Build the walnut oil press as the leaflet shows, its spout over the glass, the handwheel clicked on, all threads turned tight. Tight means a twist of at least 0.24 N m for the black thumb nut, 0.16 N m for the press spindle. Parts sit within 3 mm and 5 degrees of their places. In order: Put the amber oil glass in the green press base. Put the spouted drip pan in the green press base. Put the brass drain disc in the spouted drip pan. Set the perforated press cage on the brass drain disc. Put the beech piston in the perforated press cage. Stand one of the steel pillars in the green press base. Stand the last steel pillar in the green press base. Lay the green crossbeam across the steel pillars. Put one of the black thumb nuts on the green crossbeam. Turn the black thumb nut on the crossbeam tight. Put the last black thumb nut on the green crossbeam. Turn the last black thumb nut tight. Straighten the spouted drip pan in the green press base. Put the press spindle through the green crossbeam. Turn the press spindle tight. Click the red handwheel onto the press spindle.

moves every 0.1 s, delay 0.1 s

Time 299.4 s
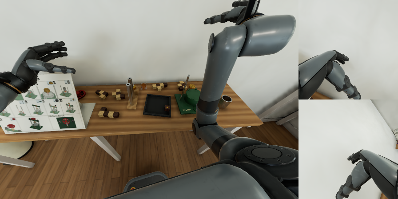C548 R567515367465517592589476538096t517487622i529606624m506607625r482607621e562603301 L427541338579520558550535421096t517513622i529394624m506393625r482393621e386596223 E487548

hold
E509499
E532495
E565491
E598486
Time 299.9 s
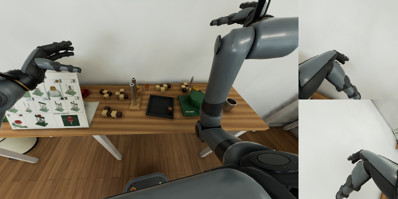C548 R576515362472517594592476532096t517487622i529606624m506607625r482607621e567603297 L435541343583520552544535417096t517513622i529394624m506393625r482393621e386596231 E491548

E623483
E636481
E636481
E620483
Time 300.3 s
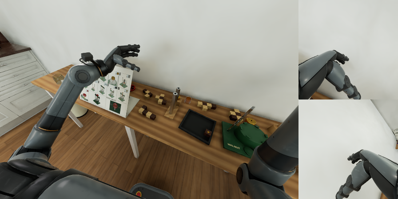C543 R630517307521517596596476483096t517487622i529606624m506607625r482607621e590605254 L498542359598520505498535406096t517513622i529394624m506393625r482393621e400597286 E520543

E592486
E556492
hold
hold
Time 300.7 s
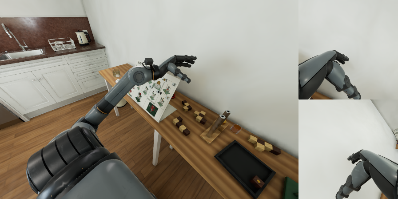C540 R649518252556517581582476449096t517487622i529606624m506607625r482607621e593606218 L546543350593520469463535414096t517513622i529394624m506393625r482393621e428598318 E542540

hold
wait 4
Lr500502500
Lr502520501
Lr504551488
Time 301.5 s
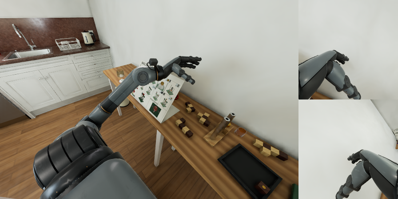C540 R650518249557517580581476447096t517487622i529606624m506607625r482607621e592606216 L548543349592520467461535415096t517513622i529394624m506393625r482394621e430598320 E543540

Lr505563459
Lr503545449
hold
hold
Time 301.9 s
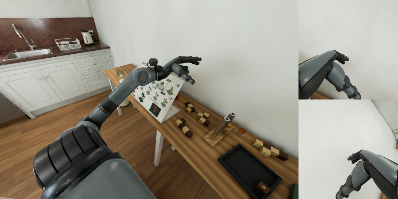C540 R650518249557517580581476447096t517487622i529606624m506607625r482607621e592606216 L548543349592520467461535415096t517513622i529394624m506393625r487458586e430598320 E543540

Lr500501494
Lr500500496
Rr500499500
Rr502480501 Lr500499498
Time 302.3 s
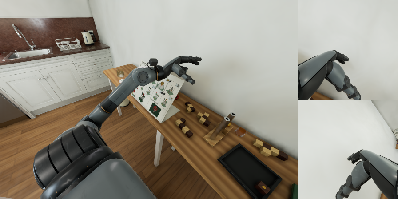C540 R650518249557517580581476447096t517487622i529606624m506607625r482607621e592606216 L548543349592520467461535415096t517513622i529394624m506393625r487461568e430598320 E543540

Rr504448488
Rr505437459
Rr503456448
Rr501483459
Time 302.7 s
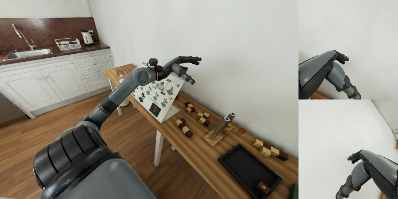C540 R650518249557517580581476447096t517487622i529606624m506607625r487547597e592606216 L548543349592520467461535415096t517513622i529394624m506393625r487460567e430598320 E543540

hold
Rr500500494
hold
L500499500499500499500
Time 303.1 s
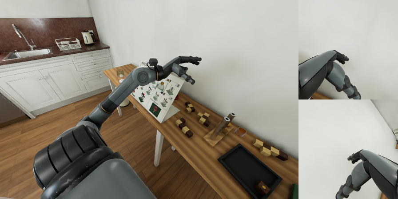C540 R650518249557517580581476447096t517487622i529606624m506607625r487540568e592606216 L548543349592520467461535415096t517513622i529394624m506393625r487460567e430598320 E543540

Rr500500499 L500495500497501498500
L501491499494502496500e501497503
L501486499490503493500e500496504
L501481499486504490500e502496505
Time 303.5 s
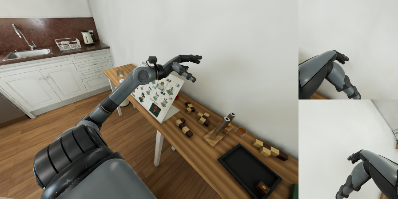C540 R650518249557517580581476447096t517487622i529606624m506607625r487540567e592606216 L548541349592516465461532414096t517513622i529394624m506393625r487460567e430598320 E543540

L501477500483505488500e503495506
L500473502479506487500e503494508
L498469505475507485500e504493509
L497466508472508483500e505492509
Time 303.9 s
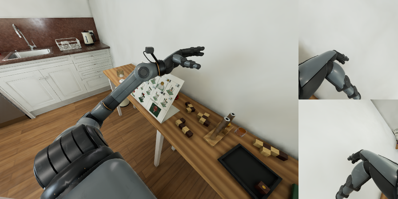C540 R650518249557517580581476447096t517487622i529606624m506607625r487540567e592606216 L548529349589486457458513410096t517513622i529394623m506393625r487460567e431596323 E543540

L495464512469509481500e505491510
L493464516465510480500e505490510
L492464521462512479500e505489511
L490466527459513478500e505487511
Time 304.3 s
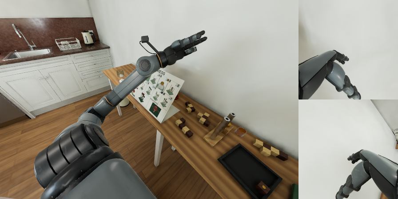C540 R650518249557517580581476447096t517487622i529606624m506607625r487540567e592606216 L545512355573443463445484418096t517513622i529394623m506393625r487460567e433592327 E543540

L489468534457514476500e505486512
L488472540455515475500
L487479545453515474500
L486485549452515472500
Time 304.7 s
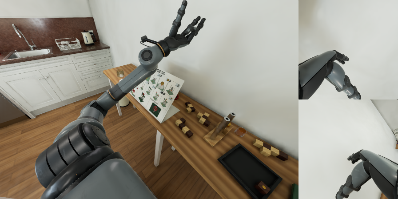C540 R650518249557517580581476447096t517487622i529606624m506607625r487540567e592606217 L541499369546411494424464446096t517513622i529394623m506393625r487460567e436586332 E543540

L487491551451515471500e505480511
L487498554450515469500e503477511
L486504554450513467500e502477510
L486511552451511465500e503478509
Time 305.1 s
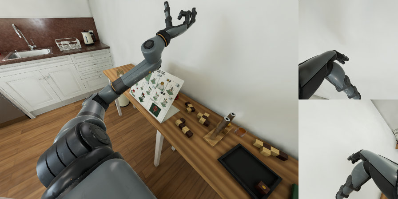C540 R650518249557517580581476447096t517487622i529606624m506607625r487540567e592606216 L533495397509421561402484493096t517513622i529394623m506393625r487460567e439579337 E543540

L486516549452508464500e502477508
L485521546453506462500e502477507
L484524541455503460500e501477506
L484526535457499460500e501478505
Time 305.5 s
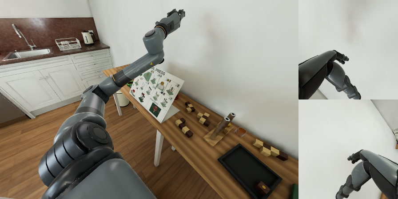C540 R650518249557517580581476447096t517487622i529606624m506607625r487540567e592606216 L526505419490481598407537497096t517513622i529394623m506393625r487460567e440570340 E543540

L483527529460496460500e501480504
L482527524462493460500e500479503
L481526520465490461500e499480502
L480524515468486463500e501482502
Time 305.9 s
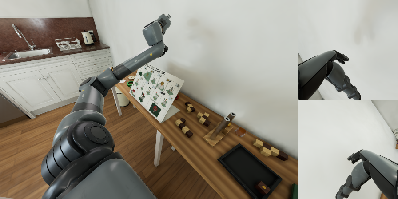C540 R650518249557517580581476447096t517487622i529606624m506607625r487540567e592606216 L519519431491545589443571458096t517513622i529394623m506393625r487460567e441561342 E543540

L480523511470484464500e500483501
L480521507473482466500e499483501
L479519504475480469500e498484500
L479516502478479472500e498484499
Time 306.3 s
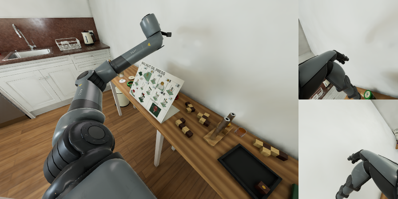C540 R650518249557517580581476447096t517487622i529606624m506607625r487540567e592606216 L510530435506579560494561421096t517513622i529394623m506393625r487460567e440554343 E543540

L480514500481479475500e499485499
L481512498483480478500e499488499
L482511496485480480500e499490499
L483509496487481483500e499491499
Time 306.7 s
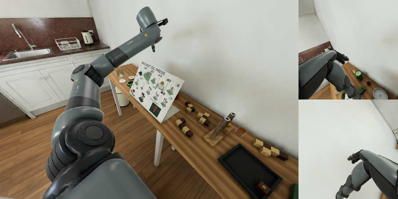C540 R650518249557517580581476447096t517487622i529606624m506607625r487540567e593605217 L503536434520588542533535412096t517513622i529394623m506393625r487460567e440547342 E543540

L485507496489484487500e499492499
L487506496491486490500e498493498
L489505496492488492500e500494499
L492504496494490493500e499496499
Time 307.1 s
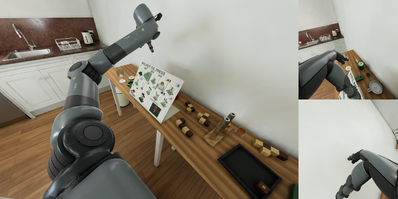C540 R650518249557517580581476447096t517487622i529606624m506607625r487540567e592606216 L496540432530589533562508422096t517513622i529394623m506393625r487460567e439544341 E543540

L495502497496493495500
L497501498498496498500
hold
hold
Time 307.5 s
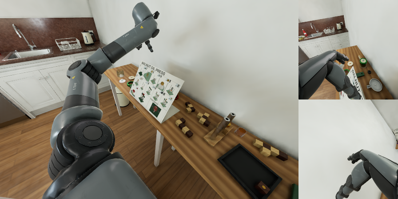C540 R650518249557517580581476447096t517487622i529606624m506607625r487540567e592606216 L494541431533589531569500428096t517513622i529394623m506393625r487460567e439543341 E543540

L500500500
hold
Rt500502501i500498501m500498500
R499502500499498501500t500507502i499493501m500492500
R499504501498496501500t500511502i499489501m500488500
R498509502496493503500t500510501i499488500m500488500
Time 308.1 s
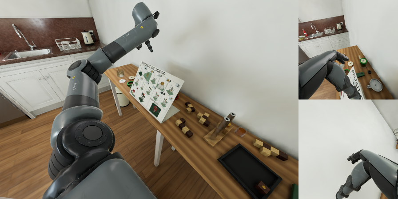C540 R650518249556518581582476448096t517489623i529603624m506604625r487540567e592606216 L494541431533589531569500428096t517513622i529394623m506393625r487460567e439543341 E543540

R497513503494490504500t500507501i500496500m500501500
R497516504492488505500t500511501i500496501m500496500r500500499
R497518505491486506500t500500499i500498500m500498500r500500501
R497518505491486506500t500501499i500496500r500500501
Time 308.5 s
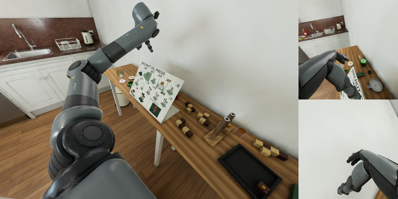C540 R648524251544527586590477462078t517501624i528593625m506597625r487540567e592606215 L494541431533589531569500428096t517513622i529394623m506393625r487460567e439543341 E543540

R496518505492486506500t500500499m500496500r500500501
R496518506492486506500t500516500i500494500m500491499r500500498
R496518506491485505500t500502500i500500499m500499500r500500499
R497518506491485505500i500501500m500500501
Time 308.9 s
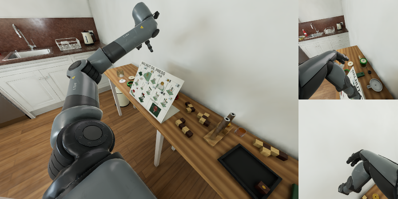C540 R646531253525539589596481481071t517503624i527590625m506592625r487540567e592606215 L494541431533589531569500428096t517513622i529394623m506393625r487460567e439543341 E543540

R497518506491486506500m500503501r500500501
R497519506491486506500t500496500e507497490
R496518506491486506500m500500499e509498481
R497518505492486506500e508498479
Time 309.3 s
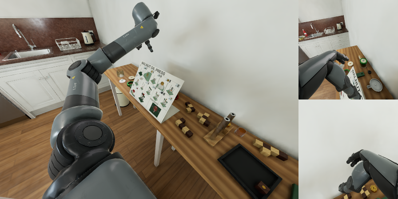C540 R644541257499553585599490508069t517504624i527590625m506590625r487540567e594605213 L494541431533589531569500428096t517513622i529394623m506393625r487460567e439543341 E543540

R497516505493488505500e507498480
R498512504495491503500e505498483
R498507503497494502500e504498487
Re502499493
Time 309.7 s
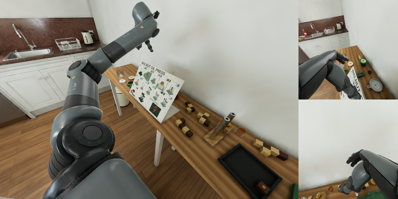C540 R642547259482560578597498525070t517503624i527590625m506590624r487540567e597604205 L494541431533589531569500428096t517513622i529394623m506393625r487460567e439543341 E543540

R499501500
R500500500500500500500
hold
E499500
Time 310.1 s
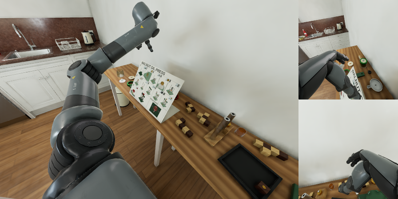C540 R641548259478561576596500528070t517503624i527590625m506590624r487540567e598604203 L494541431533589531569500428096t517513622i529394623m506393625r487460567e439543341 E543540

E487501
E463502
E431505
E400507
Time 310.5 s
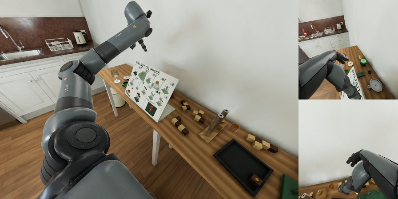C540 R639548271472561574593500536070t517503624i527590625m506590624r487540567e599604211 L478540430530589534575500433096t517513622i529394623m506393625r487460567e430543336 E538540

E373509
E354511
E345511
E346511
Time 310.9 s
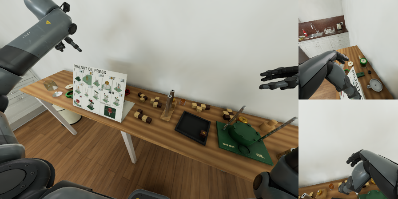C543 R598547336438561549562500579070t517503624i527590625m506590624r487540567e595603266 L378540391508589545598500481096t517513622i529394623m506393625r487460567e385542286 E507543

E359510
E381509
E411507
E445504
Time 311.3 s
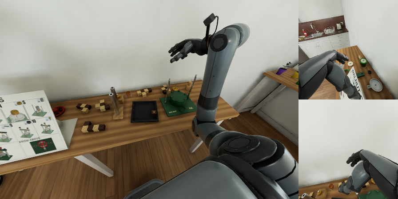C545 R522547374421561506507500600070t517503624i527590625m506590624r487540567e559602313 L309539296482589542592500539096t517513622i529394623m506393625r487460567e374541213 E473545

hold
hold
hold
hold
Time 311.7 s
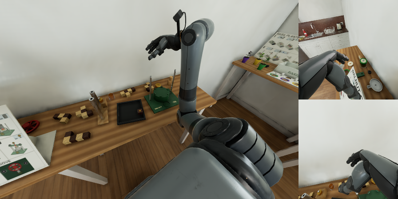C546 R503546376421561495494500600070t517503624i527590625m506590624r487540567e547602321 L302539270476589539586500551096t517513622i529394623m506393625r487460567e378541196 E466546

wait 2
R497505500500501499500t500502500i500499500m500498500e510501497
R492511499500502497500t500504500i500496500m500495500e521503493
R484521498500505495500t500504500e529505488
R477531498500507493500t500500499i500501500m500500501e526507486
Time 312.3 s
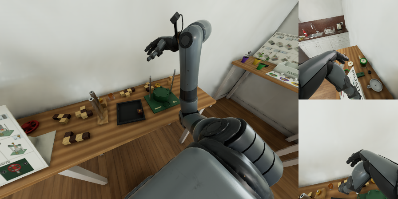C546 R501549376422563496495500600067t517505624i527589625m506588624r487540567e551603319 L302539270476589539586500552096t517513622i529394623m506393625r487460567e378541196 E466546

R472537499500508492500t500511500i500495500m500495500r500500499
R468539499500508491500t500501500i500498500m500499500r500500499
R465539500499508491500t500510500i500495500m500494499
R465538501499507492500t500497500i500501500m500501500r500500501
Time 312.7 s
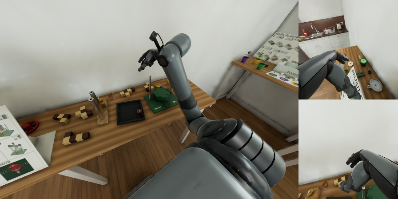C546 R489564376430572504506500600056t517512624i527584625m506584625r487540566e558606314 L302539269476589539586500552096t517513622i529394623m506393625r487460567e378541196 E466546

R466539501500505494500i500501500r500500501
R469540501500504495500
R470541502499503496500
R470542502499502497500e487510491
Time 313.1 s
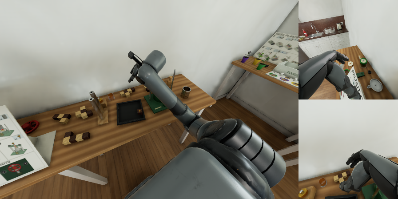C546 R475581376439579509514500599059t517509624i527585625m506585624r487540567e556608313 L302539270476589539586500552096t517513622i529394623m506393625r487460567e378541196 E466546

R471542502500502497500
R471542502500502497500
R474539502500502498500
R477536502499501498500
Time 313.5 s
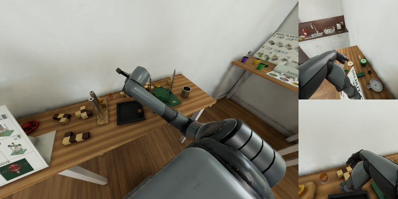C546 R463599378443582510518500598060t517509624i527585625m506585624r487540567e551611309 L302539270476589539586500552096t517513622i529394623m506393625r487460567e378541196 E466546

R483526501
R490515501500501499500
R495507500
R499502500
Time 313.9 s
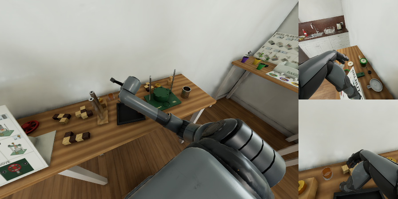C546 R455611378445583510519500598060t517509624i527585625m506585624r487540567e547613308 L302539270476589539586500552096t517513622i529394623m506393625r487460567e378541196 E466546

hold
hold
hold
R496501501500500501500
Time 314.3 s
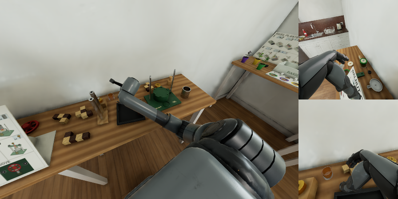C546 R455612378445583511519500598060t517509624i527585625m506585624r487540567e546613308 L302539270476589539586500552096t517513622i529394623m506393625r487460567e378541196 E466546

R490502502500500502500
R482504505501500503500
R474506507501500504500
R470508507501500505500e483497504
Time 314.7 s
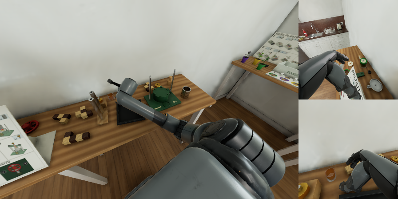C546 R449613380443581511519500598060t517509624i527585625m506585624r487540567e543613308 L302539270476589539586500552096t517513622i529394623m506393625r487460567e378541196 E466546

R470509507501500506500e484497503
R475509506501500505500
R482510504
R489512503
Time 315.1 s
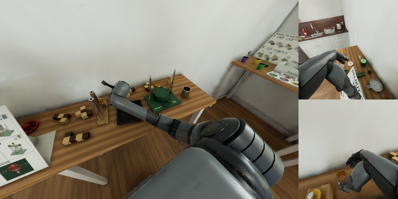C546 R437617383438577512519500598060t517509624i527585625m506585624r487540567e536612309 L302539270476589539586500552096t517513622i529394623m506393625r487460567e378541196 E466546

R492512502
R494512501
R495511501
R497509501
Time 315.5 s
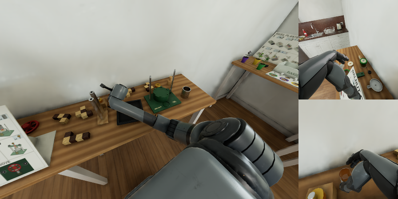C546 R434622384437577512519500598060t517509624i527585625m506585624r487540567e533612309 L302539270476589539586500552096t517513622i529394623m506393625r487460567e378541196 E466546

R498505500
R499502500
hold
hold
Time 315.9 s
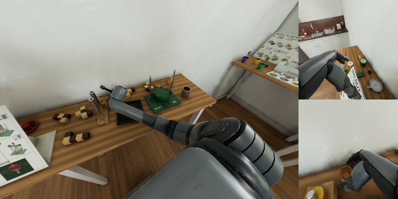C546 R433624384437577512519500598060t517509624i527585625m506585624r487540567e533612308 L302539269476589539586500552096t517513622i529394623m506393625r487460567e378541196 E466546

hold
R500500500t500505500i500496500m500495500
R499500499
Rt500505500i500496500m500495500
Rt500504500i500495500m500495500
R500500500t500504500i500495500m500495500
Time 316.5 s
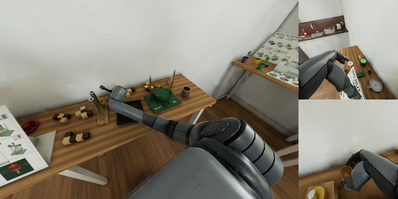C546 R432624384437577512519500598051t517513624i527581625m506580625r487540567e532612308 L302539270476589539586500552096t517513622i529394623m506393625r487460567e378541196 E466546

Rt500504500i500495500m500495500
Rt500504500i499495500m500495500
Rt500504500i499494500m500495500
Rt500504500i499494500m500495500
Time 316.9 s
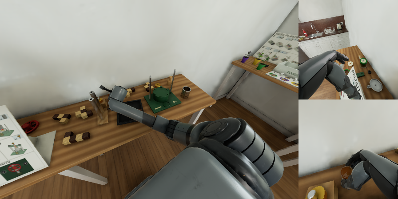C546 R432624384437577512519500598040t517518624i526575625m506574625r487540567e532612308 L302539270476589539586500552096t517513622i529394623m506393625r487460567e378541196 E466546

Rt500499500i499494500m500500499
Rt500504499i500498499m500498499r500500499
Rt501511498i500496499m500496499r500500497
Rt501516497i500495498m500494498
Rt501512498i500495499m500495499r500500497
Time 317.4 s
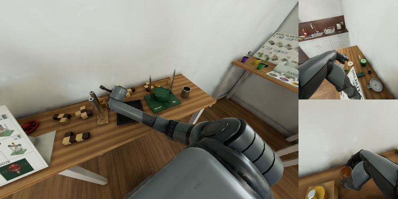C546 R432624384437577512519500598037t517518623i526572625m506572624r487540566e532612308 L302539270476589539586500552096t517513622i529394623m506393625r487460567e378541196 E466546

Ri500494499r500500497
Rm500495499r500500497
R500498500t501512498m500494499r500500497
R500492500r500500497
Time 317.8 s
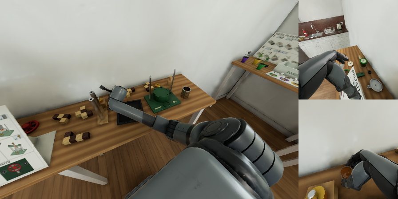C546 R432624384437577512519500598036t517519623i526572625m506571624r487540562e532612308 L302539270476589539586500552096t517513622i529394623m506393625r487460567e378541196 E466546

R501482500i499493499
R502470499t501513498m500494498r500501497e499494508
R508462497e502494509
R519460492t501514498e509498506
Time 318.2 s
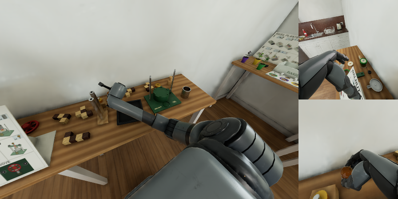C546 R433617384437577512519500598035t517519623i526571625m506571625r487540559e532611310 L302539270476589539586500552096t517513622i529394623m506393625r487460567e378541196 E466546

R527463485t501515497m500493498r500501499e515502501
R529467478500499500500t501516497i499492498e517504496
R525471471r500501499e515505494
R520476467500499500500r500501499
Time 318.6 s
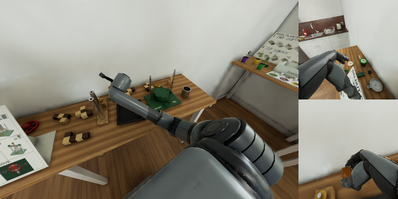C546 R442601378437577512519500598035t517520623i526571625m506571624r487542557e537611311 L302539270476589539586500552096t517513622i529394623m506393625r487460567e378541196 E466546

R514481470
R509487478
R505492487499501500500
hold
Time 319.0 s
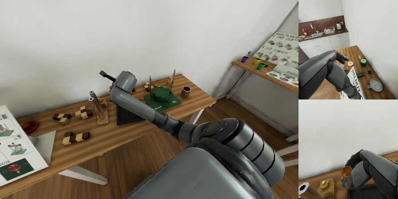C546 R449592366437576512518500598035t517520623i526571625m506571624r486543556e540613308 L302539270476589539586500552096t517513622i529394623m506393625r487460567e378541196 E466546

hold
hold
hold
R500499499 L500499500
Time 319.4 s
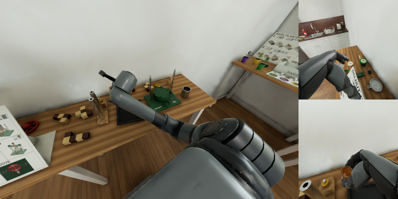C546 R449592364437577512519501598035t517520623i526571625m506571624r486543556e540613308 L302539270476589539586500552096t517513622i529394623m506393625r487460567e378541196 E466546

R500497499e501496501 L500497500e500495499
R500492500e501492501 L500493500e500491499
R501488500e501487500 L501487500e500487499
R501484500e500484500 L501484499e500484500
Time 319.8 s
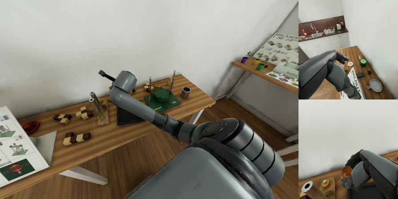C546 R449591364437577512519501598035t517520623i526571625m506571624r486543556e540613308 L302539270476589539586500552096t517513622i529394623m506393625r487460567e378541196 E466546

R500480500e500481500 L500480499e500481500
R500476500e499478501 L500476500e500479501
R500473500e498477502 L500473500e500477503
R501475500e498478502 L500475500e500478502
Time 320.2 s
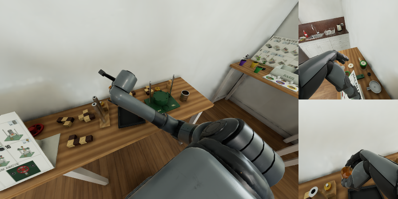C546 R449591364437576512519501598035t517520623i526571625m506571624r486543556e540614308 L302538270476589539586500552096t517513622i529394623m506393625r487460567e378542196 E466546

R501478500e499479500 L500478500e500479501
R500480500e500479499 L501480500e500479500
R500480499e500479500 L501480500e500479499
R500480499t502516497m500492497e501480500 L500480500e500479500
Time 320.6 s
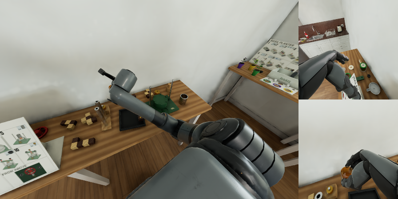C546 R449590364437577512519501598035t517520623i526571625m506571624r486543556e539614309 L302537270476589539586500552096t517513622i529394623m506393625r487460567e378542196 E466546

R500479500e500480500 L500479500e500480500
R500480500e500479500 L500479500e500480500
R500479500e500479500 L500479500e500479500
R501479500e500479500 L500480500e500479500
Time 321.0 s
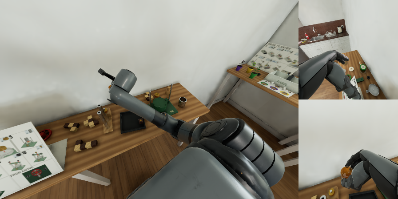C546 R449590364437577512519501598035t517519623i526571625m506571624r486543556e539614309 L302537270476589539586500552096t517513622i529394623m506393625r487460567e378541196 E466546

R501480500e500480500 L500480500e500480499
R500481500e500480500 L501480500e500481499
R500479500e500479500 L501479500e500480500
R500479500e500479500 L500479500e500479500
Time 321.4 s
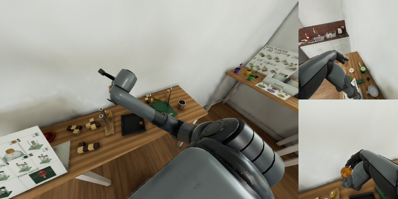C546 R449590364437577512519501598035t517519623i526571625m506571624r486543556e539614309 L302537270476589539586500552096t517513622i529394623m506393625r487460567e378541196 E466546

R500480500e500480499 L500481499e500480499
R500480500e500479500 L500479499e500479499
R501478500e500479500 L500478500e500478500
R501478499e500479500 L500478500e500479500
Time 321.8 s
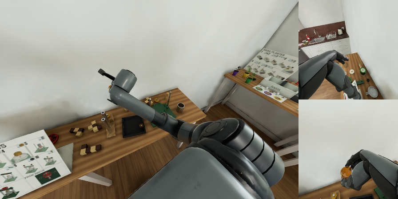C546 R449590364437577512519501598035t517519623i526571625m506571624r486543556e539614309 L302537269476589539586500552096t517513622i529394623m506393625r487460567e378542196 E466546

R500479499e500479500 L501480500e500480500
R500479500e500479500 L501479500e500479500
R500480500e500479500 L500480500e500479500
R500479500e500479500 L500479500e500479500
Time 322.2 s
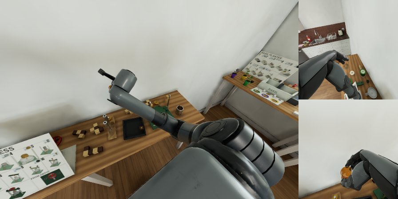C546 R449590364437577512519501598035t517519623i526571625m506571624r486543556e539614309 L302537270476589539586500552096t517513622i529394623m506393625r487460567e378542196 E466546

R501479500e500479500 L500479500e500479500
R501479500e500479500 L500479500e500479500
R500481500e501480500 L500480499e500480499
R500483500e501480499 L501482499e500481498
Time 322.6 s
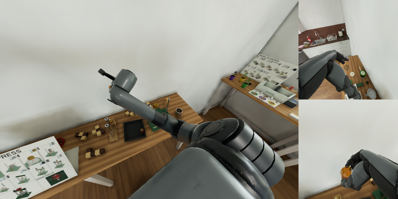C546 R449590364437577512519501598035t517519623i526571625m506571624r486543556e539614308 L302537270476589539586500552096t517513622i529394623m506393625r487460567e378541196 E466546

R500486500e503482497 L501487500e500482497
R500490500e502488498 L500491500e500487498
L500495500
hold
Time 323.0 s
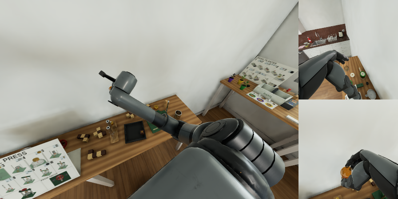C546 R449592364437577512519501598035t517519623i526571625m506571624r486543556e540613308 L302539270476589539586500552096t517513622i529394623m506393625r487460567e378541196 E466546

hold
R500498500
hold
R501499499
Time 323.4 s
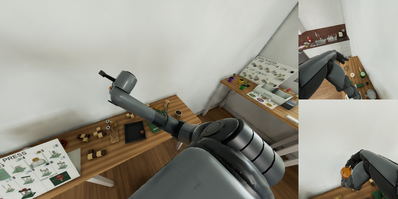C546 R449592364437577512519501598035t517519623i526571625m506571624r486543556e540613308 L302539270476589539586500552096t517513622i529394623m506393625r487460567e378541195 E466546

R504503500500501500500
R508508501500503500500
R515518501500506500500
R524528502500508500500
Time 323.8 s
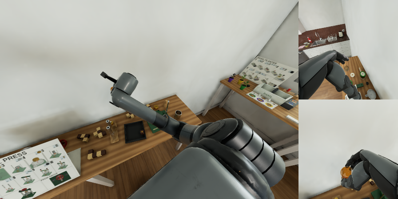C546 R452594365437577514522501598035t517519623i526571625m506571624r486543556e541614307 L302539270476589539586500552096t517513622i529394623m506393625r487460567e378541196 E466546

R531536502500510500500
R535539501501512500500e532510472
R536540499500512500500e532507470
R536540499500512500500e530505468
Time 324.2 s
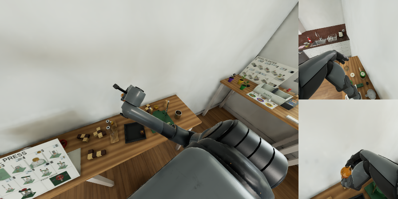C546 R465610365440576524537500593035t517519623i526571625m506571624r486543556e552618296 L302539270476589539586500552096t517513622i529394623m506393625r487460567e378541196 E466546

R536540497500512500500e528504467
R537540495500512500500e527502467
R538538492500511500500e526500466
R540536490500511500500e525497466
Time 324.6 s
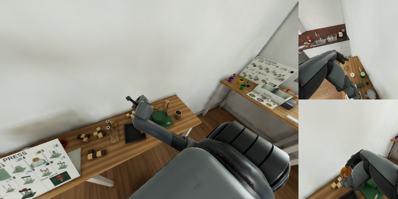C546 R479625364444576533551500586035t517519623i526571625m506571624r486543556e565620282 L302539270476589539586500552096t517513622i529394623m506393625r487460567e378541195 E466546

R541535487499511500500e524495465
R541533485499510499500e523492465
R541532484500509499500e522490466
R541533485500509499500e521488468
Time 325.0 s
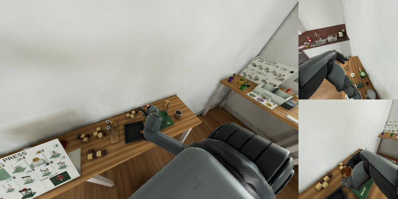C546 R499642358451577541565500576035t517519623i526571625m506571624r486543556e575618267 L302539270476589539586500552096t517513622i529394623m506393625r487460567e378541196 E466546

R541534487500508500500e519488472
R541535490499508500500e516488476
R540537494499507500500e513489480
R539538498500506500500e510490486
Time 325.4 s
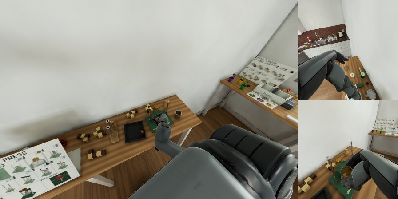C546 R517656353456577547573500568035t517519623i526571625m506571624r486543556e583613255 L302539270476589539586500552096t517513622i529394623m506393625r487460567e378541196 E466546

R538540501500505500500e508493491
R537540505500505500500e504496496
R528537509500504500500e499501503
R517533513e494506509
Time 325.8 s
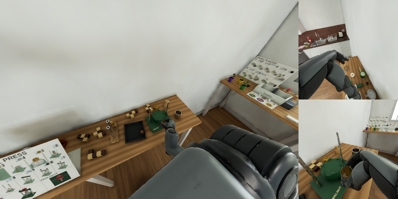C546 R533674354460577550578500562035t517519623i526571625m506571624r486543556e587610251 L302539270476589539586500552096t517513622i529394623m506393625r487460567e378541196 E466546

R505525516500501500500e491509513
R497517516e489510515
R494511513e491508513
R495507508e493505509
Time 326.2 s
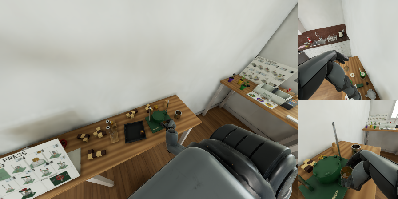C546 R535683360460577550579501561035t517519623i526571625m506571624r486543556e583613255 L302539270476589539586500552096t517513622i529394623m506393625r487460567e378541196 E466546

R498504503e496503504
R499501501e499501502
Rt500516497i500493499m500492497
hold
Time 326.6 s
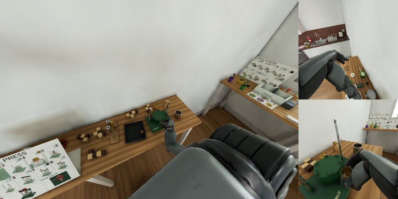C546 R533685362460577550579501561035t517519623i526571625m506571624r486543556e581614258 L302539270476589539586500552096t517513622i529394623m506393625r487460567e378541196 E466546

hold
R500501501500500499500
R499502502
R498503503500500498500
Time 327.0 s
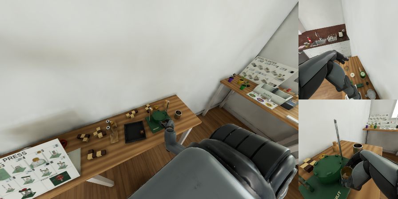C546 R533686363461577550579500561035t516520623i526571625m506571624r486543556e581614258 L302539270476589539586500552096t517513622i529394623m506393625r487460567e378541196 E466546

R498503504
R498504504500500498500
R499505503
R500505501
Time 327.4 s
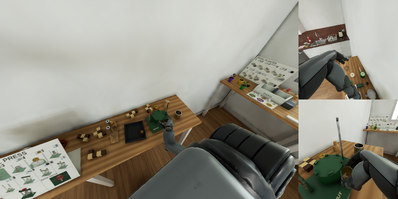C546 R533687364463578550579498561035t516520623i526571625m506571624r486543556e580616260 L302539270476589539586500552096t517513622i529394623m506393625r487460567e378541196 E466546

R501505500
R500505500
R500505500
R500506499t502516497
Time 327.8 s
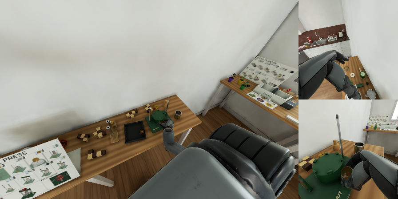C546 R533690365463578550579498561035t516520623i526571625m506571624r486543556e579616261 L302539270476589539586500552096t517513622i529394623m506393625r487460567e378541196 E466546

R501507499
R500500500500500500500
R501498499
hold
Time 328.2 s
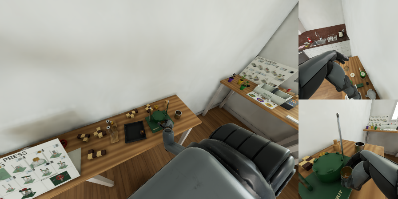C546 R532690365463578551579497562035t517519623i526571625m506571623r486543556e578616261 L302539270476589539586500552096t517513622i529394623m506393625r487460567e378541196 E466546

R501500500
hold
hold
R500500499
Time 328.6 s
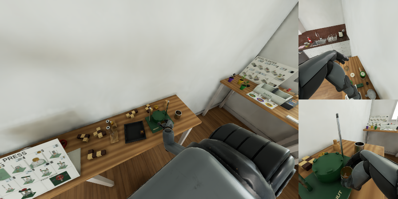C546 R532690364463578551579497562035t517519623i526571625m506571623r486543556e578616261 L302539270476589539586500552096t517513622i529394623m506393625r487460567e378541196 E466546

R500500498
hold
hold
hold
Rt501512498i500495499m500494498
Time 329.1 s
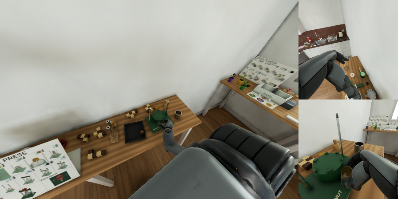C546 R532690364463578551579497562035t517519623i526571625m506571623r486543556e578616260 L302539270476589539586500552096t517513622i529394623m506393625r487460567e378541196 E466546

Rt500504500i500498500m500498500
Rt500499500i500501500m500501500
Rt500499500i500501500m500501500
Rt500499500i500502500m500502500
Rt500498500i500503500m500502500
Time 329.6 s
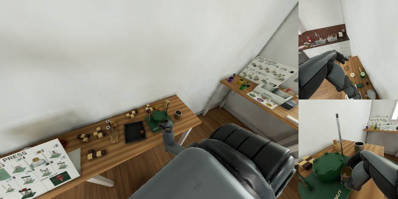C546 R532690364463578551579497562039t517517624i526573625m506572624r486543556e578616260 L302539270476589539586500552096t517513622i529394623m506393625r487460567e378541196 E466546

Rt500495500i501507500m500506500r500499502
Rt500493500i501509500m500508501r500499505
R499500500t500495500i501507500r500498508
Rt500498500i500503500r500498507
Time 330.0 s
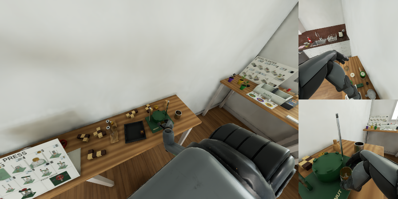C546 R532690364463578551579497562048t517513624i526579625m506577624r487542558e578616260 L302539270476589539586500552096t517513622i529394623m506393625r487460567e378541196 E466546

Rm500502500r500499505
Rr500500503
Rr500500502
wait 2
R502494498
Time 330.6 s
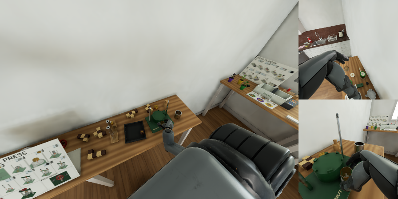C546 R532690364463578551579497562054t517511624i527582625m506582625r487540566e578616260 L302539270476589539586500552096t517513622i529394623m506393625r487460567e378541196 E466546

R504486495500501500500
R505475488500503500500
R505466480500506501500e509492477
R504460473500510501500e505492471
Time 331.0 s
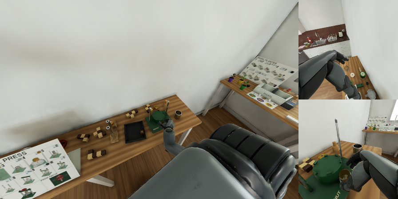C546 R533684361464578551580498560054t517511624i527582625m506582625r487540567e580615256 L302539270476589539586500552096t517513622i529394623m506393625r487460567e378541195 E466546

R502458469500514501500e498493468
R501456467500515501500e493494467
R501457468501515501500e490495468
R501460470501514501500e489495472
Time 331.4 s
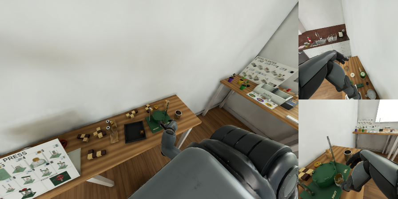C546 R535669351471578556588499547054t517511624i527582625m506582625r487540567e580612243 L302539270476589539586500552096t517513622i529394623m506393625r487460567e378541196 E466546

R501464473500513501500e489495476
R501473480500510501500e491497483
R501484488500506500500
R501493495
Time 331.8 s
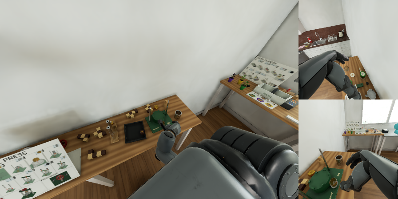C546 R536651338482577561596500528054t517511624i527582625m506582625r487540567e576610233 L302539270476589539586500552096t517513622i529394623m506393625r487460567e378541196 E466546

R500498499
hold
hold
hold
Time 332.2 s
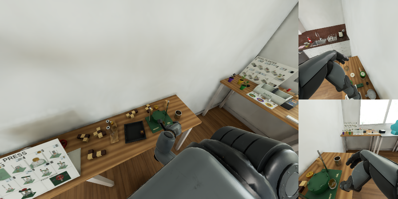C546 R536649337484577562597500526054t517511624i527582625m506582625r487540567e575609232 L302539270476589539586500552096t517513622i529394623m506393625r487460567e378541196 E466546

B500500504
B500500510
B500500519
B500500527
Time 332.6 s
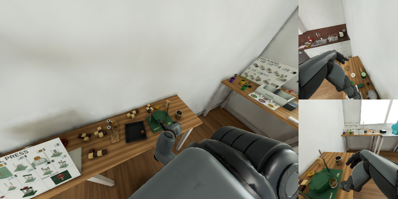C546 R536649337483577562597500526054t517511624i527582625m506582625r487540567e575609231 L302539270476589539586500552096t517513622i529394623m506393625r487460567e378541196 E466546

R499500499 L499500498 B500500535
L499500497 B500500541
R499499500 B500500547
B500500552
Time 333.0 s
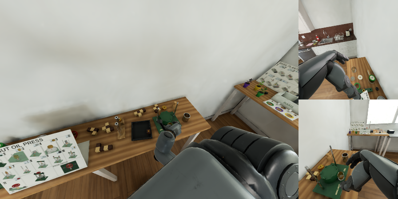C546 R536649337483577562597500526054t517511624i527582625m506582625r487540567e576609231 L302539269476589539586500552096t517513622i529394623m506393625r487460567e378541198 E466546

R500500500 B500500558
L501500499 B500500564
B500500569
L500499498 B500500573
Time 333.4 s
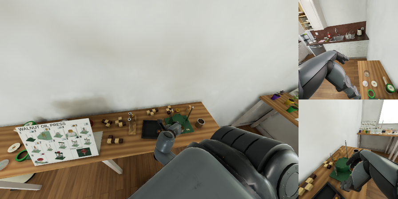C546 R536649337483577562597500526054t517511624i527582625m506582625r487540567e575610230 L302539269476589539586500552096t517513622i529394623m506393625r487460567e377541198 E466546

B500500578
B500500581
R500500500 B500500583
B500500584
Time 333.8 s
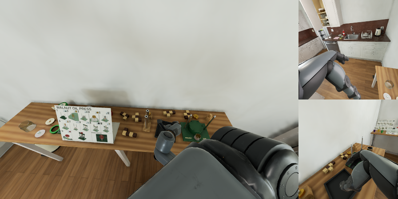C546 R536649337484577562597500526054t517511624i527582625m506582625r487540567e576610230 L302539269476589539586500552096t517513622i529394623m506393625r487460567e378541199 E466546

B500500585
L500500499 B500500587
L500500499 B500500586
B500500585
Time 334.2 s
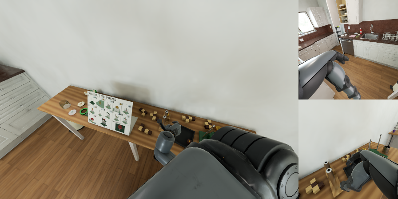C546 R535649337484577562597500526054t517511624i527582625m506582625r487540567e575610230 L302539269476589539586500552096t517513622i529394623m506393625r487460567e377541199 E466546

B500500583
B500500580
B500500578
B500500574
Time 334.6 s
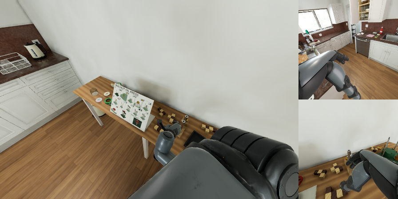C546 R536649337484577562597500526054t517511624i527582625m506582625r487540567e575610232 L302539269477589539586500551096t517513622i529394623m506393625r487460567e378541195 E466546

B500500569
L501500501 B500500564
B500500559
B500500553
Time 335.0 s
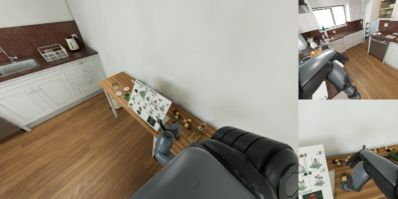C546 R536649337484577562597500526054t517511624i527582625m506582625r487540567e575610233 L302539269476589539586500551096t517513622i529394623m506393625r487460567e378541195 E466546

R501500500 L501499501 B500500547
B500500540
B500500533
L501500501 B500500526
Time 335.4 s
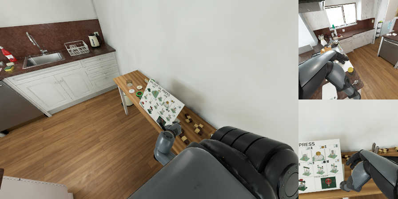C546 R536649337484577562597500526054t517511624i527582625m506582625r487540567e575610232 L302539269476589539586500551096t517513622i529394623m506393625r487460567e378541197 E466546

L501500502 B500500519
R501500501 B500500511
R502500501 L500500502
B503500500
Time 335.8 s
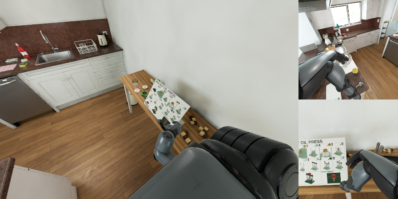C546 R536649337484577562597500526054t517511624i527582625m506582625r487540567e575610232 L302539269476589539586500551096t517513622i529394623m506393625r487460567e378541196 E466546

B507500500
B511500500
B516500500
B521500500
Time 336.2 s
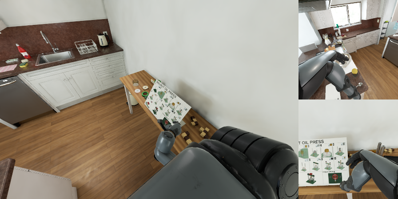C546 R536649337483577562597500526054t517511624i527582625m506582625r487540567e575609233 L302539270476589539586500552096t517513622i529394623m506393625r487460567e377541196 E466546

B525500500
R499501501 B529500500
B534500499
L500500501 B538500499
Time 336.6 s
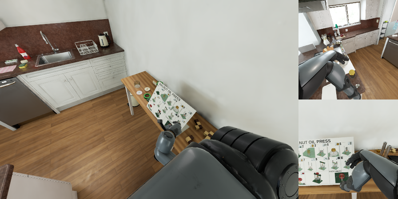C546 R536649337483577562597500526054t517511624i527582625m506582625r487540567e576609231 L302539270476589539586500552096t517513622i529394623m506393625r487460567e379541194 E466546

B542500500
B545500500
B549500500
B552500500
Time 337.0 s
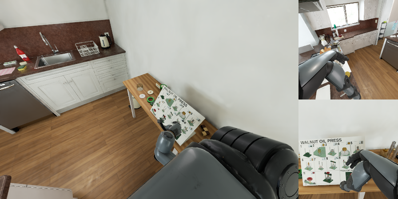C546 R536649337483577562597500526054t517511624i527582625m506582625r487540567e577609230 L302539270476589539586500552096t517513622i529394623m506393625r487460567e379541194 E466546

B557500500
B559500500
B562500500
B564500500
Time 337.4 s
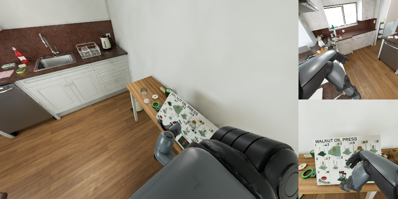C546 R536649337483577562597500526054t517511624i527582625m506582625r487540567e577609230 L302539270476589539586500552096t517513622i529394623m506393625r487460567e380541193 E466546

B567500500
B570500500
B571500500
B572500500
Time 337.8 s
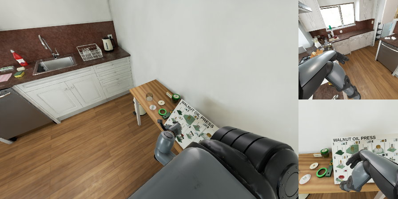C546 R536649337483577562597500526054t517511624i527582625m506582625r487540567e577609229 L302539270476589539586500552096t517513622i529394623m506393625r487460567e380541193 E466546

B574500499
B575500499
B575500500
B576500500
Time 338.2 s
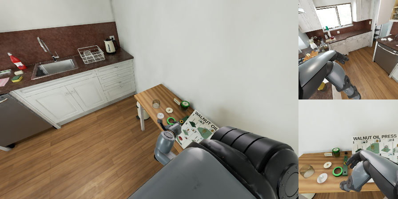C546 R536649337483577562597500526054t517511624i527582625m506582625r487540567e578609229 L302539270476589539586500552096t517513622i529394623m506393625r487460567e380541192 E466546

B576500500
B577500500
B576500500
B575500500
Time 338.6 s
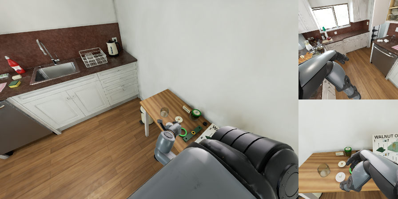C546 R536649337484577562597500526054t517511624i527582625m506582625r487540567e575609232 L302539270476589539586500552096t517513622i529394623m506393625r487460567e378541196 E466546

B574500500
B573500500
B572500500
B570500499
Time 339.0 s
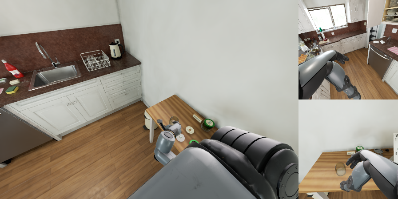C546 R536649337484577562597500526054t517511624i527582625m506582625r487540567e578609229 L302539270476589539586500552096t517513622i529394623m506393625r487460567e380541192 E466546

B568500499
B566500500
B564500500
B560500500
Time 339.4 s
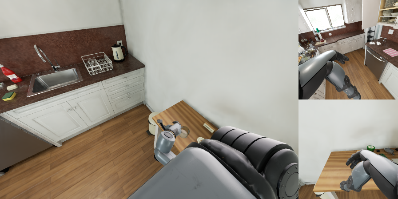C546 R536649337484577562597500526054t517511624i527582625m506582625r487540567e576609232 L302539270476589539586500552096t517513622i529394623m506393625r487460567e378541195 E466546

B558500500
B554500500
B552500500
B548500500
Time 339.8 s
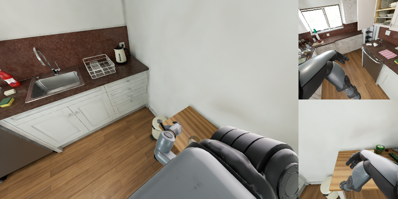C546 R536649337484577562597500526054t517511624i527582625m506582625r487540567e576609232 L302539270476589539586500552096t517513622i529394623m506393625r487460567e378541195 E466546

B544500500
B539500500
B536500500
B532500500
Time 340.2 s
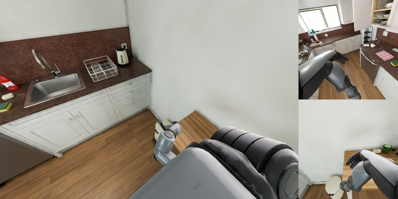C546 R536649336484577562597500526054t517511624i527582625m506582625r487540567e577609230 L302539270476589539586500552096t517513622i529394623m506393625r487460567e379541193 E466546

B528500500
B524500500
B519500500
B514500500
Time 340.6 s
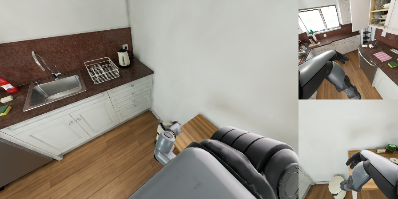C546 R536649336484577562597500526054t517511624i527582625m506582625r487540567e576609231 L302539270476589539586500552096t517513622i529394623m506393625r487460567e379541194 E466546

B510500500
B505500500
B502500497
B500500489
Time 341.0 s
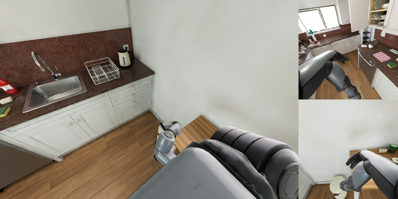C546 R536649336484577562597500526054t517511624i527582625m506582625r487540567e576609232 L302539270476589539586500552096t517513622i529394623m506393625r487460567e378541195 E466546

B500500477
L501500502 B500500464
L501500504 B500500454
R501501502 L501500505 B500500444
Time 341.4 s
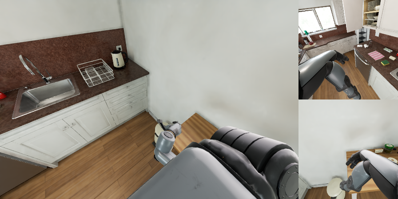C546 R536649337484577562597500526054t517511624i527582625m506582625r487540567e575609234 L302539270476589539586500551096t517513622i529394623m506393625r487460567e379541194 E466546

R502500501 B500500437
B500500430
L501499500 B500500425
R501500499501501500500 B500500421
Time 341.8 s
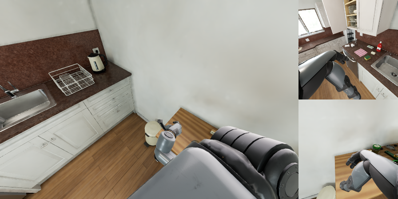C546 R536649337484577562597500526054t517511624i527582625m506582625r487540567e575609234 L302539270476589539586500552096t517513622i529394623m506393625r487460567e379541192 E466546

L501500501 B500500420
B500500420
B500500422
B500500426
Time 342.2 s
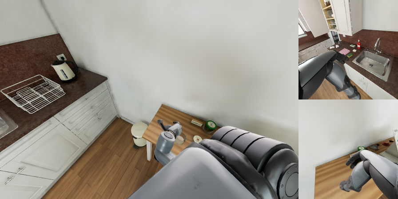C546 R536649336484577562597500525054t517511624i527582625m506582625r487540567e575609232 L302539270476589539586500552096t517513622i529394623m506393625r487460567e378541196 E466546

B500500432
B500500439
L500499498 B500500449
B500500459
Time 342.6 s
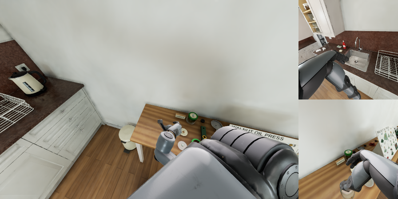C546 R536649336484577562597500525054t517511624i527582625m506582625r487540567e575609233 L302539270476589539586500552096t517513622i529394623m506393625r487460567e378541194 E466546

R499499500 L499500498 B500500470
B500500481
R499500499 L499500497
R499500499500499500500
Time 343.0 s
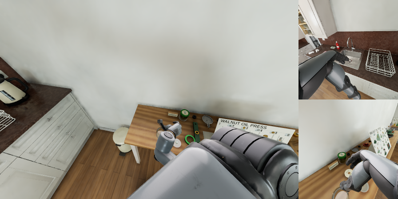C546 R536649337484577562597500525054t517511624i527582625m506582625r487540567e575609232 L302539270476589539586500552096t517513622i529394623m506393625r487460567e378541196 E466546

hold
hold
hold
R500500501
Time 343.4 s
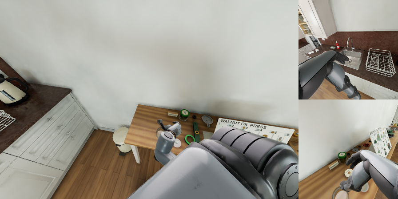C546 R536649337483576562597500526054t517511624i527582625m506582625r487540567e576609232 L302539270476589539586500552096t517513622i529394623m506393625r487460567e378541196 E466546

hold
hold
hold
R505501504t500497500i500503500m500503500
R512502509t500492500i501508500m500509500
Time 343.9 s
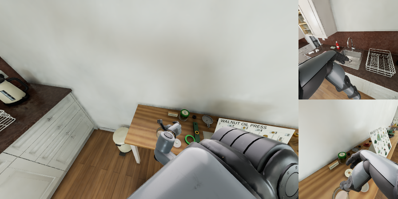C546 R536649337484577562597500526054t517511624i527582625m506582625r487540567e575609232 L302539270476589539586500552096t517513622i529394623m506393625r487460567e378541196 E466546

R522505517t500486500i501514500m500514500
R532508525500499500500t500483500i502517500m500517500e513497510
R539509530t500483498i501514499m500517500e517497514
R542508532499500500500i501510498e516497515
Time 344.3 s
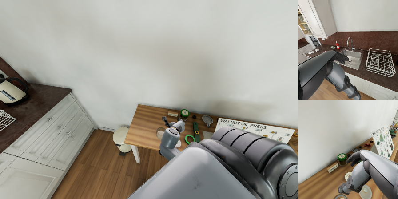C546 R545651344483577562596500527081t517498624i528596625m506595625r487540567e579609234 L302539270476589539586500552096t517513622i529394623m506393625r487460567e378541196 E466546

R544508531e515497516
R544507530498500499500e515496517
R546507529497500499500e515496518
R546506528497500499500e515496519
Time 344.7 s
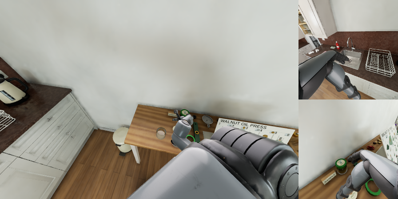C546 R561655355483577561596500527096t517488622i529605624m506606625r487540567e585607241 L302539270476589539586500552096t517513622i529394623m506393625r487460567e378541196 E466546

R547505526496501498500e515495520
R548504524494501497500e515493522
R550503522492502497500e516491523
R551501519490503497500e517489524
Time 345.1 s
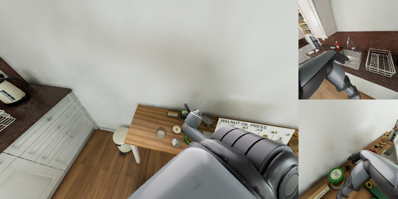C546 R584657368485582555596500526096t517488622i529606623m506607625r487540567e592605250 L302539270476589539586500552096t517513622i529394623m506393625r487460567e378541196 E466546

R552498513488503497500e517486524
R552497508485503496500e517484523
R552499503483503495500e515483524
R552502500483503496500e513483524
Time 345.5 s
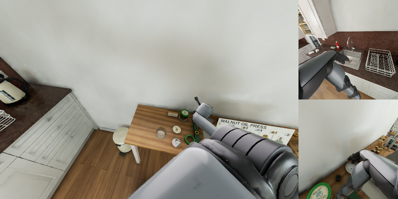C546 R606658373490591540597500522096t517488622i529606623m506607625r487540567e600599260 L302539270476589539586500551096t517513622i529394623m506393625r487460567e378541196 E466546

R552507498482502496500e511484524
R550513496483500496500e508488524
R545518494484499496500e504491522
R539521492487498496500
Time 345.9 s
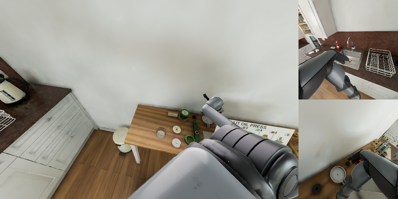C546 R629661372496599516598501520096t517488622i529606623m506607625r487540567e605592270 L302539270476589539586500552096t517513622i529394623m506393625r487460567e378541196 E466546

R527516494491498497500
R516511495494498498500
R507505498
hold
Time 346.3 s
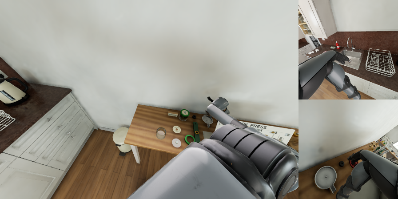C546 R641668368499600500597501523096t517488622i529606623m506607625r487540567e604591276 L302539270476589539586500552096t517513622i529394623m506393625r487460567e378541196 E466546

hold
hold
hold
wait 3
R499504502
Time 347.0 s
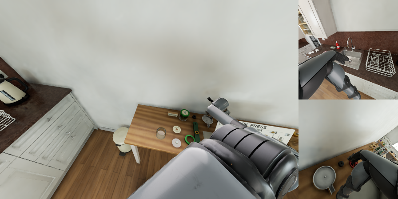C546 R642669368500600500597500523096t517488622i529606623m506607625r487540567e604591277 L302539270476589539586500552096t517513622i529394623m506393625r487460567e378541196 E466546

R498509505
R496517510
R495525515500501500500
R494530518
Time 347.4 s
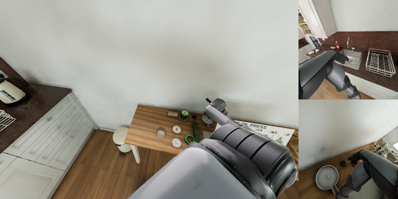C546 R641674371500600500597500523096t517488622i529606623m506607625r487540567e602593280 L302539270476589539586500552096t517513622i529394623m506393625r487460567e378541196 E466546

R494532518
R495528514
R496523509
R498518504
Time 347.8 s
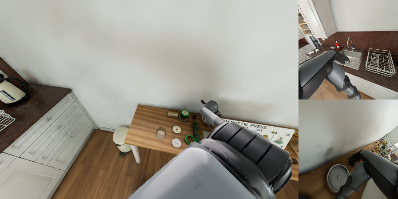C546 R638687378499600500597501522096t517488622i529606623m506607625r487540567e592600291 L302539270476589539586500552096t517513622i529394623m506393625r487460567e378541195 E466546

R499516501
R500514500
R500513500
R500510500
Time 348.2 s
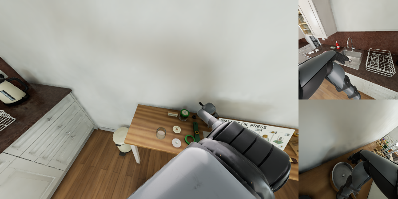C546 R638694379499600500597501522096t517488622i529606623m506607625r487540567e586602298 L302539270476589539586500552096t517513622i529394623m506393625r487460567e378541196 E466546

R500506500
R500502500
hold
hold
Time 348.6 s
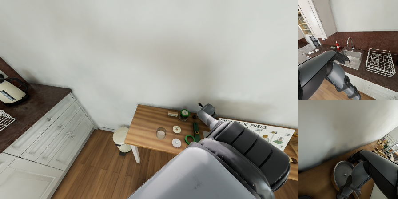C546 R638696378500600500597501522096t517488622i529606623m506607625r487540567e583603300 L302539270476589539586500552096t517513622i529394623m506393625r487460567e378541196 E466546

hold
hold
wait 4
R500500500
R500502500
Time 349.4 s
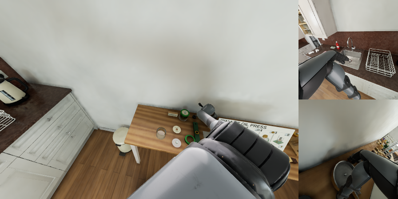C546 R638696379500600500597500522096t517488622i529606623m506607625r487540567e583603300 L302539270476589539586500552096t517513622i529394623m506393625r487460567e378541196 E466546

R499505501
R498506501
R499506501
R500506499
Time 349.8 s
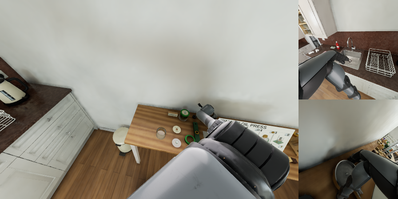C546 R637698379499600500597501522096t517488622i529606623m506607625r487540567e581604302 L302539270476589539586500552096t517513622i529394623m506393625r487460567e378541196 E466546

R500505500
R500500500
Rm500501500
R501500500
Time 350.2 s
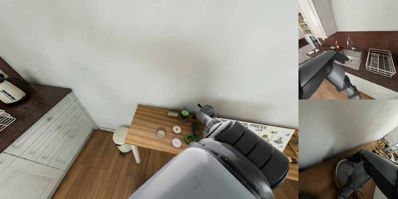C546 R638699379500600500597500522096t517488622i529606623m506607625r487540567e579604304 L302539270476589539586500552096t517513622i529394623m506393625r487460567e378541196 E466546

hold
hold
hold
R499497500t500501501i500498501m500498500
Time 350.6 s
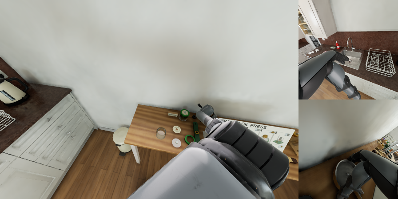C546 R638699379500600500597500522096t517487622i529606623m506607625r487540567e579604303 L302539270476589539586500552096t517513622i529394623m506393625r487460567e378541196 E466546

R499494500500500499500t500504501i500495501m500495500
R500494500
Rt500507502i499495501m500495500
Ri499495500m500495500
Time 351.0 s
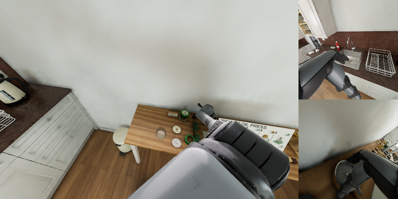C546 R637697379501600500597499522095t517491623i529601625m506603625r487540567e582604301 L302539270476589539586500552096t517513622i529394623m506393625r487460567e378541196 E466546

Rt500500501i499495500m500495500
Ri500501500m500499500
R500500500t500506502i500498501m500498500r500500499
Rt500514503i500495501m500495500r500500497
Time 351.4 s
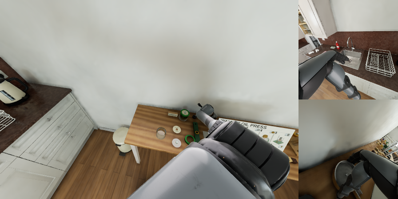C546 R637697379501600500597500522092t517491623i528599625m506600625r487540567e582604301 L302539270476589539586500552096t517513622i529394623m506393625r487460567e378541196 E466546

Rt501519504i499491502m500492501
Rr500500497
Rt500518503i499491501m500490500r500500497
Rt500517503i499490501r500500497
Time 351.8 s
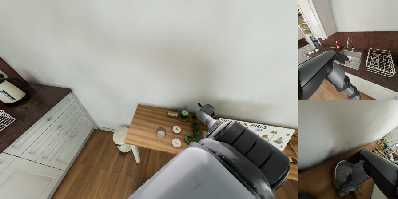C546 R637697379500600500597500522088t517494624i528598625m506600625r487540563e582604301 L302539270476589539586500552096t517513622i529394623m506393625r487460567e378541196 E466546

Rr500500497
Rt501517503r500500497
R499499500
R499494500r500501498
R499486499
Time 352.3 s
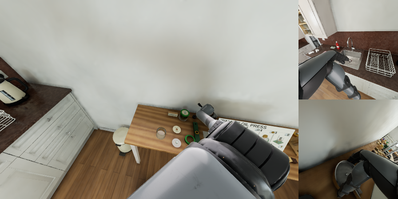C546 R637697379500600500597500522088t516494624i528597625m506599624r487540559e582604301 L302539270476589539586500552096t517513622i529394623m506393625r487460567e378541196 E466546

R497472498
R491461495500498500500r500501499
R478459488500495501500
R466463482500492501500
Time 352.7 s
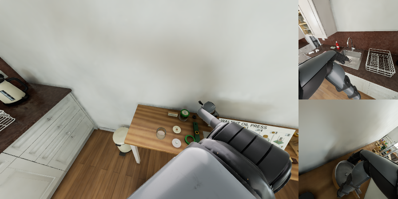C546 R635687378501600500597499523088t516494624i528597625m506599625r487541558e591601291 L302539270476589539586500552096t517513622i529394623m506393625r487460567e378541195 E466546

R458468480500490500500e522489462
R455473481500489500500e517489469
R452477482499489500500e512491474
R450481483499488501500e508494479
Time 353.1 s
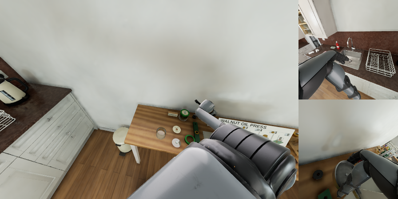C546 R619673371501600501593499536088t516494624i528597625m506599625r487542557e601597275 L302539270476589539586500552096t517513622i529394623m506393625r487460567e378541196 E466546

R450483484499487501500e505495483
R449485485500487501500e504496487
R448486486500487501500e503497492
R447487487499487500500e502498496
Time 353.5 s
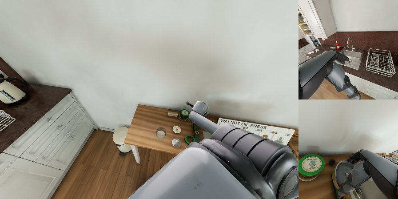C546 R598665364501600501585499553088t516494624i528597625m506599625r487542557e603594267 L302539270476589539586500552096t517513622i529394623m506393625r487460567e378541196 E466546

R447487488499486500500e500499499
R447487489500486501500e499501502
R448487489500487501500e498502505
R449486489500488500500e497504509
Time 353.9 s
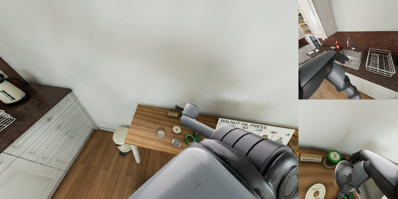C546 R575660359501600500573499568088t516494624i528597625m506599625r487542557e604594266 L302539270476589539586500552096t517513622i529394623m506393625r487460567e378541196 E466546

R448485490499489500500e494506513
R449483491499491501500e491509516
R453481494500493501500e489511518
R459481496500496500500e487513519
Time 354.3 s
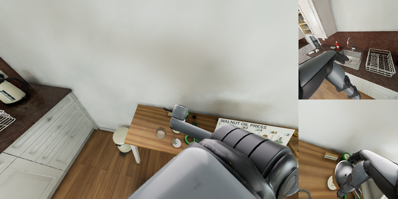C546 R555655355501600500562499578088t516494624i528597625m506599625r487542557e601597271 L302539270476589539586500552096t517513622i529394623m506393625r487460567e378541196 E466546

R471483498
R483488500
R493494500
hold
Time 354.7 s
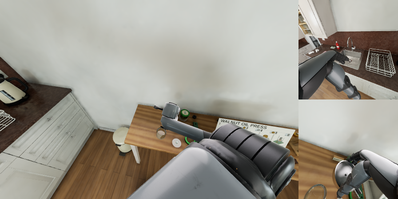C546 R540647354501600501558499581088t516494624i528597625m506599625r487542557e597601277 L302539270476589539586500552096t517513622i529394623m506393625r487460567e378541196 E466546

hold
hold
hold
B500500506
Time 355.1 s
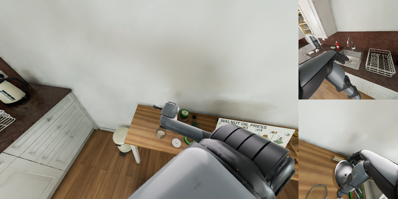C546 R539647354500600500558500581088t516494624i528597625m506599625r487542557e596601278 L302539270476589539586500552096t517513622i529394623m506393625r487460567e378541196 E466546

B500500518
B500500533
R498498499 L499500497 B500500545
L498500495 B500500555
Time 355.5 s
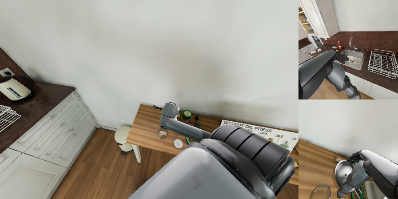C546 R539647354500600500558500581088t516494624i528597625m506599625r487542557e596601277 L302539270476589538586501552096t517513622i529394623m506393625r487460567e377541195 E466546

B500500563
L499500497 B500500570
R499499500t502516503r500501499 B500500574
B500500577
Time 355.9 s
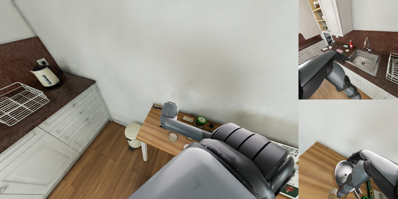C546 R539647354500600500558500581088t516494624i528597625m506599625r487542557e596602278 L302539269476589539586500552096t517513622i529394623m506393625r487460567e378541195 E466546

B500500579
B500500578
B500500574
B500500568
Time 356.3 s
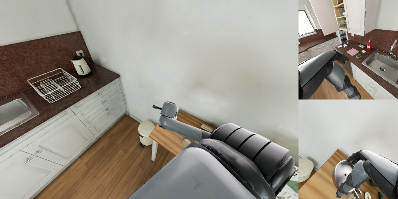C546 R538647354500600500558500581088t517493624i528597625m506599624r486543556e596602278 L302539269476589539586500552096t517513622i529394623m506393625r487460567e378541195 E466546

B500500560
B500500549
R502499500 L502499501 B500500538
Rt499516503 L502500502 B500500527
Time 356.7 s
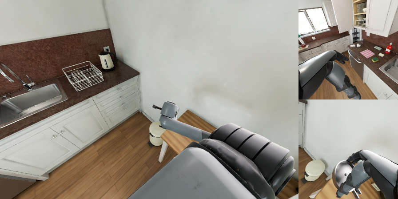C546 R539647355501600500558499581088t518493624i528597625m506599624r486543556e596602279 L302539269477589539586500551096t517513622i529394623m506393625r487460567e378541195 E466546

R502499500 L501500502 B500500514
L501500503 B499500504
B497500499
R501499500 L501499500 B493500499
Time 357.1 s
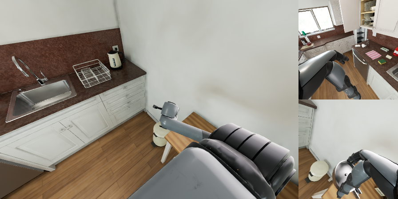C546 R539647354501600500558499581088t516493624i528597625m506599624r486543556e596602278 L302539270477589539586500551096t517513622i529394623m506393625r487460567e378541196 E466546

B489500499
B485500500
R501498497 B481500500
B477500500
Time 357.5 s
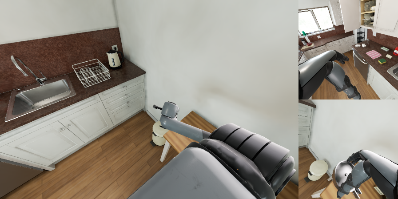C546 R539647354501600500558500581088t516493624i528597625m506599624r486543556e596601277 L302539270477589539586500552096t517513622i529394623m506393625r487460567e378541195 E466546

B474500500
B470500500
B466500500
B463500500
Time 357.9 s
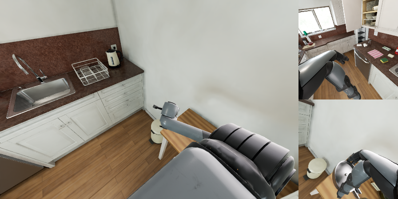C546 R539647354501600500558500581088t516493624i528597625m506598624r486543556e597602276 L302539270476589539586500552096t517513622i529394623m506393625r487460567e379541194 E466546

B460500500
Rt502516503i500492501m499491501 B457500500
B454500500
B451500500
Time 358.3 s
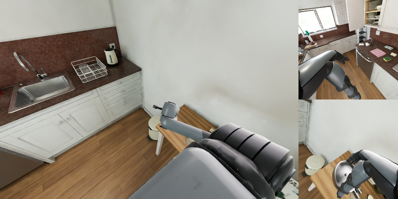C546 R539647354501600500558500581087t516494624i528597625m506598625r486543556e596602278 L302539270476589539586500552096t517513622i529394623m506393625r487460567e378541196 E466546

B447500500
B445500500
B442500500
B440500500
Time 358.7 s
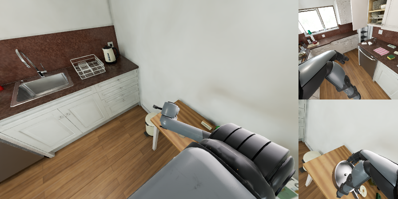C546 R539647354501600500558500581087t517493624i528597625m506598625r486543556e596601277 L302539270476589539586500552096t517513622i529394623m506393625r487460567e378541195 E466546

B438500500
B436500500
B433500500
B431500500
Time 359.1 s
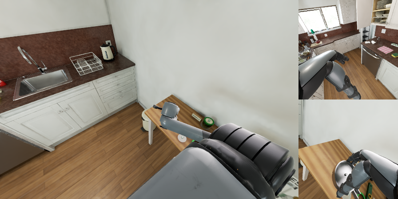C546 R539647354501600500558500581087t517493624i528597625m506598625r486543556e596602278 L302539270476589539586500552096t517513622i529394623m506393625r487460567e378541196 E466546

B430500500
B428500500
Rt500516503i500492501m499492500 B427500500
B425500500
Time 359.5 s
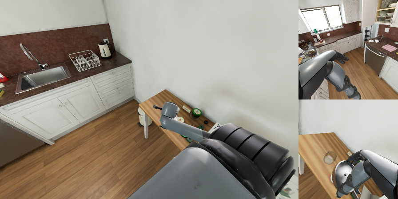C546 R539647354500600500558500581087t517493624i528597625m506598625r486543556e596602278 L302539270476589539586500552096t517513622i529394623m506393625r487460567e378541196 E466546

B425500500
B424500500
B423500500
B423500500
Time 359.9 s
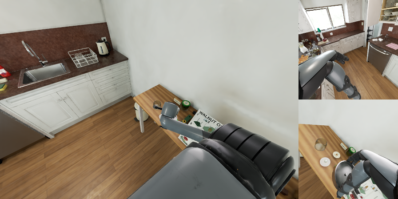C546 R539647354500600500558500581087t517493624i528596625m506598625r486543556e598602274 L302539270476589539586500552096t517513622i529394623m506393625r487460567e380541192 E466546

B423500500
B423500500
B423500500
B423500500
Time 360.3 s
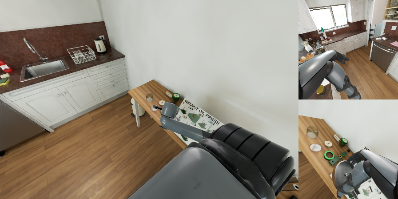C546 R539647354500600500558500581087t517493624i528596625m506598625r486543556e596602278 L302539270476589539586500552096t517513622i529394623m506393625r487460567e378541196 E466546

B423500500
B424500500
B425500500
B427500500
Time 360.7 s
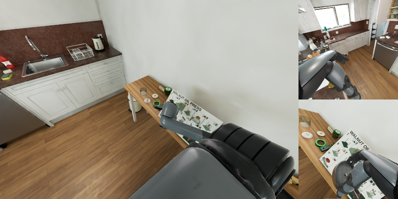C546 R539647354500600500558500581087t517493624i528596625m506598625r486543556e596602278 L302539270476589539586500552096t517513622i529394623m506393625r487460567e378541196 E466546

B428500500
B430500500
B432500500
B433500500
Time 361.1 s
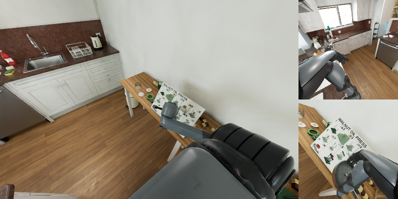C546 R539647354500600500558499581087t517493624i528596625m506598625r486543556e598602275 L302539270476589539586500552096t517513622i529394623m506393625r487460567e380541193 E466546

B435500500
B437500500
B440500500
B443500500
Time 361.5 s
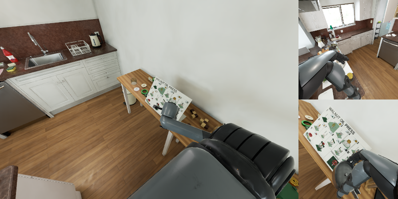C546 R539647354500600500558500581087t517493624i528596625m506598625r486543556e596602278 L302539270476589539586500552096t517513622i529394623m506393625r487460567e378541196 E466546

B445500500
B447500500
B451500500
B454500500
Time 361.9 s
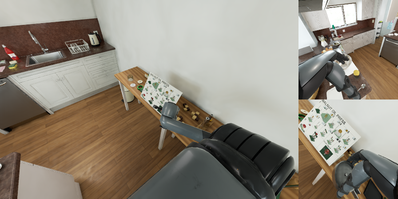C546 R539647354500600500558499581087t517493624i528596625m506598625r486543556e596602278 L302539270476589539586500552096t517513622i529394623m506393625r487460567e378541196 E466546

B456500500
B460500500
B463500500
B467500500
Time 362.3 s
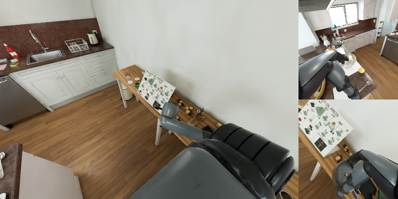C546 R539647354500600500558499581087t517493624i528596625m506598625r486543556e596602278 L302539270476589539586500552096t517513622i529394623m506393625r487460567e378541196 E466546

Rt499516503i500492502m499492500 B470500500
Ri500492502m499492500 B474500500
Ri500492501m499492500 B477500500
Rt501516503i500492501m499492500 B481500500
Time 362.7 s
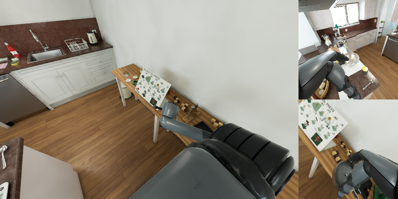C546 R539647354500600500558499581087t516493624i528597625m506598625r486543556e596602277 L302539270476589539586500552096t517513622i529394623m506393625r487460567e378541195 E466546

Ri501492501m499492500 B485500500
B489500500
B493500500
hold
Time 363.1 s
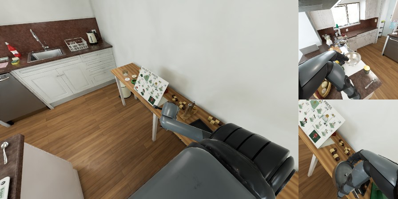C546 R539647354500600500558499581087t516493624i528596625m506598625r486543556e596602278 L302539270476589539586500552096t517513622i529394623m506393625r487460567e378541196 E466546

B499500494
B500500482
L500500501 B500500466
R502499500 L502499502 B500500451
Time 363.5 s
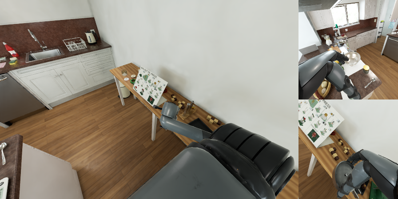C546 R539647354501600500558499581087t516493624i528596625m506598625r486543556e596602278 L302539270476589539586500551096t517513622i529394623m506393625r487460567e378541196 E466546

R503500500 L503499503 B500500439
R503500500 B500500431
R502499500500501500500 B500500427
Rt502516503i500492501m499492500 L500500500 B500500427
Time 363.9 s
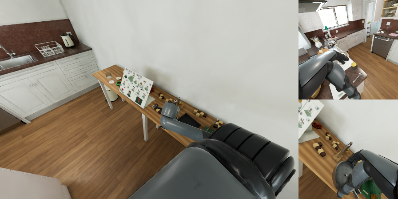C546 R539647354501600500558500581087t516493624i528596625m506598625r486543556e596601278 L302539270476589539586500551096t517513622i529394623m506393625r487460567e378541196 E466546

Ri500492501m499492500 B500500431
Ri500492501m499492500 B500500438
Ri500492501m499492500 B500500448
Ri500492501m499492500 B500500462
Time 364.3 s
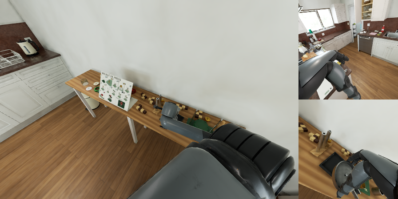C546 R540647354501600500559499581087t517493624i528596625m506598625r486543556e596602277 L302539270476589539586500552096t517513622i529394623m506393625r487460567e378541196 E466546

R499499499i500492501m499492500 L499500498 B500500477
R498498499i500492501m499492500 L499500496
R497498499i500492501m499492500 L498500495
Ri500492501m499492500
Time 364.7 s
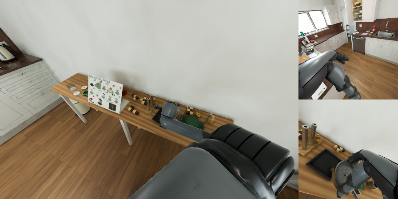C546 R539647354500600500559500581087t517493624i528596625m506598625r486543556e595602277 L302539270476589538586501552096t517513622i529394623m506393625r487460567e377541196 E465546

Ri500492501m499492500
Ri500492501m499492500
Ri500492501m499492500
Ri500492501m499492500
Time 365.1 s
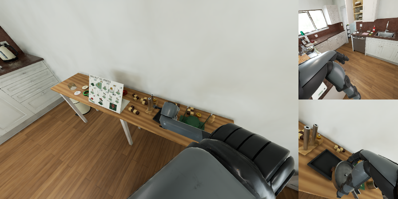C546 R539647354501600500559499581087t517493624i528596625m506598625r486543556e596602278 L302539270476589539586500552096t517513622i529394623m506393625r487460567e378541196 E466546

Ri500492501m499492500
Ri500492501m499492500
Ri500492501m499492500
R501500499i501492502m499492500
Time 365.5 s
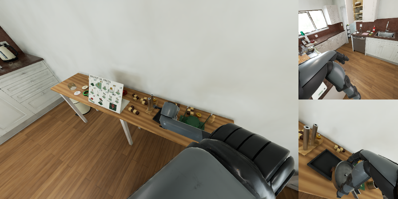C546 R539647354501600500559499581087t517493624i528596625m506598625r486543556e596602278 L302539270476589539586500552096t517513622i529394623m506393625r487460567e378541196 E466546

R507502499500502500500i501492502m499492500
R515506499500506500500i501491501m499492500
R525511498500510500500i501491501m499492500
R534516496500514500500i501492501m499492500
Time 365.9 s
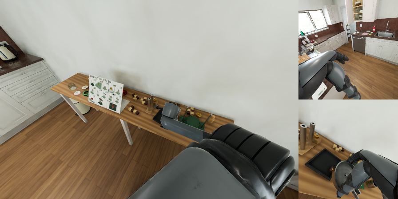C546 R542648354501600500562499578087t517493624i528596626m506598625r486543556e596602276 L302539270476589539586500552096t517513622i529394623m506393625r487460567e378541196 E466546

R540520495500516500500t500516503i501492501m499492500
R543523497500517500500i501492501m499492500e504498482
R543525498500517500500i501492501m499492500e502499486
R543526499500517499500i501492501m499492500e499501489
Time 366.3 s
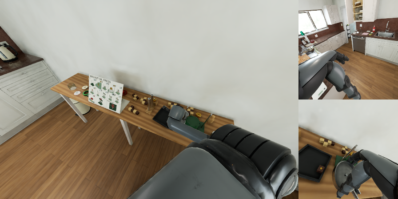C546 R558657352500600500578500563087t517493624i528596625m506598625r486543556e598601268 L302539270476589539586500552096t517513622i529394623m506393625r487460567e378541196 E466546

R542527501499517499500i501492501m499492500e497504492
R541524504500517500500i501492501m499492500e495505498
R538517509500517500500t501515503i501492501m499492500e494506504
R536508515500517500500i501492501m499492500e493507511
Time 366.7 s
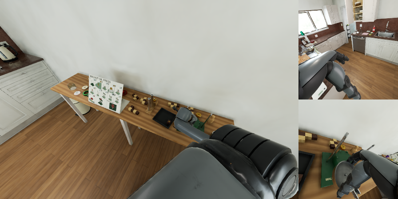C546 R576669353500600499591500541087t516493624i528596625m506598625r486543556e596603265 L302539270476589539586500552096t517513622i529394623m506393625r487460567e378541196 E466546

R533498523501517500500i501492501m499492500e492507519
R530492526501517499500i501492501m499492500e492505524
R526491526500515499500i501492501m499492500e492503526
R520497522500512500500t500514502e492503524
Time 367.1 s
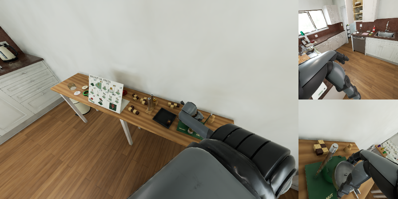C546 R591670361500600500599500516081t517497625i528594625m506596625r486543556e593605272 L302539270476589539586500552096t517513622i529394623m506393625r487460567e378541196 E466546

R512507513500507500500t500510499i500497500m500496499
R505513505t500488497i500504499m500498499r500497510
R501509501t500487497i500502499m500495500
R500503500501500500500t500489498i500501499m500495500
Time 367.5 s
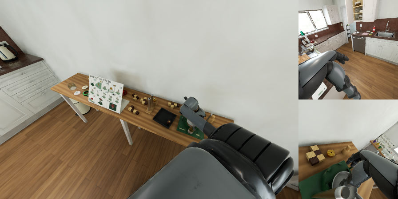C546 R597672367500600499600500505061t517511626i527588626m506588624r487542558e590607279 L302539270476589539586500552096t517513622i529394623m506393625r487460567e378541196 E466546

Rt500498499m500495500
Rt500502500i500497500m500495500
Rt500503500i500496500m500495500r500500501
Rt500503500m500495500
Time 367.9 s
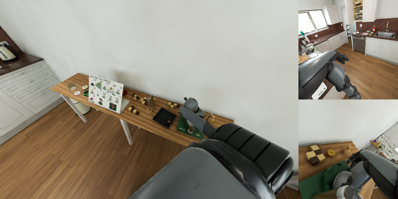C546 R597672368500600500600500505069t517500624i527589625m506584625r487540566e590607279 L302539270476589539586500552096t517513622i529394623m506393625r487460567e378541196 E466546

Ri500497500m500495500
Rt500503500i500496500m500495500
Rt500503500i500496500m500495500
Ri500496500m500495500
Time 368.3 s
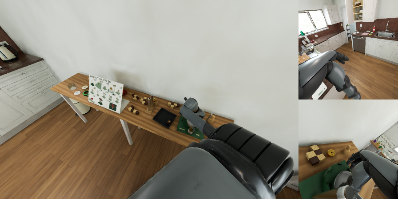C546 R597672368500600500600500505060t517504624i527585625m506577625r487540567e590607279 L302539270476589539586500552096t517513622i529394623m506393625r487460567e378541196 E466546

Rt500503500i500496500m500495500
Rt500503500i500495500m500495500
Rt499504500i500495500m500495500
Rt499504500i499494500m500495500
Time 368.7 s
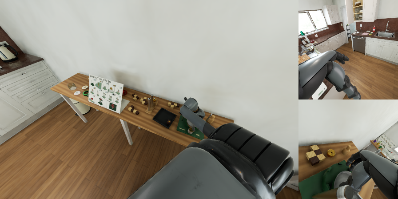C546 R597672368500600500600500505051t517507624i526579625m506571625r487540567e590607279 L302539270476589539586500552096t517513622i529394623m506393625r487460567e378541196 E466546

Rt500504500i499494500m500495500
Rt500505500i499494500m500495500
Rt500505500i499494500m500495500
Rt500505500i499494500m500495500
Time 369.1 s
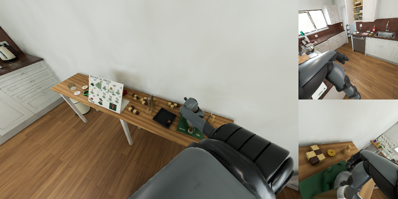C546 R597672368500600500600500505040t517512624i526572625m506565625r487540567e590607279 L302539270476589539586500552096t517513622i529394623m506393625r487460567e378541196 E466546

Rt500506500i499494500m500495500
Rt500507500i499493500m500495500
Rt500507500i499493500m500495500
Rt500507500i499493500m500495500
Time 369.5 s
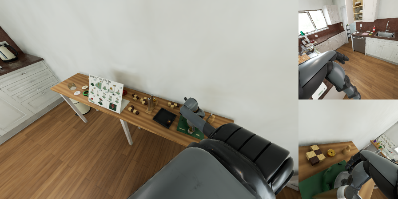C546 R597672368500600500600500505027t517518624i525565625m506559625r487540567e590607279 L302539270476589539586500552096t517513622i529394623m506393625r487460567e378541196 E466546

Rt500507500i499493500m500495500
Rt500507500i499493500m500496500
Rt500507499i499493499
Rt500507499
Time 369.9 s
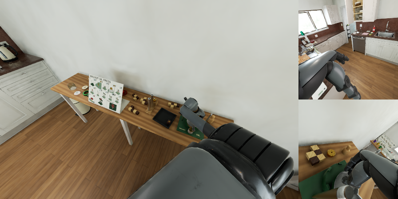C546 R597672368500600500600500505012t517526624i524556625m506553625r487540567e590607279 L302539270476589539586500552096t517513622i529394623m506393625r487460567e378541196 E466546

Rt500504500i501507500m500509500
R499499498500498500500t500496500i501516501m500515500
R497499496500495500500t500489500i502520500m500519499
R494498492500491500500t500484500i502519500m500519500
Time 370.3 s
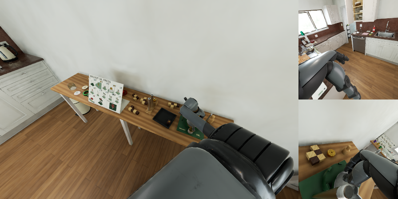C546 R597672367500600500600500506011t517532624i525559625m506559625r487540567e590607278 L302539270476589539586500552096t517513622i529394623m506393625r487460567e378541196 E466546

R491497490500489500500t500482500i502518499m500519500
R490496489500487500500t500481500i502518500m500519500
R491496489500488500500t500481500i502518500m500518500
R493498492500491500500t500481500i501515500m500518500
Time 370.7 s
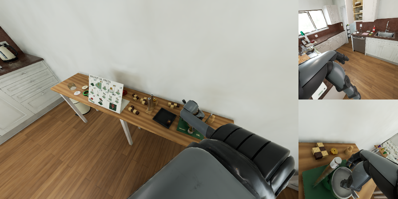C546 R594671364500600500598500521054t517512624i527583625m506582625r487540567e594605273 L302539270476589539586500552096t517513622i529394623m506393625r487460567e378541196 E466546

R496499496500494500500t500482498i501513500m500518500
R498500498t500487498i501510499m500513500
Ri501508498
Rm500503500
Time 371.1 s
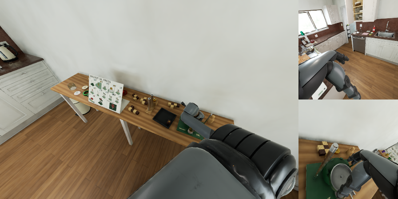C546 R592670361500600500595500531096t517490623i529602625m506604625r487540567e596603269 L302539270476589539586500552096t517513622i529394623m506393625r487460567e378541196 E466546

hold
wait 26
R500501500
R500502500
R500504500
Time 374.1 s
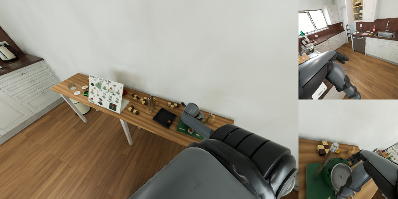C546 R591671361500600500595500530096t517487622i529602625m506607625r487540567e596603269 L302539270476589539586500552096t517513622i529394623m506393625r487460567e378541196 E466546

R500506500
R500508500
R500509500
R500509500
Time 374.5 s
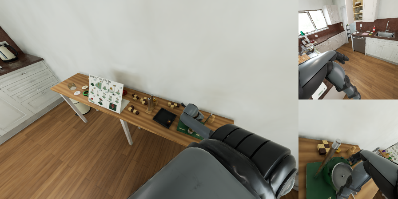C546 R591673361500600500595500530096t517487622i529602625m506607625r487540567e595604269 L302539270476589539586500552096t517513622i529394623m506393625r487460567e378541196 E466546

R501508500
R500507500e501499502
R500507500
R501505500
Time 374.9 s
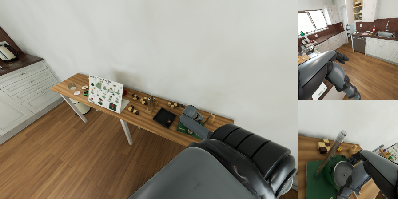C546 R591677361500600500595500530096t517487622i529602625m506607625r487540567e594605270 L302539270476589539586500552096t517513622i529394623m506393625r487460567e378541196 E466546

R500503500
hold
hold
R500500500i501505498
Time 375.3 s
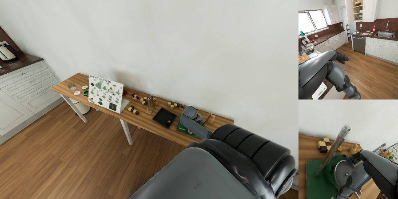C546 R592678361500600500595500530096t517487622i529602625m506607625r487540567e594605270 L302539270476589539586500552096t517513622i529394623m506393625r487460567e378541196 E466546

Ri501506498
hold
Ri500504499
hold
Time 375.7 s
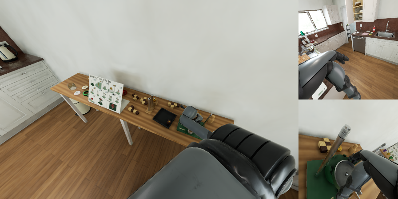C546 R592678361500600500595500530096t517487622i529607623m506607625r487540567e594605271 L302539270476589539586500552096t517513622i529394623m506393625r487460567e378541196 E466546

Ri500499500
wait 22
Rt500511502i499490502m500495500
hold
Ri499491501
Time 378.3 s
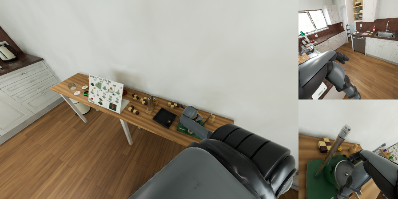C546 R592678361500600500595500530094t517492623i529601624m506605625r487540567e594605271 L302539270476589539586500552096t517513622i529394623m506393625r487460567e378541196 E466546

Rt500501500i500499500m500496499
Rm500496500
Rm500495500
Rt500506501i500495501m500499500
Rt501514502i499492501m500496500r500500498
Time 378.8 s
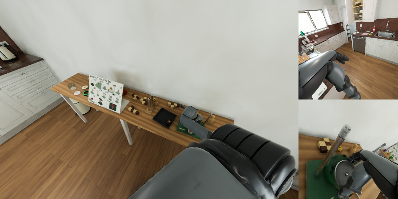C546 R592678361500600500595500530090t516493623i528599624m506600624r487540567e594605270 L302539270476589539586500552096t517513622i529394623m506393625r487460567e378541196 E466546

Rt501521503i499490502m500493501r500500497
Rt501521503i499490502m500492501
Rt501521502i499489502m500491501r500500497
Ri499488501r500500497
Rm500490500r500500497
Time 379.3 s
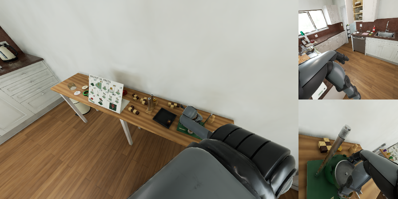C546 R592678361500600500595500530087t516496624i528599625m506600625r487540564e594605271 L302539270476589539586500552096t517513622i529394623m506393625r487460567e378541196 E466546

Rr500500497
hold
Rm500491500r500500497
R500498500
R500495500
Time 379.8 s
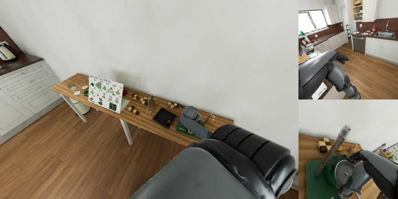C546 R592678361500600500595500530087t516495623i528598624m506600625r487540560e594605270 L302539270476589539586500552096t517513622i529394623m506393625r487460567e378541196 E466546

R501490501r500501499
R502489503500502500500
R505492506500506500500
R506495508500509500500r500501499
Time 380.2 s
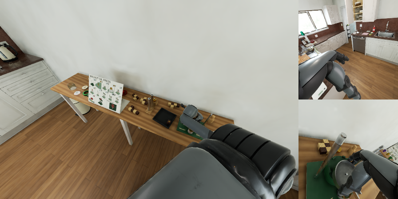C546 R592675362500600500596500529087t516495623i528598624m506600625r487541558e595604270 L302538270476589539586500552096t517513622i529394623m506393625r487460567e378541196 E466546

R507497510500509500500
R507498510500509500500
R507498509500508500500
R505498507500507500500
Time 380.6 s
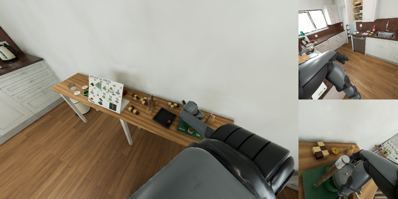C546 R595674366500600500599500517087t516495623i528598624m506600625r487542557e592606275 L302539270476589539586500552096t517513622i529394623m506393625r487460567e378541196 E466546

R504498504500505500500
R502499502
R501499501
hold
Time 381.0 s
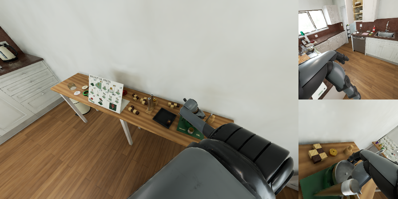C546 R597674368499600500600501509087t516495623i528598624m506600625r487542557e590607278 L302539270476589539586500552096t517513622i529394623m506393625r487460567e378541196 E466546

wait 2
R500500500
R500502500498500499500
R499503501497500499500
R499504501498500499500
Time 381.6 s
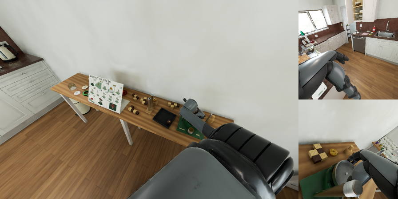C546 R597675368500600499600500509087t516495623i528598624m506600625r487542557e589607279 L302538270476589539586500552096t517513622i529394623m506393625r487460567e378541196 E466546

R500505500
R500505500
R500504500
R500504499
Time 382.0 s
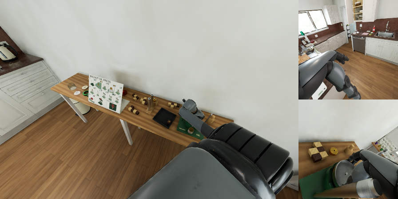C546 R597677368501600497600500509087t516495623i528598624m506600625r487542557e588608281 L302539270476589539586500552096t517513622i529394623m506393625r487460567e378541196 E466546

R500505499
R500505500
R500504500
R500503500
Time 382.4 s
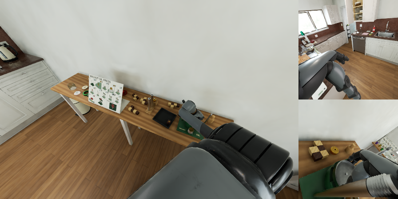C546 R597680368501600497600500509087t516495623i528598624m506600625r487542557e587608281 L302538270476589539586500552096t517513622i529394623m506393625r487460567e378541196 E466546

hold
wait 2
R500499500
hold
hold
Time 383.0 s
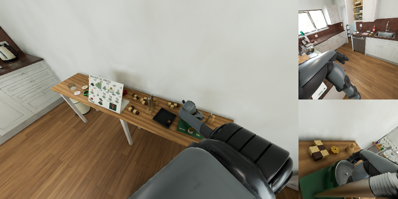C546 R597680369500600497600500509087t516495623i528598624m506600625r487542557e587609281 L302539270476589539586500552096t517513622i529394623m506393625r487460567e378541196 E466546

hold
hold
R500499500
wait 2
R500500500t502516502i499491502m500493501r500501500
Rt501506501i500497501m500497500
Rt500499500i500501500m500501500r500499500
Ri500501500m500501500r500499500
Rt500498500i500501500m500502500
Rt500498500i500502500m500502500
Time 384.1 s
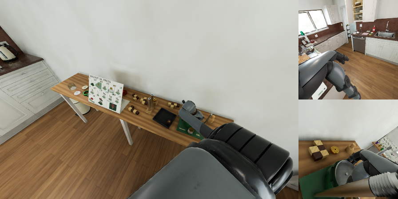C546 R597680368501600497600500509091t516493623i528600624m506601625r487541557e587609281 L302539270476589539586500552096t517513622i529394623m506393625r487460567e378541196 E466546

Rt500496499i500505500m500505500r500500501
Rt501495499i501506499m500505500r500499505
Rr500499507
Rr500499507
Rr500500505
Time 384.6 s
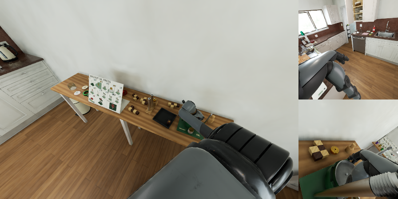C546 R597680368501600497600500509096t516487622i529607623m506607625r487540562e587609281 L302539270476589539586500552096t517513622i529394623m506393625r487460567e378541196 E466546

Rr500500503
Rr500500502
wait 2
R500495500
R501490501
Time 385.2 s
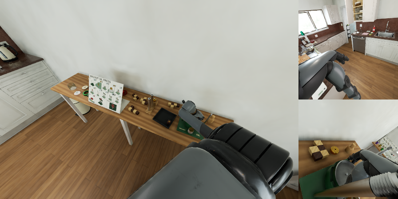C546 R597680368501600497600500509096t517487622i529607623m506607625r487540566e587609281 L302539270476589539586500552096t517513622i529394623m506393625r487460567e378541196 E466546

R507486508500497500500
R515485515500493500500
R526489520500489500500
R536494523501486500500
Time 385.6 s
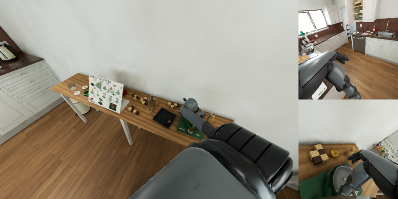C546 R600675372501600497599500514096t517487622i529607623m506607625r487540567e590606282 L302539270476589539586500552096t517513622i529394623m506393625r487460567e378541196 E466546

R541496523502485501500
R542495520502485501500e516482505
R540493515502485500500
R536492510501486500500
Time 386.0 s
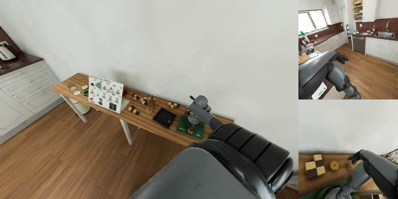C546 R616673381500600499594500535096t517487622i529607623m506607625r487540567e595600285 L302538270476589539586500551096t517513622i529394623m506393625r487460567e378541196 E466546

R526494505501490500500
R516495502501494500500
R507497500
R502499500
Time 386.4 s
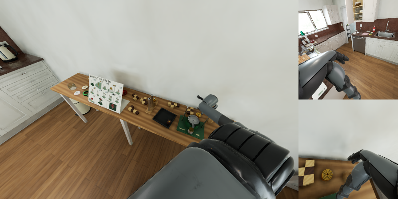C546 R627670384500600499588500548096t517487622i529607623m506607625r487540567e599595285 L302538270476589539586500552096t517513622i529394623m506393625r487460567e378541196 E466546

hold
hold
R499505501t500505502i500497501m500497500
R497510504t500510502i499492502m500492500
R494518509t500513502i499489502m500488500
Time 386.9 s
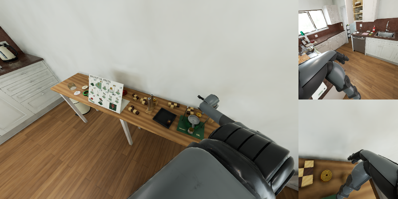C546 R628670384500600500587500549096t517488622i529606623m506607625r487540567e599595285 L302538270476589539586500552096t517513622i529394623m506393625r487460567e378541196 E466546

R492524514t500512501i499486501m500489500
R491529515t500510500i499489500m500488500
R490531515t500499500i500502500m500499500
R492527512t500505500i500501500m500497500r500500499
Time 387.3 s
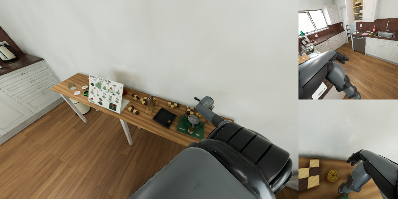C546 R625680389500600500587500549073t517503624i528591625m506593625r487540567e592600293 L302538270476589539586500552096t517513622i529394623m506393625r487460567e378541196 E466546

R495522508t500502500i500498500m500497500r500500501
R498517504t500502499i500497499r500500501
R498516502t500501499i500498499r500500501
R499514501i500498500
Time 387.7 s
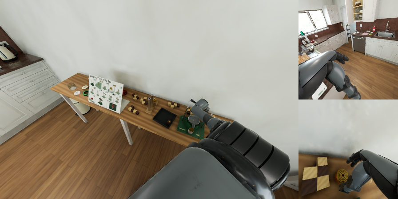C546 R623691393500600500587500549067t517505624i527590625m506589625r487540567e582603301 L302538270476589539586500552096t517513622i529394623m506393625r487460567e378541196 E466546

R500513501t500506500m500496499r500500499
R500509500t500501500i500498500m500499500
R500506500t500499500
Rm500502500
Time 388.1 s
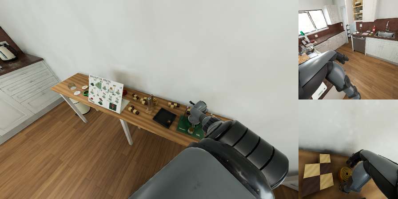C546 R622696393500600500587500549062t517508623i527588625m506586624r487540567e577604306 L302538270476589539586500552096t517513622i529394623m506393625r487460567e378541196 E466546

hold
hold
hold
R499502500
R498504499
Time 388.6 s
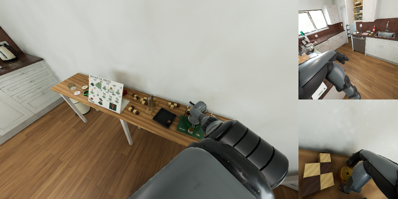C546 R623697393500600500587500549065t517506623i527588625m506588624r487540566e575604307 L302538270476589539586500552096t517513622i529394623m506393625r487460567e378541196 E466546

R497505499
R498508498
R498510498499500501500
R500500500500500500500
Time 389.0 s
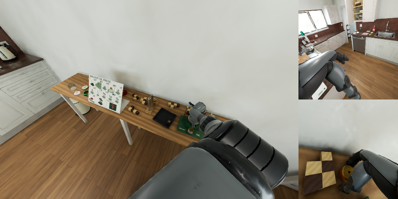C546 R622699393500600500587500549065t517506623i527587625m506587624r487540566e573604308 L302538270476589539586500552096t517513622i529394623m506393625r487460567e378541196 E466546

Rm500500501
R502500501
hold
hold
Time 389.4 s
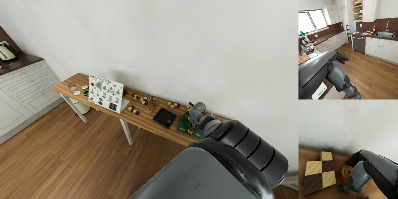C546 R622699393501600500587499549065t517506623i527588625m506587624r487540566e573604308 L302538270476589539586500551096t517513622i529394623m506393625r487460567e378541196 E466546

hold
R499498498500499501500t500503500i500497500m500498500
R499496499t500506500i500495500m500495500
R501497499i500495500
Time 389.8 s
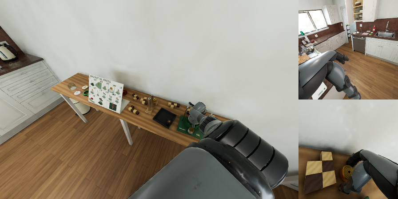C546 R622698393500600500587500550065t517506623i527587625m506587625r487540566e575605307 L302539270476589539586500552096t517513622i529394623m506393625r487460567e378541196 E466546

Rt500506500i500495500m500495500
Rt500505500i500495500m500495500
R499499500t500504500i500495500m500495500
Rt500504500i500495500m500495500
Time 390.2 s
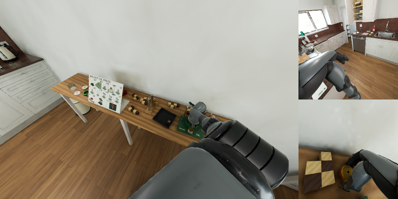C546 R622698392500600500587500550053t517512623i527582625m506582625r487540566e576605305 L302538270476589539586500552096t517513622i529394623m506393625r487460567e378541196 E466546

Rt500504500i500495500m500499500
Rt500504500i500495500m500501500
Rt500499500i500499500m500499500
Rt500505500i500498500m500496499
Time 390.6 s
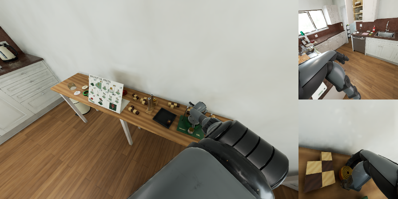C546 R622697392500600500587500550045t517516623i526576625m506578625r487540566e576605305 L302538270476589539586500552096t517513622i529394623m506393625r487460567e378541196 E466546

Rt501512498i500495499m500492498r500500497
Rt501518497i499492499m500491498
Rt501516497r500500497
Rt501517497i499491499m500491498r500500497
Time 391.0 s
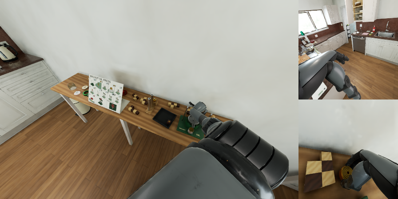C546 R622697392500600500587500550041t517518623i526575625m506576624r487540564e576605305 L302538270476589539586500552096t517513622i529394623m506393625r487460567e378541196 E466546

Rm500491498r500500497
R500497500i499491498r500500497
R500491500r500500497
R500481499
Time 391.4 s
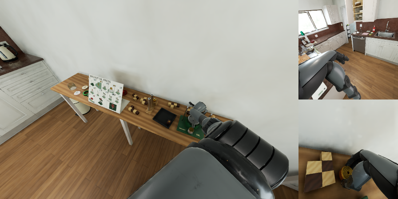C546 R622697392500600500587500550040t517518623i526575625m506575624r487540561e577605305 L302538270476589539586500552096t517513622i529394623m506393625r487460567e378541196 E466546

R499468497500500501500t502517497r500501498
R494459492500499501500
R485458483499497500500
R476461476499496500500r500501499e530490462
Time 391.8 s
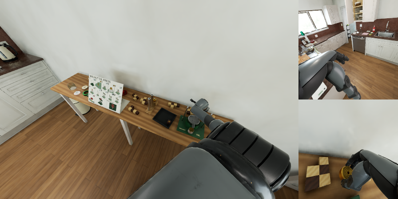C546 R620686391499600500586501550040t516518623i526574624m506575624r487541558e587603295 L302538270476589539586500552096t517513622i529394623m506393625r487460567e378541196 E466546

R469466474500496501500e524491465
R466471474500496501500e517493468
R466478470499497501500e513496470
R469485468499497501500e509497471
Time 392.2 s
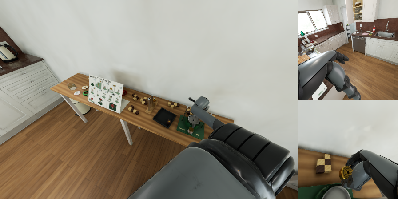C546 R608671381499600500583500555040t517518623i526574624m506575624r487542557e597599279 L302538270476589539586500552096t517513622i529394623m506393625r487460567e378541196 E466546

R476491470e506498474
R483500476e502500482
R491511486e498503492
R497516495
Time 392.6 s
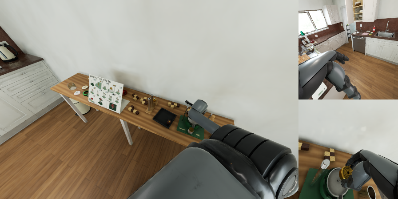C546 R598667369499600500582501557040t517518623i526574624m506575624r487542557e600598269 L302538270476589539586500552096t517513622i529394623m506393625r487460567e378541196 E466546

R499513500
R499508501
hold
hold
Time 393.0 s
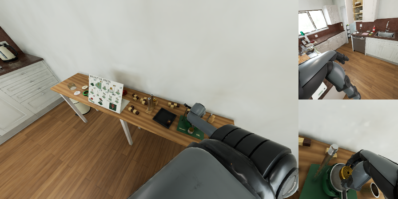C546 R597673368499600499582502557040t517518623i526574624m506575624r487542557e598600268 L302538270476589539586500552096t517513622i529394623m506393625r487460567e378541196 E466546

hold
hold
hold
R500501500500500499500
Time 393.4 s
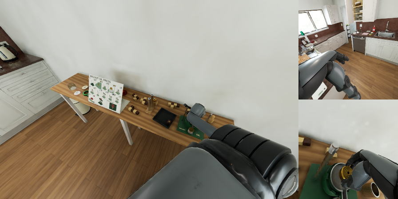C546 R597673368499600499582502557040t517518623i526574624m506575624r487542557e598600268 L302538270476589539586500552096t517513622i529394623m506393625r487460567e378541196 E466546

R500504500501500498500
R500505500501500498500
R499504499501500498500
R499504499
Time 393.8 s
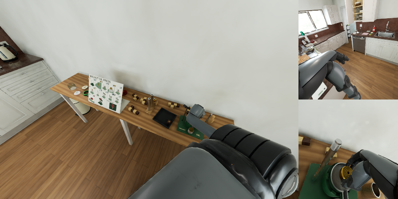C546 R597674368500600500582500557040t517518623i526574624m506575624r487542557e598601268 L302538270476589539586500552096t517513622i529394623m506393625r487460567e378541196 E466546

R500505500
R500505500
R499504500
R500504500
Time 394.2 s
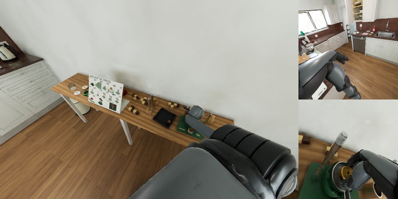C546 R597677368502600501582498557040t517518623i526574624m506575624r487542557e597602269 L302538270476589539586500552096t517513622i529394623m506393625r487460567e378541196 E466546

R500505500
R500505499
R500505499
R500505500
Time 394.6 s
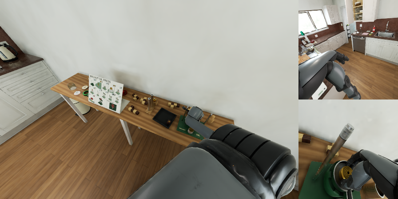C546 R597679368502600501582498557040t517518623i526574624m506575625r487542557e596603269 L302538270476589539586500552096t517513622i529394623m506393625r487460567e378541196 E466546

R500504499
R500499500
hold
hold
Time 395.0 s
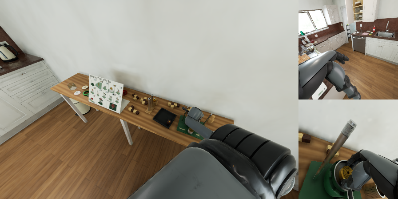C546 R597680368502600501582497557040t517518623i526574624m506575624r487542557e596604270 L302539270476589539586500552096t517513622i529394623m506393625r487460567e378541196 E466546

hold
R500499499
hold
R500500500t501510499i500495500m500495499
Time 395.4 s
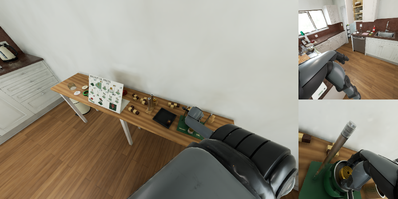C546 R597680368502600501582498557040t517518623i526574624m506575625r487542557e596603269 L302538270476589539586500552096t517513622i529394623m506393625r487460567e378541196 E466546

Rt500501500i500499500m500499500
Rt500499500i500501500m500501500
Rt500499500i500502500m500502500
Rt500499500i500502500m500503500
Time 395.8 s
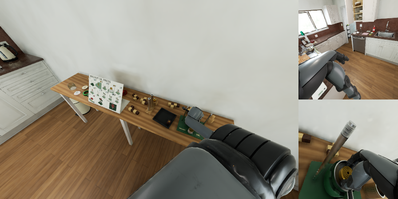C546 R597680368502600501582498557043t517516624i526575625m506576625r487542557e596603269 L302538270476589539586500552096t517513622i529394623m506393625r487460567e378541196 E466546

R501500500t500498500i500503500m500503500
Rt500496500i500504500m500505500
Ri500503500m500506500
Rt500498500m500506500
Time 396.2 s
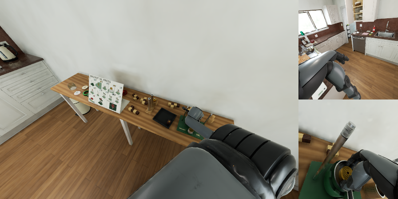C546 R597680368502600501582498557048t517513624i527579625m506577624r487542557e596603269 L302539270476589539586500552096t517513622i529394623m506393625r487460567e378541196 E466546

Rm500506500
Rm500506501
Rm500506501
Rm500507501
Rt500498500
R501501500500500500500t500497500
Rm500507501
hold
R501499500t500497499
R501493500t500496499m500507501
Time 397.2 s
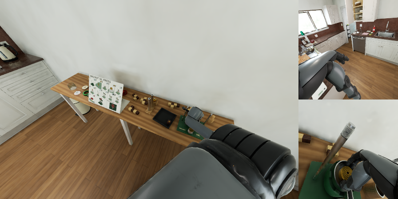C546 R597679368502600501582497557050t517514624i527580625m506580624r487542557e596603269 L302539270476589539586500552096t517513622i529394623m506393625r487460567e378541196 E466546

R497487497502499501500
R487481491505499504500t500499500m500503500
R476483485508500507500t500501501m500496500r500499504
R465489482511501509500t500502501m500495500r500498506e496503470
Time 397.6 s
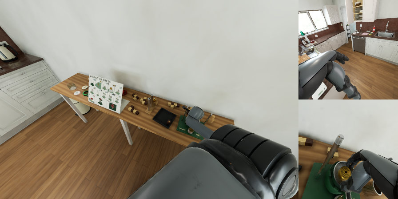C546 R593673365499600506582498558056t517510623i527580625m506586625r487542557e597602265 L302538270476589539586500552096t517513622i529394623m506393625r487460567e378541196 E466546

R457496482513501510500i500501500r500498506e490507470
R454499486513502510500r500499505e484510473
R453500490513502510500r500500504e480513476
R452500492514502510500e478514479
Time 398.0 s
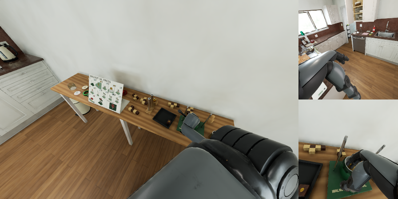C546 R575671360486596525583498556053t517512624i527581625m506582625r487540564e593605253 L302539270476589539586500552096t517513622i529394623m506393625r487460567e378541196 E466546

R451499491514503510500e476513479
R451498491514503510500e473512480
R453496490513503510500e473511482
R457495489512503509500e475508482
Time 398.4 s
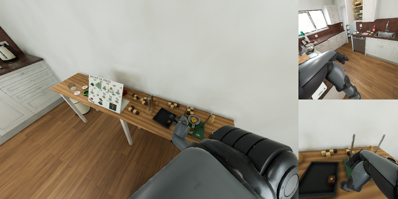C546 R554670357474586544586499552053t517512624i527581625m506582625r487540566e582611244 L302539270476589539586500552096t517513622i529394623m506393625r487460567e378541196 E466546

R466493490510503507500e482505486
R478494492507502504500e492501492
R488496495504501502500e499499497
Re502499500
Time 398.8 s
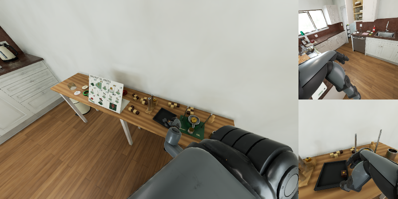C546 R541667354469577556588499548053t517512624i527581625m506582625r487540566e575613238 L302539270476589539586500552096t517513622i529394623m506393625r487460567e378541196 E466546

hold
R501500500
hold
B500500498
B500500489
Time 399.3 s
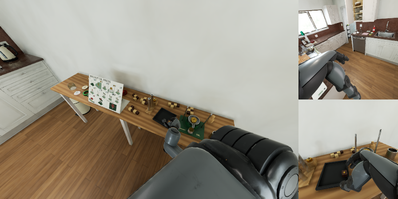C546 R540667353469576557588500548053t517512624i527581625m506582625r487540566e575613238 L302538270476589539586500552096t517513622i529394623m506393625r487460567e378541196 E466546

B500500476
L501500502 B500500461
R502501501 L502499504 B500500449
B500500440
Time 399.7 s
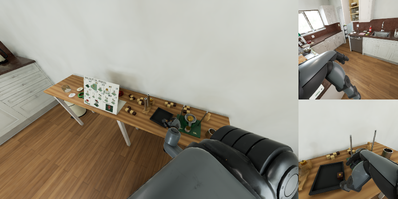C546 R540667354469576557588499548053t517512624i527581625m506582625r487540566e575613239 L302539270477589539586500551096t517513622i529394623m506393625r487460567e378541197 E466546

R502501500 B500500432
L501500501 B500500427
B500500424
B500500422
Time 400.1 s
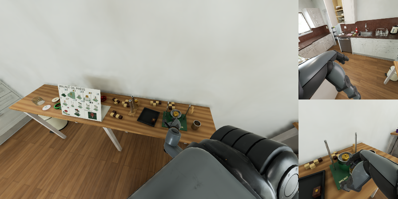C546 R540667353469577557588499548053t517512624i527581625m506582625r487540566e575612238 L302538270476589539586500551096t517513622i529394623m506393625r487460567e378541196 E466546

B500500423
B500500427
B500500433
B500500442
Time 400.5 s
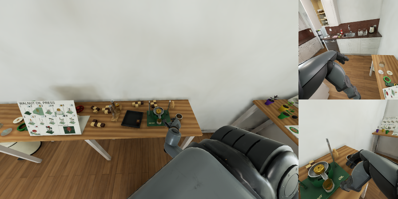C546 R540667353469576557588499548053t517512624i527581625m506582625r487540566e576612236 L302538270476589539586500552096t517513622i529394623m506393625r487460567e377541200 E466546

B500500453
R499499499 B500500465
L499500497 B500500478
B501500490
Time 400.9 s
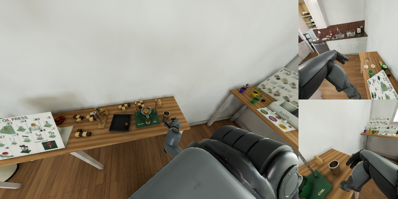C546 R540667353469576557587500548053t517512624i527581625m506582625r487540566e575612238 L302538270476589539586500552096t517513622i529394623m506393625r487460567e378541197 E466546

R498499500 L499500497 B508500495
B521500491
B537499483
R498503505499500500500 B548499476
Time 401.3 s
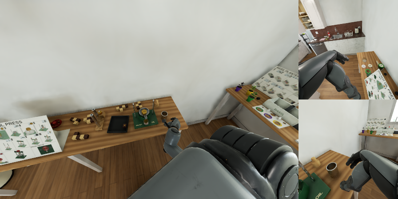C545 R539666354469576557587499548053t517512624i527581625m506582625r487540566e574613241 L302538270476589539586500552096t517513622i529394623m506393625r487460567e377541198 E465546

L495505513 B554499474
B554499475
B547499477
B534499484
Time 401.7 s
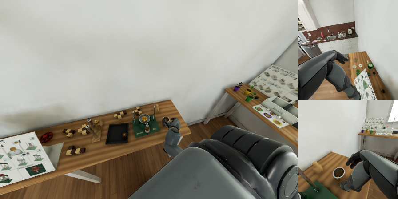C546 R540667353469577556587500548053t517512624i527581625m506582625r487540566e574612239 L302539270477589539586500551096t517513622i529394623m506393625r487460567e377541199 E466546

L505495490 B518500493
R504497494
hold
hold
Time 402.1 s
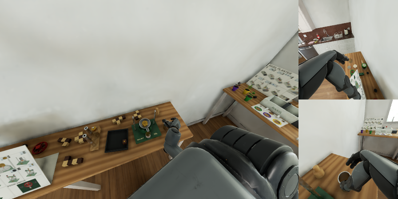C546 R540667353469577556587500548053t517512624i527581625m506582625r487540566e576612237 L302539270477589538586500552096t517513622i529394623m506393625r487460567e378541195 E466546

hold
hold
hold
hold
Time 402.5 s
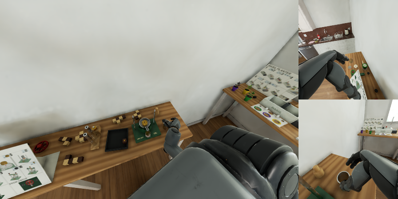C546 R540667353469576556587500548053t517512624i527581625m506582625r487540566e575613238 L302538270476589539586500552096t517513622i529394623m506393625r487460567e378541196 E466546

hold
R502499497i500501500
R505503494499500499500t500494500i501507500m500506499
R509507490498500499500t500488500i501512500m500511499
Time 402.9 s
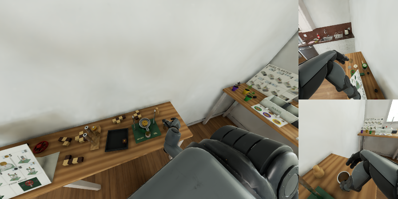C546 R540667353469576556587500548053t517512624i527581625m506582625r487540566e575612238 L302538270476589539586500552096t517513622i529394623m506393625r487460567e378541196 E466546

R516512481496500498500m500511500
R521515475494500497500
R519513477495499497500e511487488
R513508483497499498500i500501500
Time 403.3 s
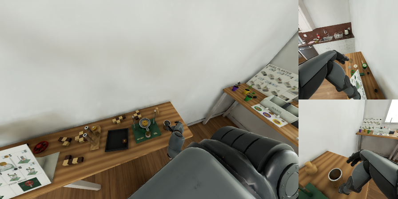C546 R546672345471581552587500548075t517501624i528592625m506593625r487540566e578609232 L302539270476589539586500552096t517513622i529394623m506393625r487460567e378541196 E466546

R506504492498500499500
hold
hold
hold
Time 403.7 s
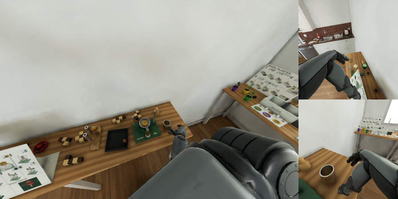C546 R550674341472583549587500549077t516500624i528593625m506594625r487540566e579606231 L302538270476589539586500552096t517513622i529394623m506393625r487460567e378541197 E466546

hold
hold
R499501503
R496502509501500501500
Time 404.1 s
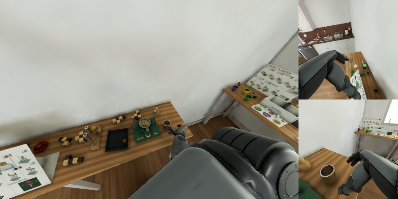C546 R550674341473583549587500549077t516500624i528593625m506594625r487540566e580606231 L302538270476589539586500552096t517513622i529394623m506393625r487460567e378541196 E466546

R492505517503500502500
R489507524504500502500
R487508528505500502500e492515522
R487509527505500503500
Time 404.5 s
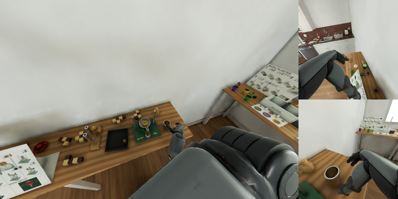C546 R547676348471580552587500549077t516500624i528593625m506594625r487540566e577610235 L302538270476589539586500552096t517513622i529394623m506393625r487460567e378541196 E466546

R489510522
R492510516502500501500
R494511511
R496512508
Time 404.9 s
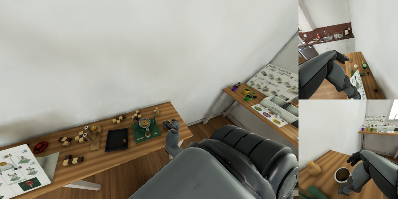C546 R542680358469577556587500549077t516500624i528593625m506594625r487540566e573616244 L302538270476589539586500552096t517513622i529394623m506393625r487460567e378541196 E466546

R497512506
R498511504
R498508503
R499505502
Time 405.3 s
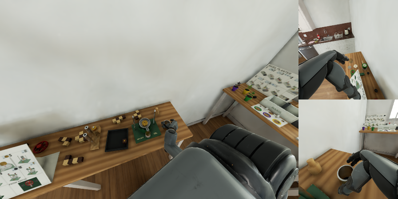C546 R540685361469576556587500549077t516500624i528593625m506594625r487540566e571618248 L302538270476589539586500552096t517513622i529394623m506393625r487460567e378541196 E466546

hold
hold
hold
R499501499t500505500i500495500m500495500
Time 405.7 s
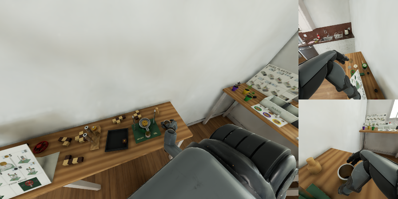C546 R540686361469576556587500549077t516500624i528593625m506594625r487540566e570618248 L302538270476589539586500552096t517513622i529394623m506393625r487460567e378541196 E466546

hold
R499501499t500505500
Rt500505500i500495500m500495500
Rt500505500i500495500m500495500
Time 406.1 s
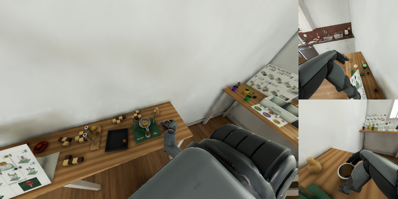C546 R540687361469576556587500549068t517505624i527589625m506589625r487540566e570618248 L302538270476589539586500552096t517513622i529394623m506393625r487460567e378541196 E466546

Ri500495500m500495500
Rt500504500i500495500m500495500
Rt500504500i500495500m500495500
Rt500504500i500495500m500494500
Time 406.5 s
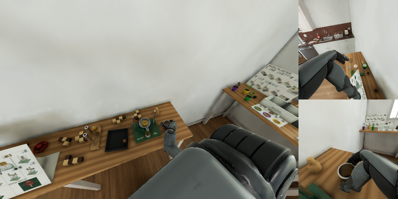C546 R540687361469576556587500549058t517509624i527583625m506583625r487540566e570618248 L302538270476589539586500552096t517513622i529394623m506393625r487460567e378541196 E466546

Rt500504500i500501500m500500499
Ri500498500m500498499
Rt501510500i500495500m500495499r500500498
Rt501516498i499491499m500491498r500500497
hold
Rt501516498i499491499m500491498r500500497
Rr500500497
R500496500
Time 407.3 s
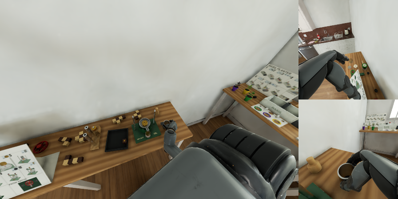C546 R540687361469576556587500549051t517512624i527580625m506580624r487540563e570618248 L302538270476589539586500552096t517513622i529394623m506393625r487460567e378541196 E466546

R500490500r500500497e505498499
R498479499e506497496
R494467497e505495491
R486459493r500501498e502496490
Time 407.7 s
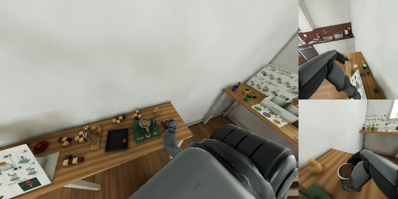C546 R539683360469576556587500549051t516512624i527580625m506580624r487540560e571617247 L302538270476589539586500552096t517513622i529394623m506393625r487460567e378541196 E466546

R473459487500499500500e506496497
R462464483e502499500
R458469482500499500500t503516498r500501499e495503502
R455472482e493505506
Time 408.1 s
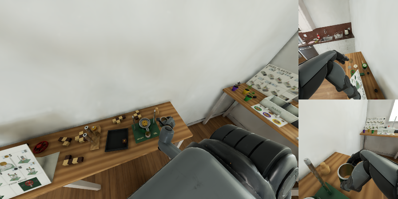C546 R529667356468577556587500550051t516512624i527580625m506580624r487541558e573616245 L302538270476589539586500552096t517513622i529394623m506393625r487460567e378541196 E466546

R453476482501499501500e489507509
R452481489m500492499r500501499e485510520
R451487502501501501500e478514536
R456492517501503500500e473514544 L500500500
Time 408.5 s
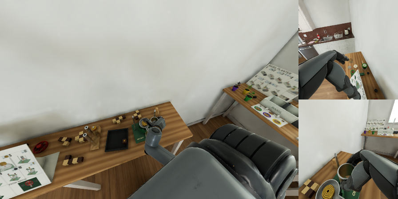C546 R509656349467576556587500550051t517512624i527580625m506580624r487542557e568619249 L302538270476589539586500552096t517513622i529394623m506393625r487460567e378541196 E466546

R465497526500504500500e470511541
R477503524499503500500e480506535
R489511515e493502525
R498515505e499500512
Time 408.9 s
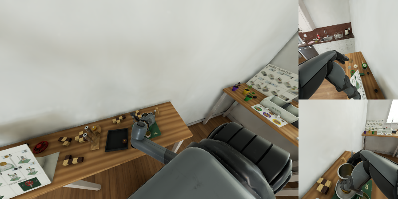C546 R495655357470576558589500546051t517512624i527580625m506580625r486543556e557624266 L302539270476589539586500552096t517513622i529394623m506393625r487460567e378541196 E466546

R501512500500500500500e500499503
R501506498
hold
hold
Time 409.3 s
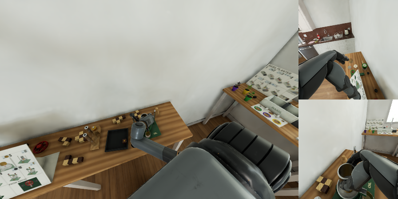C546 R493661360471576558589500545051t517512624i527580625m506580625r486543556e557624270 L302538270476589539586500552096t517513622i529394623m506393625r487460567e378541196 E466546

hold
hold
R501500500
R500502500
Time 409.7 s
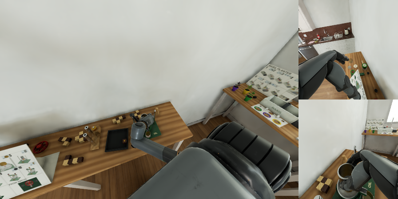C546 R493661360471576558589500545051t517512624i527580625m506580625r486543556e557624269 L302539270476589539586500552096t517513622i529394623m506393625r487460567e378541196 E466546

R499504500499500500500
R499505501
R500504501
R500504500
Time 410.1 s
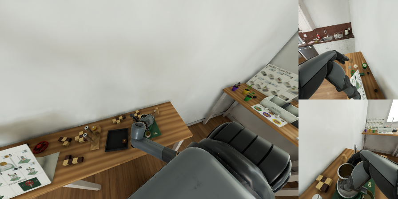C546 R493663360471577557589500545051t517512624i527580625m506580625r486543556e556624270 L302538270476589539586500552096t517513622i529394623m506393625r487460567e378541196 E466546

R500505499
R501505499
R501504499
R500505499
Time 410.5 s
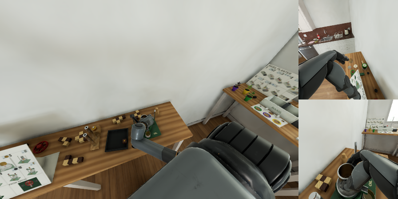C546 R493665360471577557589500545051t517512624i527580625m506580625r486543556e556624270 L302539270476589539586500552096t517513622i529394623m506393625r487460567e378541196 E466546

R500505499
R500504500
R500505499
R500505499
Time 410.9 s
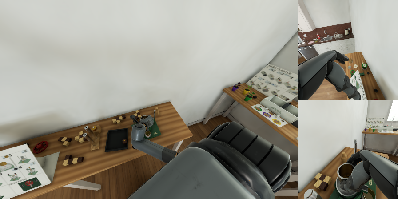C546 R493668360471577557589500545051t517512624i527580625m506580625r486543556e556624270 L302539270476589539586500552096t517513622i529394623m506393625r487460567e378541196 E466546

R500505499
R500504500
hold
R500499500500500500500
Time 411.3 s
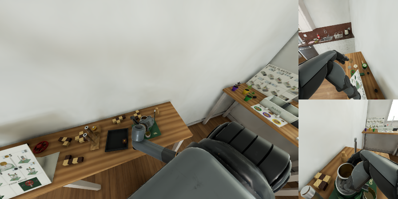C546 R493670361471576558589500545051t517512624i527580625m506580625r486543556e555624271 L302539270476589539586500552096t517513622i529394623m506393625r487460567e378541196 E466546

hold
hold
hold
hold
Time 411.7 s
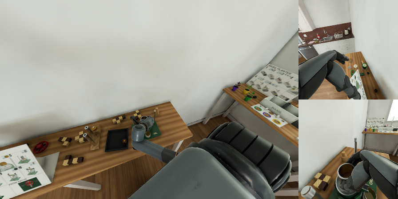C546 R493669360471576558589500545051t517512624i527580625m506580625r486543556e556624270 L302539270476589539586500552096t517513622i529394623m506393625r487460567e378541196 E466546

Rt500516498
R500501500t500514498i500493499m500493499
Rt500506500i500497500m500497500
Rt501500500i500501500m500501500
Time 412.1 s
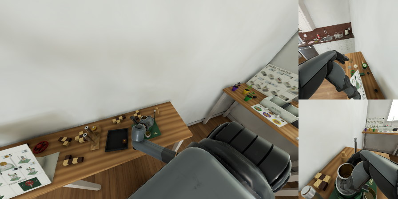C546 R493669360471576558589500545051t517512624i527580625m506580625r486543556e555624270 L302539270476589539586500552096t517513622i529394623m506393625r487460567e378541196 E466546

R500500500499500500500t501499500i500501500m500501500
Rt500498500i500502500m500502500
R500500500t500498500i500502500m500502500
Rt500496500i500504500m500505500
Rt500493500i501507500m500508500r500499505
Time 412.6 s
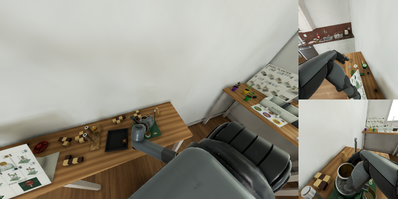C546 R493670360471577557589500545056t517510624i527583625m506582625r486543556e555624270 L302539270476589539586500552096t517513622i529394623m506393625r487460567e378541196 E466546

Rt500494500r500497506
Rr500498508
Rt500499500
Rr500500504
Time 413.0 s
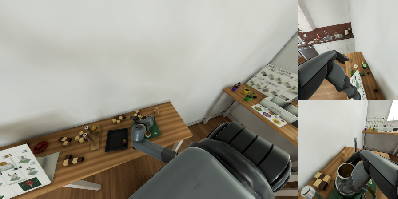C546 R493670360471577557589500545069t517504624i527589625m506590625r487540562e555624270 L302539270476589539586500552096t517513622i529394623m506393625r487460567e378541196 E466546

hold
hold
R501494498
R504487495
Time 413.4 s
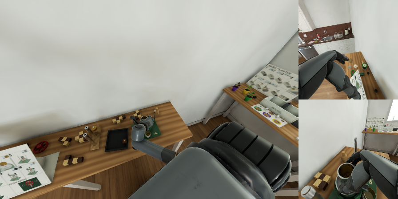C546 R493669360471577557589500545070t517503624i527589625m506590625r487540566e555624270 L302539270476589539586500552096t517513622i529394623m506393625r487460567e378541196 E466546

R510478490499499500500
R518472486498496499500
R530475484496492497500
R540481485493489495500e545485485
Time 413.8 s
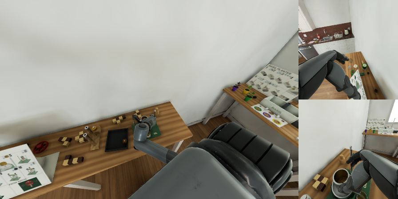C546 R498660355469578554587500549070t517503624i527589625m506590625r487540566e561623266 L302539270476589539586500552096t517513622i529394623m506393625r487460567e378541196 E466546

R540487494492487495500e545482493
R535491505493485495500e540481501
R528494515494485494500e532483509
R523495521494485494500e527484515
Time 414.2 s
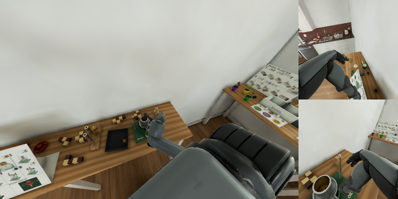C546 R514655354466586538575500566070t517503624i527589625m506590625r487540566e579616262 L302538270476589539586500551096t517513622i529394623m506393625r487460567e377541196 E466546

R520496525494485494500e523483520
R518496527495485494500e521483523
R517497529496484494500
R517498531496484493500
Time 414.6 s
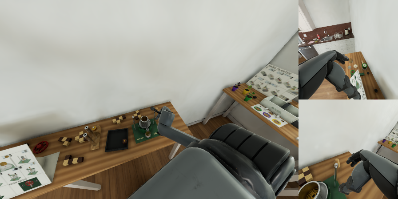C546 R522653364467591523558501581070t517503624i527589625m506590625r487540566e589609270 L302539270476589539586500551096t517513622i529394623m506393625r487460567e378541196 E466546

R515498532497485493500
R513498532497485494500
R512500531498484494500e511479528
R511501531498484494500
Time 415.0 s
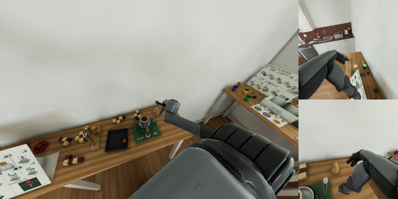C546 R528653377472595511538501593070t517503624i527589625m506590625r487540566e595602281 L302539270476589539586500552096t517513622i529394623m506393625r487460567e378541196 E466546

R511503530499484494500
R510505529499484495500
R508507527499483495500
R507507527500483496500
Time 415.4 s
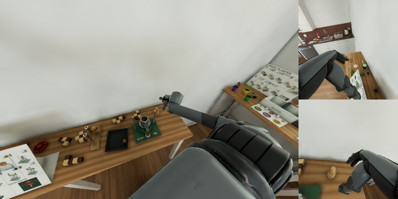C546 R533655389478598502514501599070t517503624i527589625m506590625r487540566e597593293 L302538270476589539586500552096t517513622i529394623m506393625r487460567e378541196 E466546

R506509526501483496500
R505511525501484496500
R503511523501485497500
R502511519500486498500
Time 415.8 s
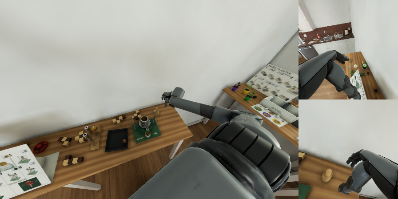C546 R536659400484599498489501599070t517503624i527589625m506590625r487540566e595587303 L302538270476589539586500552096t517513622i529394623m506393625r487460567e378541196 E466546

R502508514500489499500
R501505508501494499500
R500502503501497499500
hold
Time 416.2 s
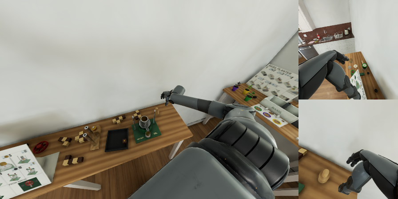C546 R536662405486599496475501597070t517503624i527589625m506590625r487540566e592585310 L302538270476589539586500552096t517513622i529394623m506393625r487460567e378541196 E466546

R500499500
hold
Rt500503500i500497500m500497500
R497503499500500501500t500508500i499492500m500492500
R493506497500500502500t500504500i500498500m500495500
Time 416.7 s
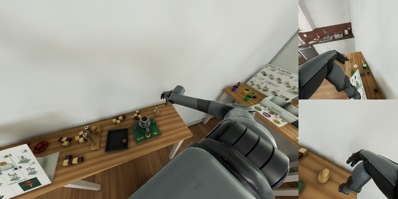C546 R536662406487599496475500597069t517504624i527589625m506590625r487540566e592585310 L302538270476589539586500552096t517513622i529394623m506393625r487460567e378541196 E466546

R485512495499500503500t500505500i500498500
R479517494499500504500t500501500i500498500m500498500
R476521493499500505500t500504500i500495500m500495500
R477523492498500506500t500504500i500495500
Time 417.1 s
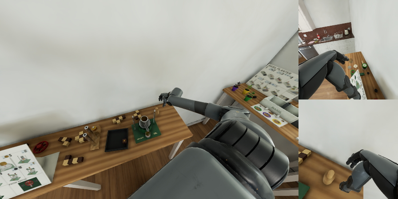C546 R530667404482598495475500597058t517510624i527585625m506584625r487540566e588589310 L302538270476589539586500552096t517513622i529394623m506393625r487460567e378541196 E466546

R481520494t500504500i500495500m500495500
R487517496500501502500t500501500i500499500m500499500
R492516497t500506500i500497500m500496499r500500499
R495515498t500501500i500499500m500499500r500500501
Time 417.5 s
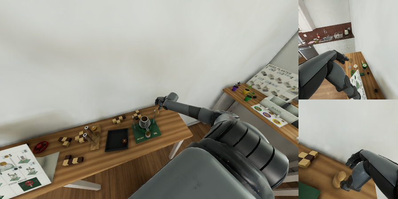C546 R522676401477597494475501597049t517513624i526579625m506579625r487540566e583596309 L302539270476589539586500552096t517513622i529394623m506393625r487460567e378541196 E466546

R497513499t500503500i500498500m500497500r500500501
R499512499t499500500i500499500m500501500r500500501
R499509500i500500499
R499505500i500501500
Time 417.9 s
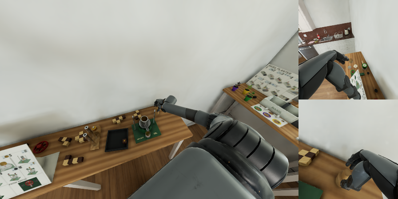C546 R520682401476597494475500597045t517516624i526578625m506577625r487540567e579600309 L302538270476589539586500552096t517513622i529394623m506393625r487460567e378541196 E466546

R500503500i500501500
hold
hold
hold
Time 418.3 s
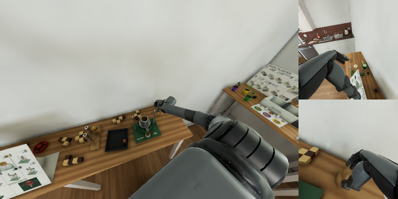C546 R520684401476597494476500597046t516516624i526578625m506578624r487540567e578600309 L302538270476589539586500552096t517513622i529394623m506393625r487460567e378541196 E466546

Rt500505500i500495500m500495500
hold
Ri500495500m500495500
Rt500504500i500495500m500495500
Rt500504500i500495500m500495500
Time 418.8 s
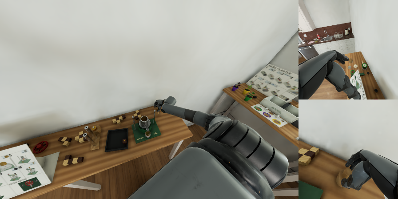C546 R520684401476597494476500597037t516520624i526574625m506573624r487540567e578600309 L302538270476589539586500552096t517513622i529394623m506393625r487460567e378541196 E466546

Rt500504500i500495500m500495500
Rt500505500i500495500m500495500
Rt500505500i500495500m500495500
Rt500505500i500495500m500495500
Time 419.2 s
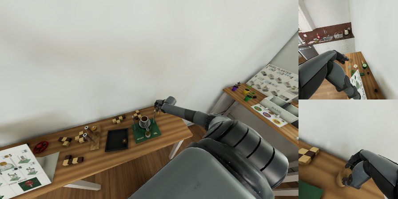C546 R520684401476597494476500597028t516524624i525569625m506568624r487540567e578600309 L302538270476589539586500552096t517513622i529394623m506393625r487460567e378541196 E466546

Rt500505500i500495500m500495500
Rt501500500i500497500m500501500
Rt501506498i500498499m500498499r500500499
Rt501512496i500496498m500495497r500500497
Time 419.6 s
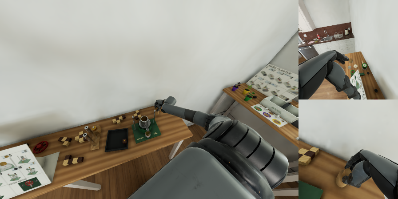C546 R520684401476597494476500597020t516527624i525564625m506564625r487540567e578600309 L302538270476589539586500552096t517513622i529394623m506393625r487460567e378541196 E466546

Rt501515496i500495498m500494498
Rt501510497m500495498r500500497
Rt501510498r500500497
Rr500500497
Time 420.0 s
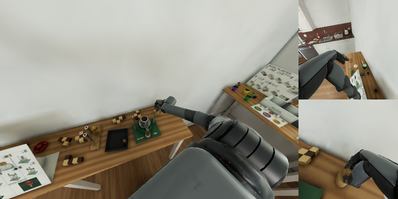C546 R520684401476597494476500597018t517529623i525564624m506564624r487540564e578600309 L302538270476589539586500552096t517513622i529394623m506393625r487460567e378541196 E466546

Rr500500497
Rt501511497i500494498m500494498r500500497
hold
Rt501512497r500501497
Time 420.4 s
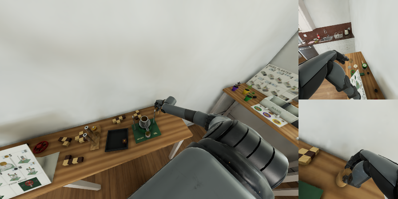C546 R520684401476597494476500597018t517529623i525564624m506564624r487540560e578600309 L302538270476589539586500552096t517513622i529394623m506393625r487460567e378541196 E466546

hold
Ri500494499
Rt501513497m500494498r500501499
Rt501513496i499493498
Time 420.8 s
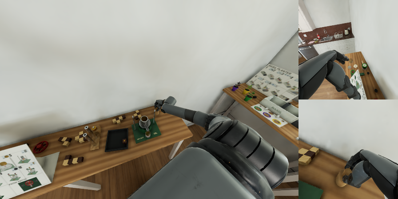C546 R520684401476597494476500597018t517529623i525564624m506564624r487541557e578600309 L302538270476589539586500552096t517513622i529394623m506393625r487460567e378541196 E466546

hold
R500496500t501514496m500493497r500501499
R500491500t502514496
R500480499e511489502
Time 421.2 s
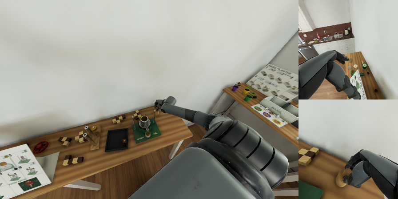C546 R520682401476597494475500597018t516530623i525564624m506564624r486542556e578600309 L302538270476589539586500552096t517513622i529394623m506393625r487460567e378541196 E466546

R499468497500501500500
R494461492499504500500
R486460483499508500500
R480461477500512499500
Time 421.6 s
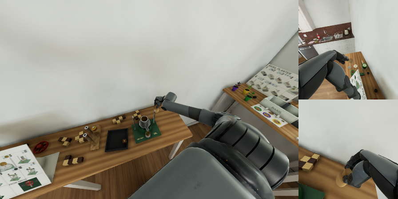C546 R518669398476597494480501598018t516529623i525564624m506564624r486543556e584596308 L302539270476589539586500552096t517513622i529394623m506393625r487460567e378541196 E466546

R476464474500514499500
R475465473500513500500
R474466472500512500500
R474468471499511500500e494508497
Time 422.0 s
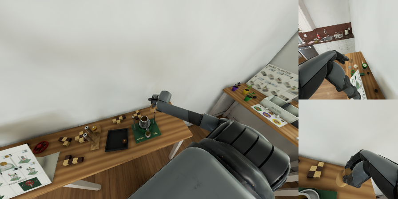C546 R508653388476597500499500600018t516529623i525564624m506564624r486543556e586600302 L302539270476589539586500552096t517513622i529394623m506393625r487460567e378541196 E466546

R474469470499510501500e491508500
R476473467499510500500e489511498
R478478461499511500500e486513496
R481486461499511499500
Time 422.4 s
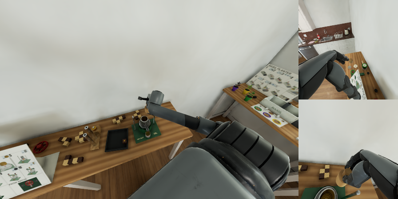C546 R499642377476597503513500599018t516529623i525564624m506564624r486543556e583603300 L302538270476589539586500552096t517513622i529394623m506393625r487460567e378541196 E466546

R485494465499510499500
R491504475499507499500
R495514487
R499517496
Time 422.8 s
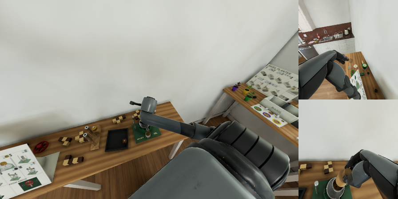C546 R493639362477597506528501596018t516529623i525564624m506564624r486543556e578609297 L302539270476589539586500552096t517513622i529394623m506393625r487460567e378541196 E466546

R500513499
R500507500
hold
hold
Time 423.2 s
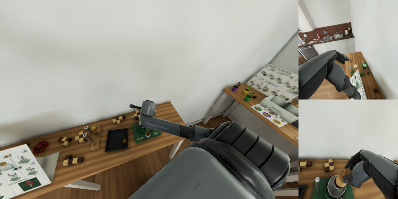C546 R492644361478597505528501596018t516529623i525564624m506564624r486543556e577610295 L302538270476589539586500552096t517513622i529394623m506393625r487460567e378541196 E466546

hold
hold
R500501500
R499503500
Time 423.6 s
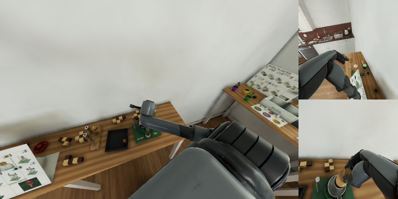C546 R492644362478597505528501596018t516529623i525564624m506564624r486543556e577610295 L302539270476589539586500552096t517513622i529394623m506393625r487460567e378541196 E466546

R499505499501500500500
R499505499
R499506499
R500506499
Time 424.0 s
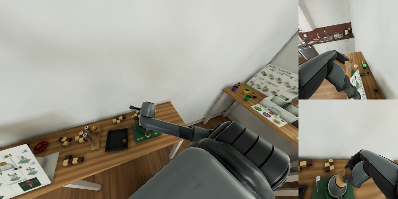C546 R492646361478597506528500596018t516529623i525564624m506564624r486543556e577610295 L302539270476589539586500552096t517513622i529394623m506393625r487460567e378541196 E466546

R501506500e501499501
R501505500e501498502
R500505500
R500505500
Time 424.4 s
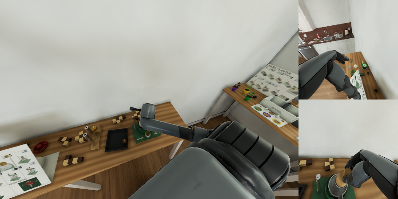C546 R492649361478597506528500596018t516529623i525564624m506564624r486543556e577610295 L302538270476589539586500552096t517513622i529394623m506393625r487460567e378541196 E466546

R500506500
R500506500
R500505499
R500505499
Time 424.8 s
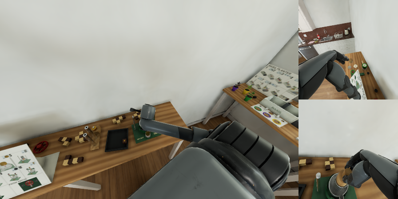C546 R492651361478597506528500596018t516529623i525564624m506564624r486543556e577610294 L302539270476589539586500552096t517513622i529394623m506393625r487460567e378541196 E466546

R501506500
R501506500
R500505500
R500505500
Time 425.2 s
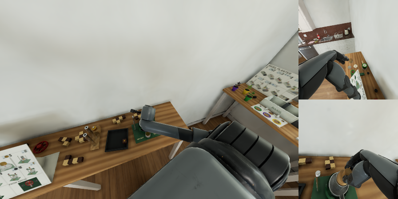C546 R492654361478597506528500596018t516529623i525564624m506564624r486543556e577611294 L302539270476589539586500552096t517513622i529394623m506393625r487460567e378541196 E466546

R500505500
R500505500
R500505500
R500506500
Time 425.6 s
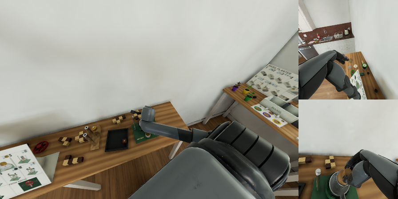C546 R492656361478597506528500596018t516529623i525564624m506564624r486543556e577611293 L302539270476589539586500552096t517513622i529394623m506393625r487460567e378541196 E466546

R500506500
R500505499
R501505499
R501505500
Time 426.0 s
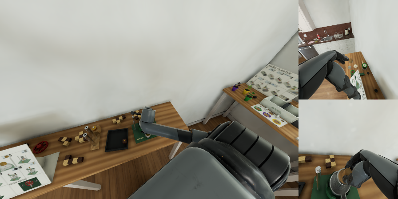C546 R492659361478597506528500596018t516529623i525564624m506564624r486543556e577612293 L302539270476589539586500552096t517513622i529394623m506393625r487460567e378541196 E466546

R500506500
R500506500
R500505500
R500505500
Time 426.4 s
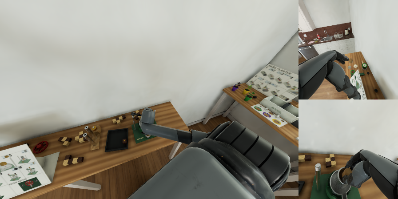C546 R492661361478597506528500596018t516529623i525564624m506564624r486543556e576612292 L302539270476589539586500552096t517513622i529394623m506393625r487460567e378541196 E466546

R501506500e500499502
R500500500500500500500
hold
hold
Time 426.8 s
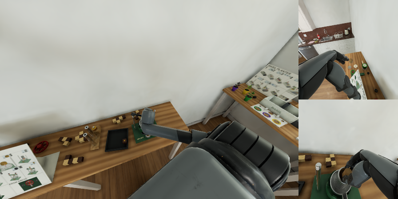C546 R492662362477597507528500596018t517529623i525564624m506564624r486543556e576612293 L302539270476589539586500552096t517513622i529394623m506393625r487460567e378541197 E466546

hold
R501500500
hold
Rt501513496m500494498
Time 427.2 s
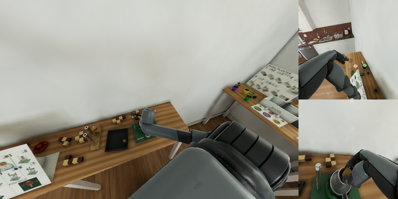C546 R492662362478597507528500596018t517529623i525564624m506564624r486543556e577612293 L302539270476589539586500552096t517513622i529394623m506393625r487460567e378541196 E466546

Rt500506498i500497499m500497499
R501501500500501499500t500499500i500501500m500501500
hold
R500500500500500500500t500499500i500502500m500502500
R500500500t500498500i500502500m500502500
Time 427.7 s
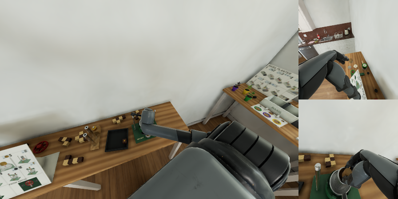C546 R492662361478597507529500596021t517527623i525565624m506565624r486543556e576612293 L302539270476589539586500552096t517513622i529394623m506393625r487460567e378541196 E466546

Rt500497500i500503500m500504500
Rt500493500i501507500m500507500r500498504
Rt500495500r500497506
Rt500496500r500498507
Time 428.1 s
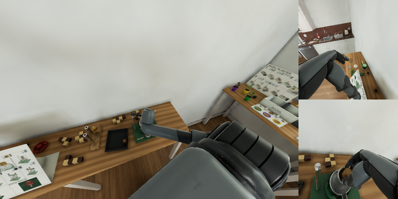C546 R492662361478597507528500596031t517523623i526570624m506570624r487542558e576612293 L302539270476589539586500552096t517513622i529394623m506393625r487460567e378541196 E466546

Rr500499506
Rr500500505
hold
hold
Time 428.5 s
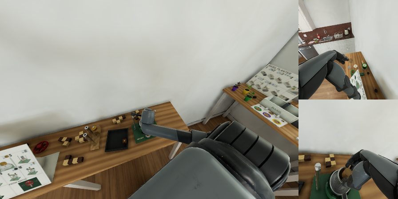C546 R492662361478597507528500596036t516521623i526573624m506573624r487540566e576612293 L302539270476589539586500552096t517513622i529394623m506393625r487460567e378541196 E466546

R501494500 L503504504501501500500t500497501i500503501m500503500
R502486500 L505510510501503501500t500492502i499508501m500509500
R503473504500498501500 L510519519502507501500t500488502i499511501m500512500
R505463510500495501500 L514526527503510502500t500490501i499512500m500512500
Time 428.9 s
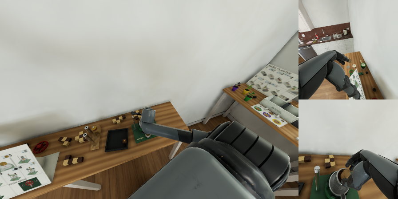C546 R493659361478597507528500596036t516521623i526573624m506573624r487540566e577611293 L303541272477589540587500550096t517510623i529398625m506396625r487460567e378542196 E466546

R506457518500492502500 L518532532504511502500t500489500i499511500m500512500
R507454524501489502500 L520536535505512502500t500490500i499512500m500512500
R509454528501487503500 L521537535506512502500t500490500i499512500m500512500
R514457527500487505500 L521538534506513501500t500489500i499505500m500510500e501513494
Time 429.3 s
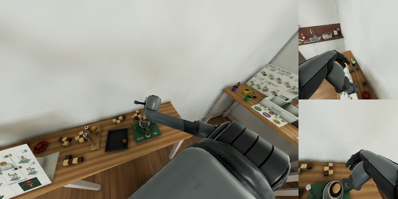C546 R495639370474597504515500599036t516521623i526573624m506573624r487540566e582606297 L312556287482585549594501533064t517495624i527415625m506414625r487460567e378547193 E466546

R525464522500486508500 L522539532505514501500t500491500i500505500m500505500
R536472516500486510500 L524538528506514501500t500498500
R546483508499487512500 L528539524506514501500t501485498i499512499m500509498r500500498
R552494500499489514500 L530539520506514501500t500499500i500502500m500501500r500500501
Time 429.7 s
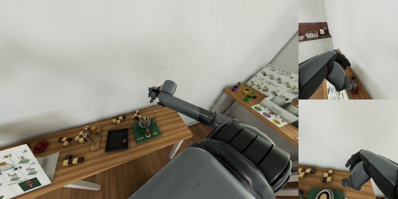C546 R507625378463593497494500600036t516521623i526573624m506573624r487540566e593595297 L322572300492580559599500514049t517486624i526421625m506421625r487460567e379554190 E466546

R555504494498491514500 L533540513505514500500t500487498i500506499m500507499r500500499
R553510490498493513500 L535539506503513500500t499505500i500495500m500496501r500500501e506508483
R548518486498495511500 L537539505499511500500e504507490
R542525481498497509500 L537538508495510500500
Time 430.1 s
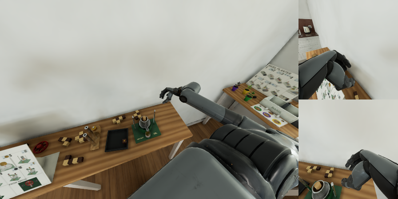C546 R529627375446584490481500598036t516521623i526573624m506573624r487540566e606586281 L337589306503577563600501494038t517479623i526425624m506425624r487460566e380560186 E466546

R536532478498499507500 L537538512492509500500
R530537475499500505500 L538538514490508501500
R524540473499501503500 L537537515489507502500
R519541472499502502500 L537536516488506502500
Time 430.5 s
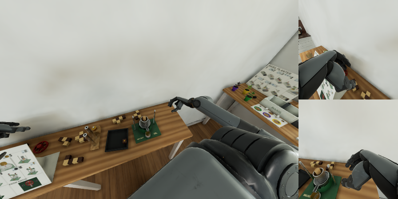C546 R543641364438578488480500598036t516521623i526573624m506573624r487540566e609585266 L353606310510585553598500481046t517484623i526422624m506422625r487460567e381566188 E466546

R515540472499503501500 L537537516488506502500
R511536475500503500500 L537537517487506503500e501519531
R507527481500502500500 L537537518487506504500e503518535
R504517488500501500500 L537536519487505504500e506520537
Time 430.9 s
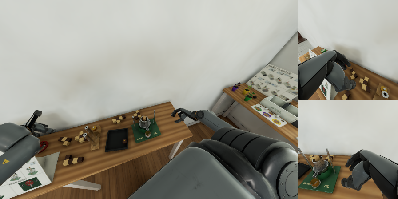C546 R549657353437577490484500599036t516521623i526573624m506573624r487540566e607588255 L370622317510593535596500473046t517484623i526422624m506422625r487460567e381576200 E466546

L535535518487505503500e508519536
R501502499 L531531516489504503500e509516534
R500500500 L523522512492503503500
L515514507495502502500
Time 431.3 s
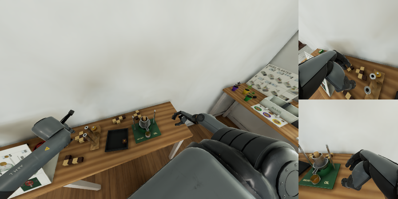C546 R550660351437577490485500599036t516521623i526573624m506573624r487540566e606589252 L384636323506598518594500466046t517484623i526422624m506422625r487460567e384583215 E466546

L506506502
hold
hold
hold
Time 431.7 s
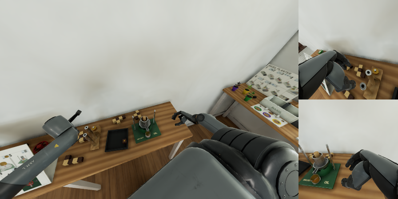C546 R550659351437577490485500599036t516521623i526573624m506573624r487540566e606589253 L386639324505599515594500465046t517484623i526422624m506422625r487460567e386585219 E466546

L502504503
L504509508502500499500
L506516515504500498500
L508523520506500498500
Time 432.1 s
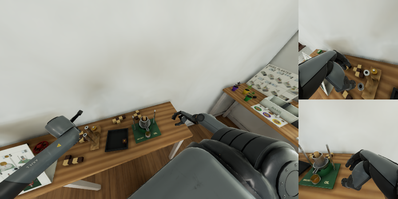C546 R550659351437577490485500599036t516521623i526573624m506573624r487540566e606589252 L387640325506599516594500465046t517484623i526422624m506422625r487460567e387586220 E466546

L509526520506500498500
L508525516505500498500
L505521511
L503518507e506505507
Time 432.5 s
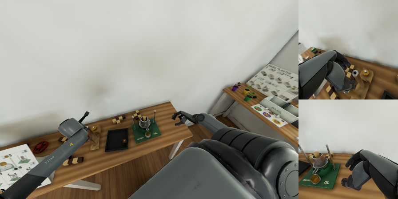C546 R550659351437577490485500599036t516521623i526573624m506573624r487540566e606589252 L391652334509597523594499465046t517484623i526422624m506422625r487460567e392592225 E466546

L501516504e504503505
L500514502e504504503
L501510501e503503501
L501506500
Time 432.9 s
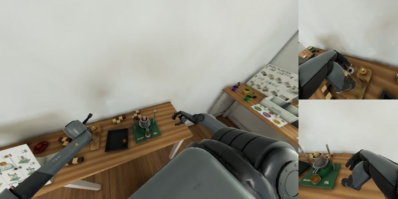C546 R550659351437577490485500599036t516521623i526573624m506573624r487540566e606589252 L391658336509597524594499465046t517484623i526422624m506422625r487460567e394594227 E466546

L500503500
hold
L500500500
hold
Lt500497500i500502500m500503500
L501500501t500494500i500504500m500505500
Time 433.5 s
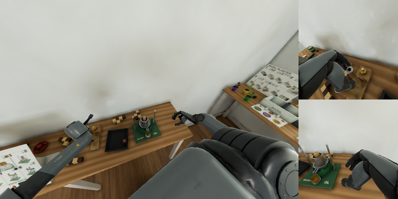C546 R550659351437577490485500599036t516521623i526573624m506573624r487540566e606589252 L392660336509597524594500465046t517484623i526422624m506422625r487460567e395595228 E466546

L502500502i500504500m500505500
L502500501t500496500i500504500m500505500
Lt500497500i500504500m500505500
Lt500497500i500504500m500505500
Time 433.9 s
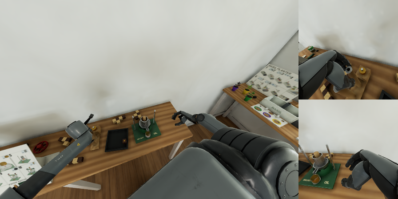C546 R550659351437577490485500599036t516521623i526573624m506573624r487540566e606589252 L392660336509597524594500465035t517478623i526427624m506428625r487460567e395595228 E466546

Lt500497500i500504500m500505500
Lt500497500i500504500m500505500
Lt500497500i500504500m500505500
Lt500497500i500504500m500505500
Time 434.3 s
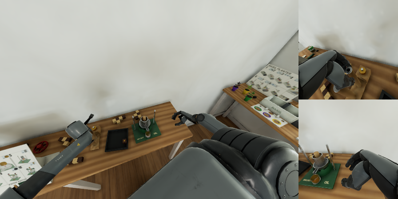C546 R550659351437577490485500599036t516521623i526573624m506573624r487540566e606589252 L392660336509597524594500465026t517475623i526431624m506434625r487460567e395595228 E466546

Lt500496500i500504500m500505500
Li500504500m500505500
Lt500496500i500505500m500505500
Lt500501500i500499500m500505500
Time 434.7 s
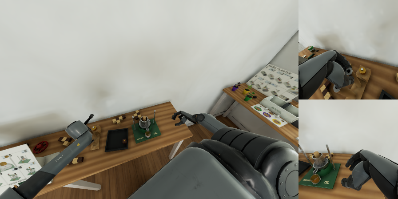C546 R550659351437577490485500599036t516521623i526573624m506573624r487540566e606589252 L392660336509597524594500465018t517472624i525435625m506440625r487460567e395595228 E466546

Lt501494498i500503499m500503498
Lt502477492i499511496m500509494r500500498
Lt503469488i499516495m500512493r500500497
Lt503473489m500510495
Lt504475490i499518494m500508497r500500497
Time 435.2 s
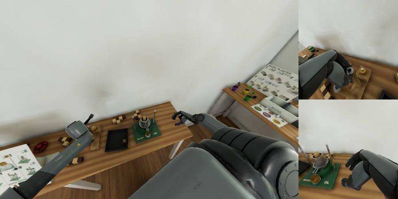C546 R550659351437577490485500599036t516521623i526573624m506573624r487540566e606589252 L392660336509597524594500465010t516467622i525435625m506445622r487460565e395595228 E466546

Li498522492m500503500r500500497
Lt506479492m500504499
Lt506485496i498520494m500503500r500500497
Lt506489497i499517495m500501500
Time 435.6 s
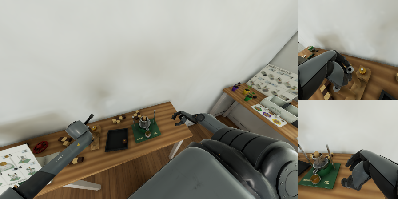C546 R550659351437577490485500599036t516521623i526573624m506573624r487540566e606589252 L392660336509597524594500465004t514463621i525434625m506452620r487460562e395595228 E466546

Lm500499500r500500497
L500497500t505487496r500499497
L500491500t505485495i499517495m500501500
L500480501t505482494i498518494m500503499
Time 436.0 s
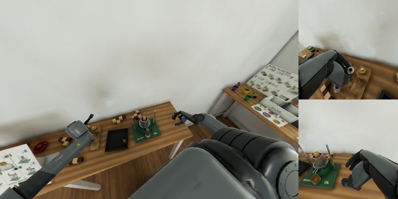C546 R550659351437577490485500599036t516521623i526573624m506573624r487540566e606589252 L392659336509597524594500465005t516465622i525435625m506452620r487459558e395595228 E466546

L502466501501501500500t505479492i499517494m500505498r500499499
L510459503501503500500t502482492m500507497r500498499e491487500
L523461506500505500500t502481491i499510497m500507497e494488507
L535466511500508500500t498506503i500498502m500496504r500502510e499492512
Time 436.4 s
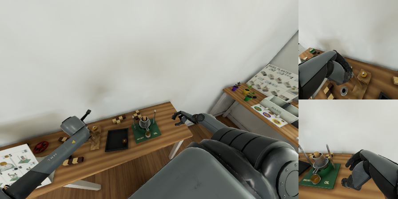C546 R550659351437577490484500599036t516521623i526573624m506573624r487540566e606589253 L394647337510596525593500463000t519455620i524446622m506453620r487458557e392592227 E466546

L535476512500508500500t498505504i500500502m500495504e502496513
L519488507t499504503i500502501
Lt499500502i500504500
L499501499t501489496i499507498m500504498r500499500
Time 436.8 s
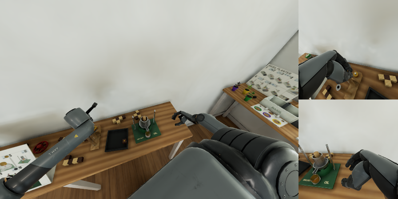C546 R550660351437577490485500599036t516521623i526573624m506573624r487540566e606589252 L406636341512596524589500455000t518459623i524445625m506450624r487460566e392589232 E466546

L499500499t503473487i499514494m500512493r500500497
Lt503475488
Lt502482492i499511496m500508496r500500497
Lt501491496i499506497m500503498r500500497
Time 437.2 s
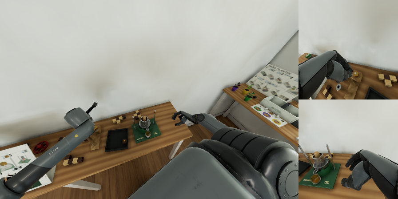C546 R550659351437577490485500599036t516521623i526573624m506573624r487540566e606589253 L406637341512596524589500455000t517455622i524446625m506452623r487460564e392589232 E466546

Lt500499499i500502499m500499501r500500497
Lt500501500i500501500m500498501r500500497
L497500498t499504500i500498500m500495501r500500499
L494500495499501501500t499514501i501488501m500484502r500500503
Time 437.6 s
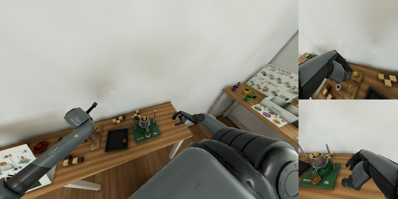C546 R550660351437577490485500599036t516521623i526573624m506573624r487540566e606589252 L406637341512596524589500455000t517457623i524446625m506451624r487460561e392589232 E466546

L487500491497502501500t499525501i502480501m500476502r500500506
L480500486496502502500t500525500i502478500m500475500r500500506
L473501482496502502500m500484499
L470503479496502502500e488489480
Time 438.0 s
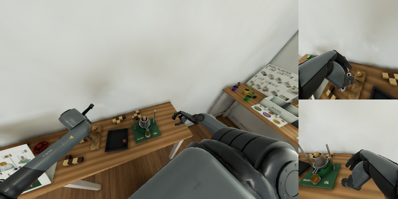C546 R550660351437577490485500599036t516521623i526573624m506573624r487540566e606589252 L401637337511597520588500453033t516477624i526428626m506429626r487460565e390588228 E466546

L469503479496503502500t500503500m500498500
L471504480497503502500
L478504485498502501500t500499501i500501500
L486503490
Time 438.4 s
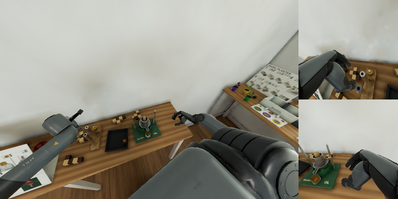C546 R550660351437577490485500599036t516521623i526573624m506573624r487540566e606589253 L388638328508599514587500450048t516486623i526421625m506421625r487460567e385584220 E466546

L492501495
hold
hold
hold
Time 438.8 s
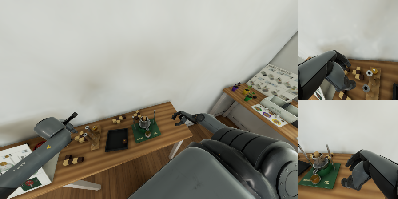C546 R550660351437577490485500599036t516521623i526573624m506573624r487540566e606589252 L384639325508599514586500449046t517484624i526422625m506421625r487460567e384583217 E466546

hold
L500501500
L502504503501500500500
L505508508502500499500
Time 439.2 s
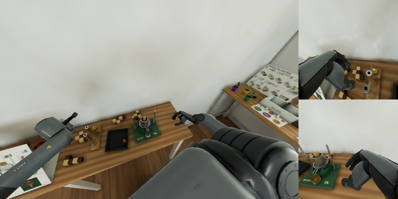C546 R550660351437577490485500599036t516521623i526573624m506573624r487540566e606589252 L384639326508599514586500449046t517484624i526422625m506421625r487460567e384583217 E466546

L510515515503500498500
L513522520505500497500
L514525521505500497500e511514514
L512525518505500498500e511513513
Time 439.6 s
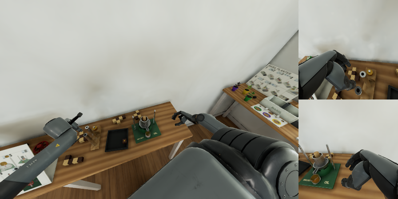C546 R550660351437577490485500599036t516521623i526573624m506573624r487540566e606589253 L387645331511598518586500449046t517484624i526422625m506421625r487460567e388588221 E466546

L508521512e509511510
L505519506
L503516504
L501515502
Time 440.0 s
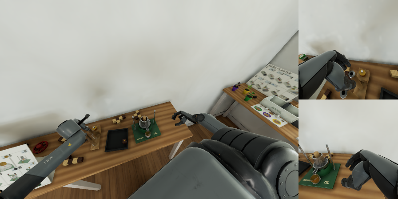C546 R550659351437577490485500599036t516521623i526573624m506573624r487540566e606589252 L391654337513597522586500449046t517484624i526422625m506421625r487460567e392592225 E466546

L501511501
L500507501
hold
hold
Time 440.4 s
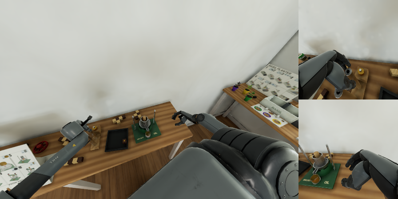C546 R550659351437577490485500599036t516521623i526573624m506573624r487540566e606589252 L392659338513597522586500449046t517484624i526422625m506421625r487460567e394594226 E466546

hold
L502500500t500495500i499506500m500505500
L503501500
L503501501i499506500m500505500
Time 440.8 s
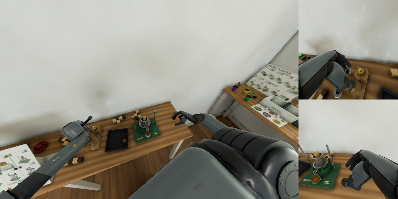C546 R550659351437577490485500599036t516521623i526573624m506573624r487540566e606589252 L392660338513597522586500449042t517482624i526425625m506424625r487460567e394594227 E466546

L501500500t500495500i499506500m500506500
Li499506500m500505500
Lt500495500i499507500m500506500
Lt500495500i499507500m500506500
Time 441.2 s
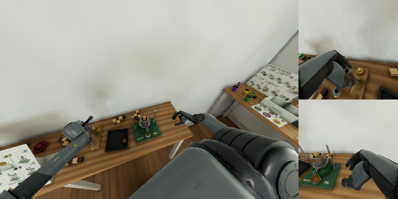C546 R550659351437577490485500599036t516521623i526573624m506573624r487540566e606589252 L393660338513597522586500449031t517477624i525432625m506430625r487460567e394594227 E466546

Lt500495500i499507500m500506500
Lt500495500i500501500m500506500
Lt500495500m500506500
Lt500499499i500503499m500501499
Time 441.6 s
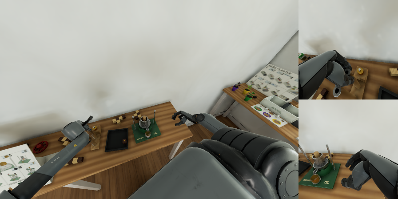C546 R550659351437577490485500599036t516521623i526573624m506573624r487540566e606589252 L393660338513597522586500449019t517472624i525438625m506436625r487460567e394594227 E466546

L500500500t501484495i499512497m500508496r500500499
Lt504469487i498519493m500515492r500500497
Lt506459479i498522490m500520489
Lt505466485i499517493m500517492r500500497
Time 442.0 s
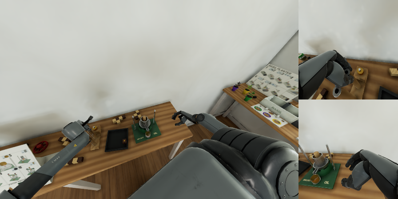C546 R550659351437577490485500599036t516521623i526573624m506573624r487540566e606589252 L393660338513597522586500449013t516469623i525442624m506438624r487460565e394594227 E466546

Lt504472489i499514495m500514494r500500497
Lt504473489m500515493r500500497
Lr500500497
L501499500
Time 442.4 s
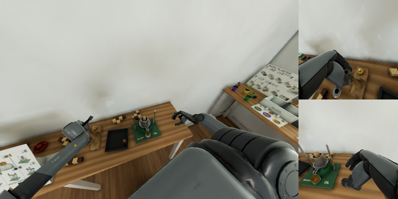C546 R550659351437577490485500599036t516521623i526573624m506573624r487540566e606589252 L393660338513597522586500449013t516469623i525442625m506438624r487459561e394594227 E466546

Li499514494r500500497
hold
hold
L501492499r500499498
L501484499
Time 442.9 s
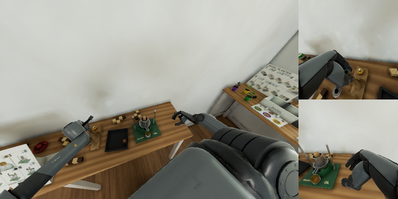C546 R550659351437577490485500599036t516521623i526573624m506573624r487540566e606589252 L393660338513597522586500449013t516469623i524442624m506438624r487459558e394595227 E466546

L501470500t505470488i499515494m500516493e491488498
L505458501500501499500t505467485i499517493m500518491r500498499e489484499
L518456503500505500500t506463482i498519491m500519490e491485502
L532462506500509500500t506462481i498520491m500521489e495489506
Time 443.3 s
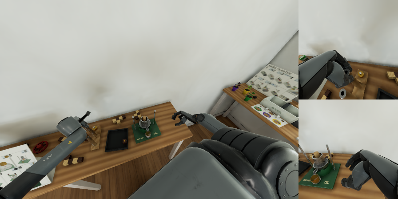C546 R550659351437577490484500599036t516521623i526573624m506573624r487540566e606589252 L395647338513597522586500448012t516468623i524442624m506438624r486458556e391591226 E466546

L542470508499510500500t507460480i498522491m500523489e500493512
L546473511499510500500i498520491m500523488e503496517
L547475512499509500500e506497521
L546474513500506500500e508497524
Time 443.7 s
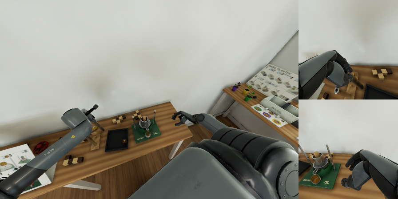C546 R550660351437577490485500599036t516521623i526573624m506573624r487540566e606589252 L412635342516597519577500436010t516467623i524445624m506437625r486457556e391587230 E466546

L544471514500504500500i499518492m500525487e511496527
L543470514e513494529
L542468514500502499500e514492530
L542470514500503499500e515492530
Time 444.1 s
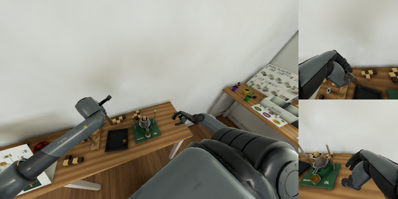C546 R550660351437577490485500599036t516521623i526573624m506573624r487540566e606589252 L432623348517597518574500433010t516467623i524446624m506437625r486457556e395586242 E466546

L541469514500504500500e517490530
L541468513500505500500e518488529
L541467512500507500500e517486527
L541468511500509500500e517486525
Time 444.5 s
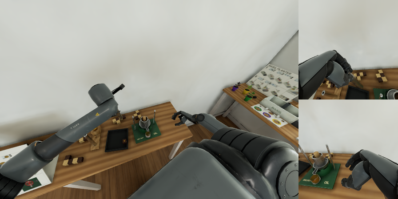C546 R550660351437577490485500599036t516521623i526573624m506573624r487540566e606589252 L449610354519597517569499428010t516467623i524446624m506437625r486457556e403582254 E466546

L537471509500510500500e516486521
L533475508500510500500e515487518
L526484506500508499500e511490513
L519493504501505499500
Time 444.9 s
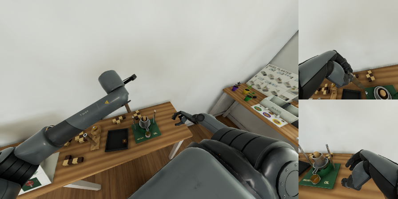C546 R550660351437577490485500599036t516521623i526573624m506573624r487540566e606589252 L465599358520597514559499419009t516467623i524446624m506437625r486457556e410576264 E466546

L509504502501503500500
L502510500
L499510499
L500506499
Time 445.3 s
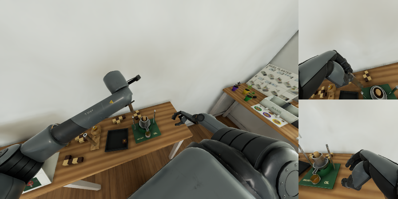C546 R550660351437577490485500599036t516521623i526573624m506573624r487540566e606589252 L468602359521597513555499417009t516467623i524446624m506437625r486457556e412576265 E466546

L500502499i499517492m500525486
hold
hold
hold
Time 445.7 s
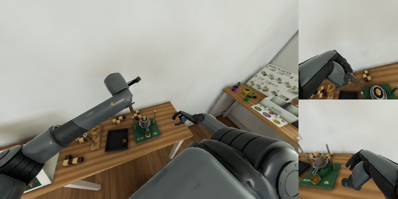C546 R550660351437577490485500599036t516521623i526573624m506573624r487540566e606589252 L469603359521597513555499417009t516467623i524446624m506437625r486457556e412577265 E466546

hold
hold
L499499499
hold
hold
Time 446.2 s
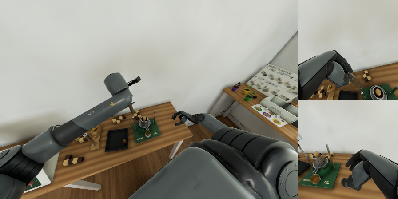C546 R550660351437577490485500599036t516521623i526573624m506573624r487540566e606589252 L468603359521597513555499417009t516467623i524446624m506437625r486457556e412577265 E466546

hold
L502498496499500502500
L505498494499500504500i499516492m500526485
L510499491498500507500
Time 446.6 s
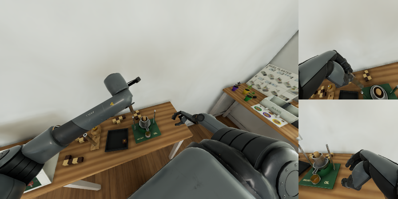C546 R550660351437577490485500599036t516521623i526573624m506573624r487540566e606589252 L468604358520597513555500417009t516467623i524446624m506437625r486457556e412577265 E466546

L512501490498500509500
L510503492498500506500
L504503496
L501502498
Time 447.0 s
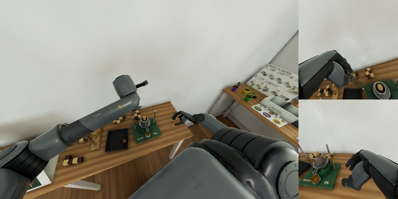C546 R550660351437577490485500599036t516521623i526573624m506573624r487540566e606589252 L472604355511599511555503417009t516467623i524446624m506437625r486457556e415575267 E466546

hold
hold
hold
hold
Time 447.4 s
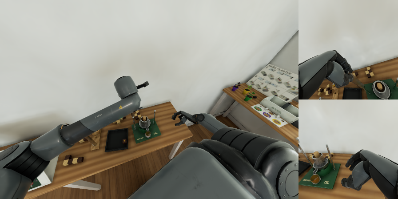C546 R550660351437577490485500599036t516521623i526573624m506573624r487540566e606589252 L473606355510599510555503417009t516467623i524446624m506437625r486457556e416576267 E466546

hold
hold
L498499498
L497500497
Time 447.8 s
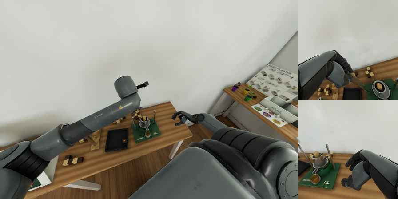C546 R550660351437577490485500599036t516521623i526573624m506573624r487540566e606589252 L472605355510599510555503417009t516467623i524446624m506437625r486457556e415576267 E466546

L497501497
L498501498
L499502499500500501500
L500503500t508462481i499515493m500526484
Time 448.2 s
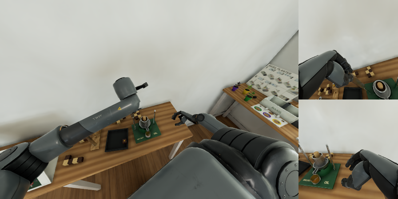C546 R550660351437577490485500599036t516521623i526573624m506573624r487540566e606589252 L472606354510599510555503417009t516467623i524446624m506437625r486457556e415577266 E466546

L500503500
L500504499
L500504499
L501505499
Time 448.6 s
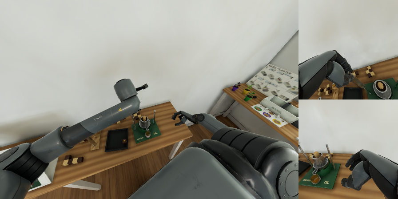C546 R550660351437577490485500599036t516521623i526573624m506573624r487540566e606589252 L471608354510599510555503417009t518467623i524446624m506438624r486457556e415577266 E466546

L500498500
L499498500
hold
Lt504462480
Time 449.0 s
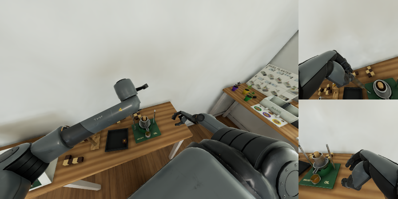C546 R550660351437577490485500599036t516521623i526573624m506573624r487540566e606589252 L471608354510599510555503417009t519467623i524446624m506438624r486457556e415577267 E466546

hold
hold
L500499499
L501502500
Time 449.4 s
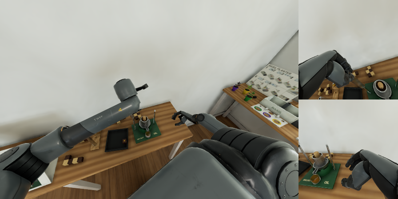C546 R550659351437577490485500599036t516521623i526573624m506573624r487540566e606589252 L471608354510599510555503417009t519467623i524446624m506438624r486457556e415577267 E466546

L501504499500500499500
L501505500t503462481
L500498500500500500500
hold
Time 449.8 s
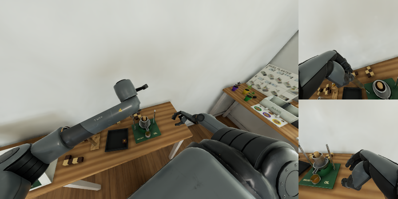C546 R550660351437577490485500599036t516521623i526573624m506573624r487540566e606589252 L472608354510599511555503417009t519467623i524446624m506438624r486457556e415578266 E466546

hold
hold
hold
hold
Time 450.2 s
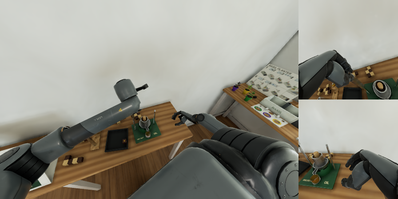C546 R550660351437577490485500599036t516521623i526573624m506573624r487540566e606589252 L472608354510599510555503417009t518467623i524447624m506438624r486457556e415578266 E466546

L500495498
L499493498
L499494499
hold
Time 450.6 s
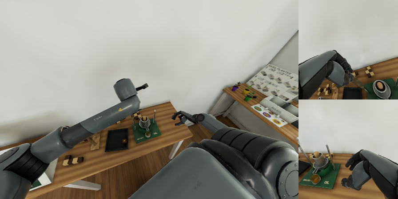C546 R550659351437577490485500599036t516521623i526573624m506573624r487540566e606589252 L472607354510599511555503417009t518467623i524447624m506438624r486457556e415577266 E466546

hold
Lt503462481i499514494
hold
hold
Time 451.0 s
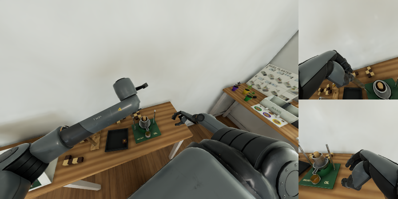C546 R550660351437577490485500599036t516521623i526573624m506573624r487540566e606589252 L472607354510599510555503417009t518467623i524447624m506438624r486457556e415577266 E466546

hold
L501499500
hold
L501499499
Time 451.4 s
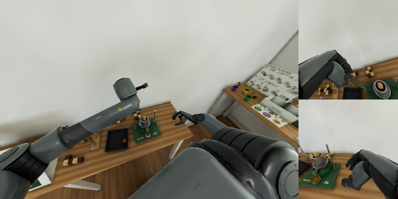C546 R550660351437577490485500599036t516521623i526573624m506573624r487540566e606589252 L472607354510599510555503417008t516467623i524448624m506437624r486457556e415577266 E466546

L500500499
L500503499i499511494m500527484
L500504499
L500504499
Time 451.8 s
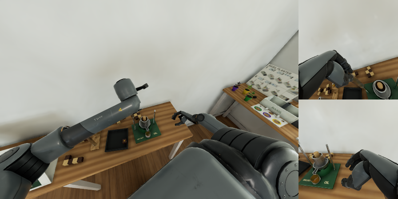C546 R550660351437577490485500599036t516521623i526573624m506573624r487540566e606589252 L472608354510599510555503417008t516467623i524448623m506437624r486457556e415578266 E466546

L500504500
L500503501
L502501502
L503500504
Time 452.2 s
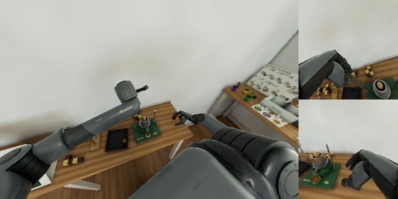C546 R550660351437577490485500599036t516521623i526573624m506573624r487540566e606589252 L472610354510599510555503417008t516467623i524448623m506437624r486457556e415579266 E466546

L503499505
L502499505
L502499504
L501500503
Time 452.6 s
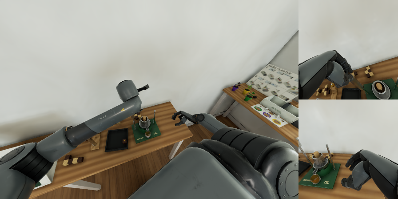C546 R550660351437577490485500599036t516521623i526573624m506573624r487540566e606589252 L473611356510599510555503417008t516467623i524448623m506437624r486457556e417578267 E466546

L501502501
L500504500
L499504499
L498503497
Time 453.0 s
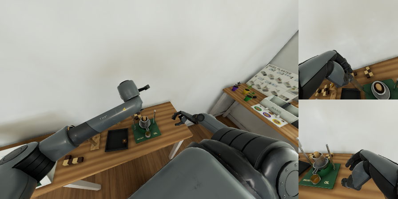C546 R550660351437577490485500599036t516521623i526573624m506573624r487540566e606589252 L473612357510599510555503417008t516467623i524448623m506437624r486457556e418579268 E466546

L498502495
L498502495i499511496
L498502495
L499502496
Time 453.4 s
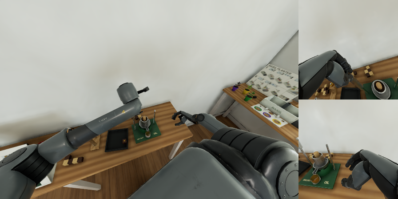C546 R550660351437577490485500599036t516521623i526573624m506573624r487540566e606589252 L473614356510599510555503417008t516467623i524448623m506437624r486457556e417580266 E466546

L500503498
L500504500
L500504500
L500504499
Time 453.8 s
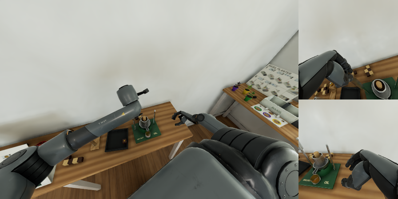C546 R550660351437577490485500599036t516521623i526573624m506573624r487540566e606589252 L472616355510599510555503417008t516467623i524448624m506437624r486457556e416581265 E466546

L500504499
L500504499e499499500
L500502499e499498500
Le499498500
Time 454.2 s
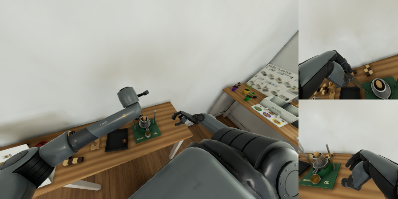C546 R550660351437577490485500599036t516521623i526573624m506573624r487540566e606589252 L473618355510599510555503417008t516467623i524448624m506437624r486457556e416581265 E466546

hold
hold
Lt506463481i499516492m500522490
L500502500t505468485i499513493m500519492
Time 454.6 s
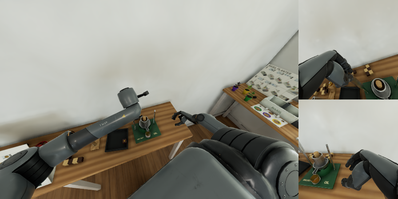C546 R550660351437577490485500599036t516521623i526573624m506573624r487540566e606589252 L472619355510599510555503417008t516467623i524448624m506437625r486457556e416581265 E466546

L500509500t505471487i499511494m500518492
L500520499t505473489i499510495m500517492
L500528499t505475490i499508496m500517493
L500536499t504476490m500516493
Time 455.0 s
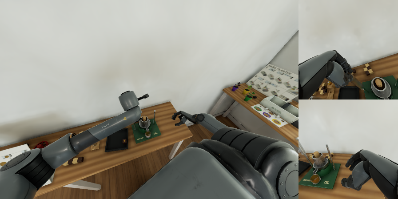C546 R550660351437577490485500599036t516521623i526573624m506573624r487540566e606589252 L472625355510599510555503417008t515467623i524448623m506436625r486457556e417583264 E466546

L499541500t504477491i499508497
L499543500i499508497
L498542500i499507497m500515494
L498539500t503478492
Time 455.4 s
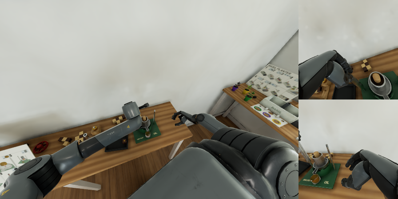C546 R550660351437577490485500599036t516521623i526573624m506573624r487540566e606589252 L473643355510599510555503417009t516467623i524448623m506436625r486457556e419589262 E466546

L498535500
L498526500
L498516500
L498507500
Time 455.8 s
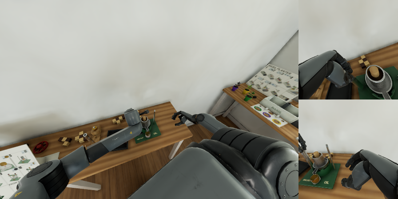C546 R550660351437577490485500599036t516521623i526573624m506573624r487540566e606589252 L473655355510599510555503417009t516468623i524448623m506437625r486457556e423595260 E466546

hold
hold
hold
L498498500
L498500500
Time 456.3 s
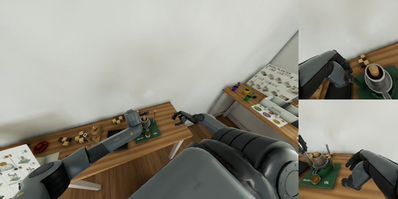C546 R550660351437577490485500599036t516521623i526573624m506573624r487540566e606589252 L473658355510599510555503417009t516468623i524448623m506437625r486457556e424595259 E466546

L498503500
L498504500
L498504500
hold
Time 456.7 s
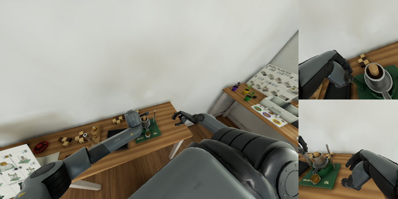C546 R550660351437577490485500599036t516521623i526573624m506573624r487540566e606589253 L473659355510599511555504417009t516468623i524448623m506437625r486457556e425596260 E466546

L498499500
hold
hold
hold
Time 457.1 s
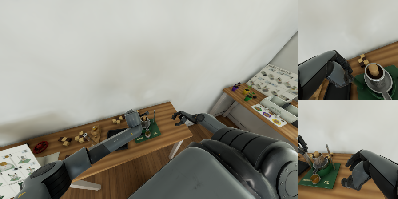C546 R550660351437577490485500599036t516521623i526573624m506573624r487540566e606589252 L473659355510599511555503417009t516468623i524448623m506437625r486457556e425596259 E466546

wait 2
L498500500t502488496i500504498m500508497
Lt500499500i500501500m500501500
Lt500501500i500499500m500499500
Lt500501500i500498500m500498500
Lt500501500i500497500m500498500
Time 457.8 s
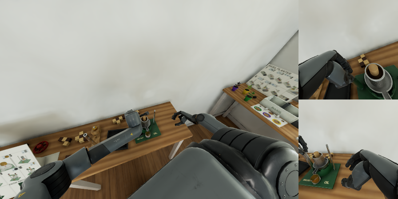C546 R550660351437577490485500599036t516521623i526573624m506573624r487540566e606589252 L473659355510599511555503417012t516470623i524448623m506436626r486457556e425596259 E466546

Lt500502500i500497500m500498500
Lt500507500i501486501m500493500r500501503
Lt500514500i502479501m500489499r500503506
Lt500512500i502475500m500492499r500502507
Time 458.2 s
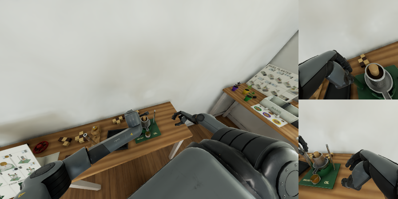C546 R550660351437577490485500599036t516521623i526573624m506573624r487540566e606589252 L472659355510599511555503417019t516472623i524443623m506432626r486457556e425596259 E466546

Lt500506500i501488500r500502507
Lt501500500i500498500
Lr500500503
hold
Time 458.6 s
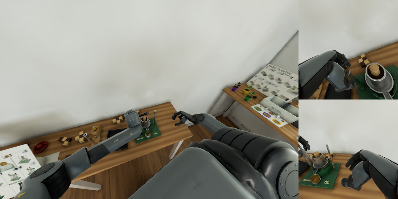C546 R550660351437577490485500599036t516521623i526573624m506573624r487540566e606589252 L472659355510599510555503417043t516483623i526422624m506424625r487460565e425596259 E466546

Lr500500501
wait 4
L500500500
hold
hold
R496496503t500495500i500505500m500505500 L499494500
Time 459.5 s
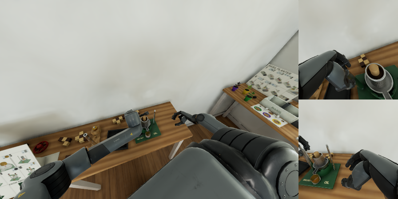C546 R550660351437577490485500599036t516521623i526573624m506573624r487540566e606589252 L472659355510599511555503417041t517482623i526425624m506424625r487460566e425596259 E466546

R490492508500499501500 L498486498
R480485516500499502500 L491480490502499497500
R472479521499499502500 L481480481504498494500
R464473523500498502500 L470491470506498490500e458507462
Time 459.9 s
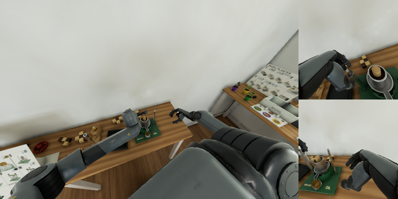C546 R544655356435575489484500599045t516516623i526578624m506577624r487540566e605590256 L470653352513598513556503417041t517482623i526425624m506424625r487460566e420596258 E466546

R458471523500497502500 L462503462508497488500e455509447
R455473520500496502500 L459510457509497487500e459509437
R453474516500495502500 L460512457509497486500e467507433
R452477510500494501500 L462513458509497487500e475504432
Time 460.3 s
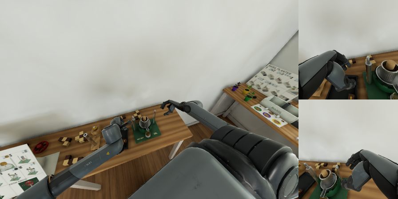C546 R529645365434574486479500598045t516516623i526578624m506578624r487540566e604593268 L457653339527594523559503420041t517482623i526425624m506424625r487460566e403599237 E466546

R451479506500493501500 L462514458509497488500e482500431
R449482501500493500500 L463514458509497489500e489497434
R447484495500493499500 L463514457508497489500e495496436
R446487489501492499500 L463513456507498491500e501495439
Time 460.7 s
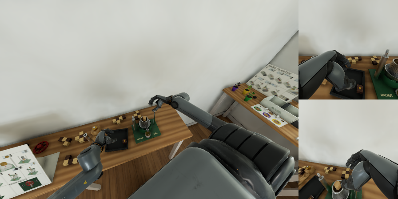C546 R504635367435573478469500595045t516516623i526578624m506578624r487540566e598598281 L439659320543582538564502423041t517482623i526425624m506424625r487460566e394599209 E466546

R447490485501491499500 L463512456506498493500e506493443
R448493482501491498500 L465511456504498495500
R448495481502492496500 L465510455502498497500
R448497481503493495500 L466506455500499499500
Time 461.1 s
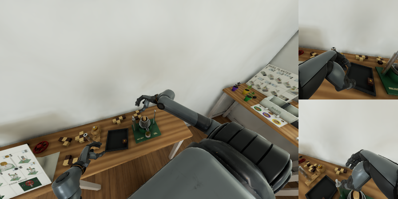C546 R485632362440575472458500591045t516516623i526578624m506578624r487540566e590603291 L426662304549575544566501425041t517482623i526425624m506424625r487460566e396596184 E466546

R447498481504493494500 L467503455
R446500480504493493500 L467500456499502500500
R446502480505494493500 L467498455499504500500
R447503481506495492500 L468495456499505500500
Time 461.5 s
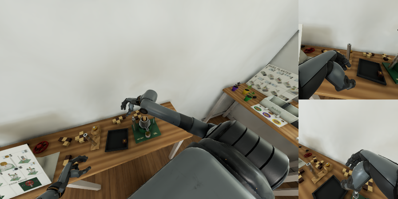C546 R459631353452582470448500585045t516516623i526578624m506578624r487540566e575608301 L410664282550575543565500424041t517482623i526425624m506424625r487460566e401589166 E466546

R447505481506495491500 L469495455499505501500
R447506480507495490500 L470494458499505501500e512483477
R447507480508496490500 L473494463499505500500
R446507481509496489500 L480496473500504500500
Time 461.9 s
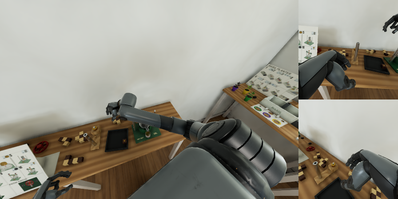C546 R436634345466591475442500581045t516516623i526578624m506578624r487540566e554612308 L397661264552577538559500419041t517482623i526425624m506424625r487460566e405580155 E466546

R447508481509496489500 L488498483500503500500
R451509482509497490500 L495499492
R456509484508498491500
R468506489506499493500
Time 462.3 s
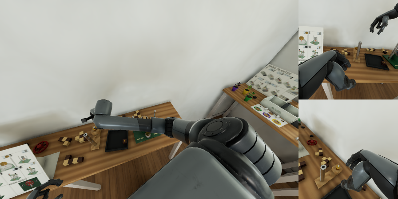C546 R415638338482597486437500578045t516516623i526578624m506578624r487540566e530609312 L392660257554576536556499417041t517482623i526425624m506424625r487460566e407577151 E466546

R481503493504499496500
R492501497
hold
R502500500500500500500
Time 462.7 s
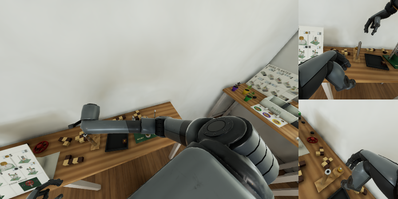C546 R408639335488599490436500577045t516516623i526578624m506578624r487540566e519606311 L393660257554576536556499417041t517482623i526425624m506424625r487460566e407577151 E466546

hold
R500501500
R499501500 L499500500
R497503497499500501500
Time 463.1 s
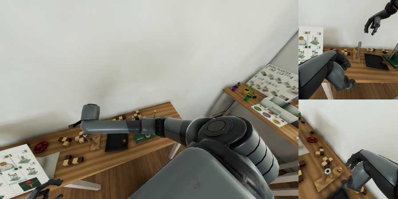C546 R408640335488599491436500577045t516516623i526578624m506578624r487540566e518606311 L392660257553577536556499417041t517482623i526425624m506424625r487460566e407577151 E466546

R494507494498500502500e497499500
R487516489497500503500e495495503
R482522485497500504500e492492506
R482525484497500504500e491494503
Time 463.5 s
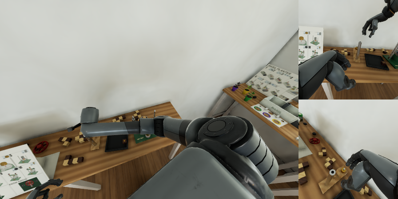C546 R403644332485598487436500577045t516516623i526578624m506578624r487540566e517605311 L392660257553577536556499417041t517482623i526425624m506424625r487460566e407577151 E466546

R484525486496500504500e491499496
R488522490
R494519493
R497516496500500501500
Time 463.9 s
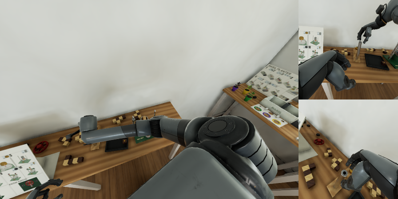C546 R397654326481597484436501577045t516516623i526578624m506578624r487540566e513604310 L392660257553577536556499417041t517482623i526425624m506424625r487460566e407577151 E466546

R499514498
R499511500
R499507500
hold
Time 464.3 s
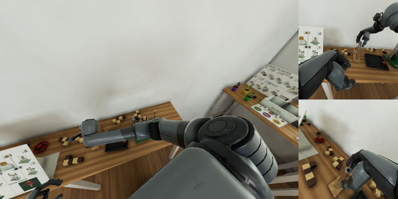C546 R396660326480597484436500577045t516516623i526578624m506578624r487540566e512605308 L392660257553577536556499417041t517482623i526425624m506424625r487460566e407577151 E466546

hold
hold
R501500500
hold
R501500500
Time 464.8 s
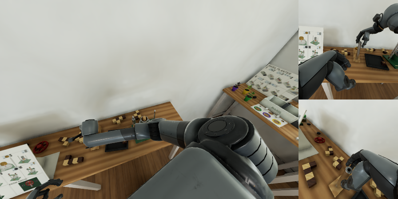C546 R396660325480597484436500577045t516516623i526578624m506578624r487540566e512606307 L392660257553577536556499417041t517482623i526425624m506424625r487460566e407577151 E466546

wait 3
R499499500t500506500i500496500m500496500
R498499500
Ri500496500m500496500
Rt500504500i500496500m500496500
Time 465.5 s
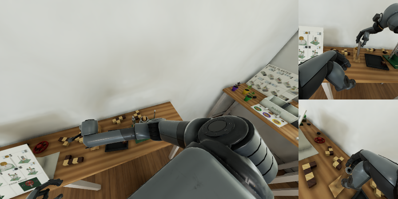C546 R396660325480597484436500577037t516521623i526575624m506574624r487540566e511605307 L392660257553577536556499417041t517482623i526425624m506424625r487460566e407577151 E466546

Rt500503500i500496500m500496500
Rt500503500m500496500
Rt500503500i500496500m500496500
Rt500503500m500496500
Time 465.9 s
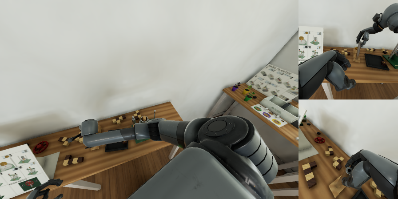C546 R396660325480597484436500577030t517524623i526571624m506570624r487540566e511605307 L392660257553577536556499417041t517482623i526425624m506424625r487460566e407577151 E466546

Rt500504500i500496500m500496500
Rt500504500i500496500m500496500
Rt500504500m500496500
Rt500504500i500496500m500496500
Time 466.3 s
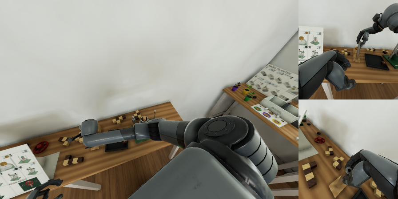C546 R396660325480597484436500577021t517528623i525566624m506565624r487540566e511605307 L392660257553577536556499417041t517482623i526425624m506424625r487460566e407577151 E466546

Rt500504500i500496500m500499500
Rt500499500m500501500
Rt501505499i500499500m500498500
Rt502521493i499492497m500490496r500500498
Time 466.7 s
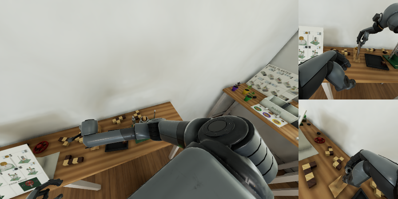C546 R396660325480597484436500577019t517529624i525563625m506565624r487540566e511605307 L392660257553577536556499417041t517482623i526425624m506424625r487460566e407577151 E466546

Rt503523492i499491497m500489496r500500497
Rt502523491i499489496m500489495
R500499500t503525490i499487495m500487494r500500497
Rt503527489i499486495m500486494r500500497
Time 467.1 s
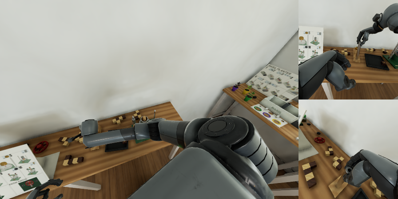C546 R396660325480597484436500577014t517533623i525563624m506563624r487540564e511605307 L392660257553577536556499417041t517482623i526425624m506424625r487460566e407577151 E466546

hold
Rt504527489r500500497
hold
hold
Rr500501498
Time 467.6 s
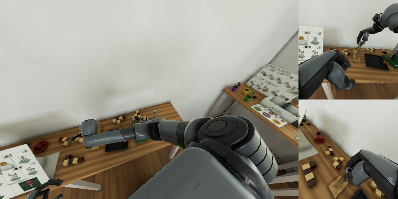C546 R396660325480597484436500577014t516533623i525563624m506563624r487540560e511605307 L392660257554577536556499417041t517482623i526425624m506424625r487460566e407577151 E466546

R500498500
hold
Rr500501499
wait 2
R500492499r500501499
R500484499
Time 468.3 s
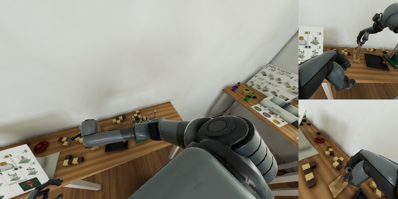C546 R396660325481597484436500577014t516533623i525563624m506563624r487542557e511605307 L392660257554577536556499417041t517482623i526425624m506424625r487460566e407577151 E466546

R501471500t505529488i499485495m500484493
R505461502e506493513
R515456508t506532485i499483494m500482492e514493518
R526458515t506536482i498481492m500481490e523496519
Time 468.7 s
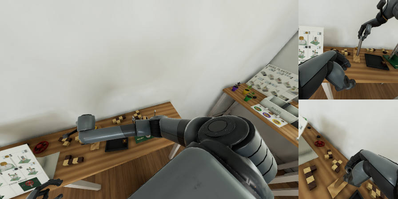C546 R397647326480597484436500577013t516533623i525563624m506563625r486543556e513604310 L392660257554576536556499417041t517482623i526425624m506424625r487460566e407577151 E466546

R535463520t506537480i498480491m500480489e530497519
R538467521t506537481e532497518
R539471522500499499500e533496516
R540472523e534494514
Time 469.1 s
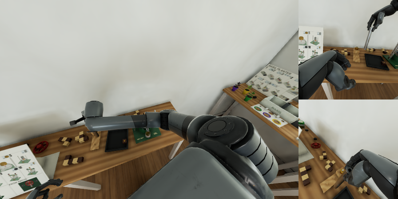C546 R411632334480597484436500577013t516533623i525562624m506563625r486543556e524602318 L392660257554576536556499417041t517482623i526425624m506424625r487460566e407577151 E466546

R540473522500499500500e535493512
R541474522500498500500e536492511
R542476523e536490510
R543477524499498499500
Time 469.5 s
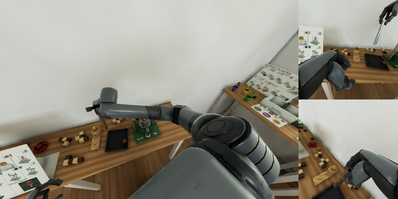C546 R428621343480597484435500576013t516533623i525562624m506563625r486543556e540600323 L392660257554576536556499417041t517482623i526425624m506424625r487460566e407577151 E466546

R543478524499498499500
R543479523500497500500
R543479523500497500500
R544481523500497500500
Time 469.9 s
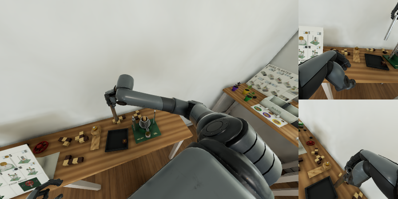C546 R444614352481597483433500574013t516533623i525562624m506563625r486543556e555595325 L392660257554576536556499417041t517482623i526425624m506424625r487460566e407577151 E466546

R545482522500497500500
R545482521500497499500
R545483520500497499500
R546484519500497500500
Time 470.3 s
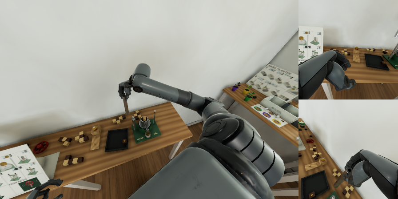C546 R466606362482597482429500570013t516533623i525562624m506563625r486543556e571589324 L392660257554576536556499417041t517482623i526425624m506424625r487460566e407577151 E466546

R547485516500497500500
R548486514
R550487511500498499500
R550489508
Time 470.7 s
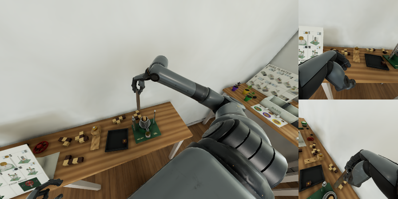C546 R486600369483597481426500568013t516533623i525562624m506563625r486543556e585583318 L392660257554576536556499417041t517482623i526425624m506424625r487460566e407577151 E466546

R545492506
R539495505500499500500
R529500504
R520505502t508536481i498481492m500479488
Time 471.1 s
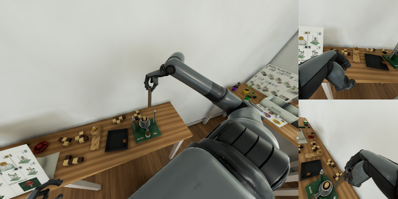C546 R503598371483597481425500566013t516533623i525562624m506563625r486543556e595580309 L392660257554577536556499417041t517482623i526425624m506424625r487460566e407577151 E466546

R510510501
R503512500
R500510500
R500506500
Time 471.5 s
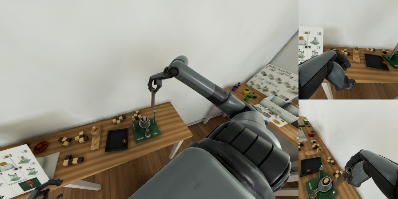C546 R509602372484597481425500566013t518533623i525563624m506563624r486543556e597582305 L392660257553577536556499417041t517482623i526425624m506424625r487460566e407577151 E466546

R500502500
hold
hold
R500498499
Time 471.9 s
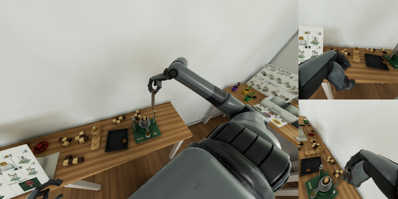C546 R509604372484597481425500566013t518534623i525563624m506563624r486543556e597582305 L392660257553577536556499417041t517482623i526425624m506424625r487460566e407577151 E466546

hold
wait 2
Rt505536482i498480492
R500498499
hold
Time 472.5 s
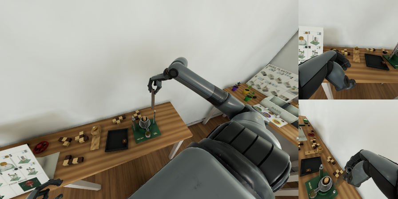C546 R509604372484597481425500566013t518534623i525563624m506563624r486543556e597582305 L392660257553577536556499417041t517482623i526425624m506424625r487460566e407577151 E466546

hold
R500499499
R502500499
R504501498
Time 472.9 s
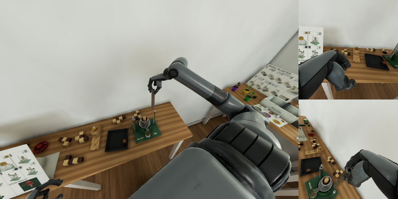C546 R508604372484597481425500566013t517534623i525563624m506563624r486543556e597583305 L392660257553577536556499417041t517482623i526425624m506424625r487460566e407577151 E466546

R505500498
R506500498
R506501498
R505502498
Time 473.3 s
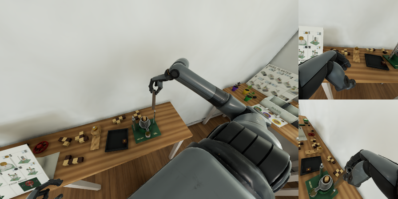C546 R510605371484597481425500566013t517534623i525563624m506563624r486543556e598583303 L392660257553577536556499417041t517482623i526425624m506424625r487460566e407577151 E466546

R504501498
R504501498
R503502499
R501503499
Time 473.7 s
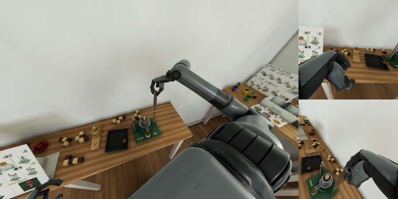C546 R512606371484597481425500566013t517534623i525563624m506563624r486543556e599584301 L392660257553577536556499417041t517482623i526425624m506424625r487460566e407577151 E466546

R500504499
R499505499t504535482
R500504500
R500504500
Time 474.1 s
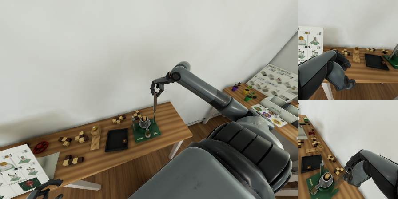C546 R513609370484597481425500566013t517534623i525563624m506563624r486543556e599584301 L392660257553577536556499417041t517482623i526425624m506424625r487460566e407577151 E466546

R500504499
R500503497
R500500495
R501499494
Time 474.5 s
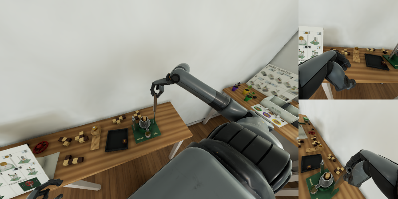C546 R513611370484597481425501566013t516534623i525563624m506563624r486543556e599585300 L392660257553577536556499417041t517482623i526425624m506424625r487460566e407577151 E466546

R501499494
R500499494
R500499493
R500499493
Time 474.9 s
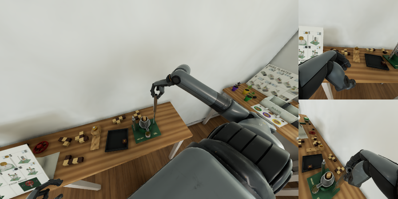C546 R513611368484597481425500566013t515533623i525562624m506563624r486543556e600585298 L392660257553577536556499417041t517482623i526425624m506424625r487460566e407577151 E466546

R501499494
R501500496
R500503497
R500505498t508536482m500478488
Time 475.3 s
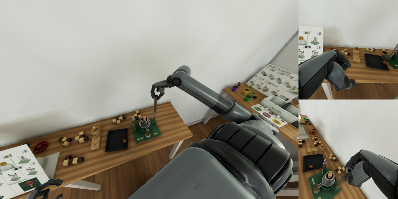C546 R513612366483597482425500566013t515533623i525562624m506564624r486543556e600586296 L392660257553577536556499417041t517482623i526425624m506424625r487460566e407577151 E466546

R500504500
R500503502
R500502504
R501501504499500499500
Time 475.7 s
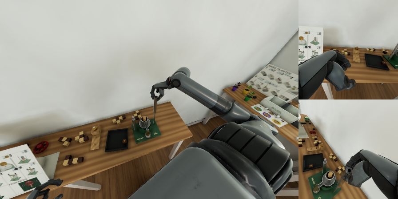C546 R513614366484597482425500566013t515533623i525562624m506564624r486543556e600587296 L392660257553577536556499417041t517482623i526425624m506424625r487460566e407577151 E466546

R501501504
R500502502
R500503501
R500504500
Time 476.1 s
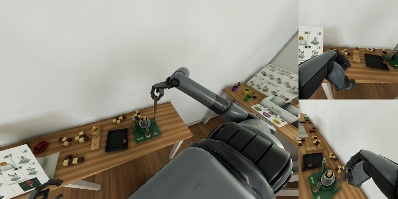C546 R513616368484597481425501566013t516533623i525562624m506563624r486543556e599586298 L392660257553577536556499417041t517482623i526425624m506424625r487460566e407577151 E466546

R500504499
R500504499
R500504499
R500504499
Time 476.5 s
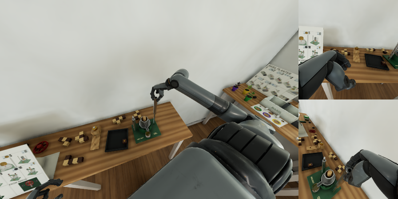C546 R513618368484597481425501566013t516533623i525562624m506563624r486543556e599587297 L392660257553577536556499417041t517482623i526425624m506424625r487460566e407577151 E466546

hold
hold
hold
R500499500t506535483i499483494m500482492
R500504500t505531486i499486495m500484493
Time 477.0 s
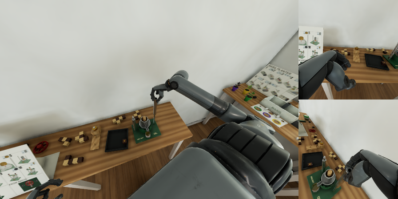C546 R513619368484597481425501566013t516533623i525562624m506563624r486543556e599588297 L392660257553577536556499417041t517482623i526425624m506424625r487460566e407577151 E466546

R501511499t505528488i499487495m500485494
R501522499t505525490i499488496m500486494
R500531500t505524491m500487495
R500537500t504523491i499489496
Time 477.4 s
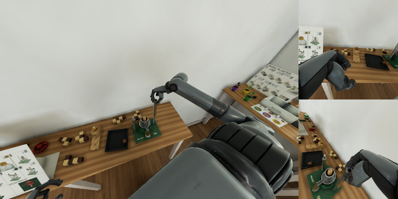C546 R513625368484597481425501566013t515533623i525563624m506564624r486543556e599589296 L392660257553577536556499417041t517482623i526425624m506424625r487460566e407577151 E466546

R500539500t504522491m500488495
R500540499t504522492i499490496
R500540499
R501537500t503521492m500489495
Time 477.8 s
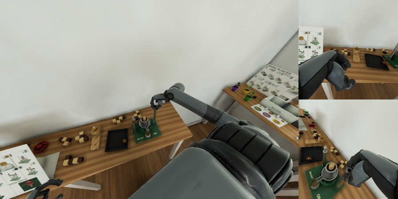C546 R513642368484597480425501566014t516533623i525563624m506563624r486543556e596594294 L392660257553577536556499417041t517482623i526425624m506424625r487460566e407577151 E466546

R500531500i499490497
R500522500
R500513500
R501504500
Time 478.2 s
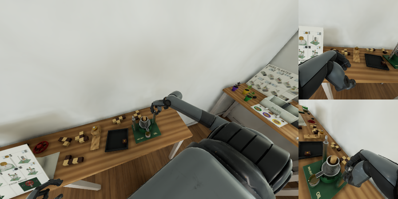C546 R513656368484597480425501566014t516533623i525563624m506563624r486543556e593598292 L392660257553577536556499417041t517482623i526425624m506424625r487460566e407577151 E466546

hold
hold
R500499500
R500501500
R500503500
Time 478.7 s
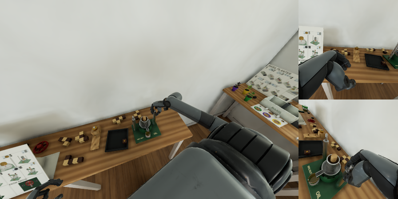C546 R513658368485597481425501566014t516533623i525563624m506563624r486543556e593599292 L392660257553577536556499417041t517482623i526425624m506424625r487460566e407577151 E466546

R500504500
R500505500
R500504500
R500498500
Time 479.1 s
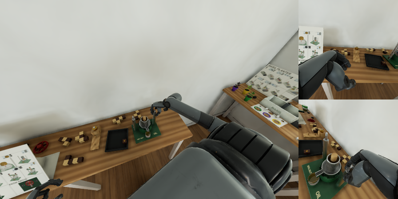C546 R513659368484597481425501566014t516532623i525563624m506563624r486543556e593599292 L392660257553577536556499417041t517482623i526425624m506424625r487460566e407577151 E466546

hold
R500499501
hold
hold
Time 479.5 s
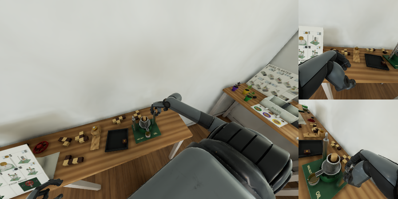C546 R513659368484597480425501566014t516532623i525563624m506563624r486543556e593599292 L392660257553577536556499417041t517482623i526425624m506424625r487460566e407577151 E466546

hold
R500500500t502514496i500494498m500493498
Rt501503499i500499499m500498499
Rt500499500i500501500m500501500
Rt500499500i500501500m500502500
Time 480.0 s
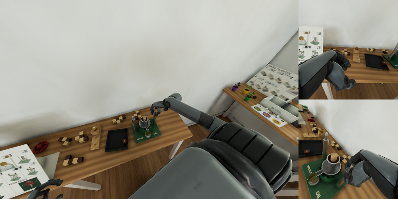C546 R513659368484597481425501566015t516532623i525563624m506564624r486543556e593599292 L392660257553577536556499417041t517482623i526425624m506424625r487460566e407577151 E466546

Rt500499500i500502500m500502500
Rt500498500i500502500m500503500
Rt500492500i501507500m500507500r500499502
Rt501488500i501511500m500510500r500498506
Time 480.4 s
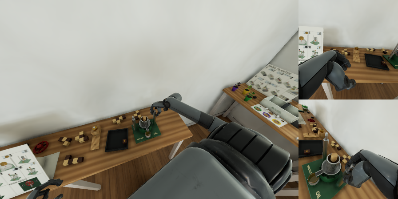C546 R513659368484597481425501566020t516530623i525566624m506566624r486543556e593599292 L392660257553577536556499417041t517482623i526425624m506424625r487460566e407577151 E466546

Rt501490500i501508500m500507500r500497507
Rr500498506
Rr500500505
hold
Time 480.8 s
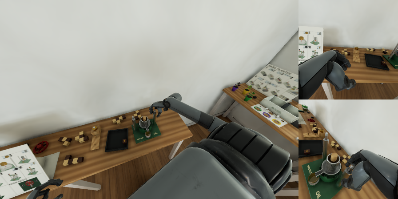C546 R513659368484597481425501566039t517519623i526575624m506575624r487540562e593599292 L392660257553577536556499417041t517482623i526425624m506424625r487460566e407577151 E466546

hold
Rr500500501
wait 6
R501495501 L498494498
R501487502500500501500 L495487494501501499500
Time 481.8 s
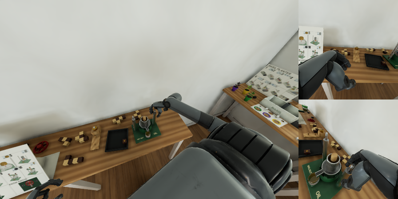C546 R513659368485597481425501566040t517518623i526575624m506575624r487540567e593599292 L392660257553577536556499417041t517482623i526425624m506424625r487460566e407577151 E466546

R501474501500501501500 L490476489501503498500
R500465500499503501500 L485465484501504498500
R493465497496507504500 L483457480501505499500
R482472495493510507500 L483454477500505500500
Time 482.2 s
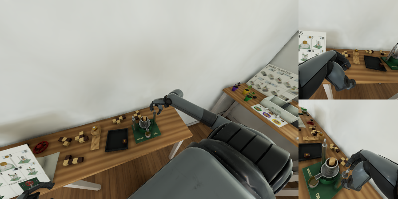C546 R513650368483597481426501568040t517518623i526575624m506575624r487540567e595597292 L388650253556575535553499415041t517482623i526425624m506424625r487460566e406569149 E466546

R470483500492510509500 L482454477499506502500e503462492
R461492507491509510500 L481454480499506503500e508472491
R456499512490508511500 L477459483499506502500e508490493
R455502514491507512500 L473466486499506500500e504506497
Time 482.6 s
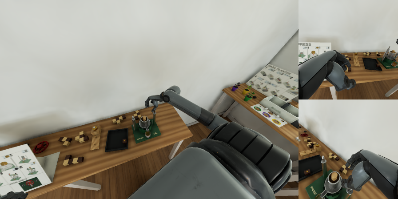C546 R503641368470592475435500576040t517518623i526575624m506575624r487540567e590600295 L381633245556577531547500412041t517482623i526425624m506424625r487460566e407553145 E466546

R459503515492506512500 L475478491500505499500e497512503
R466503513493504511500 L482488496500503498500e493510506
R478503510495502508500 L491496499500502498500e494502505
R489503507497501505500
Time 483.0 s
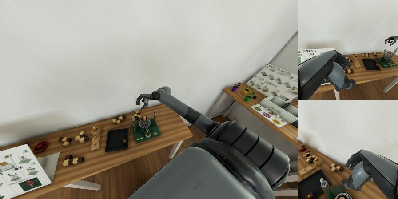C546 R483642374451580466443500582040t517518623i526575624m506575624r487540567e578607301 L371621240559577526541500409041t517482623i526425624m506424625r487460566e408556145 E466546

R497501504499501503500
hold
hold
hold
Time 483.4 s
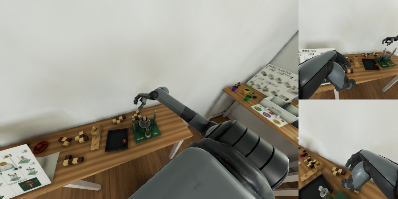C546 R480642376446576464444500583040t517518623i526575624m506575624r487540567e574608302 L370620239560576525540499408041t517482623i526425624m506424625r487460566e407556146 E466546

L499500500
hold
hold
L500500501
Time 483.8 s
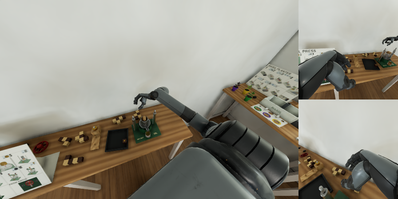C546 R480642376446576464444500583040t517518623i526575624m506575624r487540567e575608302 L370620240560576525540499408041t517482623i526425624m506424625r487460566e407556146 E466546

hold
hold
hold
B500500499
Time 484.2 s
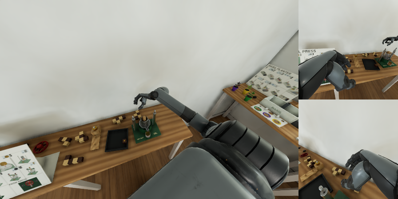C546 R480642376446576464444500583040t517518623i526575624m506575624r487540567e574608302 L370620240559576525540499408041t517482623i526425624m506424625r487460566e406556146 E466546

B500500495
B500500488
B500500480
B500500473
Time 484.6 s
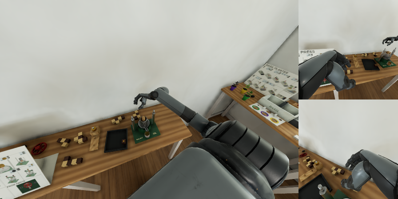C546 R480642376446576464444500583040t517518623i526575624m506575624r487540567e574608303 L370620240559576525540499408041t517482623i526425624m506424625r487460566e407556145 E466546

R501500501 B500500468
B500500463
R501500501 B500500458
R501500500 L500499501 B500500453
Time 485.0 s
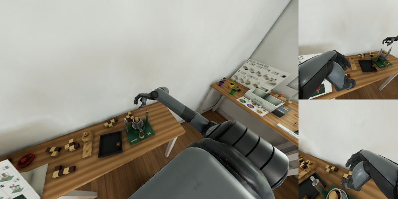C546 R480642376446576464444500583040t517518623i526575624m506575624r487540567e573608303 L370620240559576525540499408041t517482623i526425624m506424625r487460566e408556144 E466546

B500500448
R501500500 B500500442
B500500437
L501500501 B500500433
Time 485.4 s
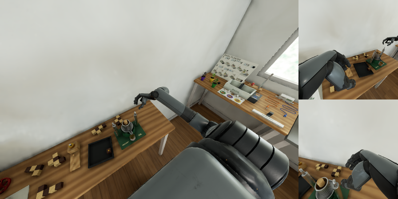C546 R480642376446576464444500583040t517518623i526575624m506575624r487540567e573608304 L370620240560576525540499408041t517482623i526425624m506424625r487460566e408556144 E466546

R501500500 B500500429
B501500426
B501500423
B500500420
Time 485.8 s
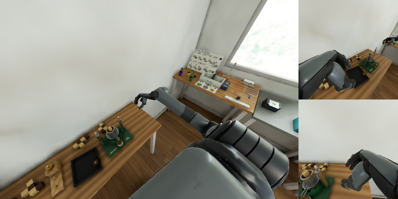C546 R481642376446576464444500583040t517518623i526575624m506575624r487540567e572608304 L370620240559576525540499408041t517482623i526425624m506424625r487460566e408556143 E466546

B500500417
R501499500 B500500415
B500500414
R501500500 B500500413
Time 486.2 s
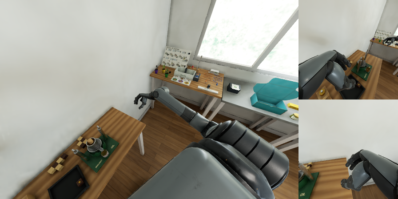C546 R481642376446576464444500583040t517518623i526575624m506575624r487540567e572608304 L370620240560576525540499408041t517482623i526425624m506424625r487460566e409556143 E466546

B501500413
B501500412
B500500413
B500500414
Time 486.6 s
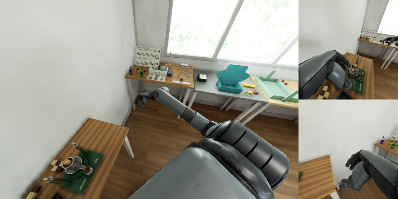C546 R481642376446576464444500583040t517518623i526575624m506575624r487540567e575608302 L370620240560576525540499408041t517482623i526425624m506424625r487460566e406556146 E466546

B500500416
B500500418
B500500420
B500500422
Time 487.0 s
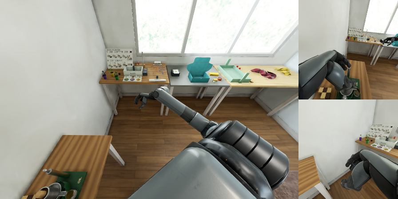C546 R481642376446576464444500583040t517518623i526575624m506575624r487540567e575608302 L370620240560576525540499408041t517482623i526425624m506424625r487460566e406556146 E466546

B500500425
B500500429
B501500433
B500500438
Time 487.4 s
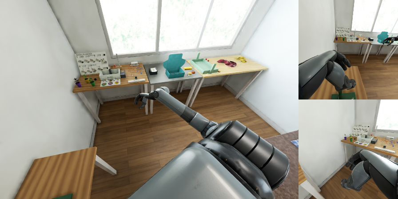C546 R481642376446576464444500583040t517518623i526575624m506575624r487540567e573608304 L370620240560576525540499408041t517482623i526425624m506424625r487460566e408556144 E466546

R499500500 B500500442
L500500499 B500500448
R499499499 B500500453
B500500458
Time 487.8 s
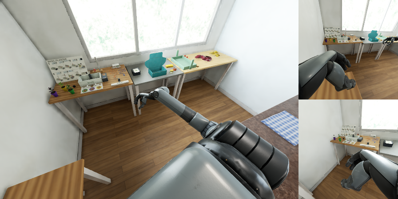C546 R480642376446576464444500583040t517518623i526575624m506575624r487540567e573608303 L370620240559576525540499408041t517482623i526425624m506424625r487460566e408556144 E466546

L500500499 B500500463
B500500469
B500500476
B501500482
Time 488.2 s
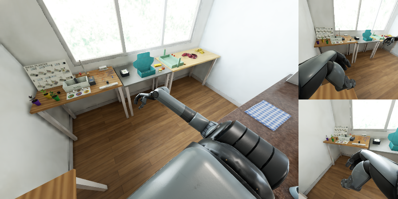C546 R480642376446576464444500583040t517518623i526575624m506575624r487540567e574608303 L370620240559576525540499408041t517482623i526425624m506424625r487460566e407556145 E466546

R498500499 L500500498 B500500488
hold
B498500499
B495500501
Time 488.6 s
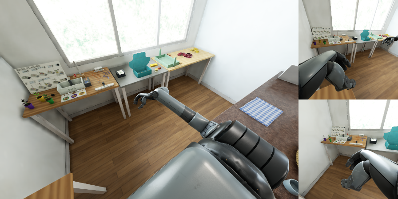C546 R480642376446576464444500583040t517518623i526575624m506575624r487540567e574608302 L370620239559576525540499408041t517482623i526425624m506424625r487460566e407556146 E466546

B490500501
B485500501
B480500501
B475500501
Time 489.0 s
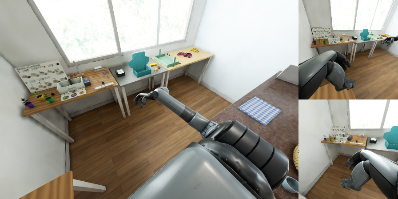C546 R480642376446576464444500583040t517518623i526575624m506575624r487540567e574608302 L370620239560576525540499408041t517482623i526425624m506424625r487460566e406556146 E466546

B470500501
B466500501
R501499499 B462500501
B458500500
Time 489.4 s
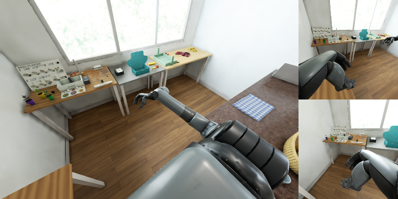C546 R480642376446576464444500583040t517518623i526575624m506575624r487540567e574608304 L370620240560576525540499408041t517482623i526425624m506424625r487460566e406556147 E466546

B454500500
B450500500
B446500501
B443500501
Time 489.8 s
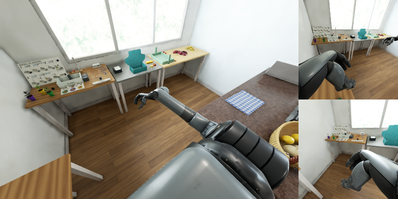C546 R480642376446576464444500583040t517518623i526575624m506575624r487540567e573608304 L370620240560576525540499408041t517482623i526425624m506424625r487460566e405556148 E466546

B439500501
B437500500
B433500500
B431500500
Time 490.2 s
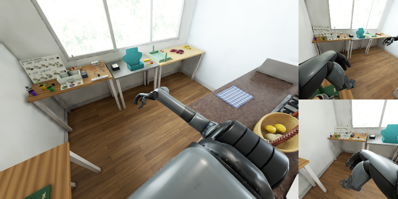C546 R480642376446576464444500583040t517518623i526575624m506575624r487540567e573608305 L370620240560576525540499408041t517482623i526425624m506424625r487460566e405556149 E466546

L501499499 B430500500
B429500500
B426500500
B425500501
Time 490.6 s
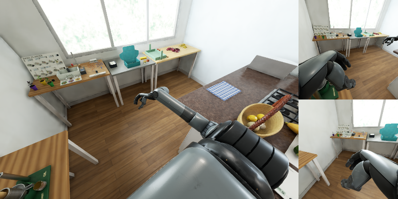C546 R480642376446576464444500583040t517518623i526575624m506575624r487540567e572608305 L370620240560576525540499408041t517482623i526425624m506424625r487460566e404556149 E466546

B425500501
B424500501
B424500500
B423500500
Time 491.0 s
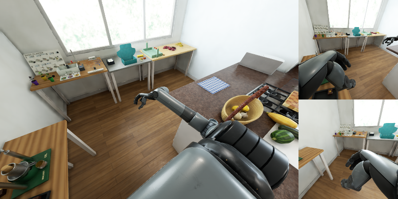C546 R480642376446576464444500583040t517518623i526575624m506575624r487540567e572608306 L370620240559576525540499408041t517482623i526425624m506424625r487460566e404556149 E466546

L500500500 B424500500
B426500501
B427500501
B429500501
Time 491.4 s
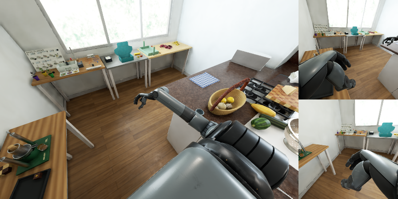C546 R480642376446576464444500583040t517518623i526575624m506575624r487540567e572608306 L370620240559576525540499408041t517482623i526425624m506424625r487460566e404556149 E466546

B429500500
B431500500
B434500500
B437500500
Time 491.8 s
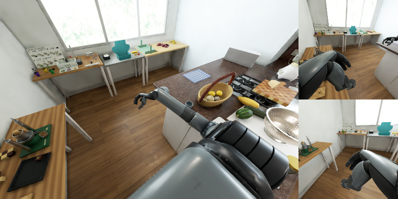C546 R480642376446576464444500583040t517518623i526575624m506575624r487540567e572608305 L370620240559576525540499408041t517482623i526425624m506424625r487460566e404556149 E466546

B440500500
B443500500
B446500501
B449500501
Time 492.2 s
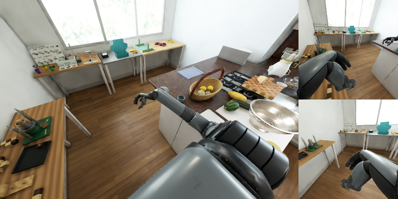C546 R480642376446576464444500583040t517518623i526575624m506575624r487540567e573608305 L370620240559576525540499408041t517482623i526425624m506424625r487460566e405556149 E466546

B453500500
B458500500
B461500500
B466500500
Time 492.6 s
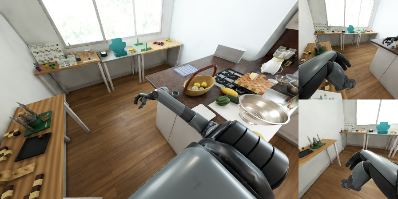C546 R480642377446576464444499583040t517518623i526575624m506575624r487540567e573608305 L370620240559576525540499408041t517482623i526425624m506424625r487460566e405556148 E466546

L499501502500500500500 B470500500
B476500500
B480500500
B485500500
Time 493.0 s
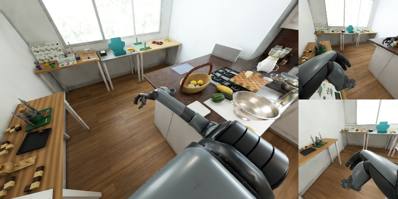C546 R480642377446576464444499583040t517518623i526575624m506575624r487540567e573608304 L370620240559576525540500408041t517482623i526425624m506424625r487460566e406556147 E466546

B489500500
L499500501
B498500504
B500500516
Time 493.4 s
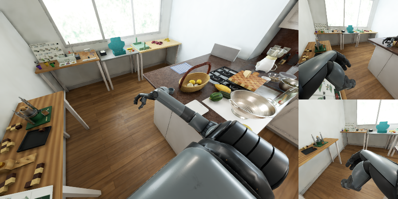C546 R480642377446576464444500583040t517518623i526575624m506575624r487540567e574608303 L370620240559576525540500408041t517482623i526425624m506424625r487460566e406556146 E466546

B500500534
R499500499 L499500498 B500500552
R498499498 B500500563
B500500568
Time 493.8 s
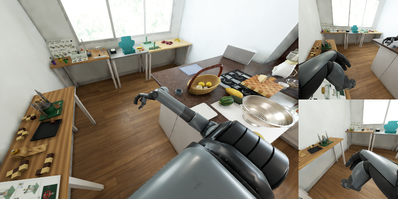C546 R480642376446576464444500583040t517518623i526575624m506575624r487540567e576608300 L370620239559577525540499408041t517482623i526425624m506424625r487460566e405556148 E466546

L500500498 B500500567
R500500500 B500500562
B500500552
B500500537
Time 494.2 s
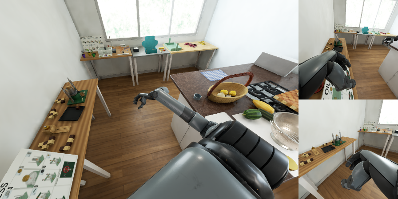C546 R480642376446576464444500583040t517518623i526575624m506575624r487540567e575608303 L370620239559576525540499408041t517482623i526425624m506424625r487460566e407556146 E466546

R502500501 L501500502 B500500518
hold
R502501501
R502501501
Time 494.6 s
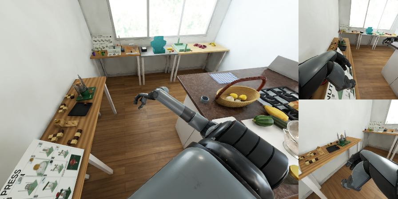C546 R480642377446577464444500583040t517518623i526575624m506575624r487540567e575608303 L370620240559576525540500408041t517482623i526425624m506424625r487460566e407556146 E466546

hold
L500500500
hold
hold
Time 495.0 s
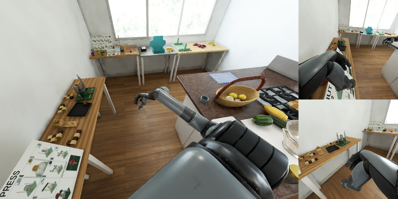C546 R480642376446576464444500583040t517518623i526575624m506575624r487540567e574608302 L370620240559576525540499408041t517482623i526425624m506424625r487460566e407556146 E466546

hold
hold
E503500
E517501
E541501
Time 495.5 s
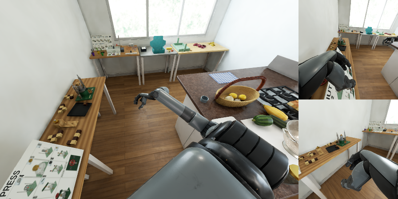C546 R480642376446576464444500583040t517518623i526575624m506575624r487540567e575608302 L370620240559576525540499408041t517482623i526425624m506424625r487460566e406556146 E466546

E573502
E604503
E630504
E649504
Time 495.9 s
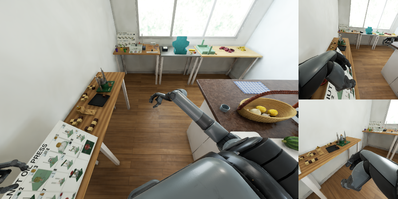C546 R517642377439576479467500594040t517518623i526575624m506575624r487540567e590608281 L376620272564576509515499401041t517482623i526425624m506424625r487460566e388556172 E480546

E658504
E658504
E648504
E629503
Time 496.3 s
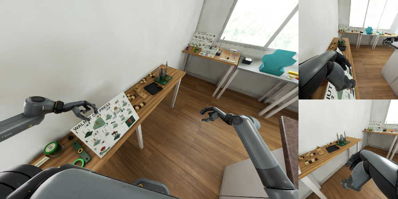C547 R602642336439576520531500595040t517518623i526575624m506575624r487540567e602607216 L427619339556576469452499412041t517482623i526425624m506424625r487460566e375555253 E518547

L501500500 E603503
E570502
R500500499
hold
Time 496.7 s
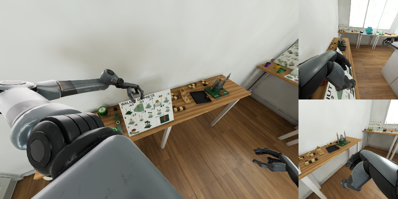C548 R640641276456576547572500569040t517518623i526575624m506575624r487540567e583607170 L486619361535576446416499445041t517482623i526425624m506424625r487460566e400555309 E546548

hold
hold
hold
R500500501 L499500500
hold
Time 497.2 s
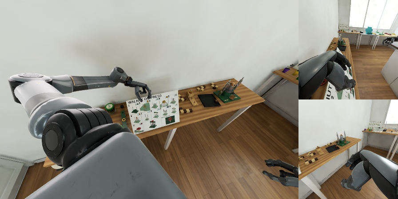C548 R642641268458576549576500565040t517518623i526575624m506575624r487540567e579607165 L494619362532576444413499450041t517482623i526425624m506424625r487460566e404555315 E549548

R500500500 L498499502t500506500i500495501m500495500
L497498507500502500500
L491498516499504500500i500495500
L483500525500506500500m500498500
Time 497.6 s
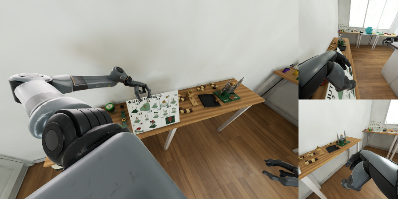C548 R642641268458576549576500565040t517518623i526575624m506575624r487540567e579607166 L493619363531576444413499451048t517485623i526421625m506421625r487460566e405555315 E549548

L474503529502507500500
L466507529504507501500
L460512524506505503500
L458516517507503504500
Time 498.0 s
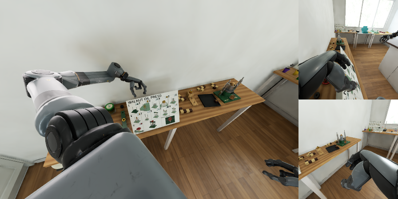C548 R642642268458576549576500565040t517518623i526575624m506575624r487540567e579607165 L482620374526578443409500459052t517487623i527419624m506419625r487460566e409556321 E549548

L457519512509503504500
L458522510510502504500
L460526508509501504500
L463530507508501504500
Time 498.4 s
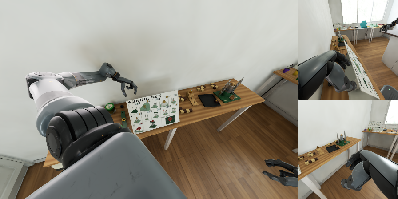C548 R642641268458576549576500565040t517518623i526575624m506575624r487540567e579607166 L466627381520585450407500463052t517487623i527419624m506419625r487460566e409558320 E549548

L466535506508502503500
L470538505507502503500
L474541503506502503500
L477542502506502502500
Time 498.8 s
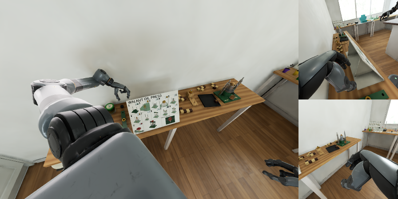C548 R642641268458576549576500565040t517518623i526575624m506575624r487540567e579607165 L449643384514591461406500465052t517487623i527419624m506419625r487460566e409565319 E549548

R501500499 L480544501505502502500
L482546501504502502500
L485546501504502502500
L488543500503502502500
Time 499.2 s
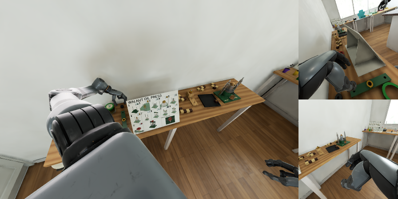C548 R642641268458576549576500565040t517518623i526575624m506575624r487540567e579607166 L441660385512594467405500468052t517487623i527419624m506419625r487460566e415578320 E549548

L491537499502501501500
R500500500 L494525499502501501500
L496513500
R499500500 L497505500
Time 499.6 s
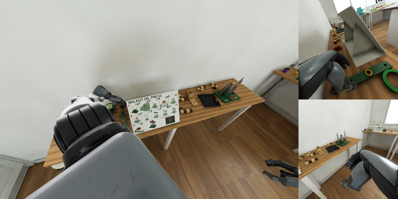C548 R642641267458576549576500565040t517518623i526575624m506575624r487540567e579607165 L436678384510595470404501471052t517487623i527419624m506419625r487460566e427590324 E549548

hold
hold
hold
L501502496502500501500
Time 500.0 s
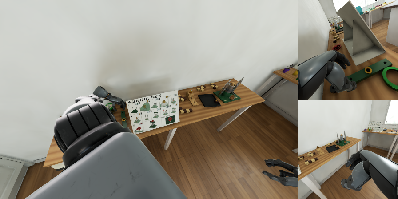C548 R642641268458576549576500565040t517518623i526575624m506575624r487540567e579607166 L435679385509595471404500471052t517487623i527419624m506419625r487460566e429591325 E549548

L504504491504500501500
L506507481507500502500
R500499499 L509510474511500503500
L511513469514501504500e465491458
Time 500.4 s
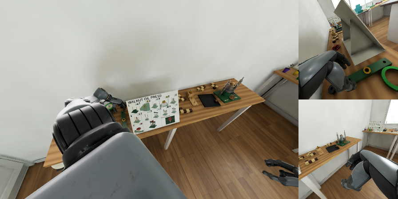C548 R642642268458576549576500565040t517518623i526575624m506575624r487540567e579607165 L436681381507597476404500471052t517487623i527419624m506419625r487460566e419588317 E549548

L512514469515501504500e473495459
L510513475513500504500e482498466
L508513481509500503500
L506514489
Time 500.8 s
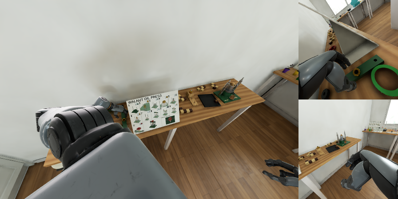C548 R642641268458576549576500565040t517518623i526575624m506575624r487540567e579607166 L441687370501600496404499472052t517487623i527419624m506419625r487460566e407585302 E549548

L503515494
R500500500 L501514498
L500513499501500500500
L501509499
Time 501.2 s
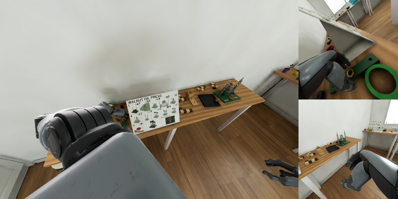C548 R642642268458576549576500565040t517518623i526575624m506575624r487540567e579607166 L442692366500600499404500472052t517487623i527419624m506419625r487460566e408588299 E549548

R500500500 L500506498500500500500
hold
hold
hold
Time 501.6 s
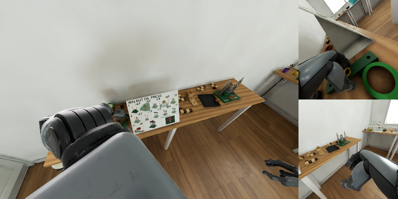C548 R642642268458576549576500565040t517518623i526575624m506575624r487540567e579607166 L442696366500600500404500472052t517487623i527419624m506419625r487460566e409591299 E549548

hold
L500502500
L501504500
L501506499
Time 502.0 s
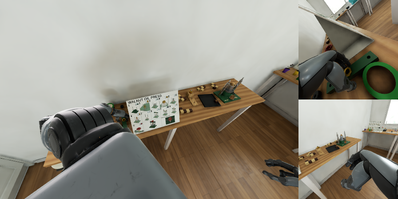C548 R642642268458576549576500565040t517518623i526575624m506575624r487540567e579607166 L442696366500600500404500472052t517487623i527419624m506419625r487460566e409591299 E549548

L501506499
L501506499
L500506500
L500500500
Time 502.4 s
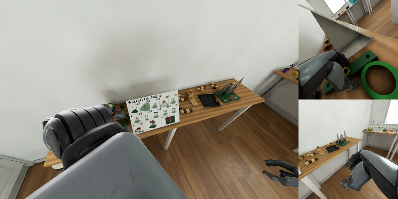C548 R642642268458576549576500565040t517518623i526575624m506575624r487540567e579607166 L443698366500600500404500472052t517487623i527419624m506419625r487460566e411593299 E549548

hold
Lt499500500
hold
hold
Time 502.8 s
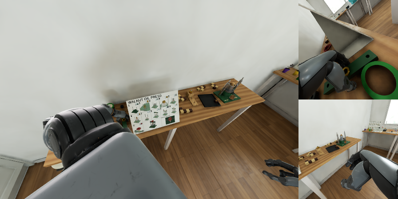C548 R642642268458576549576500565040t517518623i526575624m506575624r487540567e579607166 L443699366500600500404500472052t517488623i527419624m506419625r487460566e411592299 E549548

hold
L500499499t500499500i500501500m500501500
Lt500495500i500505500m500505500
L500499500
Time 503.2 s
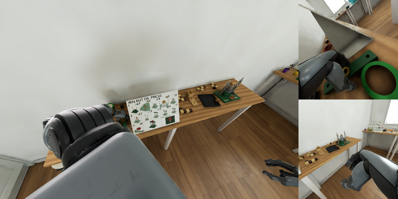C548 R642642268458576549576500565040t517518623i526575624m506575624r487540567e579607166 L443698366500600500404500472052t516488623i527419624m506419625r487460566e410592299 E549548

Lt500495500i500505500m500505500
Lt500496500i500505500m500502500
Lt500496500i500499500m500500499
Lt500496500i500499500
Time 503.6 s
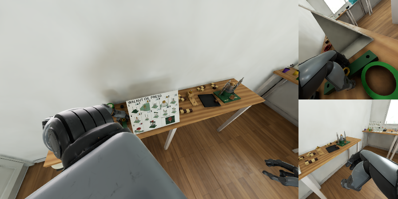C548 R642642268458576549576500565040t517518623i526575624m506575624r487540567e579607166 L443698366500600500404500472042t517482623i526424625m506423625r487460566e410592299 E549548

Lt500496500m500499500
Lt500496500
Lt500496500
hold
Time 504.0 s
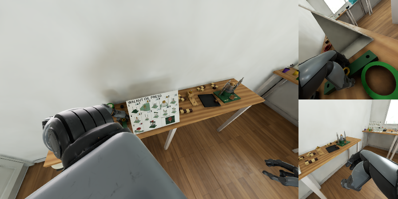C548 R642642268458576549576500565040t517518623i526575624m506575624r487540567e579607166 L443698366500600500404500472039t517478623i526423625m506422625r487460566e410592299 E549548

L500500499t500497500
Lt500497500
Lt500497500
Lt500497500
Lt500502500
Lt501487496i499508499m500508498r500500499
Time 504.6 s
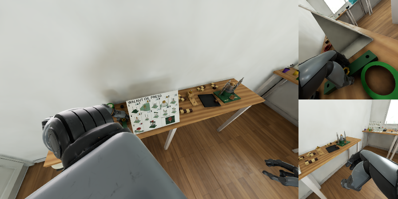C548 R642642268458576549576500565040t517518623i526575624m506575624r487540567e579607166 L443698365500600500404500472035t517474624i526422625m506422625r487460566e410592299 E549548

Lt503473491i499515498m500515496r500500497
Lt504465485i498519496m500519494
Lr500500497
Lt505465485i498519496m500519494r500500497
Lt505466485r500500497
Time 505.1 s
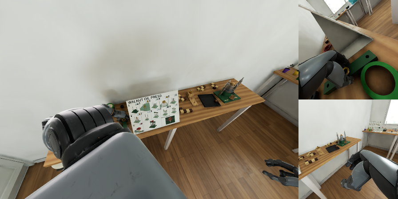C548 R642642268458576549576500565040t517518623i526575624m506575624r487540567e579607166 L443698365500600500404500472030t516471623i526424625m506424624r487460563e410592299 E549548

Lr500500497
L500497500r500500497
L500492500
L500482500
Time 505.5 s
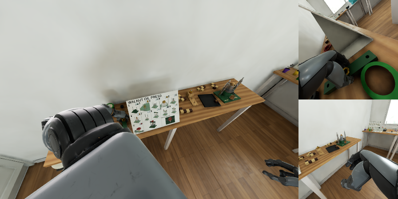C548 R642642268458576549576500565040t517518623i526575624m506575624r487540567e579607165 L443698365500600500404500472030t516471623i526425625m506424625r487460559e410592298 E549548

L500470500r500499498
L498458499
L495453498
L492454498r500499499
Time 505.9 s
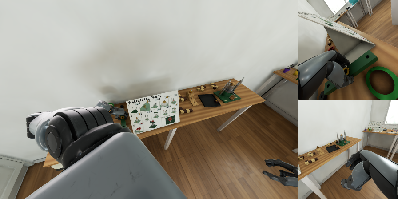C548 R642641268458577549576500565040t517518623i526575624m506575624r487540567e579607165 L442686365499600500404499472030t516471623i526425625m506425625r487459557e405584297 E549548

L489457498
L483461499500499499500
L475467501500496499500
L469475502500494500500
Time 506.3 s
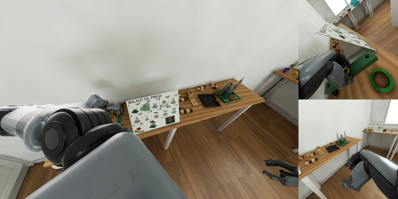C548 R642642268458576549576500565040t517518623i526575624m506575624r487540567e579607165 L436669364500600500404500471030t516471623i526425625m506425625r487458557e398570294 E549548

L468482503500492500500
L472488503500492500500
L481492502500495500500
L490495501500497500500
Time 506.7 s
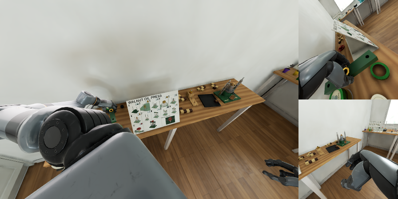C548 R642641268458576549576500565040t517518623i526575624m506575624r487540567e579607165 L424664366500600500408500461030t516471623i526425625m506425625r487458557e396565290 E549548

L497497500
L500497500501500500500
hold
hold
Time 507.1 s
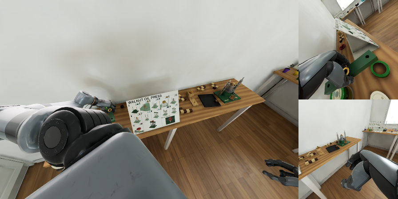C548 R642641268458577549576500565040t517518623i526575624m506575624r487540567e579607165 L421663367500600500409500459030t516471623i526425625m506425625r487458557e396565289 E549548

hold
L502496502500498500500
L506495507500495500500
L510494512501491500500
L512494517501488500500
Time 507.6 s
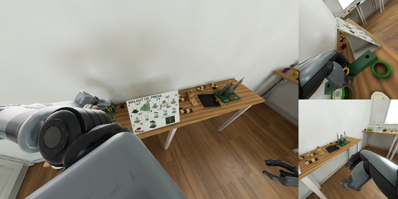C548 R642641268458577549576500565040t517518623i526575624m506575624r487540567e579607165 L422663368500600500410500457030t516471623i526425625m506425625r487458557e396565290 E549548

L514493521500485500500e502493514
L514491524500481500500e502486518
L514489525501478500500e502482519
L513489524501476500500e503479520
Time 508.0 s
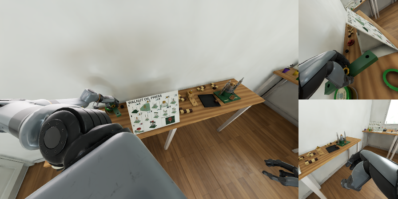C548 R642642268458577549576500565040t517518623i526575624m506575624r487540567e579607165 L428662377500600499422500437030t516471623i526425625m506425625r487458557e397562295 E549548

Re501501500 L512487523501473500500e505477521
L509487521501471500500e506472521
L506487518501471500500e507477520
L502491510500473501500e505486511
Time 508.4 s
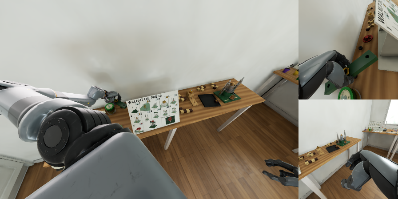C548 R642641268458577549576500565040t517518623i526575624m506575624r487540567e579607165 L433658388501600501452501412030t516471623i526425625m506425625r487458557e399552304 E549548

L501490509501472500500e502491504
L499493501499470500500e500500498
L498494498500470501500e495514489
L498495493500471501500e492529480
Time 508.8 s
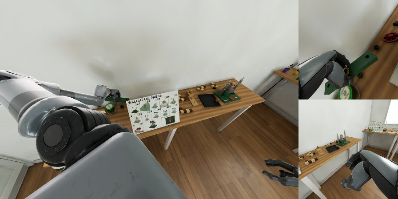C548 R642642268458577549576500565040t517518623i526575624m506575624r487540567e579607165 L433656392500600500493500400030t516471623i526425625m506425625r487458557e400549307 E549548

L499495489501473500500e493539475
L499497485500474500500e496539475
L499498481500474500500e500535479
L500499477500475500500e503533481
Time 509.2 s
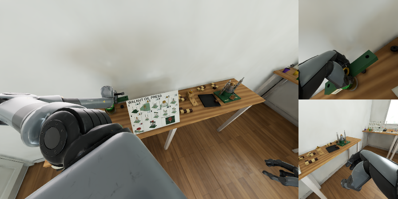C548 R642641268458577549576500565040t517518623i526575624m506575624r487540567e579607165 L432656389500600500529500404030t516471623i526425625m506425625r487458557e398563298 E549548

L501498474500476501500e503528481
L502497471500478501500
L502497470500480500500
L502496472501483500500
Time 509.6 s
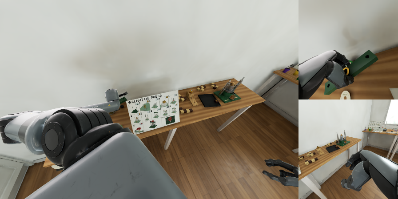C548 R642641268458577549576500565040t517518623i526575624m506575624r487540567e579607165 L432656378500600500565500424030t516471623i526425625m506425625r487458557e399575289 E549548

L503495476500487501500
L503496481500491501500
L502496488500494500500
hold
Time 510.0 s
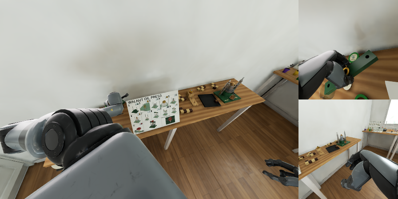C548 R642641268458576549576500565040t517518623i526575624m506575624r487540567e579607165 L433656368500600500580500439030t516471623i526425625m506425625r487458557e399579285 E549548

hold
hold
L502493503500502500500t506466485i498519495r500499500
L505488509500505500500
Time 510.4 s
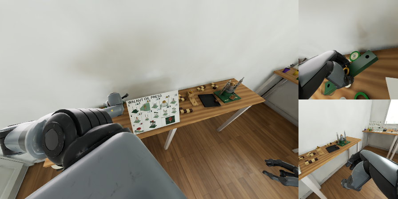C548 R642641268458577549576500565040t517518623i526575624m506575624r487540567e579607165 L433656367500600500581500442030t516471623i526425625m506425625r487458557e399580284 E549548

L509481518500510501500e499490515
L513475525500513501500e499487520
L519470531500515500500e501488523
L525469532500516500500e503490526
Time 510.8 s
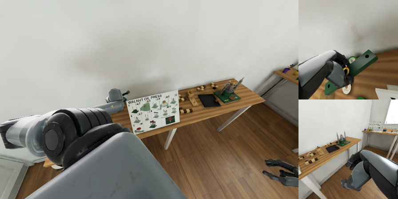C548 R642641268458576549576500565040t517518623i526575624m506575624r487540567e579607165 L436650374500600500573500432030t517471623i526425625m506425625r486457556e399577289 E549548

L532469530501515500500e506492529
L537472526501513500500e509494531
L542474522500512500500e512496532
L545476519500510500500e515496534
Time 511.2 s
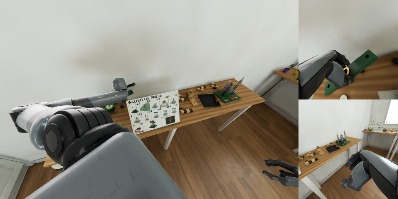C548 R642641268458577549576500565040t517518623i526575624m506575624r487540567e579607165 L449639387500600500557500418030t517471623i526425625m506425625r486457556e402574301 E549548

L547479516501508500500e518498534
L548481513501507500500e520498533
L549484509500506500500e523499533
L550485507500505500500e525500532
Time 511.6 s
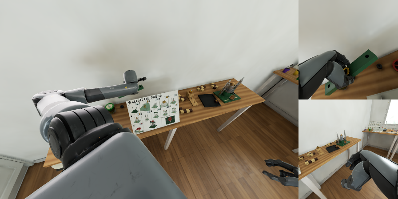C548 R642642268458577549576500565040t517518623i526575624m506575624r487540567e579607165 L466633394500600500547500412030t517471623i526425625m506425625r486457556e409573315 E549548

L552487505500504500500e529504531
L552487504501503500500e532506529
L552488503e535509527
L553489501501501499500e538513524
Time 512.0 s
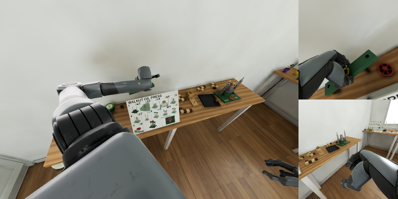C548 R642642268458577549576500565040t517518623i526575624m506575624r487540567e579607165 L490628398499600499540500408030t517471623i526425625m506425625r486457556e421574328 E549548

L553490500500501499500e541515521
L553491499e543515518
L553491499e545513516
L553491498e547511514
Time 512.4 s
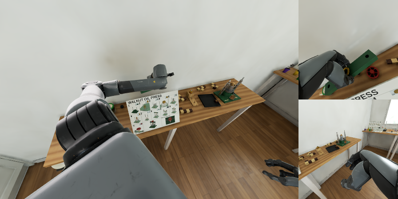C548 R642642268458577549576500565040t517518623i526575624m506575624r487540567e579607165 L512626398500600499539499408030t517471623i526425625m506425625r486457556e439581337 E549548

L553491498e549509511
L553491497e549506508
L552492497e550502506
L552492497e550499504
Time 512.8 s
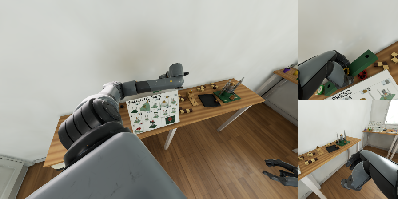C548 R642642268458577549576500565040t517518623i526575624m506575624r487540567e579607165 L535625398500600499539499408030t517471623i526425625m506425625r486457556e460585342 E549548

L552491498e551496501
L552491498e551493499
L552490498501502499500e551490496
L550490499501503499500e549487494
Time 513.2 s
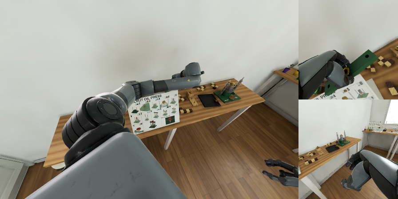C548 R642642268458577549576500565040t517518623i526575624m506575624r487540567e579607165 L557623398500600499539499408030t517471623i526425625m506425625r486457556e482584342 E549548

L542487501501505499500
L530486502500507500500
L510487502500506500500
L493490502501505499500
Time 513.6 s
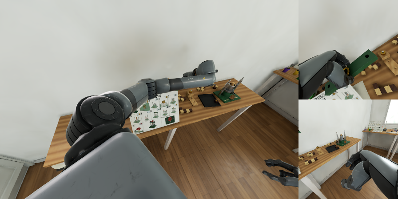C548 R642642268458576549576500565040t517518623i526575624m506575624r487540567e578607165 L575620398499600499533500406030t517471623i526425625m506425625r486457556e499578339 E549548

L488493502
hold
hold
hold
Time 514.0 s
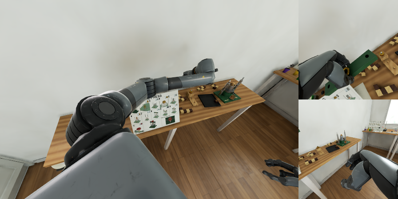C548 R642641268458577549576500565040t517518623i526575624m506575624r487540567e579607165 L574618399500600500529500404030t517471623i526425625m506425625r486457556e497579340 E549548

hold
hold
L498495498
L497494497
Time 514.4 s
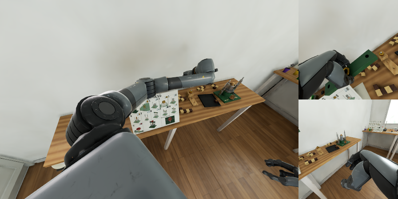C548 R642642268458576549576500565040t517518623i526575624m506575624r487540567e578607165 L574619399500600500529500404030t517471623i526425625m506425625r486457556e496579341 E549548

hold
hold
hold
Lt504466485 B500500498
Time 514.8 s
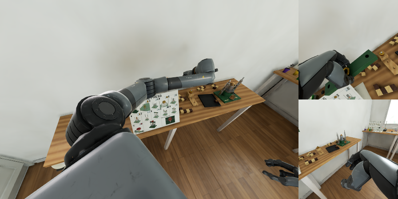C548 R642642268458576549576500565040t517518623i526575624m506575624r487540567e579607165 L574618399500600500529500404030t517471623i526425625m506425625r486457556e496579341 E549548

B500500490
B500500477
R499499497 L501495497 B500500462
B500500450
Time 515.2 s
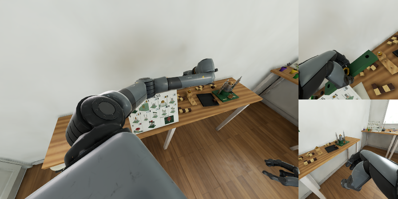C548 R642642267458577549576500565040t517518623i526575624m506575624r487540567e579607164 L574618399500600500529500404030t517471623i526425625m506425625r486457556e496579340 E549548

R502500495 L504494495 B500500440
B500500433
R500499497 L500495497 B500500427
B500500424
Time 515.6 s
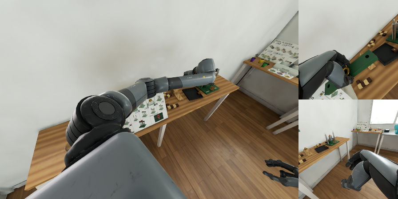C548 R642642267458576549576500565040t517518623i526575624m506575624r487540567e578607165 L575618398500600500529500404030t517471623i526425625m506425625r486457556e496579340 E549548

B500500422
L499495498 B500500424
B500500428
B500500434
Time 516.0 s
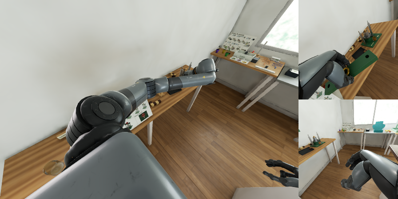C548 R642642267458576549576500565040t517518623i526575624m506575624r487540567e579607165 L575618398500600500529500404030t517471623i526425625m506425625r486457556e497579340 E549548

B500500443
L496496499500500500500 B500500454
L495496500 B500500466
B500500479
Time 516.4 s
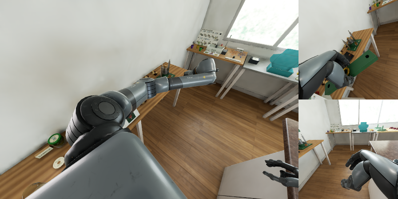C548 R642642267458576549576500565040t517518623i526575624m506575624r487540567e578607165 L575618398500600500529500404030t517471623i526425625m506425625r486457556e496579341 E549548

R498499501 L497495501 B500500492
R498499501 L497496501 B503500501
B509500506
B515500510
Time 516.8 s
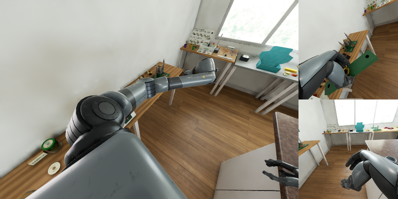C548 R642642268458576549576500565040t517518623i526575624m506575624r487540567e579607165 L574618399500600500529500404030t517471623i526425625m506425625r486457556e496579341 E549548

L502497500 B521500513
B528500517
B534501520
R501501501 L500497500 B539501524
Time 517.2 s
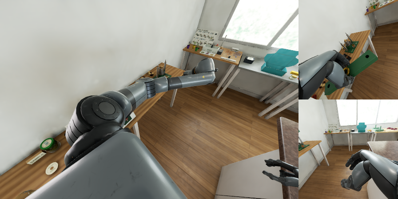C548 R642641268458576549576500565040t517518623i526575624m506575624r487540567e581607167 L574618399500600500529500404030t517471623i526425625m506425625r486457556e497579342 E549548

B543501525
R499499501 B548501527
B553501530
B556502533
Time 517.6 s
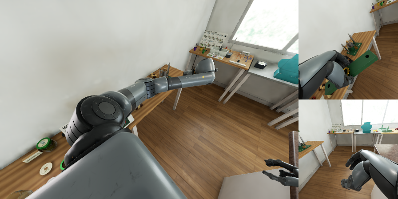C548 R642642268458576549576500565040t517518623i526575624m506575624r487540567e579607165 L574618399500600500529500404030t517471623i526425625m506425625r486457556e496579341 E549548

L501497501 B559502535
R499500500 B563502537
B565502536
B565502538
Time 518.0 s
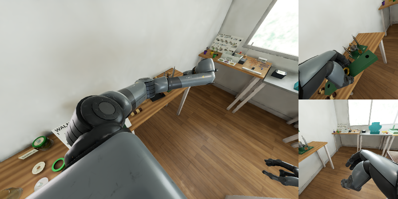C548 R642642268458576549576500565040t517518623i526575624m506575624r487540567e579607166 L574618399500600500529500404030t517471623i526425625m506425625r486457556e496579341 E549548

B566503539
B568503539
B567503538
B566502536
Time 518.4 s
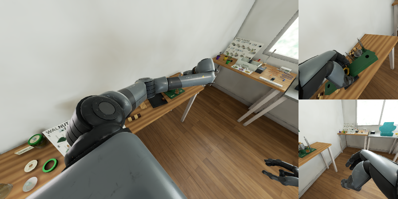C548 R642642268458576549576500565040t517518623i526575624m506575624r487540567e579607166 L574618399500600500529500404030t517471623i526425625m506425625r486457556e496579341 E549548

B565502537
B562502535
B560502535
B557502533
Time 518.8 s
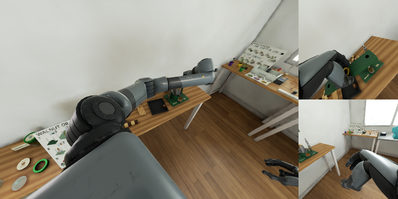C548 R641642268458576549576500565040t517518623i526575624m506575624r487540567e578607165 L574618399500600499529499404030t517471623i526425625m506425625r486457556e495579340 E549548

B553502531
B549502528
B545502524
B540501521
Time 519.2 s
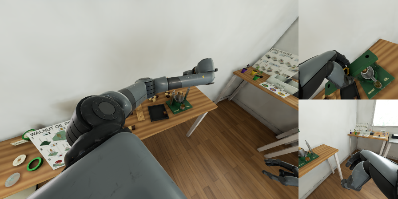C548 R642642268458576549576500565040t517518623i526575624m506575624r487540567e578607165 L574618399500600499529499404030t517471623i526425625m506425625r486457556e496579340 E549548

B534501518
R499498496 L499494496 B528501516
B523501513
R497498496 B517501509
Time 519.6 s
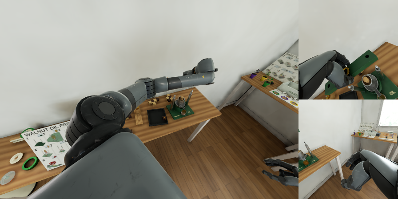C548 R641642268458576549576500565040t517518623i526575624m506575624r487540567e578607165 L574619399500600499529499404030t517471623i526425625m506425625r486457556e495579340 E549548

B510501505
B504501503
hold
hold
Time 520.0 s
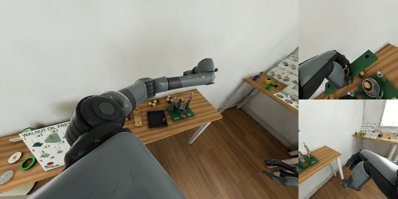C548 R642642267458577549576500565040t517518623i526575624m506575624r487540567e578607164 L574619399500600499529499404030t517471623i526425625m506425625r486457556e496579340 E549548

hold
hold
hold
hold
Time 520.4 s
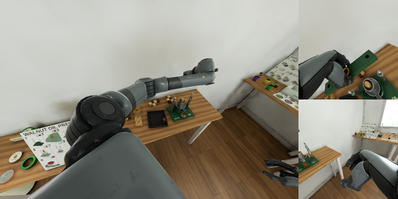C548 R642642268458576549576500565040t517518623i526575624m506575624r487540567e579607165 L574618399500600500529500404030t517471623i526425625m506425625r486457556e496579341 E549548

hold
hold
hold
L500499496 B500500500
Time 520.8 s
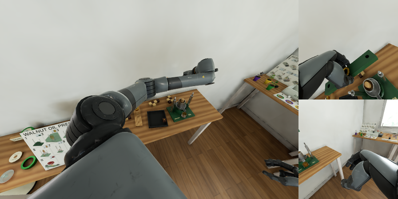C548 R642642268458576549576500565040t517518623i526575624m506575624r487540567e579607165 L574618399500600500529499404030t517471623i526425625m506425625r486457556e496579341 E549548

L502505495500499501500
L503511493
L503514493500499501500
L501516494
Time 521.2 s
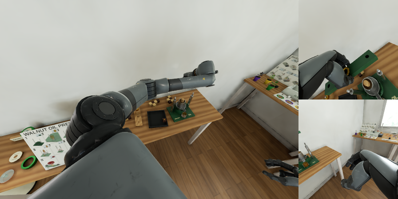C548 R642642268458576549576500565040t517518623i526575624m506575624r487540567e579607165 L575622397499600499530499404030t517471623i526425625m506425625r486457556e497580339 E549548

L500515497
L499510499
L499505499
hold
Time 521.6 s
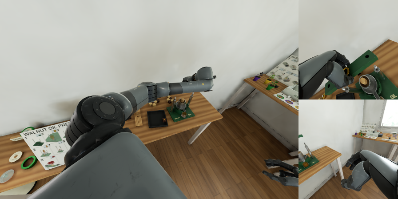C548 R642642268458576549576500565040t517518623i526575624m506575624r487540567e579607165 L575629396499600499530499405030t517471623i526425625m506425625r486457556e498583338 E549548

hold
hold
L499495498
hold
hold
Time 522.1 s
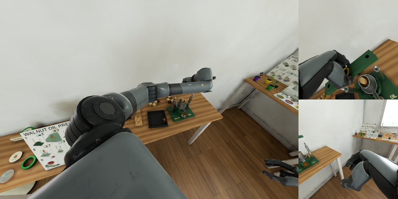C548 R642642268458576549576500565040t517518623i526575624m506575624r487540567e579607165 L575630396499600499530499405030t517471623i526425625m506425625r486457556e498583337 E549548

L499496499
L498496499
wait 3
L500498498
L501502498500500501500
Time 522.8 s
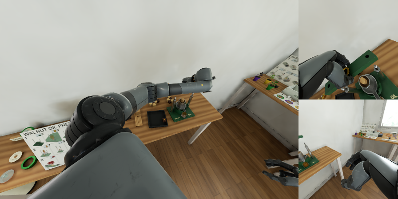C548 R642642268458576549576500565040t517518623i526575624m506575624r487540567e579607165 L575631396499600499530499405030t517471623i526425625m506425625r486457556e498583338 E549548

L502508498500500502500
L502512498501500502500
L501516497
L500515498501500501500
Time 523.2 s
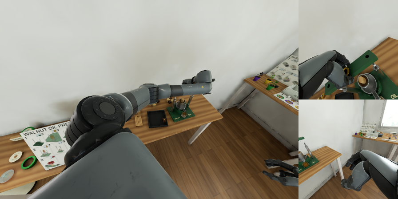C548 R642642268458576549576500565040t517518623i526575624m506575624r487540567e579607165 L576635396497600499530500405030t517471623i526425625m506425625r486457556e501584336 E549548

L499510499
L500504499
hold
L499497498
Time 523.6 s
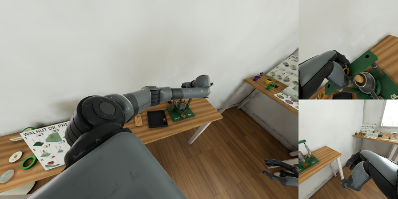C548 R642642268458576549576500565040t517518623i526575624m506575624r487540567e579607165 L576642396496600500530501405030t517471623i526425625m506425625r486457556e502585334 E549548

hold
hold
hold
hold
L500497498501500501500
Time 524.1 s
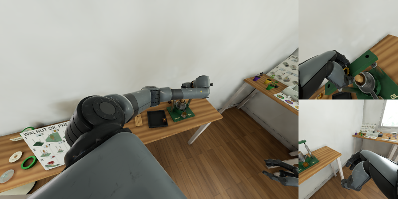C548 R642642268458576549576500565040t517518623i526575624m506575624r487540567e579607165 L576642396496600500530501405030t517471623i526425625m506425625r486457556e502586334 E549548

L500499498
L500501498
L499502499
L499503499
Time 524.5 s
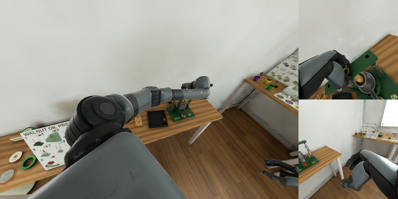C548 R642642268458576549576500565040t517518623i526575624m506575624r487540567e579607165 L576643396495600500530502405030t517471623i526425625m506425625r486457556e503586333 E549548

L499502499
L499501499
L499501499
L499501499
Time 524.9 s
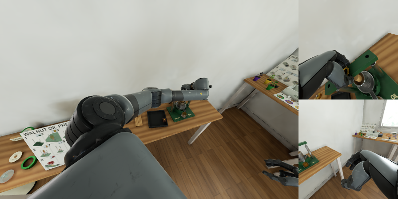C548 R642642268458576549576500565040t517518623i526575624m506575624r487540567e579607165 L576646396495600500530502405030t517471623i526425625m506425625r486457556e503587332 E549548

L499502499
L499505499
L500497500
hold
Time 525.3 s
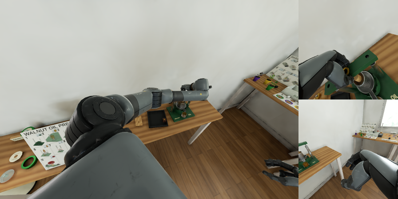C548 R642642268458576549576500565040t517518623i526575624m506575624r487540567e579607166 L576647397496600501530502405030t516471623i526425625m506425625r486457556e504587333 E549548

L499497500
hold
L499494499
hold
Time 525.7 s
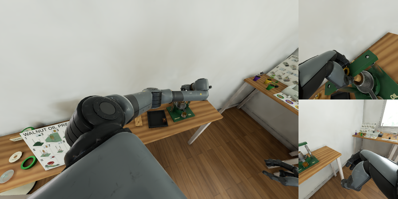C548 R642642268458576549576500565040t517518623i526575624m506575624r487540567e578607165 L576647396495600500530501405030t517471623i526425625m506425625r486457556e503587332 E549548

hold
L500494499
L500493498
hold
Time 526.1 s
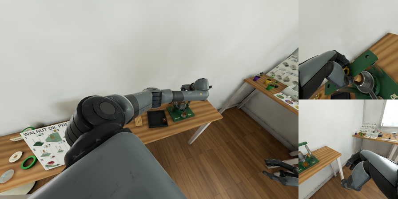C548 R642642268458576549576500565040t517518623i526575624m506575624r487540567e579607165 L576647396495600500530502405030t516471623i526425625m506425625r486457556e504587332 E549548

hold
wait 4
L500496499
hold
hold
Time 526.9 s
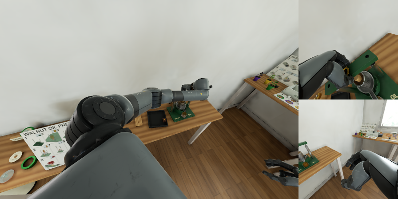C548 R642642268458576549576500565040t517518623i526575624m506575624r487540567e579607165 L576646396495600500530502405030t516471623i526425625m506425625r486457556e504587332 E549548

hold
L500497498
L500500498
L499501499
L499502499
L499502499
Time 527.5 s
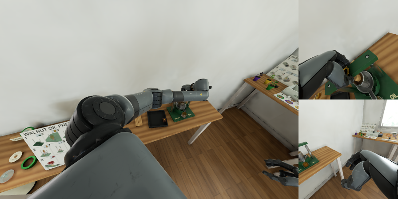C548 R642642268458576549576500565040t517518623i526575624m506575624r487540567e579607165 L576648396495600500530502405030t517471623i526425625m506425625r486457556e504587332 E549548

L500501498
L499501499
L500501499
L499501499
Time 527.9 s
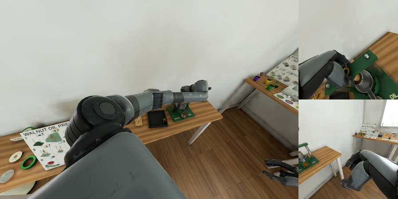C548 R642642268458576549576500565040t517518623i526575624m506575624r487540567e579607165 L576650396495600500530502405030t516471623i526425625m506425625r486457556e505587331 E549548

L500501498
L499502498
L499503498t505467486i499519495m500519492
L499496499
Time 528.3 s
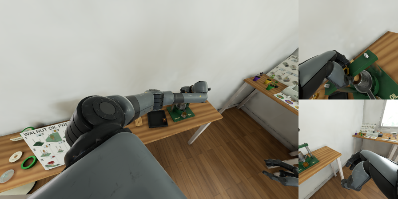C548 R642642268458576549576500565040t517518623i526575624m506575624r487540567e579607165 L577652396496600501530502405030t517471623i526425625m506425625r486457556e506588330 E549548

hold
hold
hold
hold
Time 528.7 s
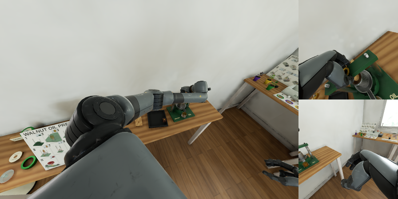C548 R642642268458576549576500565040t517518623i526575624m506575624r487540567e579607165 L576651396495600500530502405030t517471623i526425624m506425624r486457556e505588330 E549548

hold
L500499499t503476491i499513497m500513495
L500499499500500500500t501493498i500504499m500504499
Lt500501500i500499500m500499500
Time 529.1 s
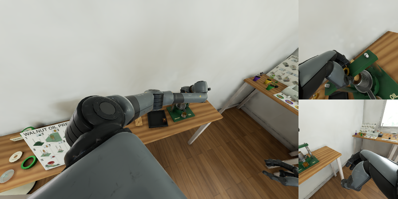C548 R642642268458576549576500565040t517518623i526575624m506575624r487540567e579607165 L576652396495600500530502405030t517472623i526425624m506425624r486457556e506588331 E549548

L500499499t500501500i500499500m500499500
Lt500501500i500498500m500498500
Lt500502500i500498500m500498500
Lt500508500i501494500m500494500r500501502
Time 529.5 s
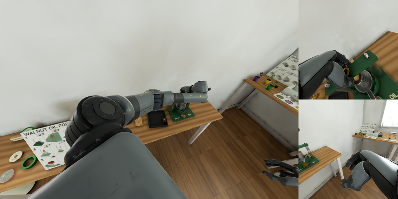C548 R642642268458576549576500565040t517518623i526575624m506575624r487540567e579607166 L577651396495600500530502405035t516474623i526423625m506423625r486457556e506588331 E549548

Lt500514500i501492500m500493500r500501505
Lt500511500i500495500m500495500r500501505
Li500499500m500499500r500501505
Li500503500m500503500r500501505
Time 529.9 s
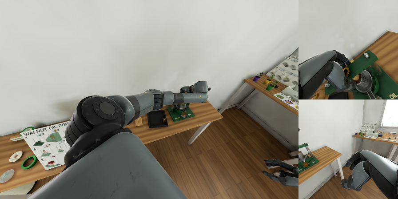C548 R642642268458576549576500565040t517518623i526575624m506575624r487540567e579607166 L577651396495600500530502405054t516486623i527416625m506416625r487458561e506588331 E549548

Li500504500m500504500r500501505
hold
hold
hold
hold
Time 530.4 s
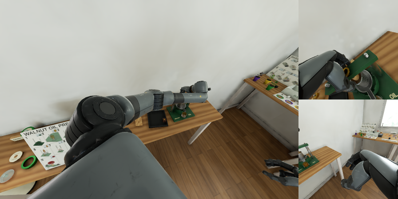C548 R642642268458576549576500565040t517518623i526575624m506575624r487540567e579607166 L577651396495600500530502405051t516487623i527420625m506420625r487460567e506588331 E549548

hold
L500501501
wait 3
R500497496 L499494501
R501493490 L499487500500500499500
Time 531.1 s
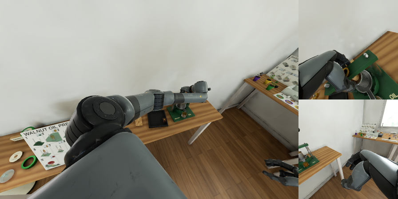C548 R642642268458576549576500565040t517518623i526575624m506575624r487540567e579607166 L577652396495600500530502405051t516487623i527420625m506420625r487460567e506588331 E549548

R502487481 L497480495501500495500
R502481473 L493477489503499491500
R503477467 L489479485505498487500
R503475464 L486483482505498485500
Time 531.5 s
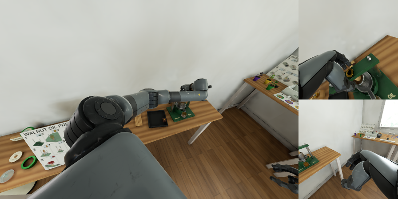C548 R642637260458576549576500565040t517518623i526575624m506575624r487540567e577605160 L575644394502600502530502405051t516487623i527420625m506420625r487460567e497589334 E549548

R504475464 L482486480505498484500
R504476465 L480485478505498483500e450513499
R504477467 L475482474505498483500e447511496
R503479470 L471479471505497484500e447510492
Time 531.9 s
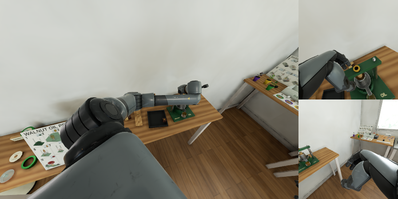C548 R644626245459576549576499565040t517518623i526575624m506575624r487540567e575600151 L569637386525596510534501406051t516487623i527420625m506420625r487460567e477596335 E549548

R502485478 L473478469506496484500e455509489
R501491486499500500500 L480479469506496484500
R501496494 L489482471505496486500
L495485475505496488500
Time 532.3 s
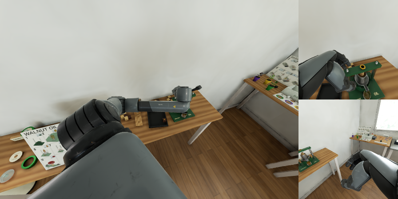C548 R645620235459577549576500565040t517518623i526575624m506575624r487540567e574596146 L559628374547586520538501408051t516487623i527420625m506420625r487460567e458600331 E549548

L499490482504497491500
L501494488502498494500
hold
L500499498
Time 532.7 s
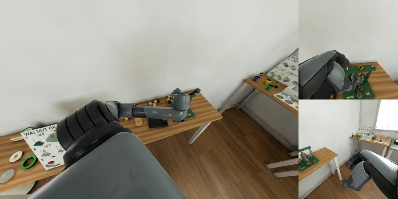C548 R645619235459577549576500565040t517518623i526575624m506575624r487540567e573596146 L558622366558577527543500410051t516487623i527420625m506420625r487460567e453603327 E549548

hold
hold
hold
B496500494
B488500483
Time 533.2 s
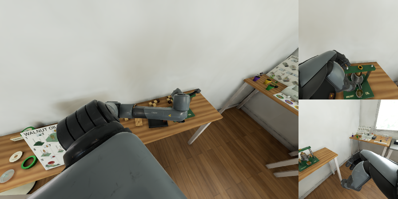C548 R645619235459577549576500565040t517518623i526575624m506575624r487540567e573596146 L558622365558577527543500410051t516487623i527420625m506420625r487460567e453603327 E549548

B480501469
R497498495 B472501456
R497498493 L498497495 B465502447
L499498496 B458502439
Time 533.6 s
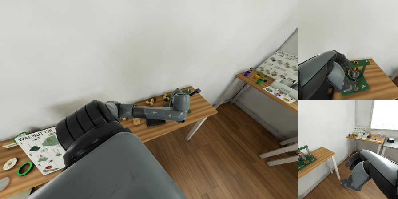C548 R645620234458577548576500565040t517518623i526575624m506575624r487540567e573596144 L558623365558577527543499410051t516487623i527420625m506420625r487460567e452603326 E549548

R498499498 B454503432
R498499500 B450503426
B448504423
L499499499 B447504423
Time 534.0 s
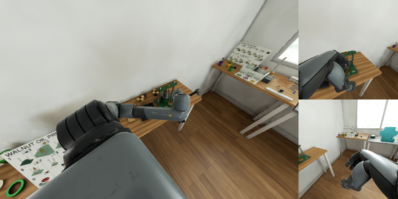C548 R645620234458577549576500565040t517518623i526575624m506575624r487540567e572596145 L558622365558577527543500410051t516487623i527420625m506420625r487460567e453604327 E549548

B448504424
B450503428
L499501502 B453503432
B457503438
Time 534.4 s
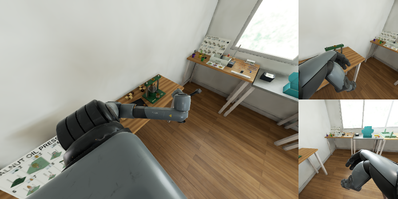C548 R645620235459577549576500565040t517518623i526575624m506575624r487540567e573596146 L559622365558577527543500410051t516487623i527420625m506420625r487460567e454604328 E549548

B464502446
L500501503 B470502458
B478501469
R501501504 B487501481
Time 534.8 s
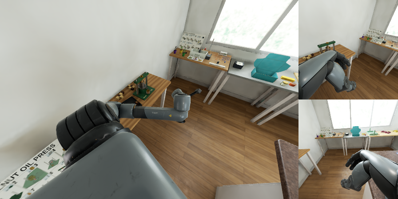C548 R645619235459577549576500565040t517518623i526575624m506575624r487540567e574596146 L559622365558577527543500410051t516487623i527420625m506420625r487460567e454604328 E549548

L501502503500500500500
R502501505 L500502504 B499501500
B500501504
B500501508
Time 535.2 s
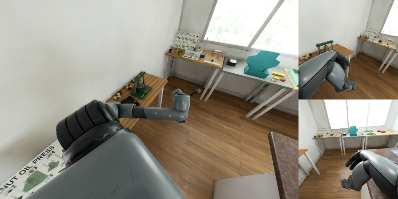C548 R645619235459577549576500565040t517518623i526575624m506575624r487540567e573596146 L558622365558577527543500410051t516487623i527420625m506420625r487460567e453604327 E549548

B500501513
L499499498 B500501517
B500501521
R500500502 L500501502 B500501525
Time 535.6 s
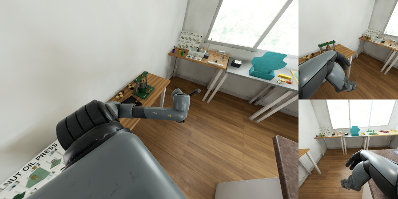C548 R645619235459577549576500565040t517518623i526575624m506575624r487540567e573596146 L558622365558577527543500410051t516487623i527420625m506420625r487460567e453604327 E549548

L500501502 B500501528
B500501532
B500501535
B500501539
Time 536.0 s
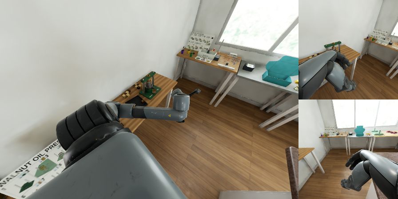C548 R645619235459577549576500565040t517518623i526575624m506575624r487540567e573596145 L558622365558577527543500410051t516487623i527420625m506420625r487460567e453604326 E549548

L499499500 B500501543
R500500501 B500501546
B499501549
B499501553
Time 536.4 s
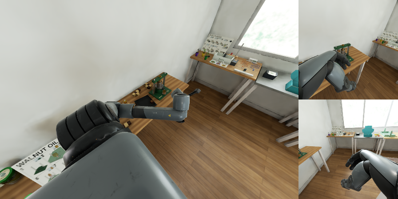C548 R645619235459577549576500565040t517518623i526575624m506575624r487540567e573596146 L558622366558577527543500410051t516487623i527420625m506420625r487460567e453604327 E549548

L499500500 B500501556
B500501559
R500500501500499500500 B499501561
R500500501 B499501565
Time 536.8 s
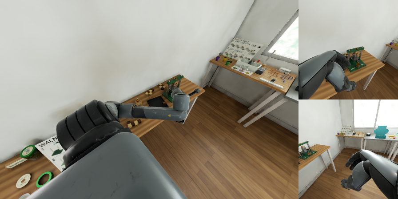C548 R645619235459577549576500565040t517518623i526575624m506575624r487540567e573596146 L558622366558577527543500410051t516487623i527420625m506420625r487460567e453603327 E549548

L499500500 B500501568
B500501570
B499501571
B499501574
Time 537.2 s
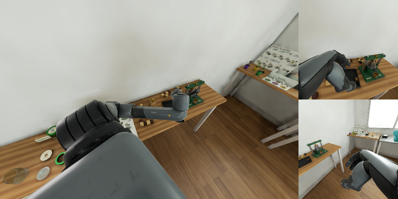C548 R645619235458577548576500565040t517518623i526575624m506575624r487540567e574596146 L557622366558577527543500410051t516487623i527420625m506420625r487460567e452603327 E549548

B499501578
B499501580
B499501580
B499501583
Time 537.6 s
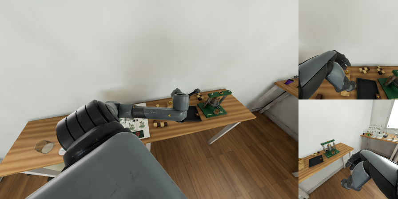C548 R645619235458577548576500565040t517518623i526575624m506575624r487540567e574596146 L558622366558577527543500410051t516487623i527420625m506420625r487460567e452603327 E549548

B499501584
B499501585
B499501586
B499501588
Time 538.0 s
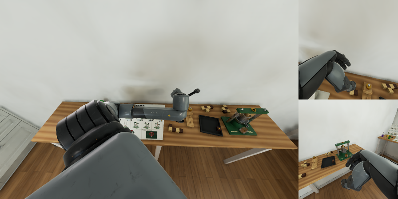C548 R645619235458577548576500565040t517518623i526575624m506575624r487540567e574596146 L557622366558577527543500410051t516487623i527420625m506420625r487460567e452603326 E549548

B499502589
R499500501 L499500500 B499502589
B498502589
B498502589
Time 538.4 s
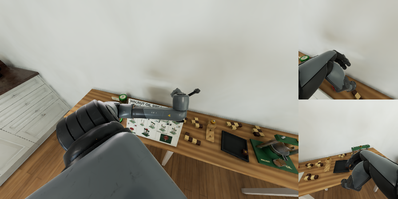C548 R645619236458577548576500565040t517518623i526575624m506575624r487540567e574596146 L557622366558577527543500410051t516487623i527420625m506420625r487460567e452603327 E549548

B498502590
B499502591
B498502589
B498502589
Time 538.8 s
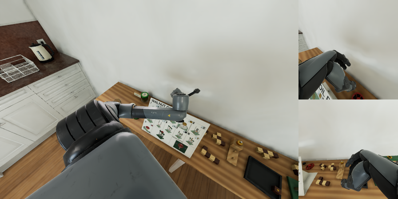C548 R645619236458577548576500565040t517518623i526575624m506575624r487540567e574596146 L557622366558577527543500410051t516487623i527420625m506420625r487460567e452603327 E549548

B498502589
B498503589
B498503587
B498503587
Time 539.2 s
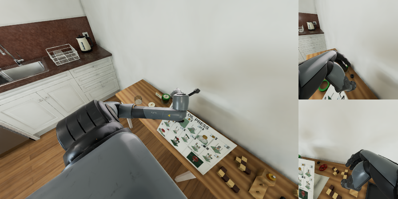C548 R645620236458577548576500565040t517518623i526575624m506575624r487540567e574596146 L557622366558577527543500410051t516487623i527420625m506420625r487460567e452603326 E549548

B498503587
B499503585
B499503582
B499503580
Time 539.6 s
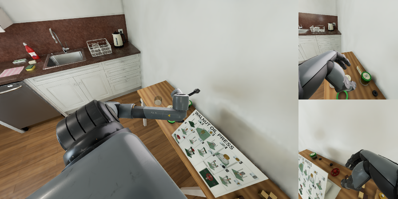C548 R645620236458577548576500565040t517518623i526575624m506575624r487540567e574596146 L557622366558577527543500410051t516487623i527420625m506420625r487460567e452603327 E549548

B499503578
R500499499 B499503578
B499503575
B500503573
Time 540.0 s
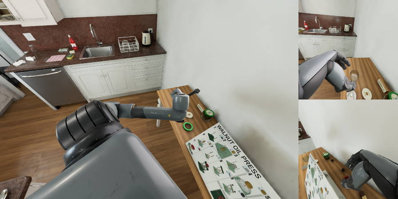C548 R645619236458577548576500565040t517518623i526575624m506575624r487540567e574596146 L557622366558577527543500410051t516487623i527420625m506420625r487460567e452603326 E549548

B500503570
R500500500 B500503567
R500500499 B500503564
L500499499 B500503562
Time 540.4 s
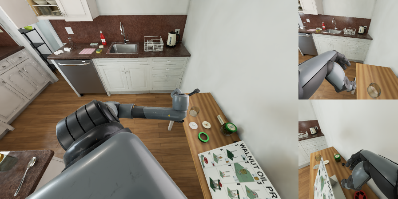C548 R645619236458577548576500565040t517518623i526575624m506575624r487540567e574596146 L557622365558577527543500410051t516487623i527420625m506420625r487460567e452603326 E549548

B499503558
B499504556
B500504553
B500504550
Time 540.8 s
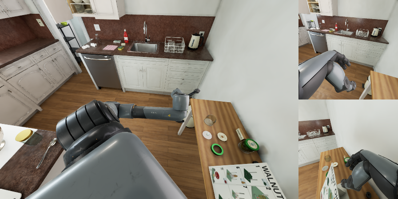C548 R645619235458577548576500565040t517518623i526575624m506575624r487540567e574596146 L558622365558577527543500410051t516487623i527420625m506420625r487460567e452603327 E549548

R500500500 B500504545
L501500500 B499504542
R500500499 B499504538
B498504535
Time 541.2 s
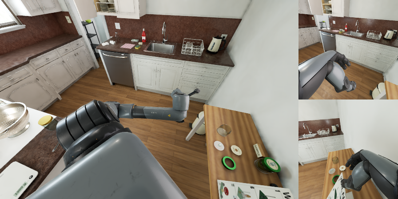C548 R645619235458577548576500565040t517518623i526575624m506575624r487540567e574596146 L558622365558577527543500410051t516487623i527420625m506420625r487460567e452603326 E549548

B498504532
B498504529
B498504526
R500500500 L501500500 B498504521
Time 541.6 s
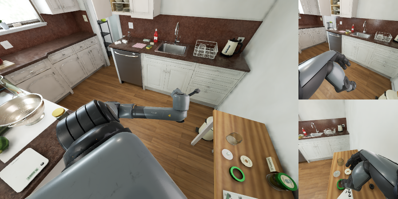C548 R645619235458577548576500565040t517518623i526575624m506575624r487540567e574596146 L558622365558577527543500410051t516487623i527420625m506420625r487460567e453604327 E549548

R500500499 B498504517
R500500498500501500500 L501500499 B497504513
B497504509
B498504507
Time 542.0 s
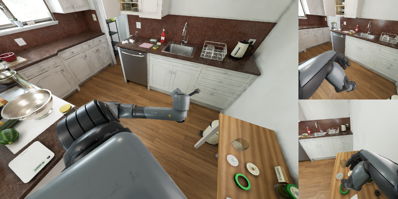C548 R645619235458577548576500565040t517518623i526575624m506575624r487540567e573596146 L558622365558577527543500410051t516487623i527420625m506420625r487460567e452604326 E549548

hold
hold
hold
hold
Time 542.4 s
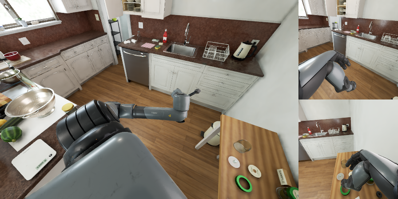C548 R645619235459577549576500565040t517518623i526575624m506575624r487540567e573596145 L558622365558577527543500410051t516487623i527420625m506420625r487460567e453604326 E549548

hold
hold
hold
hold
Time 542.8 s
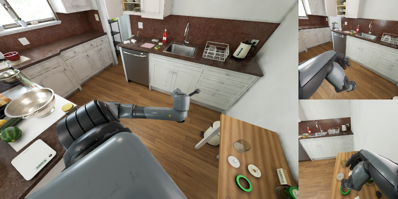C548 R645619235459577549576500565040t517518623i526575624m506575624r487540567e573596146 L558622365558577527543500410051t516487623i527420625m506420625r487460567e453604327 E549548

B500500500
E492500
E471499
E443498
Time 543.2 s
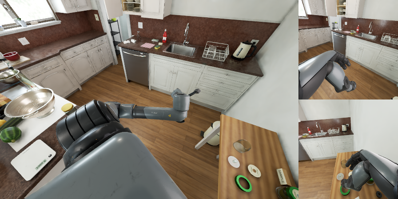C548 R645619235459577549576500565040t517518623i526575624m506575624r487540567e574596146 L558622365558577527543500410051t516487623i527420625m506420625r487460567e453604327 E549548

E411496
E383495
E360495
E345494
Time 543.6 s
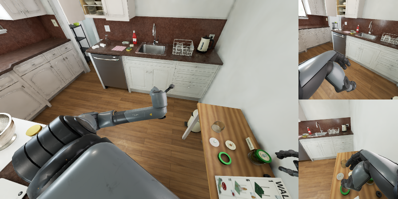C547 R640620272448577537557500582040t517518623i526575624m506575624r487540567e593596167 L522622376549577541564500423051t516487623i527420625m506420625r487460567e430604312 E534547

E338494
E339494
E349495
E367495
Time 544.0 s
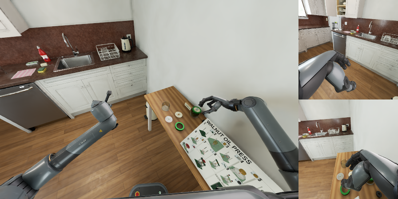C546 R575620355437577491487500599040t517518623i526575624m506575624r487540567e612597247 L419623352508577564599500487051t516487623i527420625m506420625r487460567e395604243 E492546

E392496
E423497
E455498
hold
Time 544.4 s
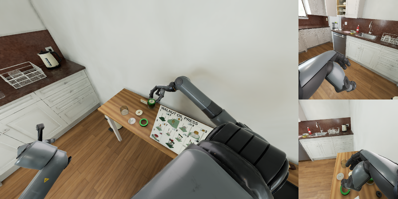C545 R505620376449577461440500580040t517518623i526575624m506575624r487540567e590597299 L370623297476577560593500537051t516487623i527420625m506420625r487460567e402605190 E462545

hold
hold
hold
hold
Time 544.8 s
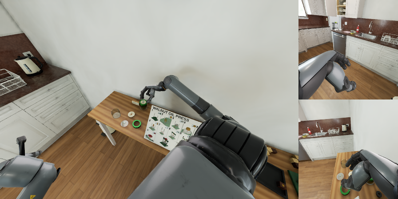C545 R494621376452577458434500575040t517518623i526575624m506575624r487540567e585597306 L365623287472577558590500544051t516487623i527420625m506420625r487460567e406605183 E458545

hold
R505502502501500499500t500496500i500504500m500504500
R512504505503500497500i500505500m500505500
R522507509505500494500
R531511513507500492500
R538515515509501490500
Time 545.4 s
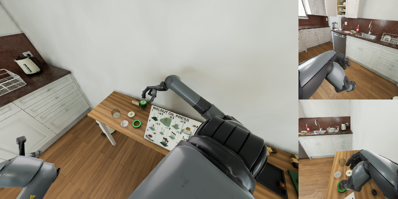C545 R499622378456581461434500575048t517515623i526579624m506579624r487540567e586596305 L365623287472577558590500544051t516487623i527420625m506420625r487460567e406605183 E458545

R541518514510501489500
R542520512509502490500
R541524509508503490500
R538529505507503491500
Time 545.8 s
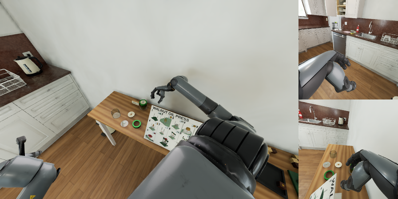C545 R517630384468591473435500576049t517514623i527580624m506580624r487540567e591593301 L365623287472577558590500544051t516487623i527420625m506420625r487460567e406605182 E458545

R535533503507502492500
R533535504507499491500
R532536506508497490500
R532536507509496490500
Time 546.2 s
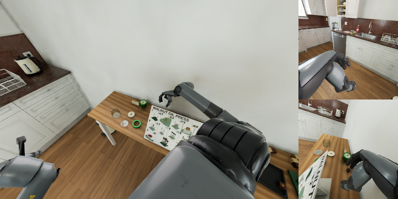C545 R533644387480596483437500578049t517514623i527580624m506580624r487540567e594593295 L365623287472577558590500544051t516487623i527420625m506420625r487460567e406605183 E458545

R531536508510495490500
R531536509510494489500
R531536509510494489500
R529533509510494490500
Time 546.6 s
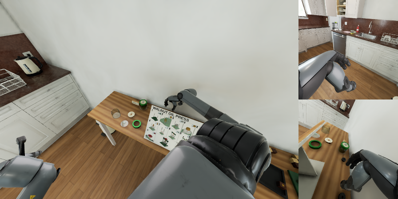C545 R547660391495600496431500573049t517514623i527580624m506580624r487540567e594595293 L365623287472577558590500544051t516487623i527420625m506420625r487460567e406605183 E458545

R526530508509494491500
R519521506507495494500
R512513503505497496500
R505506501
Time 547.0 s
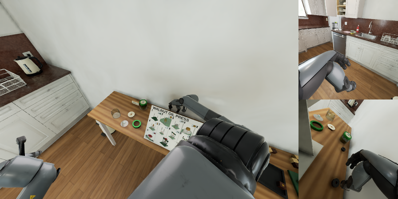C545 R559672394508599508425500566049t517514623i527580624m506580624r487540567e592596294 L365623287472577558590500544051t516487623i527420625m506420625r487460567e406605182 E458545

hold
hold
R500500500
R501501500
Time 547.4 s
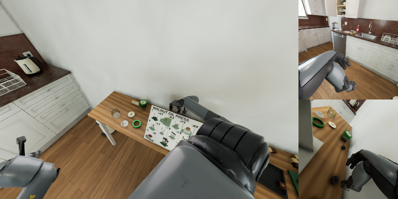C545 R560674395509599510425500566049t517514623i527580624m506580624r487540567e592597294 L365623287472577558590500544051t516487623i527420625m506420625r487460567e406605183 E458545

R501505501499500501500
R502510502498500502500
R504520504496500503500
R506529506494500505500
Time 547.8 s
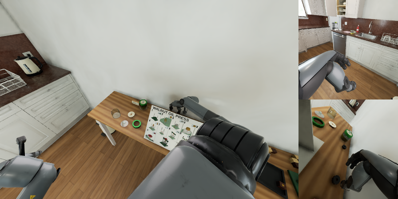C544 R561677395507599508425500566049t517514623i527580624m506580624r487540567e591597295 L365623287472577558590500544051t516487623i527420625m506420625r487460567e406605183 E458545

R506531506494500505500
R505528505495500504500
R503522502
R501517501
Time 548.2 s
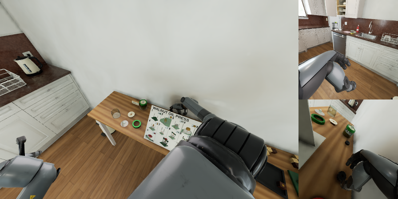C545 R563690397500600500425500566049t517514623i527580624m506580624r487540567e582601303 L365623287472577558590500544051t516487623i527420625m506420625r487460567e406605182 E458545

R501515500
R500513500
R500510500
R500507500
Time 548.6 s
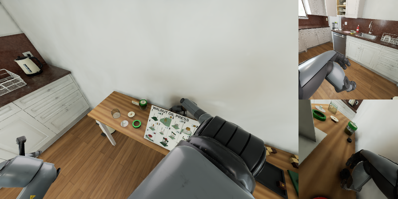C544 R563696397500600500424500566049t517514623i527580624m506580624r487540567e577603307 L365623287472577558590500544051t516487623i527420625m506420625r487460567e406605183 E458545

hold
hold
hold
hold
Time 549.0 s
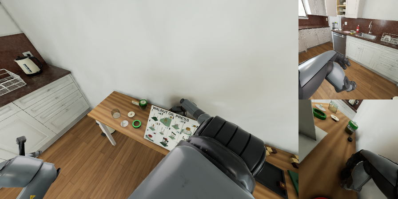C545 R563697397501600500425500566049t517514623i527580624m506580624r487540567e576604308 L365623287472577558590500544051t516487623i527420625m506420625r487460567e406605183 E458545

R500501500
R500504501
R500505500
R500506500
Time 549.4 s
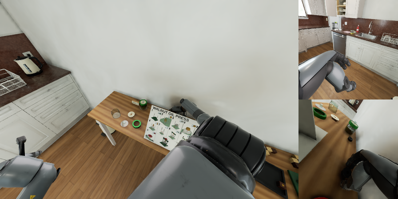C545 R563698397501600500425500566049t517514623i527580624m506580624r487540567e575604308 L365623287472577558590500544051t516487623i527420625m506420625r487460567e406605183 E458545

R500506500
R500505500
R500500499
hold
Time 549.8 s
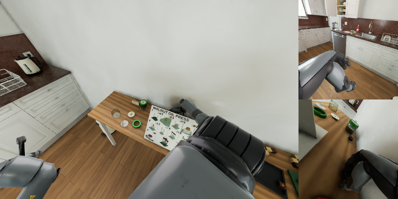C544 R563700398501600500425500566049t517514623i527580624m506580624r487540567e573604310 L365623287472577558590500544051t516487623i527420625m506420625r487460567e406605183 E458545

R501500501
hold
hold
Ri500500501
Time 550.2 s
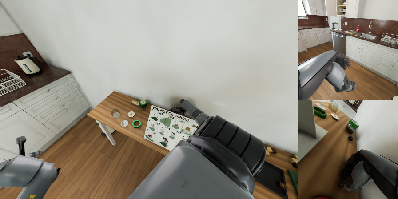C545 R563700397501600500425500566049t517514623i527580624m506580624r487540567e573604309 L365623287472577558590500544051t516487623i527420625m506420625r487460567e406605183 E458545

Rt500504500i500498500m500498500
R500499499t500506500i500495500m500495500
R500498499500501501500
Rt500504500i500495500m500495500
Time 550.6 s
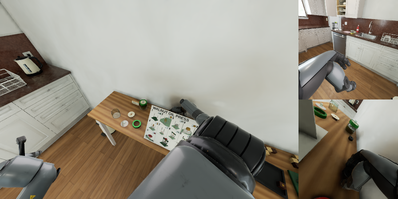C545 R563699397501600500425500566043t517518623i526577625m506577624r487540567e574604309 L365623287472577558590500544051t516487623i527420625m506420625r487460567e406605183 E458545

Rt500503500i500495500m500495500
Rt500503500i500495500m500495500
Rt500503500i500496500m500495500
Rt500503500i500496500m500495500
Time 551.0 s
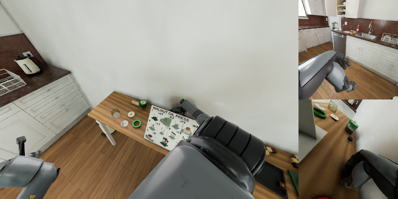C545 R563699397500600500425500566033t517521623i526571624m506571624r487540567e574604309 L365623287472577558590500544051t516487623i527420625m506420625r487460567e406605183 E458545

Rt500503500i500496500m500495500
Rt500503500i500496500m500495500
Rt500499500i500498500m500501500
Rt500505499m500499499r500500499
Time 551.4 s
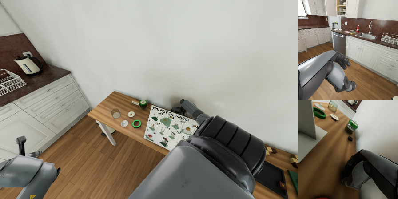C545 R563699397500600500425500566028t517523623i525567625m506566625r487540567e574604309 L365623287472577558590500544051t516487623i527420625m506420625r487460567e406605183 E458545

Rt501511498i500496499m500496498r500500497
Rt501517496i500494498m500493497
Rt501515497i499493498m500493498r500500497
Ri499492498m500492498r500500497
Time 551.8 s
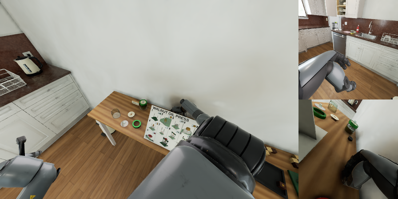C545 R563699397500600500425500566025t517525623i525568624m506566624r487540564e574604309 L365623287472577558590500544051t516487623i527420625m506420625r487460567e406605183 E458545

Rr500500497
R500497500r500500497
R500491500r500500497
R501481499
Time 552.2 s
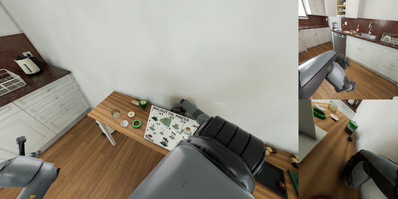C545 R563698397500600500425500566025t517525623i525567624m506566624r487540560e574604308 L365623287472577558590500544051t516487623i527420625m506420625r487460567e406605183 E458545

R501469497500499500500t502515496r500501497
R502459493
R503454487500498500500
R504453482500497500500r500501499
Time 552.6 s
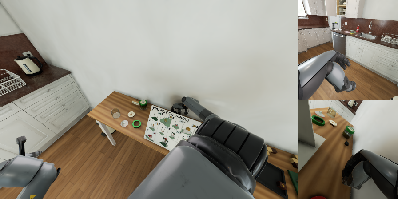C545 R563684395500600500424500565025t517525623i525567624m506566624r487541557e584601302 L365623287472577558590500544051t516487623i527420625m506420625r487460567e406605182 E458545

R504452481500497500500
R505452480500497500500
R506453480500497500500
R506453480500497500500
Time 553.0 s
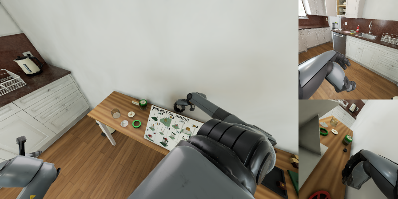C545 R565663387501600501422500562025t517525623i525567625m506566624r487542557e597591291 L365623287472577558590500544051t516487623i527420625m506420625r487460567e406605183 E458545

R507454480
R508454479500498500500
R510454478500498501500
R512455478499498501500
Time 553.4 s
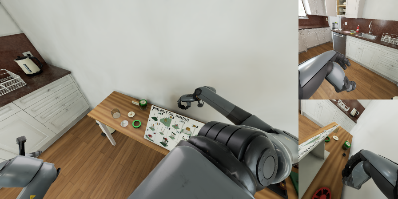C545 R568643378501600502420500560025t517525623i525567625m506566624r487542557e605582281 L365623287472577558590500544051t516487623i527420625m506420625r487460567e406605183 E458545

R516457478e505494476
R521460478498501501500e499506475
R528465477497504502500e493518475
R531472475497505502500e490520476
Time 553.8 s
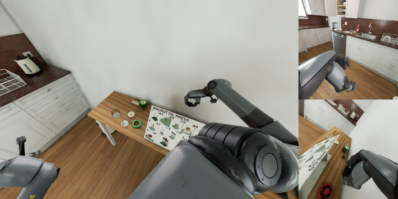C545 R575625368500600501420500560025t517525623i525567625m506566624r487542557e608579269 L365623287472577558590500544051t516487623i527420625m506420625r487460567e406605183 E458545

R530478472498505502500e489519475
R524486474499504500500e489516477
R515493479500503499500e490514481
R506498487501502499500e491511488
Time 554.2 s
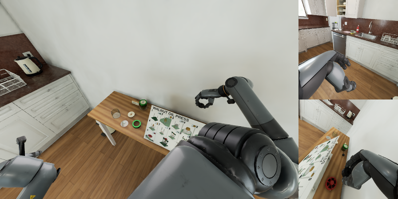C545 R586617357499600499424500565025t517525623i525567625m506566624r487542557e603587259 L365623287472577558590500544051t516487623i527420625m506420625r487460567e405605183 E458545

hold
R500501499
hold
hold
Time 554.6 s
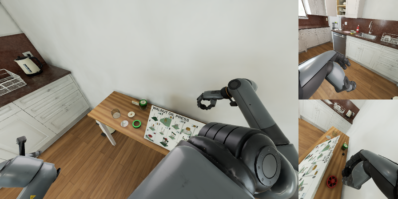C545 R587617355500600500425500566025t517525623i525567625m506566624r487542557e601590255 L365624287472577558590500544051t516487623i527420625m506420625r487460567e406605183 E458545

hold
hold
B494500500
B483500499
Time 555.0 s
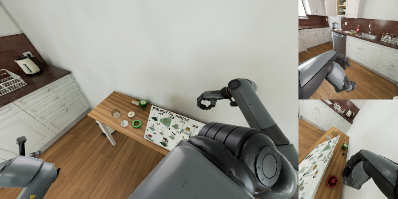C545 R587617355500600500425500566025t517525623i525567625m506566624r487542557e601590255 L365623287472577558590500544051t516487623i527420625m506420625r487460567e406605183 E458545

B470500499
B459500499
B449500499
B441500499
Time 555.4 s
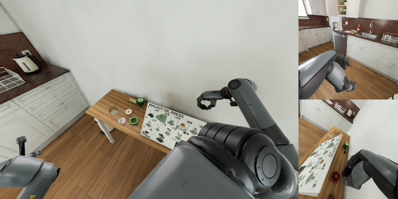C545 R588617354500600500425500566025t517525623i525567625m506566624r487542557e600590256 L365624287472577557590500544051t516487623i527420625m506420625r487460567e405605184 E458545

B437500499
B435500499
B437500498
B442500498
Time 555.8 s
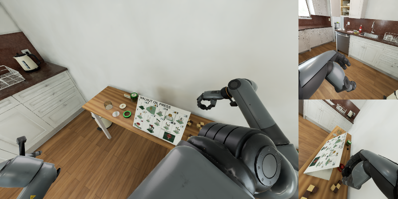C545 R587617355500600500425500566025t517525623i525567625m506566624r487542557e598590258 L365623287472577558590500544051t516487623i527420625m506420625r487460567e403605185 E458545

B449500498
B458500499
B469500499
B482500499
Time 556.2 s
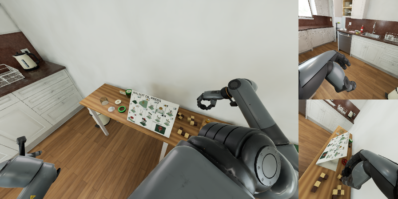C544 R587617355500600500425499566025t517525623i525567625m506566624r487542557e598590258 L365623287471576558590500544051t516487623i527420625m506420625r487460567e403605185 E458545

B494500497
B500500488
B501500471
R500500501 L500500502 B501500453
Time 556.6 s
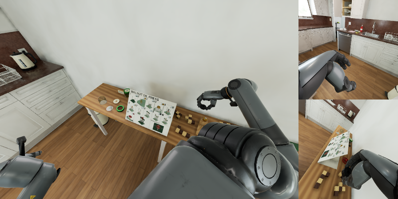C545 R587617355500600500425500566025t517525623i525567625m506566624r487542557e601590256 L365624287472577558590500544051t516487623i527420625m506420625r487460567e407605181 E458545

R504500498 B500500439
R506500497 L505498500 B500500433
B500500429
B500500431
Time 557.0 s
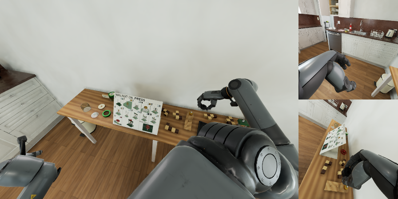C544 R588617355500600500425500566025t517525623i525567625m506566624r487542557e599590258 L365623288472577558590500544051t516487623i527420625m506420625r487460567e406605180 E458545

Rt501514497r500501500 B500500436
B500500447
B500500461
R500500500 L500499498 B500500477
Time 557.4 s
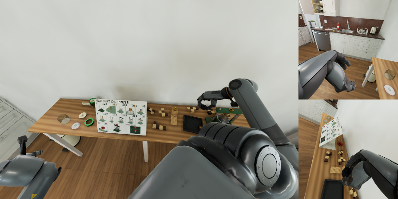C545 R588617354500600500425500566025t517525623i525567625m506565624r486543557e600590256 L366624288472577558590500544051t516487623i527420625m506420625r487460567e407605181 E458545

R499500500
R497499501 L498500498
hold
hold
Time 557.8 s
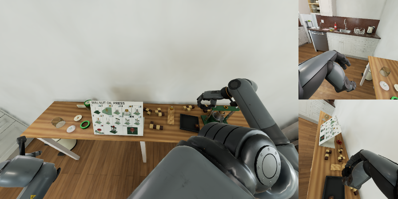C545 R587617355500600500425500566025t517525623i525567625m506565624r486543557e601590255 L365623287472577558590500544051t516487623i527420625m506420625r487460567e405605183 E458545

hold
hold
R506502503500502500500
R512504508500505500500
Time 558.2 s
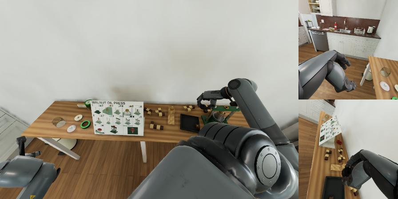C545 R587617355500600500425500566025t517525623i525567625m506565624r486543557e601590256 L365623287472577558590500544051t516487623i527420625m506420625r487460567e406605183 E458545

R522508515500509500500
R532511520500512500500
R540513525500514500500
R544514527500516500500
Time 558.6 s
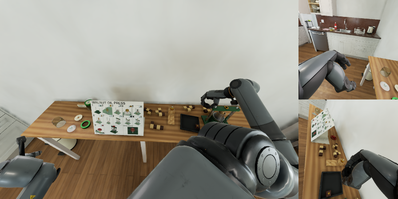C545 R599621362499600500435500576025t517525623i525567625m506565624r486543557e601590259 L365623287472577558590500544051t516487623i527420625m506420625r487460567e406605183 E458545

R546514527501517500500
R546513527501516499500
R546511526500515499500
R545510525500515499500
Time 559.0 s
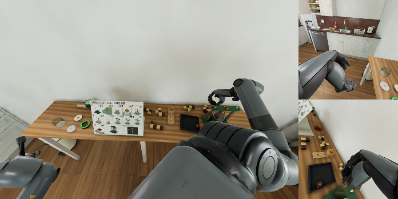C545 R618627373499600500455500589025t517525623i525567625m506565624r486543557e602590269 L365623287472577558590500544051t516487623i527420625m506420625r487460567e406605183 E458545

R541510521501513499500
R533511517501509499500
R521515510501506499500
R509518504
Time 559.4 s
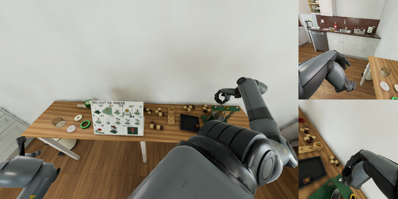C545 R634632381499600500470500595025t517525623i525567625m506565624r486543557e602588280 L365623287472577558590500544051t516487623i527420625m506420625r487460567e406605182 E458545

R502516500
R499509500
R499504500
R500501500
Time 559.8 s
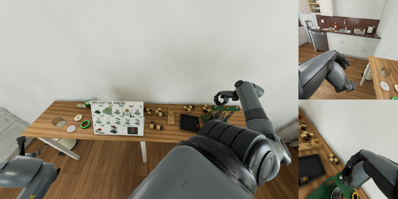C545 R635637382500600501471499596025t517525623i525567625m506565624r486543557e601590282 L365623287472577558590500544051t516487623i527420625m506420625r487460567e406605183 E458545

hold
hold
R500501499
R501503499
R501505500500500499500
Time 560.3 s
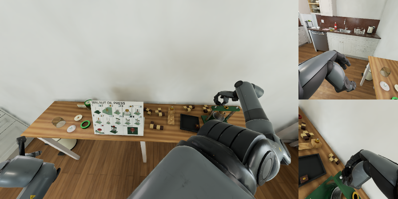C545 R635638382500600501471499596025t517525623i525567625m506565624r486543557e601590282 L365623287472577558590500544051t516487623i527420625m506420625r487460567e406605183 E458545

R501505500
R501505500
R501505500
R501505500500500499500
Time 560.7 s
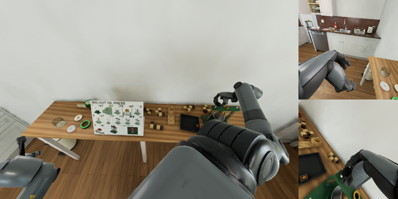C545 R636640382501600501472500596025t517525623i525567625m506565624r486543557e600590283 L365623287472577558590500544051t516487623i527420625m506420625r487460567e406605183 E458545

R500506500
R500506500
R500505500
R500505500
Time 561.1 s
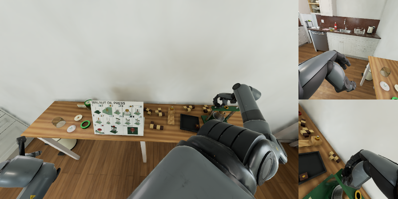C545 R636643382501600501472500596025t517525623i525567625m506565624r486543557e600591283 L365623287472577558590500544051t516487623i527420625m506420625r487460567e406605183 E458545

R499506500
R500506499
R500506499
R500506499
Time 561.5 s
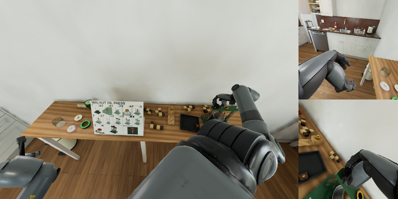C545 R636645382501600501471500596025t517525623i525567625m506566624r486543557e599592283 L365623287472577558590500544051t516487623i527420625m506420625r487460567e406605182 E458545

R500506499
R500505498
R500499499
hold
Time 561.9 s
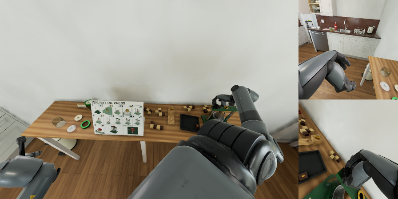C544 R636646382502600501471499596025t516526623i525567625m506566624r486543557e599592284 L365623287472577558590500544051t516487623i527420625m506420625r487460567e406605183 E458545

hold
hold
hold
hold
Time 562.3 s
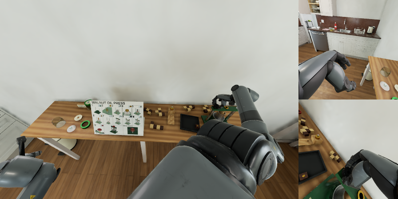C545 R636646382501600501472500596025t517525623i525567625m506566625r486543557e599592284 L365623287472577558590500544051t516487623i527420625m506420625r487460567e406605182 E458545

R500501499
R500503498
R500505498
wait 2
R500500500
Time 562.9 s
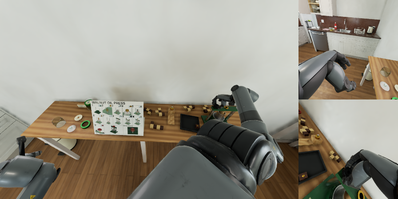C544 R636646382502600501471499596025t516526623i525567625m506566625r486543557e599592284 L365623287472577558590500544051t516487623i527420625m506420625r487460567e406605183 E458545

hold
hold
R500501499
hold
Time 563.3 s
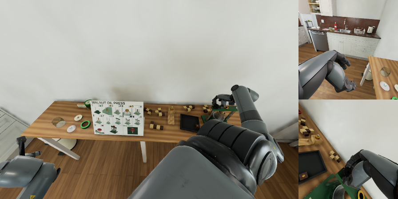C545 R636646382501600501471500596025t517525623i525567625m506566625r486543557e599592284 L365623287472577558590500544051t516487623i527420625m506420625r487460567e406605183 E458545

hold
R500501499t501507499i500496499m500496499
Rt500501500i500500501m500499500
Rt500499500i500501500m500501500
Rt500498500i500502500m500502500
R500501499t500498500m500502500
Rt500497500i500503500m500503500
Rt500492500i501509500m500510500r500499504
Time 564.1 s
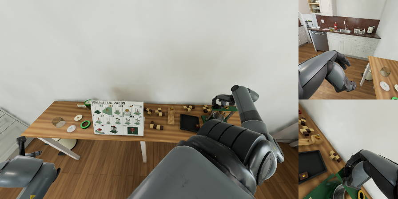C545 R636646382501600501472500596030t516523624i526570625m506569625r486543557e599592284 L365623287472577558590500544051t516487623i527420625m506420625r487460567e406605183 E458545

Rm500511499r500499505
Ri501505500m500507500r500499505
Rm500502500r500499505
Rr500499505
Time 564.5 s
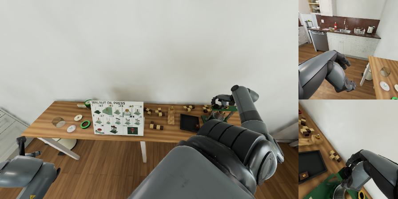C545 R636647382501600501472500596046t516516624i526578625m506579625r487542562e599592284 L365623287472577558590500544051t516487623i527420625m506420625r487460567e406605183 E458545

Rr500499504
hold
hold
R488500506
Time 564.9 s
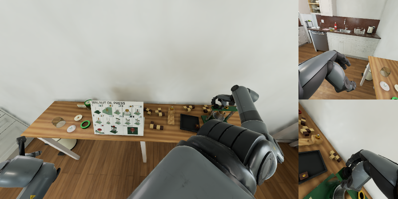C545 R636646382501600501472500596046t516515623i526578625m506578625r487541566e599592284 L365623287472577558590500544051t516487623i527420625m506420625r487460567e406605183 E458545

R478501513
R480501518
R489501519
R498500520t501504500
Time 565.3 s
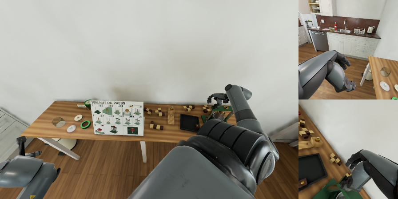C544 R629647387501600500472500596050t517511624i526578625m506578625r487541566e598593286 L365623287472577558590500544051t516487623i527420625m506420625r487460567e406605183 E458545

R507500519t499506500
R515500515t497507500
R520501508t494506500
R522502498t492502500
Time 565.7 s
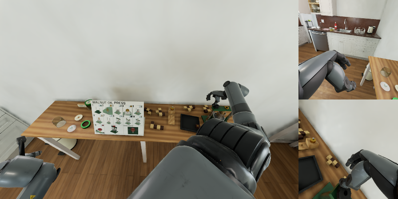C545 R632646394501600501472500596042t522519624i526578625m506578625r487541566e597591294 L365624287472577558590500544051t516487623i527420625m506420625r487460567e407605183 E458545

R522502487t493497500 L503498500
R516502479t494492500
R507503475t496487500
R495503476t500484501 L500500498
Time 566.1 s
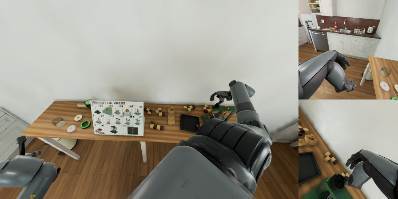C545 R637646390502600501471500596035t512527622i526578625m506578625r487541566e597589294 L365623287472577558590500544051t516487623i527420625m506420625r487460567e405605182 E458545

R485501482t504485501
R479499494t506490501 L497501498
R478500504t505497500 L497501498
R484501513t503503500
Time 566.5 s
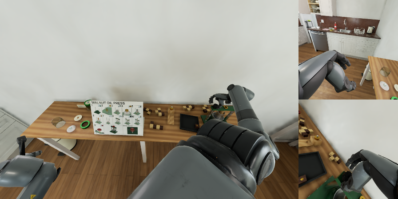C544 R632647386502600501472500596052t515510623i526578625m506578625r487541566e598593287 L365623287472577558590500544051t516487623i527420625m506420625r487460567e406605184 E458545

R492501517t501506500
R501500518t500508500
R509500517t499508500
R517500511t496508500 L501500501
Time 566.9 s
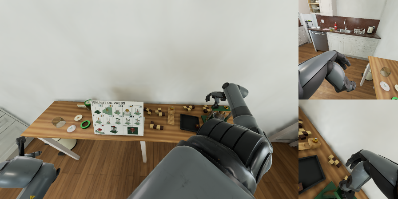C544 R629647392501600500472500596049t521512624i526578625m506578625r487541566e597593290 L365623287472577558590500544051t516487623i527420625m506420625r487460567e406605183 E458545

R522501504
R523502495t493500500
R521503485t494495500 L503498501
R514503477t495491500
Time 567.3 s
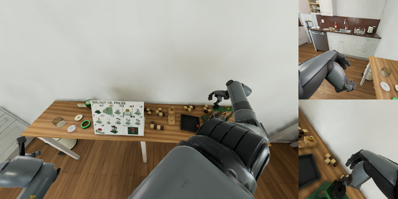C545 R636646393501600501472500596035t517527623i526578625m506578625r487541566e597589296 L365624287472577558590500544051t516487623i527420625m506420625r487460567e406605182 E458545

R504502474t497486501
R491502477t501484501
R482500485t505486501 L498500497
R478499497t506492501 L497501498
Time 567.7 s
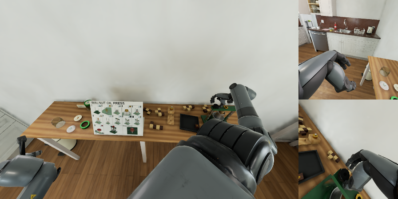C545 R635647386501600501471500596047t511514623i526578625m506578625r487541566e597591289 L365623287472577558590500544051t516487623i527420625m506420625r487460567e405605183 E458545

R480500507t504499501 L497501499
R486501515t502504500
R495502518t501506500
R504500518t500508500
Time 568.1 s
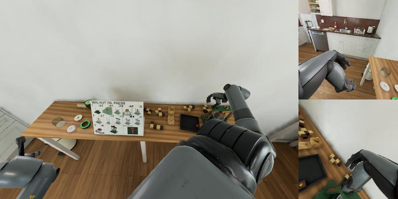C545 R629647389502600500472500596053t517508624i526578625m506578625r487541566e597594287 L365623287472577558590500544051t516487623i527420625m506420625r487460567e406605183 E458545

R511500516t498509500
R519500510t495508499 L501500502
R523502502t493504499
R523503491t493499499
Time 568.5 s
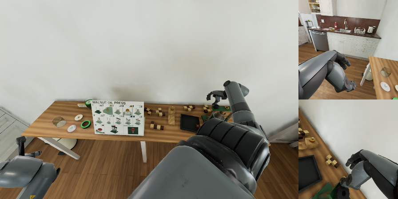C545 R633647394501600501472500596040t520522623i526578625m506578625r487541566e597591296 L365624287472577558590500544051t516487623i527420625m506420625r487460567e407605183 E458545

R519503482t494494500 L503498500
R510502476t496490501
R500502475t499485502
R489501480t503485502 L499500497
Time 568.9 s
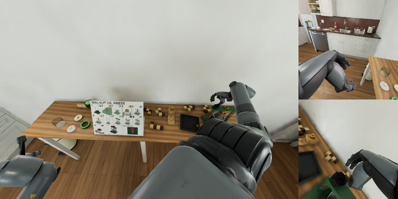C545 R637647388502600501471500596037t510524622i526578625m506578625r487541566e597590293 L365623287472577558590500544051t516487623i527420625m506420625r487460567e405605182 E458545

R480500489t506489501 L497501497
R478500500t506494501
R481501509t504499500 L498501500
R489501516t502504500 L500500500
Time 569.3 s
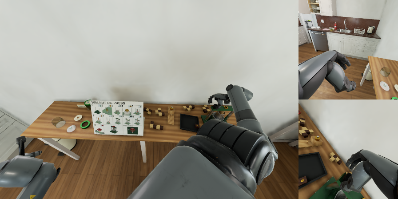C544 R631647386502600501472500596051t515510624i526578625m506578625r487541566e598594286 L365623287472577558590500544051t516487623i527420625m506420625r487460567e406605183 E458545

R497501518t501506500
R507500517t500507500
R512499514t497508500 L501500501
R512499508t494507500 L502500502
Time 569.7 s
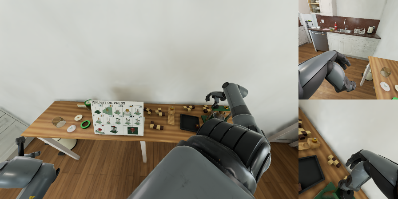C544 R629647393501600501472500596047t523514624i526578625m506578625r487541566e596593292 L365623287472577558590500544051t516487623i527420625m506420625r487460567e406605183 E458545

Rt493503500
R507502499t494500499 L503498501
R505502497t495497499 L502499500
R503501497500500500500
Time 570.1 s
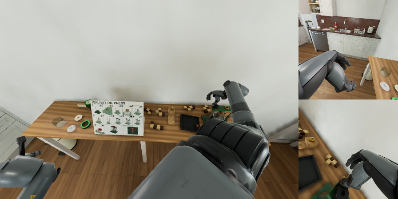C545 R631647394501600501472500596040t518522624i526578625m506578625r487541566e596591295 L365623287472577558590500544051t516487623i527420625m506420625r487460567e406605182 E458545

Rt496492500
R503501498t497490501
R511501496t497489501
R517501494t498488501 L501499498
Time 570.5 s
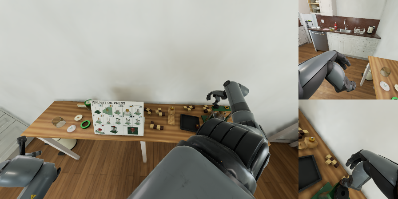C545 R632647394501600501472500596040t516522623i526578625m506578625r487541566e596591296 L366624287472577558590500544051t516487623i527420625m506420625r487460567e407605182 E458545

R518502487t498487501
R514503480t499485501 L501498498
R506503475t501483501
R496502475t504484500
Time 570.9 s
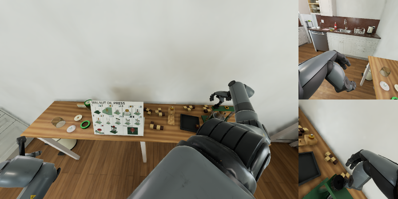C545 R637647390502600501472500596044t511518623i526578625m506578625r487541566e596589295 L365623287472577558590500544051t516487623i527420625m506420625r487460567e406605182 E458545

R486500483t506491500
R481499493t504501500 L497501499
R480500504t502508500e500503493 L498501500
R485502511t501509500e499500502
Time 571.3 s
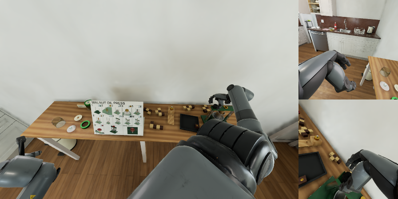C544 R632647386501600501472500596055t517507624i526578625m506578625r487541566e598594287 L365623287472577558590500544051t516487623i527420625m506420625r487460567e406605183 E458545

R493501516t500507500
R500500518t499506500 L501500500
R508499516t498506500
R516499512t496506500 L501500502
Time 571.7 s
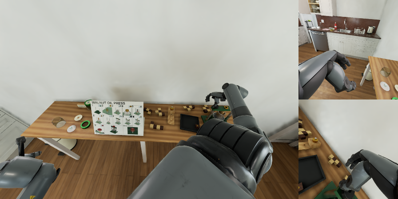C544 R629648392501600500472500596049t521513624i526578625m506578625r487541566e597593291 L365623287472577558590500544051t516487623i527420625m506420625r487460567e406605183 E458545

R521500506t494504500
R523502497t493499500
R521503486t493496500 L503498500
R515503478t495491500
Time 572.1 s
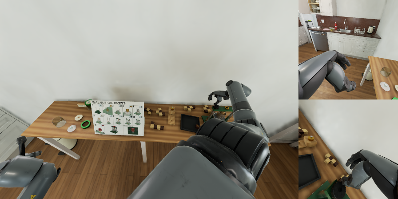C545 R636647393501600501472500596036t517526623i526578625m506578625r487541566e597589296 L365624287472577558590500544051t516487623i527420625m506420625r487460567e407605182 E458545

R504503475t497487501 L501499498
R493501477t501485501
R483500486t504488501 L498501498
R479499496t506493500 L497501498
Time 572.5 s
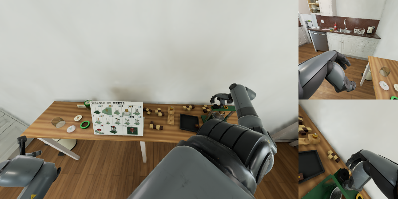C544 R635648386501600501472500596047t512514623i526578625m506578625r487541566e597591290 L365623287472577558590500544051t516487623i527420625m506420625r487460567e405605183 E458545

R480500506t504500500 L497501499
R484501514t503504500
R493501518t501506500
R502500519t501508500
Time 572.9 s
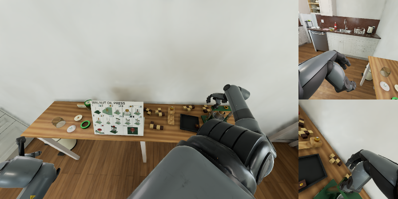C544 R628648389501600500472500596053t517509624i526578625m506578625r487541566e597594287 L365624287472577558590500544051t516487623i527420625m506420625r487460567e406605183 E458545

R510500516t499509500
R517501511t496508500 L501500501
R523502502t494504500 L502499502
R523502494t494500500
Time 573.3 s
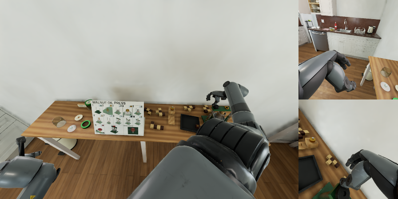C545 R632647394501600501472500596041t521521624i526578625m506578625r487541566e597591295 L365624287472577558590500544051t516487623i527420625m506420625r487460567e407605182 E458545

R520502484t494495500 L503498501
R513502477t495490500
R502502475t498485501 L501499498
R490502478t501483501
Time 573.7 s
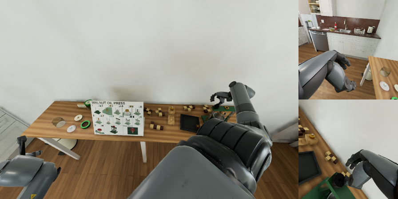C545 R637648389502600501472500596035t511527622i526578625m506578625r487541566e597589294 L365623287472577558590500544051t516487623i527420625m506420625r487460567e406605182 E458545

R482501486t504483502 L498501497
R476500494t507486501 L497501497
R478498506500500500500t508494501 L496501497
R485500515t505502500
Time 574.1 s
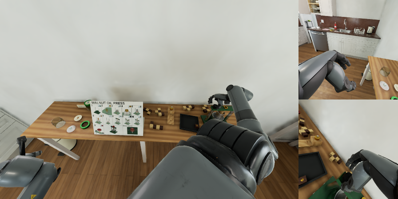C544 R632648386501600501472500596052t513509623i526578625m506578625r487541566e597593286 L365623287472577558590500544051t516487623i527420625m506420625r487460567e406605183 E458545

R496502519t503506500
R506502519t500508500
R514500514t498507500
R519499507t494507500 L501500501
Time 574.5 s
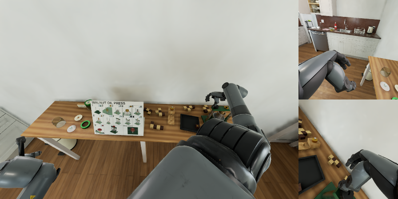C545 R629648393500600500472500596051t523510624i526578625m506578625r487541566e596593292 L365623287472577558590500544051t516487623i527420625m506420625r487460567e406605182 E458545

R523499501t493508500
R526501493t491502500
R525503483t489496500 L505498502
R518505473t488490500
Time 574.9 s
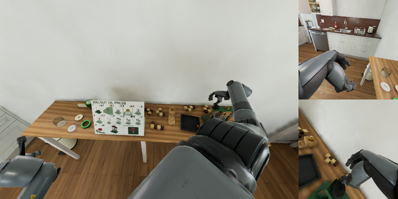C545 R637647393501600501472499596033t522529622i526578625m506578625r487541566e597589297 L366624287472577558590500544051t516487623i527420625m506420625r487460567e407605182 E458545

R504505465t488483501 L503498498
R491504464t494478502
R489501476t499480501
R492498493t505494501 L497500496
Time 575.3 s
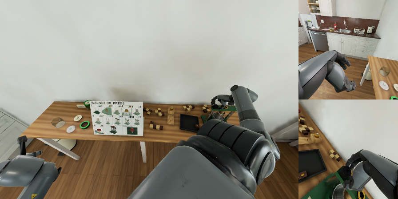C545 R636648382501600500472500596046t509515623i526578625m506578625r487541566e597592286 L365623287472577558590500544051t516487623i527420625m506420625r487460567e406606183 E458545

R495500503t507502501 L497501499
R498502505t507505501
L501500501
hold
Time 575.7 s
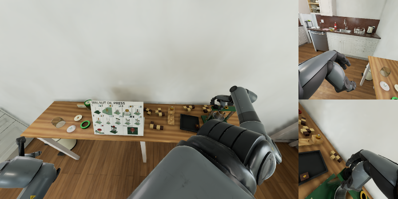C545 R635648382501600500472500596047t516514624i526578625m506578625r487541566e598593283 L365624287472577558590500544051t516487623i527420625m506420625r487460567e407605182 E458545

R501499497 L500499498
hold
R501499499 L500501502
R501500500
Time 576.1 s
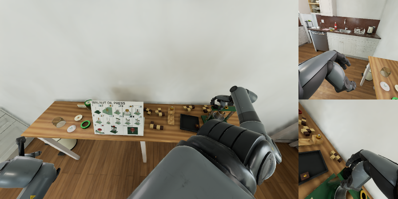C544 R635648382501600501472500596047t517515624i526578625m506578625r487541566e598593284 L365623287472577558590500544051t516487623i527420625m506420625r487460567e406605183 E458545

hold
hold
hold
hold
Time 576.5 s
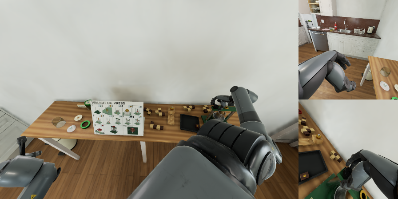C545 R635648381501600500472500596047t517515624i526578625m506578625r487541566e598593283 L365624287472577558590500544051t516487623i527420625m506420625r487460567e406606183 E458545

R500500499 L499500499
hold
hold
R500500500
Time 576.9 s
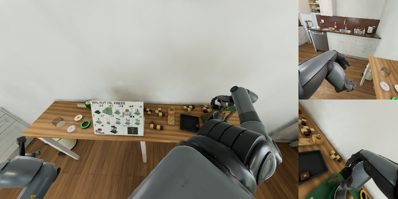C545 R635648381501600500472500596047t517515624i526578625m506578625r487541566e598593283 L365624287472577558590500544051t516487623i527420625m506420625r487460567e406605183 E458545

hold
Rt500505500i499495500m500495500
hold
Ri499494500m500495500
Rt500504500i499494500m500495500
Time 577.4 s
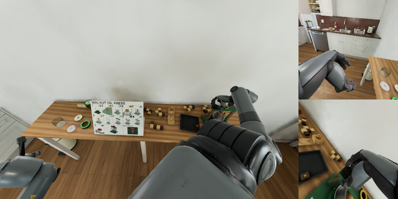C545 R635648381501600500472500596040t517518624i526574625m506575625r487541566e598593283 L365624287472577558590500544051t516487623i527420625m506420625r487460567e406606183 E458545

Rt500505500i499494500m500495500
Ri499494500m500499500
Rt500505500i499493500
Rt500505500i500499500
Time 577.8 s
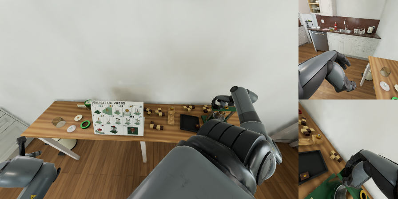C545 R635648381501600500472500596030t517524624i525568625m506572625r487541566e598593283 L365624287472577558590500544051t516487623i527420625m506420625r487460567e406605183 E458545

Rt500505499i500500499
Rt500501500i500495499m500499500
Rt501515495i499486496m500491497r500500499
Rt503527490i498480494m500485494r500500497
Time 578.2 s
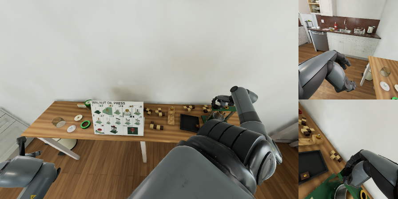C545 R635648381501600500472500596027t517527624i525568625m506572625r487541566e598593283 L365624287472577558590500544051t516487623i527420625m506420625r487460567e406605183 E458545

Rt504533486i498478492m500482493
Rt505536484i498477492m500482493r500500497
Rt506539481i498476491m500480492r500500497
hold
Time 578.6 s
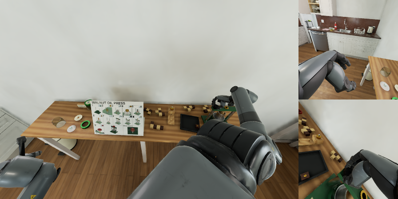C545 R635648381501600500471500596022t516529623i525565625m506570624r487541563e598593283 L365624287472577558590500544051t516487623i527420625m506420625r487460567e407605183 E458545

Rr500500497
R501499500500505500500
R500499500500512500500r500501497
R500499501500518500500
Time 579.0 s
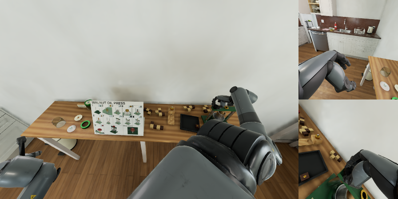C545 R635648381501600500476500597022t515529623i525565625m506570624r487541560e598594283 L365624287472577558590500544051t516487623i527420625m506420625r487460567e407605183 E458545

R501499501500520500500
R501499501500517500500r500501498
R501499500501512500500
R502499500501509499500t512540481r500501499e500502494 L501499500
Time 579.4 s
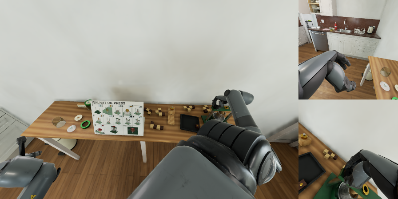C545 R635648382501600500500500600022t512528623i525563625m506571624r487542557e597597278 L365624287472577558590500544051t516487623i527420625m506420625r487460567e407605183 E458545

R502499500500508499500
R502499500500508500500
R502499500500508500500
R502499500500508500500
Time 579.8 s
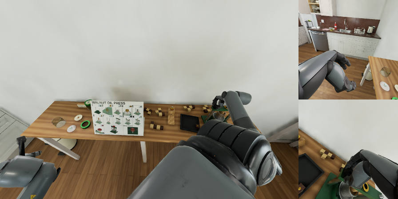C545 R634648382501600501510499599022t512528623i525563625m506571624r486543557e596598277 L365623287472577558590500544051t516487623i527420625m506420625r487460567e407605183 E458545

R501500499500499500500t513540481
hold
hold
hold
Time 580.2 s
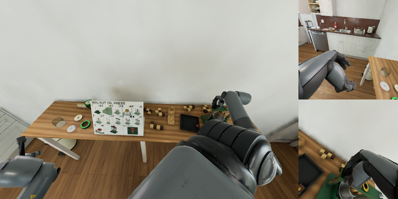C545 R634648382501600501510499600022t513528623i525563625m506570624r486543557e596598277 L365623287472577558590500544051t516487623i527420625m506420625r487460567e406605183 E458545

Rt513540480
Rt510532488i499483494m500484494
Rt504511497i499494498m500494498
Rt500499500i500501500m500501500
Rt500499500i500501500m500501500
Rt500498500i500501500m500502500
Ri500502500m500502500
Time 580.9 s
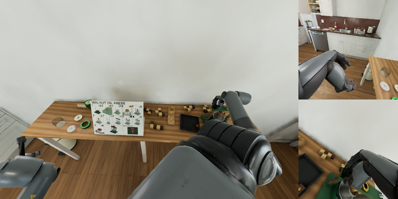C545 R634648382501600501510499599027t513526623i525566625m506573625r486543557e596598277 L365623287472577558590500544051t516487623i527420625m506420625r487460567e407605183 E458545

Rt501494500i501507500m500505500r500499502
Rt502489500i501514499m500511500r500499505
R500500500t503491501i501514499m500509500r500498506
Ri501507500m500504500r500498506
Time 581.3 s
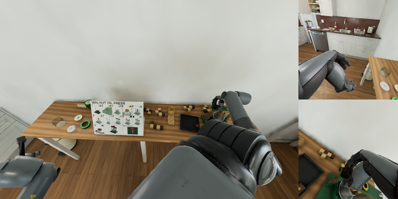C545 R635648382501600500511499599038t514521623i526572625m506578625r487542558e596598277 L365623287472577558590500544051t516487623i527420625m506420625r487460567e406605183 E458545

Rt502498500i500501500m500498500r500499505
Rt501500500i500498500m500496500r500500504
Ri500498500m500496500
hold
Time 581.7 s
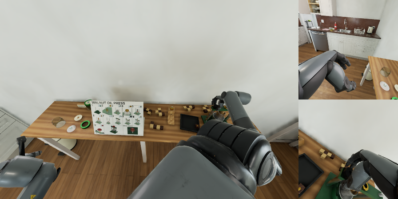C545 R634648382501600500511499599048t516515624i526579625m506580625r487540566e596598276 L365623287472577558590500544051t516487623i527420625m506420625r487460567e406605183 E458545

hold
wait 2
R499500501
hold
hold
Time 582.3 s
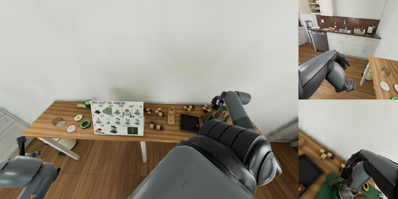C545 R634648382501600500511499599046t516515624i526578625m506578625r487541566e596598277 L365623287472577558590500544051t516487623i527420625m506420625r487460567e406605183 E458545

hold
R500494500
R499486500
R494474500500503502500
R487464500500506504500
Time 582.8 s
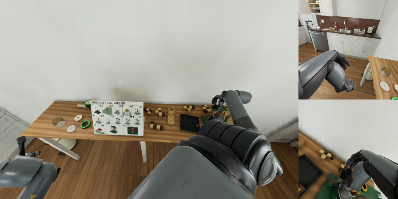C545 R634645382501600501511499599046t516515624i526578625m506578625r487541566e596598276 L365623287472577558590500544051t516487623i527420625m506420625r487460567e406605183 E458545

R478461501501510505500
R470464501501513506500
R462474501501514506500
R456483501502515506500
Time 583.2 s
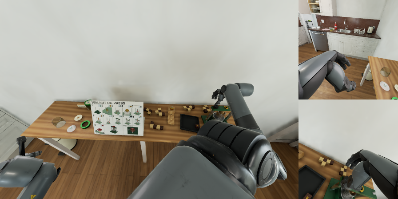C545 R625630383494600502525499597046t516515624i526578625m506578625r487541566e596598274 L365623287472577558590500544051t516487623i527420625m506420625r487460567e406605183 E458545

R453492501502516506500
R451496501502517506500
R450500501502516505500
R449502500502516505500
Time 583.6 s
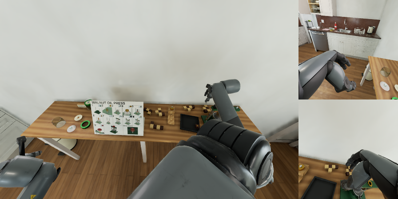C545 R605625383488599508547499588046t516515624i526578625m506578625r487541566e589605272 L365623287472577558590500544051t516487623i527420625m506420625r487460567e406605183 E458545

R449503500502516504500
R449503501502516504500
R449504501503516504500
R448505500503516504500
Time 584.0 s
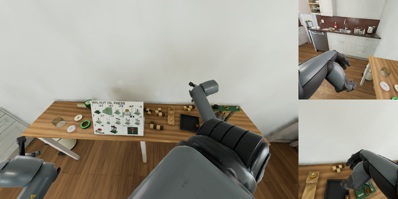C545 R583626384484598515567499574046t516515624i526578625m506578625r487541566e578614274 L365623287472577558590500544051t516487623i527420625m506420625r487460567e406605183 E458545

R448507498503516504500
R449507497504515503500e471512506
R450509495504515503500e471511503
R450510492504515504500e471509501
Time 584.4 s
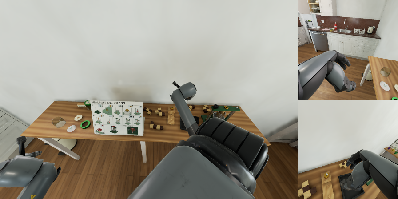C545 R561629384484596524583499556046t516515624i526578625m506578625r487541566e565620277 L365623287472577558590500544051t516487623i527420625m506420625r487460567e406605183 E458545

R451511487505515504500e482506497
R453513482506515503500e493502495
R457516476507514503500e498501490
R461517470508512504500e503500486
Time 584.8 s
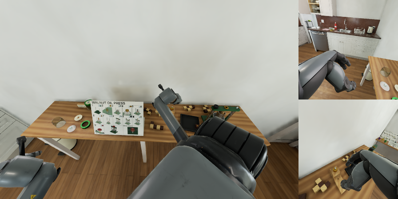C545 R540633379487592536593499536046t516515624i526578625m506578625r487541566e557623276 L365623287472577558590500544051t516487623i527420625m506420625r487460567e407605183 E458545

R468519464509510504500e510499482
R475520459509509503500e513497477
R482521455509506503500e515494469
R489521453509504503500e518491465
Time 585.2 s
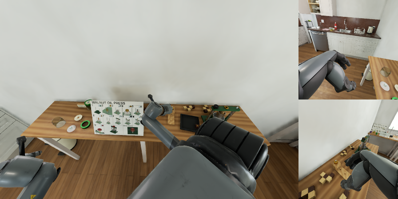C545 R527640367490587548598499522046t516515624i526578625m506578625r487541566e560622269 L365623287472577558590500544051t516487623i527420625m506420625r487460567e406605183 E458545

R495520454508502503500e520488465
R499517459507501502500e518486468
R501513470505500501500e513489476
R501509482503500501500e508493486
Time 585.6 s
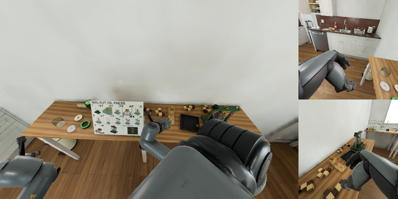C544 R522649346490578561599500517046t516515624i526578625m506578625r487541566e567618254 L365623287472577558590500544051t516487623i527420625m506420625r487460567e406606183 E458545

R501504492
hold
hold
hold
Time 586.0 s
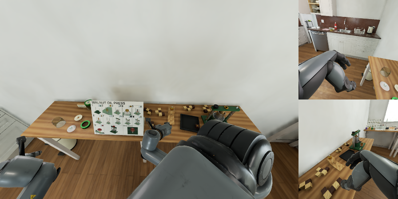C545 R522650341489576564599500517046t516515624i526578625m506578625r487541566e570616250 L365623287472577558590500544051t516487623i527420625m506420625r487460567e406605183 E458545

R500500500 B500500501
B500500506
B500500516
B500500528
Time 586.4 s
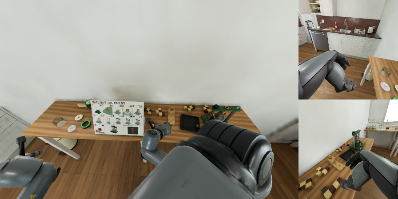C545 R522651341489577563599500517046t516515624i526578625m506578625r487541566e570616250 L365623287472577558590500544051t516487623i527420625m506420625r487460567e406605183 E458545

R499500500 L499500499 B500500539
L499500498 B500500549
B500500558
R499499499 B500500565
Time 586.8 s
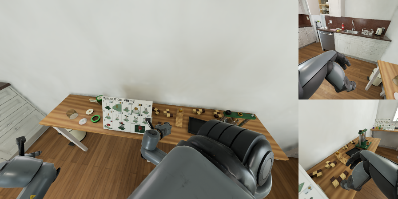C545 R522651341489577563599500517046t516515624i526578625m506578625r487541566e570616249 L365623287472577558590500544051t516487623i527420625m506420625r487460567e406605185 E458545

L500500499 B500500571
R499500500 L500500499 B500500576
B500500580
B500500581
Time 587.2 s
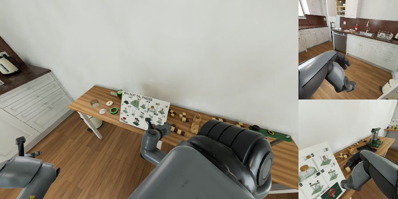C545 R522651341489577563599500517046t516515624i526578625m506578625r487541566e570616248 L365623287472577558590500544051t516487623i527420625m506420625r487460567e405605185 E458545

L500500499 B500500581
B500500579
B500500576
B500500571
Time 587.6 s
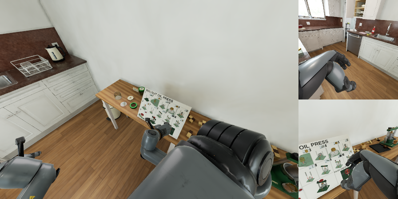C545 R522651341489577563599500517046t516515624i526578625m506578625r487541566e570616249 L365623286472577558590500544051t516487623i527420625m506420625r487460567e405605185 E458545

B500500563
B500500555
R501500500 L501500501 B500500547
B500500537
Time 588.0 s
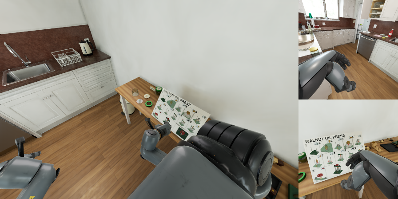C545 R522651341489577563599500517046t516515624i526578625m506578625r487541566e570616249 L365623286472577558590500544051t516487623i527420625m506420625r487460567e406605184 E458545

B500500526
R501500501 L500499501 B500500515
R502500501 L501499502 B501500505
B505500498
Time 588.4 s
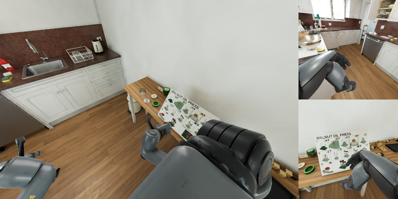C544 R522651342489577563599500517046t516515624i526578625m506578625r487541566e570616250 L365623287472577558590500544051t516487623i527420625m506420625r487460567e407605183 E458545

B512500493
L499501502 B520500490
B527500488
B534499485
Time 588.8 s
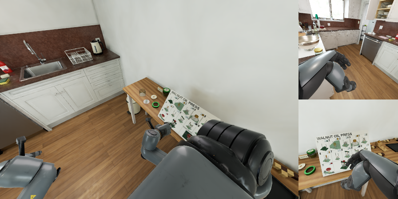C544 R522650342489576564599501517046t516515624i526578625m506578625r487541566e570616250 L365623287472576558590500544051t516487623i527420625m506420625r487460567e407606182 E458545

B541499482
B547499481
B551499481
B557499478
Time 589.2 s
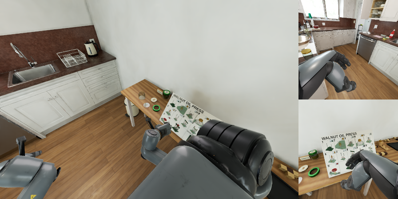C544 R522650342489577563599500517046t516515624i526578625m506578625r487541566e571616249 L365623287472577558590500544051t516487623i527420625m506420625r487460567e408606180 E458545

B562499475
R499501501 L499501502 B565498473
B567498471
B571498471
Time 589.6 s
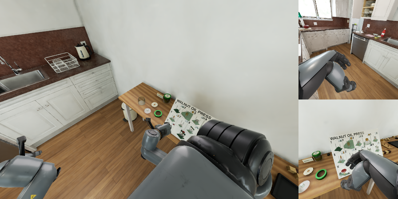C544 R522651342489577563599500517046t516515624i526578625m506578625r487541566e572616249 L365623287472577558590500544051t516487623i527420625m506420625r487460567e410606179 E458545

B572498473
B573498471
B573498471
L500500501 B572498471
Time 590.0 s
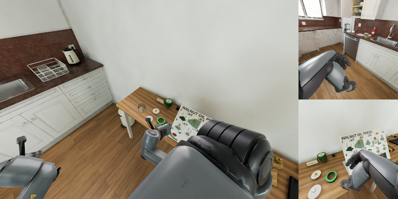C544 R522651341489577563599500517046t516515624i526578625m506578625r487541566e572616248 L365623287472577558590500544051t516487623i527420625m506420625r487460567e410606179 E458545

R501500500 B571498471
B569498472
B565498474
B562498475
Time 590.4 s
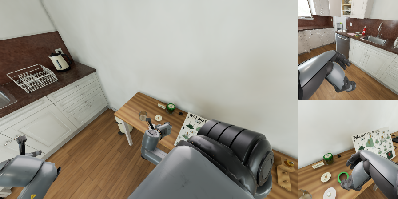C545 R523651341489577563599500517046t516515624i526578625m506578625r487541566e572616248 L365623287472577558590500544051t516487623i527420625m506420625r487460567e410606179 E458545

B558498477
B554499480
B548499482
L500499498 B542499484
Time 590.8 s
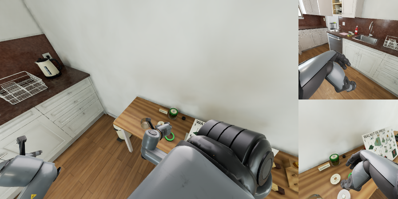C545 R523651341489577563599500517046t516515624i526578625m506578625r487541566e572616248 L365623287472577558590500544051t516487623i527420625m506420625r487460567e409606180 E458545

R501499499 B536499485
B529499489
B522500492
L502499498 B515500495
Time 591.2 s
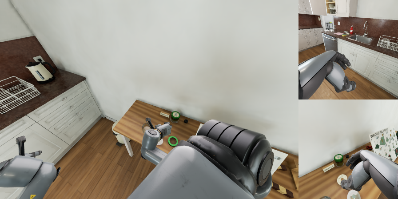C545 R523651341489577563599500517046t516515624i526578625m506578625r487541566e570616249 L365623287472577558590500544051t516487623i527420625m506420625r487460567e407605182 E458545

B508500497
hold
hold
hold
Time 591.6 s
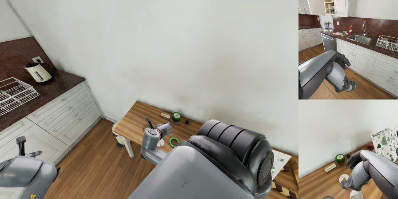C545 R522651341489577563599500517046t516515624i526578625m506578625r487541566e570616250 L365623287472577558590500544051t516487623i527420625m506420625r487460567e407606183 E458545

R500500500
hold
hold
hold
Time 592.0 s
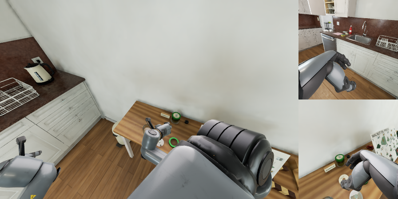C545 R522651341489577563599500517046t516515624i526578625m506578625r487541566e570616250 L365623287472577558590500544051t516487623i527420625m506420625r487460567e407606183 E458545

hold
R501500500t500499500i500501500
R505501503t500498500i500502500m500502500
R511504507499500500500
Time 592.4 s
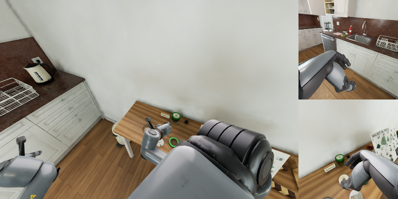C544 R522651342489577563599501517047t516515624i526578625m506578625r487541566e569616250 L365623287472577558590500544051t516487623i527420625m506420625r487460567e406606183 E458545

R521507514497500499500
R530510520495501499500
R537512523494501499500e513495508
R542513523492501499500e515494510
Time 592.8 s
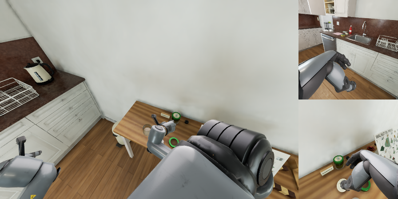C545 R531654347490579560599500516050t516514624i527580625m506580625r487541566e572615251 L365623287472577558590500544051t516487623i527420625m506420625r487460567e407606183 E458545

R544512522490501498500e513495510
R544511520489501498500e510496511
R544511518487501497500e510497513
R545512516486502497500e510497516
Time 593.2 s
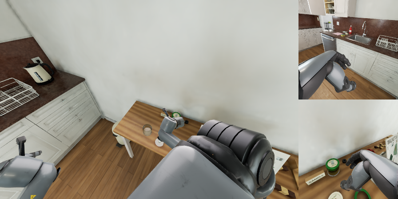C545 R549659356492587549599501515050t516514624i527580625m506580625r487541566e578613255 L365623287472577558590500544051t516487623i527420625m506420625r487460567e406606183 E458545

R546511516485502497500e509497519
R547511516484502497500e509497522
R547512516483502498500e508497525
R545512516484502498500e507496527
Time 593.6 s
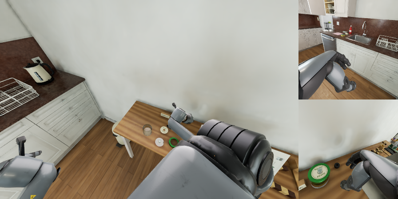C545 R572665362497597525599500512050t516514624i527580625m506580625r487541566e582611263 L365623287472577558590500544051t516487623i527420625m506420625r487460567e406605183 E458545

R542511515485502498500e506495527
R538510514487501498500
R527507510491501498500
R517504506494501498500
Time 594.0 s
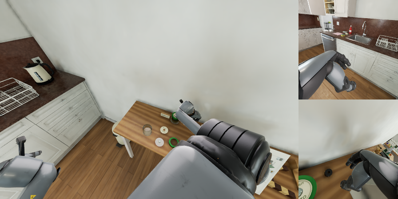C545 R589670368499600504600501509050t516514624i527580625m506580625r487541566e585609275 L365623287472577558590500544051t516487623i527420625m506420625r487460567e406606183 E458545

R508502502
hold
hold
hold
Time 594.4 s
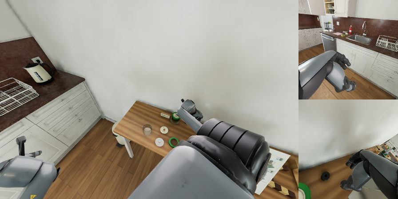C545 R592671369500600500600500509050t516514624i527580625m506580625r487541566e585609278 L365623287472577558590500544051t516487623i527420625m506420625r487460567e406606183 E458545

hold
R499504503
R499509506
R498517510
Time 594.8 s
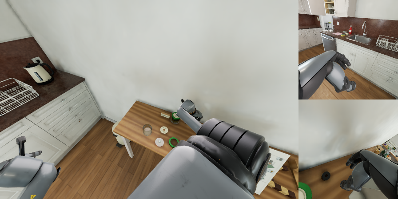C545 R592672369500600500600500509050t516514624i527580625m506580625r487541566e584609279 L365623287472577558590500544051t516487623i527420625m506420625r487460567e406606183 E458545

R497524514
R496529518
R496530519
R497526514
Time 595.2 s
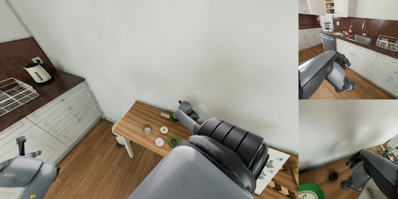C545 R591683376500600500600500509050t516514624i527580625m506580625r487541566e580611285 L365623287472577558590500544051t516487623i527420625m506420625r487460567e406606183 E458545

R497521509e491501514
R498517505
R500515503
R500515501
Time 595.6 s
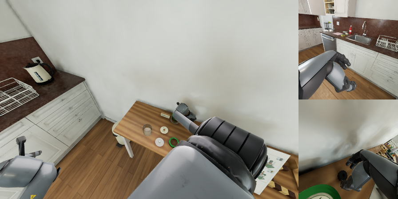C545 R590692379500600500600500509050t516514624i527580625m506580625r487541566e575612292 L365623287472577558590500544051t516487623i527420625m506420625r487460567e406606183 E458545

R500513500
R500509500
R500506500
hold
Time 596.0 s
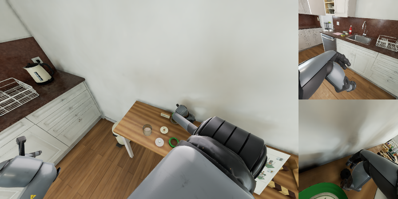C545 R590697380500600500600500509050t516514624i527580625m506580625r487541566e572613294 L365623287472577558590500544051t516487623i527420625m506420625r487460567e407606183 E458545

hold
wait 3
R501500499
hold
hold
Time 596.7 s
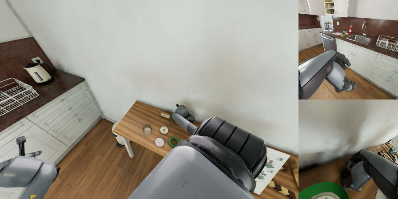C545 R590698380500600500600500509050t516514624i527580625m506580625r487541566e572613294 L365623287472577558590500544051t516487623i527420625m506420625r487460567e407606183 E458545

hold
R500501500
R500503500
R499505500
R499506500
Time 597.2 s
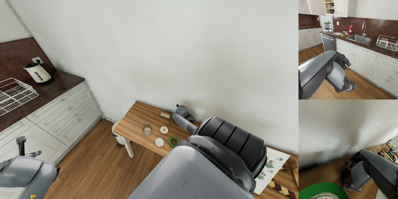C545 R590698379500600500600500509050t516514624i527580625m506580625r487541566e572613294 L365623287472577558590500544051t516487623i527420625m506420625r487460567e406606183 E458545

R500506500
R501505500
R500500500t501500500
hold
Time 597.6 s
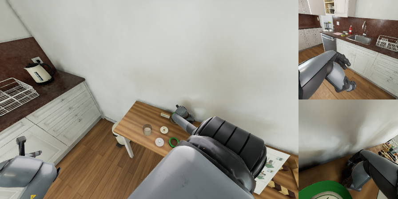C544 R590700380500600501600500509050t516514624i527580625m506580624r487541566e571614296 L365623287472577558590500544051t516487623i527420625m506420625r487460567e407606183 E458545

hold
hold
hold
hold
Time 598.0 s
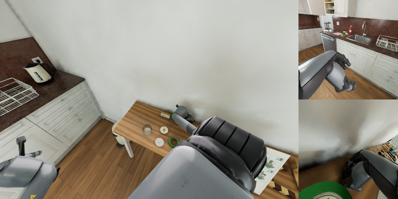C545 R590700380500600500600500509050t517514624i527580625m506580624r487541566e571614295 L365623287472577558590500544051t516487623i527420625m506420625r487460567e406606183 E458545

R500498500t500505500i500495500m500495500
R500497500
R500498500499499501500i500495500m500495500
Rt500504500i500495500m500495500
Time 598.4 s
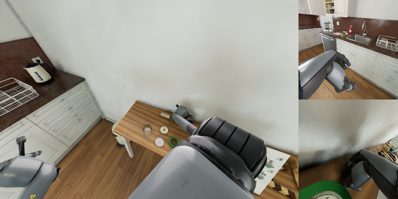C545 R590699380500600500600500509043t517517624i526576625m506577625r487541566e571614295 L365623287472577558590500544051t516487623i527420625m506420625r487460567e406606183 E458545

R500499500500500500500t500504500i500495500m500495500
Rt500504500i500495500m500495500
Rt500504500i500495500m500495500
Rt500504500i500495500m500495500
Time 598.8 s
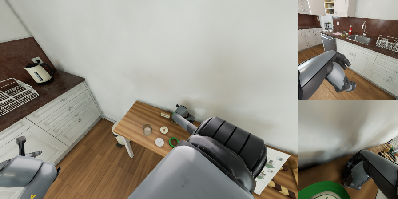C545 R590699380500600500600500510033t517521624i526571625m506571625r487541566e571613295 L365623287472577558590500544051t516487623i527420625m506420625r487460567e407606183 E458545

Rt500504500i500495500m500495500
Rt499500500i499495500m500495500
Rt500505499i500498499m500498499
Rt501512497i500496498m500497498r500500498
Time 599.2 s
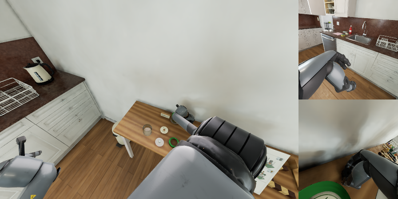C545 R590699380500600500600500509027t517522624i525566625m506566625r487541566e571613295 L365623287472577558590500544051t516487623i527420625m506420625r487460567e406606183 E458545

Rt502519495i500495498m500495497r500500497
Rt501517496i500494498
Ri499492498m500492497r500500497
Rr500500497
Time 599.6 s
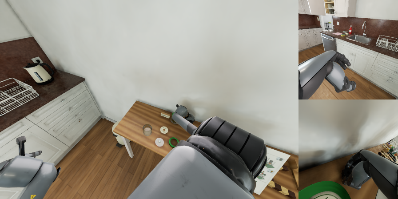C545 R590699380500600500600500509025t517525623i525567624m506567624r487541564e571613295 L365623287472577558590500544051t516487623i527420625m506420625r487460567e406606183 E458545

R499497500
R500491500r500500497
R500482498
R498469496500498500500
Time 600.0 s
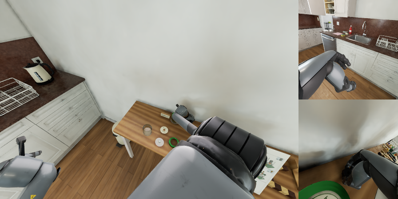C545 R590697380500600500600500509025t517525623i525566624m506567624r487541561e572613294 L365623287472577558590500544051t516487623i527420625m506420625r487460567e407606183 E458545

R494460490500494500500r500501497
R489460480500488500500
R483464473500483500500e528489464
R476468474500481500500e525487468
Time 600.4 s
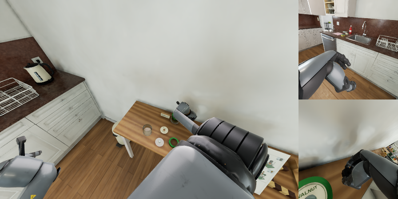C545 R587682375500600500598500519025t517525623i525566624m506567624r487541557e580611284 L365623287472577558590500544051t516487623i527420625m506420625r487460567e406606182 E458545

R468472479500481500500r500501499e518488476
R460475486500482501500e511492485
R455477492499482501500e506495495
R451479496499482500500e502498503
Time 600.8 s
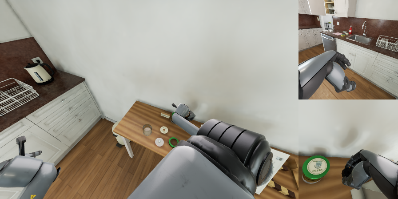C544 R574669367500600501590500544025t517525623i525566624m506567624r486542556e588606274 L365623287472577558590500544051t516487623i527420625m506420625r487460567e406606183 E458545

R449479498500483500500e499500509
R448480500500484500500e496502514
R448481502500484500500e493503518
R449481504500484501500e491504521
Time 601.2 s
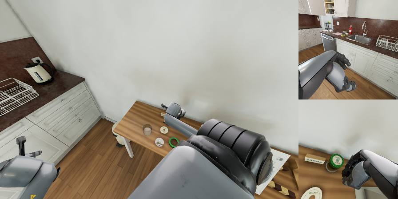C545 R552660366500600500575500566025t517525623i525566624m506567624r486543556e588606277 L365623287472577558590500544051t516487623i527420625m506420625r487460567e406606183 E458545

R450479505500484501500e490504523
R450477505500484501500e489503525
R452475506500483501500
R454471506500482500500
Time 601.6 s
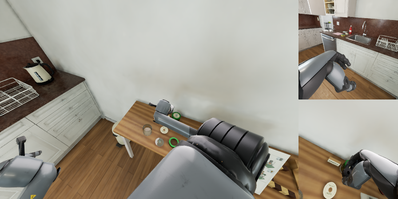C545 R530651368499600500558500582025t517525623i525566624m506567624r486543556e584608286 L365623287472577558590500544051t516487623i527420625m506420625r487460567e406606183 E458545

R457469506500482500500
R459467507500482500500
R463465508499482500500
R465463508500481500500e488491529
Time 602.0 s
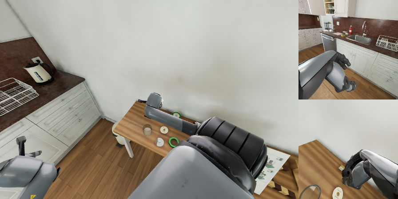C545 R512639371500600500534500594025t517525623i525566624m506567624r486543556e578608298 L365623287472577558590500544051t516487623i527420625m506420625r487460567e407606183 E458545

R469464507500482501500t502515496e490490527
R473465507500483501500
R479469506500486500500
R486478504500490500500
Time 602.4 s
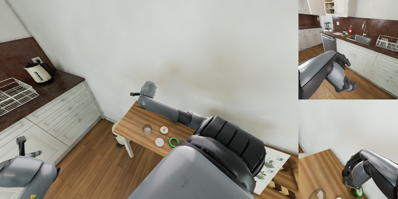C545 R498623374500600500508500600025t517525623i525566624m506567624r486543556e573604310 L365623287472577558590500544051t516487623i527420625m506420625r487460567e407606183 E458545

R492488502500494501500
R497495501
hold
hold
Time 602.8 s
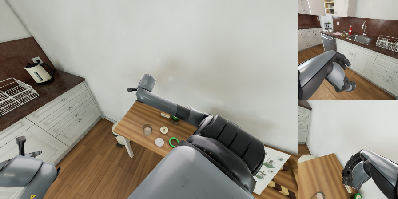C545 R494617375500600500497500600025t517525623i525566624m506567624r486543556e571602314 L365623287472577558590500544051t516487623i527420625m506420625r487460567e407606183 E458545

hold
B499500501
B495500504
B488500509
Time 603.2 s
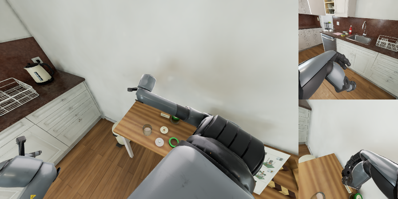C545 R494617376499600500498500600025t517525623i525566624m506567624r486543556e571602314 L365623287472577558590500544051t516487623i527420625m506420625r487460567e407606183 E458545

B480500515
B473499521
R502497496 B467499526
R501498497 L501498496 B461499529
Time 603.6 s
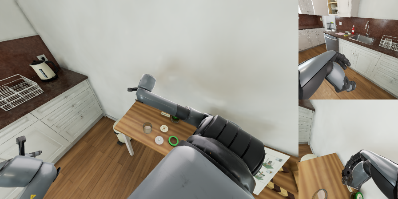C545 R494617375500600499498501600025t517525623i525566624m506567624r486543556e571602312 L365624287472577557590500544051t516487623i527420625m506420625r487460567e409605179 E458545

B454499532
R500500499 B449498537
B444498542
B440497545
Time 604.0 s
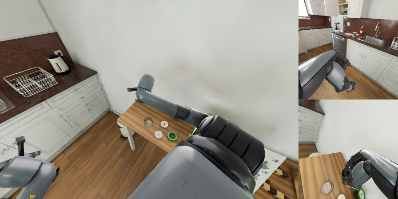C545 R494617375500600500498500600025t517525623i525566624m506567624r486543556e571602312 L365623287472577558590500544051t516487623i527420625m506420625r487460567e410605178 E458545

B435497546
B432497549
B430497549
L502499500 B429496552
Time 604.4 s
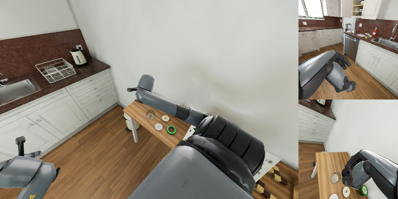C545 R493617375500600500498500600025t517525623i525566624m506567624r486543556e571603314 L365623287472577558590500544051t516487623i527420625m506420625r487460567e407605183 E458545

L501500500 B427496554
B427496553
B427496551
B429496551
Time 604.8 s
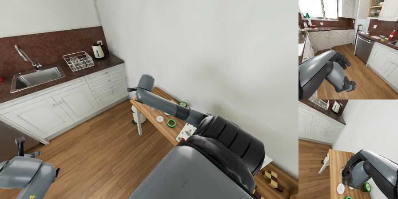C545 R493617375499600500498500600025t517525623i525566624m506567624r486543556e571603314 L365623287472577558590500544051t516487623i527420625m506420625r487460567e407605182 E458545

B430496550
B432497548
B435497545
B440497543
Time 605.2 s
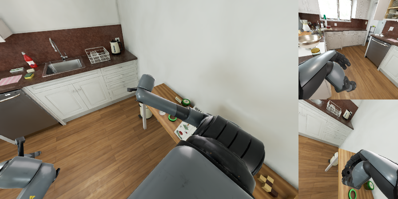C544 R493617376499600500498500600025t517525623i525566624m506567624r486543556e570603314 L365623287472577558590500544051t516487623i527420625m506420625r487460567e407605183 E458545

B444497541
B449498537
B454498532
L500500503 B461498528
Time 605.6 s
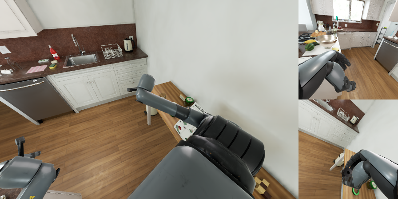C544 R493617376499600500498500600025t517525623i525566624m506567624r486543556e570603315 L365623287472576558590500544051t516487623i527420625m506420625r487460567e406606183 E458545

R500501503 B467499523
B474499517
R500501502 L499501503 B481499512
B488499509
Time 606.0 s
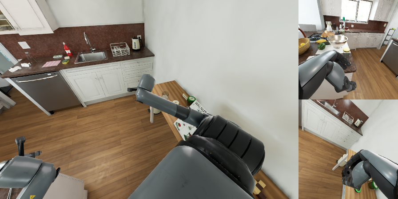C544 R493616376499600500498500600025t517525623i525566624m506567624r486543556e570603315 L365623287472576558590500544051t516487623i527420625m506420625r487460567e406606183 E458545

R499501502 B494499503
B499499499
B501499492
B500499485
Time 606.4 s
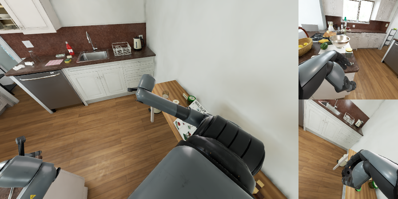C544 R493617376499600500498500600025t517525623i525566624m506567624r486543556e570603314 L365623287472577558590500544051t516487623i527420625m506420625r487460567e406606183 E458545

B500499477
R502499499 L502499500 B500499469
B500499462
B500499456
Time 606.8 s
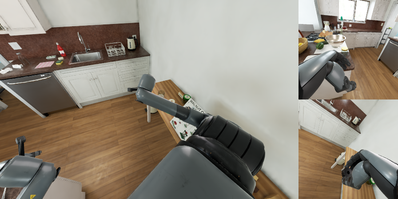C545 R494617376500600500498500600025t517525623i525566624m506567624r486543556e572602313 L365623287472577558590500544051t516487623i527420625m506420625r487460567e406606184 E458545

R501500501 B500499449
L500500501 B500499443
R501500500 B499499438
L502500500 B499499434
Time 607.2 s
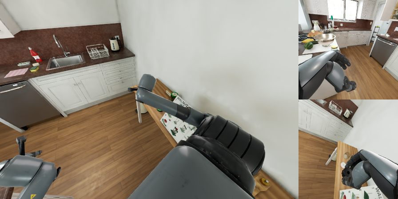C545 R494617376499600500498500600025t517525623i525566624m506567624r486543556e571602314 L365623287472577558590500544051t516487623i527420625m506420625r487460567e407606183 E458545

B499499428
B500499424
R501500500 B500499421
L500500501 B499499419
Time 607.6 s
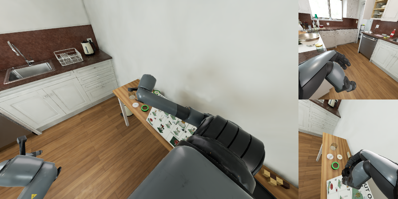C544 R494617376499600500498500600025t517525623i525566624m506567624r486543556e571602314 L365623287472577558590500544051t516487623i527420625m506420625r487460567e406606183 E458545

B499499416
B499499415
B499499413
B499499414
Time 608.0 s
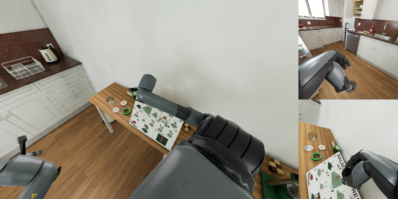C545 R494617376499600500498500600025t517525623i525566624m506567624r486543556e574602311 L366623288472577558590500544051t516487623i527420625m506420625r487460567e406606187 E458545

B499499414
B499499415
B499499417
B499499420
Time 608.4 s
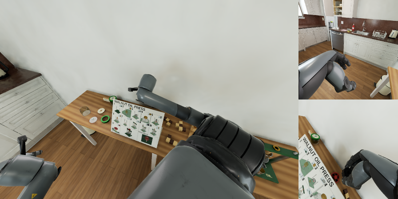C545 R494617376499600500498500600025t517525623i525566624m506567624r486543556e571602313 L366623288472577558590500544051t516487623i527420625m506420625r487460567e407606183 E458545

B499498423
B499498426
B499498431
L499500499 B498498436
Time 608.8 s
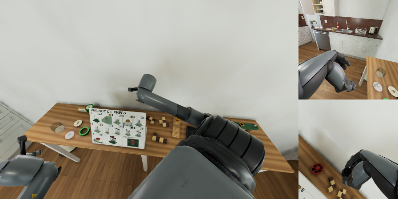C545 R494617376499600500498500600025t517525623i525566624m506567624r486543556e573602312 L366623288472577558590500544051t516487623i527420625m506420625r487460567e405606186 E458545

B498498441
B499498446
R499499499 B499498451
B499498459
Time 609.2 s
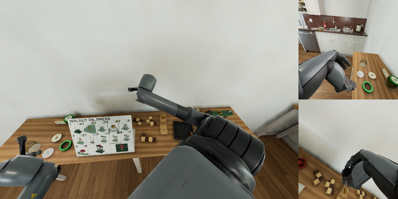C545 R494617376499600500498500600025t517525623i525566624m506567624r486543556e571602314 L365623288472577558590500544051t516487623i527420625m506420625r487460567e406606183 E458545

R499500500500500499500 L499500499 B499498467
B499498473
R499500499 B498498480
B498498487
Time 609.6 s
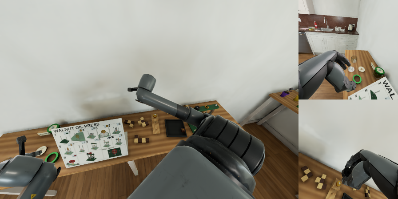C545 R494617375500600500498500600025t517525623i525566624m506567624r486543556e571602314 L365623287472577558590500544051t516487623i527420625m506420625r487460567e406606183 E458545

R499499499 L500500498 B498498493
hold
R499500500
hold
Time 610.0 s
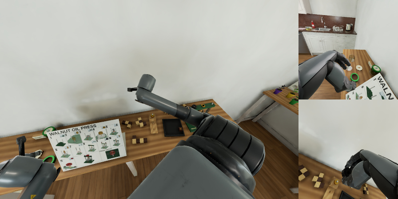C545 R494617376500600500498500600025t517525623i525566624m506567624r486543556e570602314 L365623287472577558590500544051t516487623i527420625m506420625r487460567e406606183 E458545

hold
hold
R506500502 B500500500
R514501505500499500500
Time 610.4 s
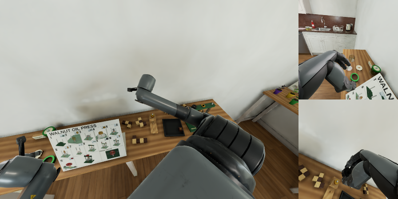C545 R494617376500600500498500600025t517525623i525566624m506567624r486543556e570602314 L365623287472577558590500544051t516487623i527420625m506420625r487460567e407606183 E458545

R525502510500497500500
R536503513500497500500
R545503515500497500500
R548504516500496500500
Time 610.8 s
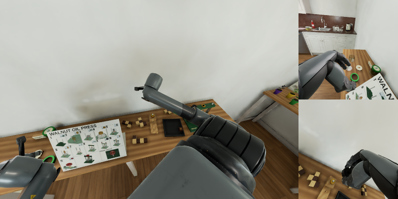C545 R504618379500600500495500600025t517525623i525566624m506567624r486543556e578601309 L365623287472577558590500544051t516487623i527420625m506420625r487460567e407606183 E458545

R549504516501496500500
R549505516501497500500
R549506515
R550506513500499499500
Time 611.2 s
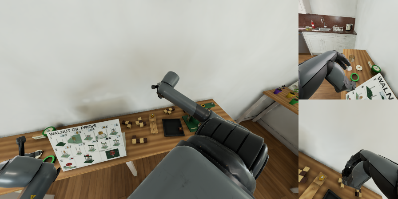C545 R522619385500600500490500599025t517525623i525566624m506567624r486543556e587599299 L365623287472577558590500544051t516487623i527420625m506420625r487460567e406606183 E458545

R550506509e516493480
R550507504500501500500e515494478
R551508497500505500500e512497473
R550509491500507500500
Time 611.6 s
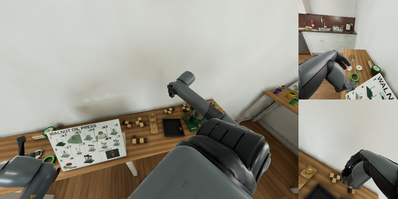C545 R546622390500600500488500599025t517525623i525566624m506567624r486543556e594596290 L365623287472577558590500544051t516487623i527420625m506420625r487460567e407606183 E458545

R549508491500506500500
R550507495500504499500
R552505499500503499500
R552505502
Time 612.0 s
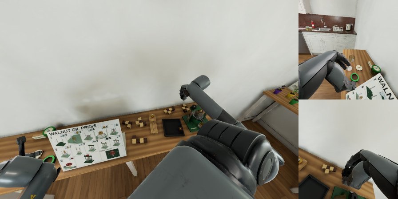C544 R568626387500600500497500600025t517525623i525566624m506567624r486543556e598596279 L365623287472577558590500544051t516487623i527420625m506420625r487460567e407606183 E458545

R552504504
R551504504
R551503505
R551502505
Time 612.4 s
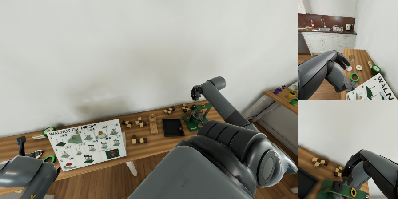C545 R590628387500600499498501600025t517525623i525566624m506567624r486543556e600593275 L365623287472577558590500544051t516487623i527420625m506420625r487460567e407606183 E458545

R551502506
R552504506
R551504507500499500500
R550505506
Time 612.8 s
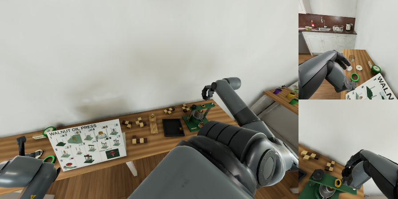C545 R612629390500600499498501600025t517525623i525566624m506567624r486543556e602589278 L365623287472577558590500544051t516487623i527420625m506420625r487460567e407606183 E458545

R543505505501499499500
R534507504
R521511502
R509515501
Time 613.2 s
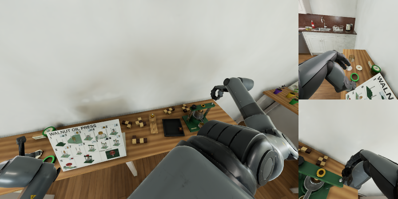C545 R631632392500600500496500600025t517525623i525566624m506567624r486543556e602586284 L365623287472577558590500544051t516487623i527420625m506420625r487460567e406606183 E458545

R502514500
R500509500
hold
hold
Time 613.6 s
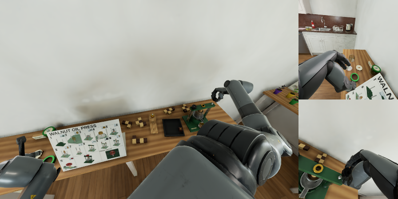C545 R633637392500600500496500600025t517525623i525566624m506567624r486543556e602587286 L365623287472577558590500544051t516487623i527420625m506420625r487460567e407606183 E458545

hold
R500502499
R499504499500500499500
R499505499
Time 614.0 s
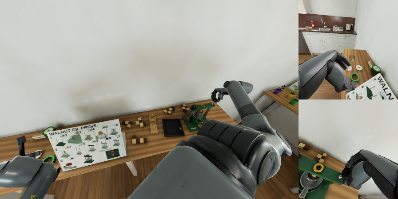C545 R633638392501600500496500600025t517525623i525566624m506567624r486543556e601587286 L365623287472577558590500544051t516487623i527420625m506420625r487460567e407606183 E458545

R499505499500500498500
R499505499501500498500
R499505499501500498500
R499505498
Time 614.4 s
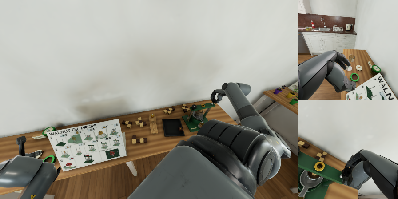C545 R633641391503600500496500600025t517525623i525566624m506567624r486543556e601588285 L365623287472577558590500544051t516487623i527420625m506420625r487460567e407606183 E458545

R500505499500500499500
R500506500
R500506500
R500506499
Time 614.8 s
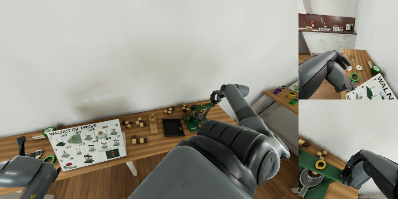C545 R633643391505600501496500600025t517525623i525566624m506567624r486543556e601589285 L365623287472577558590500544051t516487623i527420625m506420625r487460567e407606183 E458545

R500505500
R500505500
R500506499
R500506499
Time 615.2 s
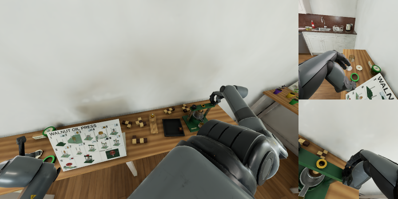C545 R633645391504600500496500600025t517525623i525566624m506567624r486543556e600590285 L365623287472577558590500544051t516487623i527420625m506420625r487460567e407606183 E458545

R500506499
R500499499
hold
Rt501513497m500490496
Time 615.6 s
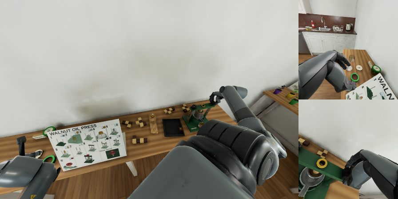C544 R633646391505600501496499600025t517526623i525567624m506567624r486543556e600590285 L365623287472577558590500544051t516487623i527420625m506420625r487460567e407606183 E458545

hold
R500500499
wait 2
R501502499
R500505499
R500507499
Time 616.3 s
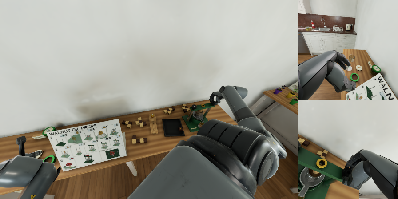C545 R633646391504600501496499600025t517525623i525566624m506567624r486543556e600590285 L365623287472577558590500544051t516487623i527420625m506420625r487460567e407606183 E458545

R501509499
R501501500500500500500
hold
hold
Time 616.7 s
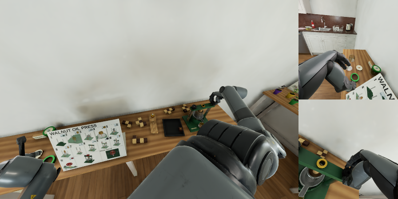C544 R633646392505600501496499600025t517525623i525566624m506567624r486543556e600591286 L365624287472577558590500544051t516487623i527420625m506420625r487460567e407606183 E458545

Rt501515497m500492498
hold
hold
R501501497
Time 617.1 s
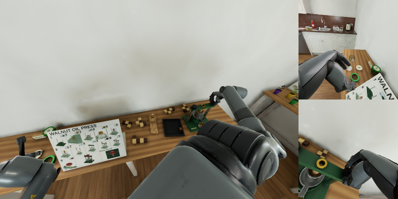C544 R633646392505600501496499600025t517525623i525566624m506566625r486543556e600590285 L365623287472577558590500544051t516487623i527420625m506420625r487460567e407606183 E458545

R501501495
R501502496499500500500
hold
hold
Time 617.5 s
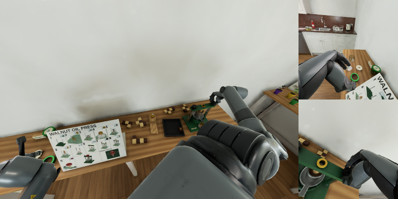C545 R633646391505600501496499600025t517526623i525567624m506567625r486543556e600590284 L365623287472577558590500544051t516487623i527420625m506420625r487460567e407606182 E458545

R500502499t501512497m500490496
R500502500
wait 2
R500500500
hold
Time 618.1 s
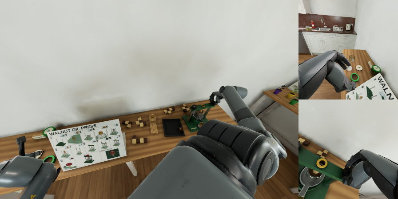C545 R633646391505600501496499600025t517526623i525567624m506567625r486543556e600590285 L365623287472577558590500544051t516487623i527420625m506420625r487460567e407606183 E458545

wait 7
Rt500506499i500496500m500496499
Rt500499500i500501500m500501500
hold
R500500500t500498500i500502500m500502500
R500500500t500498500i500502500m500502500
Rt500497500i500503500m500503500
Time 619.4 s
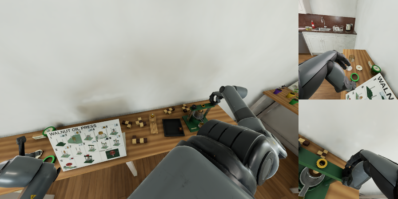C545 R633646391505600500496500600029t517523623i525569625m506569625r486543556e600590285 L365623287472577558590500544051t516487623i527420625m506420625r487460567e407606183 E458545

Rt500492500i501509500m500509500r500499504
Rt500493500r500497506
Rr500498508
hold
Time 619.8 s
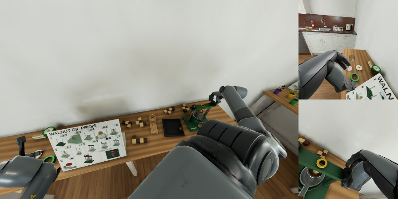C545 R633646391505600500496500600042t517517624i526576625m506576625r487541559e600590285 L365623287472577558590500544051t516487623i527420625m506420625r487460567e407606183 E458545

Rr500500504
Rr500500503
hold
hold
R492501509
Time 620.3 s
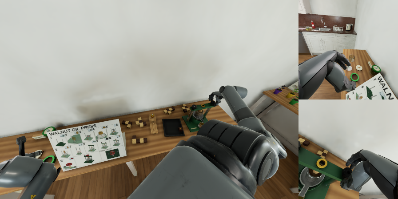C545 R633646391505600500496500600046t517515623i526578625m506578625r487540566e600590285 L365623287472577558590500544051t516487623i527420625m506420625r487460567e407606183 E458545

R485503518
R487502523
R494501523
R503501521t499506500
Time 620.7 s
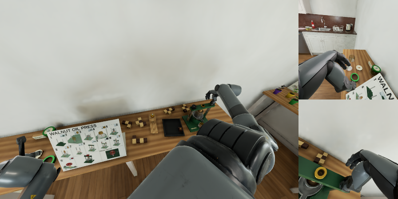C544 R629647399505600500496500600052t518509624i526578625m506578625r487540567e598591291 L365623287472577558590500544051t516487623i527420625m506420625r487460567e407606183 E458545

R511501518t497509500
R519501511t495509500
R523501502t493506500
R522502490 L503498500
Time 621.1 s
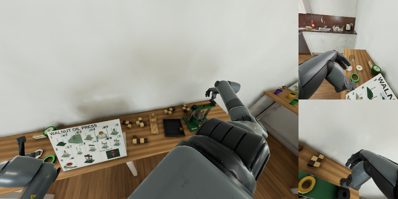C545 R633646404505600500496500600042t520520624i526578625m506578625r487540567e596588299 L365624287472577558590500544051t516487623i527420625m506420625r487460567e407606182 E458545

R518502482t495498500
R509502478500500500500t496493500 L501499499
R498502478t498490500
R488501483t501489500 L499500498
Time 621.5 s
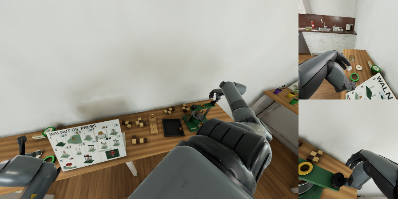C545 R637647400505600501496500600037t513524623i526578625m506578625r487540567e597587297 L365623287472577558590500544051t516487623i527420625m506420625r487460567e406606183 E458545

R482500490t503491500 L498501498
R479500499
R480500508t506498501 L498501499
R485500516t506502501
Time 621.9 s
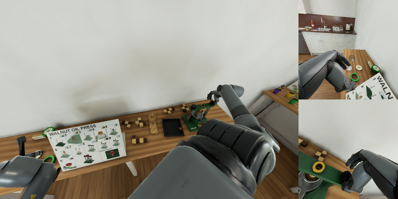C544 R631647396505600500496500600053t512509623i526578625m506578625r487540567e598590290 L365623287472577558590500544051t516487623i527420625m506420625r487460567e406606183 E458545

R493500520t506506501
R503500520t504510500
R512500517t500513500
R520500509t497512499 L502499502
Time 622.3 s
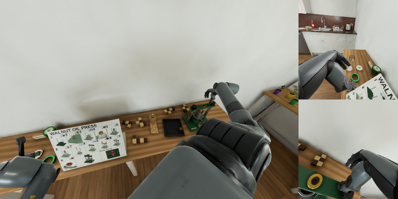C544 R629647403504600500496500600052t522510624i526578625m506578625r487540567e597590296 L365624287472577558590500544051t516487623i527420625m506420625r487460567e407606183 E458545

R523501499t495508499
R522501488t494503499 L502499501
R517501481t494498500 L502499500
R507502477t494493501
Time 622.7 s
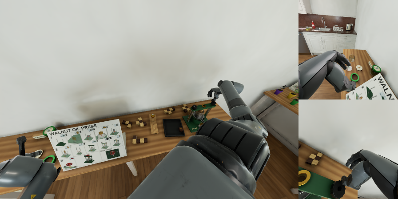C545 R637646402505600501496499600035t519527622i526578625m506578625r487540567e596587300 L365624287472577558590500544051t516487623i527420625m506420625r487460567e407606182 E458545

R497503477t497488502
R487502483t500486502
R479501492t503487502 L498501498
R478499502t505491501 L497501499
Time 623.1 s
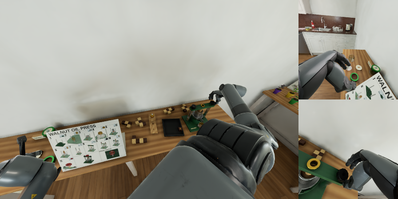C544 R634647396505600501496500600045t511516623i526578625m506578625r487540567e597589292 L365623287472577558590500544051t516487623i527420625m506420625r487460567e406606183 E458545

R480500511 L497501499
R487500518t506501500
R496500521t505506500
R506500519t503511500
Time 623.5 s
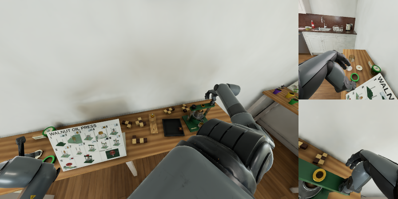C544 R629647399505600500496500600058t517504624i526578625m506578625r487540567e597591293 L365623287472577558590500544051t516487623i527420625m506420625r487460567e407606183 E458545

R515500514t499513500
R521500505t496512499 L502499502
R524501496t494507499
R521501486t493502499 L503499501
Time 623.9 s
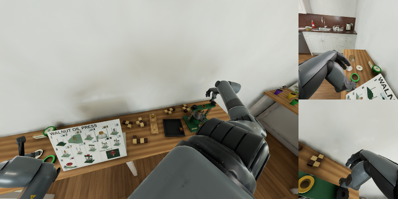C545 R634647404504600501496500600041t522520623i526578625m506578625r487540567e596588300 L365624287472577558590500544051t516487623i527420625m506420625r487460567e408606182 E458545

R515502479t493497500
R505502476t495491501 L501499499
R494502478t498487502
R484501486t500487502 L498500498
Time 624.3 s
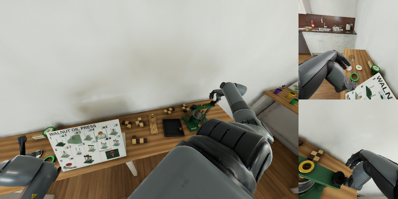C545 R637647397505600500496500600038t513523622i526578625m506578625r487540567e597588296 L365623287472577558590500544051t516487623i527420625m506420625r487460567e406606183 E458545

R478500496t503490501 L497501498
R479500505t504494501 L498501499
R482500513t506499501 L499501499
R490500519t505503501
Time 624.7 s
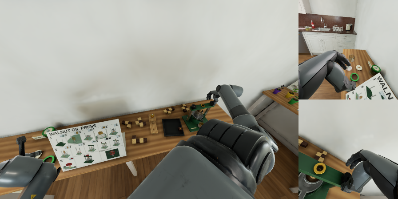C544 R631647396505600500496500600053t513509623i526578625m506578625r487540567e598591290 L365623287472577558590500544051t516487623i527420625m506420625r487460567e407606183 E458545

R499500521t505508500
R509500518t502512500
R515500513t498514499 L501500502
R515501506t495511499 L502499502
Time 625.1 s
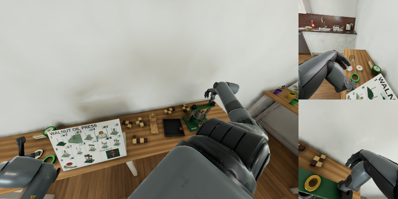C544 R630647404504600500496500600050t523512624i526578625m506578625r487540567e596590298 L365624287472577558590500544051t516487623i527420625m506420625r487460567e408606183 E458545

R510501500t494506499 L503498502
R506500497t494502500
R504500497
Rt495497500
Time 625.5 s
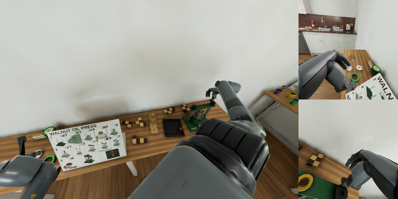C545 R632647404504600501496500600039t518523623i526578625m506578625r487540567e595588301 L365623287472577558590500544051t516487623i527420625m506420625r487460567e407606183 E458545

Rt496494500
Rt497492500 L500500500
R508501496t498491501
R514501492t498490501 L500499498
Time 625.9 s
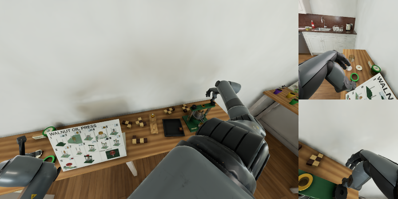C545 R633647404505600501496500600040t516522623i526578625m506578625r487540567e595588301 L365623287472577558590500544051t516487623i527420625m506420625r487460567e407606183 E458545

R514501485t499489501
R509501479t500488500
R499502477t501487500
R490501480t503488500e508505473 L500500498
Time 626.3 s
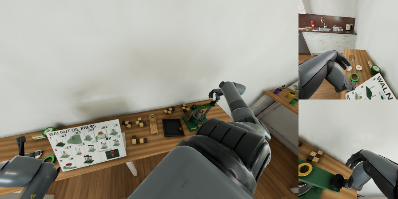C545 R637647399505600500496500600044t513517623i526578625m506578625r487540567e596588297 L365623287472577558590500544051t516487623i527420625m506420625r487460567e407606182 E458545

R484500488t505493501
R480500498 L498501499
R482501508t502505501
R487501514t500507500
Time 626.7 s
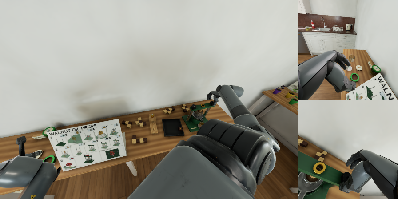C544 R630648396505600501496500600054t517508624i526578625m506578625r487540567e599590290 L365624287472577558590500544051t516487623i527420625m506420625r487460567e407606183 E458545

R497500517t500508500 L501500501
R505499518t500511500 L501500501
R513499516t498512499
R519500511t495511499
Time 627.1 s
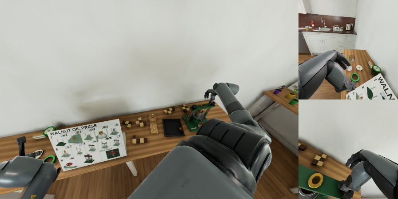C544 R629648402504600500496500600052t521509624i526578625m506578625r487540567e597590296 L365624287472577558590500544051t516487623i527420625m506420625r487460567e407606183 E458545

R522502501t493506499
R523502491t493501499 L503499501
R516501482t496498500
R508500477t497493501
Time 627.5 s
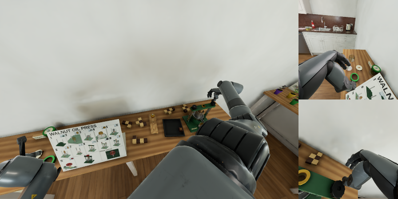C545 R636648402505600500496500600037t515525622i526578625m506578625r487540567e595587300 L365624287472577558590500544051t516487623i527420625m506420625r487460567e407606182 E458545

R496500479t500491501
R487501483t502487502 L498500498
R481500493t503490501 L498500498
R478500500t506492501
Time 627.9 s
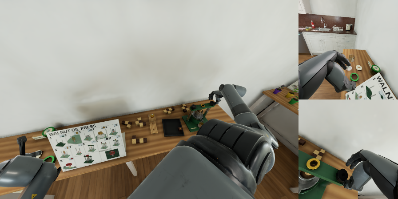C545 R634648396505600501496500600044t510518623i526578625m506578625r487540567e598589292 L365623287472577558590500544051t516487623i527420625m506420625r487460567e406606183 E458545

R480500509t508497500 L498501499
R484500517t508502500
R495499521t505506500
R504499521t504511500
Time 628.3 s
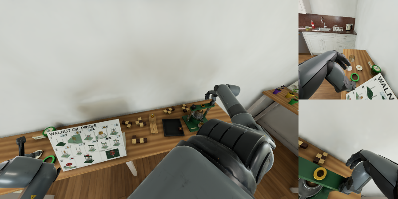C544 R628648400505600500496500600056t518506623i526578625m506578625r487540567e598591292 L365623287472577558590500544051t516487623i527420625m506420625r487460567e407606183 E458545

R514500515t500511500 L501500502
R521500508t497512500
R523501497t495508500 L502499502
R522501487t494503500
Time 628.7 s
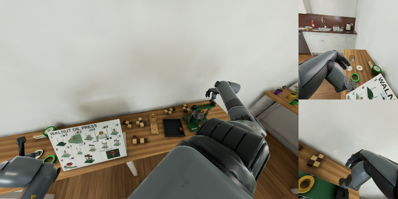C545 R634647404504600500496500600042t523519623i526578625m506578625r487540567e596588300 L365624287472577558590500544051t516487623i527420625m506420625r487460567e408606182 E458545

R516502480t493498500 L502499500
R507503476t493492501
R496504477t494486502
R489504479t496477503
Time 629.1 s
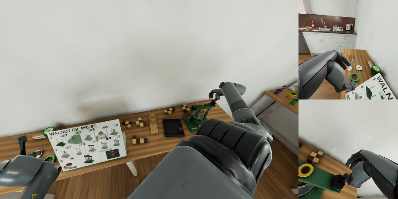C545 R637647399505600501496499600025t517537620i526578625m506578625r487540567e597588296 L365624287472577558590500544051t516487623i527420625m506420625r487460567e407606182 E458545

R484504485t499470504
R481505490t503463504 L499499495
R481506498t507458504
R483506504t512455504 L496501494
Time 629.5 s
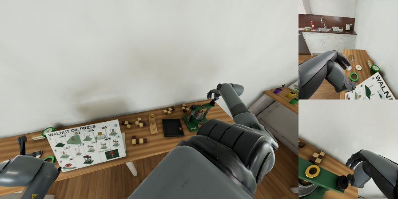C545 R631646398506600502495498600025t505537618i526578625m506578625r487540567e597590290 L365623287471577557590500544051t516487623i527420625m506420625r487460567e406606182 E458545

R489506507t517455502
R496507507t521459501 L495502496
R504507502t525464499 L496501496
R511507496t525471498
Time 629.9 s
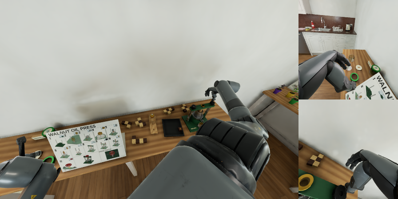C545 R631646405506600501493499600050t504512622i526578625m506578625r487540567e595588298 L365624286472577558590500544051t516487623i527420625m506420625r487460567e407606182 E458545

R515507487t521478498
R515507479t517483497 L499500498
R511508470t513486497 L500499499
R506509464t509486497 L501499499
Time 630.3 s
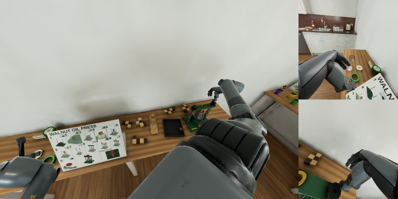C545 R637646403505600501494499600046t520515623i526578625m506578625r487540567e595586301 L365624286472577557590500544051t516487623i527420625m506420625r487460567e407606181 E458545

R495510460t507483498
R486510460t506477500 L500499496
R486508467
R488506475
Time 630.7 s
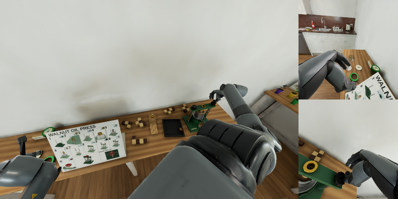C545 R634646394506600503495498600020t517542614i526578625m506578625r487540567e597589287 L365623287471577557590501544051t516487623i527420625m506420625r487460567e405606180 E458545

R488505479t511461507
R487505480t512461506 L492502489
hold
hold
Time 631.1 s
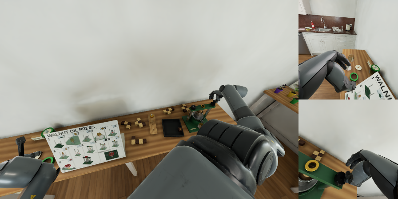C545 R633646393506600502496498600020t517541614i526578625m506578625r487540567e597590284 L364623286471577557590501544051t516487623i527420625m506420625r487460567e405606179 E458545

R489506484t513461506 L495501493
Re501501495
hold
Rt513464505
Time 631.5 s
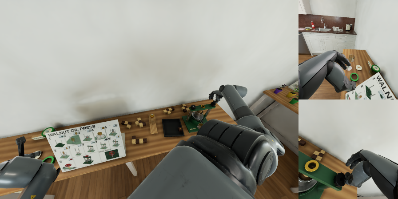C545 R634646393506600502495498600023t516538615i526578625m506578625r487540567e598590285 L365623286471577557590500544051t516487623i527420625m506420625r487460567e406606181 E458545

Rt513466505
hold
L496501496
R493507486 L496501497
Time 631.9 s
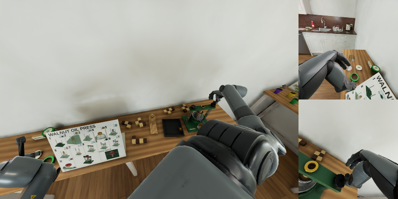C545 R633646393506600502495498600027t515534616i526578625m506578625r487540567e599589286 L365623286471577557590500544051t516487623i527420625m506420625r487460567e406606181 E458545

R493507486t514469504
R494507488
R504508499
R517508514
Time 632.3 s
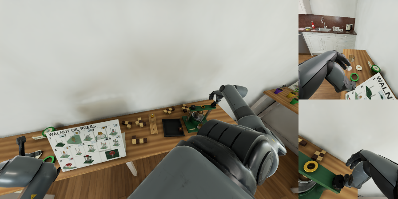C545 R634646394505600502495498600031t517531617i526578625m506578625r487540567e599589286 L365623287472577558590500544051t516487623i527420625m506420625r487460567e406606182 E458545

R519508512
R509509494t505483501
R497508479 L504499503
R485507472t499490501 L504498500
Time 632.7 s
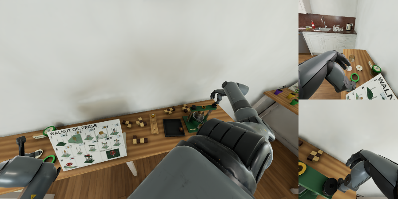C545 R640646397505600501496499600046t528516620i526578625m506578625r487540567e599586296 L365624287472577558590500544051t516487623i527420625m506420625r487460567e408606182 E458545

R480507474t500486501
R484507481t500480502
R489508487t503475503 L495502496
R490507489t506473504 L495502496
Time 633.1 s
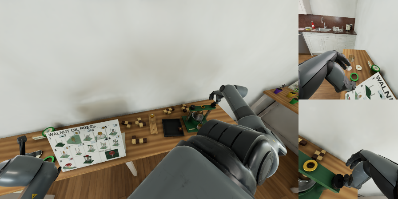C545 R633646393505600502495499600030t516531617i526578625m506578625r487540567e599589286 L365623287471577558590500544051t516487623i527420625m506420625r487460567e406606182 E458545

Rt509473504
R495507489t512473504
Rt513473503
Rt515473503 L497500496
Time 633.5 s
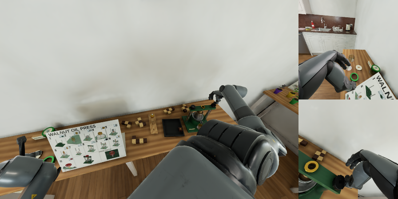C545 R633646393506600502495499600031t513531617i526578625m506578625r487540567e599589286 L365623287472577558590500544051t516487623i527420625m506420625r487460567e406606182 E458545

Rt516472503
hold
hold
Rt515473503
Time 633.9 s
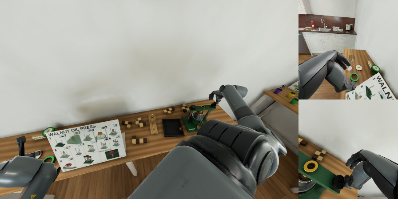C545 R633646393506600502495499600032t514530617i526578625m506578625r487540567e599589286 L365623287472577557590500544051t516487623i527420625m506420625r487460567e406606182 E458545

hold
R499507491
R511507498
R514508498
R504508491
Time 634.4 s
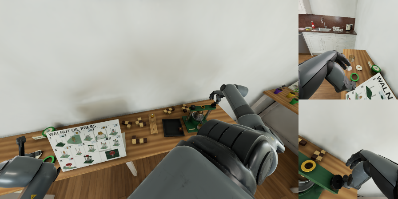C545 R636646395505600501495499600036t522526618i526578625m506578625r487540567e599588290 L365623287472577558590500544051t516487623i527420625m506420625r487460567e407606182 E458545

R494508485 L501500500
R487508483t504479502 L502499500
R485508483t503479502
R487508485
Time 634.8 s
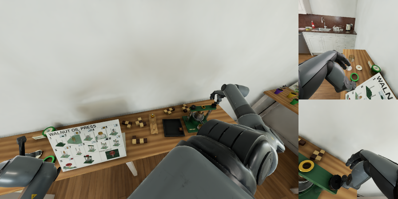C545 R636646393505600501495499600035t522526618i526578625m506578625r487540567e599588287 L365623287472577557590500544051t516487623i527420625m506420625r487460567e407606182 E458545

R489508487
R491507489 L496501495
Rt512473504 Le497497498
Rt514473504
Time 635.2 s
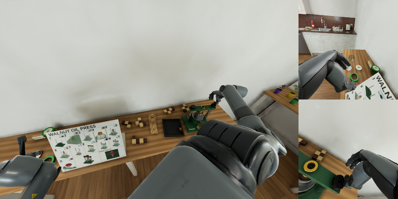C545 R634646393506600502495499600031t514530617i526578625m506578625r487540567e599589286 L365623287472577557590500544051t516487623i527420625m506420625r487460567e407606182 E458545

Rt515473504
Rt515473503
hold
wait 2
R507508497
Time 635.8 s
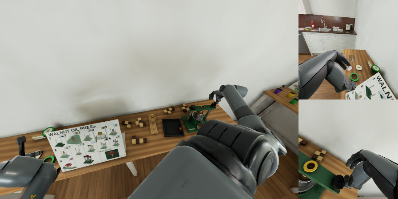C545 R634646393506600502495499600032t515530617i526578625m506578625r487540567e599589286 L365623287471577557590500544051t516487623i527420625m506420625r487460567e405606182 E458545

R518508503
R511508496 L497501498
R498508487
R489508482 L503499501
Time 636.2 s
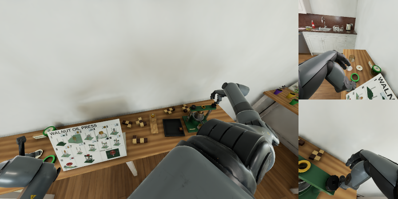C545 R639646396505600501495499600040t526522619i526578625m506578625r487540567e600587293 L365624287472577558590500544051t516487623i527420625m506420625r487460567e407606183 E458545

R484508481t503481502
R485508483t503479502
R488508486t505475503
R489507488 L494501495
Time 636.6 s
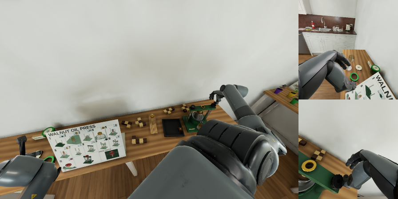C545 R634646393505600502495499600031t517530617i526578625m506578625r487540567e598589286 L365623287471577557590500544051t516487623i527420625m506420625r487460567e405606182 E458545

Rt510473504
Rt513473504
R495507489t512471503i500502500m500502500
R500505493t513471503
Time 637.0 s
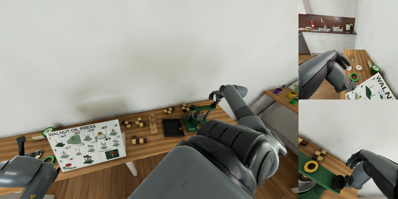C545 R633646393506600502495499600031t514530617i526578625m506578625r487540567e599589285 L365623287472577557590500544051t516487623i527420625m506420625r487460567e406606181 E458545

R504502498t513471503
R506498501t514473503
R506494501
R503487498
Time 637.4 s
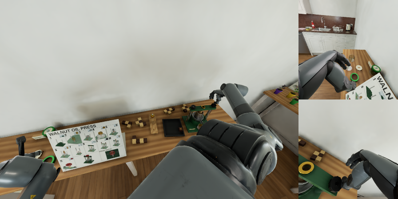C545 R636645395505600501495499600041t521522620i527580625m506580625r487540567e599588290 L365623287472577558590500544051t516487623i527420625m506420625r487460567e406606182 E458545

R498481492
R494480482499501503500t503486499 L498501496
R490484477499500505500t494505502 L499501498
R488495477t491510503
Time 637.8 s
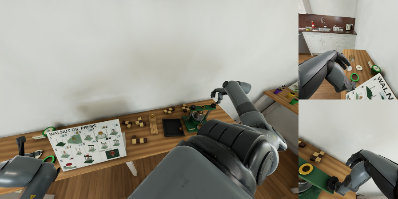C544 R636639394503600500496500600061t529503621i527580625m506580625r487540567e601586289 L365623287472577558590500544051t516487623i527420625m506420625r487460567e407606183 E458545

R489503479e504503471
R493504487500500501500t493508501e503501482
R497501495t495503500
hold
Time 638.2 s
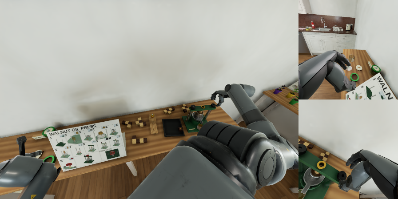C545 R632638385501600500496500600052t521511624i527580625m506580625r487540567e603587278 L365623287472577558590500544051t516487623i527420625m506420625r487460567e406606183 E458545

Rt499500500 L499500499
hold
R500503500
R500505500
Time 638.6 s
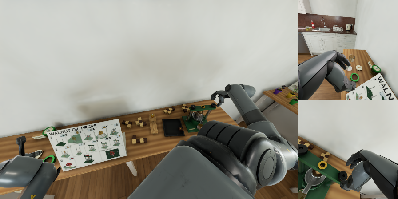C545 R631638385500600500496500600050t517514624i527580625m506580625r487540567e603587278 L365623287472577558590500544051t516487623i527420625m506420625r487460567e407606183 E458545

R500508499
R499510499
R499512499
R499513499
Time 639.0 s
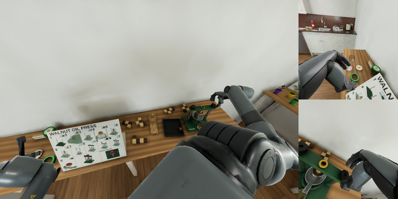C545 R631641385500600500496500600050t517514624i527580625m506580625r487540567e602589278 L365623287472577558590500544051t516487623i527420625m506420625r487460567e407606183 E458545

R500513499
R500511500
R500508500
R500505500
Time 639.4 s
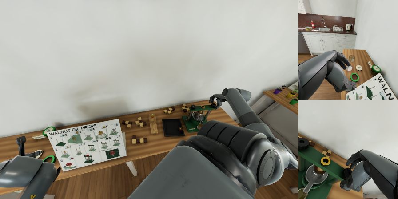C545 R631647384500600500496500600050t517514624i527580625m506580625r487540567e601590278 L365623287472577558590500544051t516487623i527420625m506420625r487460567e407606183 E458545

hold
hold
hold
Rt500505500i500495500m500495500
hold
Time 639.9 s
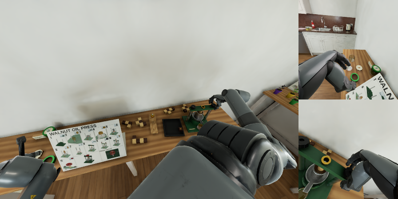C545 R631648385500600500496500600050t517514624i527580625m506580625r487540567e601591279 L365623287472577558590500544051t516487623i527420625m506420625r487460567e407606183 E458545

Ri500495500m500495500
Rt500504500i500495500m500495500
Rt500504500i500495500m500494500
Rt500504500i500495500
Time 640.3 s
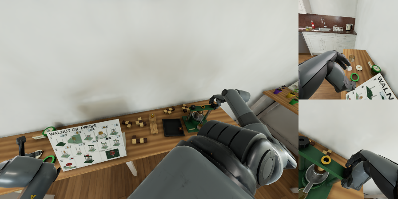C545 R631648385500600500496500600038t517519624i526573625m506573625r487540567e601591279 L365623287472577558590500544051t516487623i527420625m506420625r487460567e407606183 E458545

Rt500504500i500495500m500499500
Rt500504500i500495500
Rt500505500i499495500
Rt500505500i500500499
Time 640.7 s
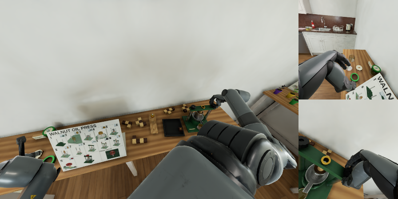C545 R631648385500600500496500600030t517524624i525568625m506572625r487540567e601591278 L365623287472577558590500544051t516487623i527420625m506420625r487460567e407606183 E458545

Rt500505500
Rt500508498i499494498m500495498
R500500499t502523492i499484496m500487495r500500497
Rt503529489i498481495m500483494
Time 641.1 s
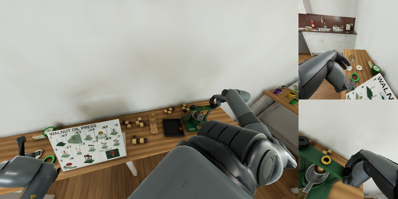C545 R631648385500600500496500600026t517527624i525568624m506572625r487540567e601591279 L365623287472577558590500544051t516487623i527420625m506420625r487460567e407606183 E458545

Rr500500497
Rt503531487i498481494m500483494r500500497
Rt504535484i498480493m500481492r500500497
Rt505538482i498478492m500479492r500500497
Rm500479491r500500497
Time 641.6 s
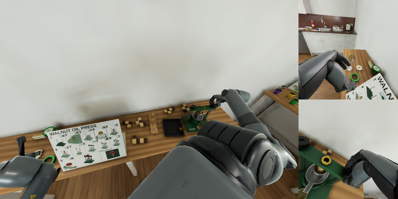C545 R631648384500600500496500600023t517529623i525566624m506570624r487540563e601591278 L365623287472577558590500544051t516487623i527420625m506420625r487460567e407606183 E458545

R500500500500504500500t504537482
R500500500500512500500r500501497
R500500500500517500500
R501500500500519500500
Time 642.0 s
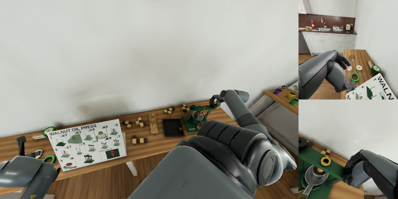C545 R631648385500600500504500600022t516529623i525565624m506570624r487540559e600592277 L365623287472577558590500544051t516487623i527420625m506420625r487460567e407606183 E458545

R501500500499519500500t508537482r500501499
R502500500499520500500
R502499500500517500500t512538482i498481493r500501499
R503499499500512500500 L501499500
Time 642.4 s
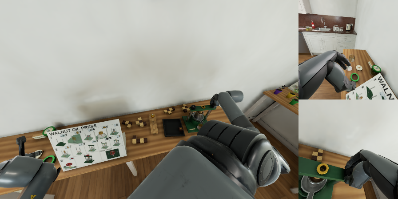C545 R630648385499600500527500596021t512529623i525564624m506570624r487542557e598596276 L365623287472577558590500544051t516487623i527420625m506420625r487460567e407606182 E458545

R503499498500509500500
R503500498500508499500
R501500499500499500500
Rt512538482r500501500
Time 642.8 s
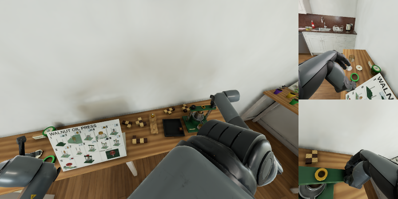C545 R630648385500600501544499590021t512529623i525563624m506570624r486542556e596599276 L365623287472577558590500544051t516487623i527420625m506420625r487460567e407606182 E458545

hold
hold
hold
R500499499500507500500 L500500499
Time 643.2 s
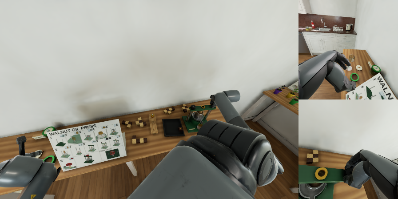C545 R630648385499600501540500592021t514529623i525563624m506570624r486543556e596598276 L365623287472577558590500544051t516487623i527420625m506420625r487460567e407606183 E458545

R500499500500511500500
R501499500500508500500
R501499499500504500500t512538481
hold
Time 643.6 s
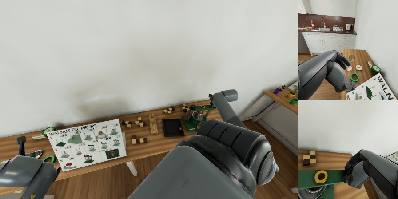C545 R630648386499600501548500588020t514530623i525562624m506570624r486543556e594600277 L365623287472577558590500544051t516487623i527420625m506420625r487460567e407606183 E458545

L500499499
Rt508529488i499487495m500483494
Rt502510497i500495498m500494498
Rt499499500i500501500m500501500
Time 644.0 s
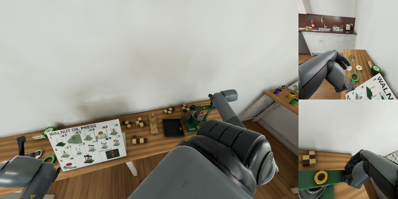C545 R630648386499600501549499587020t516530623i525563624m506570624r486543556e594600277 L365623287472577558590500544051t516487623i527420625m506420625r487460567e407606183 E458545

Rt499499500i500501500m500501500
Rt500499500i500501500m500502500
R501500499t500499500i500502500m500502500 L501500500
R501500499t501493500i501506500m500505500r500499502
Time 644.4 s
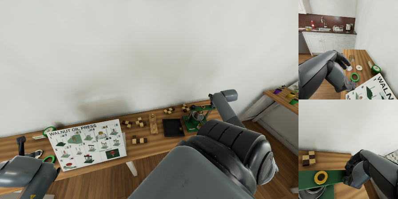C545 R630648386499600501550499587026t515527623i525565624m506573625r486543556e594600277 L365623287472577558590500544051t516487623i527420625m506420625r487460567e407606183 E458545

Rt501486500i501513500m500510500r500499505
Rt501488500i501513500m500507500r500499505
R499500500t501494500i501508500m500503500r500499505 L499500499
Ri500502501m500498500r500499505
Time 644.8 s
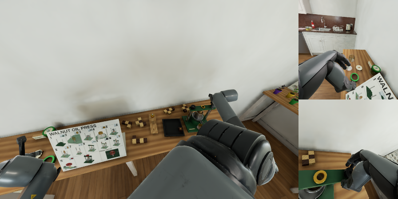C545 R630648386499600501550500587048t516515623i526578624m506581625r487542561e594600277 L365623287472577558590500544051t516487623i527420625m506420625r487460567e407606183 E458545

Rm500497500r500499504
Rt500500501i500499500r500499503
Rr500499502
hold
hold
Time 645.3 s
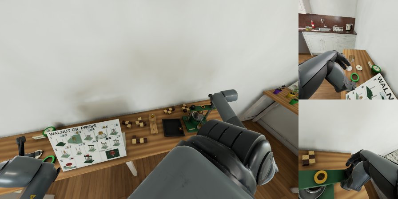C545 R630648386499600501550500587047t516515624i526578625m506579625r487540566e594600277 L365623287472577558590500544051t516487623i527420625m506420625r487460567e407606183 E458545

R499493500t500505500i500495500m500495500
R500487500
R501480497500504501500t500505500m500495500
R502478494501509503500t501505499i500498500m500497499
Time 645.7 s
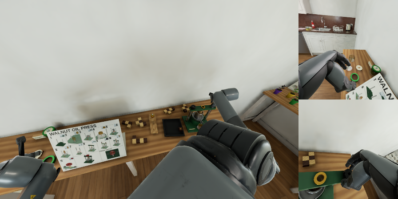C545 R630645385499600501551500586039t516519624i526574625m506574625r487540567e595599277 L365623287472577558590500544051t516487623i527420625m506420625r487460567e407606183 E458545

R502482491503514505500t501516497i499493499m500492498r500500498 L501500501
R501488490504516505500t501504500i500498500m500498500r500501500
R498492490504516505500t500497501i500501501m500501501r500500501 L500500500
R495496489504516505500m500504501r500500501
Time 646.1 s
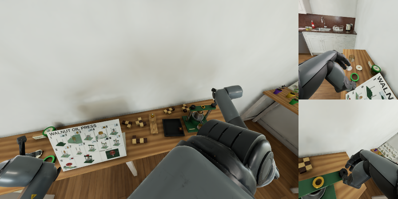C545 R630637382493600507567500574025t517528623i526569624m506569624r487540566e594601274 L365623287472577558590500544051t516487623i527420625m506420625r487460567e407606183 E458545

R490501487505516505500i500502500
R485506486506516505500
R481512484506515505500
R480517481506515504500
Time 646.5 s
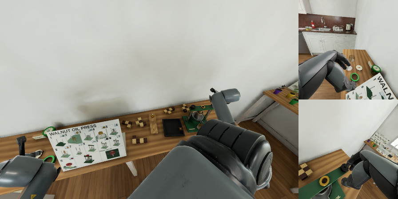C545 R625638377489598517583500556034t517521624i526572625m506573624r487540567e587607269 L365623287472577558590500544051t516487623i527420625m506420625r487460567e407606183 E458545

R483524479508515504500e472518476
R486530479509514505500
R489535478510513505500
R492538478510513504500
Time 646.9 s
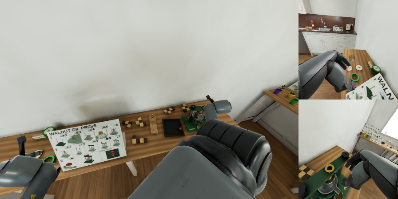C545 R619647369488595529592500539035t517521624i526572625m506573624r487540567e575615260 L365623287472577558590500544051t516487623i527420625m506420625r487460567e407606183 E458545

R494539479510513503500
R494539482509511503500e472506484
R495534489507508502500e488501489
R497526497504505501500e499499496
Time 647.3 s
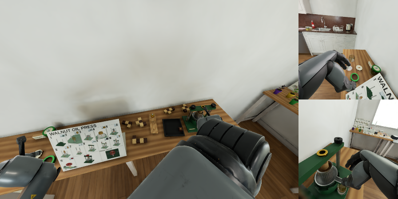C545 R616666361490588546598500520035t517521624i526572625m506573624r487540567e560620251 L365623287472577558590500544051t516487623i527420625m506420625r487460567e407606183 E458545

R498521504e505499502 L501499500
R499517507e505500507
R499511507e502501507
R499506505
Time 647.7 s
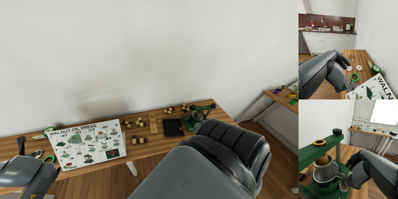C545 R614674362491587549599500517035t517521624i526572625m506573624r487540567e560620252 L365623287472577558590500544051t516487623i527420625m506420625r487460567e406606183 E458545

R499503502
hold
hold
hold
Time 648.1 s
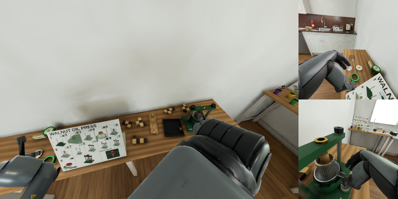C545 R614675363491587549599500517035t517521624i526572625m506573624r487540567e561620253 L365623287472577558590500544051t516487623i527420625m506420625r487460567e407606183 E458545

hold
hold
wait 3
R500501501
R500503502498500500500
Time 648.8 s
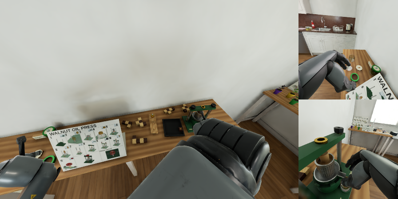C545 R614675363491587549599500517035t517521624i526572625m506573624r487540567e561620253 L365623287472577558590500544051t516487623i527420625m506420625r487460567e407606183 E458545

R500505504496500499500
R499507505495500499500
R499509505495500499500
R500509505496500499500
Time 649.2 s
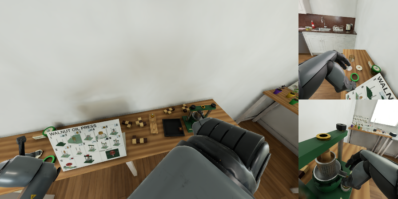C545 R614678365492590544599500517035t517521624i526572625m506573624r487540567e561621256 L365623287472577558590500544051t516487623i527420625m506420625r487460567e407606183 E458545

R500509505
R500508504
R500506503
R500504502
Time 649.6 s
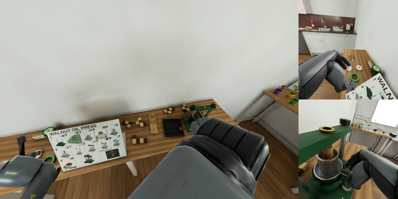C545 R614682367493591541599500517035t517521624i526572625m506573624r487540567e561621260 L365623287472577558590500544051t516487623i527420625m506420625r487460567e407606183 E458545

hold
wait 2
R500501501t500507499i500495500m500495500
R500502502
Rm500495500
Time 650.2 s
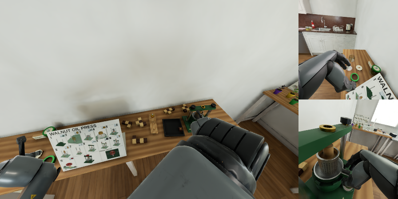C545 R614683367493591541599500517033t517522624i526572625m506572624r487540567e561621261 L365623287472577558590500544051t516487623i527420625m506420625r487460567e407606183 E458545

R499502501t500504500i500495500m500495500
Ri499495500m500495500 L500500500
R498502501i499494500m500495500
Rt500498500i499493499m500495500
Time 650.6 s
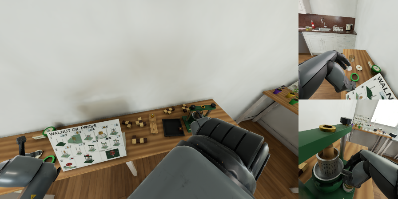C544 R614683368493591542599500517023t517528623i525569625m506566625r487540567e561622261 L365623287472577558590500544051t516487623i527420625m506420625r487460567e407606183 E458545

Ri499492499m500495500
Ri499492499m500499500
Ri499492499
Rt500499500i499492499
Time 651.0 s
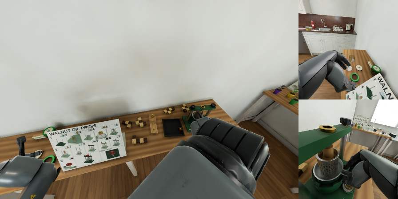C544 R615682368493591542599499517020t517527624i525565626m506561625r487540567e561622261 L365623287472577558590500544051t516487623i527420625m506420625r487460567e407606183 E458545

Ri499491499m500501500
Ri499491499
R497504501499499501500i499490499
Rt500504499i500497498m500497499
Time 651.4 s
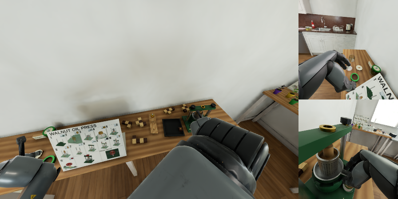C544 R614683368493591542599500517019t517526624i525559626m506562625r487540567e561622262 L365623287472577558590500544051t516487623i527420625m506420625r487460567e407606183 E458545

R499500500t501509498i500495497m500495498r500500498
Rt501512498i500494497m500494498r500500497
Rt501510498i499492497
Rr500500497
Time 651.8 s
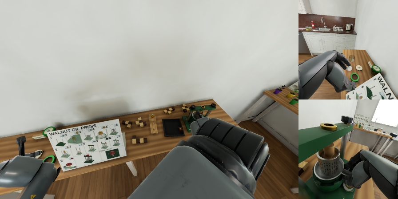C545 R614683368492591541598500517015t517528623i525560625m506560624r487540565e561621261 L365623287472577558590500544051t516487623i527420625m506420625r487460567e407606183 E458545

R500499500r500500497
hold
Rr500500497
hold
hold
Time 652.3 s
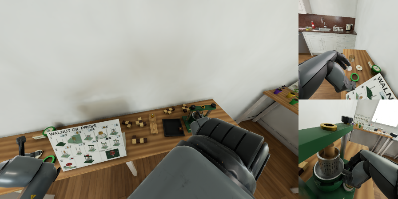C545 R614683367492591541598500518015t517528623i525559625m506560624r487540561e561621261 L365623287472577558590500544051t516487623i527420625m506420625r487460567e407606183 E458545

Rm500496498r500501498
R500499499
hold
Rr500501498
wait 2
R499499499500502500500
R499499498500504500500
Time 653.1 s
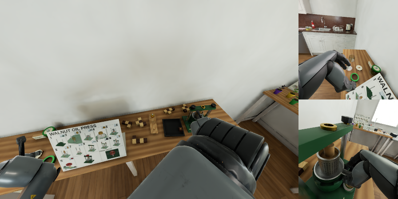C545 R614683367493591541598500517015t517528623i525559625m506559624r487542557e561621261 L365623287472577558590500544051t516487623i527420625m506420625r487460567e407606183 E458545

R498499498500505500500
R498498498500506500500
R498498498500506500500
R498499498500506500500
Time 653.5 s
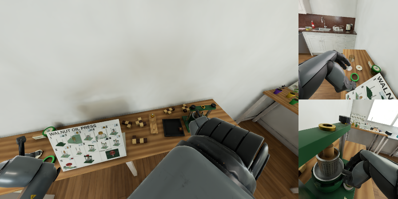C545 R614683367496591541600500509015t516528623i525559625m506560624r487542556e559622262 L365623287472577558590500544051t516487623i527420625m506420625r487460567e407606183 E458545

hold
hold
Ri499493498m500495498r500501500
hold
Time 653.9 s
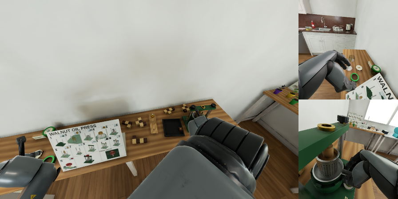C545 R613683367497591542600500505015t516528623i525559625m506560624r487542556e557623263 L365623287472577558590500544051t516487623i527420625m506420625r487460567e407606183 E458545

Rt501507498i500495498m500496498
Rt500502499i500498499m500499499
Rt500499500i500501500m500501500r500499500
Rt500499500i500501500m500501500
Rt500498500i500502500m500502500
Rt500497500i500502500m500502500
Rt500494500i501507500m500507500r500499502
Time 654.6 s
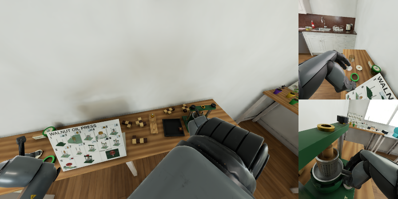C545 R613683367497591542600500505019t516526623i525561625m506563624r487542556e557623263 L365623287472577558590500544051t516487623i527420625m506420625r487460567e407606183 E458545

Rt501496500i501509499m500507500r500499505
Rt501499500r500499505 L500500501
Ri500504500r500499506
Rr500499505 L500500500
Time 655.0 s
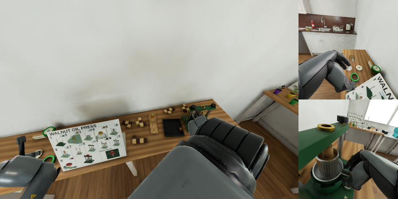C545 R613683367497591542600500505030t517522623i526569624m506570624r487541561e557623263 L365623287472577558590500544051t516487623i527420625m506420625r487460567e407606183 E458545

Rr500500504
Rr500500503
hold
hold
hold
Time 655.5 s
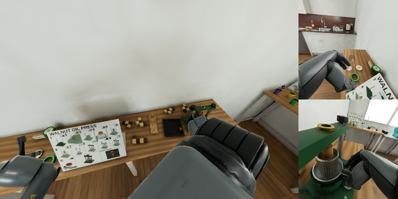C545 R613683367497591542600500505030t517523623i526571625m506570624r487540567e557623263 L365623287472577558590500544051t516487623i527420625m506420625r487460567e407606183 E458545

R500494498t500497500i500503500m500504500
R500486494t500491500i501508500m500509500
R499475487t500490500i501509500m500510500e505496481
R494468482498498499500e517490472
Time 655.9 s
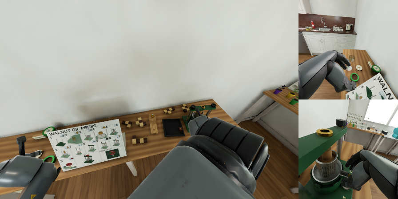C545 R613680365497591542600500505036t517521623i526574625m506573624r487540567e557623261 L365623287472577558590500544051t516487623i527420625m506420625r487460567e407606183 E458545

R479474481494493499500m500503500e527485470
R463486484490489499500e532482476
R452495492489487499500e533482488
R446499502490486498500e534483502
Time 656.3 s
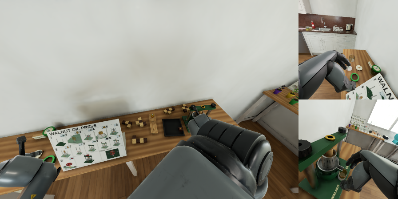C544 R602670358495595532599499516050t517513623i527580625m506580624r487540567e566617250 L365623287472577558590500544051t516487623i527420625m506420625r487460567e407606183 E458545

R445501509492486498500e526490512
R446500513494486499500e511499516
R448498515496487500500e500505519
R448496517497487499500e495507521
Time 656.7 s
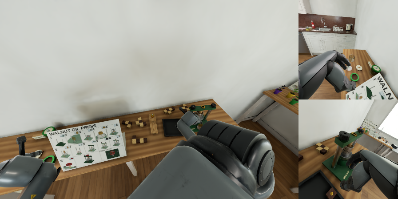C545 R579669361493597521593499536050t517513623i527580625m506580624r487540567e576613253 L365623287472577558590500544051t516487623i527420625m506420625r487460567e407606183 E458545

R448496518498487499500e493508523
R448497518498487499500e491509524
R449498518499488500500e489508524
R449498518500488500500e488508523
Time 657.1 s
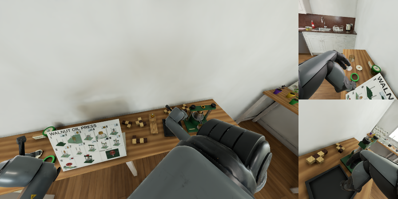C545 R557668369491598516585499552050t517513623i527580625m506580624r487540567e573617263 L365623287472577558590500544051t516487623i527420625m506420625r487460567e407606183 E458545

R449499516501488501500e487507521
R448499513502489502500e486506517
R451500509504491504500e486505511
R456502505506493505500e488505505
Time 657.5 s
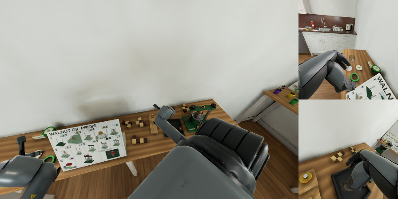C545 R535668376487598517575499566050t517513623i527580625m506580624r487540567e567620272 L365623287472577558590500544051t516487623i527420625m506420625r487460567e407606183 E458545

R469503501505495505500
R481502499504497505500
R492501499
hold
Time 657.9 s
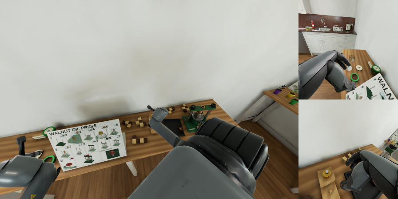C545 R523668377479595522571499570050t517513623i527580625m506580624r487540567e564621273 L365623287472577558590500544051t516487623i527420625m506420625r487460567e407606183 E458545

hold
hold
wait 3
R500501500
hold
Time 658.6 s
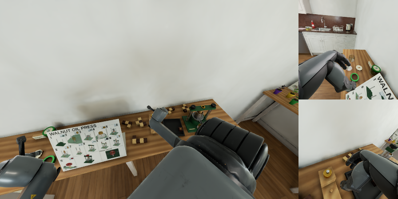C545 R523669377479595522571500570050t517513623i527580625m506580624r487540567e564621272 L365623287472577558590500544051t516487623i527420625m506420625r487460567e407606183 E458545

hold
hold
R498501502499500499500
R494504506497500497500
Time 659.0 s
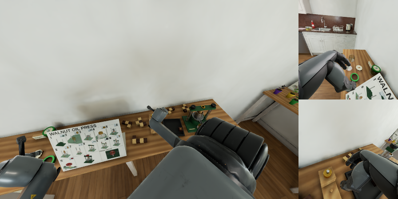C545 R522669377479595522571500570050t517513623i527580625m506580624r487540567e563621272 L365623287472577558590500544051t516487623i527420625m506420625r487460567e407606183 E458545

R488508513495500494500
R482511518492500492500
R479513521490500490500
R478514522490500489500 L499500500
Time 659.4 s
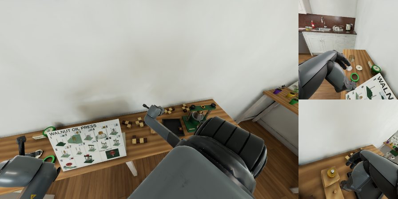C544 R517673383488598513571500570050t517513623i527580625m506580624r487540567e557623281 L365623287472577558590500544051t516487623i527420625m506420625r487460567e407606183 E458545

R483513518491500491500 L500500500
R488511513493500493500
R493511508
R496512505499500499500
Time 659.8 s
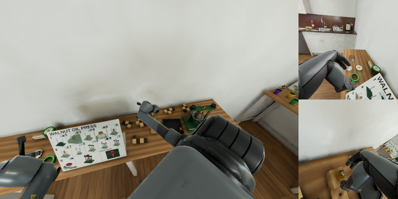C545 R511678389499600501571500570050t517513623i527580625m506580624r487540567e545621296 L365623287472577558590500544051t516487623i527420625m506420625r487460567e407606183 E458545

R498513502
R499512501
R500509500
R500505500
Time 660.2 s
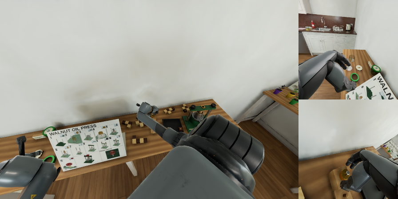C545 R510684390500600500571500570050t517513623i527580625m506580624r487540567e541621298 L365623287472577558590500544051t516487623i527420625m506420625r487460567e407606183 E458545

hold
R500501499
hold
R500500500
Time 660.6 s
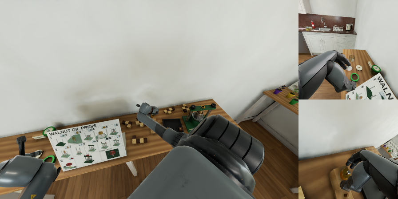C545 R510685390500600500571500570050t517513623i527580625m506580624r487540567e541621298 L365623287472577558590500544051t516487623i527420625m506420625r487460567e407606183 E458545

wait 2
R500501500
R499503500
R499505499
R499505499
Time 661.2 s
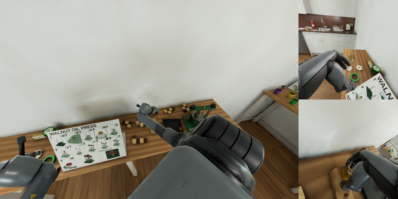C545 R510686390500600500571500570050t517513623i527580625m506580624r487540567e541621298 L365623287472577558590500544051t516487623i527420625m506420625r487460567e407606183 E458545

R499506499
R499506500
R500500500
hold
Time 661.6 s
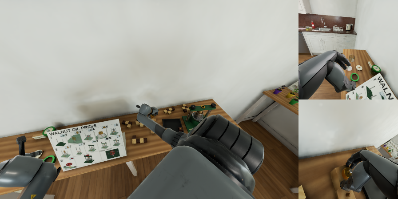C544 R509687390501600501571499570050t517513623i527580625m506580624r487540567e540621299 L365623287472577558590500544051t516487623i527420625m506420625r487460567e407606183 E458545

R500500501
hold
hold
hold
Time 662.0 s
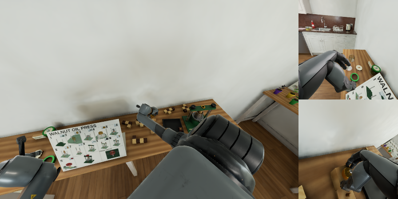C545 R509687390500600500571500570050t517513623i527580625m506580624r487540567e540621298 L365623287472577558590500544051t516487623i527420625m506420625r487460567e407606183 E458545

R498499499t500503500i500498499m500499500
Rt500506501i500495500m500495500
R499499500
Rt500505500i500496500m500495500
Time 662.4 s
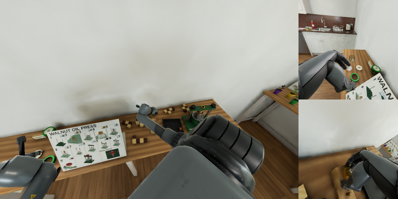C545 R509687390500600500571500570047t517515623i526578624m506579624r487540567e540621298 L365623287472577558590500544051t516487623i527420625m506420625r487460567e407606183 E458545

Rt500504500i500495500m500495500
Rt500504500i500495500m500495500
Rt500504500i500495500m500495500
Rt500504500i500495500m500495500
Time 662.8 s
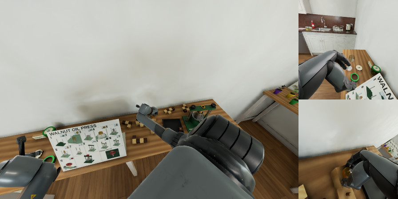C545 R509687390500600500571500570034t517522624i526571625m506572624r487540567e540621298 L365623287472577558590500544051t516487623i527420625m506420625r487460567e407606183 E458545

Rt500505500i500495500m500501500
Ri500495500
Rt500503499i500499499m500498499
Rt501510498i500496499m500493499r500500498
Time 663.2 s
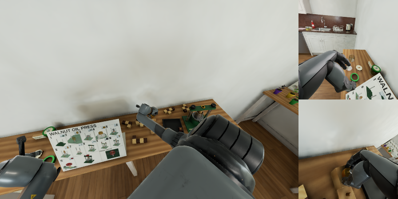C545 R509687390500600500571500570029t517524624i525568625m506571625r487540567e540621298 L365623287472577558590500544051t516487623i527420625m506420625r487460567e407606183 E458545

R500500500t501510497i500495498r500500497
Rt501509498i500496499m500496499
Rt501510498i500495499m500495499r500500497
Rt501512497i500494499m500495498r500500497
Rt501513497m500494498
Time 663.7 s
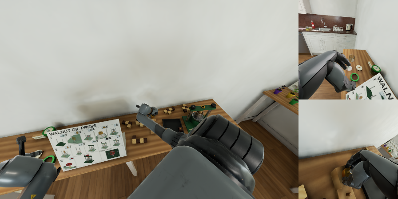C545 R509687390500600500571500570027t517525623i525568624m506569624r487540564e540621298 L365623287472577558590500544051t516487623i527420625m506420625r487460567e407606183 E458545

Rt502514497i499493499m500493498r500500497
hold
Rt502515496i499493498r500500497
Rm500493498
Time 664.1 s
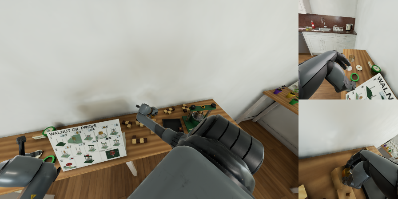C545 R509687390500600500571500570026t517525623i525567625m506569624r487540560e540621298 L365623287472577558590500544051t516487623i527420625m506420625r487460567e407606183 E458545

Rr500501498
Rt501516496i499492498
R500497500m500492497
R500491500r500501499
R500480500t502517496
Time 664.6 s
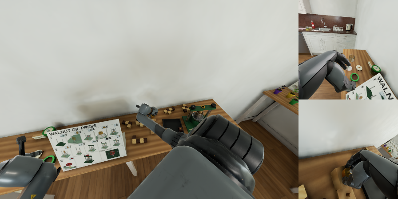C545 R509687390500600500571500570026t516525623i525567625m506569625r487541557e540621298 L365623287472577558590500544051t516487623i527420625m506420625r487460567e407606183 E458545

R500467500r500501499
R504457500500499500500t502518495i499491498m500491497
R512454501500496500500r500501500
R523459503500492500500
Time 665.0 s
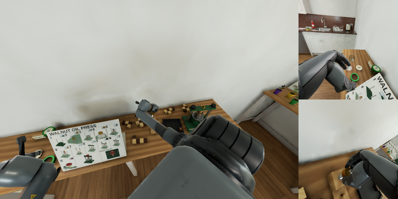C545 R509674390500600500571500571026t516525623i525567625m506569624r487542556e542621297 L365623287472577558590500544051t516487623i527420625m506420625r487460567e407606183 E458545

R536468505500487500500e537496494
R545477506500484500500e545493492
R549483507500483500500
R549484506500483500500
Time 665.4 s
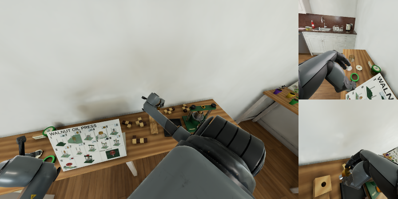C545 R523660392500600500557500582026t516525623i525567625m506569624r486543557e557620294 L365623287472577558590500544051t516487623i527420625m506420625r487460567e407606183 E458545

R549481505500484500500
R547478504500485500500
R546476503501487500500
R546474502501488500500e535480490
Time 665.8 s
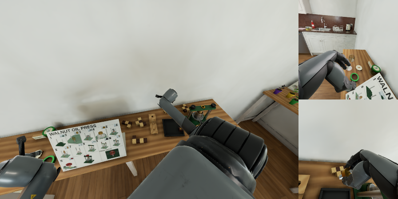C545 R544652394500600500536500593026t516525623i525567625m506569624r486543557e574614289 L365623287472577558590500544051t516487623i527420625m506420625r487460567e407606183 E458545

R545472501500489499500
R544471500499490499500
R544471499500491499500
R544471497500493500500
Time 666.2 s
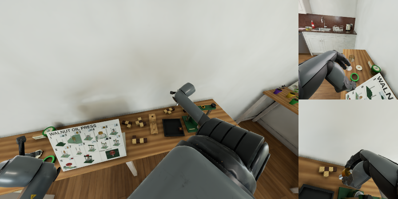C545 R563641394500600500520500598026t516525623i525567625m506569624r486543557e587605285 L365623287472577558590500544051t516487623i527420625m506420625r487460567e407606183 E458545

R544472495500494500500
R545475493500496499500
R547479491500498499500
R548483487500501500500
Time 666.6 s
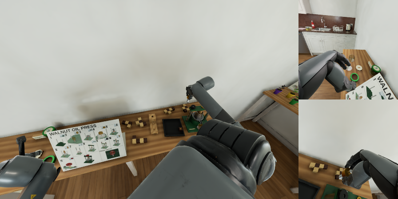C545 R582629392501600500510500599026t516525623i525567625m506569624r486543557e596598281 L365623287472577558590500544051t516487623i527420625m506420625r487460567e407606183 E458545

R549488484500503500500
R546493483500505501500
R538497485500505501500
R528503489500505500500t503518496
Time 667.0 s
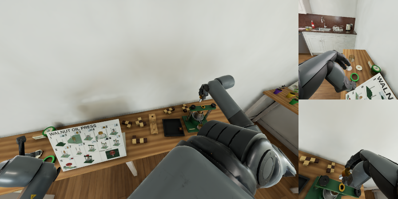C545 R602624386500600500513500599026t516525623i525567625m506569624r486543557e599594274 L365623287472577558590500544051t516487623i527420625m506420625r487460567e407606183 E458545

R515512494
R505515498
R501512499
R500507500
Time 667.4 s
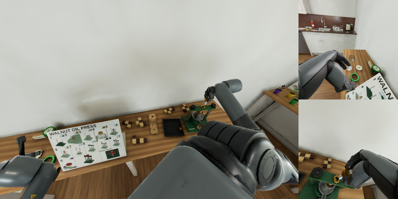C545 R610628383500600500518500598026t517525624i525567625m506568624r486543557e599594270 L365623287472577558590500544051t516487623i527420625m506420625r487460567e407606183 E458545

hold
hold
hold
hold
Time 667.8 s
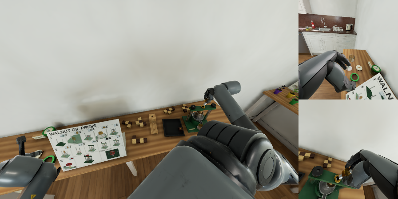C545 R611630383500600500518500598026t517526624i525567625m506568624r486543557e599595270 L365623287472577558590500544051t516487623i527420625m506420625r487460567e407606183 E458545

R499500500
R499502500
R499504499500500501500
R500505499
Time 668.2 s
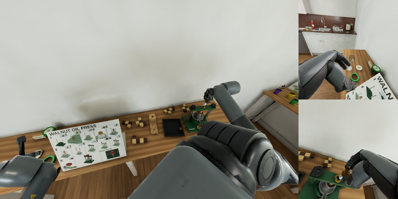C545 R610631383500600500518500598026t517526624i525567625m506568624r486543557e598595270 L365623287472577558590500544051t516487623i527420625m506420625r487460567e407606183 E458545

R500505500
R499505500
R499505500
R500505500
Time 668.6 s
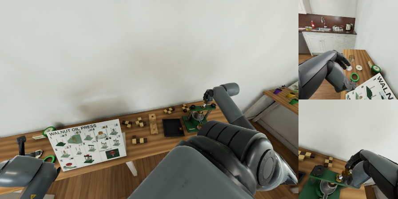C545 R610634383499600500518500598026t517526624i525567625m506568624r486543557e598596270 L365623287472577558590500544051t516487623i527420625m506420625r487460567e407606183 E458545

R500505500
R500505499
R500505499
R500505499
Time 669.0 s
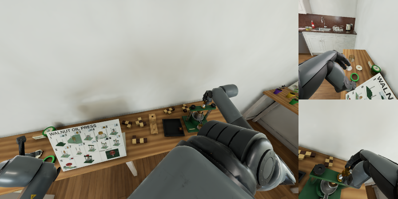C545 R610636383499600500518500598026t517526624i525567625m506568624r486543557e597597270 L365623287472577558590500544051t516487623i527420625m506420625r487460567e407606183 E458545

R500505500
R500505500
R499505500
R499504499e501498499
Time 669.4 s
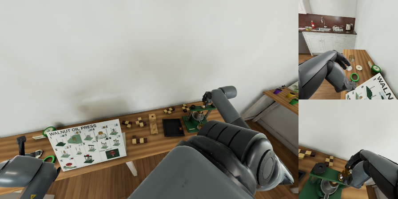C545 R610638383499600500518500598026t517526624i525567625m506568624r486543557e597598270 L365623287472577558590500544051t516487623i527420625m506420625r487460567e407606183 E458545

R500504499
R500504500
R500505500
R500505500
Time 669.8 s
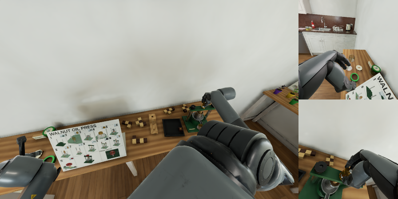C545 R610641383499600500518500598026t517526624i525567625m506568624r486543557e596598270 L365623287472577558590500544051t516487623i527420625m506420625r487460567e407606183 E458545

R500505499
R499505499
R499505499
R500499499
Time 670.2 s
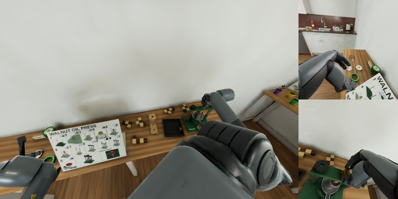C545 R610643383499600500518500598026t517526624i525567625m506569624r486543557e596598270 L365623287472577558590500544051t516487623i527420625m506420625r487460567e407606183 E458545

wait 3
Rt501517495i499490497m500490496
hold
Rt501516495
Rt500508498i500496499m500495499
Rt500501500i500501500m500500501
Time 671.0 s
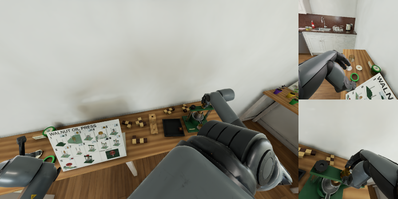C545 R610643383499600500518500598026t517525624i525568625m506569625r486543557e596598270 L365623287472577558590500544051t516487623i527420625m506420625r487460567e407606183 E458545

Rt500499500m500501500
Rt500499500i500502500m500502500
Rt500498500i500502500m500502499
R499500500t500497500i500503500m500503500
Rt500491500i501508500m500509500r500498504
Rr500498506
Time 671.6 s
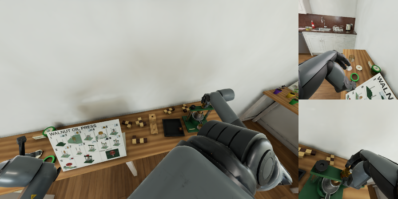C545 R610643383499600500518500598033t517522624i526572625m506573625r486543557e596598270 L365623287472577558590500544051t516487623i527420625m506420625r487460567e407606183 E458545

Rt500494500m500504500r500498507
Rr500499506
hold
hold
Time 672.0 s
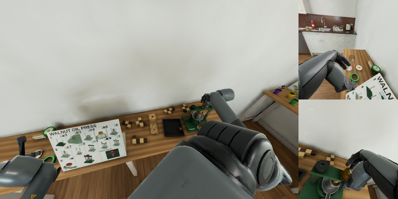C545 R610643383499600500518500598047t517515624i526578625m506579625r487540565e596598270 L365623287472577558590500544051t516487623i527420625m506420625r487460567e407606183 E458545

Rr500500501
Rr500500501
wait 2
R495501511
R491501523
R494501526
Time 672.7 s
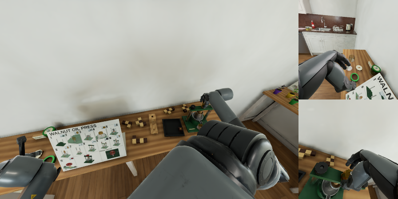C544 R609643386499600500518500598047t517515624i526578625m506579625r487540567e596599272 L365623287472577558590500544051t516487623i527420625m506420625r487460567e407606183 E458545

R500501523
R508500519t499507500
R516501515t497509499
R522501506t495509499
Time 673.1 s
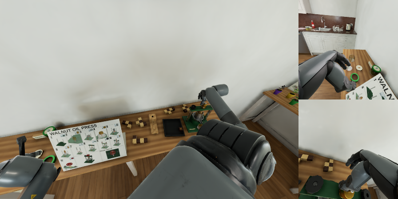C545 R610643395499600500518500598050t521512624i526578625m506579625r487540567e596598281 L366624287472577558590500544051t516487623i527420625m506420625r487460567e408606183 E458545

R524502496
R520502486t494500500 L502499500
R513502480t494496500
R502501478t496492501
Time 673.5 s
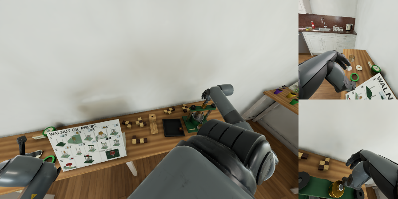C545 R617644393499600500518500598037t516525623i526578625m506578625r487540567e596597282 L365623287472577558590500544051t516487623i527420625m506420625r487460567e407606182 E458545

R492501481t498490501 L499500498
R485500488t501492501 L499500498
R481501495t503494500
R480500505t505497500 L499500500
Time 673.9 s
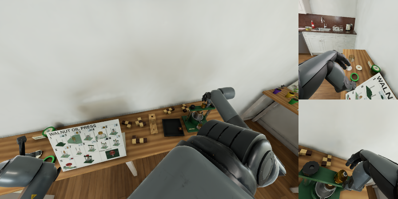C544 R614644387499600500518500598048t511514623i526578625m506578625r487540567e596598275 L365623287472577558590500544051t516487623i527420625m506420625r487460567e407606183 E458545

R482500513t507500500 L498501500
R489500518t507505501
R497500521t506510501 L499501501
R508500519t503513500
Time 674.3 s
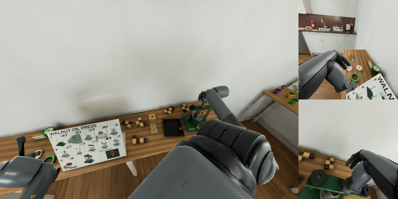C544 R608644392499600500518500598057t518505624i526578625m506578625r487540567e595599278 L365623287472577558590500544051t516487623i527420625m506420625r487460567e407606183 E458545

R517501513t500513500 L502499502
R522501503t497509499 L503499502
R523501493t495505499
R519501485500500500500t494500499 L502499499
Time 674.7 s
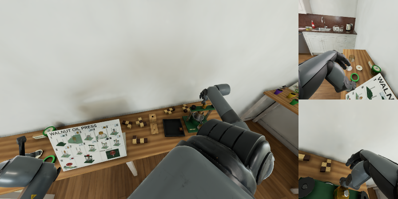C545 R614644395499600500518500598040t522522623i526578625m506578625r487540567e595598283 L365624287472577558590500544051t516487623i527420625m506420625r487460567e407606182 E458545

R511501480t494495500 L501499499
R501501479t495490501
R491502481t498486502
R482501488t500486502 L498500498
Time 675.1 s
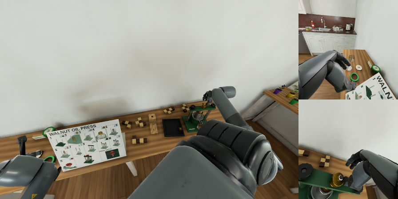C545 R616644389499600500518500598037t514525622i526578625m506578625r487540567e596597278 L365623287472577558590500544051t516487623i527420625m506420625r487460567e406606183 E458545

R478501496t503488502
R478500507t505493501 L497501499
R483500515t506499501
R492500520t505503500 L499501501
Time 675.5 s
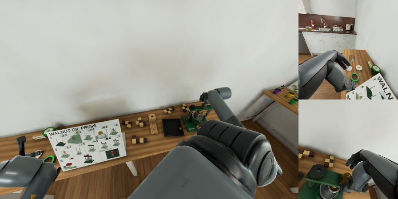C544 R609644389499600500518500598056t514506624i526578625m506578625r487540567e595599276 L365623287472577558590500544051t516487623i527420625m506420625r487460567e407606184 E458545

R502501520t504508500 L501500501
R512501516t501510500
R519501509t499510500 L502499501
R522500500t496509499
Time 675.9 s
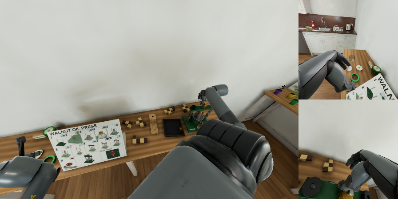C545 R610645396498600500518500598050t523512624i526578625m506578625r487540567e594599282 L365623287472577558590500544051t516487623i527420625m506420625r487460567e407606182 E458545

R523501490t494505499 L502499501
R518501483t493500499
R510502478t493494500 L502499499
R499503478t494489501
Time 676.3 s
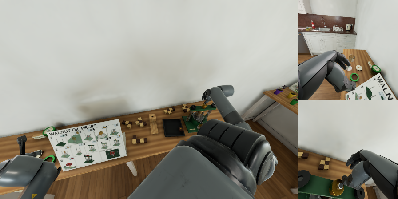C545 R617644392499600500518500598034t518528622i526578625m506578625r487540567e595597281 L365623287472577558590500544051t516487623i527420625m506420625r487460567e407606183 E458545

R489502481t497485502 L499500498
R481501491t500486502 L497501498
R478500500t503491501 L497501499
R480500510t505496501 L498501499
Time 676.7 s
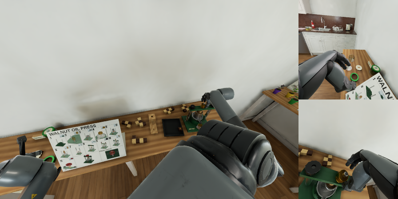C544 R612645388499600500518500598050t511511623i526578625m506578625r487540567e595599275 L365623287472577558590500544051t516487623i527420625m506420625r487460567e407606184 E458545

R486501516t505501500
R496501520t504506500
R506500519t503509500
R514500514t501512500
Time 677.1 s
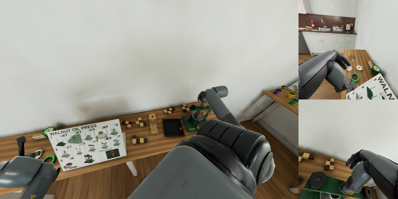C544 R608645393499600500518500598057t519505624i526578625m506578625r487540567e594600280 L365623287472577558590500544051t516487623i527420625m506420625r487460567e407606183 E458545

R519500509t497513500 L502499502
R517501503t495510499
R511501498t493504499 L503499501
R506501497t495500499
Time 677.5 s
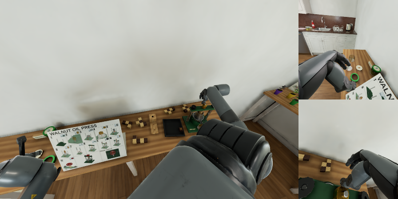C545 R613645396499600500518500598042t520520624i526578625m506578625r487540567e595598284 L366623287472577558590500544051t516487623i527420625m506420625r487460567e408606183 E458545

Rt495497500
R501500498t497495501
R506501495t497493501 L498500499
R512502489t498491501
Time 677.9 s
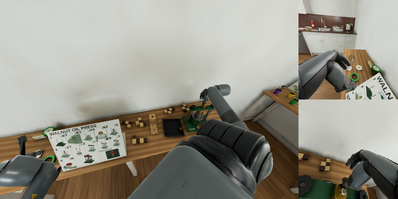C545 R614645396499600500518500598039t516523623i526578625m506578625r487540567e595598284 L366623287472577558590500544051t516487623i527420625m506420625r487460567e407606183 E458545

R511502482t498490501 L501499498
R505502478t499488501
R495502479t501486501e503501480
R486501484t503487500
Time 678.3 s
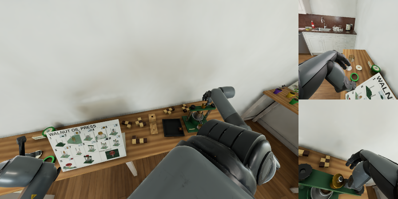C545 R616645390499600500518500598044t513518623i526578625m506578625r487540567e595598279 L365623287472577558590500544051t516487623i527420625m506420625r487460567e406606183 E458545

R481499494t504493500
R480500503t504497500 L498501501
R484501512t503501500 L499501501
R491501517t502504500
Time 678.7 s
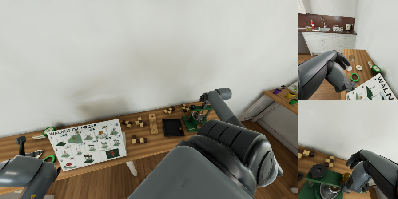C544 R610645388499600500518500598055t517507623i526578625m506578625r487540567e595599275 L365623287472577558590500544051t516487623i527420625m506420625r487460567e408606183 E458545

R501500518t501506500 L501499500
R509500515t500508500 L501499501
R516500511t498510500
R521501505t495510500
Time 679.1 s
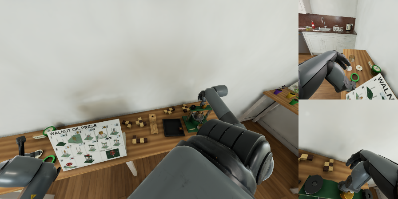C544 R610645395498600500518500598052t523510624i526578625m506578625r487540567e595599282 L365623287472577558590500544051t516487623i527420625m506420625r487460567e408606183 E458545

R524502496t493507500 L503499501
R522503486t491502500
R514503479t492497500
R504502476t494492500
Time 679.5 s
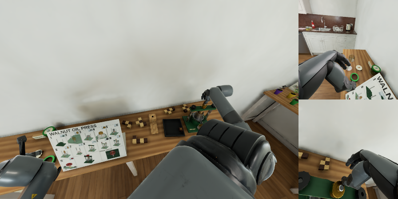C545 R617645393499600500518500598036t517526623i526578625m506578625r487540567e595597282 L365623287472577558590500544051t516487623i527420625m506420625r487460567e407606182 E458545

R492502480t497489501
R483500488t500490500 L497501498
R480500498t502494500
R480500506t505497500 L498501500
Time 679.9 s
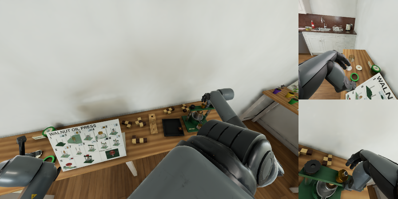C544 R613646387499600500518500598048t511514623i526578625m506578625r487540567e595599276 L365623287472577558590500544051t516487623i527420625m506420625r487460567e407606184 E458545

R484500514t506501501
R490500519t507505501 L500500500
R500500521t506510501
R510501519t503513500
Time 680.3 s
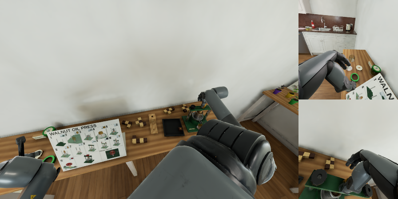C544 R608646392499600500518500598057t518505624i526578625m506578625r487540567e594600279 L365623287472577558590500544051t516487623i527420625m506420625r487460567e407606183 E458545

R519501513t500514500 L501500503
R524501505t497511499
R527500493t495506499 L503499501
R525500484t495501499
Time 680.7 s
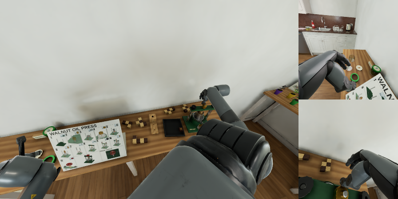C545 R615646396499600500518500598040t520521623i526578625m506578625r487540567e595598284 L365623287472577558590500544051t516487623i527420625m506420625r487460567e408606182 E458545

R515500475t496497500 L501499499
R500499472t499495501
R481499476t500495501 L498500499
R470500484t501496501
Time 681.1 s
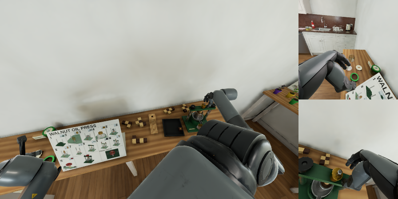C544 R618646386499600500518500598043t516519623i526578625m506578625r487540567e596598276 L365623287472577558590500544051t516487623i527420625m506420625r487460567e407606184 E458545

R477500492
hold
L501500500
hold
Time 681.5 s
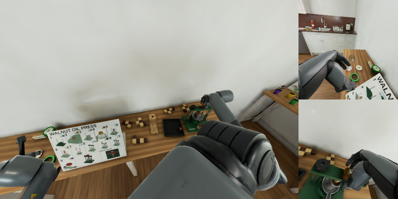C545 R611646383499600500518500598046t517516624i526578625m506578625r487540567e595600270 L365623287472577558590500544051t516487623i527420625m506420625r487460567e408606183 E458545

hold
hold
Rt500506500i500495500m500495500
hold
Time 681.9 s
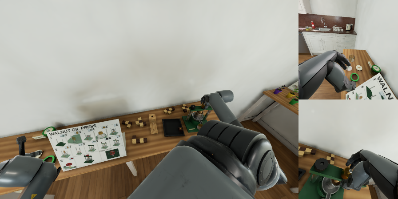C545 R611646383499600500518500598046t517516624i526578625m506578625r487540567e595600270 L365623287472577558590500544051t516487623i527420625m506420625r487460567e407606183 E458545

Ri499495500m500495500
Rt500505500i499494500m500495500
Rt500505500i499494500m500495500
Rt500505500i499494500m500495500
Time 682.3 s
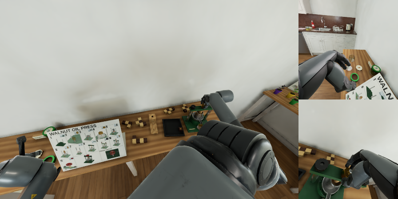C545 R611646383499600500518500598034t517522624i526572625m506573625r487540567e595600270 L365623287472577558590500544051t516487623i527420625m506420625r487460567e407606183 E458545

Rt500501500i499494500m500495500
Rt500502499i500498499m500499499
Rt501519495i499491497m500492497r500500499
Rt504536486i499483494m500485493r500500497
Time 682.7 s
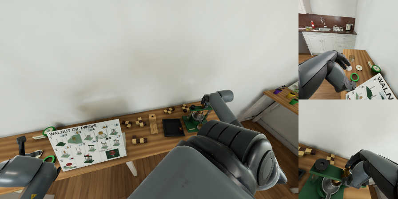C545 R611646383499600500518500598029t517523624i525568625m506569625r487540567e595600270 L365623287472577558590500544051t516487623i527420625m506420625r487460567e407606183 E458545

Rt506546478i498477492m500479491
Rr500500497
Rm500479491r500500497
Ri498476491r500500497
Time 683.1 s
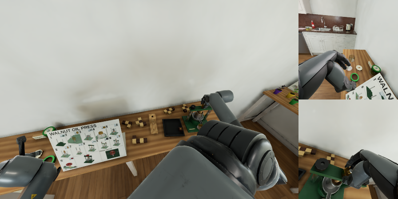C545 R611646383499600500518500598024t517527623i525567625m506568624r487540563e595600270 L365623287472577558590500544051t516487623i527420625m506420625r487460567e407606183 E458545

Rr500500497
hold
Rr500501497
R500499501500504500500
R500499501500511500500
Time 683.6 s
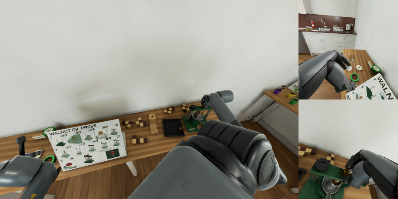C545 R611646383499600500518500598024t517527623i525567625m506568624r487540559e595600270 L365623287472577558590500544051t516487623i527420625m506420625r487460567e407606183 E458545

R500499501500516500500r500501498
R500499501500518500500
R500499501500518500500
R500499501500518500500
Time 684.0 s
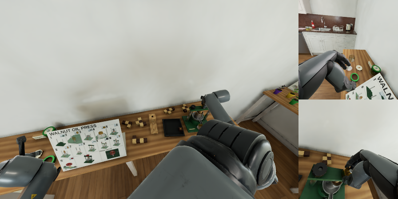C545 R611646383499600501538500593024t516527623i525567625m506568624r487542557e591604271 L365623287472577558590500544051t516487623i527420625m506420625r487460567e407606183 E458545

R500499501500518500500
R500499501500519500500
R500499501500519500500
R500499501499518500500e492505511
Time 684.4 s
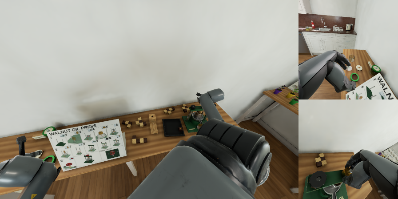C545 R610646383499600501561500579024t516527623i525567625m506568624r487542556e585609274 L365623287472577558590500544051t516487623i527420625m506420625r487460567e407606183 E458545

R500499501499518500500
R501499500500518500500
R500499500500518500500
R500499500500518500500
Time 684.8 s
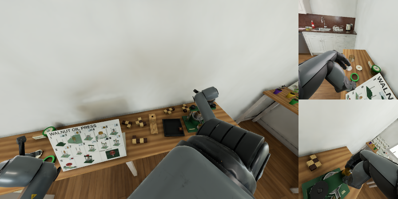C545 R611646383499600501580500560024t515527623i525567625m506568624r487542556e581611279 L365623287472577558590500544051t516487623i527420625m506420625r487460567e407606183 E458545

R500499500499518500500
R501499500499518500500
R501499500500519500500
R501499500500518500500
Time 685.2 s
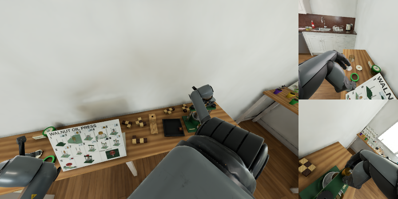C545 R611646383499600501593500536024t515527623i525567624m506568624r487542556e577613285 L365623287472577558590500544051t516487623i527420625m506420625r487460567e407606183 E458545

R500499500500514500500t509543478m500478490r500501500
hold
hold
R500499500500500500500
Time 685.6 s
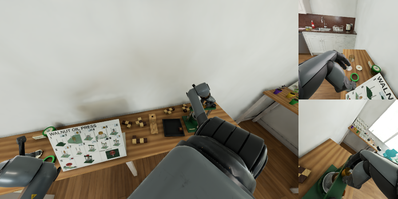C545 R611646383500600502598500517024t516527623i525567625m506568624r486543556e573614290 L365623287472577558590500544051t516487623i527420625m506420625r487460567e407606183 E458545

hold
Rt504524493i499488497m500489496
Rt499500500i500499500m500499500
Rt500499500i500501500m500501500
Rt500499500i500502500m500502500
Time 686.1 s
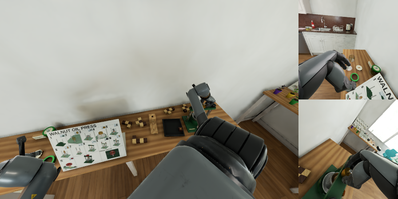C545 R611646384500600502598500517027t516525624i525568625m506569625r486543556e573614290 L365623287472577558590500544051t516487623i527420625m506420625r487460567e407606183 E458545

Rt500499500i500502500m500502500
Ri500503500m500503500
Rt501492499i501508500m500509500r500499504
Rt501491500i501509500m500510500r500499505
Rt501493500i501506500m500506500r500499505
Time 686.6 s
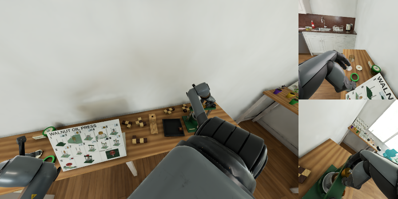C545 R611646384500600502598500517034t516522624i526572625m506573625r486543557e573614290 L365623287472577558590500544051t516487623i527420625m506420625r487460567e407606183 E458545

Rt500497500m500501500r500499505
Rr500499505
Rr500499504
Rm500499500
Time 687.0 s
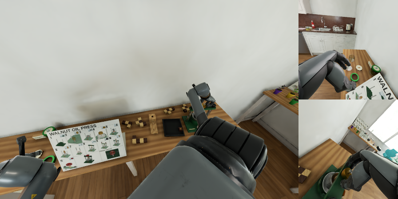C545 R611646384500600502598500517047t517515624i526578625m506579625r487541564e573614290 L365623287472577558590500544051t516487623i527420625m506420625r487460567e407606183 E458545

hold
Rr500500501
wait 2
R500500500500498500500
R500500500500495500500
R500499500500491500500
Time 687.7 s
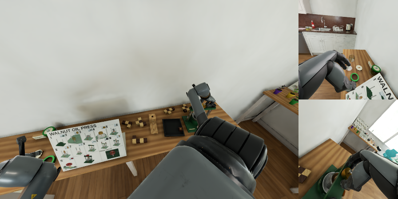C545 R611646384500600502598500518046t517515624i526578625m506578625r487541567e573614290 L365623287472577558590500544051t516487623i527420625m506420625r487460567e407606183 E458545

R501499499500487500500
R501500499500484500500e512496486
R500500500500483500500
R500500500500483500500
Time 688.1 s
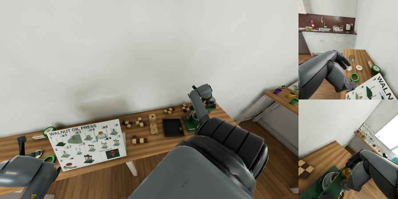C545 R611646384500600501595500533046t517515624i526578625m506578625r487541567e577613285 L365623287472577558590500544051t516487623i527420625m506420625r487460567e407606183 E458545

R500500500500483500500
R500500499500482500500
R500499499500482500500
R500499499500483501500
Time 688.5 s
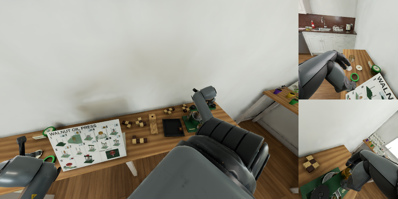C545 R611646384500600501581500559046t517515624i526578625m506578625r487541567e581612279 L365623287472577558590500544051t516487623i527420625m506420625r487460567e407606183 E458545

R500500500500483501500
R501500500501482500500
R501500500501482500500
R500500499500483500500
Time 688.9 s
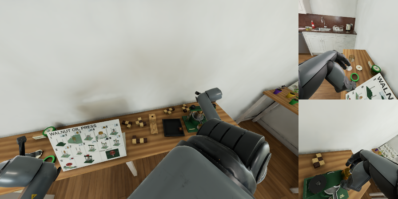C545 R611646384499600500565500576046t517515624i526578625m506578625r487541567e585609275 L365623287472577558590500544051t516487623i527420625m506420625r487460567e407606183 E458545

R500500499500483500500e514488493
R500499500500483500500
R500500500500483500500
R501500499500484500500
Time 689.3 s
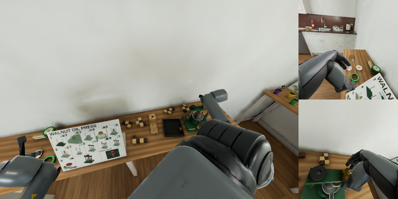C545 R611646383499600500540500591046t517515624i526578625m506578625r487541567e591604272 L365623287472577558590500544051t516487623i527420625m506420625r487460567e407606183 E458545

R501500499500486500500
R500500500500489501500
R500500500500493501500
hold
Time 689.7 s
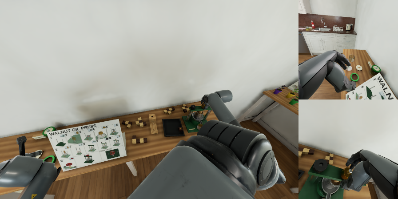C545 R611646383499600500520500598046t517515624i526578625m506578625r487541567e594600271 L365623287472577558590500544051t516487623i527420625m506420625r487460567e407606183 E458545

hold
hold
R494499510
R489500521
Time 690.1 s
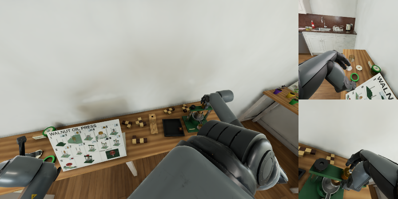C545 R611646383499600500518500598046t517515624i526578625m506578625r487541567e595600271 L365623287472577558590500544051t516487623i527420625m506420625r487460567e407606183 E458545

R492500525
R499500523t500503500
R507500520t500508500
R515500516t497511500
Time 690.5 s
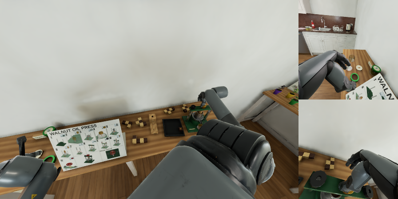C544 R609646393498600499518501598054t520508624i526578625m506578625r487541567e594600280 L365624287472577558590500544051t516487623i527420625m506420625r487460567e408606183 E458545

R521500507t495511500
R523500498t493507499
R521501488 L503499500
R515501482t495497500
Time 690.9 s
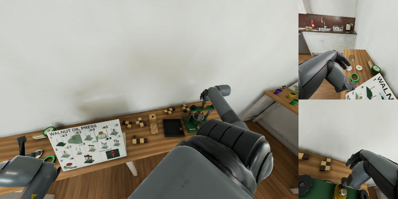C545 R615646395499600500518501598038t517523623i526578625m506578625r487541567e595598283 L365624287472577558590500544051t516487623i527420625m506420625r487460567e407606182 E458545

R503500480t497494500
R493499482t499494500 L498500498
R486499488t501495500
R482501494t503496501 L499500499
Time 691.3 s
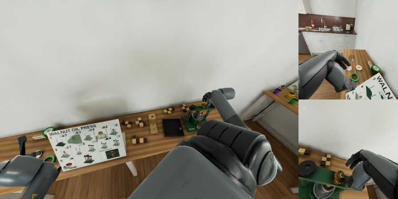C544 R616646389499600500518500598042t513519623i526578625m506578625r487541567e595598277 L365623287472577558590500544051t516487623i527420625m506420625r487460567e407607184 E458545

R480501503t505497501
R481500511t507500501
R486499517t507504500 L498501500
R494499521t507508500
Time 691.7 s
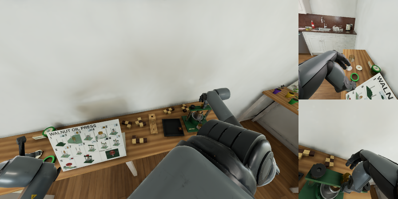C544 R609646389499600500518501598055t514507624i526578625m506578625r487541567e594600277 L365623287472576558590500544051t516487623i527420625m506420625r487460567e407606184 E458545

R504499521t504512500
R513500517t501514500 L501500503
R521501508t498511499 L503499503
R524501498t496506499
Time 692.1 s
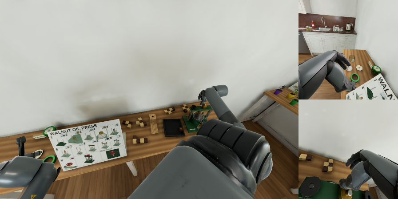C545 R611646396499600500518501598044t522518624i526578625m506578625r487541567e594599283 L365624287472577558590500544051t516487623i527420625m506420625r487460567e408606182 E458545

R520500489 L502499499
R515500482t495497500
R506500478t496493501
R497501476t497490501
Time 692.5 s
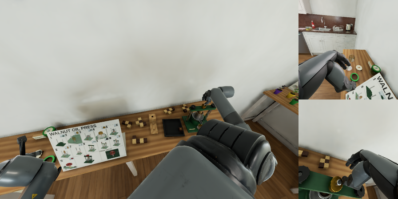C545 R618646391499600500518500598036t517525622i526578625m506578625r487541567e595598281 L365623287472577558590500544051t516487623i527420625m506420625r487460567e407607183 E458545

R484500480t499491501 L499500499
R477500484t500493501
R483500491t501498501
Rt501500500
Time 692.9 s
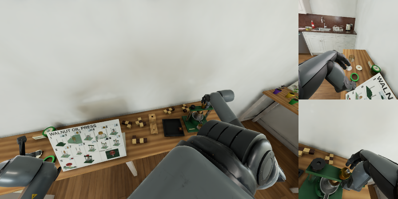C544 R611646384499600500518500598047t515514624i526578625m506578625r487541567e595600272 L365623287472577558590500544051t516487623i527420625m506420625r487460567e407607183 E458545

hold
R501500501
hold
hold
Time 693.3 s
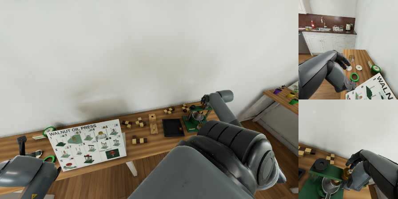C545 R611646383499600500518500598046t516516624i526578625m506578625r487541567e594600271 L365623287472577558590500544051t516487623i527420625m506420625r487460567e407607183 E458545

Rt500505500i499495500m500495500
hold
Ri499494500m500495500
Rt500504500i499494500m500495500
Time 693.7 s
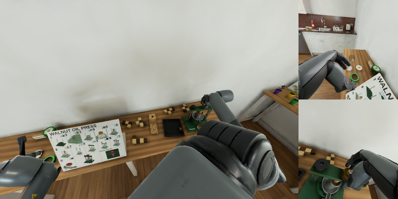C545 R611646383499600500518500598038t516519624i526574625m506574625r487541567e595600271 L365623287472577558590500544051t516487623i527420625m506420625r487460567e408607183 E458545

Rt500504500i499494500m500495500
Ri499494500m500495500
Rt500504500i499494500m500495500
Rt500499500i500499500m500495500
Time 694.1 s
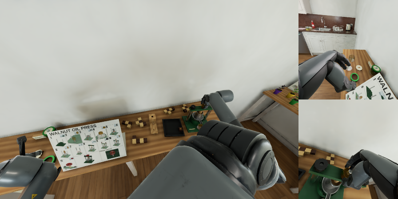C545 R611646383499600500518500598029t516522624i525568625m506568625r487541567e594600271 L365623287472577558590500544051t516487623i527420625m506420625r487460567e407607183 E458545

Rt501507499i500494499m500496499
Rt503525493i499486495m500489495r500500498
Rt504534488i498481494m500486493r500500497
hold
Rt504533488i498482494m500485494r500500497
Rr500500497
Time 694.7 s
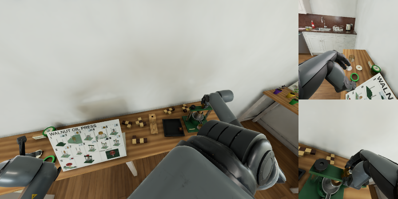C545 R611646383499600500518500598025t516525623i525566625m506566624r487541564e594600271 L365623287472577558590500544051t516487623i527420625m506420625r487460567e407607183 E458545

Ri498481494
Rr500500497
hold
R500500500500504500500
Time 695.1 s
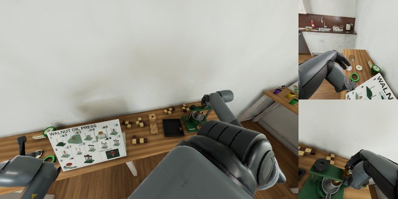C545 R611646383499600500518500598025t516525623i525566625m506566624r487541561e594600271 L365623287472577558590500544051t516487623i527420625m506420625r487460567e407607183 E458545

R500500500500511500500r500501497
R500500500500516500500t505534487i498480493m500483493
R501500500500518500500t506538484i498478492m500481491
R501500500500519500500t508542481i498476491m500479490r500501499
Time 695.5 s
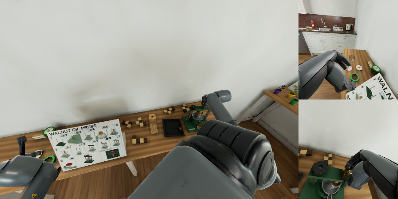C545 R611646383499600500531500595025t515525623i525566625m506566625r487541558e592603271 L365623287472577558590500544051t516487623i527420625m506420625r487460567e407607183 E458545

R501500500500518499500t509544479i498475490m500478489
R501500499500515499500i498476490r500501499
R501500499499511500500
R501499499499508500500
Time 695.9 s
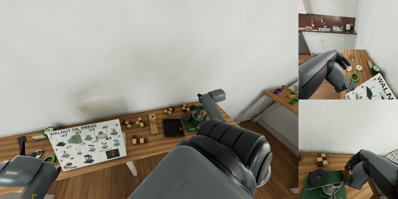C545 R611646383499600501554499584024t512525623i525565625m506566625r486542557e587608273 L365623287472577558590500544051t516487623i527420625m506420625r487460567e408607183 E458545

R501499499500507500500
R500500499500500500500t513544479
hold
hold
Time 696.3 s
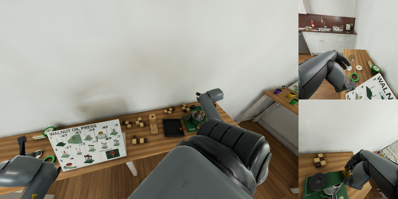C545 R611646383499600501561500579024t511525623i525565625m506567625r486543556e586609274 L365623287472577558590500544051t516487623i527420625m506420625r487460567e408607183 E458545

Rt514544479
hold
Rt514543480i498477491m500479490
Rt506522494i499489497m500489496
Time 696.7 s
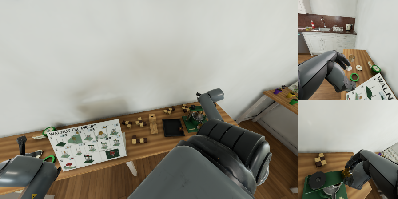C545 R611646383499600501558500581024t513525623i525565625m506566625r486543556e586608274 L365623287472577558590500544051t516487623i527420625m506420625r487460567e407607183 E458545

Rt499500500i500499500m500500501
Rt499499500i500501500m500501500
Rt499499500i500501500m500501500
Rt500499499i500502499m500502499
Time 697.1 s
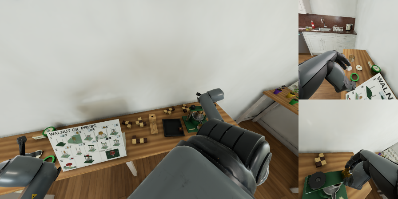C545 R611646384499600501558500581028t512523623i525567625m506568625r486543556e586608274 L365623287472577558590500544051t516487623i527420625m506420625r487460567e408607183 E458545

Rt500497499i500503499m500503499
Rt502492499i501509499m500509499r500499504
R500499500t503492501i501512500m500510500r500497506
Rt504495501i501508500m500506500r500498508
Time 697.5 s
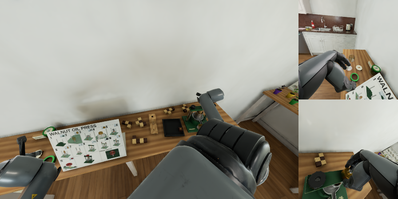C545 R611646383499600500559500581032t512521623i526569624m506571624r486543556e586608274 L365623287472577558590500544051t516487623i527420625m506420625r487460567e407607183 E458545

Ri500503500
Rt502501500r500500504
Ri500499500
Rr500500502
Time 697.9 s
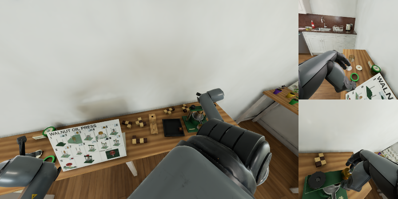C545 R611646383499600500559500581047t516515623i526579624m506578624r487540565e586608274 L365623287472577558590500544051t516487623i527420625m506420625r487460567e407607183 E458545

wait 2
R500494500
R500487500
R500482499502496503500
R500481497504492506500
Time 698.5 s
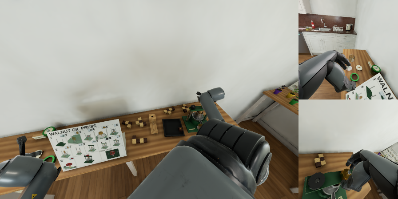C545 R611644383499600501559500581046t517515623i526578624m506578624r487540567e586608274 L365623287472577558590500544051t516487623i527420625m506420625r487460567e407607183 E458545

R501486496505489508500
R500491496505487509500
R499495497505487510500
R496496497504487511500
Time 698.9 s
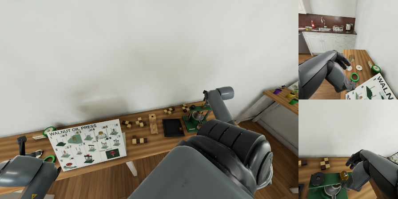C545 R611638383490599505548500588046t517515623i526578624m506578624r487540567e589606270 L365623287472577558590500544051t516487623i527420625m506420625r487460567e407607183 E458545

R491497496504486511500
R486496495504486511500
R479496494503487511500
R473497493502486511500
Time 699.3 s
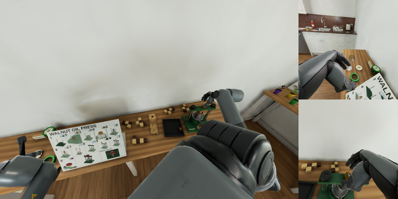C545 R606636381471595508527500596046t517515623i526578624m506578624r487540567e591604267 L365623287472577558590500544051t516487623i527420625m506420625r487460567e407607183 E458545

R466497492501486510500
R461498491501486510500
R457499490500486511500
R455499489500485511500
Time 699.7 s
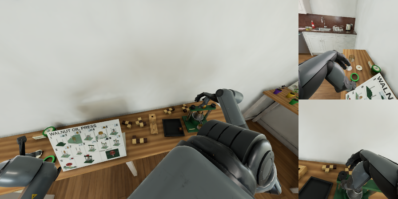C545 R592635378456590503506500600046t517515623i526578624m506578624r487540567e591604266 L365623287472577558590500544051t516487623i527420625m506420625r487460567e407607183 E458545

R455499488499485510500
R455498488499485509500
R457499489498486509500
R461499490498487508500
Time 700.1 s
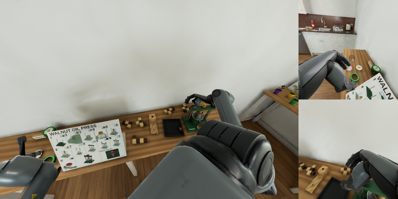C545 R574634373445583493487500599046t517515623i526578624m506578624r487540567e588606266 L365623287472577558590500544051t516487623i527420625m506420625r487460567e407607183 E458545

R471500492498491506500
R482500494499494503500
R492499497
R498499499500499501500
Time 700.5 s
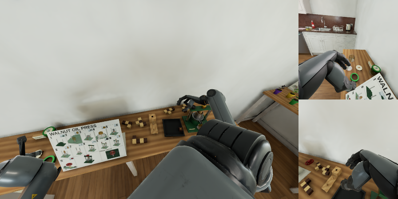C545 R559634369439577482471500596046t517515623i526578624m506578624r487540567e587608267 L365623287472577558590500544051t516487623i527420625m506420625r487460567e408607183 E458545

hold
hold
B500500501
B500500507
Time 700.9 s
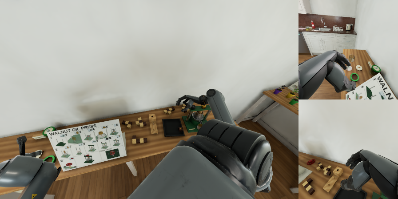C545 R558633369439576481469500595046t517515623i526578624m506578624r487540567e587608267 L365623287472577558590500544051t516487623i527420625m506420625r487460567e407607183 E458545

R500500500 B500500518
R499500500 B500500533
L499500498 B500500546
B500500557
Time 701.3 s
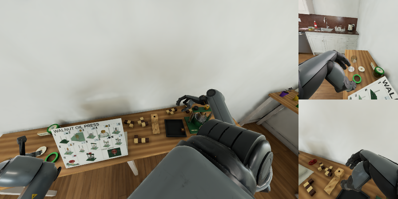C545 R558633369438576481470500595046t517515623i526578624m506578624r487540567e586608267 L365623287472577558590500544051t516487623i527420625m506420625r487460567e407607183 E458545

R498499500 B500500564
L499500499 B500500570
R499500500 B500500575
B500500578
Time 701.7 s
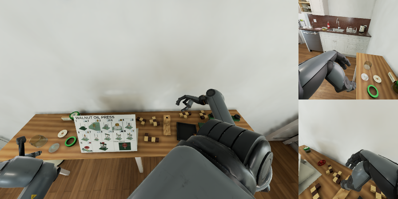C545 R558633369439576481470500595046t517515623i526578624m506578624r487540567e587608267 L365623287472577558590500544051t516487623i527420625m506420625r487460567e408606183 E458545

B500500578
B500500576
B500500571
B500500564
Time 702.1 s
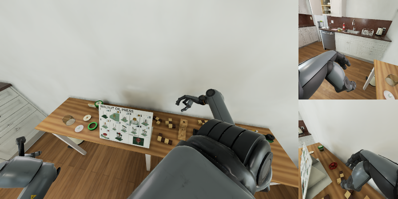C545 R557633369439576480469500595046t517515623i526578624m506578624r487540567e587608267 L365623287472577558590500544051t516487623i527420625m506420625r487460567e408606183 E458545

B500500554
R502500500 B500500544
L501500501 B500500532
B500500518
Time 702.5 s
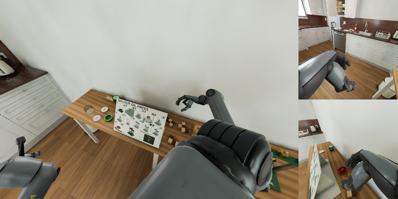C545 R558633369439577481469500595046t517515623i526578624m506578624r487540567e587608268 L365623287472577558590500544051t516487623i527420625m506420625r487460567e408606183 E458545

R501500499
R502500499 L501499501
hold
hold
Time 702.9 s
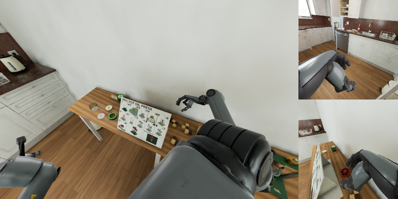C545 R558633369439577481470500595046t517515623i526578624m506578624r487540567e587608267 L365623287472577558590500544051t516487623i527420625m506420625r487460567e408607183 E458545

hold
hold
R496501501500498499500
R492502503501496498500
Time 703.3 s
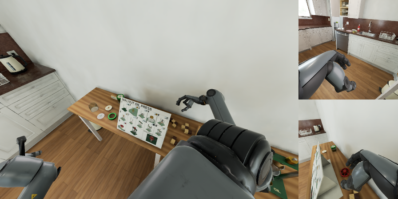C545 R558633369439576481470500595046t517515623i526578624m506578624r487540567e587608267 L365623287472577558590500544051t516487623i527420625m506420625r487460567e407607183 E458545

R484503506502492496500
R478505509503488493500
R473509511504486492500
R471511511504485492500
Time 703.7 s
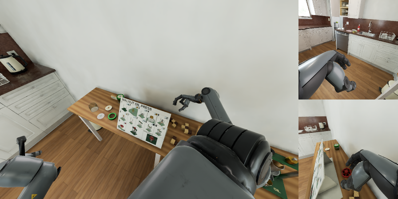C545 R552635371446581476459500591046t517515623i526578624m506578624r487540567e587608273 L365623287472577558590500544051t516487623i527420625m506420625r487460567e407607183 E458545

R471513512505484492500
R474517512506484492500
R477525513507485492500
R480532515507486493500
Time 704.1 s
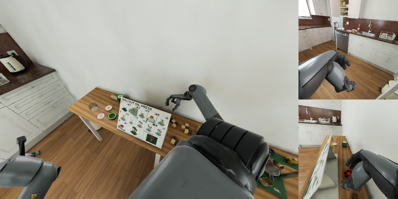C545 R541641376462588471439500579046t517515623i526578624m506578624r487540567e586607284 L365623287472577558590500544051t516487623i527420625m506420625r487460567e408607183 E458545

R483534517508486493500
R485532518508485493500
R486527518509485493500
R485523517509486493500
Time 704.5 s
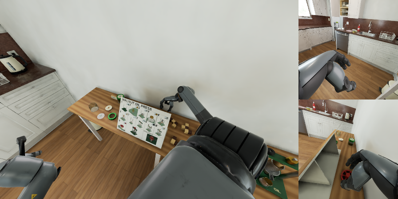C545 R534655383478594474423500563046t517515623i526578624m506578624r487540567e580607295 L365623287472577558590500544051t516487623i527420625m506420625r487460567e407607183 E458545

R485520517510486494500
R485518516510485495500
R485516516510485495500
R485515517510486496500
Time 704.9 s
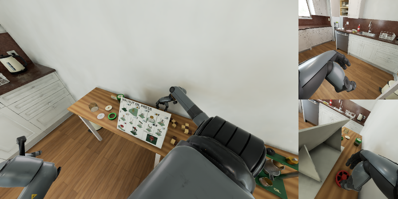C545 R529664390490598482412500547046t517515623i526578624m506578624r487540567e574607305 L365623287472577558590500544051t516487623i527420625m506420625r487460567e407607183 E458545

R486514516510487497500
R487513513509488497500
R490509509507491498500
R494505506504494499500
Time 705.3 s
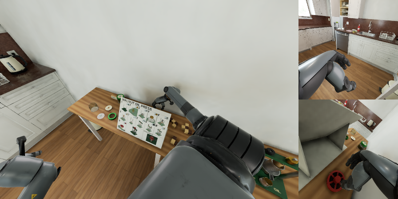C545 R522671398499600496403500526046t517515623i526578624m506578624r487540567e567606312 L365623287472577558590500544051t516487623i527420625m506420625r487460567e408607183 E458545

hold
R500500501501500500500
hold
hold
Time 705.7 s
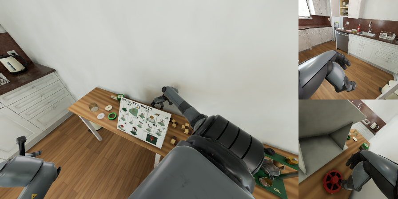C545 R521673400500600500402500520046t517515623i526578624m506578624r487540567e565606314 L365623287472577558590500544051t516487623i527420625m506420625r487460567e408607183 E458545

R500505499
R500512499
R500522499
R500529500
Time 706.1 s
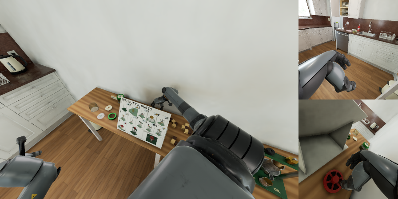C545 R521674400500600500402500521046t517515623i526578624m506578624r487540567e564606314 L365623287472577558590500544051t516487623i527420625m506420625r487460567e407607183 E458545

R499530500
R499527500
R500522500
R500518499
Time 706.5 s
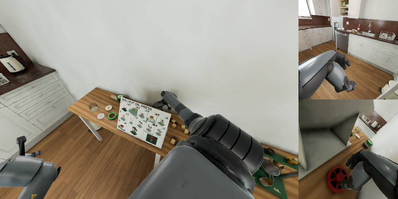C545 R520687399500600500402500521046t517515623i526578624m506578624r487540567e557607317 L365623287472577558590500544051t516487623i527420625m506420625r487460567e407607183 E458545

R500515500
R501513500
R500509500
R500506500
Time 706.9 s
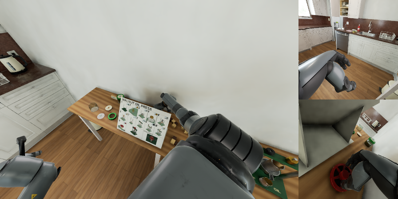C545 R520694399500600500402500521046t517515623i526578624m506578624r487540567e552606320 L365623287472577558590500544051t516487623i527420625m506420625r487460567e407607183 E458545

hold
hold
hold
R500501499
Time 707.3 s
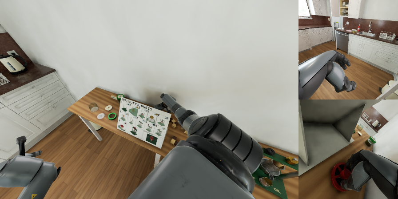C545 R521696399500600500402500521046t517515623i526578624m506578624r487540567e551606321 L365623287472577558590500544051t516487623i527420625m506420625r487460567e407607183 E458545

R501503499
R501505499
R500504499
R500503499
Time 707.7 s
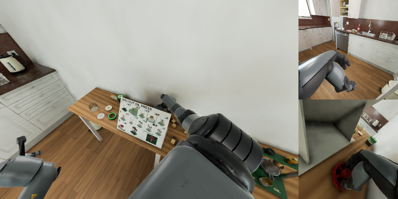C545 R521697399500600500402500521046t517515623i526578624m506578624r487540567e550605321 L365623287472577558590500544051t516487623i527420625m506420625r487460567e407607183 E458545

hold
R500500500
hold
R501500500
hold
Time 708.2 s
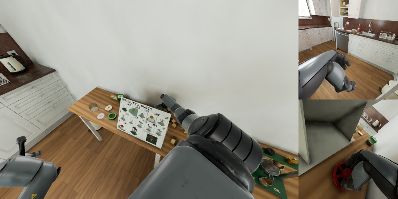C545 R521698399500600500402500521046t517515623i526578624m506578624r487540567e550605321 L365623287472577558590500544051t516487623i527420625m506420625r487460567e407607183 E458545

hold
hold
R500499499t500502500i500498500m500498500
Rt500504500i500495500m500495500
R500499499500499500500
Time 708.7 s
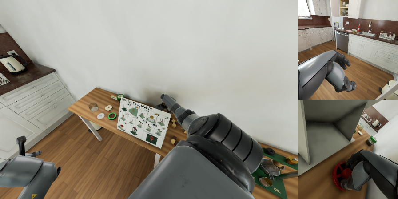C545 R521697399500600500402500521045t517516623i526578624m506578624r487540567e550606321 L365623287472577558590500544051t516487623i527420625m506420625r487460567e408607183 E458545

Rt500504500i500496500m500495500
Rt500504500i500496500m500495500
Ri500496500m500495500
Rt500503500i500496500m500495500
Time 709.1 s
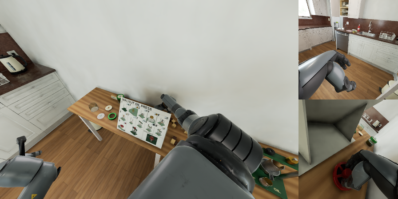C545 R521697399500600500402500520035t517521623i526572624m506572624r487540567e550606321 L365623287472577558590500544051t516487623i527420625m506420625r487460567e407607183 E458545

Rt500504500i500496500m500500501
Ri500496500m500501500
Rt500504500i500496500m500502500
Rt500504500i500496500
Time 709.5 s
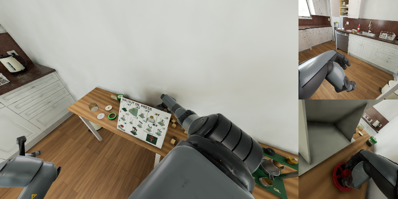C545 R521697399500600500402500520027t517525623i525567624m506569625r487540567e550606321 L365623287472577558590500544051t516487623i527420625m506420625r487460567e407607183 E458545

Rt500504500i500498500
Rt500500499i500499500m500499500
Rt500504499i500498499m500497499r500500499
Rt501508498i500496499m500495499r500500497
Ri500495499
Rr500500497
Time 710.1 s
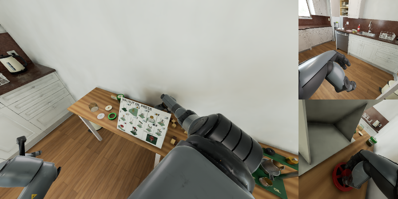C545 R521697399500600500402500520023t517527623i525565624m506568624r487540566e550606321 L365623287472577558590500544051t516487623i527420625m506420625r487460567e407607183 E458545

Rt501508499i500495499m500496499r500500497
Rr500500497
Ri500495499r500500497
Rt501508498r500500497
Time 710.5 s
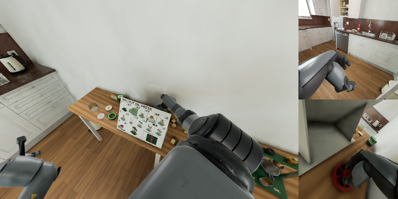C545 R521697399500600500402500520022t517528623i525565625m506567624r487540562e550606321 L365623287472577558590500544051t516487623i527420625m506420625r487460567e407607183 E458545

hold
Rr500501497
hold
hold
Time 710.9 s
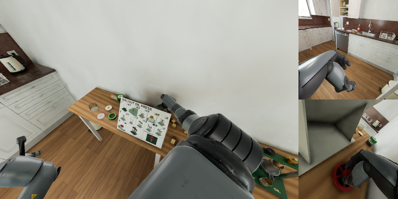C545 R521697399500600500402500520022t517528623i525565625m506568624r487541559e550606321 L365623287472577558590500544051t516487623i527420625m506420625r487460567e407607183 E458545

Rr500501499
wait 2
R500495500
R500487500
R502475499
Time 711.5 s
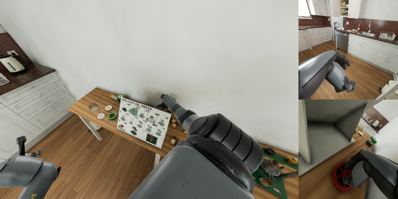C545 R521697399500600500402500520022t517528623i525565625m506568624r487542557e551606320 L365623287472577558590500544051t516487623i527420625m506420625r487460567e407607183 E458545

R506466495500501500500
R516467486500504500500t501509497i500494498m500496498r500501500
R526473477500506501500t501511497i499493498m500495498
R532479473500507501500t501512497m500494498
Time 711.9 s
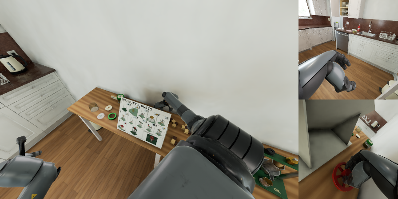C545 R524684396501600500403500523021t517528623i525565625m506568624r486542557e564608311 L365623287472577558590500544051t516487623i527420625m506420625r487460567e408607183 E458545

R534482472500507500500
R535484473499506500500
R535483473499506500500
R534481474500506501500
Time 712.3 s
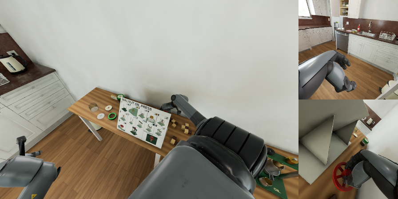C545 R538676384500600500405500532021t517528623i525564625m506567624r486543557e579608295 L365623287472577558590500544051t516487623i527420625m506420625r487460567e407607183 E458545

R533480474500506501500
R530480475499506500500
R526481477499505500500
R519486484500504500500
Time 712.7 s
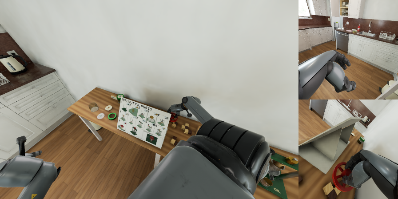C545 R552668373500600500409500541021t517528623i525564625m506567624r486543557e589604280 L365623287472577558590500544051t516487623i527420625m506420625r487460567e407607183 E458545

R511492490
R505496496
hold
hold
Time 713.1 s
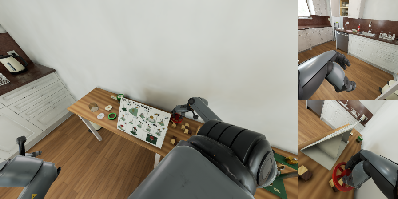C545 R558663368500600501410500544021t517528623i525564625m506567624r486543557e593602273 L365623287472577558590500544051t516487623i527420625m506420625r487460567e407607183 E458545

hold
B500500499
B500500493
B500500482
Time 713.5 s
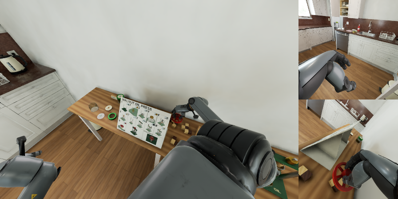C545 R558663368500600500410500544021t517528623i525564625m506567624r486543557e593602273 L365623287472577558590500544051t516487623i527420625m506420625r487460567e407607183 E458545

R501500500500501500500 B500500467
L501500501 B500500453
R502500499 L502499502 B500500442
B500500435
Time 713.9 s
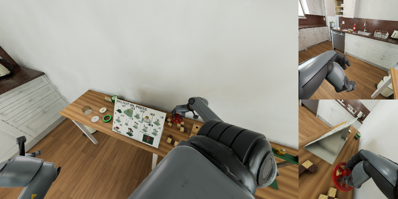C545 R559663368500600500411500545021t517528623i525564625m506567624r486543557e593602273 L365623287472577558590500544051t516487623i527420625m506420625r487460567e408607183 E458545

B500500429
L500500500 B500500425
R501499499 B500500422
B500500423
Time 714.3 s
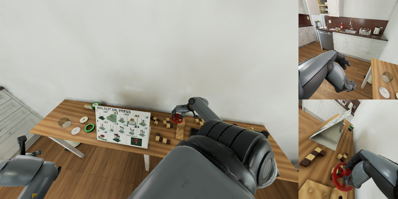C545 R559663368500600500411500545021t517528623i525564625m506567624r486543557e594602270 L365623287472577558590500544051t516487623i527420625m506420625r487460567e406607186 E458545

B500500426
R500500500 B500500432
B500500439
B500500450
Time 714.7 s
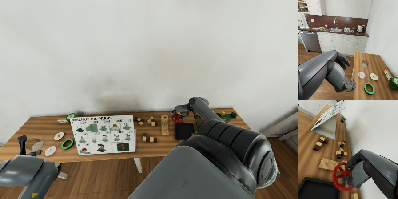C545 R559663368500600500411500545021t517528623i525564625m506567624r486543557e593602273 L365623288472577558590500544051t516487623i527420625m506420625r487460567e407607184 E458545

R498499500 B500500461
L499500498 B500500475
R498499500 B500500488
R498499500 L499500498
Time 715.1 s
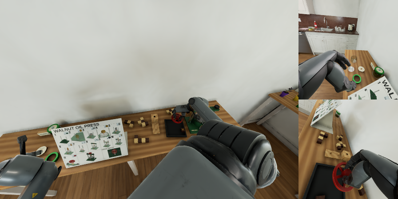C545 R558663368500600500411500545021t517528623i525564625m506567624r486543557e593602272 L365623288472577558590500544051t516487623i527420625m506420625r487460567e407607184 E458545

hold
hold
hold
L500500500
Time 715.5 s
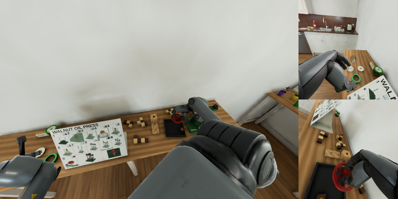C545 R558663368500600500411500545021t517528623i525564625m506567624r486543557e593602273 L365623287472577558590500544051t516487623i527420625m506420625r487460567e408607183 E458545

hold
hold
R503494500
R507487499500499500500
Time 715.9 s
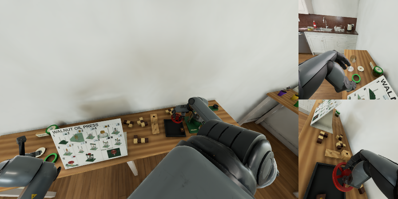C545 R558663368500600500411500545021t517528623i525564625m506567624r486543557e592602273 L365623287472577558590500544051t516487623i527420625m506420625r487460567e407607183 E458545

R514475499500498500500
R520466499500498500500
R525460499500498500500
R528457500500498499500
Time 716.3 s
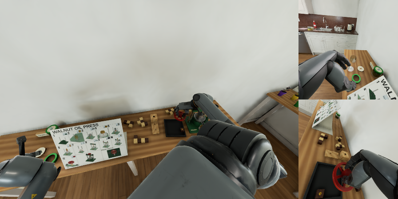C545 R564654368500600501410500543021t517528623i525564625m506567624r486543557e596598272 L365623287472577558590500544051t516487623i527420625m506420625r487460567e408607183 E458545

R530457501500498499500
R532458502500499500500
R536462504499502500500
R540467506499504500500
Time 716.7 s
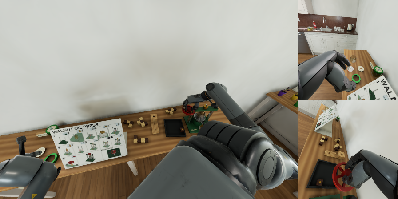C545 R577635368501600501409500541021t517528623i525564625m506567624r486543557e601591273 L365623287472577558590500544051t516487623i527420625m506420625r487460567e407607183 E458545

R544475510499507500500
R547481513499509500500
R548484517499511500500
R546485520499512500500
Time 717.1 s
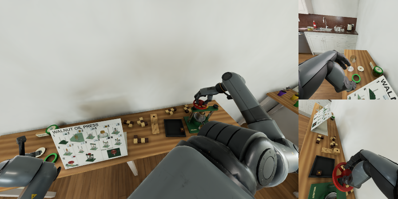C545 R595624372500600500413500549021t517528623i525564625m506567624r486543557e604586277 L365623287472577558590500544051t516487623i527420625m506420625r487460567e407607183 E458545

R538488521500512499500
R529494518501511499500
R517505511501507499500
R508514505
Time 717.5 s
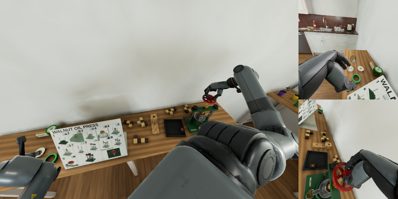C545 R612619380500600499423500563021t517528623i525564625m506567624r486543557e604582284 L365623287472577558590500544051t516487623i527420625m506420625r487460567e407607183 E458545

R502514501
R500509500
hold
hold
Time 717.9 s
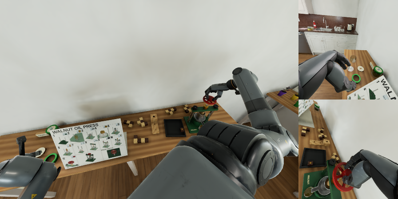C545 R614624381500600500424500565021t517528623i525564625m506567624r486543557e604583286 L365623287472577558590500544051t516487623i527420625m506420625r487460567e407607183 E458545

hold
R500503499
R500506498501501500500
R500511497503501500500
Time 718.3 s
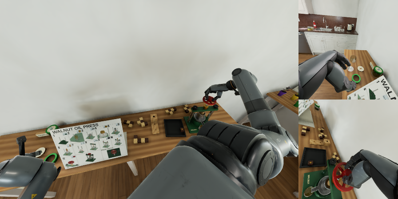C545 R614626381500600500424500565021t517528623i525564625m506567624r486543557e603583286 L365623287472577558590500544051t516487623i527420625m506420625r487460567e407607183 E458545

R500515496503500500500e499506491
R500518497
R500518499
R500513500
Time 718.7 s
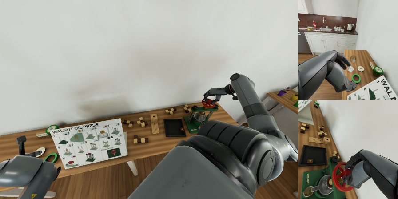C545 R614632380500600503424499566021t517528623i525564625m506567624r486543557e603586283 L365623287472577558590500544051t516487623i527420625m506420625r487460567e407607183 E458545

R500508500
hold
hold
hold
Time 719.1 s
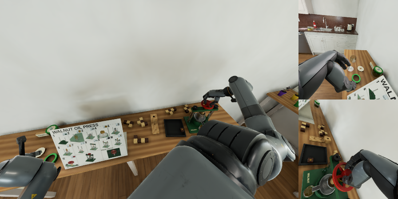C545 R614635380500600503424499566021t517528623i525564625m506567624r486543557e602587283 L365623287472577558590500544051t516487623i527420625m506420625r487460567e407607183 E458545

hold
R500500500
R500501500502500500500
R499502501503500499500
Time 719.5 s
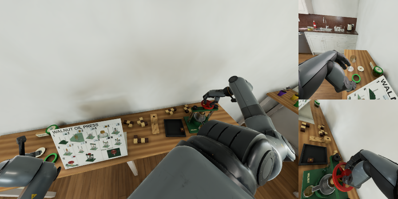C545 R614636380500600503424498566021t517528623i525564625m506567624r486543557e602587283 L365623287472577558590500544051t516487623i527420625m506420625r487460567e407607183 E458545

R500503500
R500504499
R499506500
R499506501
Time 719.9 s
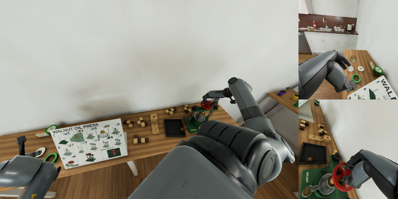C544 R614637380501600505424498565021t517528623i525564625m506567624r486543557e602588283 L365623287472577558590500544051t516487623i527420625m506420625r487460567e408607183 E458545

R500506501
R500505500
R500505500
R500499500
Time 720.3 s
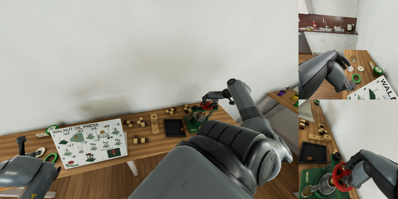C544 R614639380501600505424497565021t517528623i525564625m506567624r486543557e601589283 L365623287472577558590500544051t516487623i527420625m506420625r487460567e408607183 E458545

R500499500
hold
hold
hold
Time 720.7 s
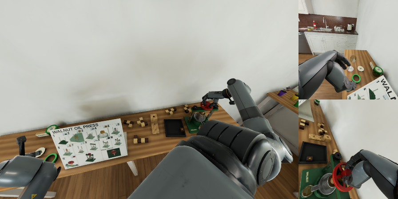C545 R614639380501600505424498565021t517528623i525564625m506567624r486543557e601589283 L365623287472577558590500544051t516487623i527420625m506420625r487460567e407607183 E458545

hold
R500502500
R500504501
R500506500
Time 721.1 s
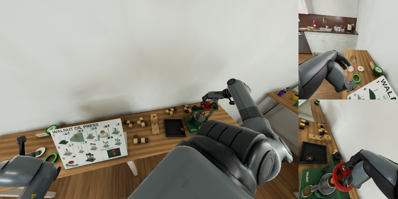C545 R614639380501600505424498565021t517528623i525564625m506567624r486543557e601589283 L365623287472577558590500544051t516487623i527420625m506420625r487460567e408607183 E458545

R500507500
R500509500
R500511501
R500513501
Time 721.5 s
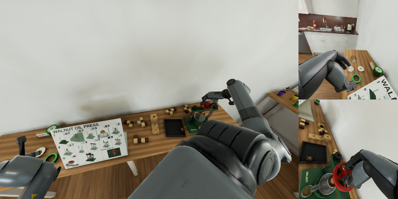C544 R614640381502600506424497565021t516528623i525564624m506567624r486543557e601590284 L365623287472577558590500544051t516487623i527420625m506420625r487460567e408607184 E458545

R500514500
hold
hold
R501513501
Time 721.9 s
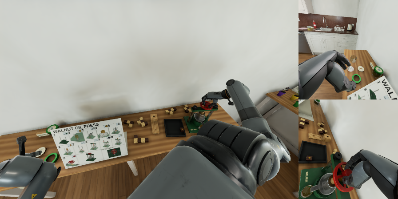C544 R614640381502600506424497565021t516528623i525563624m506567624r486543557e601590284 L365623288472576558590500544051t516487623i527420625m506420625r487460567e408607184 E458545

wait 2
R501515501
R501516501
R501517501
R501518501
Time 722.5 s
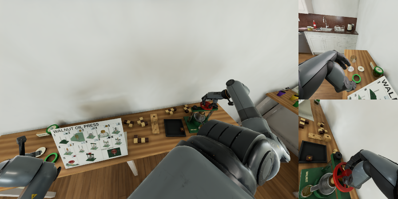C544 R614640382502600507424497565021t516527623i525563624m506566624r486543557e601590285 L366623288472576558590500544051t516487623i527420625m506420625r487460567e408607185 E458545

hold
hold
R500509500499500501500
R500502500500500500500
R500501501
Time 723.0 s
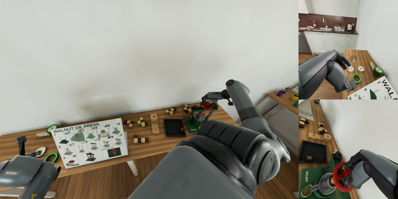C544 R614640381503600507425498566021t516527623i525563624m506567624r486543557e601590284 L365623288472576558590500544051t516487623i527420625m506420625r487460567e408607185 E458545

R499501500
hold
hold
R500500501500500500500
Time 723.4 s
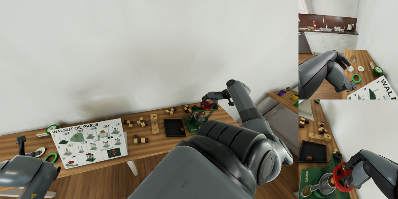C544 R614640380503600507425498566021t516528623i525563624m506567624r486543557e601590282 L365623287472577558590500544051t516487623i527420625m506420625r487460567e407607184 E458545

hold
hold
hold
R500500500
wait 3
Rt501512497
Rt500506499i500497499m500497499
Rt500499500i500501500m500501500
hold
Rt500498500i500502500m500502500
Rt500498500i500502500m500502500
Rt500497500i500503500m500503500
Rt500491500i501511500m500509500r500498504
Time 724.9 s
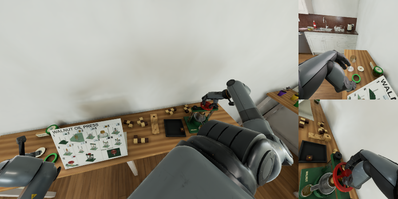C545 R614640380503600507425498566026t516525623i525566625m506569624r486543557e601590281 L365623287472577558590500544051t516487623i527420625m506420625r487460567e407607183 E458545

Rt501492500m500507500r500499505
Rr500499505
Rr500499505
Ri500501500r500499505
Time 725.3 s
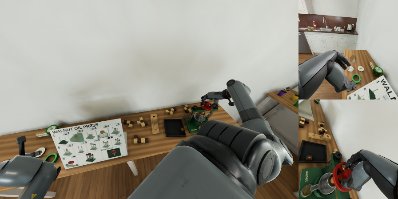C545 R614640380503600507425498566042t517518623i526576625m506577624r487542561e601590281 L365623287472577558590500544051t516487623i527420625m506420625r487460567e407607183 E458545

Rr500499504
hold
hold
R499495500
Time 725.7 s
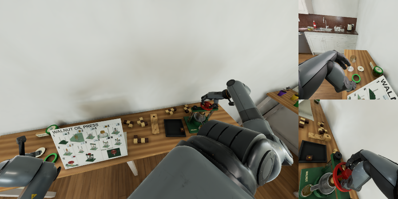C545 R614640380503600507425498566044t517517623i526577625m506577624r487540566e601590281 L365623287472577558590500544051t516487623i527420625m506420625r487460567e407607183 E458545

R498490499500501500500
R496485497501504499500
R493485494502508497500
R489489491504512496500
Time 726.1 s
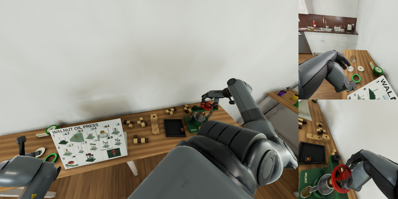C545 R613635379504600508427498569044t517517623i526577625m506577624r487540566e601589279 L365623287472577558590500544051t516487623i527420625m506420625r487460567e407607183 E458545

R488494491504515496500
R490492492503516497500
R492487494501516498500
R496479496499516501500
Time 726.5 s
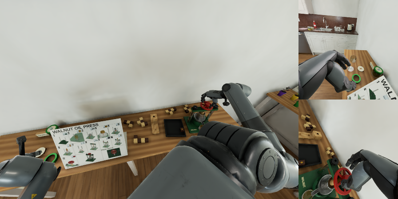C544 R609631376512599510444498583044t517517623i526577625m506577624r487540566e601592268 L365623287472577558590500544051t516487623i527420625m506420625r487460567e408607184 E458545

R500473497497516504500
R503471492496515507500
R505472485495513509500
R506474476495512511500
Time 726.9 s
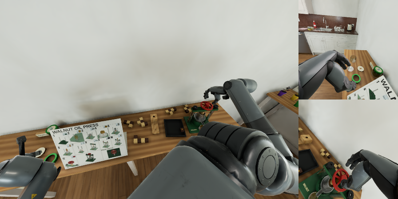C545 R608620373507600504464499593044t517517623i526577625m506577624r487540566e601591264 L365623287472577558590500544051t516487623i527420625m506420625r487460567e407607183 E458545

R506477469496511512500
R505481466496510512500
R504485466496508511500
R503490474497505509500
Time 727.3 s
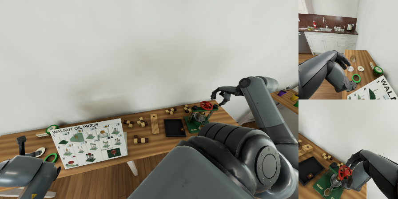C545 R610610360490599498480500598044t517517623i526577625m506577624r487540566e601590256 L365623287472577558590500544051t516487623i527420625m506420625r487460567e407607183 E458545

R502495484498503506500e494506492
R501498493e495507498
hold
R500501500500500500500
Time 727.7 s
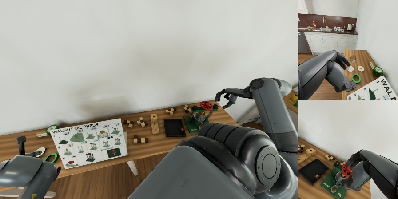C545 R610608353483598497484500599044t517517623i526577625m506577624r487540566e599591252 L365623287472577558590500544051t516487623i527420625m506420625r487460567e407607183 E458545

hold
hold
hold
hold
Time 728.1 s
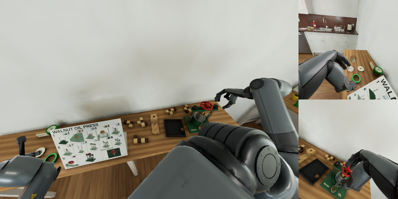C545 R610608353483598497484500599044t517517623i526577625m506577624r487540566e599591252 L365623287472577558590500544051t516487623i527420625m506420625r487460567e407607183 E458545

R500500501
hold
hold
hold
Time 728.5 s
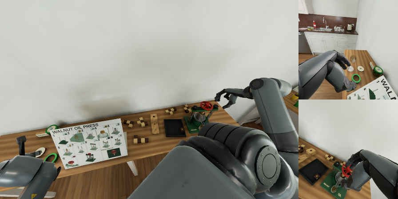C545 R610608353483598497484500599044t517517623i526577625m506577624r487540566e599591251 L365623287472577558590500544051t516487623i527420625m506420625r487460567e407607183 E458545

hold
hold
hold
hold
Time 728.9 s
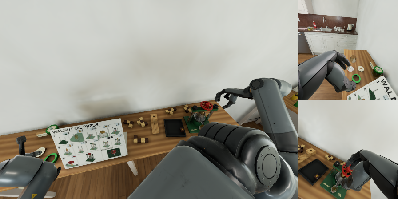C545 R610608353483598497484500599044t517517623i526577625m506577624r487540566e599591252 L365623287472577558590500544051t516487623i527420625m506420625r487460567e407607183 E458545

hold
hold
hold
hold
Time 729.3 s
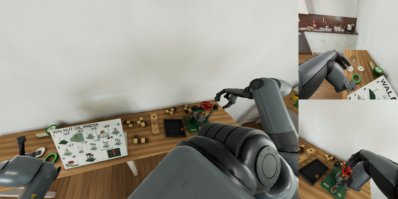C545 R610608353483598497484500599044t517517623i526577625m506577624r487540566e599591252 L365623287472577558590500544051t516487623i527420625m506420625r487460567e407607183 E458545

done
